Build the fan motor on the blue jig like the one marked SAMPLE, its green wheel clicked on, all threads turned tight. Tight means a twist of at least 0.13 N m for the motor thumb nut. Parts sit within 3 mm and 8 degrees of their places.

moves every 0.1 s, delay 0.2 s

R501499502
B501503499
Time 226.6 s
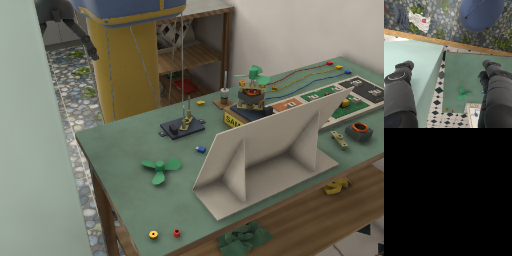C535 R407612500501600500586499552153t500408677i515590678m485590678e315467513

B502509498
B504518496
R502497502 B506528493
B508537491
R502498502 B510544490
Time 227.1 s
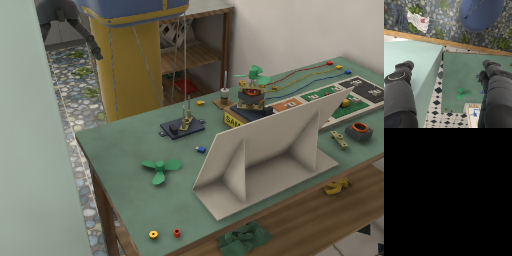C535 R412612502501600500586499551153t500408677i515590678m485590678e322467517

B512551488
B513557486
B514562485
B515565484
B516568484
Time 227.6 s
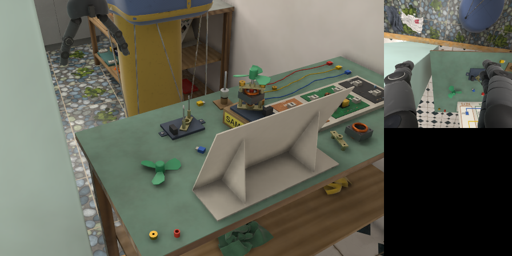C535 R433612512501600500589499546153t500408677i515590678m485590678e343467531

B516569484
B516568484
B516566484
B515563485
B513558486
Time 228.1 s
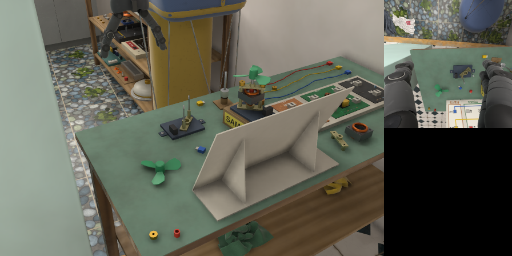C535 R460612524501600500591499541153t500408677i515590678m485590678e371467548

B512552488
B510545489
B508537491
B507529493
B505520495
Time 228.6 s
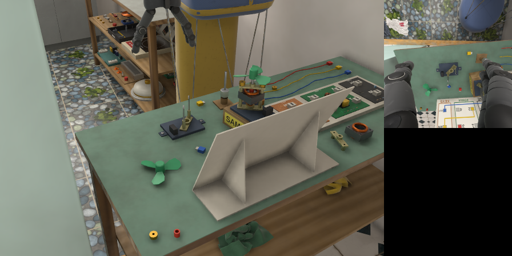C535 R481612531501600500593499537153t500408677i515590678m485590678e392468559

B502510498
hold
hold
hold
hold
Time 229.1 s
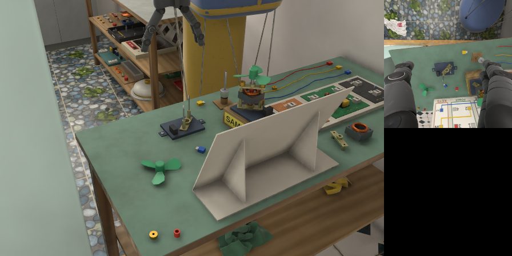C535 R484612532501600500593499536153t500408677i515590678m485590678e397468561

R503498502500500499500t500501500i500499500m500499500
R505498500501498494500t500509500i500491500m500491500
R506498499501495489500t500512500i500488500m500488500
R507498499501494485500t500511499i500489499m500489499
R509497498501494483500t500508499i500490499m500490499
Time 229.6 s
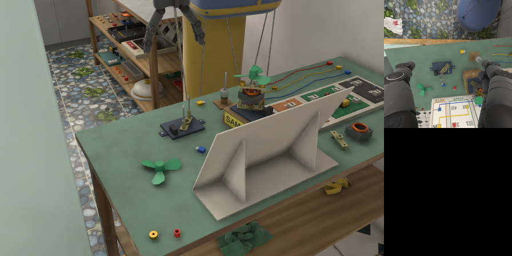C535 R486612532509600501591491539143t500416677i515582679m485582679e389474565

R511497498500494484500t500507500i500489500m500489500
R512498499500494486500t500506500i500488500m500488500e468547522
R512498499500494486500t500506500i500488500m500488500e478529522
R513497499500493485500t500507500i500488500m500488500e483512524
R514497498499492482500t500508500i500488500m500488500e488504524
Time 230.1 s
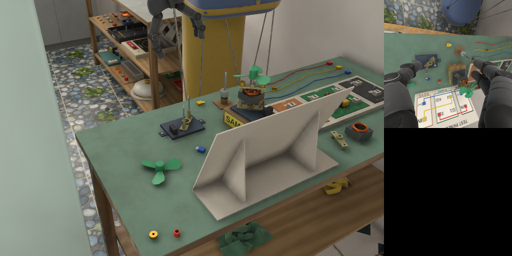C535 R492611530537593505580466549114t500428677i515564678m485564678e370498578

R515497498498492480500t500508500i500488500m500488500e488508523
R517496499497491479500t500509500i500488500m500488500
R520495500497491480500t500509500i500488500m500488500
R523495501496490481500t500510500i500488500m500488500e490527505
R527494504495489482500t500510500i500488500m500488500e493531499
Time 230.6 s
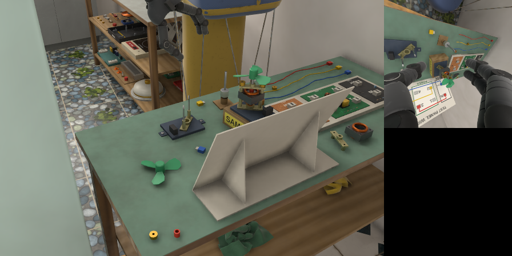C535 R501609529565575511555444562083t500441677i515546678m485546678e364505586

R531493507494488484500t500510500i500488500m500488500
R534492509493487488500t500512500i500488500m500488500
R536492511493486491500t500512500i500488500m500488500
R533493512493487494500t500512500i500495500m500495500
R527493511494489497500t500512500i500495500m500495500
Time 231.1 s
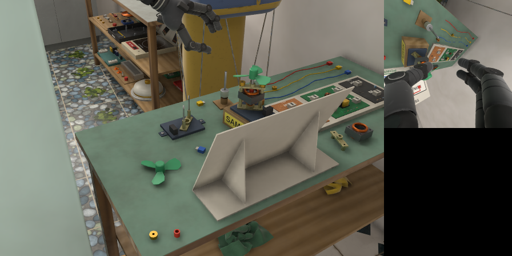C535 R518605533578559521523442578049t500457677i515528678m485528678e362529580

R524493511494490499500t500512500i500496500m500496500e510557478
R525494511494490500500t500505500i500499500m500499500e516557475
R528493512493488501500t500509497i500491498m500491498
R528494512493488501500t500504500i500499500m500499500
R526494512493488502500t500508498i500495498m500495498
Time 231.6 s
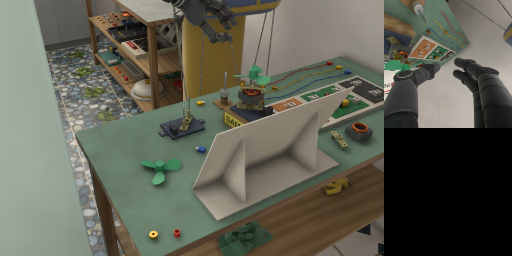C535 R531602538575559529505451587028t500472676i515523678m485523678e370562566

R527494514493487503500t500499501i500503501m500503501
R528495515492485503500t500500501
R528495515491484503500
R528496515490484504500
R526497514490483504500
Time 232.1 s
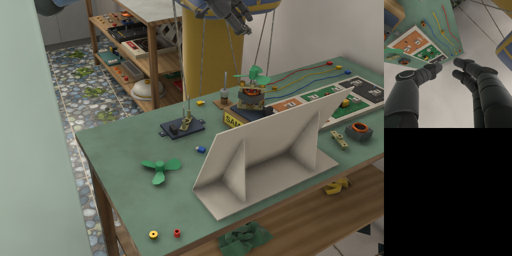C535 R545600545565566537484464592024t500476677i515522678m485522678e393583542

R524498513490483504500
R521499512491484504500e541491465
R519501511491484503500e531477470
R517502509489483502500e528468472
R516504509488482502500e527466474
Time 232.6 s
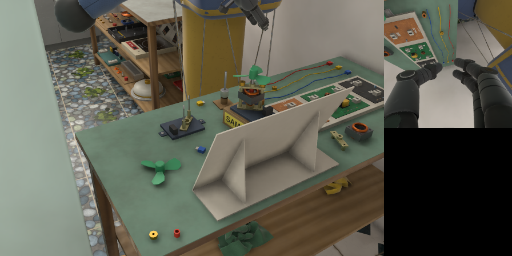C535 R557601551549577542458479588024t500476677i515522678m485522678e418581521

R514506508487481502500e527464476
R512510507485479501500e528461478
R510514505483476500500e526463481
R507517503482475500500e524464484
R504520500482475501500e523460486
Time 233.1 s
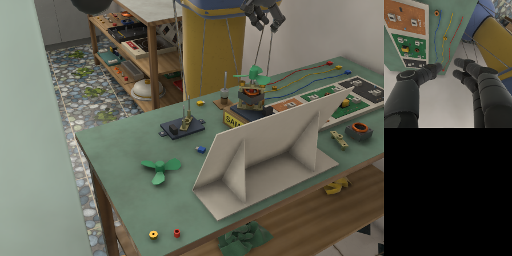C535 R563607554532588536427498568024t500476677i515522678m485522678e435562507

R502523498482475501500e520456489
R501527495482475501500e519455490
R499530494483475502500e521456492
R499534491484475503500e526459493
R500537489485475504500e532461493
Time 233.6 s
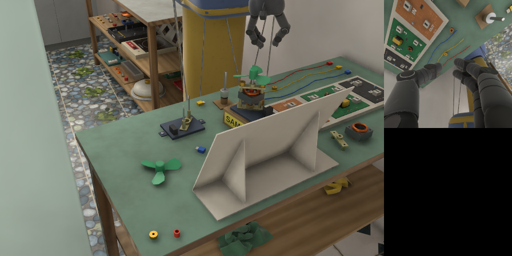C535 R564621552517597517404512525024t500476677i515522678m485522678e449539500

R501541487488476506500e538463493
R502542487491478506500e543465496
R503542488493482506500e542477496
R503541490495487505500e533501495
R502535494497492503500e518517495
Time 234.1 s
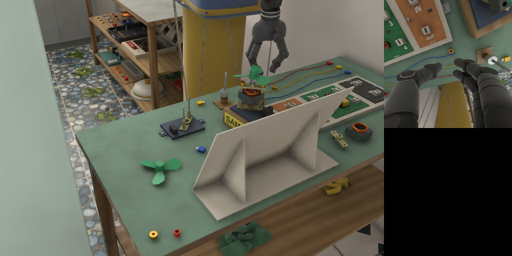C535 R564644544503600502402504481024t500476677i515522678m485522678e472521497

R500527498499496501500e507520497
R500515500
hold
R502499502499500500500
hold
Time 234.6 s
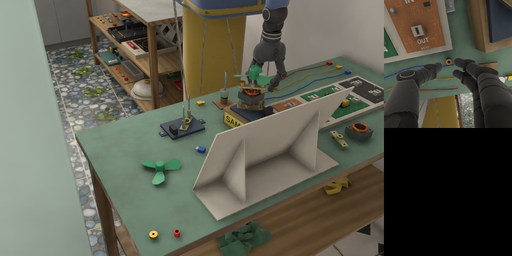C535 R564657542500600500404500474024t500476677i515522678m485522678e478527495

R501500501
R500506501
R500515502
R500519502
R501519502
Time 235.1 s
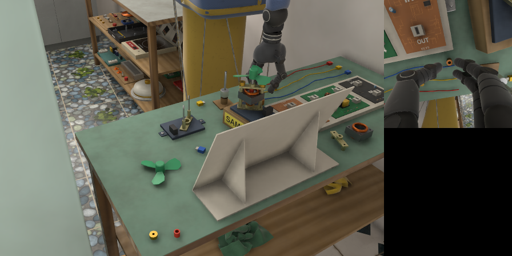C535 R564660542500600500404500473024t500476677i515522678m485522678e479530495

R501515502500499499500
R500510502
R499505501
hold
hold
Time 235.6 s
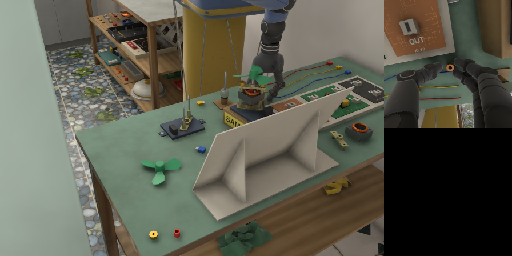C535 R564668542501600500404501473024t500476677i515522678m485522678e479536495

hold
hold
R501498502
R502497502
hold
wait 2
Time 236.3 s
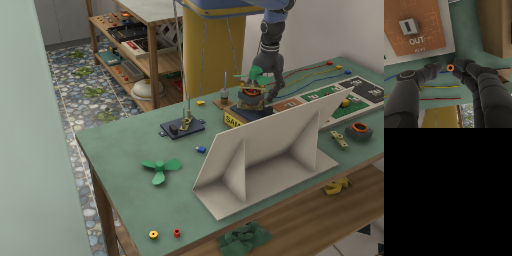C535 R565667542501600500404501473024t500476677i515522678m485522678e479536495

Rt500505500i500495500m500495500
hold
Rt500505500i500495500m500495500
Rt500505500i500495500m500495500
Rt500505500i500495500m500495500
Rt500505500i500494500m500495500
Rt500505500i500494500m500494500
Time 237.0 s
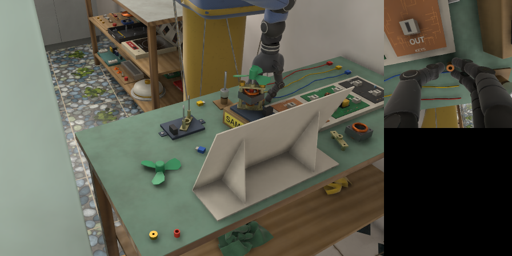C535 R565667542501600500404501473011t500483677i515516678m485516678e479536495

Rt500500499i500494500m500494500
Rt500499499i500493499m500493499
Rt500505498i500496498m500497498
Rt500510497i500495497m500496497
Rt500514495i500493496m500494496
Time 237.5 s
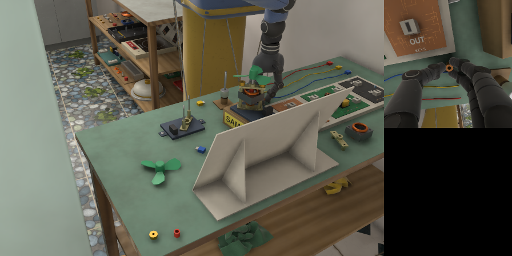C535 R565667542501600500404501473006t500482677i515510679m485510679e479536494

hold
hold
R500488501
R499477501e494483502
R497467500500501501500e492475503
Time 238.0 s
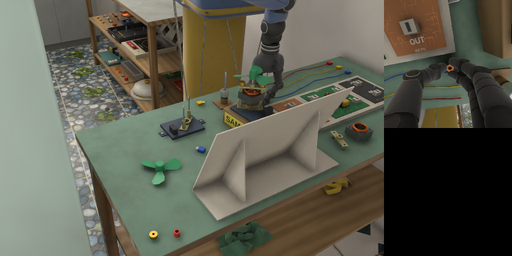C535 R565667542501600500404501473002t500486676i515511678m485510677e479535495

R495461499500502501500e486471504
R492454496500502500500e478467507
R489450494500503500500e472465509
R485450492500504501500e468465511
R481451490501504501500e463468514
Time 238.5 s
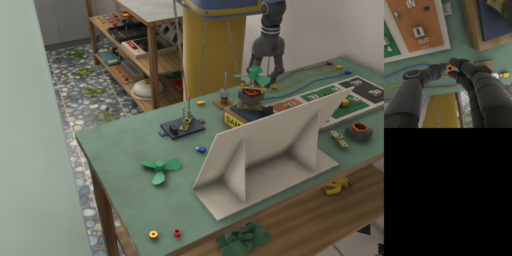C535 R561647541501600499403501475002t500486676i515511678m485510677e470518498

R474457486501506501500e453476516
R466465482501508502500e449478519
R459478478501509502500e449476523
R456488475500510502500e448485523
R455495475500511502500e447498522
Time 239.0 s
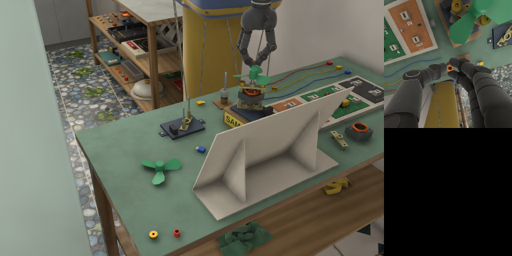C535 R547625533500600500401500486002t500486676i515511678m485510677e446502507

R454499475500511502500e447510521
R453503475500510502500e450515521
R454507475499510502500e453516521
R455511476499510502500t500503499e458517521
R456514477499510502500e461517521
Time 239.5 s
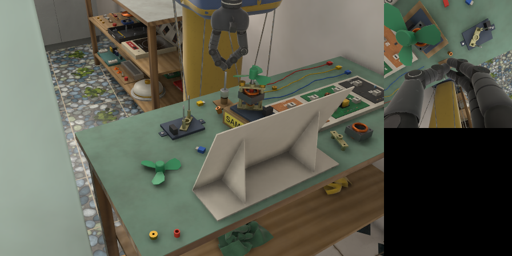C535 R522625518498600501400498506000t500493674i515506676m485506676e419506519

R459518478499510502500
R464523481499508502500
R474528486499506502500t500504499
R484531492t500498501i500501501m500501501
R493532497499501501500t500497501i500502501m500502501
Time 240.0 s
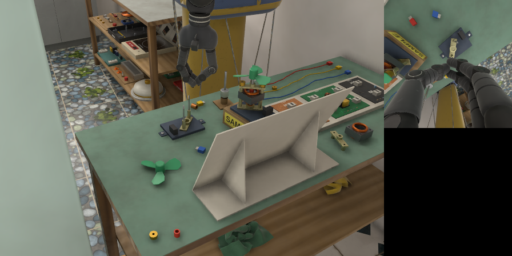C535 R500635506496600502403496523000t500493674i515506676m485506676e404516527

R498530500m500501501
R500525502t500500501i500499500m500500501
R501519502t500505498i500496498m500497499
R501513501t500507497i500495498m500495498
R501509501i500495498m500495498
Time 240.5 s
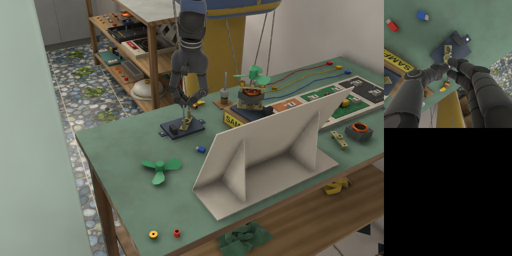C535 R497651504495600502403495525000t500491675i515507677m485508677e405524525

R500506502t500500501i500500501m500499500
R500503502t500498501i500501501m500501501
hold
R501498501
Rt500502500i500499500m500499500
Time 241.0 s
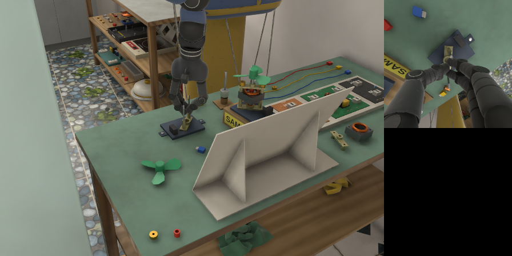C535 R497656504495600501403495525000t500492675i515507677m485507677e405526524

R500493501t500499500i500502500m500502500
R498486500t500490501i500510501m500510501
R498476500500500498500t500483501i500516501m500516501
R500469502499500497500t500485501i500515501m500515501
R501466507499500498500i500510500
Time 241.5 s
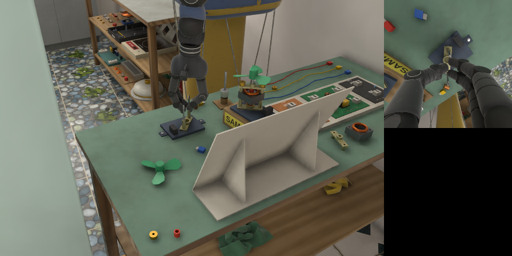C535 R496650504497600501403496524009t500483676i515515678m485515678e402524527

R501468515500500498500t500496500e486491514
R502477527500500498500
R503488540
R503498548
R504503549e496503503
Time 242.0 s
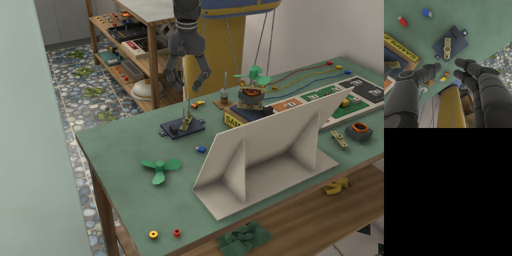C535 R497637515501600499403501524028t500474676i515524678m485524678e395521534

R503512541
R502520529
R501527517
R500529507
R500523502
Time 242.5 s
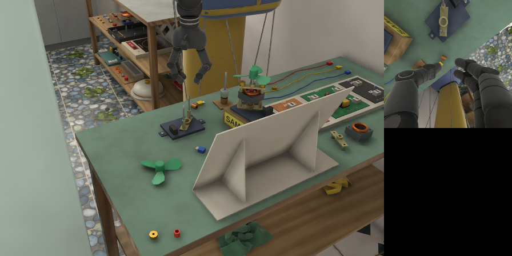C535 R498646533500600500403500524028t500474676i515525678m485524678e397525532

R500514501e500506500
R501509502
R501508501
R501508501
R501507501
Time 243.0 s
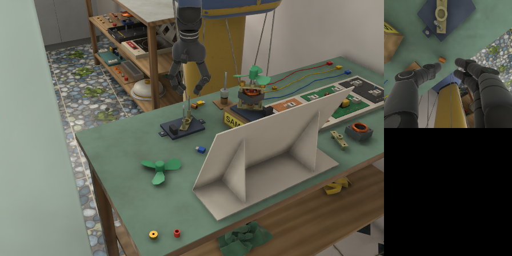C535 R498655533500600500403500524028t500474676i515525678m485524678e398528529

R501504501
hold
hold
R500506502
R500514502
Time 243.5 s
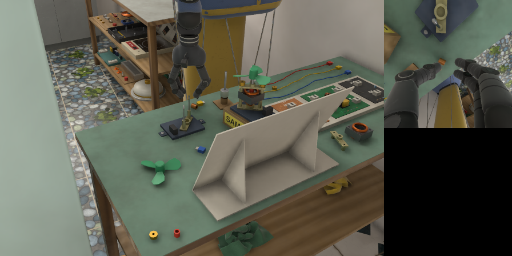C535 R498657533500600500403500525028t500474676i515525678m485524678e399530529

R500517501
R500515501499500500500e496514502
R500510501e494515504
R501506501e493513505
R502505500e498508501
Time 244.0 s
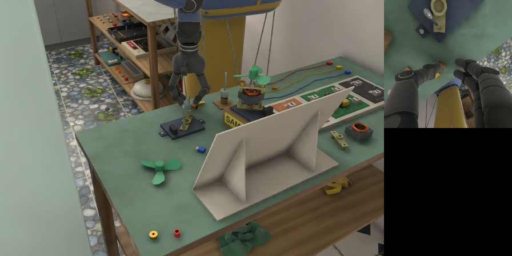C535 R498664533501600499403501524028t500475676i515525678m485524678e399535528

R503505499t500498502e503505497
R504504497
R505504497
R506504497t500498502
R507500496
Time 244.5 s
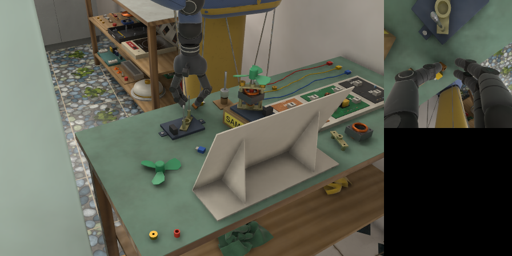C535 R500666531501600499403501525028t500474677i515525678m485524678e400537527

R507499496
R508498496t500501499
R508499495
R508499495
hold
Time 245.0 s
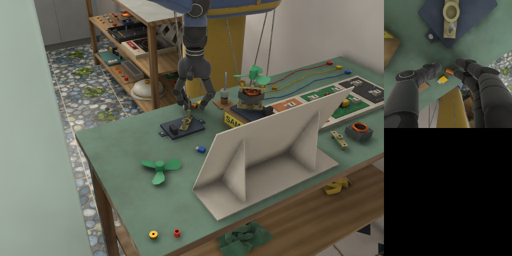C535 R503666528501600499403501524029t500473677i515525678m485524678e405537523

R502499500
hold
hold
R500493502500499500500t500496500i500504500m500504500
R499488502500498500500t500494500i500506500m500506500
R495490505500495500500
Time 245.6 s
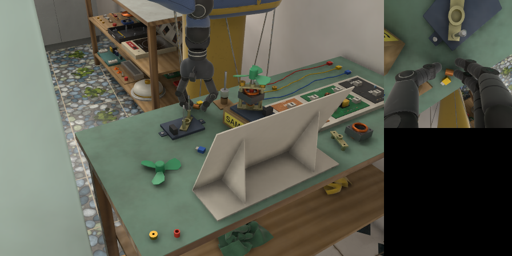C535 R504666528501600499403501524030t500473677i515525678m485525678e406536523

R490495509500492500500
R487498512500490500500
R487499512500489500500
R492503508500492500500
R497505504
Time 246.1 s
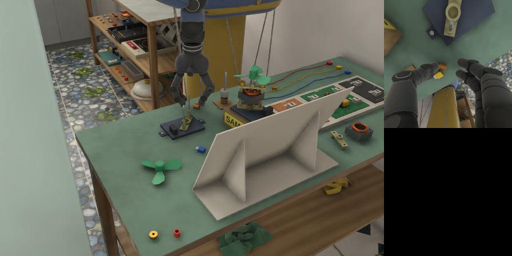C535 R499663532501600499400501509040t500468677i515530678m485530679e399537528

R500506502500499501500e500502500
R501504501e501499499
R502504500
R503504500
R504504499
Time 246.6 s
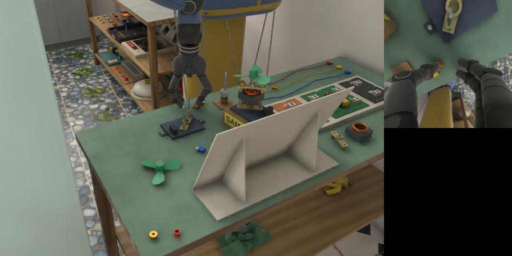C535 R499665532501600499400501506039t500469676i515530678m485530679e399537528

R505504499
R504504499t500496502
hold
Rt500495502
hold
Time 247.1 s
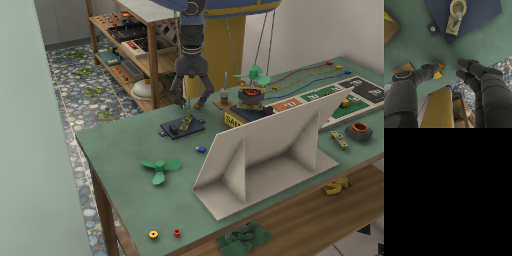C535 R500666531501600500400501506038t500470676i515530678m485530679e401537527

Rt500496502
Rt500496502
hold
hold
hold
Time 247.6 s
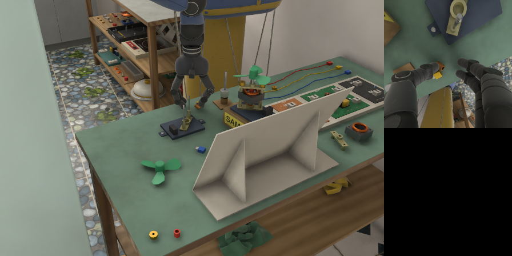C535 R501666531502600499400502506041t500467677i515530678m485530679e401537527

Rt500499501
hold
Rt500500501
R500502502t500501501
R502502501
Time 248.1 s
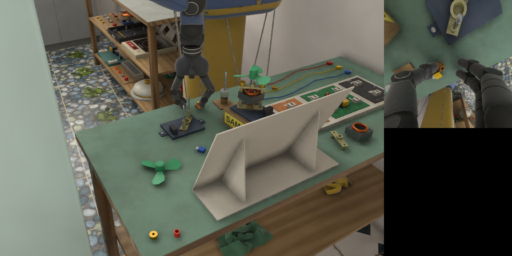C535 R501666531502600499400502506043t500465677i515530678m485530679e401537527

R504503500t500502500
R505503500t500502500
R505501499t500502499
R506499499t500501499
R506499499
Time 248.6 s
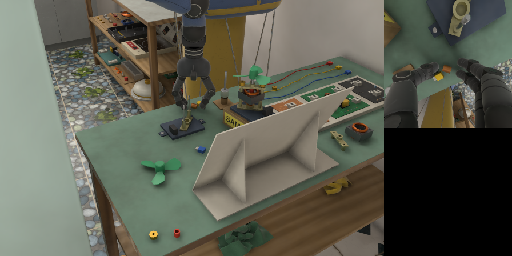C535 R502667530501600500400501506040t500468677i515530678m485530679e404537524

R506499499
R506498499
R508498498
R507498498
hold
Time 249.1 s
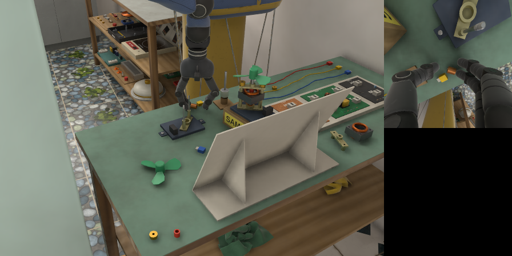C535 R505667529500600500400500506040t500468677i515530678m485530679e407537522

R501499501
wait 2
R499499504500503500500
R498500506500505500500
R497500508500507500500
R496500508500507500500
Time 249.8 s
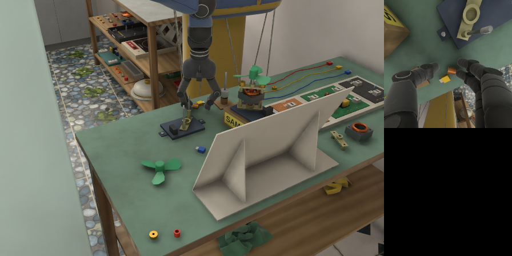C535 R506667530500600500400500509040t500468677i515530678m485530679e407537521

R497501507500506500500
R498502506500505500500
R500503504
R500503502500501500500
hold
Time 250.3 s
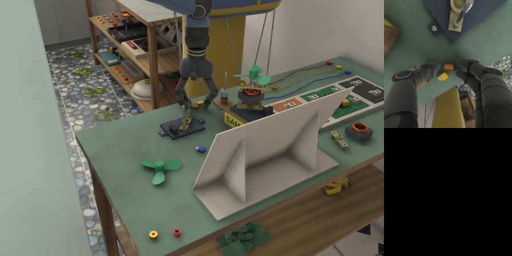C535 R504668533501600500402501520040t500468677i515530678m485530679e406539523

hold
R501503501500501500500
R501503501500502500500
R501504501500503500500
R501504501500503500500
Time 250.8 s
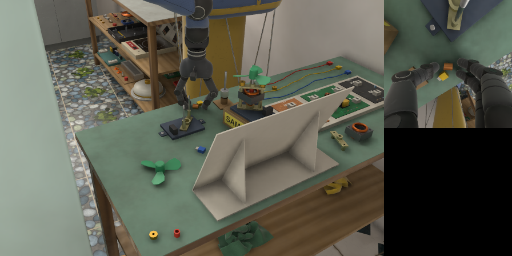C535 R504668533501600500402500521040t500468676i515530678m485531678e406539522

hold
hold
Rt500503500i500497500m500496500
Rt500504500i500496500m500495500
hold
Rt500504500i500496500
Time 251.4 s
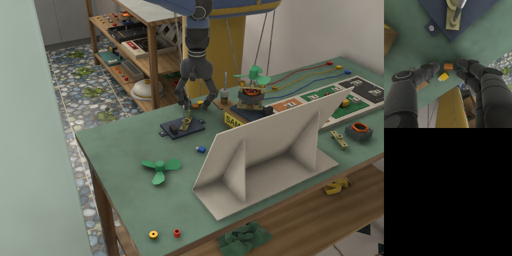C535 R504668532500600500403500523039t500469676i515529678m485531678e406539522

Rt500504500i500496500m500495500
Rt500505500i500496500
Rt500499500i500496500m500499500
R499505502i500496500
Rt500499500i500496500m500501500
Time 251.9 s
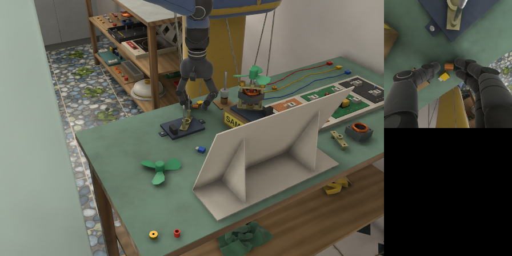C535 R504668532501600500403501523034t500470677i515523678m485529678e406539523

Ri500496500
Rt500499500
Ri500496500
hold
Ri500496501
Rt500499501i500501501m500501501
R501504501500500500500t500502500i500499500m500499500
Rt500506499i500497499m500496499
Rt500508498i500495498m500494499
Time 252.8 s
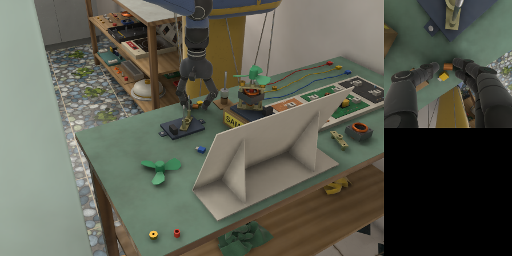C535 R504668533501600500403501524034t500468676i515520678m485529678e406539523

hold
Ri500496499
Rt500504500i500497500m500497500
hold
hold
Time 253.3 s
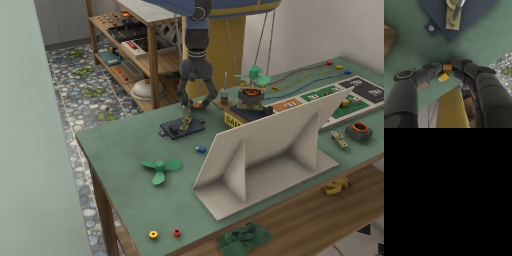C535 R504669533501600500403501524023t500475674i515515676m485525676e406539523

Rt500503500i500498500m500496500
hold
R499501502e500499500
R499500502t500504500i500498500m500497500
R500499501t500504499i500497499
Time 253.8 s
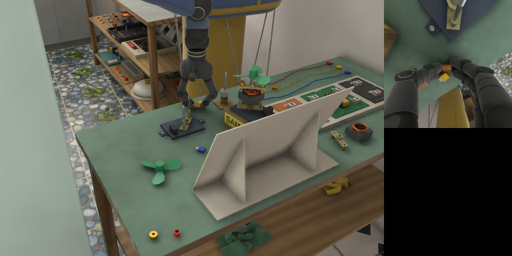C535 R504669533501600500403501524019t500476675i515513676m485521676e406539523

Rt500504499m500498500
Rt500503500i500497500m500497500
hold
Rt500502500i500498500
Rt500503500i500497500m500497500
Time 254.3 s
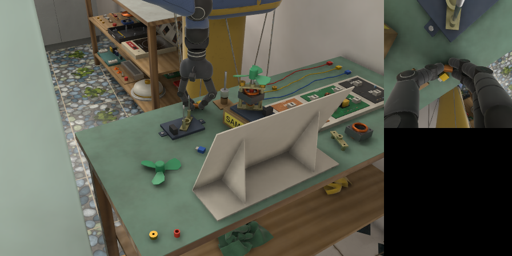C535 R504669532501600500403501524012t500480675i515510676m485519677e406538522

Rt500504499m500496499
hold
hold
R500498501t500501500m500499500
R500497501t500498500i500502500m500501500
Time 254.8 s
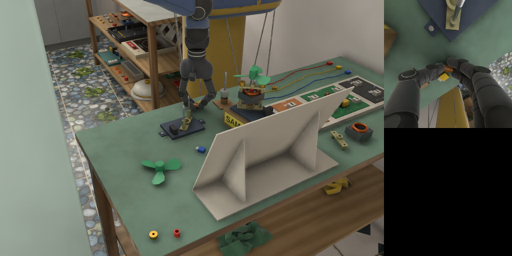C535 R504669532501600500403501524009t500481675i515507676m485518677e406538522

Rt500497500i500504500m500503500
R501498502t500496500i500505500m500504500
R501499503500502500500t500496500i500505500
R502499503500504500500t500498501i500512501
R502499503500504501500t500498501
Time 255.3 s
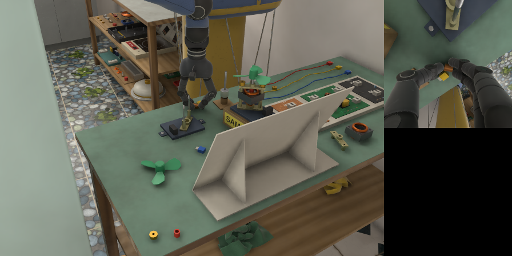C535 R504668533501600500403501525017t500477675i515512676m485522677e406538522

R501499503500503501500t500499501i500509501
R501499502500502500500i500504501m500501501
Ri500502501
Rt500499501
Ri500501500
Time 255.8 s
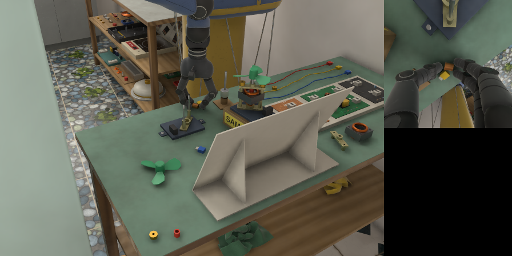C535 R504668533500600500404500529026t500475676i515523678m485524678e407538522

Rt500503500i500496500m500496500
Rt500505500m500495500
Rt500505500i500496500m500495500
Rt500505500i500495500m500495500
Rt500505500m500495500
Rt500502500i500495500m500495500
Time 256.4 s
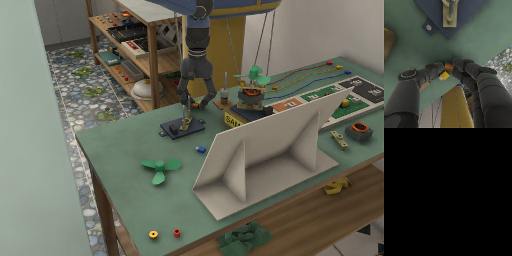C535 R504668533500600500404500529017t500480677i515519678m485519678e407538522

Rt500502499i500499500m500498499
Rt500505498i500498499m500496498
Rt500508496i500497498m500495497
Rt500508497i500496498m500494498
Rm500493498
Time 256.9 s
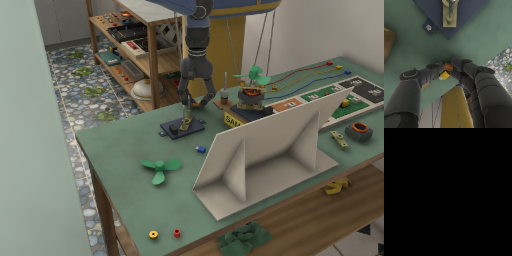C535 R504668533500600500404500529013t500481677i515516678m485517678e407538522

hold
Rm500492497
hold
hold
R495499499
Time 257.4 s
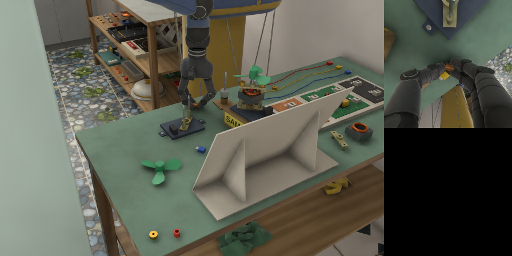C535 R504668533500600500404500529011t500483676i515515677m485518678e407538522

R490498497
R487498496500499500500
R486499495
R486499494500499500500
R486499494
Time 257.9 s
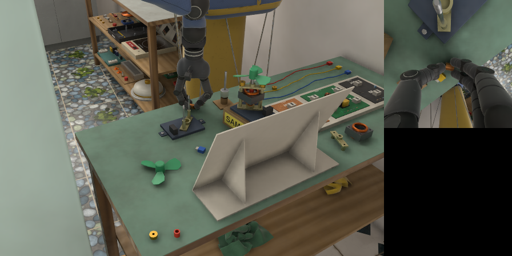C535 R500668532500600500404500528010t500483676i515514677m485517678e401539527

R483499492499499501500e482500516
R480499489e480499520
R478499488e477499522
R476499487500500500500e476504524
R475499486t500507498i500500501e478502523
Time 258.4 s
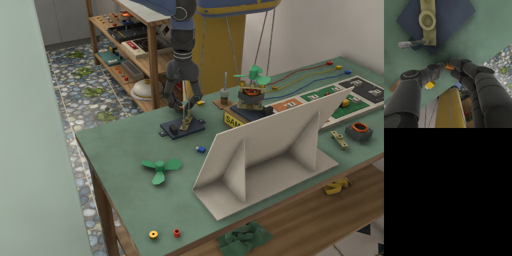C535 R490668526500600500404500527010t500483676i515513676m485517678e391539536

R475501487i500498500m500494499e480503522
R476499486e481504522
R475499485i500497499e482504522
R476500484t500505498m500497499e485503519
R477500483e488501516
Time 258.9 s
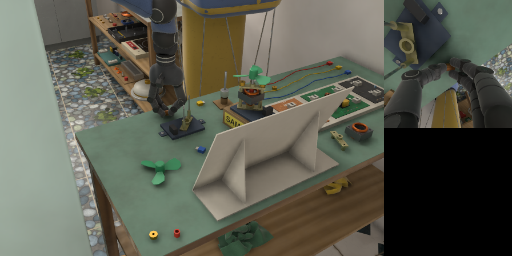C535 R477668518500600500404500527004t500486675i515513677m485512677e381540547

R480501482
R483500481
R485500482
R486500481
R487500479
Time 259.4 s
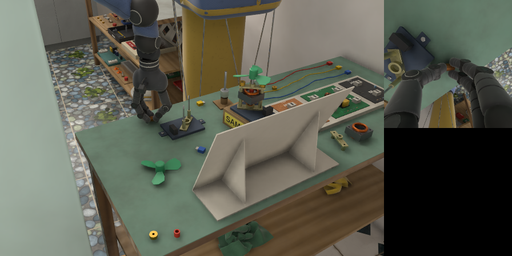C535 R466668508500600500404500527003t500486675i515513677m485511676e377540552

R488500479
R489500480
R489500480
R491500483
R494500487
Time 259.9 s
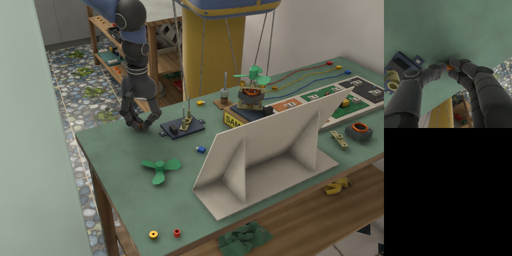C535 R459668497500600500404500527003t500486675i515513677m485511676e376540553

R497500493
hold
hold
hold
Rt500503499i500499500m500499500
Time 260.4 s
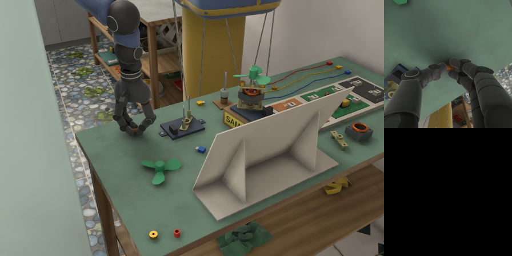C535 R456668492500600500404500527003t500486675i515513677m485511676e377540552

Rt500497500i500504500m500505501
Rt500491501i500509501m500510502
Rt500489501i500511501m500512502
Rt500491501i500511502m500512502
Ri500508502m500510502
Ri500505501
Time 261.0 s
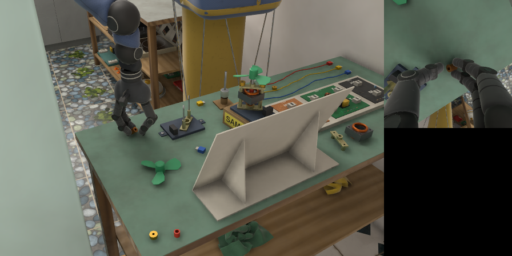C535 R456668492500600500404500527024t500476676i515523678m485522678e377540552

R501498501
Ri500499499m500499499
Ri500497499m500497499
R501497501
R501496501i500498500m500498500
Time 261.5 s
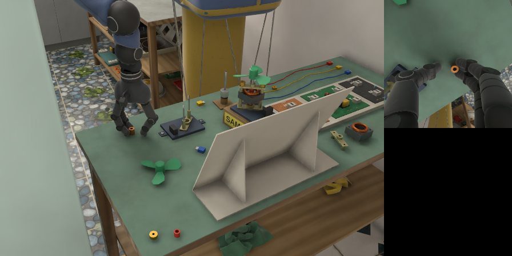C535 R456668492500600500404500527030t500474676i515526678m485526678e377540552

R501495501
R501495501
R501491501
R500486501
R500481502500501500500
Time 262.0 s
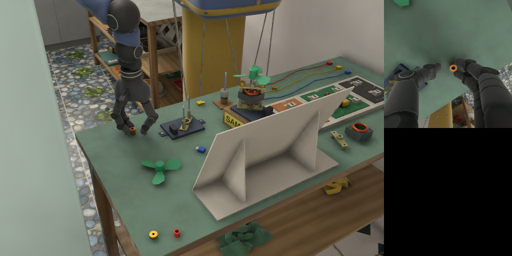C535 R457666492500600499404500527028t500474676i515524678m485525678e376540553

R501477502500503500500
R502480501500509500500e498494503
R501488501501517500500
R501495501501526500500
R500498502500535501500
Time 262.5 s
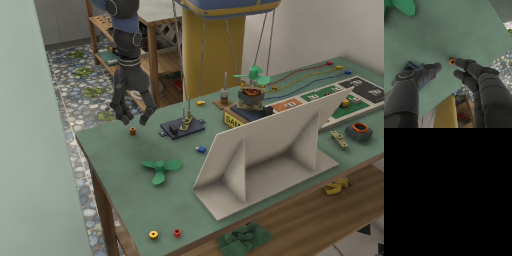C535 R457657492500600500408501540028t500474676i515524678m485524678e375538555

R500498502500540501500
R501498502500542500500
R501499501499544500500e500500501
R501499501499544501500
R501498501500544501500
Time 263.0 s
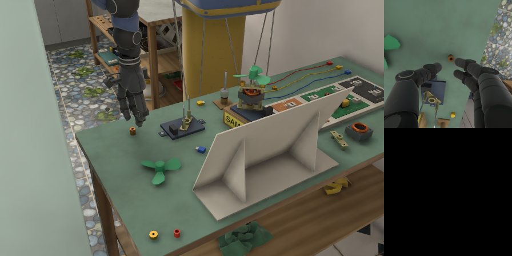C535 R457657492500600500459500591028t500474676i515524678m485524678e375538555

R501498502500544500500
R501498502500544500500
R500498502500543500500
R500499502500543500500
R501499502499544501500e500497501
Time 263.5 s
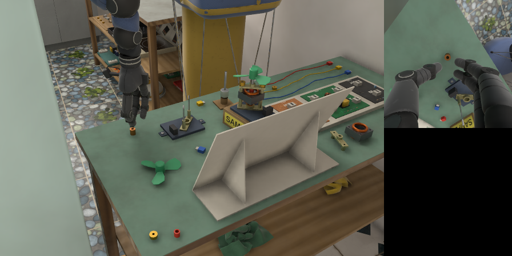C535 R457657492500600500539500592028t500474676i515524678m485524678e375539555

R501498502500544501500
R502497501500544500500
R501499502500544500500
R500499502499544500500
R500498502499544500500
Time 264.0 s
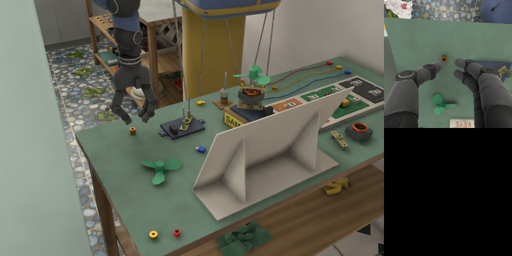C535 R457657493500600500594500534028t500474676i515524678m485524678e375539555

R501498502500543500500e501499500
R502498501500543500500
R501498501500544500500
R500499502500544500500
R500499502500544501500
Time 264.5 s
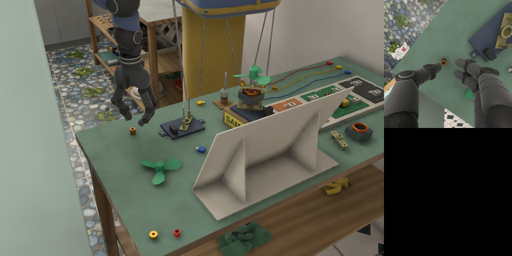C535 R457657493500600500589500455028t500474676i515524678m485524678e374540556

R501498502500543501500e501499500
R501498502500543500500
R501498502499539500500
R501499502500532500500
R501500502500523500500
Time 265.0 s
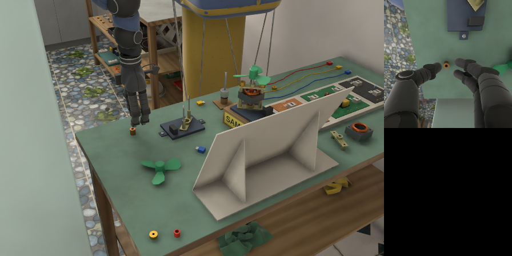C535 R457657493500600500531500405028t500474676i515524678m485524678e374540556

R501502501500514500500
R501503501500507500500
hold
hold
hold
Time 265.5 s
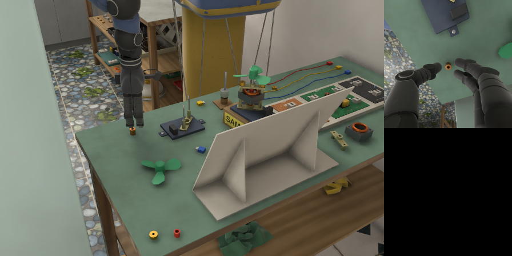C535 R457658493500600500506500400028t500474676i515524678m485524678e375541555

hold
R499497501499494500500
R499495501500486500500t500503499i500497499m500497499e499497502
R498492501500479500500t500502500i500498500m500498500e500497502
R498491500500473500500t500505499i500496499m500496499e498498503
R496491501500470500500t500509497i500493498m500493498e497500505
R496489501500469500500t500499501i500501501m500500501e498500504
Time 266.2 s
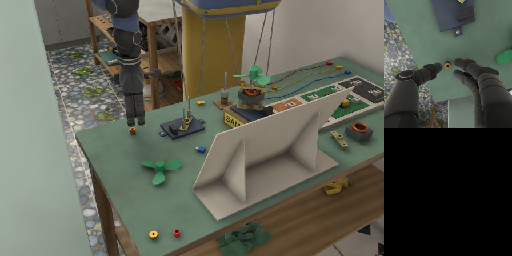C535 R456656493500600500530500404024t500476676i515522678m485523678e374540556

R496490501500468501500m500502501e496500504
R497490501500468500500i500504501e498500504
R497491501500469500500m500502500e498499504
R497492501500469500500
R497498501500472500500
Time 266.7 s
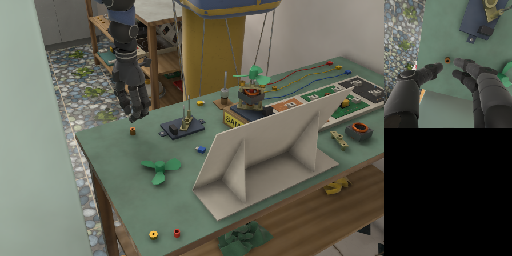C535 R454652493500600500578500437023t500477677i515522678m485522678e372539559

R497504501500477501500
R498511501500485501500
R500514501500492500500
R500509501500497500500
hold
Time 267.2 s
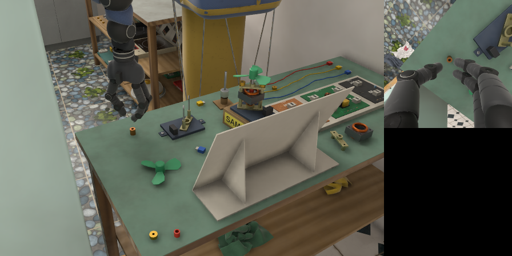C535 R452655493499600500596500474024t500476677i515523678m485523678e372540559

hold
hold
hold
hold
R501505500
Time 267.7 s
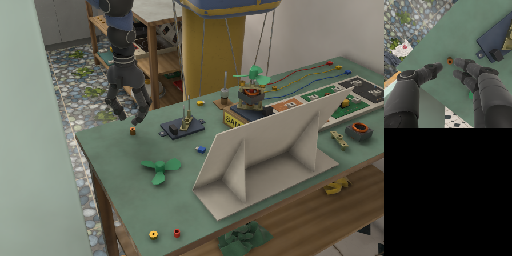C535 R452656493500600500597500475024t500476677i515523678m485523678e372540559

R502512500
R502517501
R502518501
R501514502499499499500
R500509501
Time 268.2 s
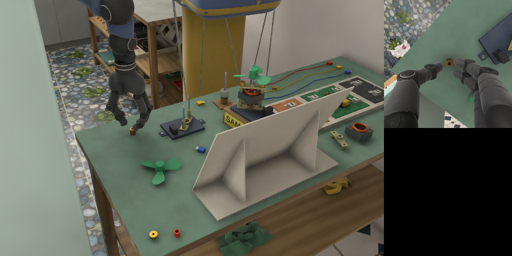C535 R453663492499600500597501475024t500476677i515523678m485523678e374541556

R500506502
R501505501
hold
hold
hold
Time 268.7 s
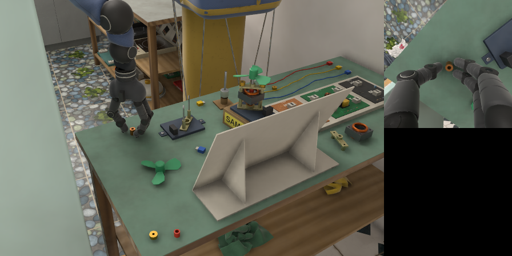C535 R453668492500600499597500476024t500476677i515523678m485523678e374542556

hold
hold
Rt500505500i500496500m500495500
hold
Rt500506500i500496500m500495500
Rt500505500i500496500m500495500
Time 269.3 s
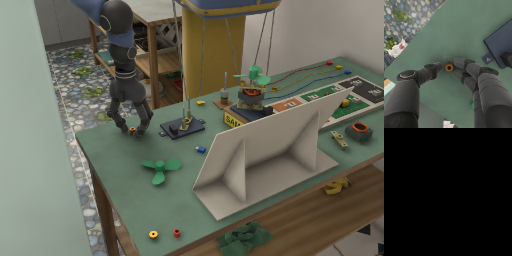C535 R453668492500600499597499476020t500479677i515521678m485521678e374542556

Rt500505500i500496500m500495500
Rt500505500i500496500m500495500
Rt500501500i500499500m500495500
Ri500501500m500495500
Rm500495500
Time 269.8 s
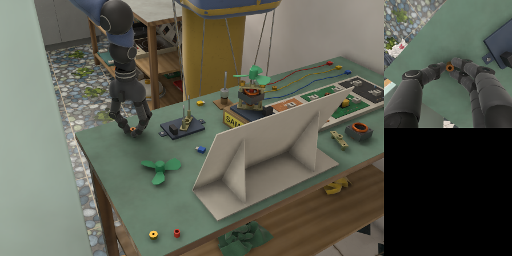C535 R453668492500600499597499476007t500485677i515517678m485513678e374542556

Rt500503499i500499500m500499500
Rt500506498i500495499m500499499
Rt500509496i500493497m500496497
Rt500509496i500493497m500494497
Rt500505498i500494498m500496498
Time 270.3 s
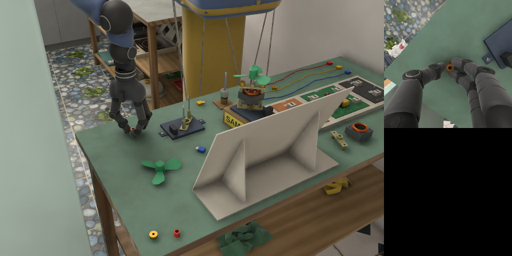C535 R453668492500600499597499476004t500487677i515517678m485510678e374542556

hold
hold
R502488502t500505498m500498500
R505477502
R514470504500499500500
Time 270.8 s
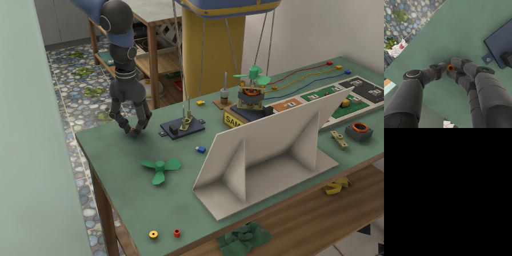C535 R453667493500600499597499476002t500488676i515516678m485508677e374542557

R523468506500498500500t500506498i500493498m500498499e506490493
R534469508500496499500t500507497i500492497m500497498e511488486
R542469509500495499500t500508497i500491497m500496498e514488481
R545471511501495499500e515489479
R546472512501495498500e518489478
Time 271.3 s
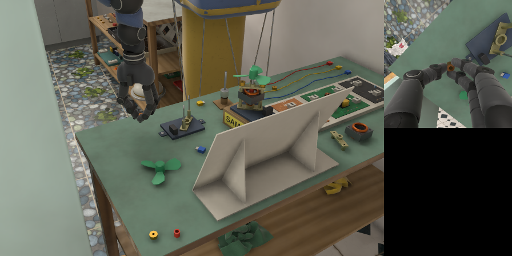C535 R464652495502600499598498480001t500488676i515516678m485508677e377537552

R547473512500495498500e520488477
R546474512500495498500
R543481511500496498500t500506498i500492497m500498500
R537490509500496498500t500507497i500491497m500497499
R525506507t500506497i500492497m500498499
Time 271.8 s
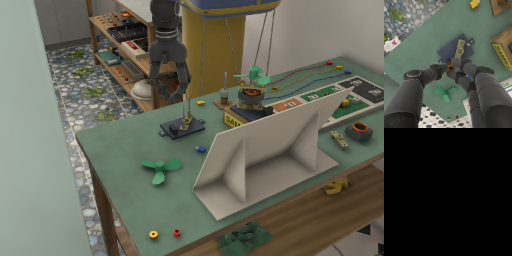C535 R489638501504600498599496489001t500488676i515516678m485507677e388530539

R513519504t500505498m500499499
R505527502e505507495
R501529501500499500500t500506498m500498500
R500524501t500507497i500491496m500497499
R500518502t500508497
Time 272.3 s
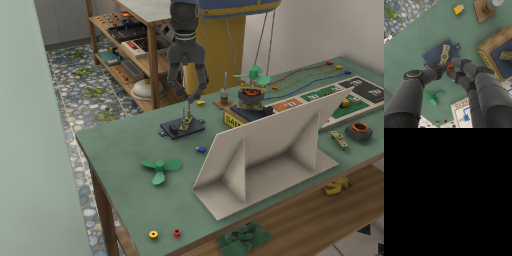C535 R498646503505600499600495492001t500488676i515516678m485508677e395532532

R500512502i500490497
R500509502t500505498i500493498m500499500
R500507501
R501505501i500492497
R501504501
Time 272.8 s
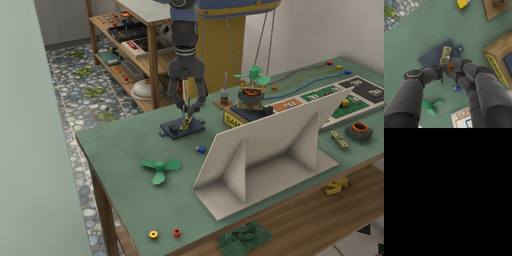C535 R498655503505600499600495493001t500488676i515516678m485508677e395536531

R501503501
R500502501
hold
hold
hold
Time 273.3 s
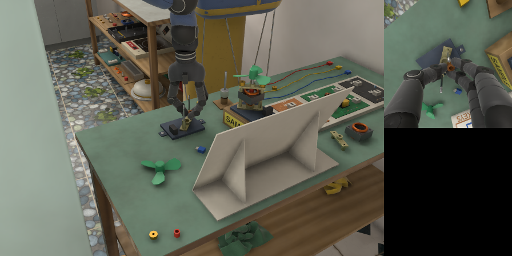C535 R498658503505600499600495493001t500488676i515516678m485508677e395536531

R498499502500499505500
R495501502501498510500
R496503501501498513500e533493474
R497504501501499513500t500507497i500491496m500498499e536487473
R499503501501499510500i500490496m500497499e529487479
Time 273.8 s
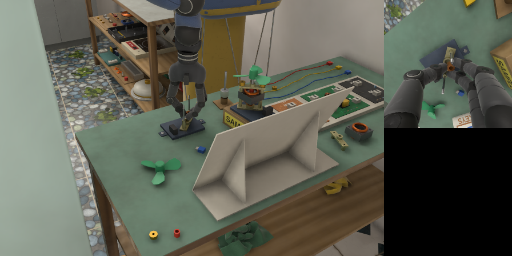C535 R496659503494600500600506495001t500488676i515516678m485508677e403535525

R501502502500499506500t500508497e519491487
R501503502t500507497m500498499
R501501501t500505498i500492497m500499500
R501500501500500499500
R502499501
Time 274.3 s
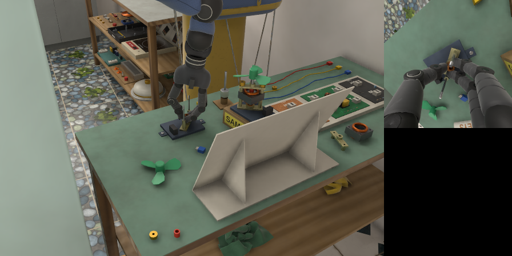C535 R495661503484599500599516496001t500488676i515515678m485507677e413531518

R502499501500500498500
R501499501500500498500
R500499502500500497500
R500499502500500495500
R499500502500500493500
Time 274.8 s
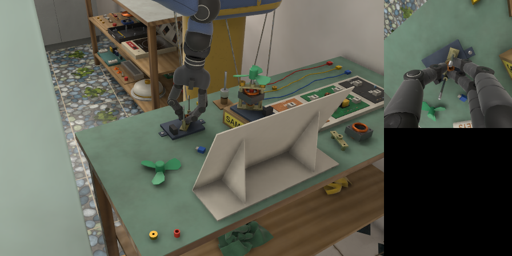C535 R496662503488599501599512496001t500488676i515515678m485508678e410532520

R498500502499500493500
R498499502499500493500
R498499501500500493500t500506498i500491497m500499499
R498500501500500494500t500507497i500491496m500498499
R499500501499500495500t500505498i500492497m500500499
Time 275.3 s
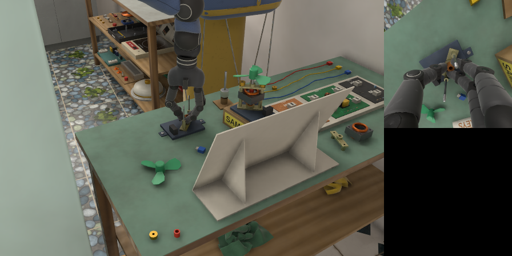C535 R495662503500600500600500496001t500488676i515515678m485507677e399535529

R499499501
R500499501500500498500
hold
hold
hold
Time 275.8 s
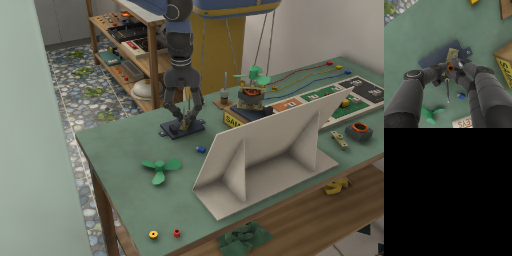C535 R495662503506600500600494496001t500488676i515515678m485508677e394536533

hold
R500499502
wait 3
R500499501500500501500t500503499i500496499
Rt500501500i500499500
Rt500498500i500501500m500502500
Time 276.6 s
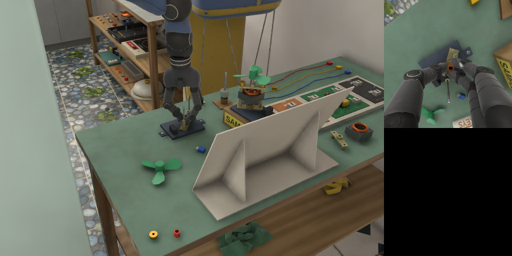C535 R494662503506600500600494496001t500488676i515515678m485508677e394536533

Rt500497500i500503500m500503500
Rt500496499i500504500m500505500
Rt500494500i500506500m500510501
Rt500495500i500507500m500511501
Ri500507501m500509501
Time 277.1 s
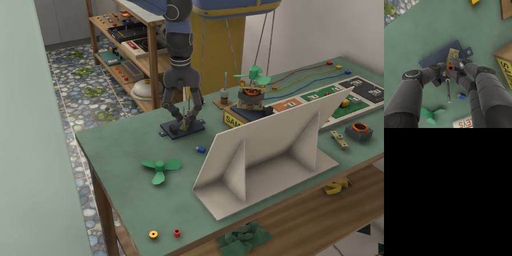C535 R494662503505600500600495496008t500484676i515518677m485511677e394536532

Rt500498500i500505501m500506501
Ri500499501m500503501
Ri500495500m500500501
Rm500498500
R501497502
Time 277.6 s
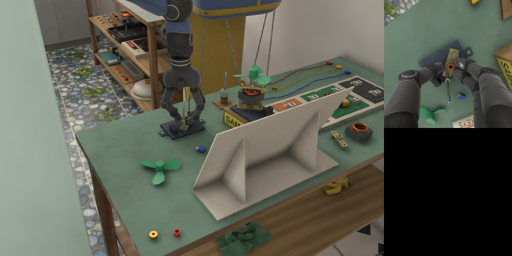C535 R494663503505600500600495496021t500479676i515524678m485522678e394536532

R501496502
R501495501
R500495501
R500492501
R501487501
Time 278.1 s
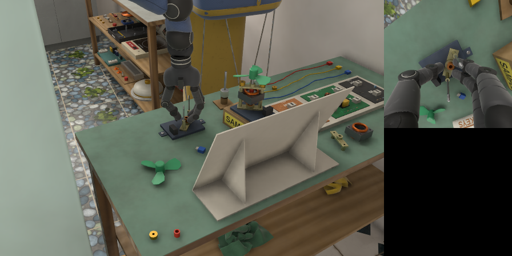C535 R494661503505600500600495496019t500479676i515520678m485520678e394536533

R501482501
R501477501
R501471501
R501465501
R501466501
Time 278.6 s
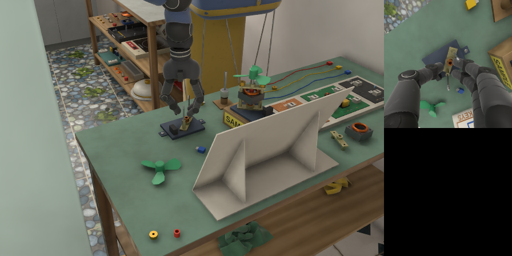C535 R494653503505600500600495496018t500479676i515520678m485520678e392533535

R501473501
R501483501
hold
hold
hold
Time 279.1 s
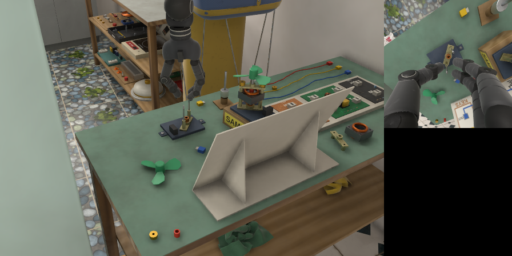C535 R494640503505600500600495496018t500479676i515520678m485520678e391530537

hold
R507495509t500491500i500508500m500509500e503496498
R516490518t500490500i500510500m500510500e507493494
R526486527500499501500e515490487
R533484534i500504500e523482482
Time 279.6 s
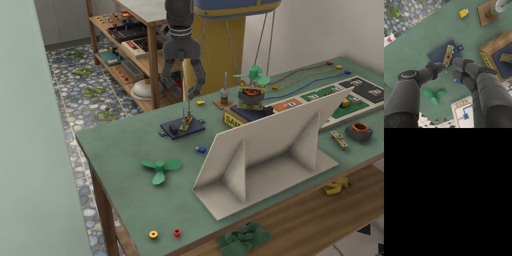C535 R496639505505600500600495496026t500475677i515523678m485523678e393528535

R536482538500498501500e528474480
R536480538500498501500e533474479
R536481539500498502500e536475477
R537483539e543467478
R535489537501499501500e545470479
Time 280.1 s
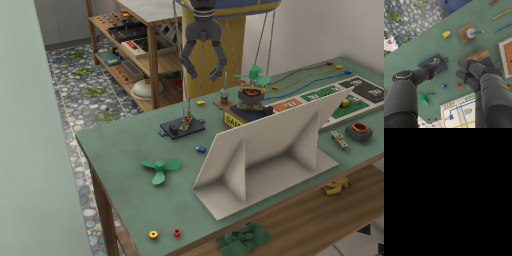C535 R513631524502600499600498499038t500469677i515529678m485529678e411514522

R531496533501499501500e542482480
R521506523
R511512512
R504509505
hold
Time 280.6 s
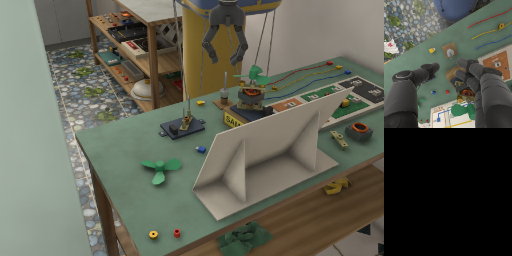C535 R528629540500600499600500500038t500469677i515529678m485530678e432506512

R501499502500499500500
hold
R501500501
R501508501
R501517502
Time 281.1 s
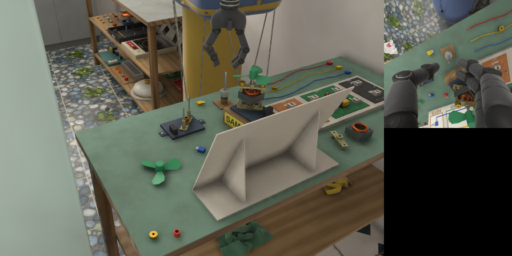C535 R529631540500600500600500501038t500469677i515529678m485530678e433507512

R501523502
R501526502e504519495
R501527502e504519495
R501527502
R500527502
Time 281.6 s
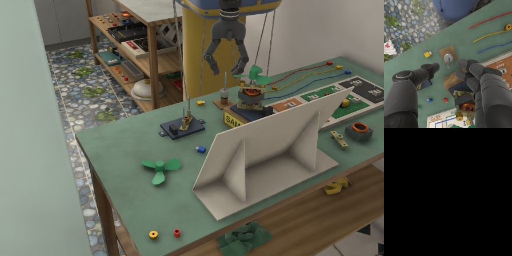C535 R529642540500600500600500501038t500469677i515529678m485530678e436515508

R500527502
R500521502
R500515501
R501510501e499508500
R501508501
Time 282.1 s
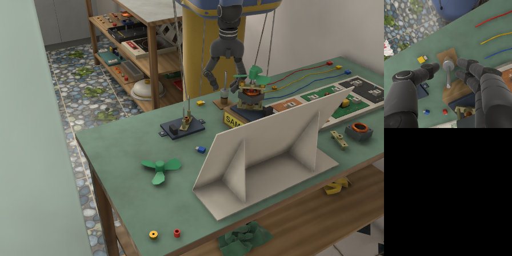C535 R529656540500600500600500501038t500469677i515529678m485530678e438525505

hold
hold
hold
hold
Rt500504500i500496500m500496500
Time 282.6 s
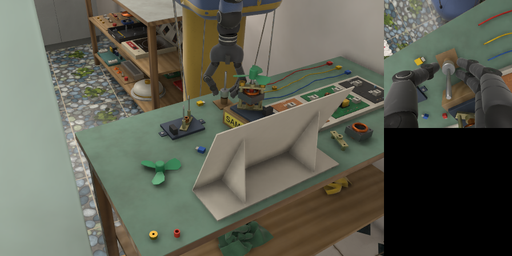C535 R529659540501600500600499501038t500469677i515529678m485530678e438527505

Rt500505500i500495500m500495500
Rt500505500i500495500m500495500
Rt500505500i500495500m500495500
Rt500505500i500495500m500495500
Rt500505500i500495500m500495500
Rt500501500i500495500m500495500
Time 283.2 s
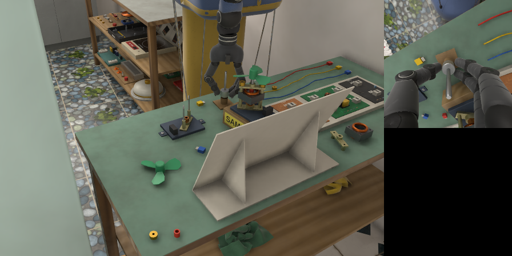C535 R529659540501600500600499501025t500476676i515523678m485523678e438527505

Rt500502499i500499499m500499499
Rt500505498i500498499m500497499
Rt500509497i500496498m500496498
Ri500495498m500495498
Ri500494498m500494498
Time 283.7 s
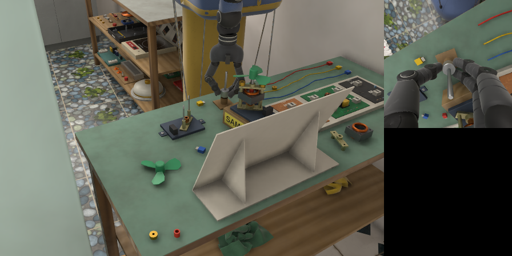C535 R529659540501600500600499501021t500477676i515521678m485521678e438527505

hold
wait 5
R501488501
R501477501
R500469501
R498465499e488476510
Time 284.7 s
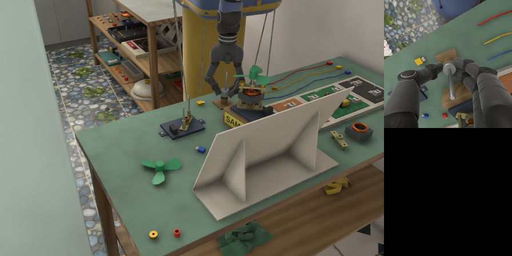C535 R529656540501600500600499501020t500478676i515521678m485521678e437524506

R493463493500501500500e478475515
R487465485500503500500e467481520
R478470476500506500500e455489526
R472475470500507500500e452496529
R468481466500507500500e452503530
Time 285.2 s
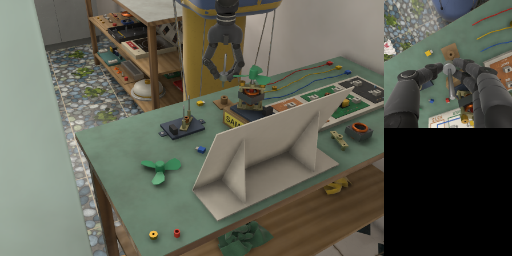C535 R524639535501600499600499498020t500478676i515521678m485521678e424513514

R467487464499507500500e456507529
R467494464499508500500e459509528
R467498464499508500500e464512526
R468504466499507500500e470515522
R472510470499506500500e477515517
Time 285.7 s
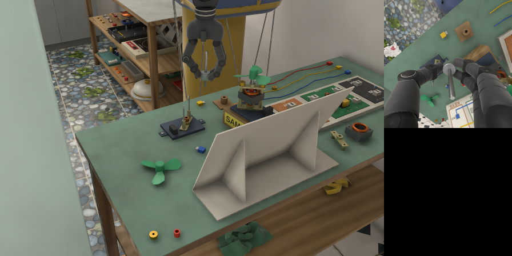C535 R507632516502600499599498484020t500478676i515520678m485521678e401516530

R481517480499505500500e487515509
R491521491e496511502
R497520498e500508499
R500516501e499509499
R501511501
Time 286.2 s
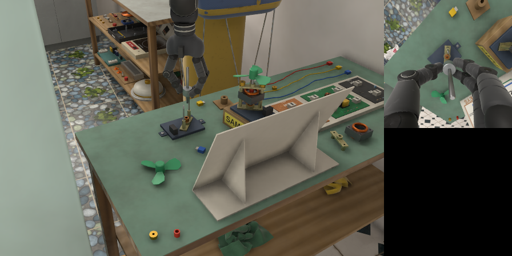C535 R496641504503600499597497476020t500478676i515520678m485521678e396521533

R501508502
R500505501
R500504501
R501504502
R501503502
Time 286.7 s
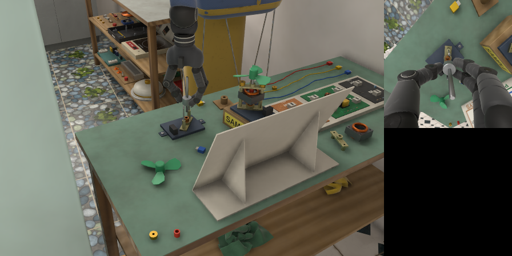C535 R496647504503600498597497476020t500478676i515520678m485521678e396524532

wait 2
R501498501
hold
R501499501
R500502501499501500500
R499505501
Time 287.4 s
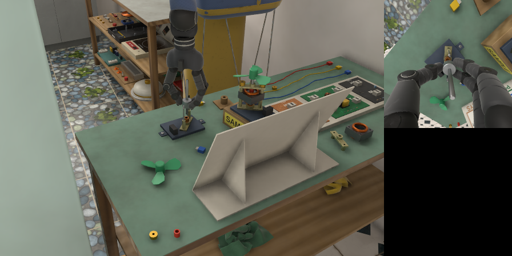C535 R496648504503600498597497476020t500478676i515520678m485521678e396524532

R499505501
R500504501
R501504501
R501503502
R501503502
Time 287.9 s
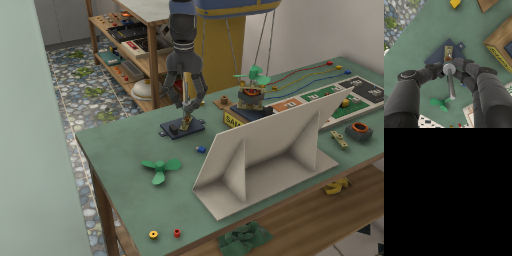C535 R495651504503600497597497475020t500478676i515520678m485521678e396526531

R500504502
R500503501
hold
hold
hold
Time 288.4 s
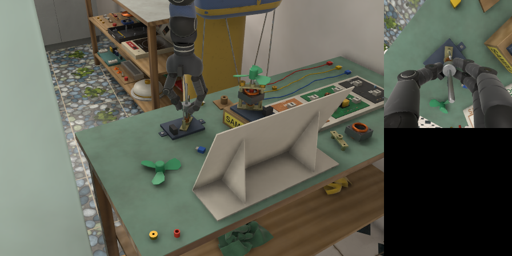C535 R496653504503600497597497475020t500478676i515520677m485521678e397527531

R501498502
R501495502
R500493501
R500492501
R501494502
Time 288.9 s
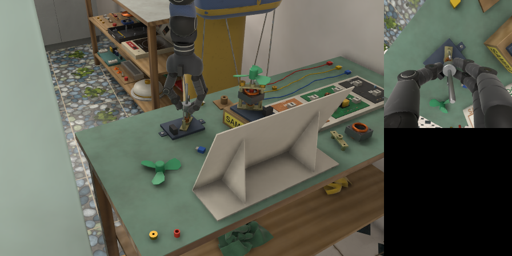C535 R496652504503600497597497475020t500478676i515520677m485521678e396526532

hold
hold
hold
R501500501
R501503501501500501500
Re504499497
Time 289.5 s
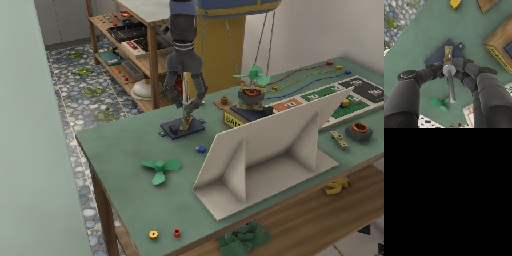C535 R496651504503600497597497475020t500478676i515520677m485521678e396526532

hold
hold
hold
R500501501
R500503501500500499500
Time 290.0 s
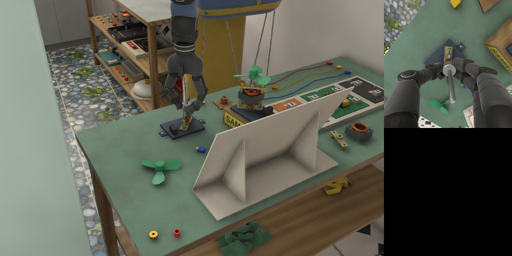C535 R496652504502600498597498475020t500478676i515520677m485521678e398525531

R500504501
R500505501
hold
R501502501
hold
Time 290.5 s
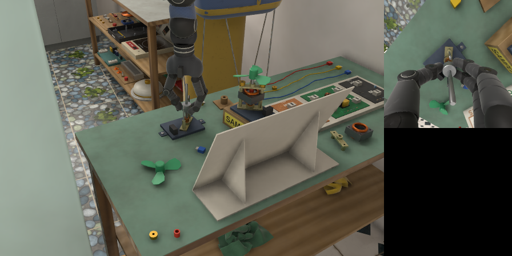C535 R496654504503600498597497475020t500478676i515520677m485521678e397527531

Ri500496499m500494498
hold
R501498501
R501496501
R501493501
R501491502
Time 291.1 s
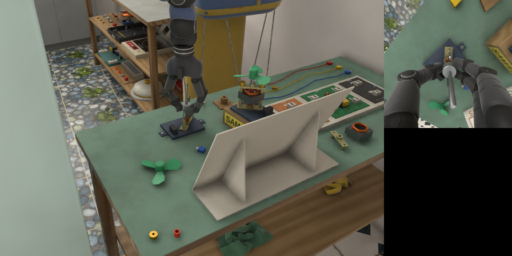C535 R496654504503600499597497475020t500478676i515520677m485521678e397527531

R501493502
hold
R500498501
hold
hold
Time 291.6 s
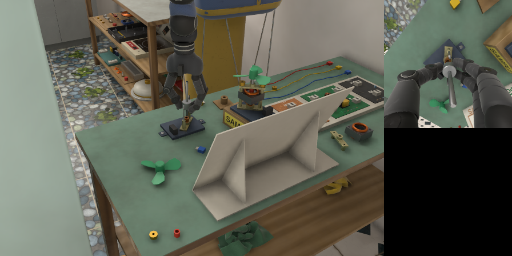C535 R496652504503600499597497475020t500478676i515520677m485521678e397526531

R500500502
R500503502
R500503502
R501500501
hold
hold
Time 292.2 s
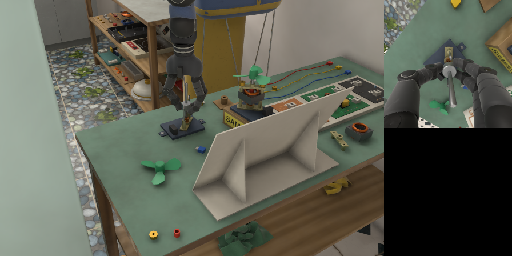C535 R495653504503600499597497475020t500478676i515520677m485521678e397527531

hold
R501501501
R501503501
R501504501
R500505502
hold
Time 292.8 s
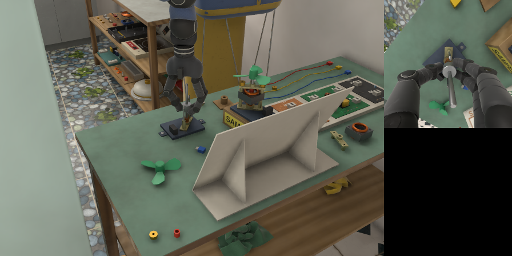C535 R496654504503600498597497475020t500478676i515520677m485521678e397527531

R500502501
hold
hold
R501496502500500500500t500504499i500496500m500497500
R501495501501500500500i500496499e501496500
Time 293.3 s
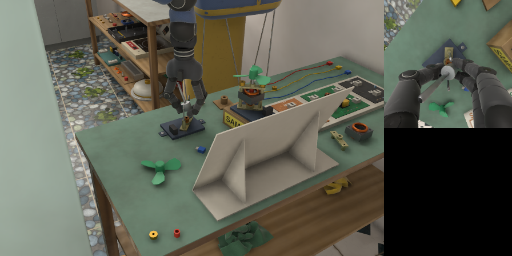C535 R496656504503600499597497475013t500482675i515518677m485517676e397528531

R501496501502500500500
R501497501502500501500t500505499i500495499m500497500
R500497501502500501500m500497499
R501497500502500500500m500496499
R501498501502500500500t500505498i500494498
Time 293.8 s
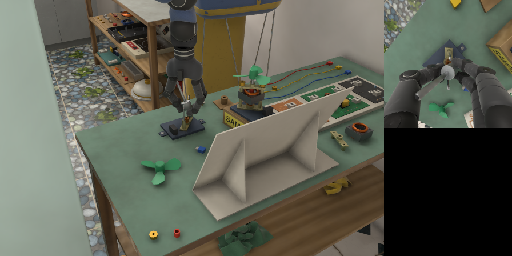C535 R496655504502600501597498475011t500483675i515517678m485516677e399526530

hold
Rm500496499
hold
hold
R500498501500500501500
R499498501501500502500t500504499m500497499
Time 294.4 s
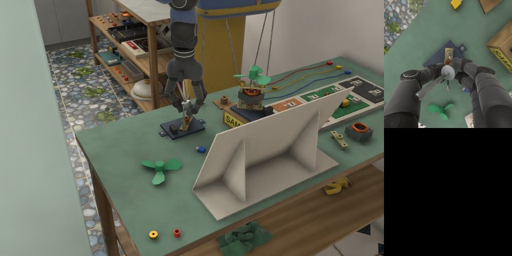C535 R496655504502600504597499475010t500484675i515517678m485515677e399526529

R499498502502500502500
R499498502502500503500
R498498501502501503500t500503499i500496499
R499498501502501503500m500498500
R499499502502500502500t500502499i500497499m500499500
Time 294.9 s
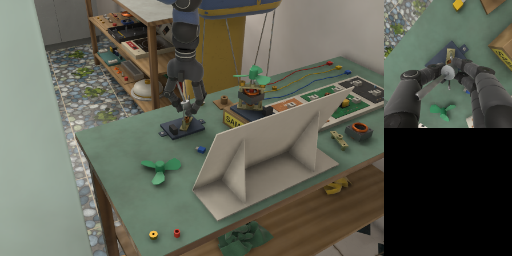C535 R495655504498600507597504474010t500484676i515517678m485515677e402525527

R499499502502500502500
R498498502502500503500t500501500i500498499m500499500
R498498502502500503500
R499498502502500503500i500497499
R499498502502501502500t500501500i500498500m500500499
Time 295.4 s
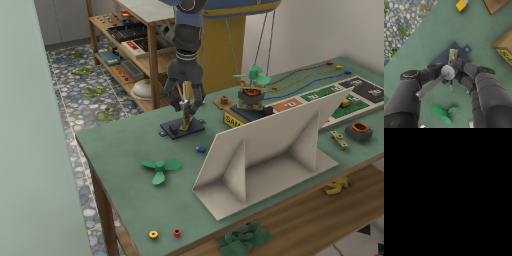C535 R493655504494599510596509475011t500483676i515517678m485516678e405524524

R499498501502501502500m500501500
R499499501502500503500t500500499i500499499
Rt500499500i500499499
hold
Rt500502500i500497499m500499500
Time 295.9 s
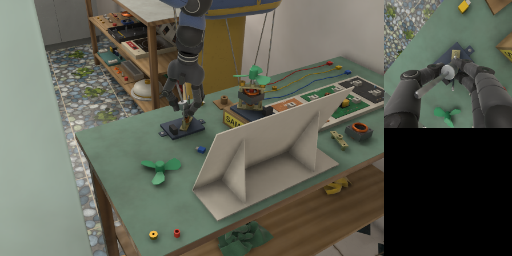C535 R493655504490598514596514474012t500482676i515517678m485517678e409524522

Rt500505498i500495498m500497499
R500498502
R500500502500500499500t500504499i500495498
R500501501501500499500t500502500
R500502501
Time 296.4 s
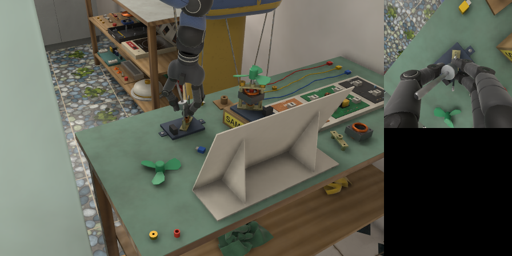C535 R493656505490599514596513474010t500484676i515517678m485516677e408524522

R500502501501500500500i500496499m500499500
R500501501t500501499i500497499
R500500501i500498500m500501501
Rt500500499
R500499502500500501500
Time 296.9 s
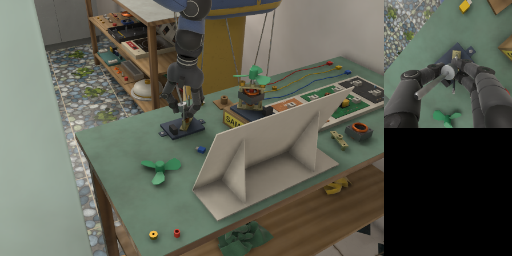C535 R492657505491598516596513475011t500483676i515517678m485516678e408525522

Rt500500501i500498499
R500498501500500502500t500501500i500497498m500499499
R500498501501500503500t500502499i500496498
R502498501501500504500t500502499i500497499
R502498501501500504500t500501500
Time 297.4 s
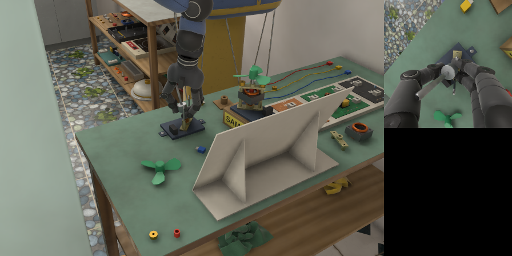C535 R492658505488598516595516475011t500483676i515517678m485516678e411524520

R502498501501500504500t500503500i500495499m500498500
R502498501501500504500t500503499i500495498
R502498501501500504500i500496499
R502498500501500504500
R502498500501500504500t500501500i500497499m500499500e514497492
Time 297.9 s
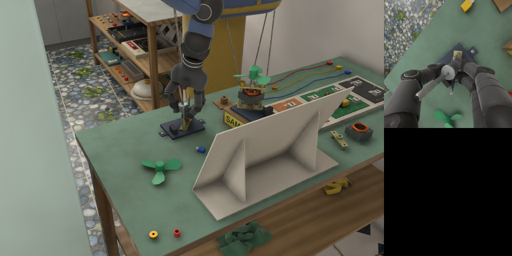C535 R493658505481596518594523475010t500484676i515516678m485516678e418523516

R502498501501500504500t500500501i500498499e512497493
R502497501501500504500m500501500e513498493
R502498501501500504500e512499493
R502498500501500504500e512499493
R502499500501500504500t500500499e514495493
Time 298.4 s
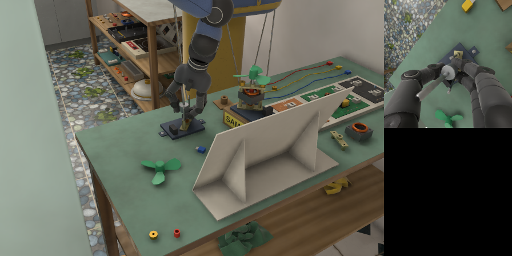C535 R493657504474594520592530476011t500483677i515517678m485516678e425522512

R502498501501500504500i500498499e516492493
R503498501501500504500i500498500e519491492
R503498501501500504500e517491493
R502498500501500504500e518495493
R502498500500500503500
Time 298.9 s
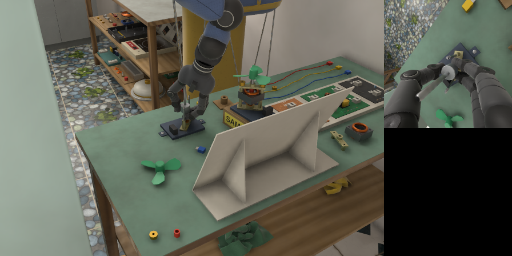C535 R494658504468592523590537476012t500483676i515517678m485517678e435518508

R502498501500500502500
Ri500499499
hold
hold
R500499501
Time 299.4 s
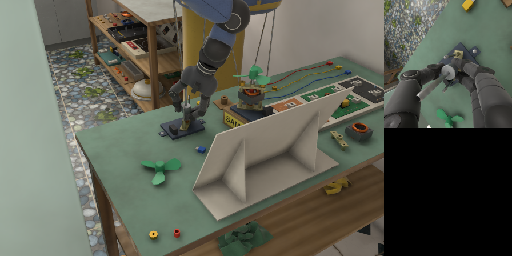C535 R494658504465591523589540476012t500483676i515517678m485517678e438517506

Ri500498499m500499500
R501500501i500497499
R501500501t500501500i500496499
Ri500497499
hold
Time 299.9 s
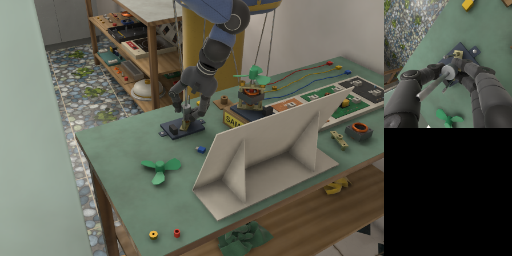C535 R494658504465591523589540477012t500483676i515517678m485516678e439518506

hold
Ri500499500
Rt500499500i500499500
Rt500498500i500501500m500502500
Rt500497500i500503500m500503500
Rt500496500i500504500m500505500
Rt500492500i500508499m500509500
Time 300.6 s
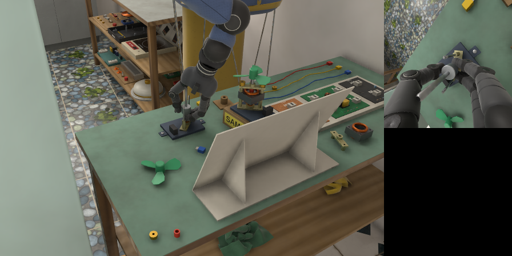C535 R494658504465591523589540477015t500481676i515519679m485517678e438518506

Rt500484500i500517499m500519500
Rt500484500i500520498m500524500
Ri500513499m500524500
Ri500503500m500516501
Ri500498501m500500501
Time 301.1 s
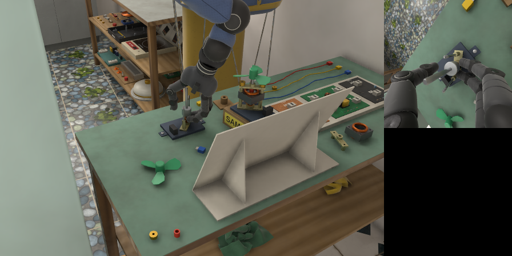C535 R494658504465591523589540476053t500464676i515539677m485539677e438517506

Ri500497501m500494501
Rm500493500
Rm500496500
hold
hold
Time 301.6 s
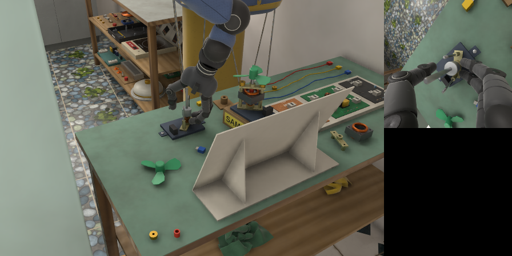C535 R494658504465591523589540477053t500462676i515537678m485537678e438517506

R501498502498499496500i500499500
R501497502495499492500t500508499i500494499m500494499
R500496503493500490500t500503500i500497500m500497500
R500497503493499490500t500507499i500494499m500494499
R501497503494499490500t500516495i500486497m500486497
R502496502494499490500t500503500i500498500m500498500
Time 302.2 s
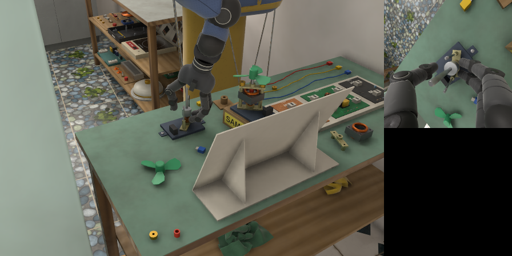C535 R495658504475596516593528475045t500466676i515533678m485534678e425518513

R502496502493499489500t500494502i500504501m500503501
R501497502493499489500e458515526
R500498503493499490500e458522527
R501498503494500492500
R501498502497500495500
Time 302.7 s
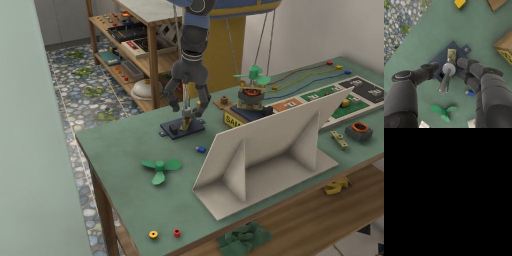C535 R495657504493600504597507475043t500467677i515532678m485532678e405524524

hold
hold
hold
R500498501
hold
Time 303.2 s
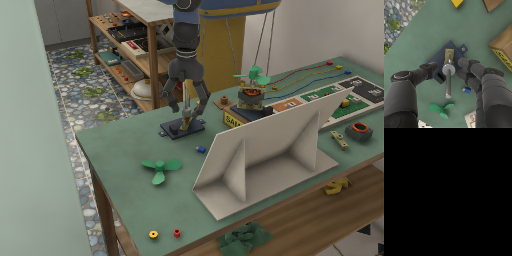C535 R496656505500600500597500475044t500466677i515532678m485532678e401526528

R500498501
hold
hold
hold
R500491501
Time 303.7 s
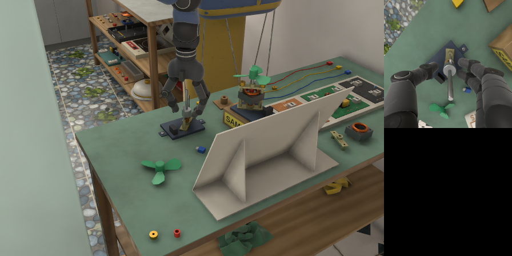C535 R496656505500600500597500475044t500466677i515532678m485532678e401526528

R500481501
R500470502
R501462502
R502458501500500500500
R501461501e495486508
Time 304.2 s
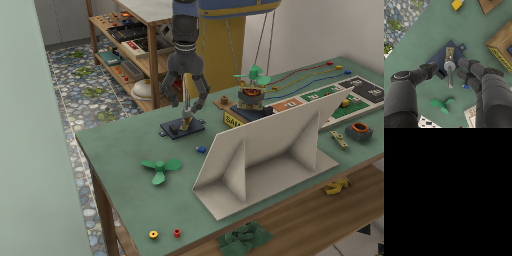C535 R495647505500600500597500475044t500466677i515532678m485532678e398522531

R501469501
R501478501
R501488501
hold
hold
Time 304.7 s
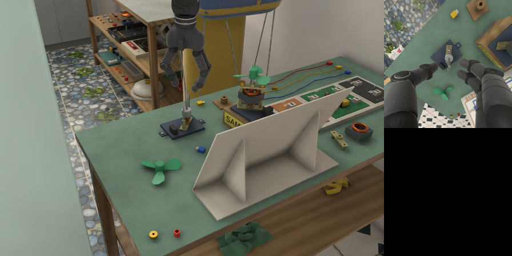C535 R496631505500600500597500475044t500466677i515532678m485532678e396517534

hold
hold
hold
R501499502
hold
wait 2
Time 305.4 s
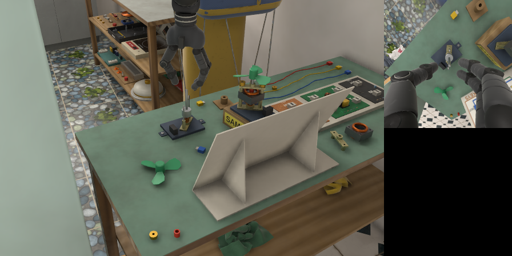C535 R495631505500600500597500475044t500466677i515532678m485532678e396517534

Rt500497501i500503501m500503501
Rt500483504i500517504m500517504
Rt500468505i500534504m500534504
Rt500454501i500549500m500549500
Rt500461497i500537497
Ri500525495m500526495
Rt500487496i500511497m500511497
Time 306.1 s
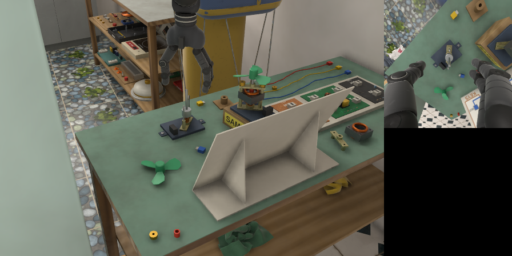C535 R495631505500600500597500475137t500420681i515580681m485579681e396517534

hold
hold
R501494492500498500500t500508499i500491500m500492500
R501488481500495500500t500513500i500488500m500488500
R500482469500491500500i500489500m500489500e504492498
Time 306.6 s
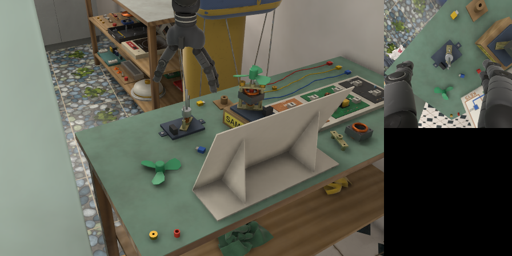C535 R495631503500600500597500476153t500410677i515588679m485588679e396517533

R500477460499489500500t500509499i500490499m500490499e509487496
R500474455499488500500t500507500i500489500m500489500
R499474454500487500500t500507500i500489500m500489500
R499476452500487500500t500506500i500488500m500489500
R500478451499487500500t500507500i500489500m500489500e520487488
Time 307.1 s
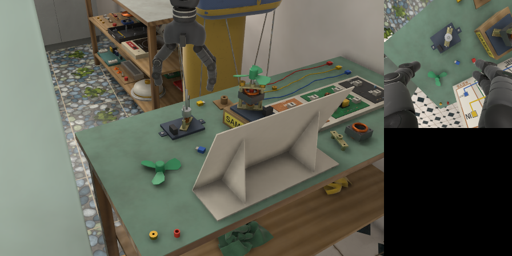C535 R495619482500600501600500497120t500426677i515569678m485569678e401511531

R499482451499487501500t500507500i500489500m500489500e521488487
R499485450498486501500t500508500i500488500m500489500e523490486
R499491449499486500500t500509500i500488500m500488500e526492484
R499495448499486500500t500509500i500488495m500488496
R499498448498486501500t500509500i500488489m500488490
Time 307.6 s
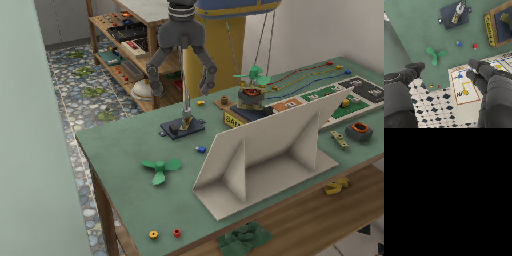C535 R494611454501600501598499522092t500437677i515551678m485552678e413504524

R499498448498486501500t500509500i500487483m500487483
R499498448498486500500t500509500i500489487m500489486e537497480
R499498448499486500500t500511493i500490493m500490492
R499498448498486501500t500512488i500490498m500490498
R499500448498486501500t500512483i500488499m500488499
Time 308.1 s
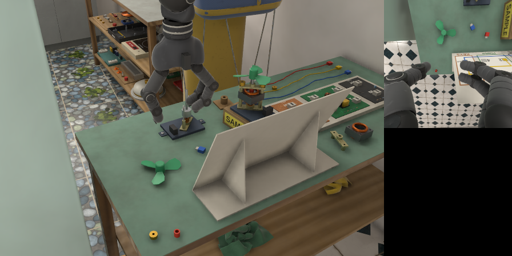C535 R494611425501600501588499547057t500452676i515532661m485532661e432502513

R499502448498486500500t500512488i500494500m500494500
R499507450498486500500t500509494i500495500m500495500
R499519458498488501500t500507498i500497500m500497500e554523479
R500531468498491501500t500505500
R500542482498495501500t500505500
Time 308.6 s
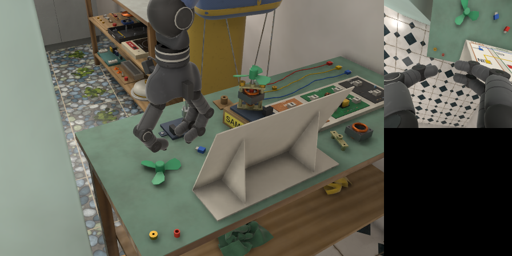C535 R493615397501600501573498568029t500470659i515521660m485521660e459508502

R499550493498498501500t500507500m500499500
R499554499e507546491
R500554502t500501499i500499499m500499499
R500553503t500503498i500497499m500497499
R501549503t500501500i500499500m500499500e509544496
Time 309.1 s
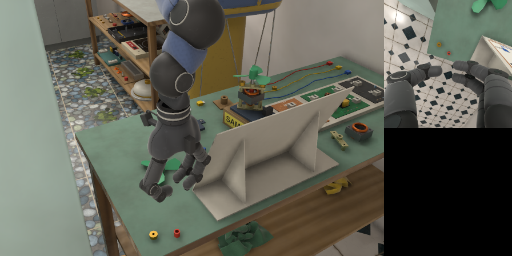C535 R493641392500600500570500571020t500477659i515519660m485520660e466526497

R501538503t500503499i500498499m500497499e510539496
R499526502t500501501i500502501m500501501e510528498
R500512502e508518499
Rm500502501e507511500
R500496502i500501500
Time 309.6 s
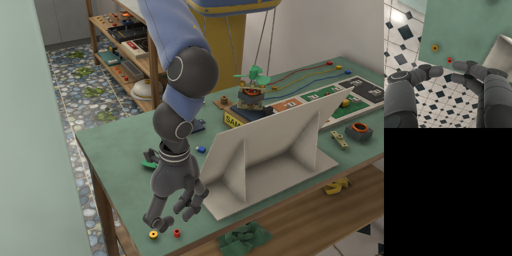C535 R493660392500600500570500571017t500479658i515519660m485518660e467540496

hold
hold
hold
hold
hold
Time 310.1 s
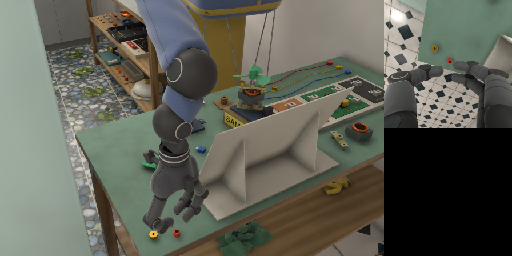C535 R493660392500600499570500571018t500479659i515520660m485519660e467539496

R500498503
hold
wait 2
R500506503
R500515504
R499521503
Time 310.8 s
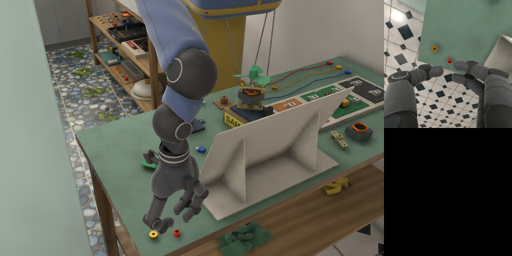C535 R493660392500600499570500571018t500479659i515520660m485519660e467540496

R500520502500500500500
R500516502
R500510502
R500506503
R500505503
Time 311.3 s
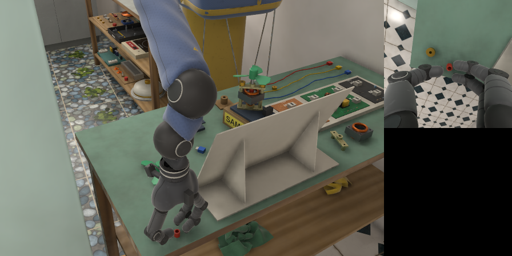C535 R493671392500600500570500571018t500479659i515520660m485519660e469547496

R500503502
hold
hold
hold
Rt500505500i500496500m500496500
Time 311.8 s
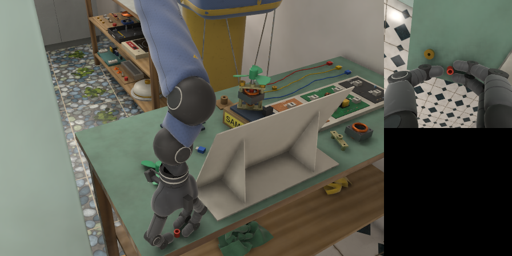C535 R493673392500600500570500571018t500479659i515520660m485519660e470548496

Ri500495500m500495500
Rt500505500i500495500m500495500
Rt500504500i500495500m500495500
Rt500503500i500495500m500495500
Rt500503500i500495500m500495500
Rt500504500i500495500m500495500
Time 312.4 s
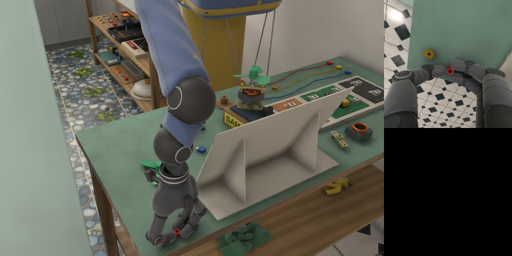C535 R493673392500600500570500571005t500486659i515513660m485513660e470548496

Rt500500499i500500499m500499499
Ri500500499
hold
Rt500501500i500498500m500498500
Rt500502500m500498500
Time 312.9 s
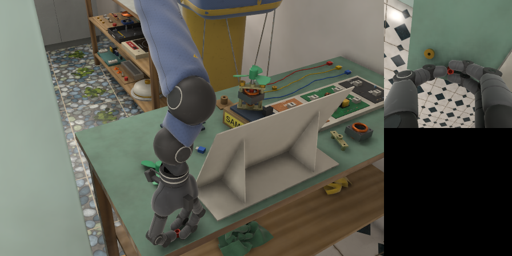C535 R493673392500600500570500571002t500486658i515511660m485510660e470548496

hold
hold
hold
R500497503
hold
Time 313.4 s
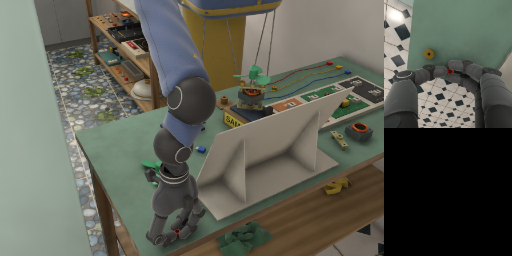C535 R493673392500600500570500571000t500487659i515510660m485509660e470548496

hold
hold
R500488503
R500476503
R500465502
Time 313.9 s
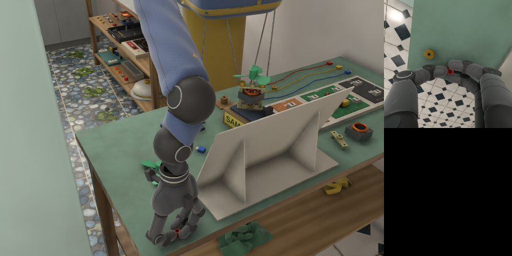C535 R493672392500600500570500571000t500487659i515510660m485509660e469547496

R500460503
R501452502
R500447502
R500444502e510474500
R501444503e512473500
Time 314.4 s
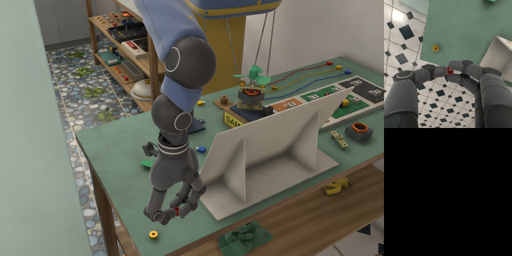C535 R493649392500600499570500571000t500487659i515510660m485509660e463533497

R501444504
R501446508501501500500
R501452519501505500500
R501460531501508500500
R500474543501511500500e461483515
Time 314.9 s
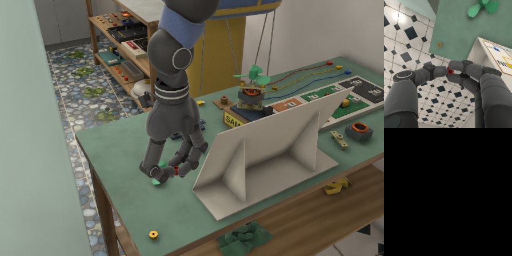C535 R493621396501600499572500569000t500487659i515510660m485509660e457516501

R501486552501513500500e458483518
R502495556501515500500e457488520
R502499557501515499500e458497519
R502500557502515499500
R502500556502515499500e466500518
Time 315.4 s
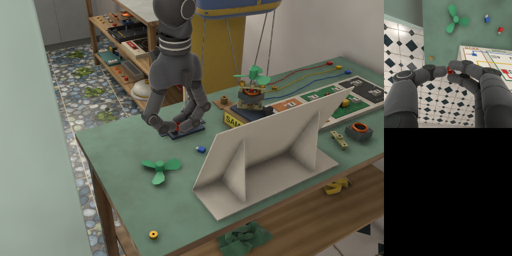C535 R493614422500600498587501550000t500487659i515510660m485509660e431507512

R502499556501515499500e469495519
R502499557501515499500e469500519
R502500557502515498500e469508518
R503502557502515498500e470510518
R502505556502514499500e474511516
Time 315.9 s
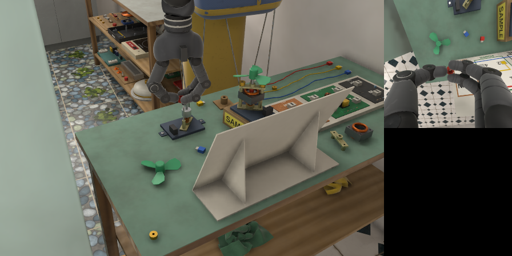C535 R493614451501600498597499524000t500487659i515510660m485509660e412506524

R503506556502514499500e475512516
R503508555502515499500e477513515
R502510556501515499500e478514515
R502512555501514499500e481513514
R502514554502514499500
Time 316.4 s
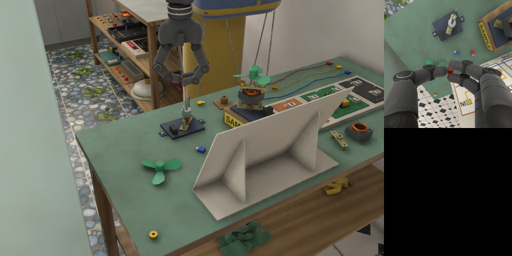C535 R494618480503600498600497497000t500487659i515510660m485509660e399511533

R502516547502512499500
R501518538502510500500
R501518526501507500500
R501516516501504500500
R501513509
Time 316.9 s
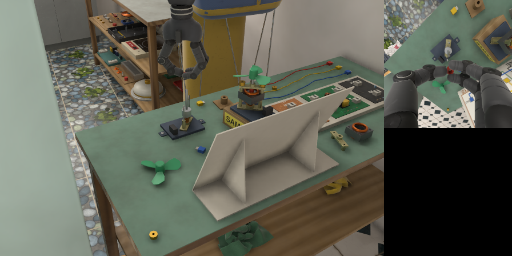C535 R494627502503600498597497477000t500487659i515510660m485509660e393518537

R501511505
R500508502500500499500
R500505501
R500504501e500502501
R501504502
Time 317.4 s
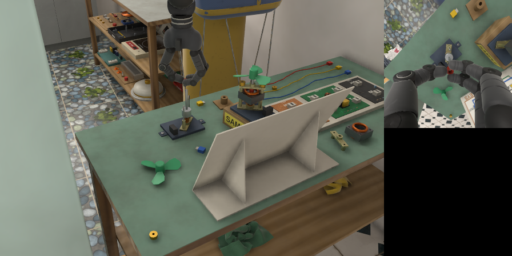C535 R494633504504600499597496476000t500487659i515510660m485509660e392521537

hold
hold
hold
hold
R501499501
R501499500
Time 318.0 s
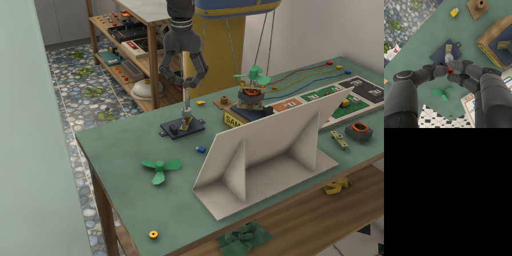C535 R494634504504600499597496476000t500487659i515510660m485509660e392520536

hold
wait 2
R502502500
R503505499499501501500
R503506500
R502504501
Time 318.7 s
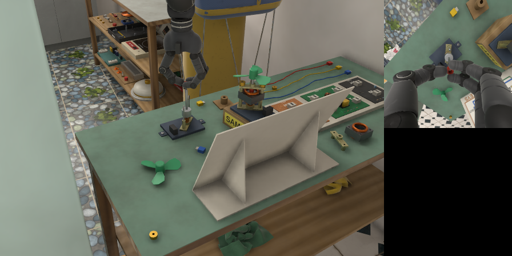C535 R495636503504600499597496475000t500487659i515510660m485509660e394521535

R500501501
R500499501
hold
hold
R501500502
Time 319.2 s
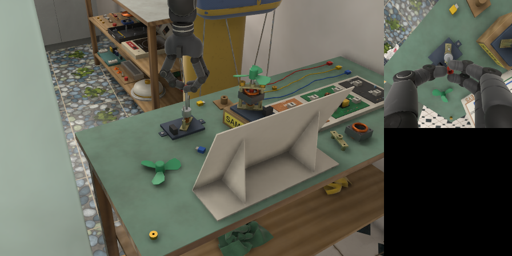C535 R495637503503600498597497475000t500487659i515510660m485509660e394521535

R500501502
R500501502
R501502501
R501503501
hold
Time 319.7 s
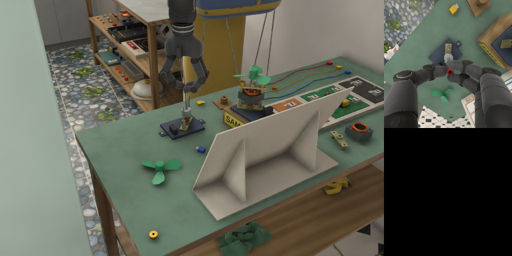C535 R495638503503600498597497475000t500487659i515510660m485509660e394522535

R500501502
hold
hold
R501499501
hold
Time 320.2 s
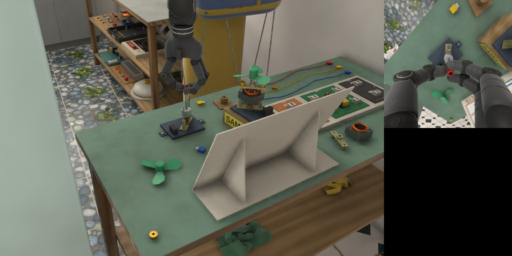C535 R495639503503600498597497475000t500487658i515510660m485509660e394522535

R501498501
R501496502
R501496502498500500500
R500497502
R500498502497499500500
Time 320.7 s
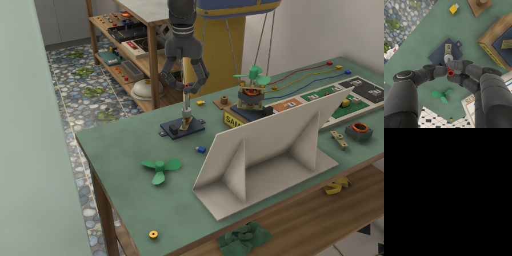C535 R495639503503600497597496475000t500487659i515510660m485509660e394522535

R501499502
R501499503497500500500
hold
hold
R501498502499500500500
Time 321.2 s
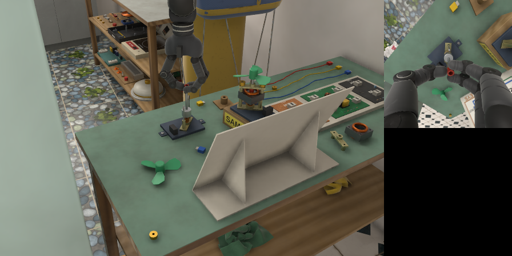C535 R495639504503600493597495476000t500487659i515510660m485509660e393522536

hold
hold
R501499501
R501500500
R501501501
R501501501
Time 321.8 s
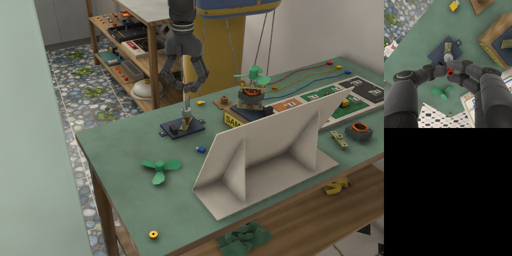C535 R495639504503600492597495476000t500487659i515510660m485509660e393523536

R501501502
R500501502499500500500
R500501502
Re498499502
hold
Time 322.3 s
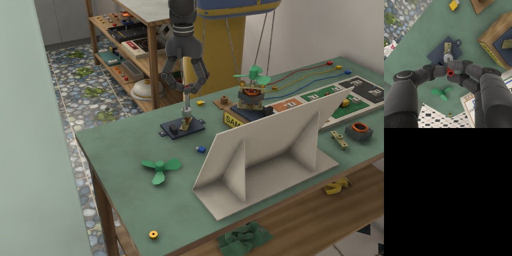C535 R495640504503600492597495476000t500487659i515510660m485509660e393523536

R501498501
hold
R501502501499500499500
R500505502498500499500
R500507502498500499500
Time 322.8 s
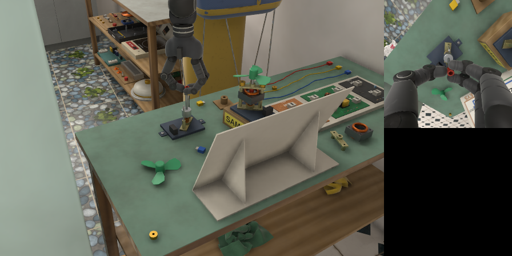C535 R495641504504600491597494476000t500487659i515510660m485509660e393523536

R500509501498500500500
R500512501
R501514501499500500500
R501516502
R500516502
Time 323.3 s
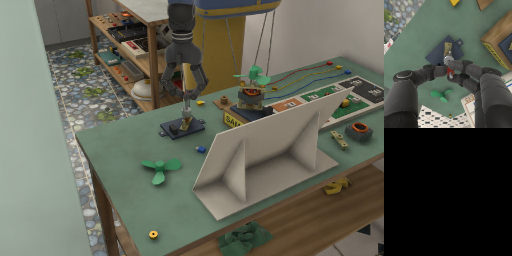C535 R495647504504599489597493476000t500487659i515510660m485509660e393526535

R500514502
R501511502
R501508501e496510502
R500506501e495514503
hold
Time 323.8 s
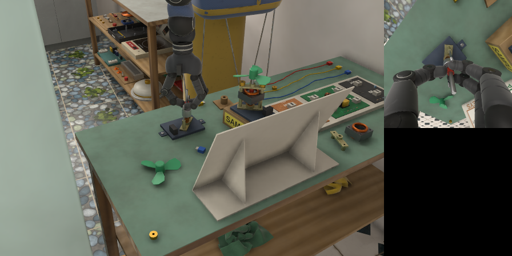C535 R495655504504599489597493476000t500487659i515510660m485509660e393530534

hold
hold
hold
Rt500499500i500502500m500502500
Rt500495500i500506500m500506500
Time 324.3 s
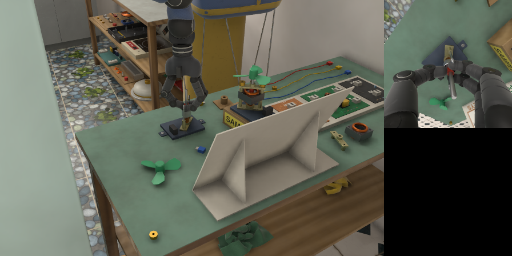C535 R495656504504599489597493476000t500487659i515510660m485509660e393532534

Rt500492500i500509500m500509500
Ri500508500m500509500
Rt500495500i500506500m500505500
Rt500497500
Rt500499500i500501500
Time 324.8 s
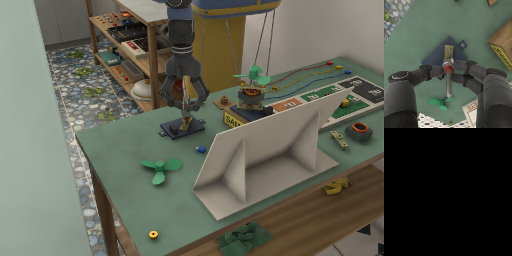C535 R495656504504599489597493476017t500480658i515518660m485519660e393532534

hold
Rt500501500
hold
R501497501
R501496501
R501495501
R501493502
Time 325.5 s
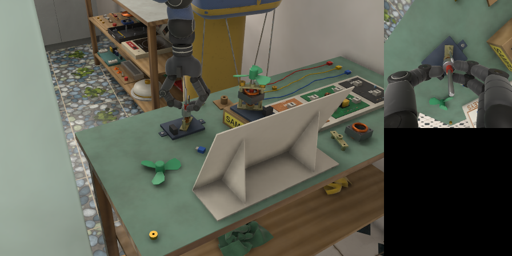C535 R495655504504599489597493476018t500479658i515520660m485519660e393532534

R500487502
R500481501
R501470501502500501500
R502463501504500502500e501485501
R502464500507500503500e507482496
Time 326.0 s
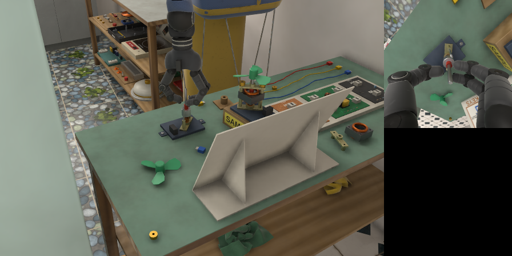C535 R495647504504599489597493476018t500479658i515520660m485519660e392529536

R501472500509500504500e511484492
R501484500507500503500
R501494500
hold
hold
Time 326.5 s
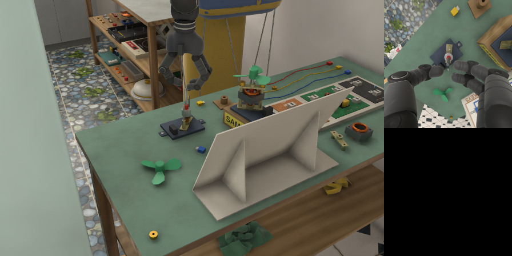C535 R495636504500600500597500475018t500479658i515520660m485519660e395522533

Rt500500501i500500501
Rt500492508i500508508m500508507
Rt500473518i500529518m500530518
Rt500446519i500548519m500549519
Rt500441510i500555510m500556510
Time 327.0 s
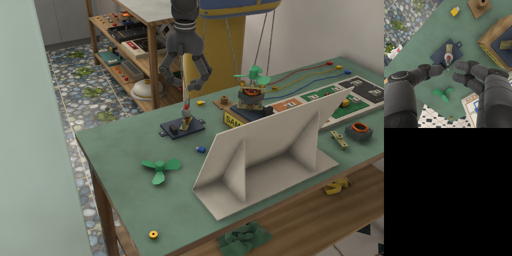C535 R495636503500600500597500476037t500470668i515530669m485529669e396522533

Rt500460501
Rt500478496i500522497m500521498
Ri500511498m500511498
Rt500496499
R501500502t500504499i500497499m500497499
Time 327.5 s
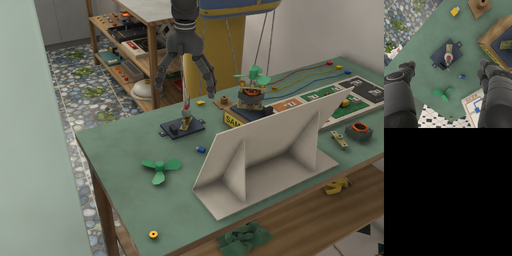C535 R495636503500600500597500475153t500409677i515587679m485587679e396522533

R501506502t500512500i500489500m500489500
R500513502t500512500i500489500m500489500
R500518501t500511500i500489500m500489500
R500519502t500507500i500490500m500490500
R501518502t500506499i500490499m500490499
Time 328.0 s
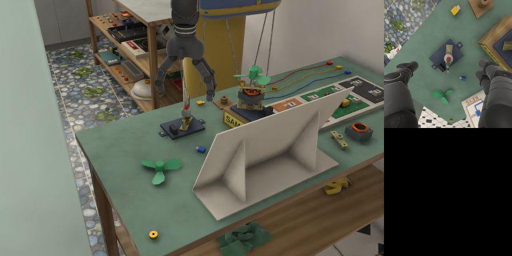C535 R495641504500600500597500475133t500422677i515577679m485577679e396524532

R501518502500501500500t500505499i500490499m500490499
R500519502t500506500i500489500m500489500
R500519502t500508500i500488500m500488500e502506498
R501517502t500509500i500487500m500487500
R501514502t500509500i500488500m500488500
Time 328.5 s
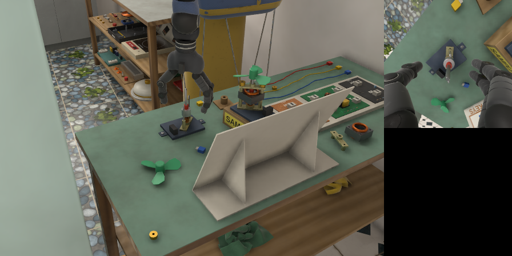C535 R495652504500600501597500475106t500432677i515560678m485560678e398528530

R501508501t500508500i500488500m500488500
Rt500508500i500488500m500488500
Rt500509500i500488500m500488500
Rt500509500i500488500m500488500
Rt500512500i500490500m500495500
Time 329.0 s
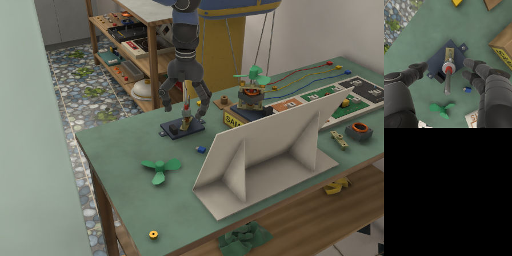C535 R495656504500600500597500475074t500445676i515542678m485541678e399530529

Rt500512500i500495500m500495500
Rt500512500i500497500m500496500
Rt500512500
Rt500505499i500494499m500495499
Rt500501500i500499500m500499500
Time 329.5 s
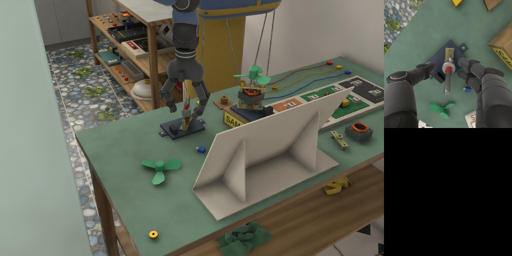C535 R495656504500600500597500475048t500462677i515532678m485533678e399530529

Rt500505500i500495500m500495500
Rt500504500i500496500
Rt500504500m500495500
Rt500504500i500495500m500495500
Rt500504500m500495500
Rt500504500i500496500m500496500
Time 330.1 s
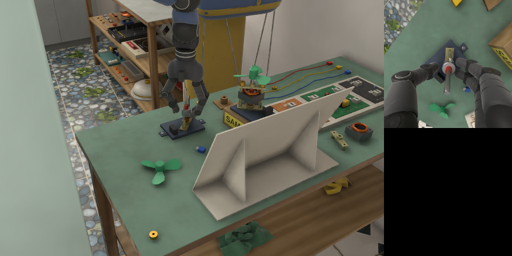C535 R495656504500600500597500475036t500468676i515526678m485526678e399530529

Rt500504500i500496500m500495500
Rt500504500i500496500m500495500
Rt500504500i500496500
Rt500501500i500496500m500495500
Rt500502499i500499499m500498499
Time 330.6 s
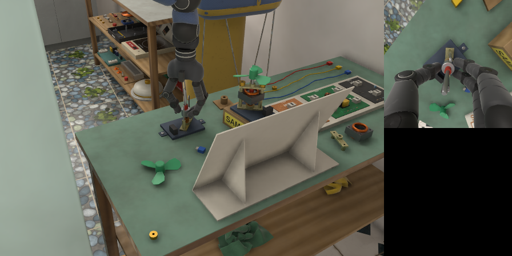C535 R495656504500600500597500475023t500474676i515520678m485520678e399530529

R500499502t500505499i500497499m500497499
Rt500508497i500496498m500496498
Rm500495498
Rt500507498i500494498m500494498
hold
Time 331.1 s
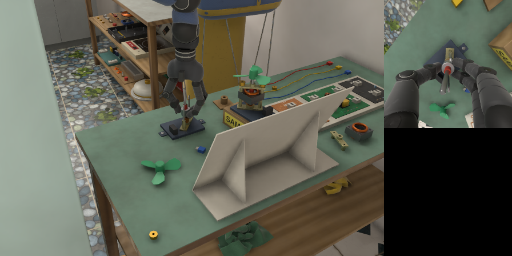C535 R495656504500600500597500475021t500476676i515519678m485519678e399530529

hold
R502498500
hold
R502499500
R502499500
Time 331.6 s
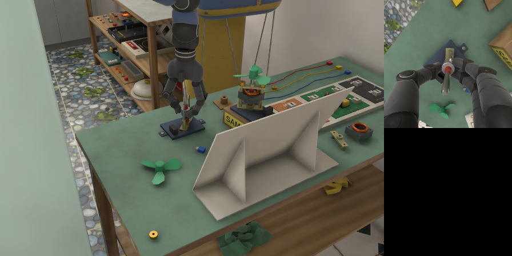C535 R496656504500600500597500475020t500476676i515519678m485518678e399530529

R502499500
hold
hold
hold
hold
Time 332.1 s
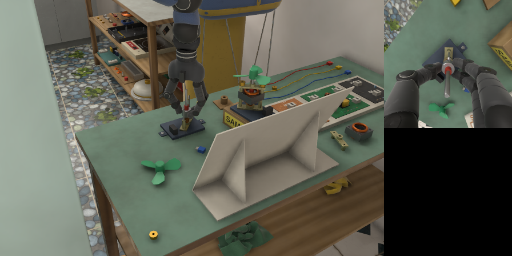C535 R496657503500600500597500475020t500476676i515519678m485518678e400530528

R501498501
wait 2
Rt500505499i500496499m500496499
Rt500502500i500499500m500499500
Rt500499500i500501500m500501500
R501499501t500498500i500502500m500502500
Rt500497500i500503500m500503500
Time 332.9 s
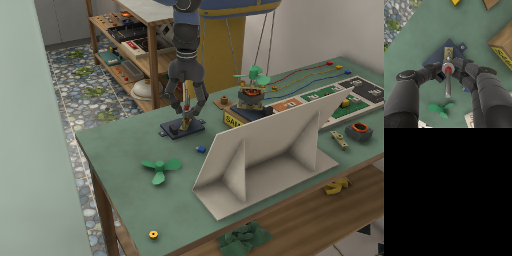C535 R496656503500600500597500475021t500476677i515520678m485519678e400530528

Rt500496500i500504500m500504500
Rt500488500i500513500m500515500
Rt500481500i500521500m500522500
Rt500481500i500522500m500523500
Rt500488500
hold
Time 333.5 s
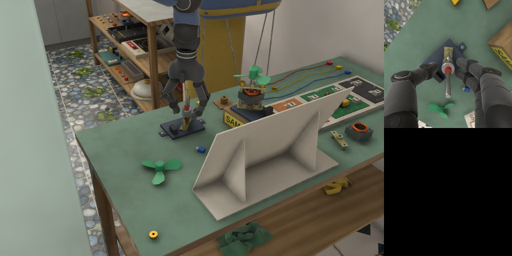C535 R496657503500600500597500475055t500459677i515536678m485536678e400530528

hold
hold
R501498501
R501497501
R501496501
R501496502
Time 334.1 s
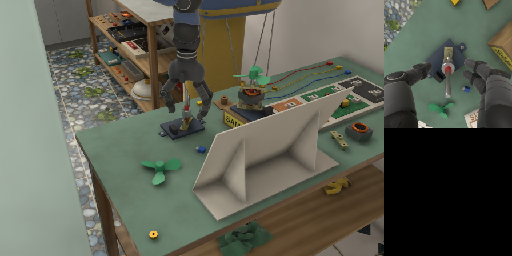C535 R496656503500600500597500475073t500451677i515547678m485547678e400530528

R500495502
R500494501
R501489501
R501484501
R501477501
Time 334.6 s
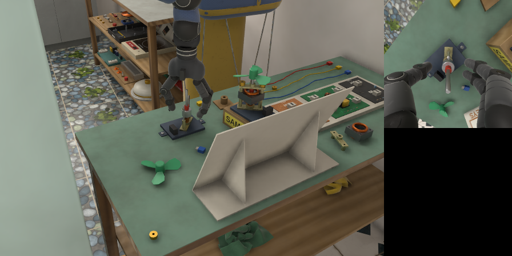C535 R496654503500600500597500475073t500451677i515547678m485547678e399529529

R501471501e497489505
R501463501e494485507
R501459501
R501465501
R501476501
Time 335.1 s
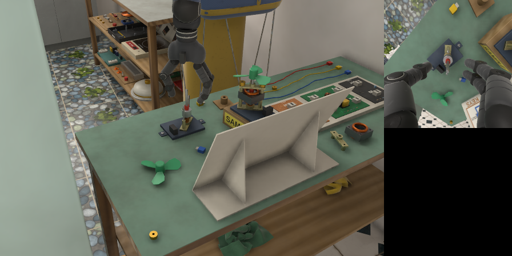C535 R496637503501600500597499475073t500451677i515547678m485547678e396523532

R501487501
hold
hold
hold
R508492501500498500500e507488497
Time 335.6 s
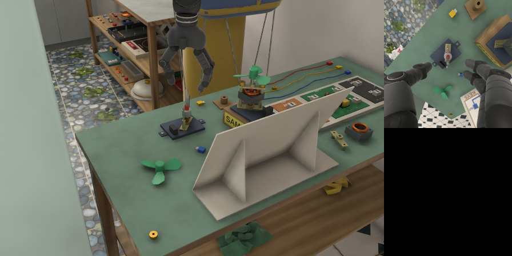C535 R496631503500600500597500475074t500451677i515547678m485547678e396521533

R517483500500497500500e515476493
R528472499500496500500e523473488
R536466499500495500500e528474485
R542466498500493500500e536463484
R545471497500492500500e540463484
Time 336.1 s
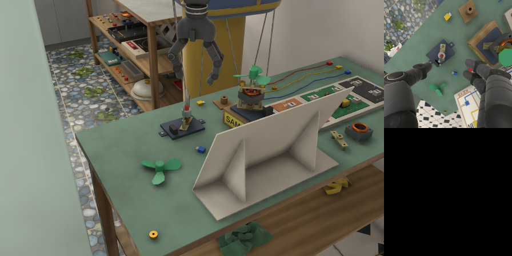C535 R507621503500600500598500481074t500451677i515547678m485547678e406509527

R549478497500492500500e543473481
R552485497500492500500e545483479
R553492497500491500500e547489478
R553496497500491499500e547492480
R554498497500491499500e548495481
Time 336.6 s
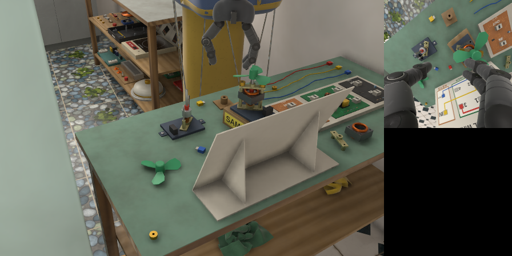C535 R533611500499600500600501496074t500451677i515547678m485547678e432494516

R554498498500491499500e549496483
R554498497500491499500e549496486
R553499497499491499500e549499487
R553500497499491499500e549500489
R554501497500491499500e550501490
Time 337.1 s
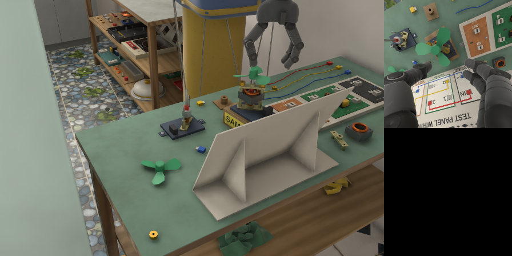C535 R562611498499600501599501513074t500451677i515547678m485547678e461490508

R553506498500492499500e550505491
R552511498499492499500e550508492
R550516497499492499500e549512493
R548521497499492499500e548516494
R545527498499492499500e546519495
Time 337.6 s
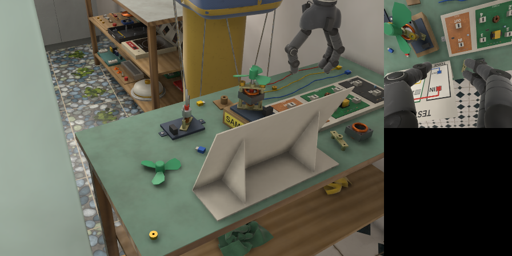C535 R590616496499600501596501528074t500451677i515547678m485547678e489491503

R544530498499493499500e545524495
R543530498499493499500e542532494
R543531498499493499500
R542532498499493499500
R541532498499493500500
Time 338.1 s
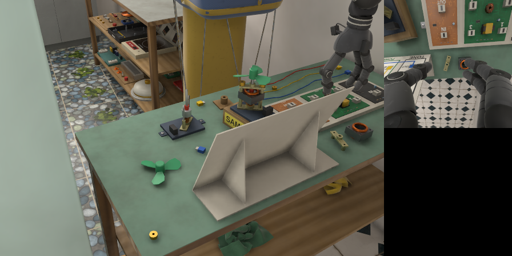C535 R615632495499600501591500541074t500451677i515547678m485547678e514504501

R538534498499493500500
R532535498499494499500e535528504
R520531499e524522503
R509523500499499499500e512516501
R501512500e504512499
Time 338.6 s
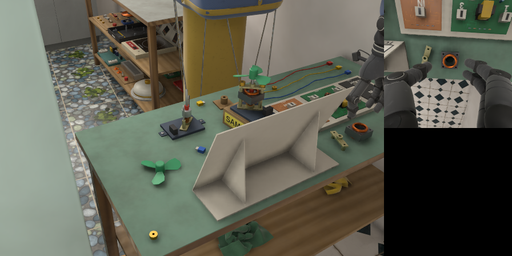C535 R633651493499600501586500551074t500451677i515547678m485547678e535517503

R500503501
hold
hold
R500506501499500499500
R499514502499499499500
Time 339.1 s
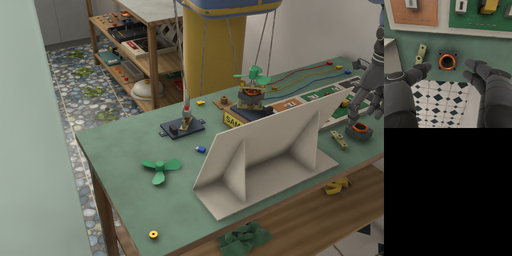C535 R633654493499600501586500551074t500451677i515547678m485547678e536519503

R499520502
R500520501
R500515501
R500510501
R500507501
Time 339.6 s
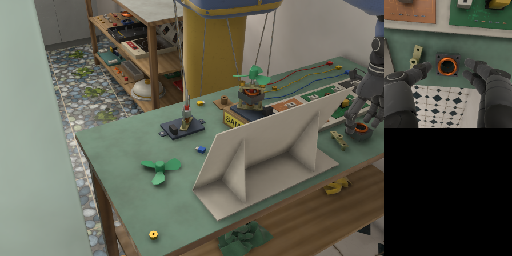C535 R633663493500600500586500552074t500451677i515547678m485547678e536526502

R500506501
R501503502
hold
hold
R500499501
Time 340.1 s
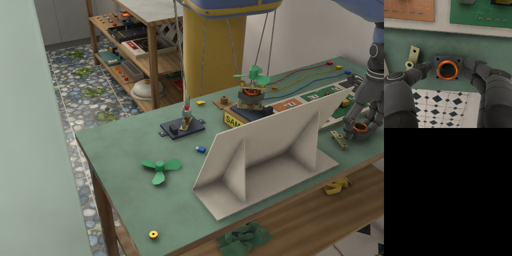C535 R633666494500600500586500552074t500451677i515547678m485547678e536528502

hold
hold
hold
R500499501
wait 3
Rt500505500i500495500m500495500
hold
Rt500505500i500495500m500495500
Rt500505500i500495500m500495500
Rt500505500i500495500m500495500
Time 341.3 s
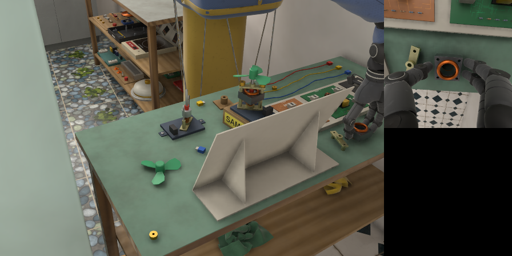C535 R633666493500600500586500552066t500455677i515543678m485543678e536528502

Rt500505500i500495500m500495500
Rt500505500i500495500m500495500
Rt500501500i500499500m500495500
Rt500504499i500497499m500497499
Rt500511497i500492498m500492498
Rt500518495i500487497m500488497
Rt500519495i500486497m500487497
Rm500486497
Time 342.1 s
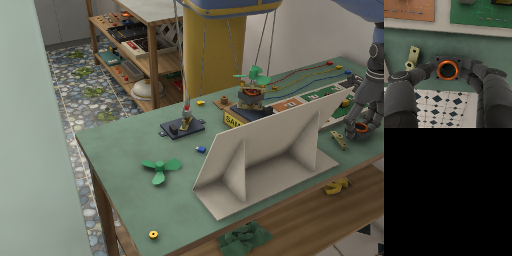C535 R633667493500600500586500552053t500462676i515537678m485537678e536528502

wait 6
R500487502e500492501
R498476502e497484501
R492467502e488479499
R484462502e480478497
R475458502e474473497
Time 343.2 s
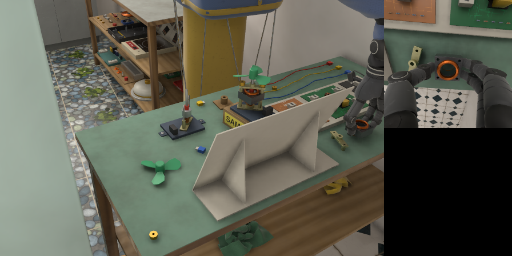C535 R632661494501600500585500552053t500462676i515537678m485537678e533522502

R469457504
R465458504
R463458504
R463458504e462473501
R463458504e462473503
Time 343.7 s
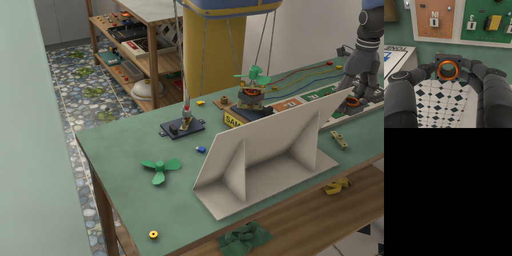C535 R616640495501600499585500552053t500462676i515537678m485537678e514507500

R463458504e461475504
R462459504e460476505
R461461504e459478506
R459465504e457481507
R455471505e454485508
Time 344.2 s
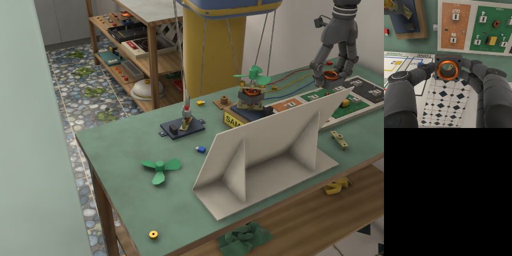C535 R596619496501600499585500552053t500462676i515537678m485537678e491492503

R451476505e451489509
R448484505e449494509
R447491505e448500509
R446496506e448504510
R446499506e448505512
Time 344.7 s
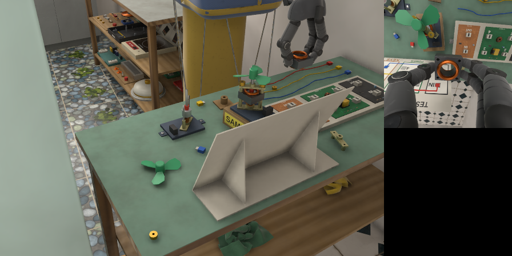C535 R570608498501600499585500552053t500462676i515537678m485537678e463486508

R447501506e449507513
R447503506e449509515
R448506505e449513516
R448509505e450516517
R449512506e450518518
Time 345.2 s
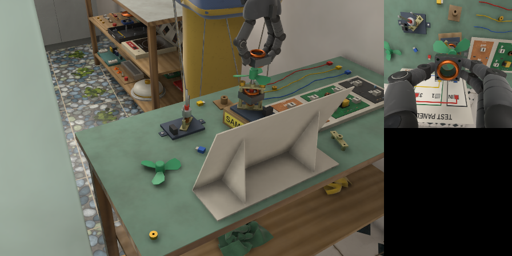C535 R541609500501600499585500552053t500462676i515537678m485537678e435490516

R449513506e452520520
R450513505e452521522
R450514505e455524523
R452518506e458526523
R457523506e462527522
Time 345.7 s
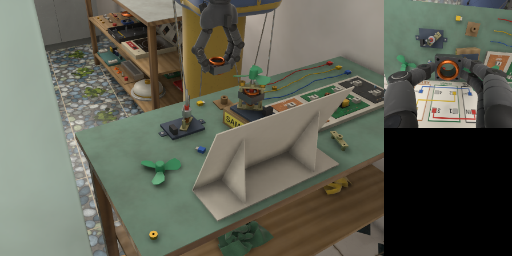C535 R513617502501600499585500552053t500462676i515537678m485537678e409501528

R470526504e475524514
R483527502e488519505
R494523501e497513499
R499518502e499510498
R501512502e500507498
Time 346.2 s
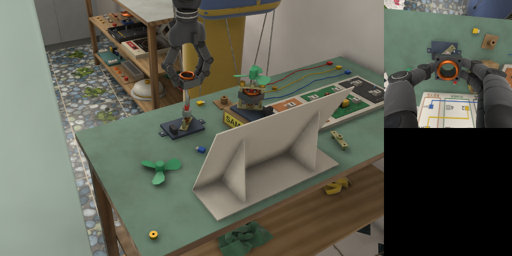C535 R496631503500600499586500552053t500462676i515537678m485537678e398512533

R501508502
R500505502
R500503501
R501503501
R501503501
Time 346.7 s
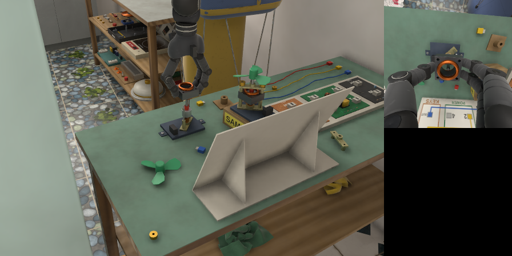C535 R496638504500600499586500552053t500462676i515537678m485537678e399514532

hold
hold
hold
R501500501501501500500
R502503501
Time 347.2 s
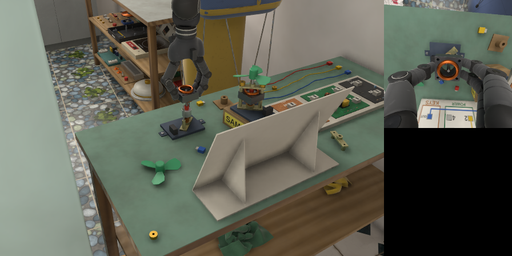C535 R496640504500600499586500552053t500462676i515537678m485537678e399515532

R502504501
R501502501
hold
hold
hold
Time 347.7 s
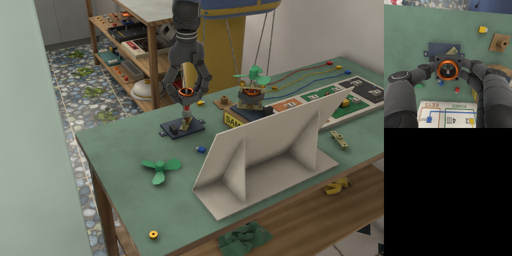C535 R496642503500600500586500551053t500462676i515537678m485537678e400516531

R501498501
R501500501e496509501
R501501501e495514501
R501501502e496512501
R500501502
R500500501
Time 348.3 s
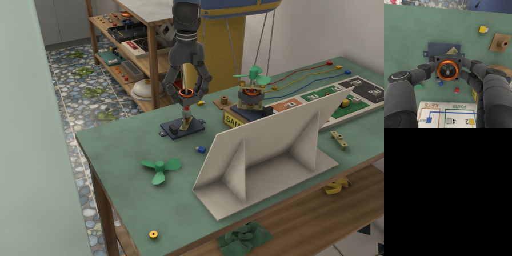C535 R496643503500600500586500551053t500462676i515537678m485537678e399519530

R501499501
hold
hold
hold
R500504501
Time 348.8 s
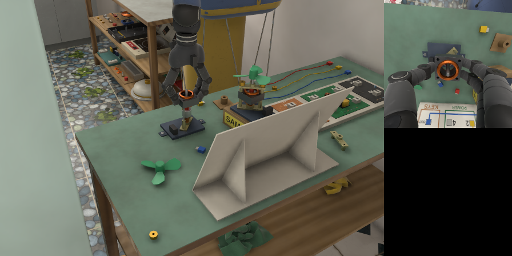C535 R496645503500600500586500551053t500462676i515537678m485537678e399520530

R500510501
R500512502
R501510502
R501509502
R501509501
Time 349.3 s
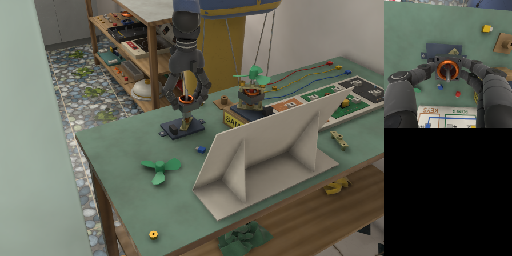C535 R496650503500600500586500551053t500462676i515537678m485537678e400522529

R500509501
R500509501
R501507502e496514501
R501505501e495515502
hold
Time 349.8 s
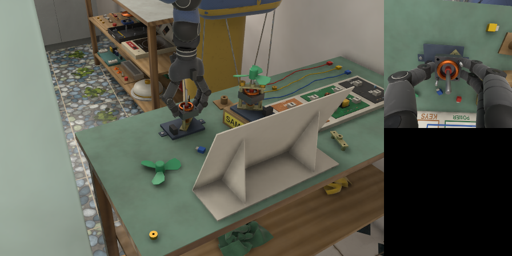C535 R496656503500600500586500551053t500462676i515537678m485537678e401526528

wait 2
R501500502t500513497i500489498m500489498
Rt500504499i500496499m500496499
Rt500499500i500501500m500501500
Rt500498500i500502500m500502500
Rt500497500i500504500m500504500
Rt500497500i500505500m500504500
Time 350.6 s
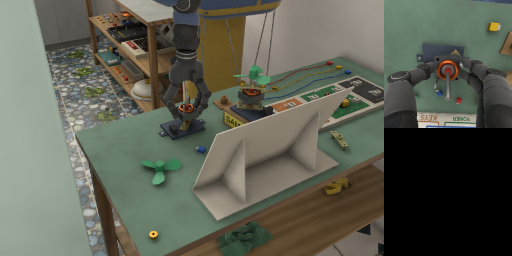C535 R496657504500600500586500551056t500460676i515538678m485538678e400528528

Rt500492500i500507500m500507500
Rt500494500
hold
Rm500502500
hold
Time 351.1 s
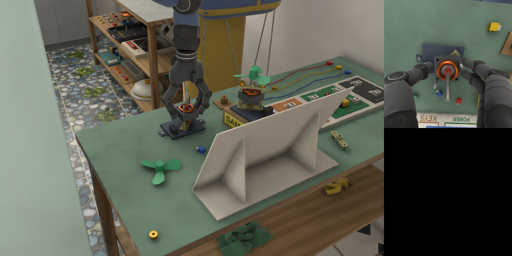C535 R496657504500600500586500551070t500453676i515545678m485545678e400528528

R500498501
R500497501
R501496501
R501496501
R501496501
R501494501
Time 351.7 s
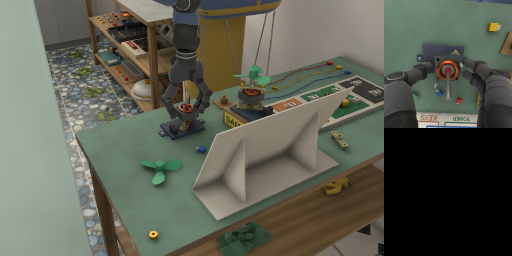C535 R496657504500600500586500551071t500452676i515546678m485546678e400528528

R501489501
R501483501
R501476501
R500470501
R501462501e493486508
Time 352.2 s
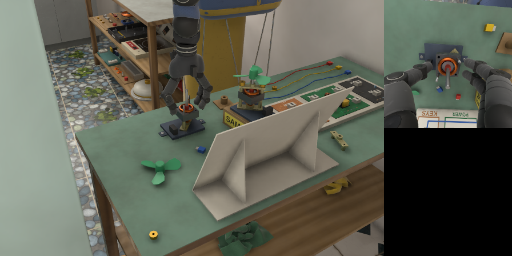C535 R496650503501600500586500551071t500452676i515546678m485546678e399526530

R501458501e494484508
R501464501e494488507
R501475501e495492505
R501487501
R501495501
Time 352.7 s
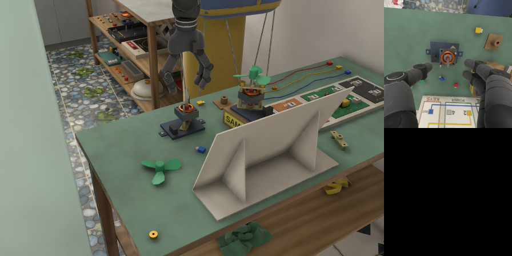C535 R496632504501600500586499551071t500452676i515546678m485546678e396519533

hold
hold
R507491500500501500500t500508500i500492500m500492500
R516482499t500512500i500488500m500488500
R525472497500502500500t500512500i500488500m500488500
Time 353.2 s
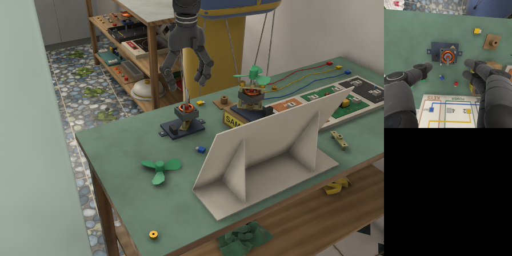C535 R497630503500600500586500551069t500454676i515545678m485545678e397518533

R532466496500503500500t500511500i500489500m500488500e525477486
R539466494500503500500t500504500i500498500m500498500e532463485
R544470493500503500500t500508498i500494499m500494499e538463483
R548478493500504500500t500502500i500498500m500497500e542474480
R550486493500504500500t500503501i500496501m500496501
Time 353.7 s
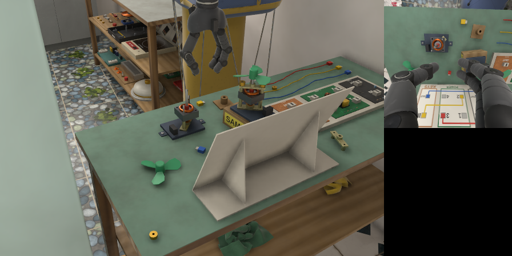C535 R515615500500600500589500546041t500468676i515532678m485531678e413502524

R551493491500504500500t500502502i500497501m500496501
R552496492500504500500t500501500i500499500m500498500
R552498492500504499500t500514496i500488497m500488497e547493481
R552498493500504499500t500501500i500498500m500499500
R552498493499504499500
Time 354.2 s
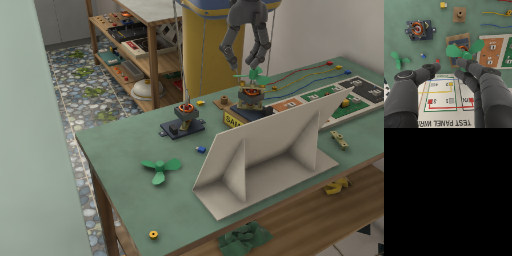C535 R542611495500600501592500539029t500474676i515526677m485525678e440495512

R552500492499505499500
R551505492499505500500e548503486
R551509492499504500500e549505487
R549516493499503499500e547511488
R546521493499504499500
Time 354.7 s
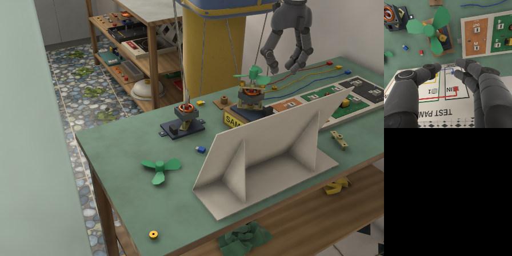C535 R570614491499600501595500532030t500473677i515525678m485525678e468495504

R543527494499504499500
R541530494499503499500
R539533494499503500500e541524492
R539533494499503500500e542524494
R539534495499503499500e541525496
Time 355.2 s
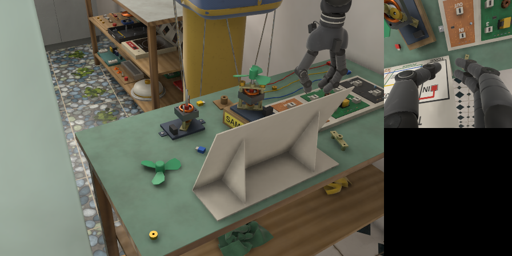C535 R594629487500600501597500525030t500473677i515525678m485525678e492505499

R537535495499503499500
R532537495499503499500
R527537496
R517531498499501499500
R508522499
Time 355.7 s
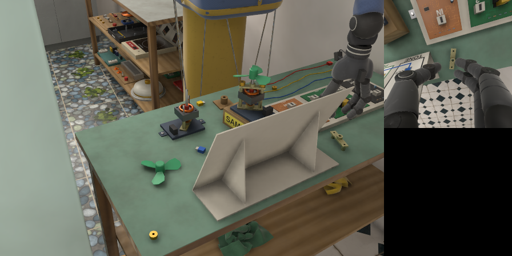C535 R613648484500600501598500520030t500473677i515525678m485525678e513519498

R502512500
R501503501499500500500
hold
hold
hold
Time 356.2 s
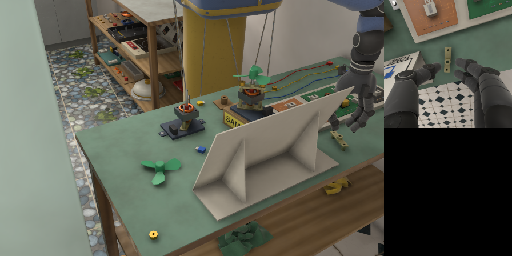C535 R615655483500600501598500520030t500473677i515525678m485525678e516524497

hold
R499499501
hold
R500499501
hold
hold
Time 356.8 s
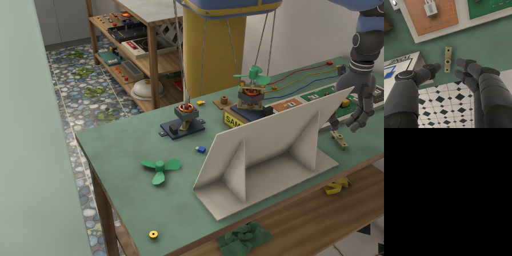C535 R615655483500600501598500520030t500473677i515525678m485525678e516524497

R500506502e503504500
R500514502e505508500
R500519502
R500518501499500500500
R500513501
R500509501
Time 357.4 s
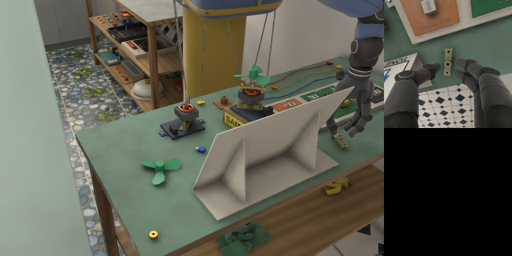C535 R614662483500600501598500520030t500473677i515525678m485525678e517528497

R500507502
R500506502
hold
hold
hold
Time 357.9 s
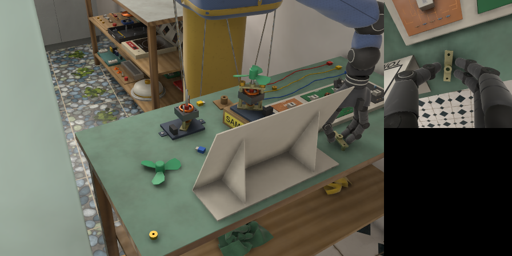C535 R614667484500600500598500520030t500473677i515525678m485525678e518531497

hold
Rt500505500i500495500m500495500
hold
Rt500505500i500495500m500494500
Rt500505500i500495500m500494500
Rt500505500i500495500m500494500
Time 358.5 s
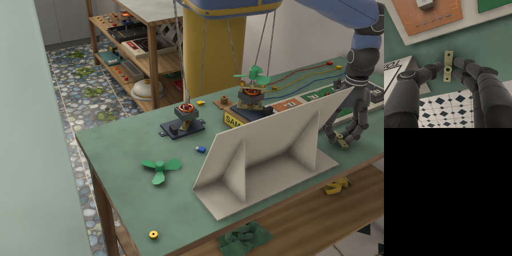C535 R614667483500600500598500520021t500478677i515521678m485521678e518531497

Rt500505500i500495500m500494500
R500499501t500501499i500499499m500498499
Rt500506497i500496498m500495497
Rt500510496i500493497m500492497
Rt500513495i500491497m500491497
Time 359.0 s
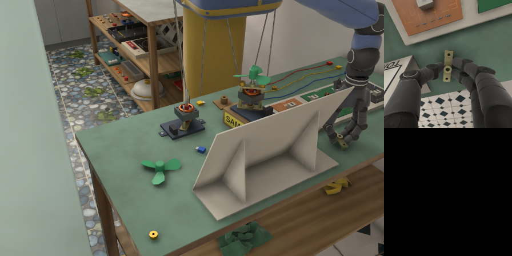C535 R614667483500600500598500520015t500480677i515518678m485517678e518531497

Rm500491497
hold
Rt500511496
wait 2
R500488501
R498477502
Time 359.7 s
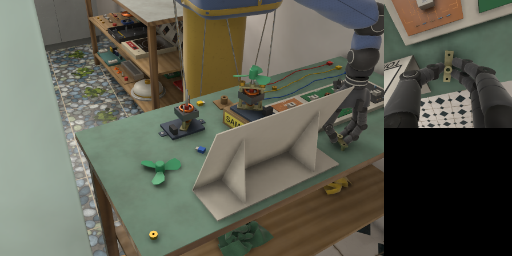C535 R614667483500600500598500520013t500482676i515518678m485517678e518531497

R492467503500501500500
R486464505500502500500e483477500
R478459505500503500500
R472456506501503500500
R468456506501504500500
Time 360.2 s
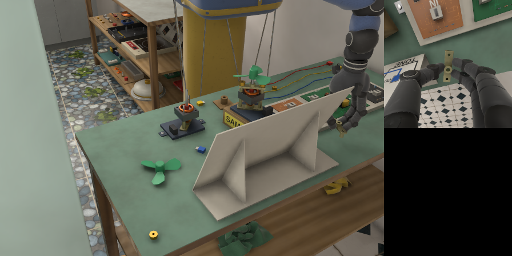C535 R608650484501600499598500517013t500482676i515518678m485517678e508520497

R467456507501504500500e464474503
R466457507501504501500
R467457507501504501500
R466458507501504501500
R465459507501504500500e462475510
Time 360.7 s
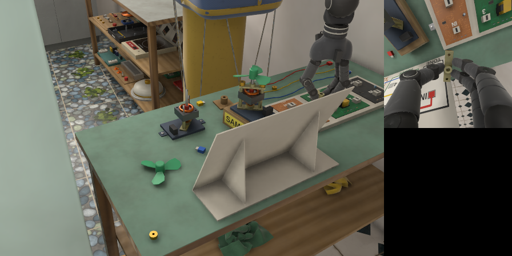C535 R590628487501600500599499510013t500482676i515518678m485517678e487506499

R461463508501504500500e462465515
R457469509500505501500e459469516
R452477510500505501500e454484514
R450485510501505500500e449496513
R448492510501506500500e447503513
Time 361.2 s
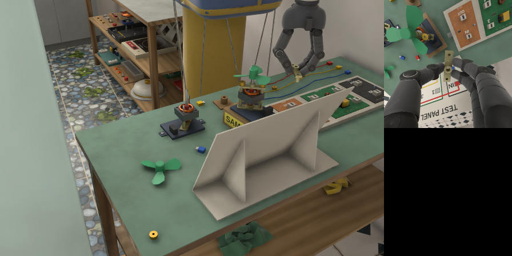C535 R568610491502600499600498502013t500482676i515518678m485517678e463492506

R446498510501506501500e448507514
R447500510501506501500e448508516
R448501511501506500500e448511518
R448502511501506500500e448513520
R447504511501506501500
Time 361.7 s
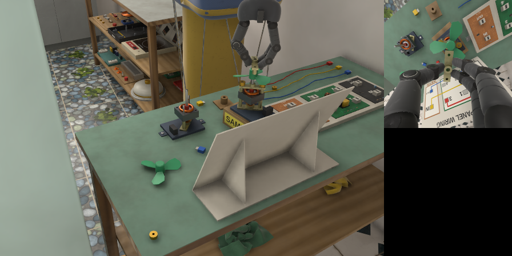C535 R539609496503600500600497491013t500482676i515518678m485517678e434494515

R448505511500506501500
R449506510500506501500
R454508510501505501500e457518524
R462509508501504500500e465516522
R473510506500503501500
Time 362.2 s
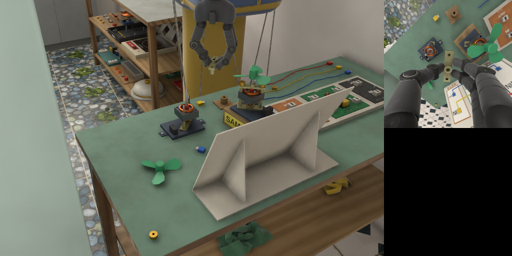C535 R511613500503600500598497480013t500482676i515518678m485517678e407503528

R482510504500502501500
R489510503
R493509503
R497507503
R499505502500501501500
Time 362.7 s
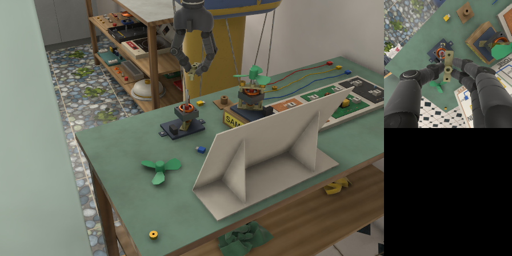C535 R501619502503600500597498477013t500482676i515518678m485517678e399509533

R500504501
R500503501499500500500
R500501502
hold
R501499501
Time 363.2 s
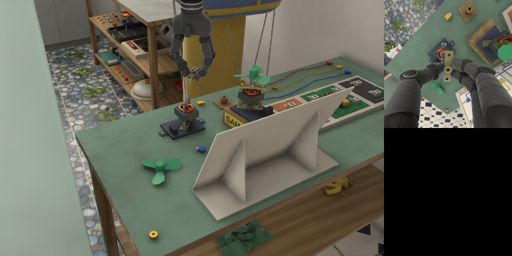C535 R500622502502600500597498477013t500482676i515518678m485517678e399510533

hold
hold
R501498502
R501497503
hold
R501498502
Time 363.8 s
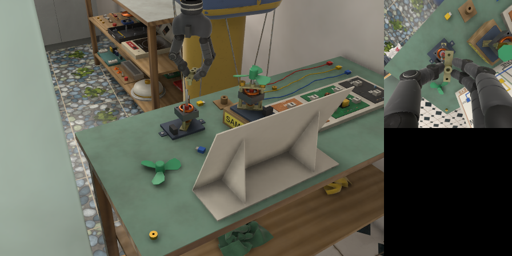C535 R501622502502600500597498477013t500482676i515518678m485517678e399510533

hold
hold
R497507503
R493516504
R490521504e490513505
R491520503e491511505
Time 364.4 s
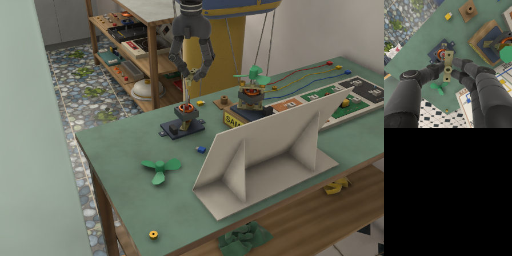C535 R499625503502600500597498477013t500482676i515518678m485517678e398513533

R495515503e494510503
R498511503e496509501
R500507502e496507501
R501505501e497503501
hold
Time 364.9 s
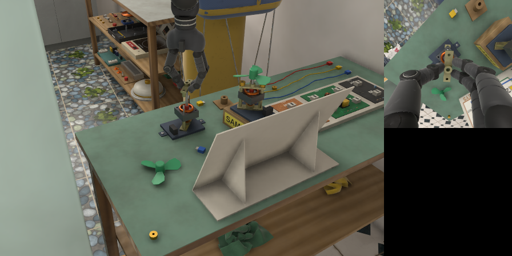C535 R496634504502600500597498477013t500482676i515518678m485517678e396516534

hold
hold
hold
R500499501500501500500
R500500501
R501501501
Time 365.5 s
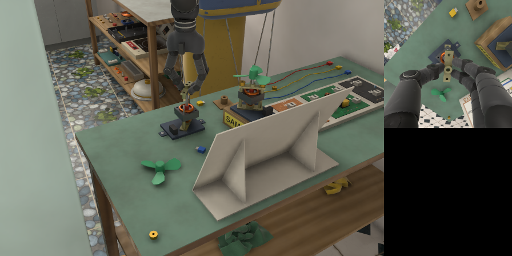C535 R496635503502600500597498476013t500482676i515518678m485517678e396516534

R501501501
R501502501
R500502501t500510496m500490496
hold
hold
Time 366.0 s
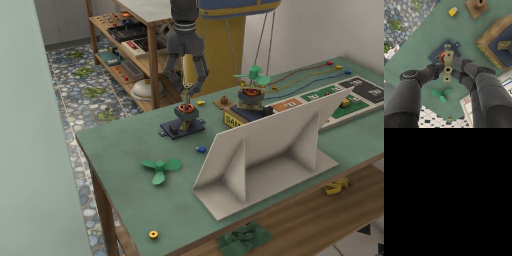C535 R496637503502600500597498476013t500482676i515518678m485517678e396517533

R501499502
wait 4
R500498501
hold
hold
hold
R501503501
R500508502
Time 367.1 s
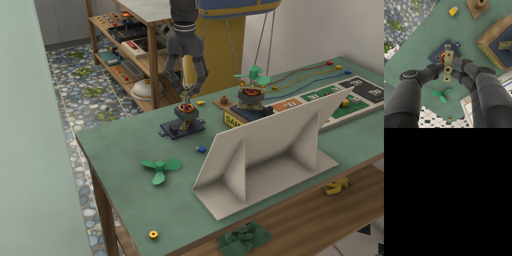C535 R496637503503600500597498476013t500482676i515518678m485517678e396517534

R500508502
R500505501
hold
hold
hold
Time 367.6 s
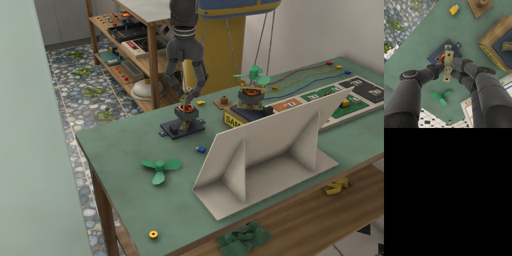C535 R496641503502600500597498476013t500482676i515518678m485517678e396519533

R501499502500499500500
R501500502
R501501501
R501502501
R501503502
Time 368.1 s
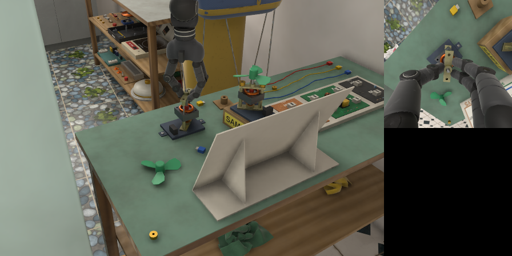C535 R496641503503600500597498477013t500482676i515518678m485517678e397519533

R501502502
hold
R500499501
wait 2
R501503501
R501508501
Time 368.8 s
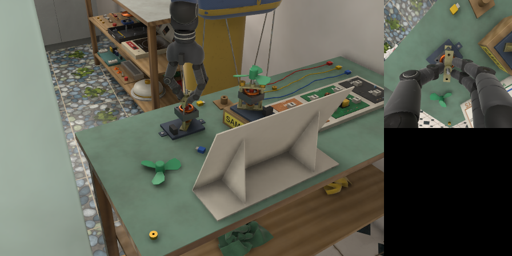C535 R496643503503600500597498477013t500482676i515518678m485517678e397520532

R501509502
R501507502
R501506502e501501499
R500504501
R500501501
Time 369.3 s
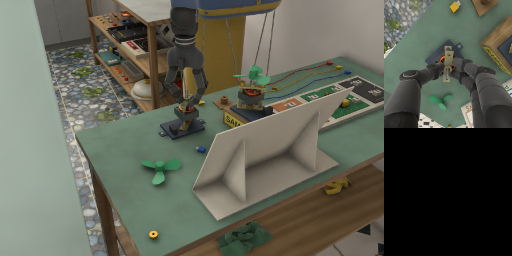C535 R496647504502600500597498477013t500482676i515518678m485517678e398521531

hold
hold
hold
Rt500505498i500495498m500495498
Rt500499500i500499500m500499500
R501499501t500499500i500502500m500502500
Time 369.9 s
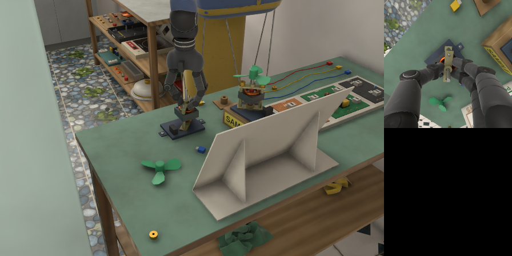C535 R496648504503600500597498477013t500482676i515518678m485517678e398521531

Rt500498500i500503500m500503500
Rt500497500i500504500m500504500
Rt500494500i500506500m500506500
hold
Rt500497500i500503500
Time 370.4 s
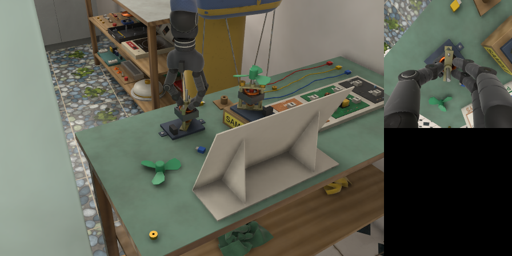C535 R496649503503600500597498477021t500478677i515521678m485520678e398521531

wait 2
R501498502
hold
R501497501
R500496501
R500495501
R501495501
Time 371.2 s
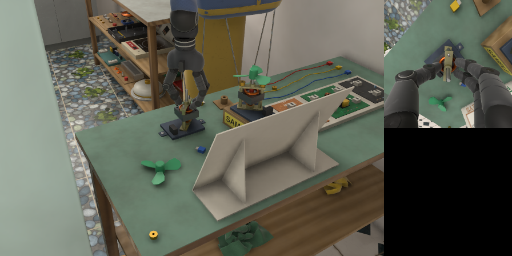C535 R496648503503600500597497477029t500474677i515525678m485525678e398521531

R501492501
R501486502
R501478502
R501471501
R500470501e496489507
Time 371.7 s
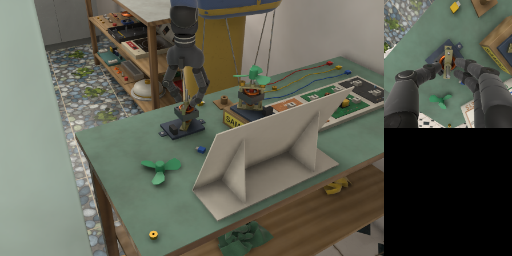C535 R496644504503600500597497477029t500474677i515525678m485525678e397520532

R501473501
R501481501
R501491501
hold
hold
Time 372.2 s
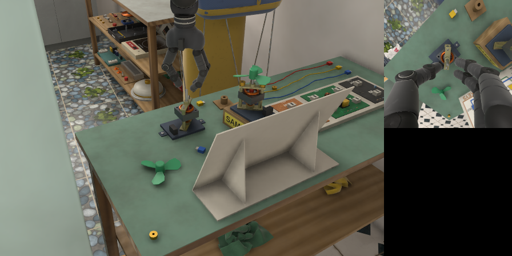C535 R496631504503600500597497477029t500474677i515525678m485525678e395515535

Rt500499500i500501500m500501500
Rt500490503i500510503m500510503
Rt500469507i500529506m500530506
Rt500453504i500551503m500551503
Rt500450497i500552497m500552497
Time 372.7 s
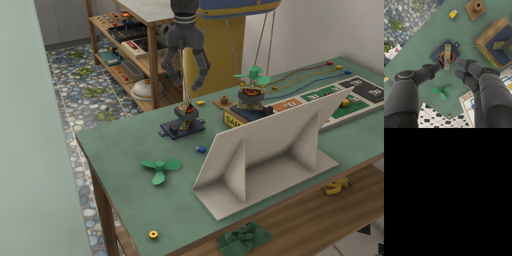C535 R496631504502600500597498477051t500462681i515536682m485536682e396515535

Rt500466495i500536495m500537494
Rt500480495i500519495m500519495
Rt500489497
hold
R500499500t500503499i500497499m500497499
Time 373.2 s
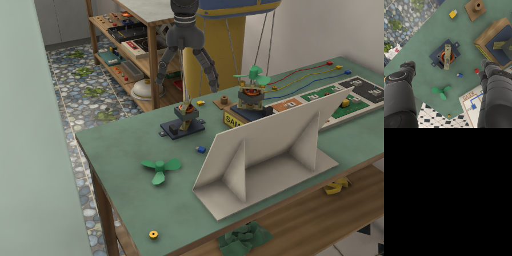C535 R496631504502600500597498477153t500409677i515589679m485590679e396515535

R499500492500499501500t500514500i500489500m500488500
R498502481i500489500
R496505468500498500500t500510499i500489499m500489499
R494508458500497500500t500507499i500489499m500490499e507501493
R493508453499497500500t500506500i500489500m500489500e512500490
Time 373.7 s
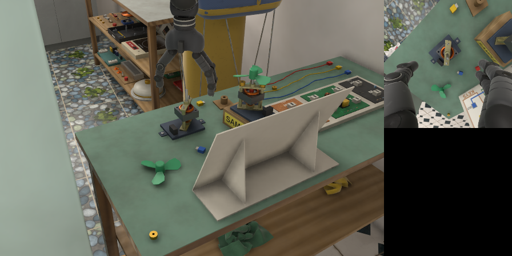C535 R495633495502600501598498479134t500421677i515577678m485577679e397516533

R494507451499497500500t500506500i500488500m500488500e514501488
R493508451499497501500t500507500i500487500m500488500e516502486
R493508451499497501500t500507500i500488500m500488500e516502486
R493508451499497500500t500508500i500488500m500488500e517502486
R492508451498497500500t500508500i500488500m500488500e521503484
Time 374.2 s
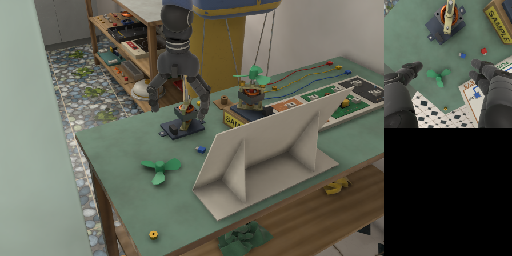C535 R491638469501600501599499485105t500431677i515559678m485559678e406515526

R493508451498497501500t500509500i500488495m500488496e523503483
R493507451498497501500t500510500i500488490m500488490e523507483
R493507451498497500500t500510500i500486483m500487484e522518482
R493508451499497500500t500510500i500489487m500488486
R492509451499497501500t500511493i500490492m500489491
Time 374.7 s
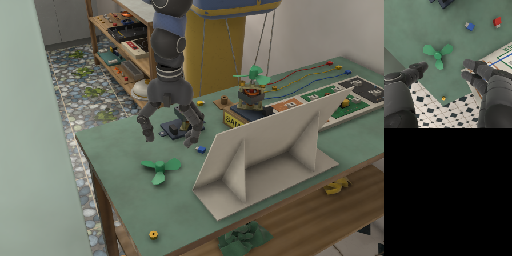C535 R487643441501600501600499490071t500445677i515538668m485539668e418518517

R493507451498497501500t500512488i500490498m500490497
R494507451498497501500t500512484i500494499m500494499
R493507451498497501500t500512488i500495500m500495500
R494508450498497501500t500509493i500497500m500496500
R493509452498497501500t500507498i500497500e548529479
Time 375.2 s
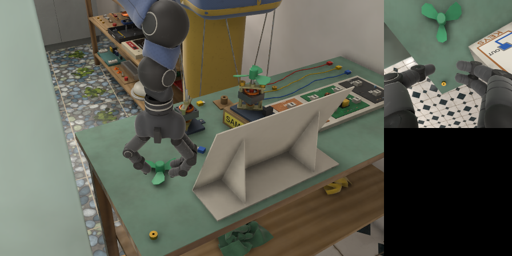C535 R483649414501600501600500496039t500464661i515525660m485526660e436524506

R494514456498497501500t500506500e553533480
R494519462499498501500t500505500
R497518474
R500517488498499501500t500504498i500497499m500497499
R500510497t500500499i500499500m500499500
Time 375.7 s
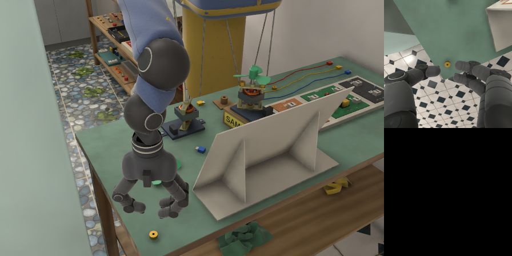C535 R480658392500600502600500500027t500474659i515523660m485523660e462538497

Rt500503499i500497499m500497499
R500498503499500500500t500501501i500501500m500501500
Rt500501501m500502501
R501500502i500502501m500502501
R501506502
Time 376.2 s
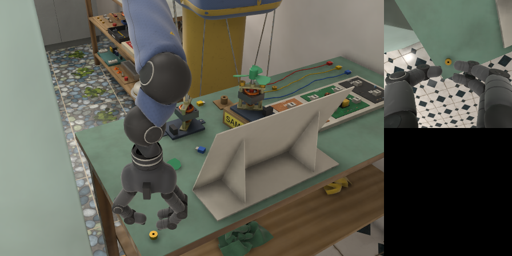C535 R480661391500600500600500501023t500476658i515521659m485521659e463540497

R500513503
R499518503e511527500
R499520503e512529500
R499517503e513524500
R501509502499500500500e513516499
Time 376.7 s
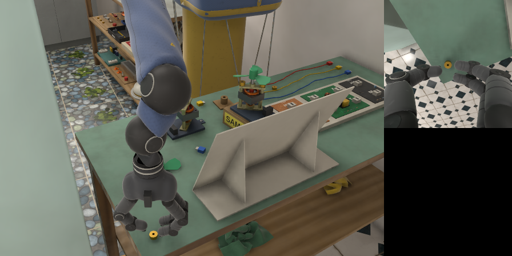C535 R480669391500600500600500501024t500476658i515522660m485522660e464548496

R501508503
R500505503
R500504503
hold
hold
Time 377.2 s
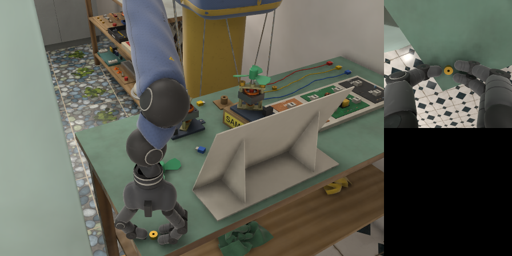C535 R480674391500600500600500501024t500476658i515522660m485522660e465551496

R500499504
R500499505
hold
hold
hold
Rt500505500i500495500m500495500
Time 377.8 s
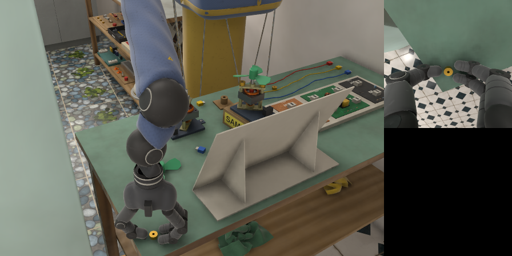C535 R480674391500600500600500501024t500476658i515522660m485522660e464550497

hold
Rt500505500
Rt500503500i500495500m500495500
Rt500503500
Rt500503500i500496500m500496500
Rt500503500i500496500m500495500
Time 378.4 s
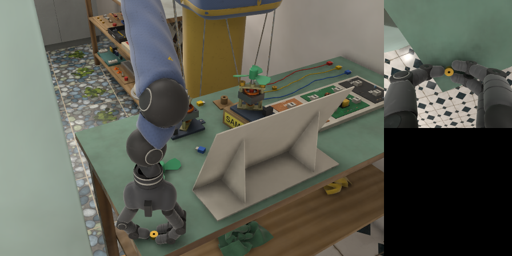C535 R480674391500600500600500501011t500482658i515515660m485515660e464550497

Rt500498500i500496500m500501500
Ri500495500m500501500
Rt500501499i500500499m500499500
Rt500504499i500501500m500498500
hold
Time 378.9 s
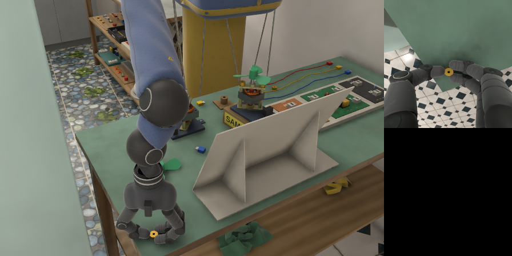C535 R480674391500600500600500501009t500482658i515511660m485514660e464550497

hold
Ri500499499m500497499
hold
hold
R500488504
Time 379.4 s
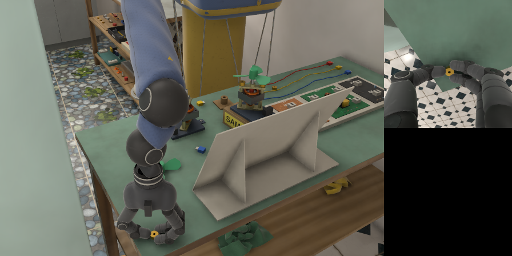C535 R480674391500600500600500501007t500484658i515513659m485514660e464550497

R500477507
R502467515
R505464524
R506463534500499500500
R507464541501498500500e461472514
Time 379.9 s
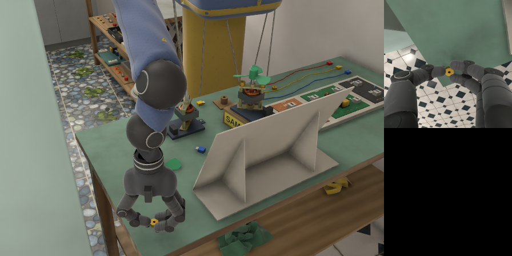C535 R480662397500600499600500501007t500484658i515512659m485514660e452540499

R507465545501498499500
R509466546501498499500
R509467547502498500500
R509469548502498500500
R509473550502498500500
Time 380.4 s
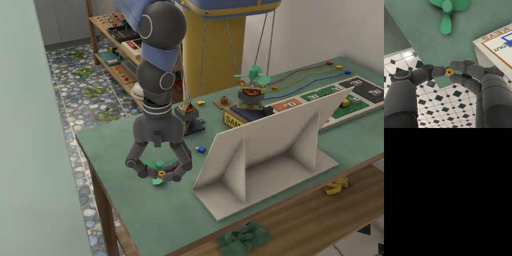C535 R484644420500600498600500505007t500484658i515512659m485514660e427526510

R509479552502498499500e473492517
R510484554502497499500e478486516
R510490555e481485515
R511495556502498500500e482492514
R511498557502497500500
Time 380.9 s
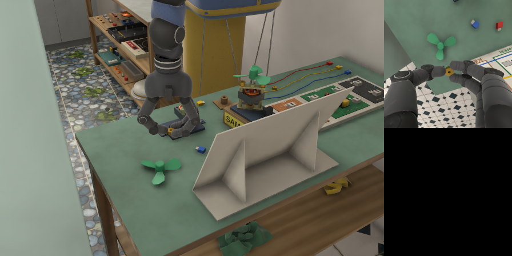C535 R488634447500600498600500509007t500484658i515512659m485514660e412519521

R510499557
R510499556501498500500
R510499556501497500500e485504511
R510499557502497500500e487502510
R511500557502498500500e490503508
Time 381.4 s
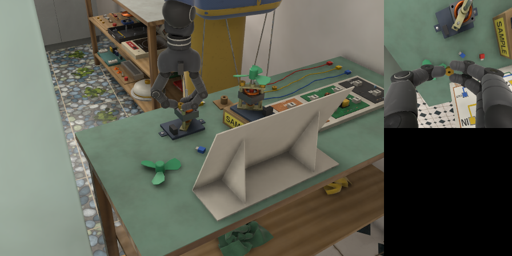C535 R493634476500600498599500513007t500484658i515512659m485514660e402520528

R510501556502498500500e491504507
R509503550501498500500e494505505
R508507543501498500500e495506503
R506511532e497507501
R504512521
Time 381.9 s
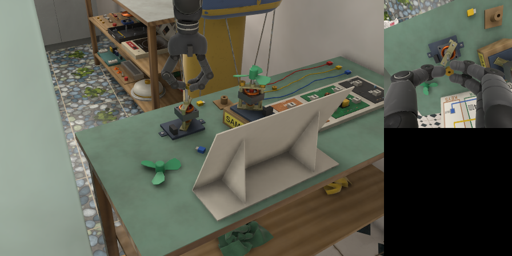C535 R498636504500600498598501517007t500484658i515512659m485514660e398521531

R502512511
R501511506501499500500
R501508503
R501506502
R501504501
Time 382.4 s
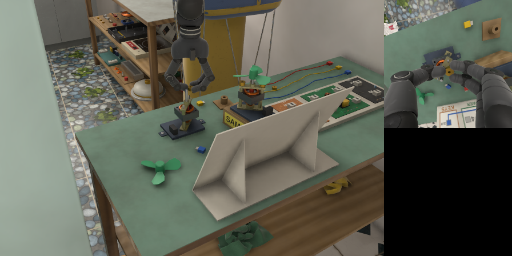C535 R498643509500600500598500518007t500484658i515512659m485514660e399524530

R501504501
hold
hold
R500498501
hold
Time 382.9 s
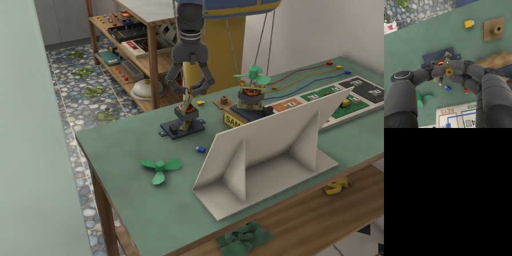C535 R499645509500600500598500518007t500484658i515512659m485514660e399525529

R500499502
R499500505500500499500
R498502507
R498504506
R499504504
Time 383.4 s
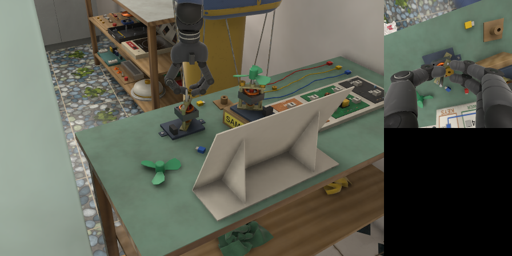C535 R498646511501600500598499518007t500484658i515512659m485514660e397526531

R500502502
hold
hold
hold
R501501502500500499500
R501503502
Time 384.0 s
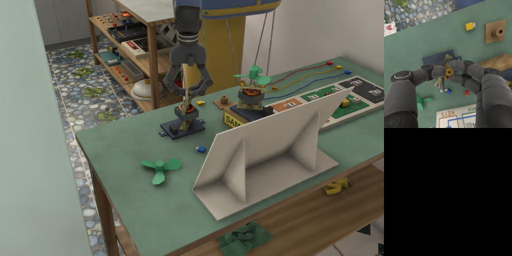C535 R497647511501600500598499518007t500484658i515512659m485514660e397527531

R500504501
R500503501499500500500
hold
R501499501
R501499501
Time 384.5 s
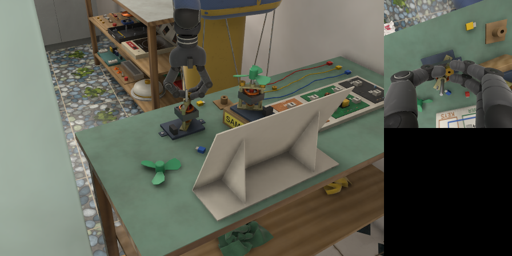C535 R497649511502600500598498518007t500484658i515512659m485513660e397528531

hold
hold
R501500501
R501501501
hold
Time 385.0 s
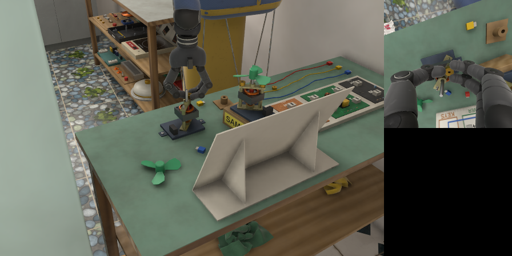C535 R497650511502600499598498518007t500484658i515512659m485513660e397528531

Ri500500501
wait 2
Rt500501500m500499499
Rt500500501i500500499m500499500
Rt500498500i500501499m500502500
Rt500497499i500503499m500503500
Rt500496499i500504500m500505500
Rt500492500i500509500m500509500
Rt500492501i500510501m500510501
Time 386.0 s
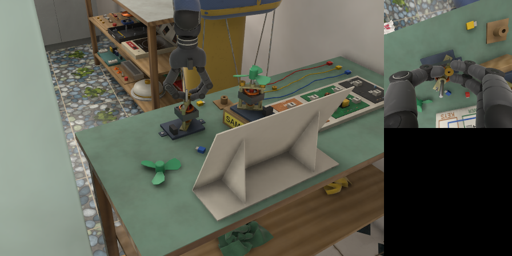C535 R498650511502600499598498518012t500481658i515515659m485516659e397528531

hold
hold
hold
hold
hold
hold
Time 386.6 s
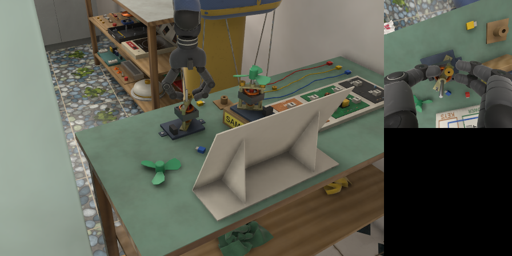C535 R498650511502600499598498518030t500473659i515525660m485525660e397528531

R500498502
R500497502
R501496501e497497502
R501496501
R501495501
R501493502
R501488501
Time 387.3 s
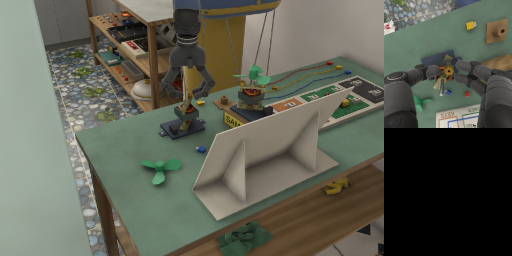C535 R498649511502600499598498518030t500473659i515525660m485525660e397527531

R500483501
R500479501
R501473501
R501468501e495489507
R501469502e495488507
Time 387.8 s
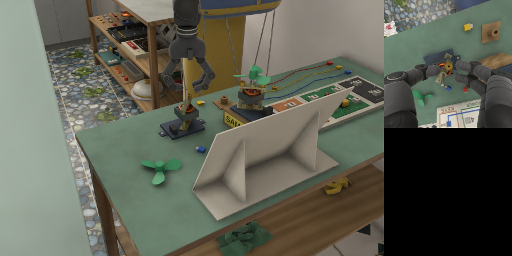C535 R497640511502600499598498518030t500473659i515525660m485525660e395524533

R501475501
R501485501
R501493501
hold
hold
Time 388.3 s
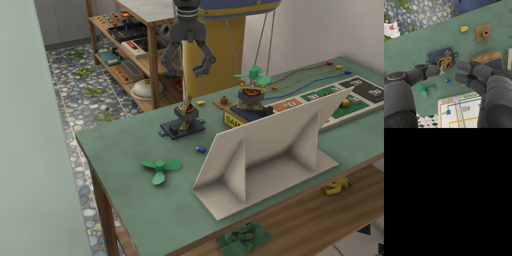C535 R497629511502600499598498518030t500473659i515525660m485525660e394520535

hold
R500499501500494500500t500493500i500508500m500507500
R499499500500487500500t500489505i500516510m500516510
R498499499500478500500t500484514i500519516m500518516
R497499499500472500500t500474516i500525515m500525515e496500504
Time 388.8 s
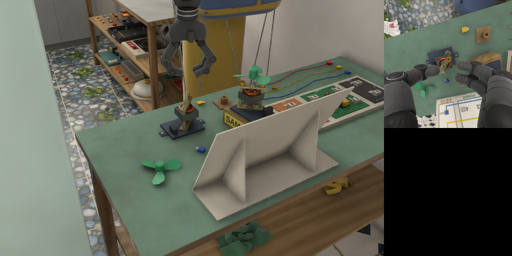C535 R497629511502600500596498527043t500467660i515532662m485532663e394520535

R497498499499469500500t500475511i500519507m500519507
R497498499499468500500i500516503m500516503
R497499499500468500500t500493501
R497499499500468500500e496501504
R497498499499468500500t500499500
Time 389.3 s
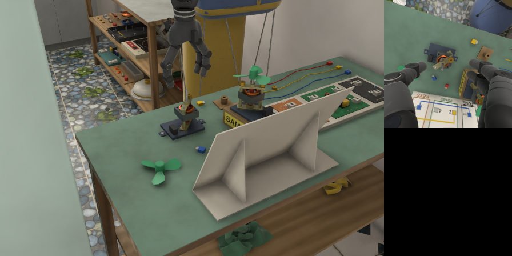C535 R495630510502600500566499575102t500437677i515561678m485561678e392521536

R497498499499468500500
R497499499499468501500
R497499498499468501500e498500502
R497498498500468500500
R497498499500468500500
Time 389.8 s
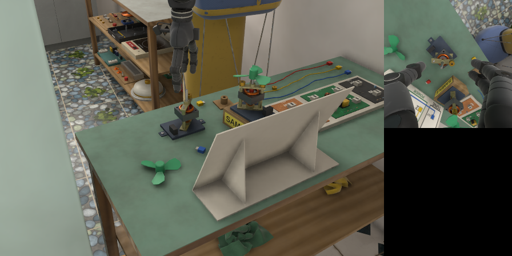C535 R493630508501600500512500599104t500436677i515563678m485562678e392520537

R497499499500468500500
R497499499499468500500e496501504
R497498499499468500500
R497498499500468500500
R497499499500468500500
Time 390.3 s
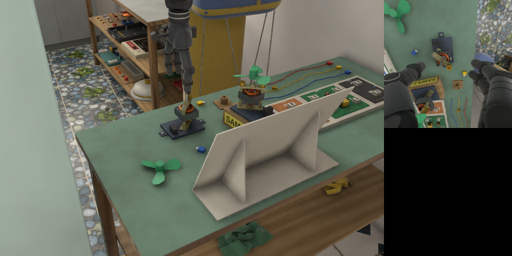C535 R491630507501600500453501588104t500436677i515563678m485562678e390520539

R496499499500468500500e497500504
R496498499500468500500e497499504
R497498498499468500500e496501504
R497499498499468500500
R497499499500468500500
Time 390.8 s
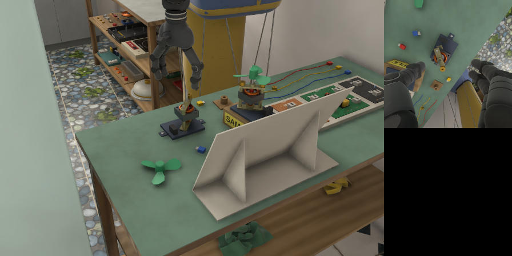C535 R489630505501600500411501546104t500436677i515563678m485562678e389520540

R497498499500469500500
R497498499500468500500e496500504
R497499499500468500500
R497499499500468500500
R497500499500468500500
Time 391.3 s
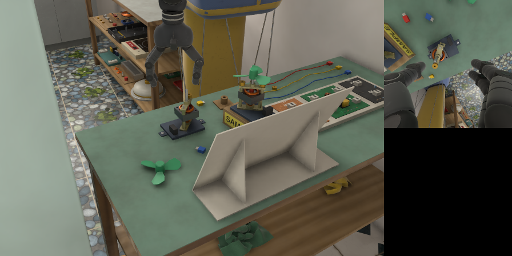C535 R487630504501600500401501488104t500436677i515563678m485562678e388521541

R497501498499468500500e497502503
R497503498499468500500
R497504499500469500500
R497510500500471500500
R497514499500475500500e498504501
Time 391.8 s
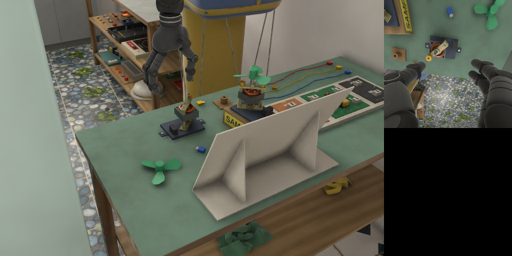C535 R485632503500600500425500434104t500436677i515563678m485562678e388522541

R498518500500483500500
R499519501500491500500
R500512502
hold
R501498501
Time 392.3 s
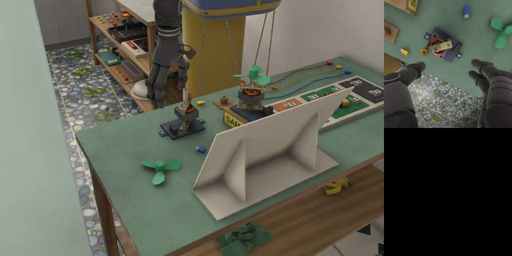C535 R484641502500600501446501416104t500436677i515563678m485562678e388524540

hold
R501499501
R501504501499500500500
R500509501
R500512501
R501510500499500500500
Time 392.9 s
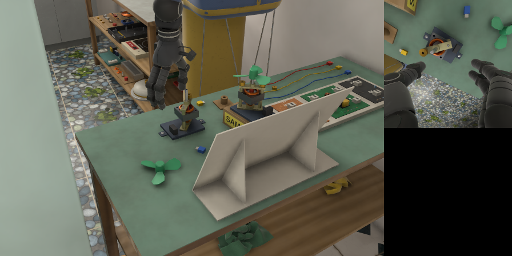C535 R484642502500600500446500416104t500436677i515563678m485562678e388525540

R506505497
R512500495
R515498498
R516498501e510495491
R519498497499501499500
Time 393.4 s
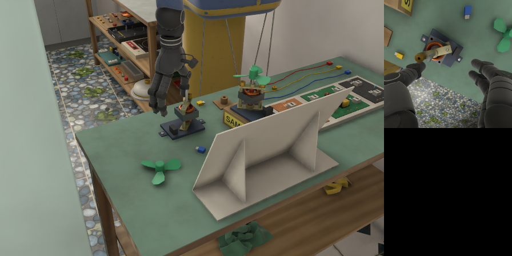C535 R486646500500600500447500415104t500437677i515563678m485562678e392525536

R518497491
R510498486t500506500
R503498484t500508500
R505498487t500509501
R509498496t500509501
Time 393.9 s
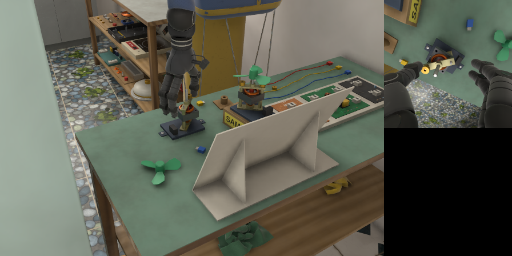C535 R493646497500600500447500415110t500430676i515563678m485562678e398523531

R504498516t500504501
R492498533t500499500e482505515
R475498525t500497500e472508525
R465499506
R480499493t500499500
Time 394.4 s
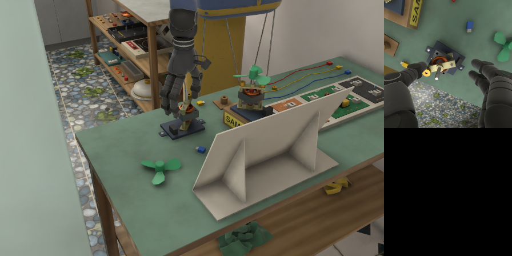C535 R492646502500600499446499416103t500437677i515563678m485562678e393524535

R502499492
R515499496
R518498501
R519497497t500502500
R516498491t500505500
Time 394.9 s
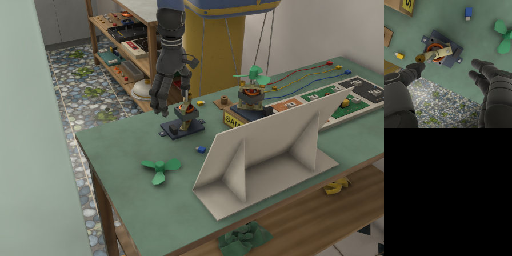C535 R487646501500600500448500415107t500433677i515563678m485562678e393524535

R508499486t500508500
R503498485t500510501
R505498488t500511501e509496494
R509498496t500512501
R504498516t500505500
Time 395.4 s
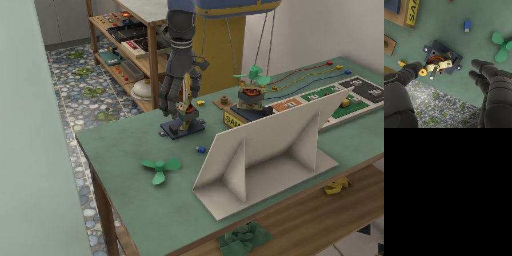C535 R493646495500600500446500416108t500432676i515563678m485562678e399522530

R493498533t500498500
R476498525t500496500
R465499506t500497500
R479499494
R502499492e504498496
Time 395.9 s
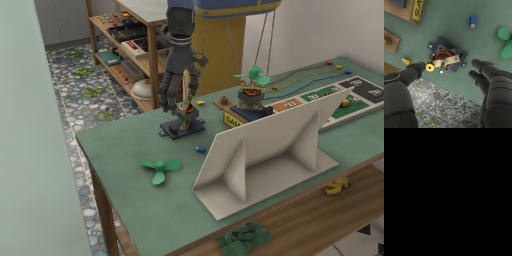C535 R488646503501600499446499416104t500436677i515563678m485562678e390526538

R516499496e514493487
R518498501
R518497497t500502500
R515498491t500505501
R509498486t500508501
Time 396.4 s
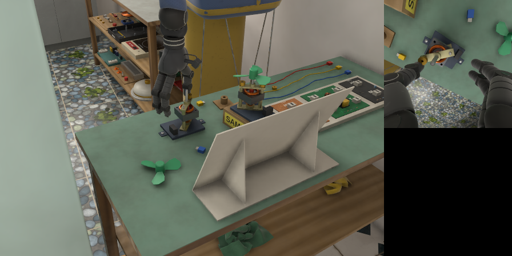C535 R489646501500600499448500415109t500431676i515563678m485562678e394523534

R504498484t500510501
R506498487t500512501
R509499496t500512501
R504499517t500504500
R493498533t500498500e484504514
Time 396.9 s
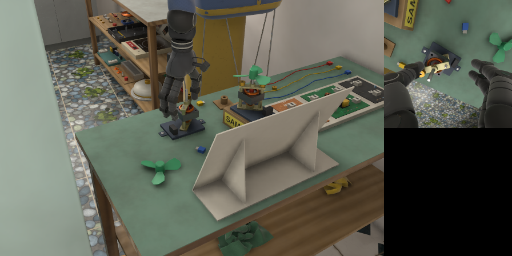C535 R494646494501600500446500416102t500438677i515563678m485562678e400522529

R476497525t500495500e472507525
R464498507t500497500e467511530
R473499498
hold
hold
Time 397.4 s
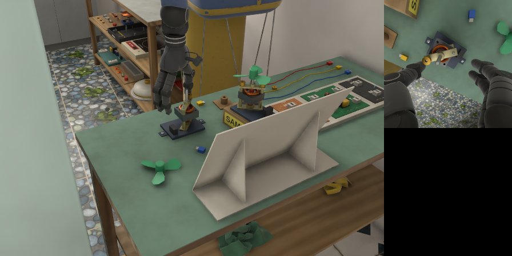C535 R484646502501600499446500416104t500436677i515563678m485562678e388526540

hold
hold
hold
R499499501
R499499501
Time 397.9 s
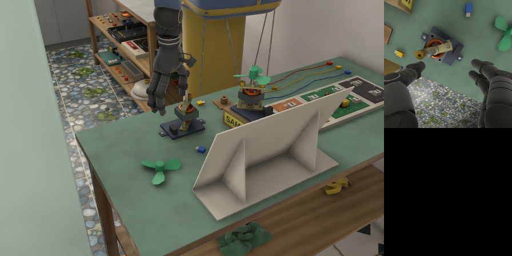C535 R484646502501600499446500416104t500436677i515563678m485562678e388526540

hold
hold
R506498497
R512498494
R515498497
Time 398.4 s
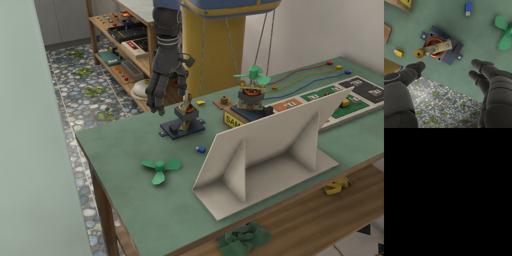C535 R483646502501600499446500416104t500436677i515563678m485562678e389526539

R516498502
R517497498t500501500
R516497491
R510498486t500507500
R504499484t500510501e507495495
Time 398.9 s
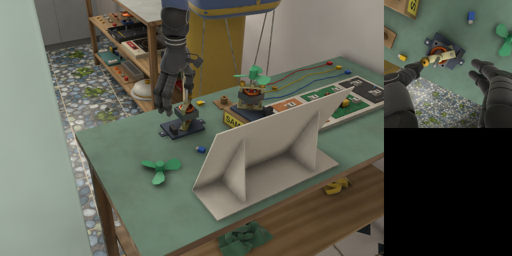C535 R491646500500600499448500415111t500429676i515563678m485562678e395524533

R505499487t500512501e508496494
R508498495t500512501
R503498517
R492498534t500498500
R475498525t500496500
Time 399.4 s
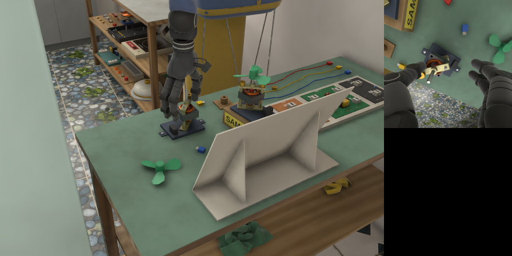C535 R495646495501600499446500416100t500440677i515563678m485562678e399522530

R464499506t500498500
R479499494
R502499492e506496495
R516499496
R518498501
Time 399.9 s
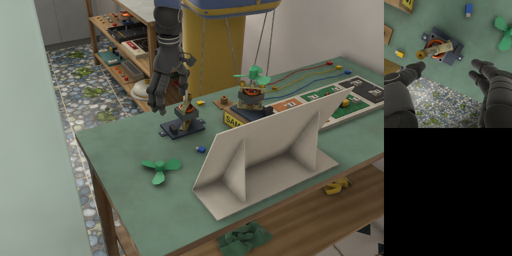C535 R484646501501600499446500416104t500436677i515563678m485562678e390525538

R518497498
R516497491t500504500
R509498486
R504499484t500510501
R505499487t500512501
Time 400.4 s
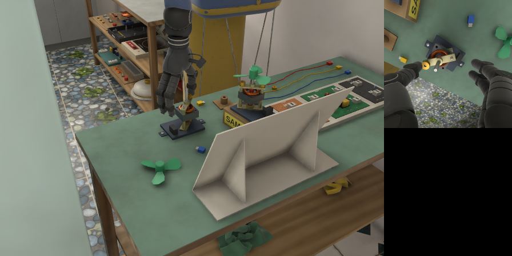C535 R492646499500600499447500415112t500429676i515563678m485562678e397523532

R508499495t500513501
R504498517t500509501
R493497533t500499500e485503514
R476497525t500496500
R464499507t500498500
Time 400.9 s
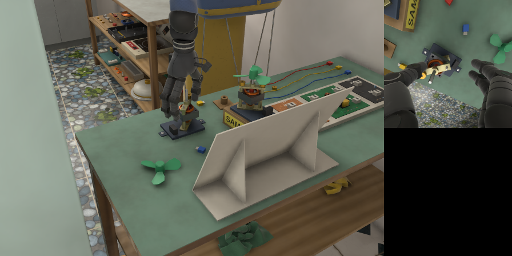C535 R494646498501600499446500416100t500440677i515563678m485562678e396523532

R478499494t500499500
R501500492
R516499496
R518498502
R518497498
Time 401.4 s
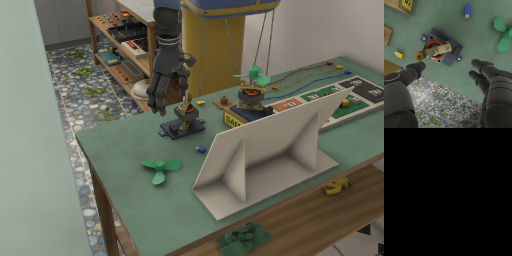C535 R486646500501600499447500416104t500436677i515563678m485562678e391525537

R516498491t500504500
R509498486
R504498484t500510501e507495495
R505499487t500512501e508496494
R508498495t500513501
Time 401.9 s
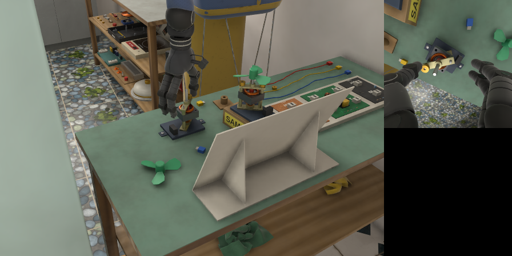C535 R493646497500600500447500415112t500428675i515563678m485562678e398522531

R503498517t500507501
R492498534t500499500
R475498525t500496500
R463499507t500498500
R474499498e481506519
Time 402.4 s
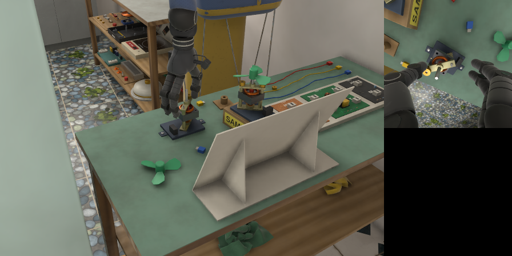C535 R492646502500600499446499416103t500437677i515563678m485562678e393524535

R491499498
hold
hold
R501498502500500501500
hold
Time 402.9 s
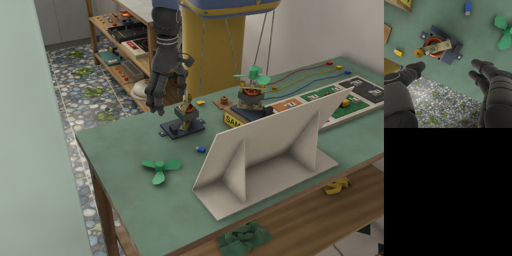C535 R483646501501600499446500416105t500436677i515563678m485562678e388526540

R504499500
R511499495
R515499495
R516499500
R517498500
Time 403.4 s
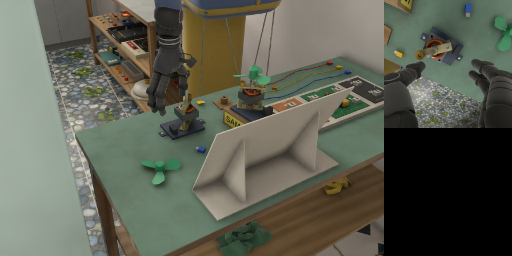C535 R486646500500600499446499416105t500436677i515563678m485562678e392524536

R518498495t500502500
R513498489t500505500
R506498485t500508500
R503498486t500509501
R507498490t500511501e510495493
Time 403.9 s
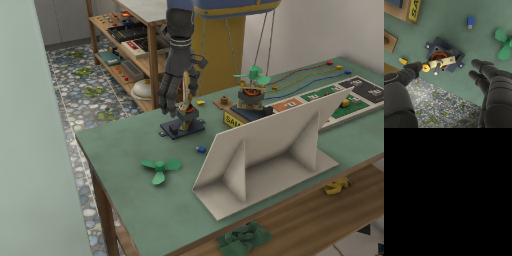C535 R493646498500600500447500415110t500430676i515563678m485562678e398523531

R507498505t500509501e506498496
R500498527t500502500e492503507
R484498531500500500500t500497500
R467498515t500496500
R470499498t500498500
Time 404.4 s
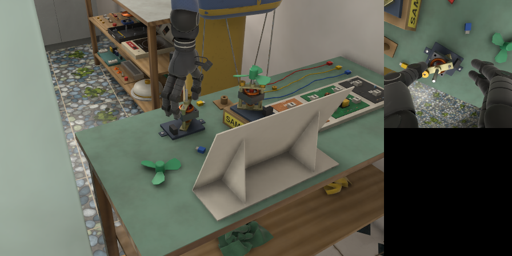C535 R494646501500600499446499416101t500439677i515563678m485562678e396523533

R491500492
R510499494
R517498500
R518497500
R517497495t500503500
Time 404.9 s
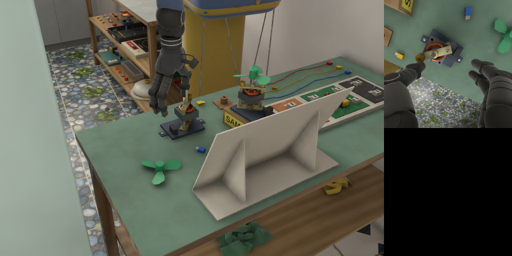C535 R487646501500600500447500415106t500435677i515563678m485562678e393524535

R512498489
R506499485t500508501e508495494
R504499485t500510501e507496495
R508498489t500511501
R507498505t500510501
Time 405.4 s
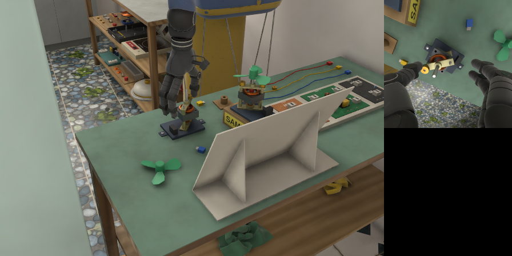C535 R493646496500600500447500415111t500429676i515563678m485562678e399522530

R499498527t500502500
R484498531t500497500
R467498515
R470499499t500498500
R491499492
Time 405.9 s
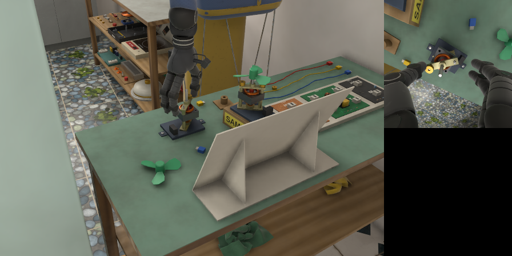C535 R490646503500600499446499416103t500437677i515563678m485562678e392525536

R510499493e511494490
R517499499t500500499
R518497500
R518497495t500502500
R513498489t500505501
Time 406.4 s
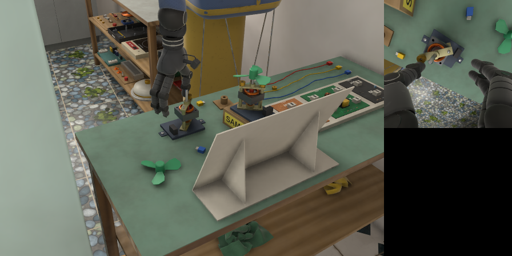C535 R488646501500600500448500415108t500433676i515563678m485562678e394523534

R506498484t500508501
R504499485t500510501
R508499490t500512501
R507499506t500510501
R499498528t500501500e491502508
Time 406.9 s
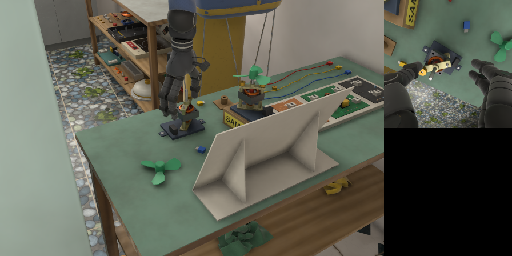C535 R494646495500600500446500416105t500435676i515563678m485562678e400522529

R484497531t500497500
R467498515t500496500
R467499500t500498500
R483500498
R498499499
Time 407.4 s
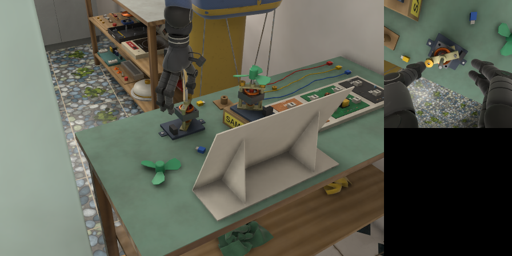C535 R486646503500600499446499416104t500436677i515563678m485562678e389526539

hold
hold
R500498502
R500498501
R506499497
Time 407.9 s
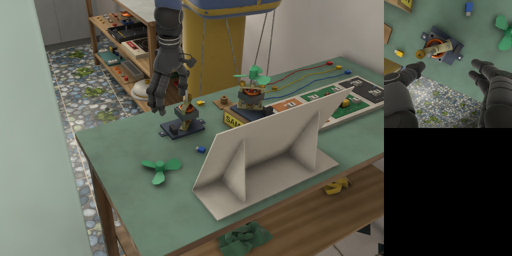C535 R484646502500600500446500416105t500436677i515563678m485562678e389526539

R512499494
R515498498
R516498502e510495491
R518497498499501500500t500502500
R516497491
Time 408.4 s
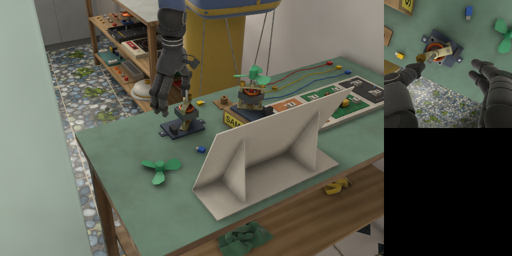C535 R487646501499600500447500415106t500434676i515563678m485562678e393524535

R509498486t500506501
R503499484t500509501
R505499487t500510501
R509499496t500511501
R504498517
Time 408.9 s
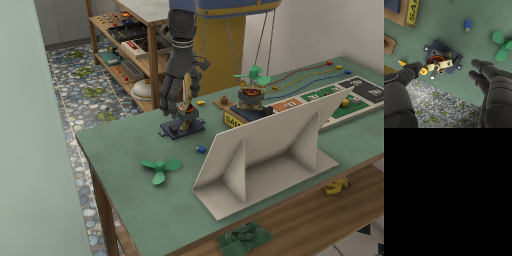C535 R493646495499600500447500416108t500432676i515563678m485562678e400522529

R492497533t500499500e482504515
R475497525t500496500e470508526
R465499506e469511528
R479500494e485507514
R502499492
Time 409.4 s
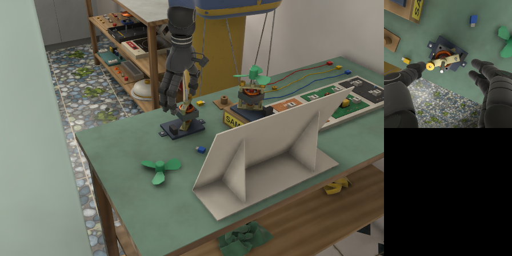C535 R488646503500600499446499416104t500436677i515563678m485562678e391524537

R516498496
R517498501
R518498498
R516498492t500504500
R509498486t500506500
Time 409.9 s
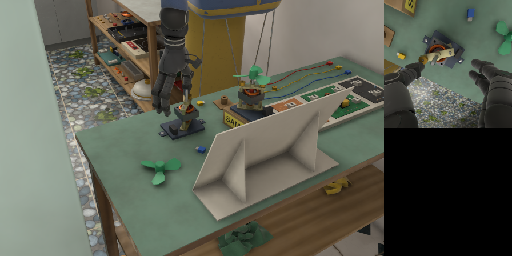C535 R489646501499600500448500415108t500432677i515563678m485562678e395523533

R503498484t500508500
R505498487t500510501
R509499495t500512501
R504499516e497500502
R493498533t500499500e483503514
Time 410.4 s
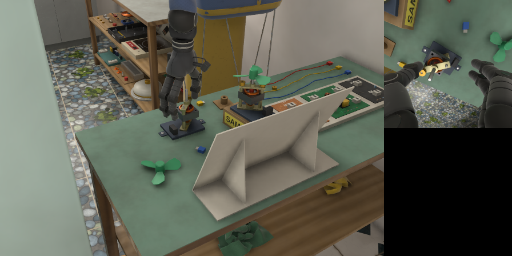C535 R494646494499600500446500416104t500436676i515563678m485562678e400522529

R475497525t500496500e472508525
R464499507e468511529
R479499494t500499500
R502499492
R516498496
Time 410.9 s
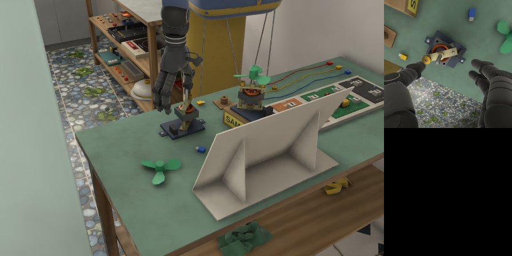C535 R484646502500600499446499416104t500436677i515563678m485562678e390525538

R518498501
R518498498
R515498492t500504500
R509498486
R505498483t500509501
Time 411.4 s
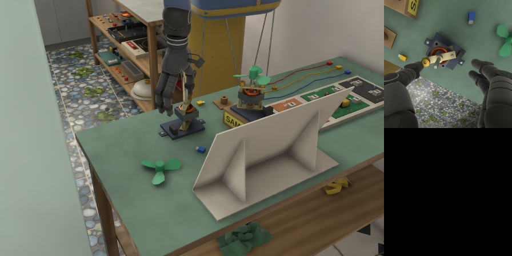C535 R491646501499600500448500415110t500431676i515563678m485562678e397523532

R506499486t500511501
R509499495t500513501
R504498517t500505501e497500502
R493498534t500499500e483503514
R475498525t500496500e469509526
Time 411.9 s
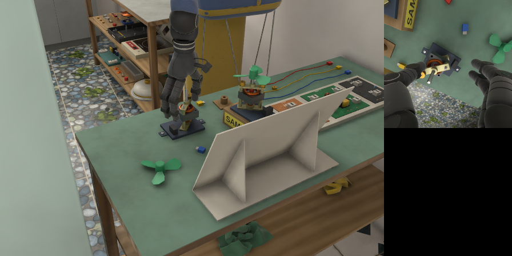C535 R495646495499600500447500416100t500440677i515563678m485562678e400522529

R463499506e466513530
R474498497
R492499499
R502499500
hold
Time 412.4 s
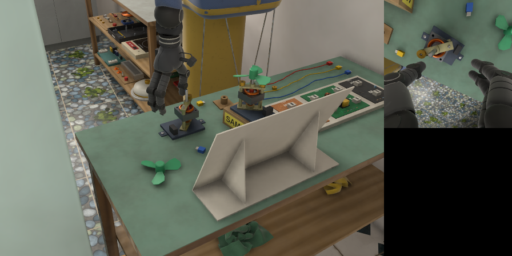C535 R483646502500600499446500416104t500436677i515563678m485562678e389525539

hold
hold
R505498497
R512498494
R516499497
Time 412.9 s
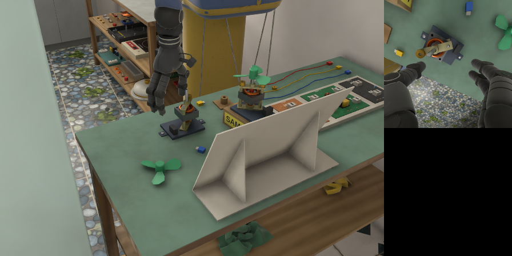C535 R484646502499600500446499416104t500436677i515563678m485562678e390525538

R516499502
R518497498t500498500
R519497491
R514497484t500502500
R505499483t500507501e505498496
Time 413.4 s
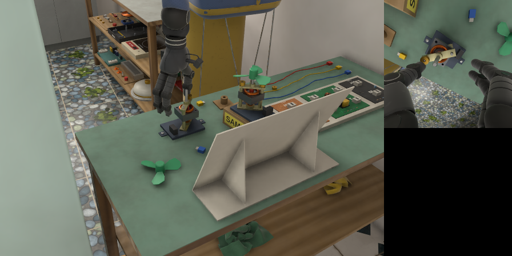C535 R490646501499600500449500414109t500431676i515563678m485562678e397523532

R505499487t500508501e505497496
R508499496t500509501
R503498517t500504500
R492498534t500499500
R476498525
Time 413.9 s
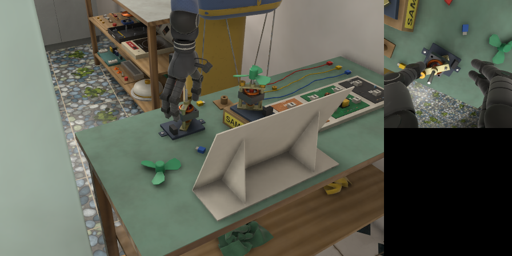C535 R495646495499600500447500415102t500438677i515563678m485562678e400522529

R465498505e469510528
R480499493e484504514
R503499492e504497496
R516499497
R517498501
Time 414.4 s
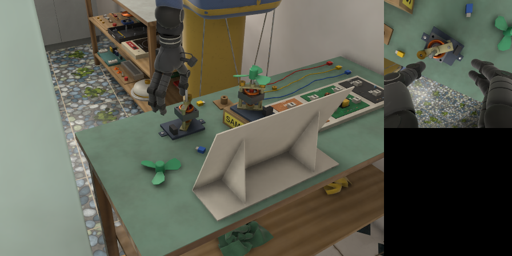C535 R485646501500600499446500416104t500436677i515563678m485562678e392524537

R518498497
R516498491
R510498486t500506500
R504498484t500509500
R506498487t500511501
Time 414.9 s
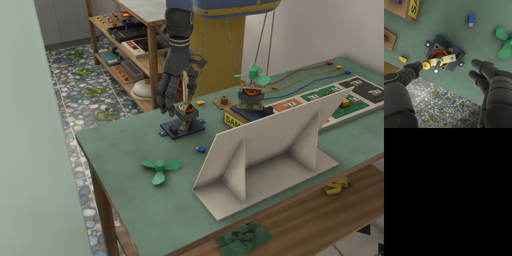C535 R492646499499600500448500415111t500429676i515563678m485562678e398522531

R509498495t500513501
R504499516t500506501
R492498533t500499500e481505515
R475498525t500496500e469508526
R465499507t500498500e469510528
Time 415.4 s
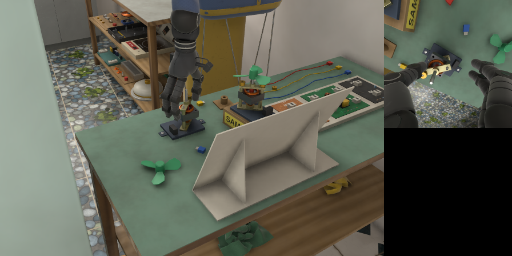C535 R495646499499600500446500416100t500440677i515563678m485562678e397522531

R480499494t500499500
R502499491
R515499496
R517498502
R519497498
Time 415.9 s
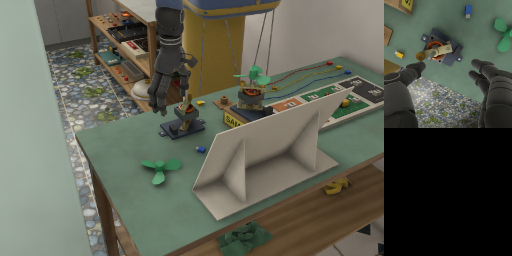C535 R486646500499600500447500415104t500436677i515563678m485562678e392524536

R517497491
R510498485t500505500
R504499483t500508501
R506499487t500510501
R509499496t500512501e509497493
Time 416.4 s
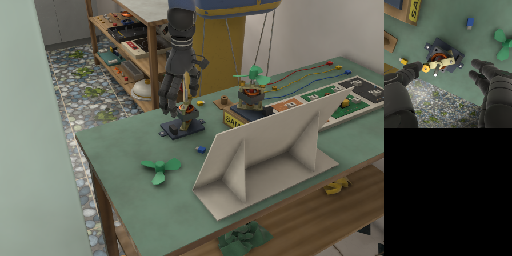C535 R493646497499600500447500415112t500428676i515563678m485562678e398522530

R504498517e498499502
R493497533t500499500e481505515
R475498525t500497500e469511526
R464499506t500498500e467512529
R474499498e480508519
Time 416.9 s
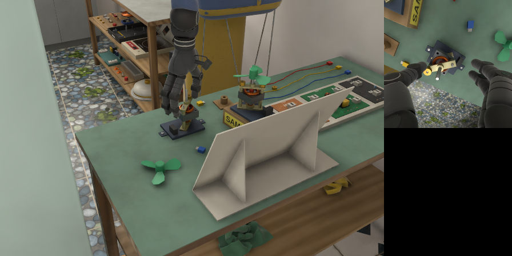C535 R492646502499600499446499416103t500438677i515563678m485562678e394523534

hold
hold
R502498500
hold
R500498502
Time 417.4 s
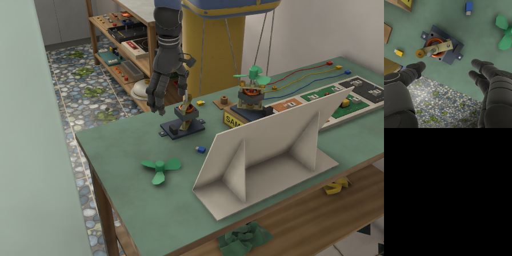C535 R484646502499600500446499416104t500436677i515563678m485562678e389525539

R506500503
R512502503
R512502497
R509500490
R506498492
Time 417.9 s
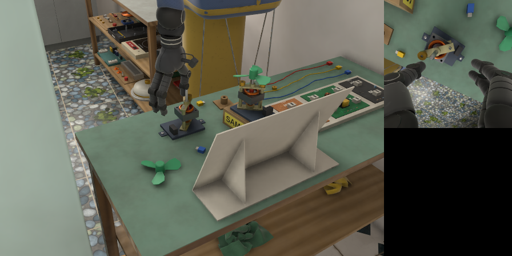C535 R486647502499600500446499416104t500436677i515563678m485562678e392524536

R505498495
R506498496t500505501
R507498497t500506501
R508498496t500507501
R508498496t500508501
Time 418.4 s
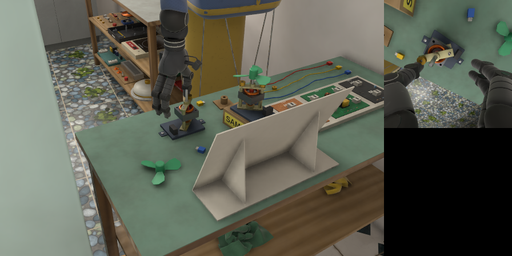C535 R487647500499600500449500414109t500431676i515563678m485562678e394524534

R508497495t500509501
R508497494t500511501
R505497494t500514501
R503498495t500516501
R502498495t500518501
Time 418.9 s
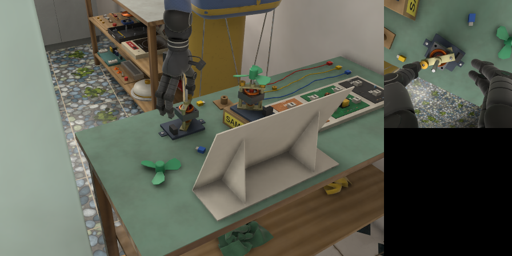C535 R491647500499600500449500414112t500428676i515563678m485562678e396523532

R502498494t500520501
R501498494t500522501
R501498494t500523500
R499498495t500524500
R497498496t500525500
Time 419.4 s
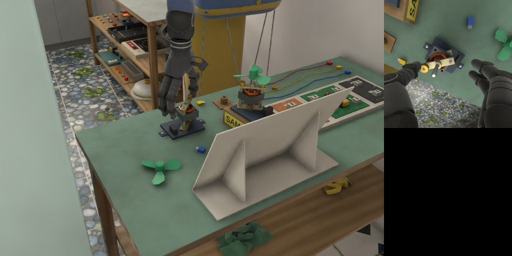C535 R492647498500600500447500415112t500428676i515563678m485562678e398523531

R497498496t500525500
R497498495t500527500
R500498494t500528500
R504498494t500529500
R508497498t500521499e507496494
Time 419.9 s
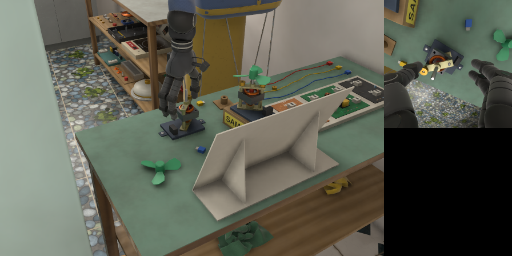C535 R493647497500600500446500416109t500432676i515563678m485562678e398523530

R513495501t500504500e511494492
R515495508t500496501e509496493
R514497517t500484501e504500496
R502498523t500482500e493503505
R488499525t500486500e480506515
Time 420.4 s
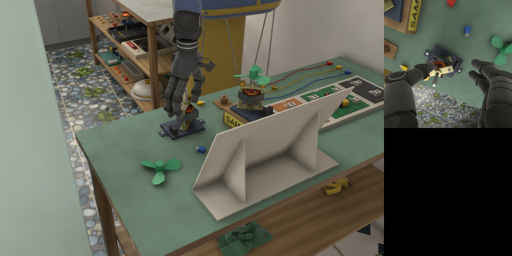C535 R498646497499600500446499416087t500453677i515563678m485562678e403521527

R476499519e473509522
R473498511t500497500e471510524
R482498505e482507516
R494498502
hold
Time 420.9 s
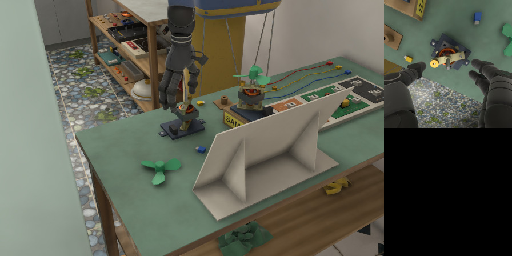C535 R489646506500600499446499416103t500437677i515563678m485562678e392524536

hold
hold
R500499502
hold
hold
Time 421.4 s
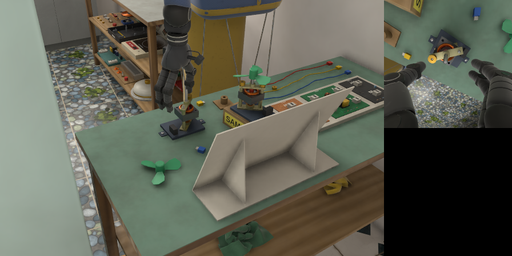C535 R489646506499600500446499416104t500436677i515563678m485562678e392524536

R501499501
hold
hold
hold
R496500494
R493502488
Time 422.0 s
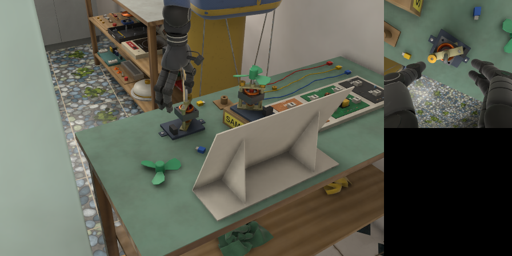C535 R489646506499600500446499416104t500436677i515563678m485562678e393524536

R497502485
R503500486
R505498491499500500500
R506498495
R507498497t500507501
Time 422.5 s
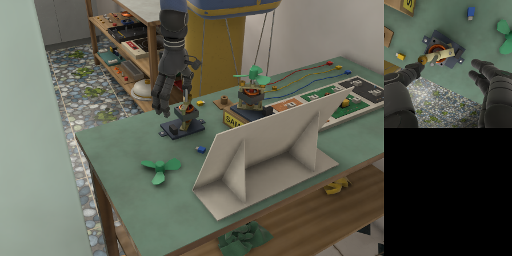C535 R487647500499600501448500415109t500431676i515563678m485562678e393524535

R507498497t500508501
R508498496t500509501
R508498496t500510501
R508497495
R509497494t500511501
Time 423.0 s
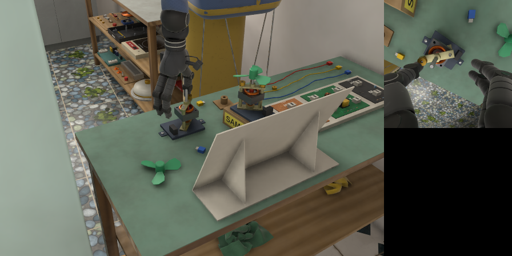C535 R488647500499600500450500413109t500431676i515563678m485562678e394524534

R509497493t500513501
R506498494t500516501
R502498495t500519501
R501498495t500520501
R501498495t500522501
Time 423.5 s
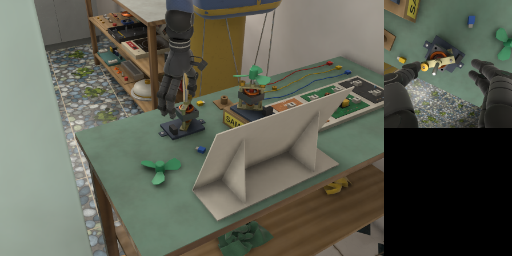C535 R492647499499600500449500414113t500427676i515563678m485562678e397524532

R500498495t500524501
R499499496t500524501
R498499496t500525501
R497499496t500526500
R497499495t500527500
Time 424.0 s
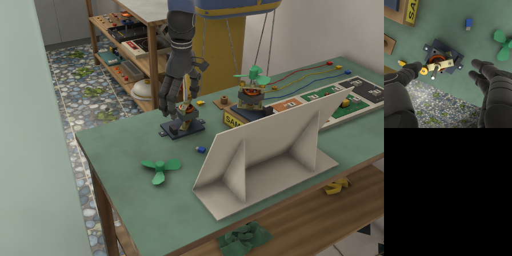C535 R493647498500600500446500416110t500430676i515563678m485562678e397524531

R501498494t500529500e502498498
R505498494t500530500e506495495
R508497498
R513494501t500503500
R510487501t500496500
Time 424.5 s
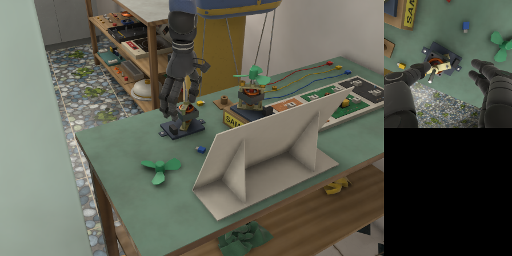C535 R494647495500600500446500416087t500454676i515563678m485562678e400522529

R505481502t500484501
R502473502t500482500
R501469502t500486500
R501472501t500492500e495490506
R501480501e497492504
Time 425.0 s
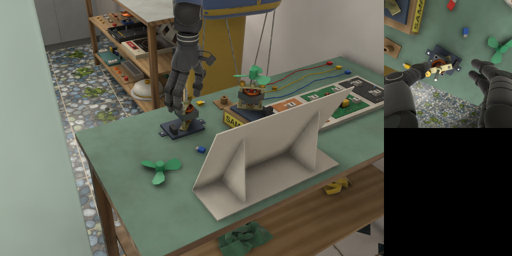C535 R497638495500600499447499416099t500441677i515563678m485562678e400518530

R501489501e498496502
hold
hold
R500499501
hold
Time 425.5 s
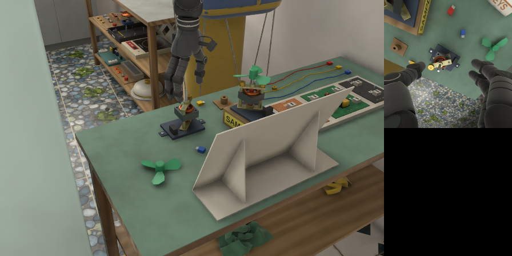C535 R497631495500600499447499415104t500436677i515563678m485562678e400515531

hold
R502498501
hold
hold
hold
R509497508500506500500t500510500i500491500m500492500
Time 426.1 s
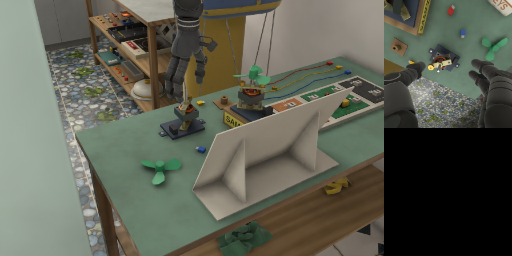C535 R497631495500600499447499415104t500436677i515563678m485562678e400515530

R518495517500513500500t500514500i500488500m500489500
R530493526500521500500i500488500m500489500
R538491533499527500500i500488496m500488497e522493484
R541491537499530500500i500488491m500488492e528489482
R542492537500531499500t500504497i500487485m500488487e530488482
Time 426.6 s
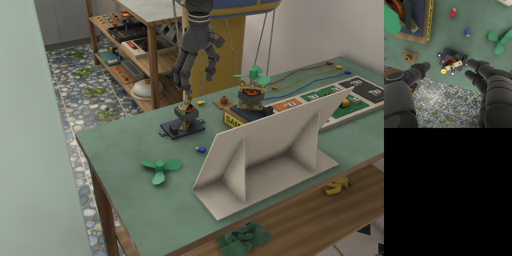C535 R509629505499600499424499434078t500449677i515549677m485550678e408512525

R542493537501531499500t500510490i500488486m500488485
R542494538501531499500t500512484i500489491m500489489
R543496538500531499500t500512485i500490497m500490495e542493479
R543497538500531499500t500509491i500494499m500491499e546491480
R543498538501531499500t500506497i500495500m500495500e549493481
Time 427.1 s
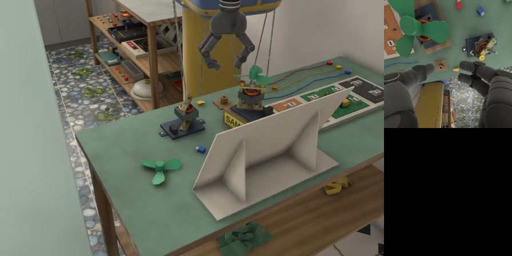C535 R531626525500600499401500487044t500463662i515529660m485530660e431506513

R542501538501531499500t500505499i500495500m500495500e552497482
R541508536500530499500t500506500i500496500
R540515535500529499500t500503500i500500499m500500499
R538522534501528499500t500505499i500498499m500498499
R536528532501527499500t500502500i500499500m500499500e557522486
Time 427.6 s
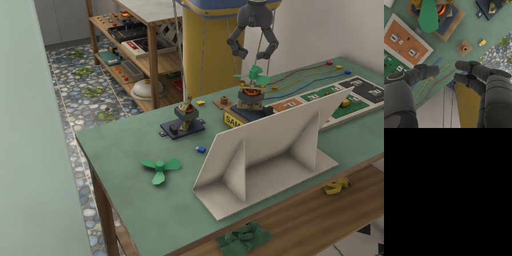C535 R553630544500600499409501542028t500472659i515523660m485523660e463504502

R534531531500526499500t500502499i500497500m500497500e557526488
R533532531500524499500t500506497i500494498m500494498e556529491
R532532529500523499500t500502500i500499500m500499500e552531494
R529531526500522499500t500500501i500502501m500502501e547531497
R522527521500517499500
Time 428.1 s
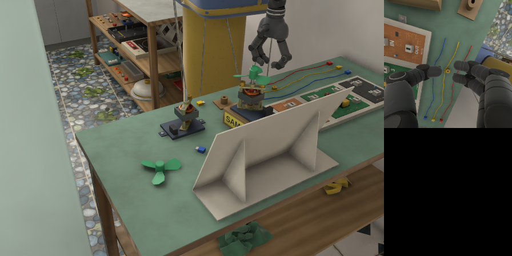C535 R572647560500600500438500579019t500478657i515519659m485519659e497517496

R516523515500512499500
R510519510500507499500
R506515507499504499500
R504511504499502499500
R502508503500501500500
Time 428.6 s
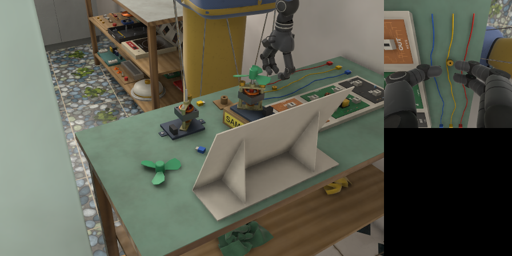C535 R579659567501600499456501590024t500476658i515522660m485522660e512529496

R501506501
R500505501
hold
hold
R501499502
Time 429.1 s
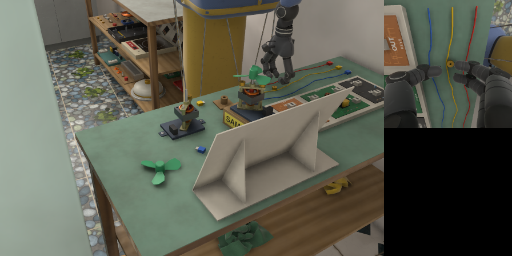C535 R580663568501600500457501590024t500476658i515522660m485522660e513533496

hold
hold
hold
R500507503
R500516504
R500518504500500501500
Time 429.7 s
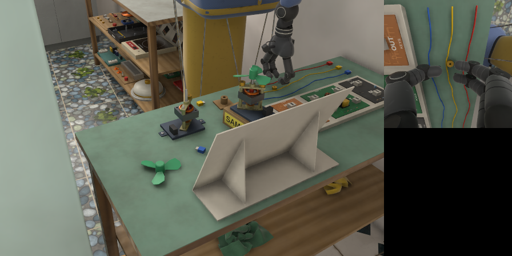C535 R580663568501600499457501590024t500476658i515522660m485522660e513534496

R500515502e502512500
R500512502e500509500
R500508502e496507499
R501503501
hold
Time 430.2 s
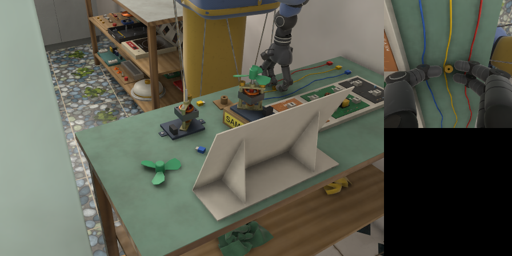C535 R580672569500600500457500590024t500476658i515522660m485522660e515541496

R500501502
hold
Rt500505500i500496500m500496500
R499499503t500502500i500499500m500499500
R498499504500500499500t500503499i500497499m500497499
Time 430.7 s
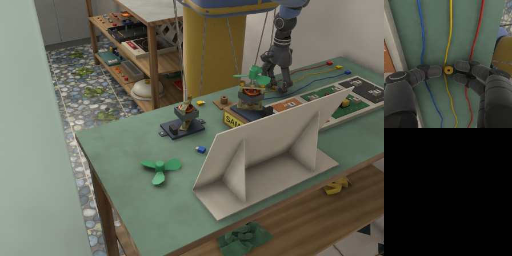C535 R580672569500600500457500590022t500477658i515522660m485522660e515541496

R497499506t500499500i500499500m500499500
R497499507t500501499i500498499m500498499
R497499507t500503499i500497499m500497499
R498499507t500504499i500496499m500496499
R498499507t500504499i500497499m500497499
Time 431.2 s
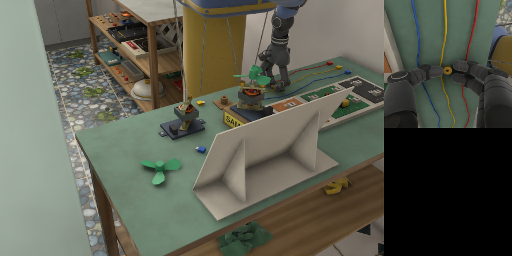C535 R578672571501600500457501590016t500480657i515518659m485518659e515542496

R498499507t500500501i500500501m500500501
hold
hold
Rt500499501
Ri500501500
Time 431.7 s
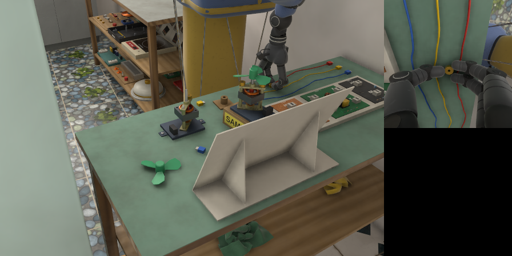C535 R577672573501600500457501590013t500481658i515517660m485517660e516542496

hold
R501500501
R501502501501500501500
R501503501
R501502500
R500501501
Rm500501500
hold
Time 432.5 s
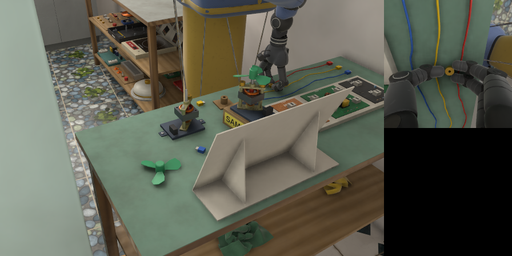C535 R577673573500600501457499590014t500481658i515517660m485517660e516543496

hold
R500500501t500504500i500495500m500496500
hold
Rt500504500m500496500
Rt500499500i500501500m500501500
Rt500501499i500500499m500499499
hold
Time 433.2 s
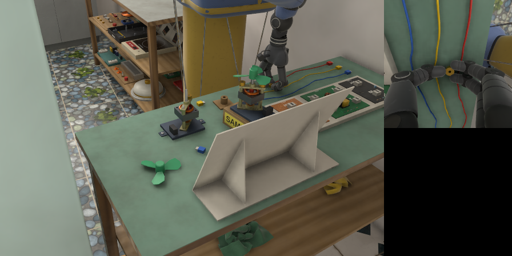C535 R577673573500600501457499590008t500484658i515514660m485515660e516543496

Ri500499500
hold
hold
R500498501
R501497501
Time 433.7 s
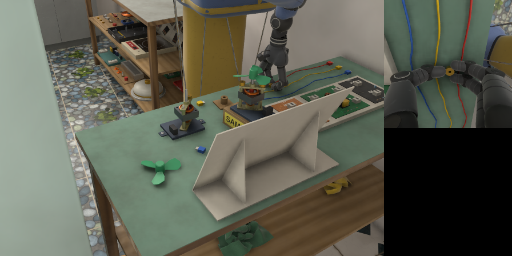C535 R577674573500600501457499590008t500484658i515514659m485515659e516543496

R501494501
R501491501m500499500
R501489501t500501500
R501489502
R500489502
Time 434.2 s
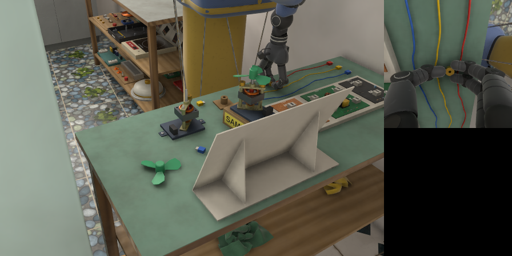C535 R577670573500600501457499590009t500484658i515514660m485515660e516541496

R500489502
R500490501
R501492501
R501495501
hold
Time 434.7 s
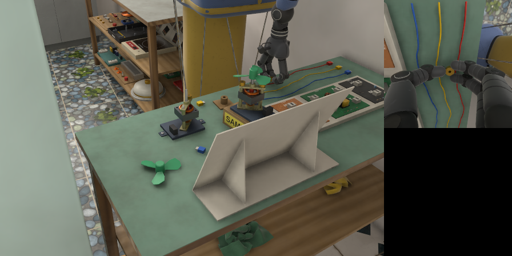C535 R577666573500600501457499590009t500484658i515514660m485515660e515537496

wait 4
R501500501
hold
hold
hold
R499489500e496487500
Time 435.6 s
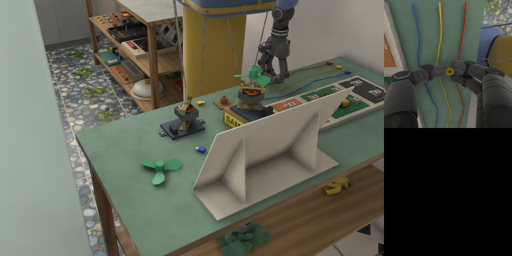C535 R577666573500600501457499590009t500484658i515514660m485515660e515537496

R498478499499499500500e492478499
R493470494500496500500e480474499
R485467489500493500500e465472497
R477465480500490500500i500498499m500498499e451469498
R471467476500488500500t500502499e441470500
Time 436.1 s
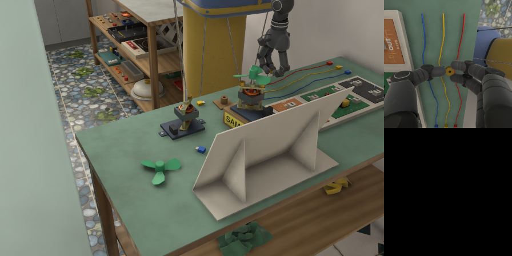C535 R574654570501600500452500588009t500484658i515514660m485515660e508526496

R469468473500486500500
R469468473500485501500
R468470472500485501500
R467472471500485501500e432479513
R465476470500484501500e432484516
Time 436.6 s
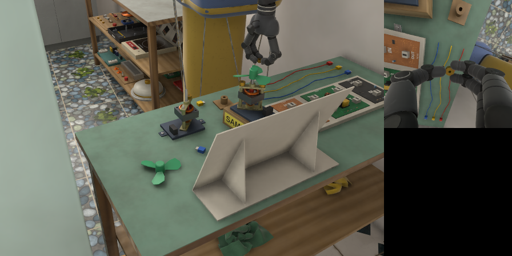C535 R557637555501600500431501573008t500484658i515514660m485515660e475511498

R463481469500483501500e431492518
R462488468500483501500e434498520
R461493466499482501500
R461497466499482501500
R461499467500482501500
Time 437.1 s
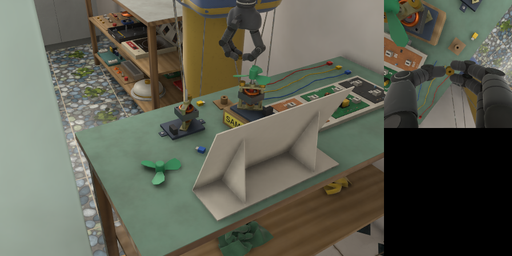C535 R537629537501600500412500547008t500484658i515514660m485515660e440507508

R461501467500482501500e448511524
R461502467499482500500e452510526
R462503466499482500500e457513525
R461505466499482501500e460514524
R461506467499482501500e465513523
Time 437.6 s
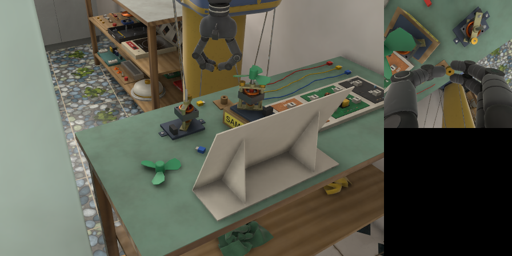C535 R515630518501600501401501515008t500484658i515514660m485515660e412512521

R462507468499483501500e470513521
R468510472498485501500e476513517
R475512478498488500500e481512514
R484514486499492500500
R491514492499496501500
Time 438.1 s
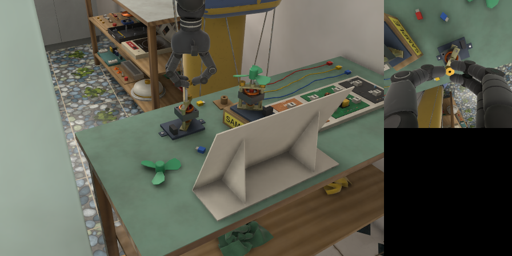C535 R497636502500600500401500486008t500484658i515514660m485515660e398519532

R496512497499498501500
R499509499
R500507501
R501505502
R501504502
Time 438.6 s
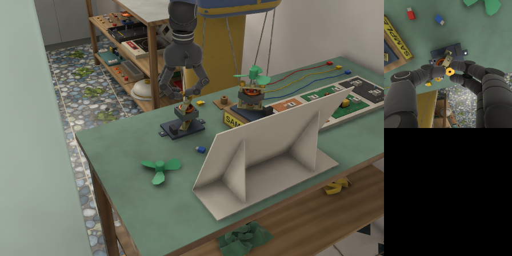C535 R494642499500600500402500482008t500484658i515514660m485515660e397522531

R501504501
hold
hold
R500498502
hold
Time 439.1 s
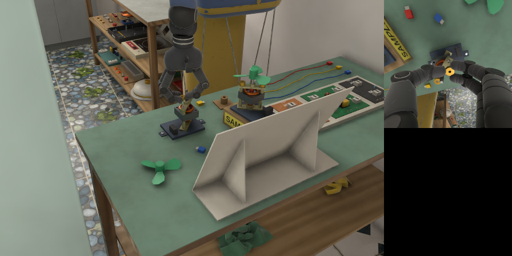C535 R494645499500600499402500482008t500484658i515514660m485515660e397523531

hold
hold
hold
R503500496
R505502492499500500500
R504504494
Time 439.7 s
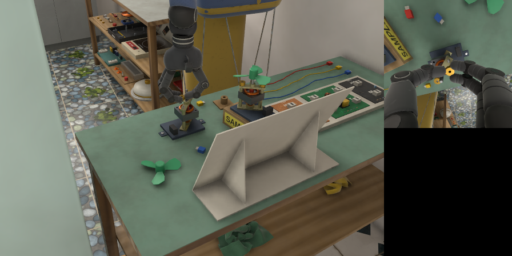C535 R494645498500600499402500482008t500484658i515514660m485515660e398523531

R502505498
hold
R501500501499500499500
hold
hold
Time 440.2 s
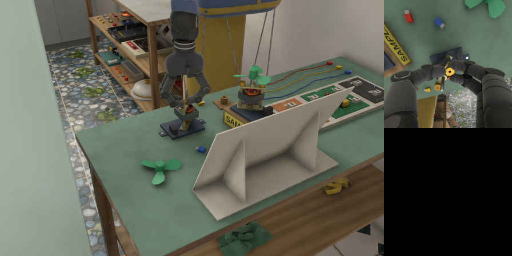C535 R495647496500600498402500482008t500484658i515514660m485515660e399524530

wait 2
R501499501
R501501501
R501502502
R500502502
R500502501
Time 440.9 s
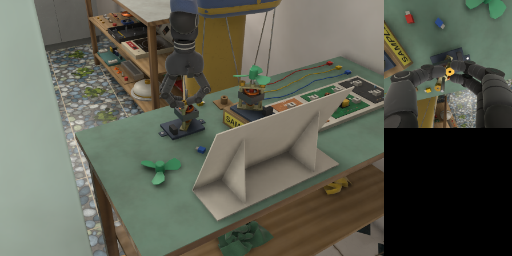C535 R495648496501600498402500482008t500484658i515514660m485515660e399524529

R500502501
hold
hold
hold
hold
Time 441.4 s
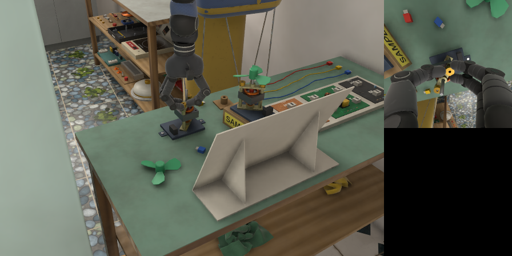C535 R495649496501600498402500482008t500484658i515514660m485515659e399525529

R501500501
R501501501
Rt500501500i500499500m500499500
hold
hold
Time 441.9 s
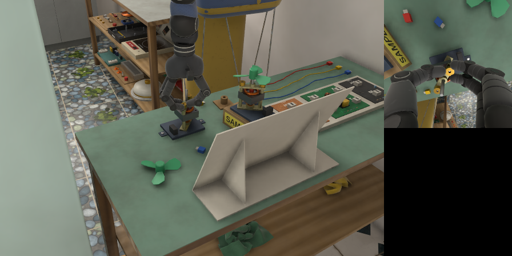C535 R495650496501600498402500482008t500484658i515514660m485515660e399525529

hold
Rt500500499m500500499
Rt500498500i500502500m500501500
Rt500497500i500503500m500503500
Rt500496500i500505500m500504500
R501499502t500492500i500509500m500509500
Rt500492500i500509500m500509500
hold
Rm500503500
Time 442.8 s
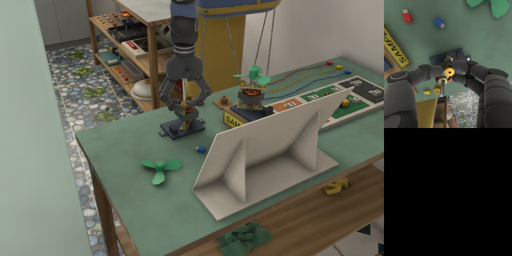C535 R495650496501600498402500482025t500476658i515522660m485523660e399525529

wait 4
R500498501
R500497501
R501496501e499497501
R501495501
R501495501
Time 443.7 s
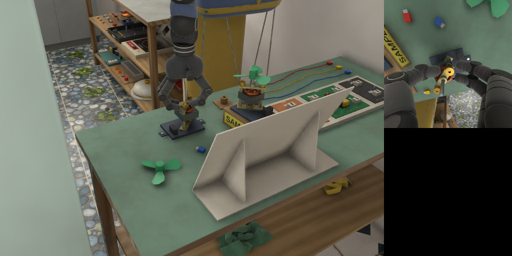C535 R495650496501600498402501482030t500473658i515525660m485526660e399524529

R501492501
R501488501
R501483501
R500479502
R501474501
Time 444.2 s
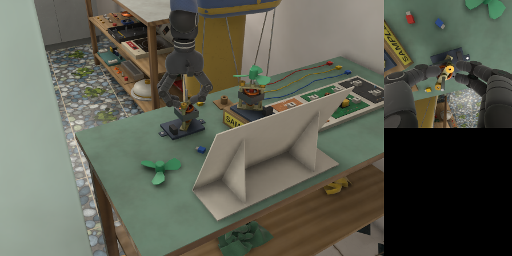C535 R495645496501600498402501482030t500473658i515525660m485526660e398522530

R501468501
R501469501e498488505
R501476501
R501485501
R500493501
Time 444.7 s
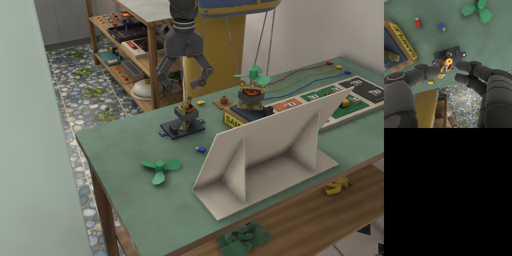C535 R495631496501600498402501482030t500473658i515525660m485526660e396517533

R500497501
hold
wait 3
R501498502
hold
hold
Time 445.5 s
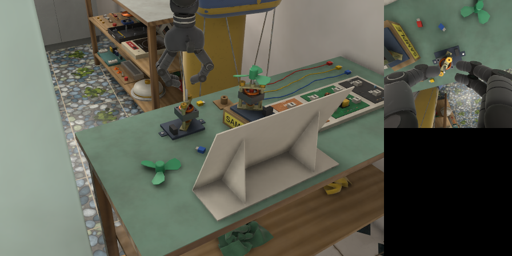C535 R495629496501600498402500482030t500473658i515525660m485526660e397517533

hold
R502499502500506500500t500492501i500508501m500508501
R503499504500513500500t500488506i500517511m500516511
R504499506500521500500t500482516i500523518m500523518
R506500508500527500500t500475517i500521514m500520514
R506501509500531500500t500475511i500521507m500521507e502501498
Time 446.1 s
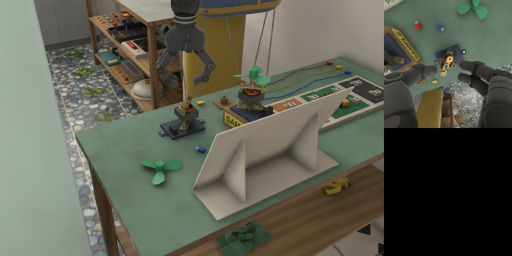C535 R496629497501600498400501500058t500461666i515541671m485541671e397517533

R506501509500532500500i500514502m500514502e502501498
R507500508500532499500e501502499
R506500508500532499500e502502499
R506500508500532500500
R506500509500532500500
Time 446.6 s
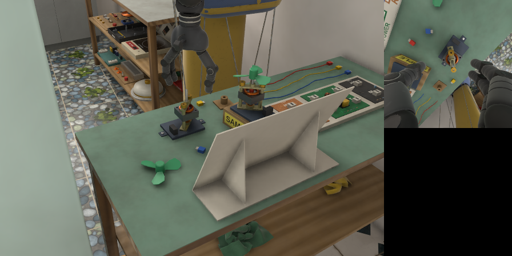C535 R499631501501600498417501556104t500436677i515562678m485562678e399517531

R506500509500531500500
R506500509501531500500
R506500509501532499500e500501500
R506501508500532500500
R506501508500532500500
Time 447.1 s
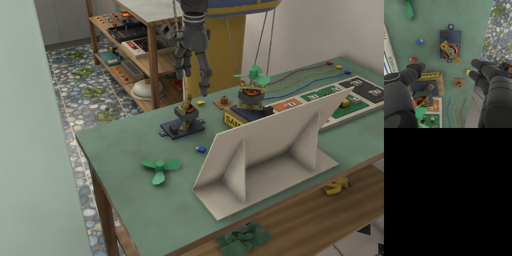C535 R502631505500600499463501593104t500436677i515562678m485562678e401518529

R506503509500531500500
R506507508500528500500e502504497
R505511507500524500500
R503516505500517500500
R502517503500509500500
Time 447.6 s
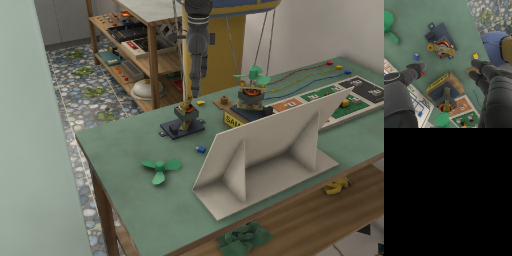C535 R505635509500600499517501599104t500436677i515562678m485562678e403519527

R501510502
hold
hold
hold
R501505501
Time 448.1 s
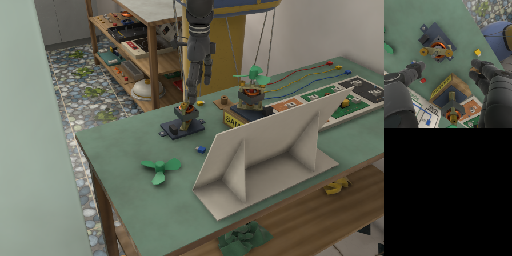C535 R505640509500600499525501597104t500436677i515562678m485562678e404521526

R501511501
R500513501
R499511502
R494505504500500499500
R488500504e486503512
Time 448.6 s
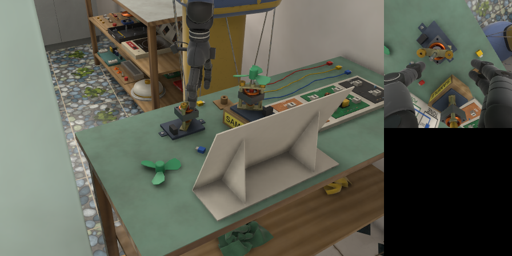C535 R505646509500600500524500597104t500436677i515562678m485562678e405524525

R486499500
R487499497
R484499499
R483499505
R487499513t500505500
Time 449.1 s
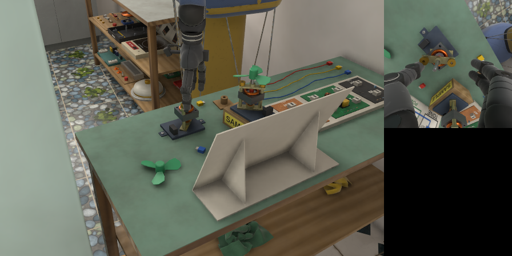C535 R499646508501600500523500597108t500432676i515562678m485562678e398525530

R492499517t500507500
R492498513t500510501
R491498505t500511501
R503499486e503497497
R518499473t500499500
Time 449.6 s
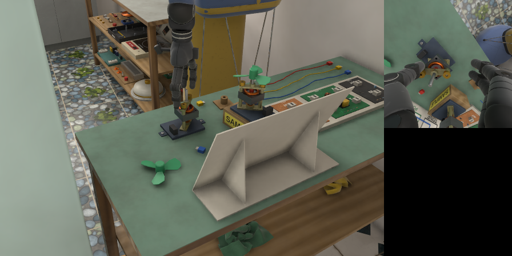C535 R492646513501600499524500597102t500438677i515562678m485562678e392528536

R532499486t500497500
R536499508t500497500
R518498515
R496497511500500500500t500499500
R485498502
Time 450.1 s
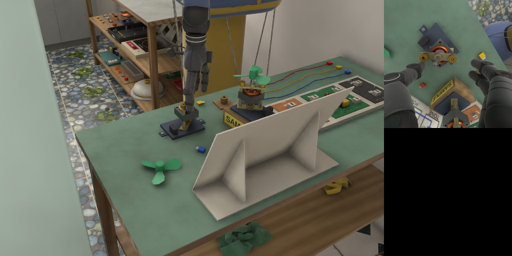C535 R504646509500600500524500597104t500436677i515562678m485562678e403525526

R485499496e487501511
R483500499
R484499505
R488499513t500506500
R492499517t500508501
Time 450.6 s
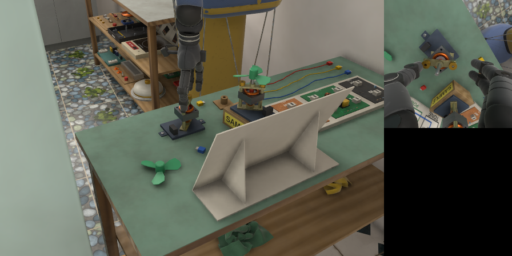C535 R497646509501600500523500597110t500430676i515562678m485562678e397525531

R491499514t500510501
R491498505t500511501
R503498486
R518499473t500499500e520494482
R532499486t500496500e529491475
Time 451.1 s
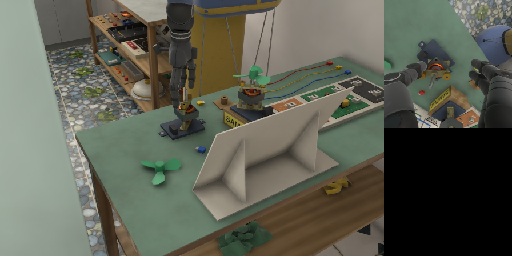C535 R493646511501600500525500597100t500440677i515562678m485562678e393527534

R537498508e528494477
R518498515
R496498510
R484499502
R485499496
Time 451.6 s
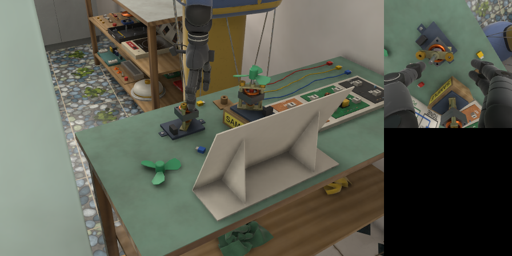C535 R503646510500600500525500597104t500436677i515562678m485562678e402524527

R483499499
R484499505
R488499513t500505500
R492499517t500508500
R491499513t500510501
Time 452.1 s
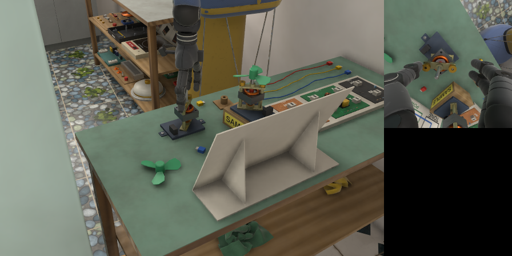C535 R495646510501600500524500597111t500429676i515562678m485562678e395526532

R491498504t500511501
R503498486e503497497
R518499473t500499500e520492482
R532499486t500497500e529492475
R537499508t500497500e528495477
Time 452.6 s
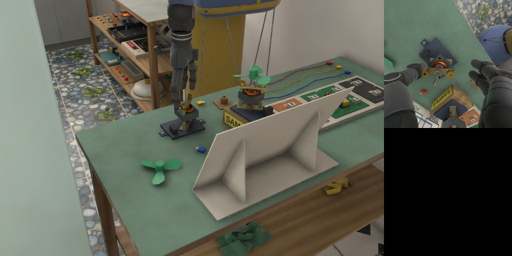C535 R495646507501600500525500597102t500438677i515562678m485562678e396526531

R524498514t500498500
Rt500499500
R500498503
hold
hold
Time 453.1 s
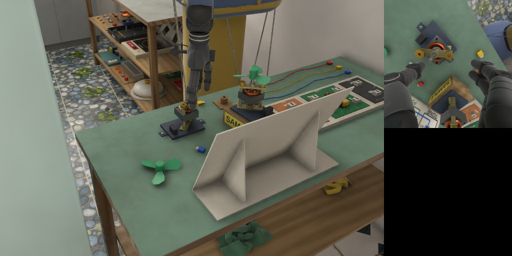C535 R505646510500600500525500597104t500436677i515562678m485562678e405524525

hold
R502498500
hold
hold
hold
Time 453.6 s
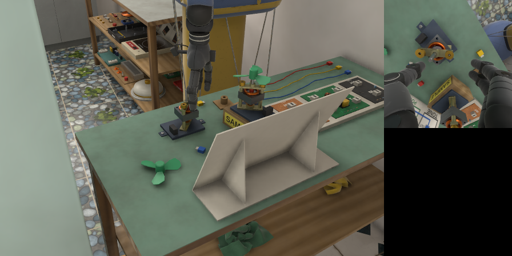C535 R505646509500600500525500597104t500436677i515562678m485562678e405524524

R494499503
R488499504
R485499501
R486498497
R484499499
R484499505
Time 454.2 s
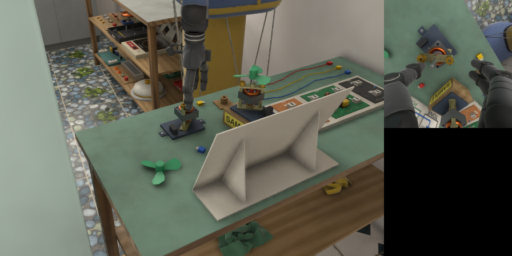C535 R501646509501600500524500597106t500435677i515562678m485562678e400525529

R489499513t500504500
R493499517t500506500
R492499513t500509501e488502510
R491499505t500511501e489501510
R503498487t500508501e503498497
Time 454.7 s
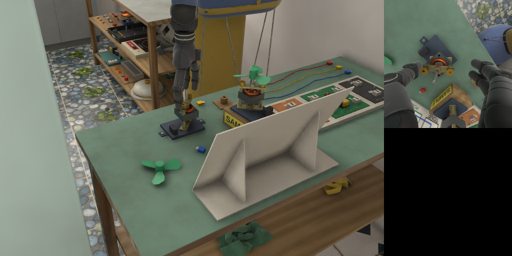C535 R494646512501600500525500597110t500430676i515562678m485562678e393527534

R518499474t500500501e518496483
R532499486t500497500e529494475
R536499508e529495477
R518498515
R496497511
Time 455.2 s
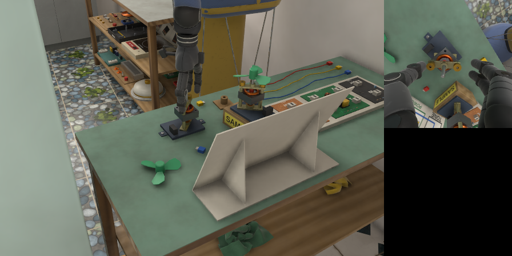C535 R501647507500600501525499597103t500437677i515562678m485562678e404524526

R485498502
R485499496
R484500499
R484500505
R488499513
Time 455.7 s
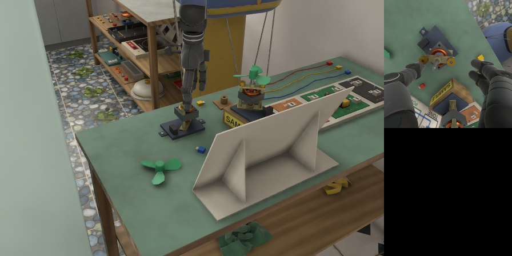C535 R499646508501600500523500597107t500433676i515562678m485562678e398525530

R492498517t500507500
R492498513t500509501
R491499505t500511501
R503499486t500508501e503498497
R518499473t500501500e520493482
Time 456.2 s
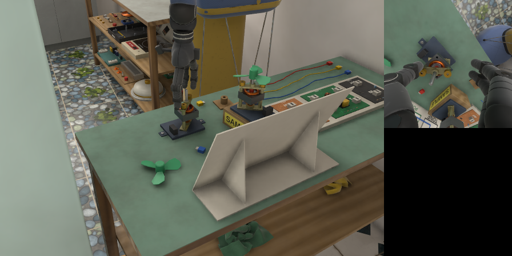C535 R493646513501600500525500597104t500436676i515562678m485563678e392527535

R532499486t500497500e529492475
R536499508t500497500e528495477
R518498516499500500500
R496497511
R485498502
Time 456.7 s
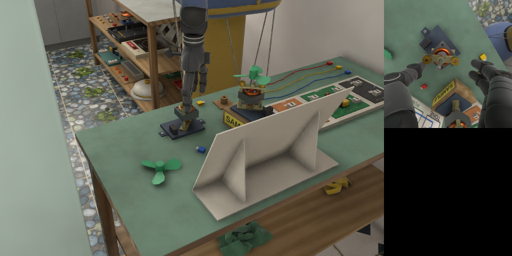C535 R504646508500600500525500597103t500437677i515562678m485563678e404524525

R485499496
R484500498
R484499505t500503500
R488498512t500505500
R492498516t500507500
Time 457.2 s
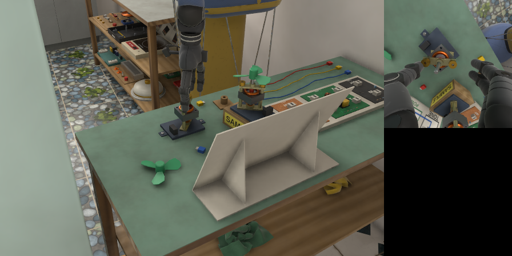C535 R498646508501600500524500597109t500432676i515562678m485563678e397526531

R492499513t500509500
R491499505t500511501
R502499486t500508501e504497497
R518499473t500500501
R533499486t500497500
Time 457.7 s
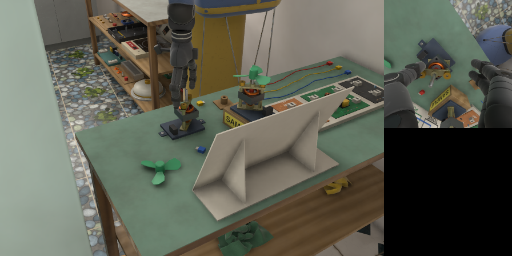C535 R492646512501600500525500597101t500439676i515562678m485563678e393527534

R537499509t500497500
R524497514
R508497508
hold
hold
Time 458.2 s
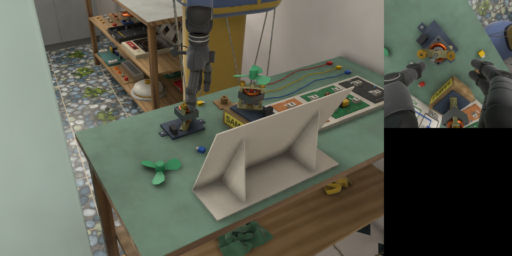C535 R505646509500600500525500597104t500436677i515562678m485563678e405524525

hold
hold
R495499503
R488499505e487501511
R485498501
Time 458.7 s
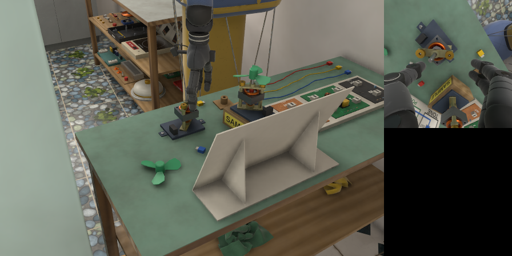C535 R505646509501600500525500597104t500436677i515562678m485563678e404525525

R486498496
R484499499
R484499505
R488498513t500505500
R492498516t500507500
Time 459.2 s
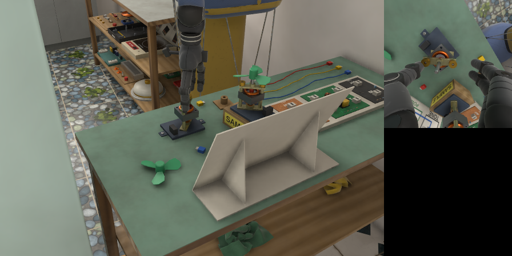C535 R498646508501600500524500597109t500431676i515562678m485563678e397526531

R492499513t500509500
R491499505t500510501
R503499486t500507501e505498496
R519498473t500500501e522492481
R532498486t500497500
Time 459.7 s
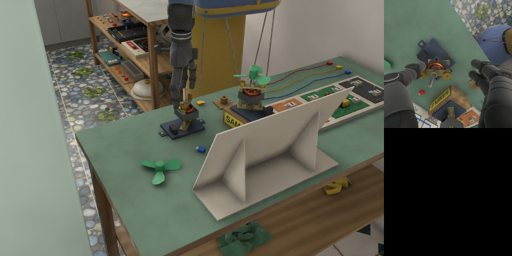C535 R492646512501600500525500597102t500438676i515562678m485563678e393527534

R536499509
R518498516
R496498510
R485498501
R485499496
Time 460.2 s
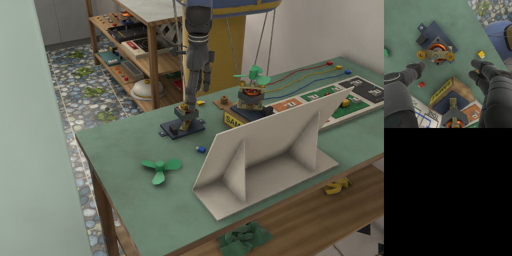C535 R504646510500600500525500597104t500436677i515562678m485563678e402525527

R484499499
R484499505
R488499513t500505500e488501511
R492499517
R492498513t500509501
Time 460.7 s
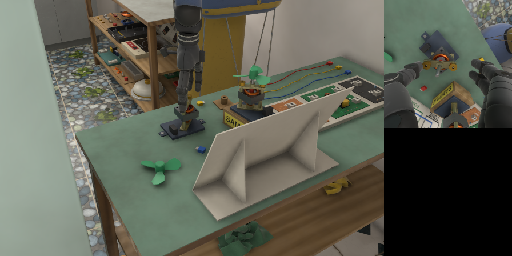C535 R496646509501600500524500597109t500431676i515562678m485563678e395526532

R491499505t500511501
R502499486t500508501
R518499473t500500501
R532499486t500497500
R537499508t500497500e528493477
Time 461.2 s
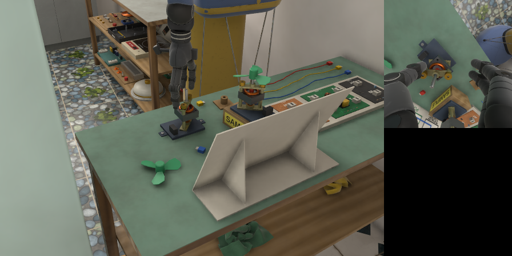C535 R494646509501600500525500597101t500439677i515562678m485563678e396526531

R518498515
R496497511t500499500
R485498502
R485499496
R484500499
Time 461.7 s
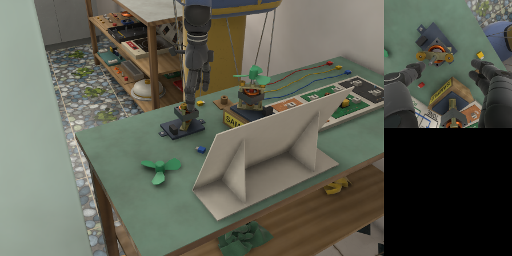C535 R502646510501600500525500597104t500436677i515562678m485563678e401525528

R484499505t500503500
R488499512t500505500
R492498516t500507500
R491498514t500509500
R491499505t500511500
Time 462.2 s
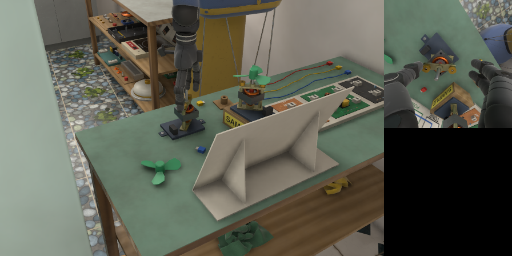C535 R495646510501600500525500597111t500429676i515562678m485563678e394527533

R503499486t500508500e505497496
R518499473t500500501e522492481
R532499487t500497501e529493475
R537499509t500497500e528496477
R524498513t500498500
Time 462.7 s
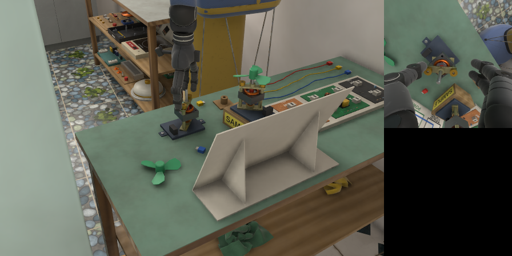C535 R497646506501600500525500597102t500438676i515562678m485562678e400525528

R509497507
hold
hold
hold
hold
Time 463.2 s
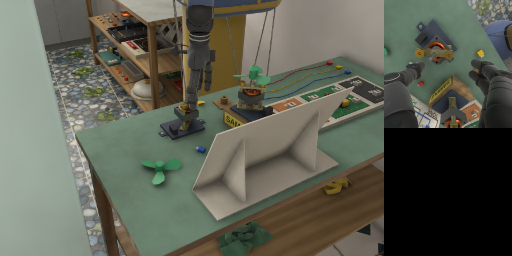C535 R505646509500600500525500597104t500436677i515562678m485563678e405524524

R494498503
R487498505
R485498501
R486499496
R484499499t500501500
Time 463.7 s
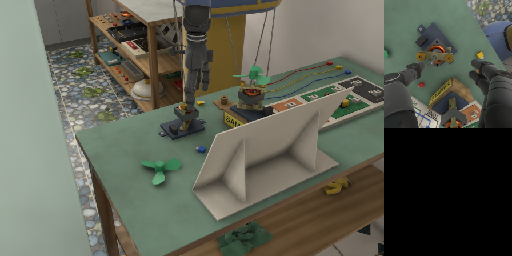C535 R502646510501600500525500597105t500435677i515562678m485563678e401525527

R484499505
R488499513t500505500
R492498517t500507500
R492498513t500509501
R491499504t500511501
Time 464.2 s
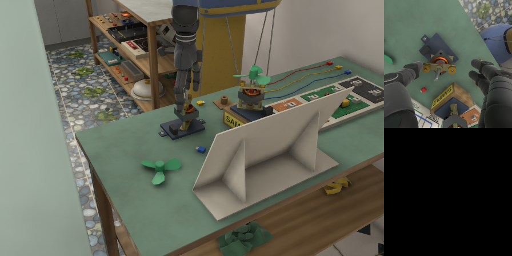C535 R495646511501600500525500597111t500429676i515562678m485563678e394527533

R503499486e503496497
R518499473t500499500
R532498486
R536499509t500497500
R518498516
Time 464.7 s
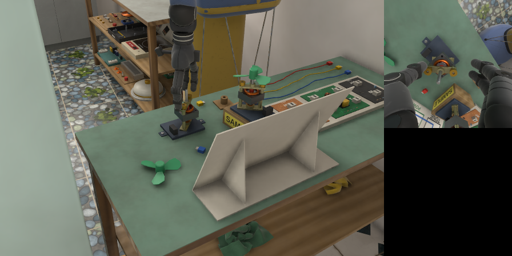C535 R497646506501600500525500597102t500438677i515562678m485562678e400525528

R496498511t500499500
R485498502e484502513
R486499496
R484499498
R483499505t500503500
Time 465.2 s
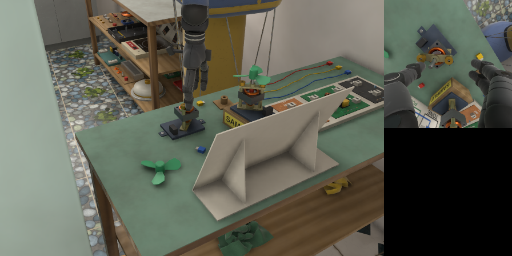C535 R501646509501600500524500597106t500434677i515562678m485563678e400525528

R487499513
R492499517t500507500
R492499513t500509501
R491498504t500511501
R503498486t500508501
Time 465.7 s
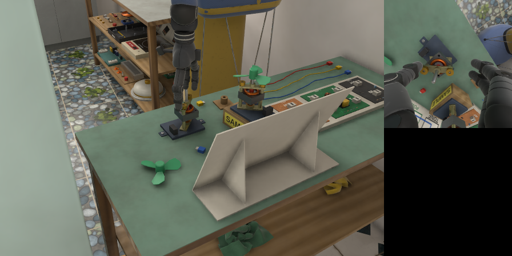C535 R494646512501600500525500597110t500430676i515562678m485563678e393527534

R518499473t500500501e520493482
R532500487t500497500e531490474
R537498508t500497500
R518498516
R496497511
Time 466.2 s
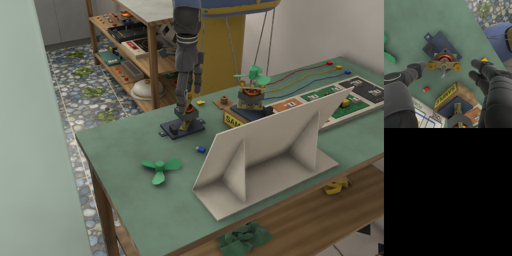C535 R501647507500600500525499597103t500437677i515562678m485563678e404524526

R484498502
R485499495
R484500498
R483499505t500502499
R488498513t500505500
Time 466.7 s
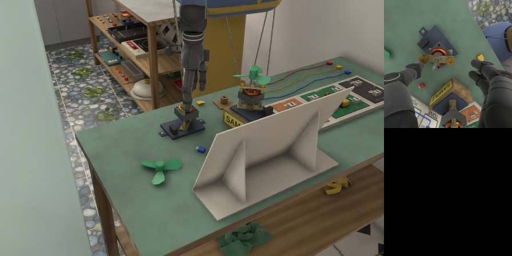C535 R500646508501600500523500597107t500433677i515562678m485563678e398525530

R492498517t500508500
R492499513t500510501
R491499505t500512501
R502499486t500508501e504497497
R518499473t500499500e520493482
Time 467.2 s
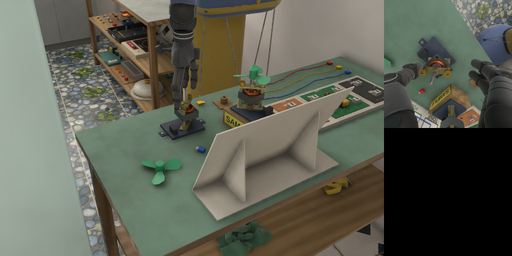C535 R493646513501600500525500597104t500436676i515562678m485563678e392527535

R532499486e529492475
R537499508t500497500
R524498513
R509497508t500499500
R500498503
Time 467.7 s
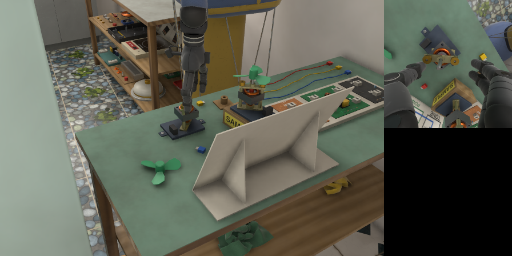C535 R505646508500600500525500597104t500437677i515562678m485563678e405524524

hold
hold
hold
R495498504
R488498505
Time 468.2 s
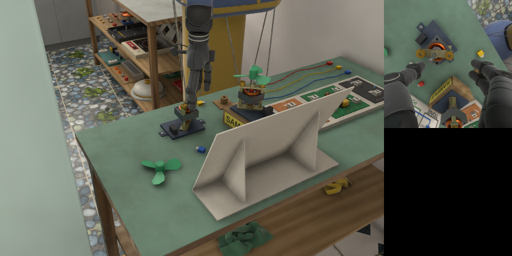C535 R505646509501600500525500597104t500436677i515562678m485563678e405524524

R485498501
R486499496
R483499498
R481499505
R485499513
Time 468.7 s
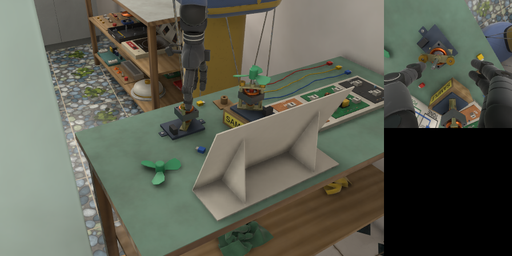C535 R501646508501600500523500597104t500436677i515562678m485563678e398526530

R491499517t500506501
R492499513t500508501e491501509
R492499505t500510501
R503498486t500504500
R518499473t500499500
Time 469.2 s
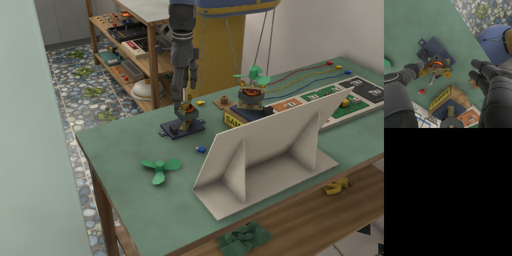C535 R492646513501600500525500597105t500436677i515562678m485563678e392527535

R532499486t500498500
R536499507e528493477
R519499510
R499500503
R488501504
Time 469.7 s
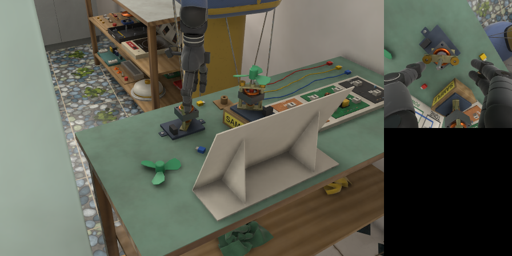C535 R504647508500600500525500597104t500436677i515562678m485563678e404523525

R488501509
R494500508
R495500505
R494499503t500504500
R493499503t500505500
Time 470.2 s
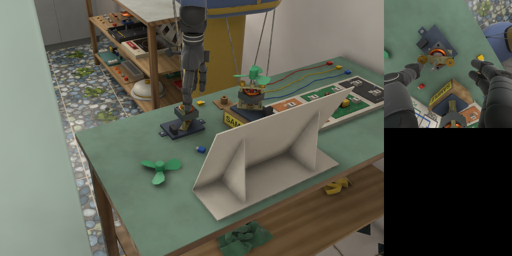C535 R501647509501600500523500597107t500433676i515562678m485563678e400525528

R493500503
R492500503t500506500
R492500504
R491500505t500506501
R490500505t500507501
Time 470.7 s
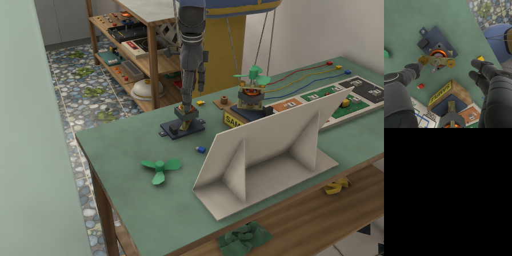C535 R500647509501600500521500598107t500433676i515562678m485563678e399526529

R490500506
R492499507t500512501
R496499507t500515501
R498499507t500517501
Rt500519501
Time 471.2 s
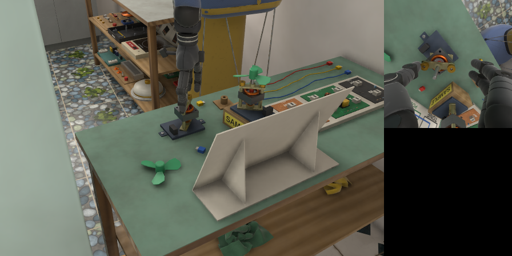C535 R496647509501600499523500597113t500428676i515562678m485563678e396526531

R501499506t500520501
R501499507t500521501
Rt500522501
R501499507t500523501
R498498508t500524501
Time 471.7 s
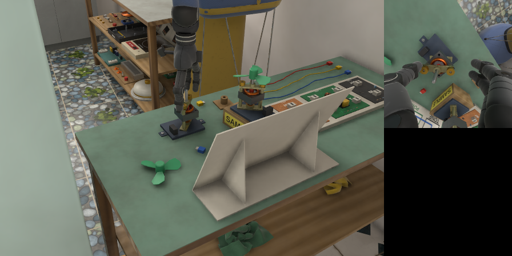C535 R495647510501600499526500597111t500429676i515562678m485563678e396526532

R494498507t500525500
R490497505t500525500
R489495499
R490496489t500493500
R494499481t500484500e498498502
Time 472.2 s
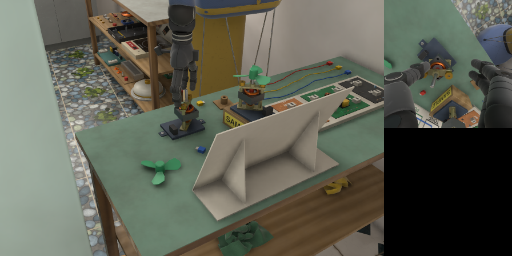C535 R492646512501600500526500597087t500453676i515562678m485563678e391528536

R507500480t500484500
R521498484t500490500
R530498493
R530498502
R519498504
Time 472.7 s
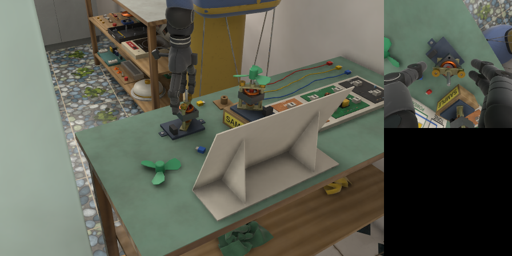C535 R495646503501600500525500597103t500437676i515562678m485563678e399525529

hold
hold
hold
hold
hold
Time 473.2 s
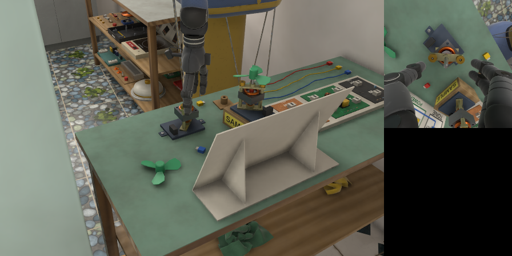C535 R501646503501600500525500597104t500436677i515562678m485563678e402525527

R503500509
R504501517e501500500
R499501519
R494500515
R494499509
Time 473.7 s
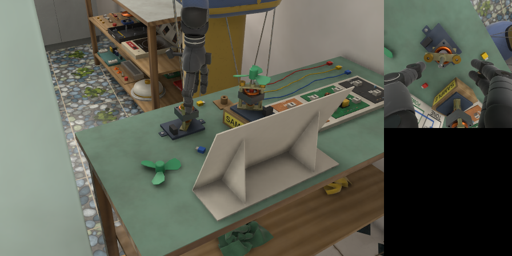C535 R502647507500600500525500597104t500436677i515562678m485563678e402524527

R494499504
R494499502t500505500
R494499502t500506501
R493499503t500507501
R492499504t500507501
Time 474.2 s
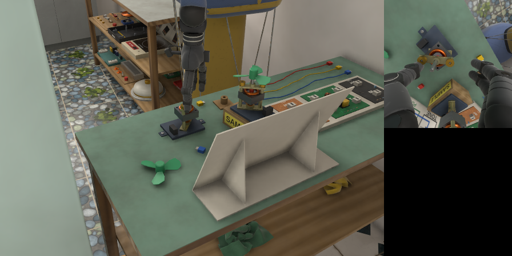C535 R501647509501600500522500598108t500432676i515562678m485563678e400525528

R492500504t500508500
R491500504t500509500
R491500505
R490500506t500510501
R490500507t500512501
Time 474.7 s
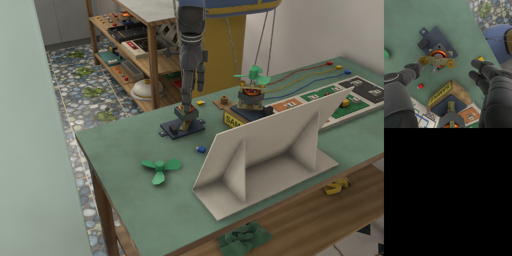C535 R500647509501600499520500598108t500432676i515562678m485563678e398526530

R494499507t500516502
R497499507t500519501
R499499507t500521501
R501498506t500522501
R502498506t500522501
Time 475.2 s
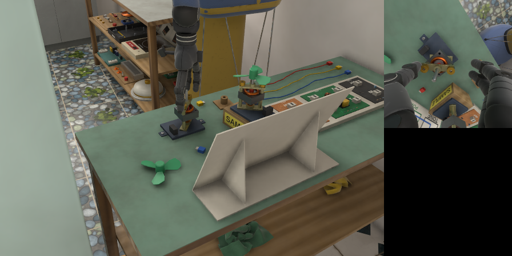C535 R496647510501600499524500597112t500428676i515562678m485563678e396526532

R502499507t500524501
R501499508t500525501
R498498508t500526501
R494498507t500527501
R491496505t500526500
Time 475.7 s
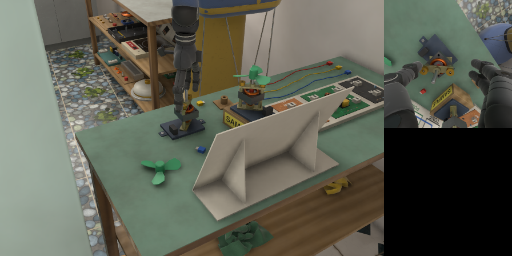C535 R495647511500600499526501597110t500430676i515562678m485563678e395527533

R490494500
R492489498t500489500
R497483499t500482500e494494507
R500474500t500483500
R502468501
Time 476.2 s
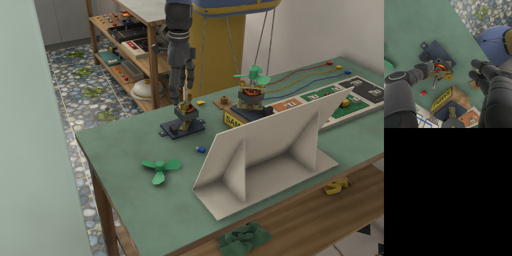C535 R490644511501600500525500597091t500450677i515562678m485563678e390526537

R501472502t500496500
R501480502
R501489501
hold
hold
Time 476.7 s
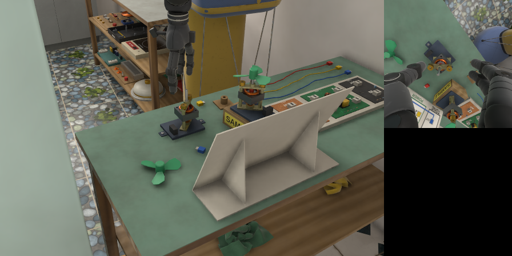C535 R490631511501600499525500597103t500437677i515562678m485563678e389523539

hold
R500498501
hold
Rt500498500i500502500m500502500
Rt500491502i500509502m500508502
Rt500483502i500515502m500515502
Rt500480501i500517501m500517501
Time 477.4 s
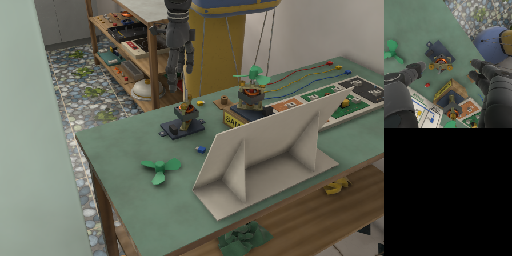C535 R490631511501600500525500597106t500435677i515563678m485564678e389523539

Rt500482499i500519499m500519499
Ri500513498
Rt500493498
Rt500498499
Rt500499499
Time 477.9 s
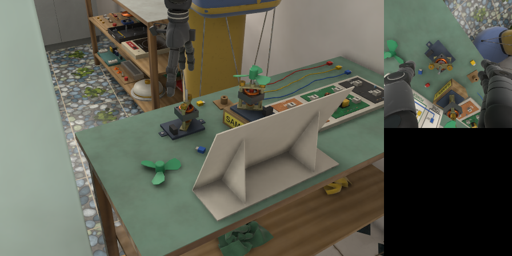C535 R490631511500600500525500597153t500410678i515589678m485590678e389523539

R500497496500501500500t500508500i500491500m500492500e497506503
R498495487500503500500t500512500i500488500m500488500e499505502
R496493474500506500500t500511500i500488500e502495500
R494489461500509500500t500509499i500489499m500490499e507484497
R492489453500511501500t500506500i500489500m500490500e507487495
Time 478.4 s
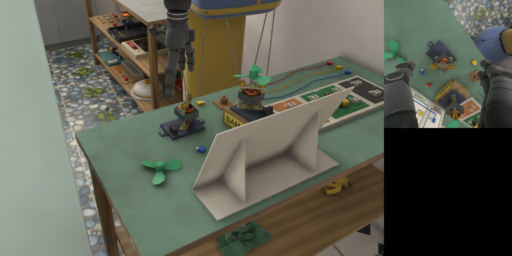C535 R489630507501600500528500596140t500418677i515580678m485580679e390522539

R491490450499512500500t500506500i500488500m500489500e508495494
R491494450499512500500t500506500i500488500m500489500e510498491
R491499449499512501500t500507500i500488500m500489500e512498488
R491507451499512501500t500507500i500488500m500489500e516501485
R492517453499511501500t500508500i500488500m500489500e516505484
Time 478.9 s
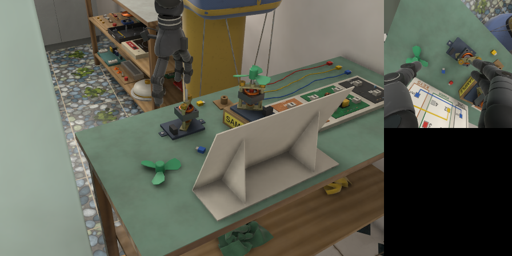C535 R485626481501600501547499588112t500429677i515562678m485565678e395517534

R492525457499510500500t500509500i500488500m500489500e516509484
R493531460498509500500t500509500i500488500m500489500
R493535465498508501500t500509500i500488500m500488500
R494538470498507501500t500509500i500488500m500488500
R496535479498506500500t500509500i500488500m500488500
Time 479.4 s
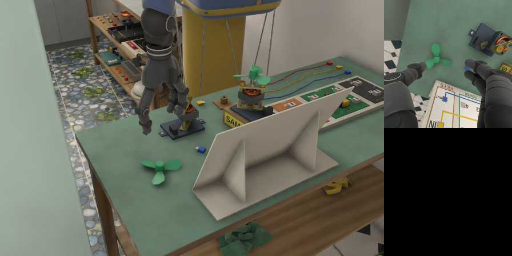C535 R481639456500600502563498578083t500441677i515544678m485548678e405521525

R498528489t500511500i500489500m500488500
R499517497498501500500t500511500i500495500m500489500
R500507501t500512500i500496500m500494500
Rt500512500m500496500
Rt500505500i500499500
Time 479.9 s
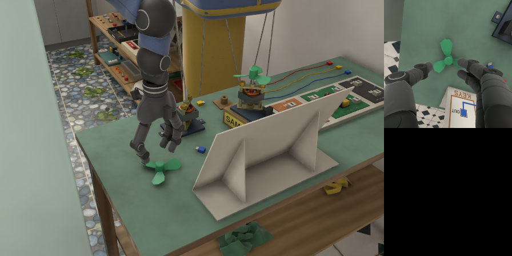C535 R479654448500600501568499573051t500457677i515530678m485531678e409527521

Rt500508497i500493498m500492498
Rt500505499i500499500m500499500
Rt500507498i500496499m500496499
R500498502t500513497i500492498m500492498
Rt500500501i500501500m500501500
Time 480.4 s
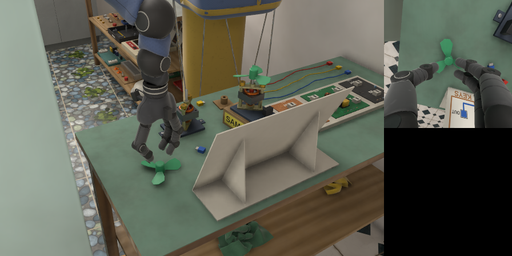C535 R479654448500600500568500573034t500469676i515525677m485525678e409527521

Rt500497502i500505501m500505501
Ri500507502
hold
R500500501
R500508502
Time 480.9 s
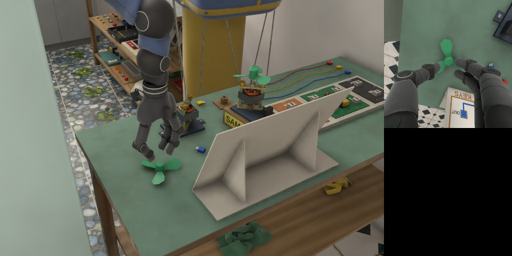C535 R479654448500600500568500573034t500471676i515527678m485527678e409527521

R501516502500501500500
R501519501
R501517501
R501513502
R501508502
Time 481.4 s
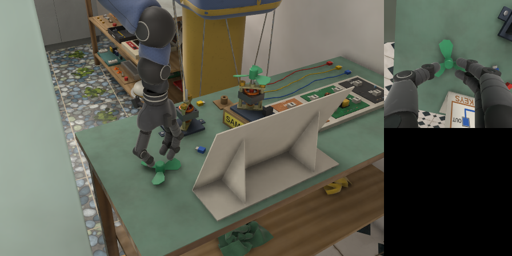C535 R479661448500600501569499572035t500471677i515528678m485528678e410531520

hold
R500500501
hold
hold
Rt500504500i500496500m500496500
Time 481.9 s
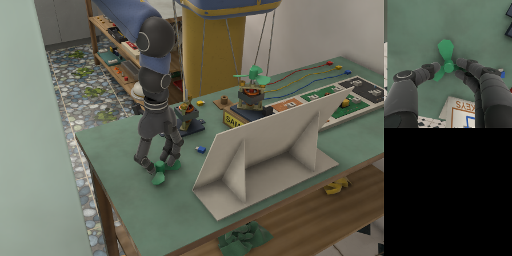C535 R479665448500600500569500573035t500471677i515528678m485528678e410532520

Rt500505500i500495500m500495500
Rt500505500i500495500m500495500
Rt500505500i500495500m500495500
Rt500505500i500495500m500495500
Rt500505500i500495500m500495500
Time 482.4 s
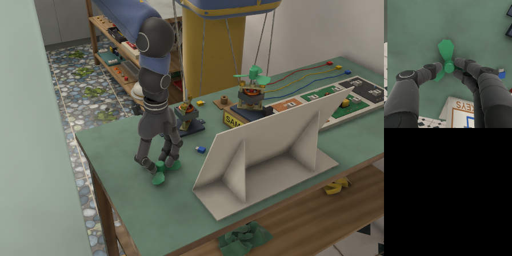C535 R479665448500600500569500573024t500476677i515523678m485522678e410532520

Rt500505500i500495500m500495500
Rt500501500i500499500m500499500
Rt500505498i500496498m500496498
Rt500510496i500492497m500492497
Rt500514494i500490496m500489496
hold
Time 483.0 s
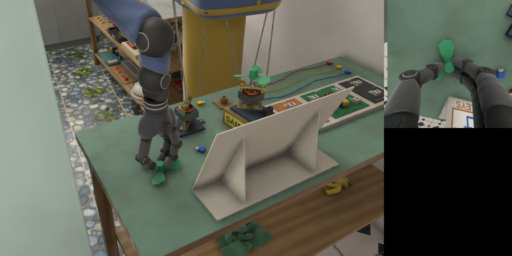C535 R479665448500600500569500573016t500480677i515519678m485519678e410532520

Rt500513495i500490497
hold
Rm500489496
R501496502i500490496
R501487502
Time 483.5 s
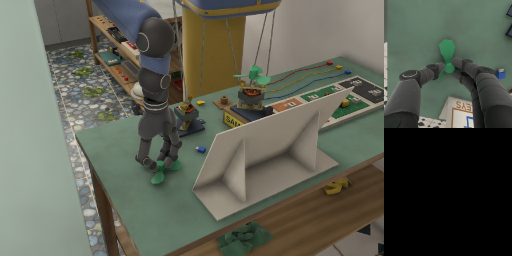C535 R479665448500600500569500573014t500482676i515518678m485518678e410532520

R501477503500499500500
R503468507500497500500
R504463512500494500500
R505458517500491500500e491483509
R507453521501489500500e492480509
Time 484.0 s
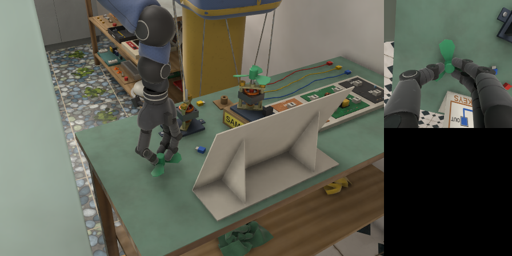C535 R479655450500600500567500575014t500481676i515518678m485518678e407528523

R508451524501488501500e491482510
R508452526501487501500e490484511
R508454528501486500500e491485511
R510456530501484500500
R512463537502480500500
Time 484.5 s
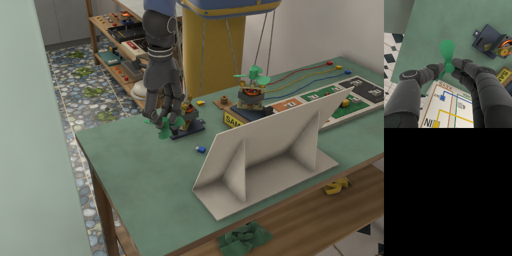C535 R482631461500600499549500587014t500481676i515518678m485518678e400518530

R514470543502477501500
R515482548501475501500e494487509
R516491551501473500500e494485510
R515497553502472500500e494492508
R515500552502473500500e495499505
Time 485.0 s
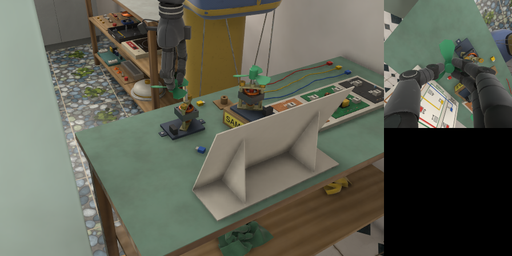C535 R489616483500600499511501599014t500481676i515518678m485518678e396511536

R514504545502477499500e496502503
R511508537502481499500
R508512526501486500500
R505514516501492500500
R503512508501496500500
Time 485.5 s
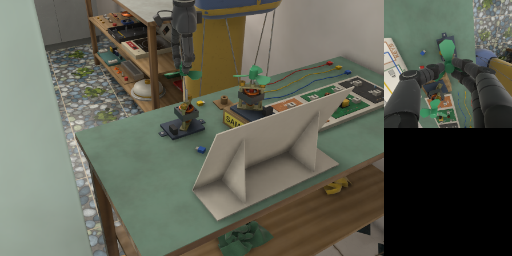C535 R495619506500600500469500595014t500481676i515518678m485518678e395511536

R501510504
R501507502
R501505502
R500504502
R500504501
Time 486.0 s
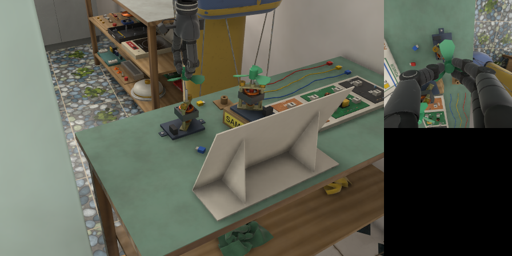C535 R496625509500600501464499593014t500481676i515518678m485518678e396513535

hold
hold
hold
R501500496
R501501491
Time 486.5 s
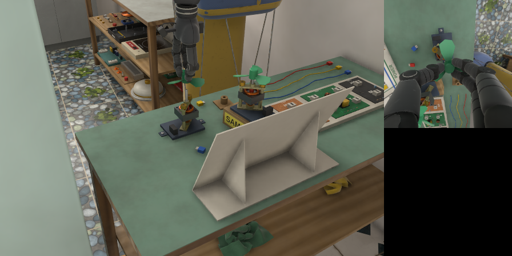C535 R496627508500600501464499593014t500481676i515518678m485518678e396514535

R501502488
R501502489501500500500e502500498
R501503493e500500499
R501504497e500503499
R501502500499500500500e497503501
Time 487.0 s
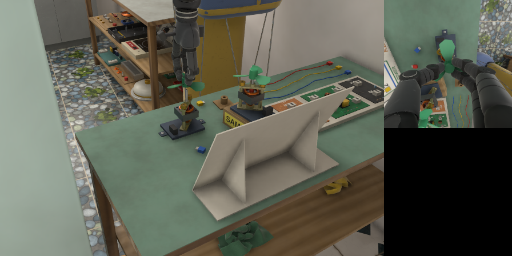C535 R496628503500600503464497593014t500481676i515518678m485518678e398514533

hold
hold
R500499501
hold
R501500501
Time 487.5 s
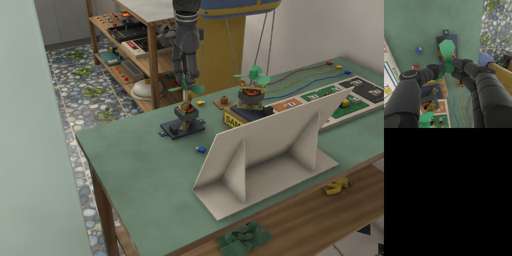C535 R496629502500600502464498593014t500481676i515518678m485518678e398514533

R501500502
hold
hold
hold
hold
R501499502500499500500
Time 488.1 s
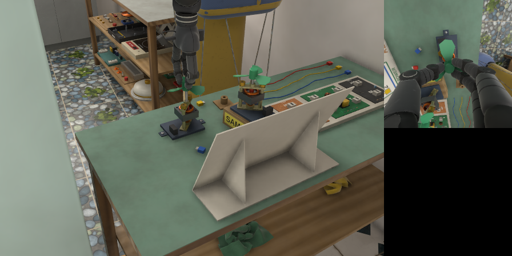C535 R496630502500600502464498593014t500481676i515518678m485518678e398514533

R501500502
hold
R500500501
R500501501
R501502502
R501502502
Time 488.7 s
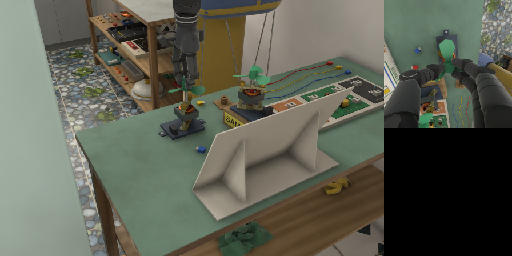C535 R496631503500600502463498593014t500481676i515518678m485518678e398515533

hold
hold
hold
R501504501t500519492i500485494m500483493
R501510501t500526488i500479492m500478491
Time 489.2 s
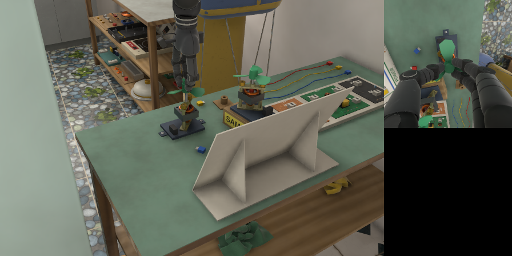C535 R496632503500600502463498593014t500481676i515518678m485518678e398515532

R500511501t500526487i500479491m500478490
R500510502
R500509502
R500511502m500478491
R500511502
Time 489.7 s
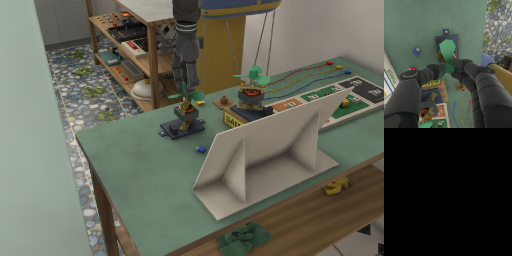C535 R496636503500600502463498593012t500483675i515517677m485517677e399517531

hold
R499505501
R499501502
R500497502e499498502
R500494503
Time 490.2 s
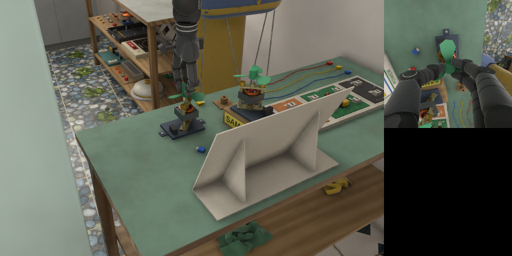C535 R496636502500600502463498593012t500483675i515517677m485517677e398517531

R501494503
hold
hold
hold
R501497501
R501498501
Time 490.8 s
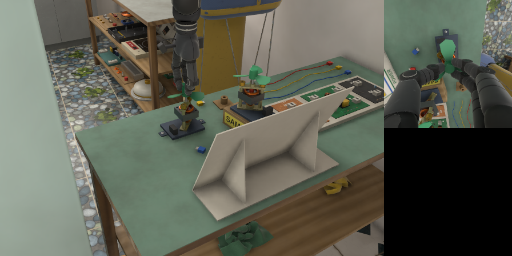C535 R496636503500600502463498593012t500482675i515517677m485517677e398516532

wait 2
Rt500514494i500489496m500489496
Rt500499500i500499500m500499500
Rt500499500i500501500m500501500
Rt500498500i500503500m500503500
Rt500498500i500504500m500504500
Rt500493500i500509500m500508500
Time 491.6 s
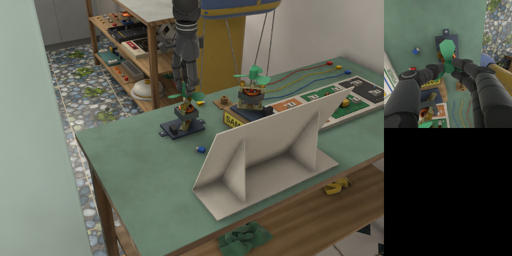C535 R496636503500600502463498593017t500480676i515518678m485519678e399516532

Rt500492500i500509500m500508500
Ri500506500m500505500
hold
hold
hold
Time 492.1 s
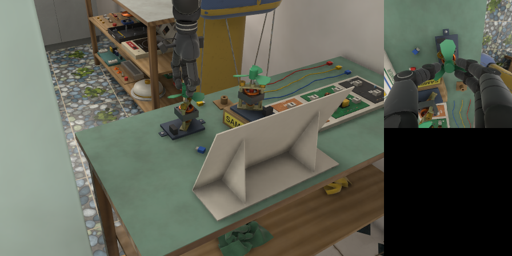C535 R496635503500600502463498593034t500471676i515528678m485528678e399516532

hold
R500497501
R500496501
R501496502
R501495502
R501492501
R501488501
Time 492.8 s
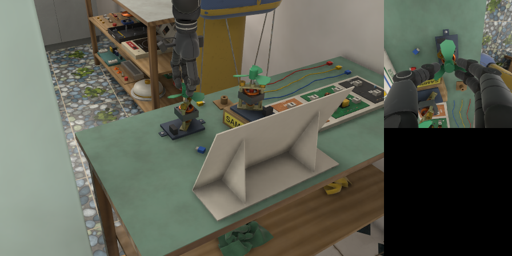C535 R496635503500600502463498593035t500471676i515528678m485528678e398516532

R501483501
R501477501
R501472501
R501467501e496488507
R501467501e496487507
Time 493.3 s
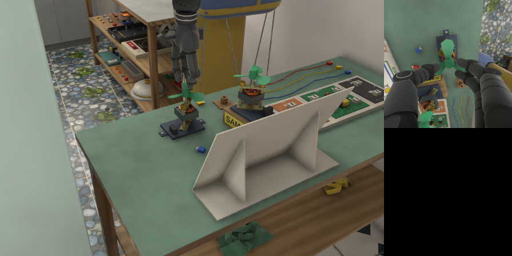C535 R496626503500600502463498593035t500471676i515528678m485528678e397513534

R501473501e498491505
R501484502
hold
R501498501
hold
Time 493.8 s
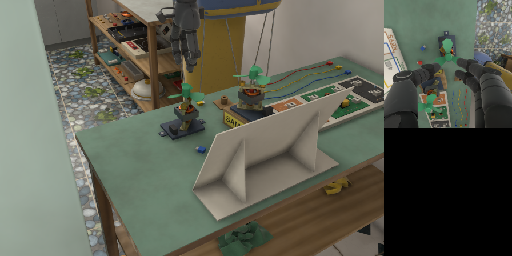C535 R496614503500600502463498593035t500471676i515528678m485528678e396508536

hold
hold
hold
hold
hold
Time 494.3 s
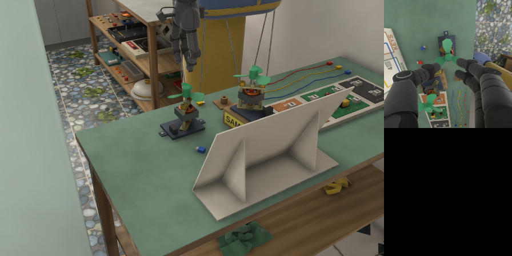C535 R496614503500600502463498593035t500471676i515528678m485528678e396508536

hold
hold
hold
hold
hold
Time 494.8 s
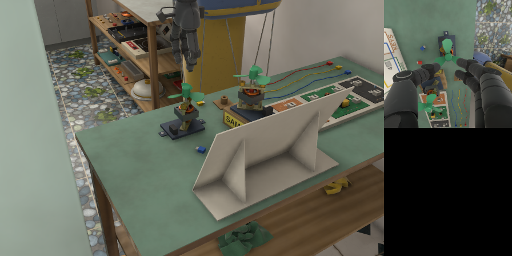C535 R496614503500600502463498593035t500471676i515528678m485528678e396508536

done
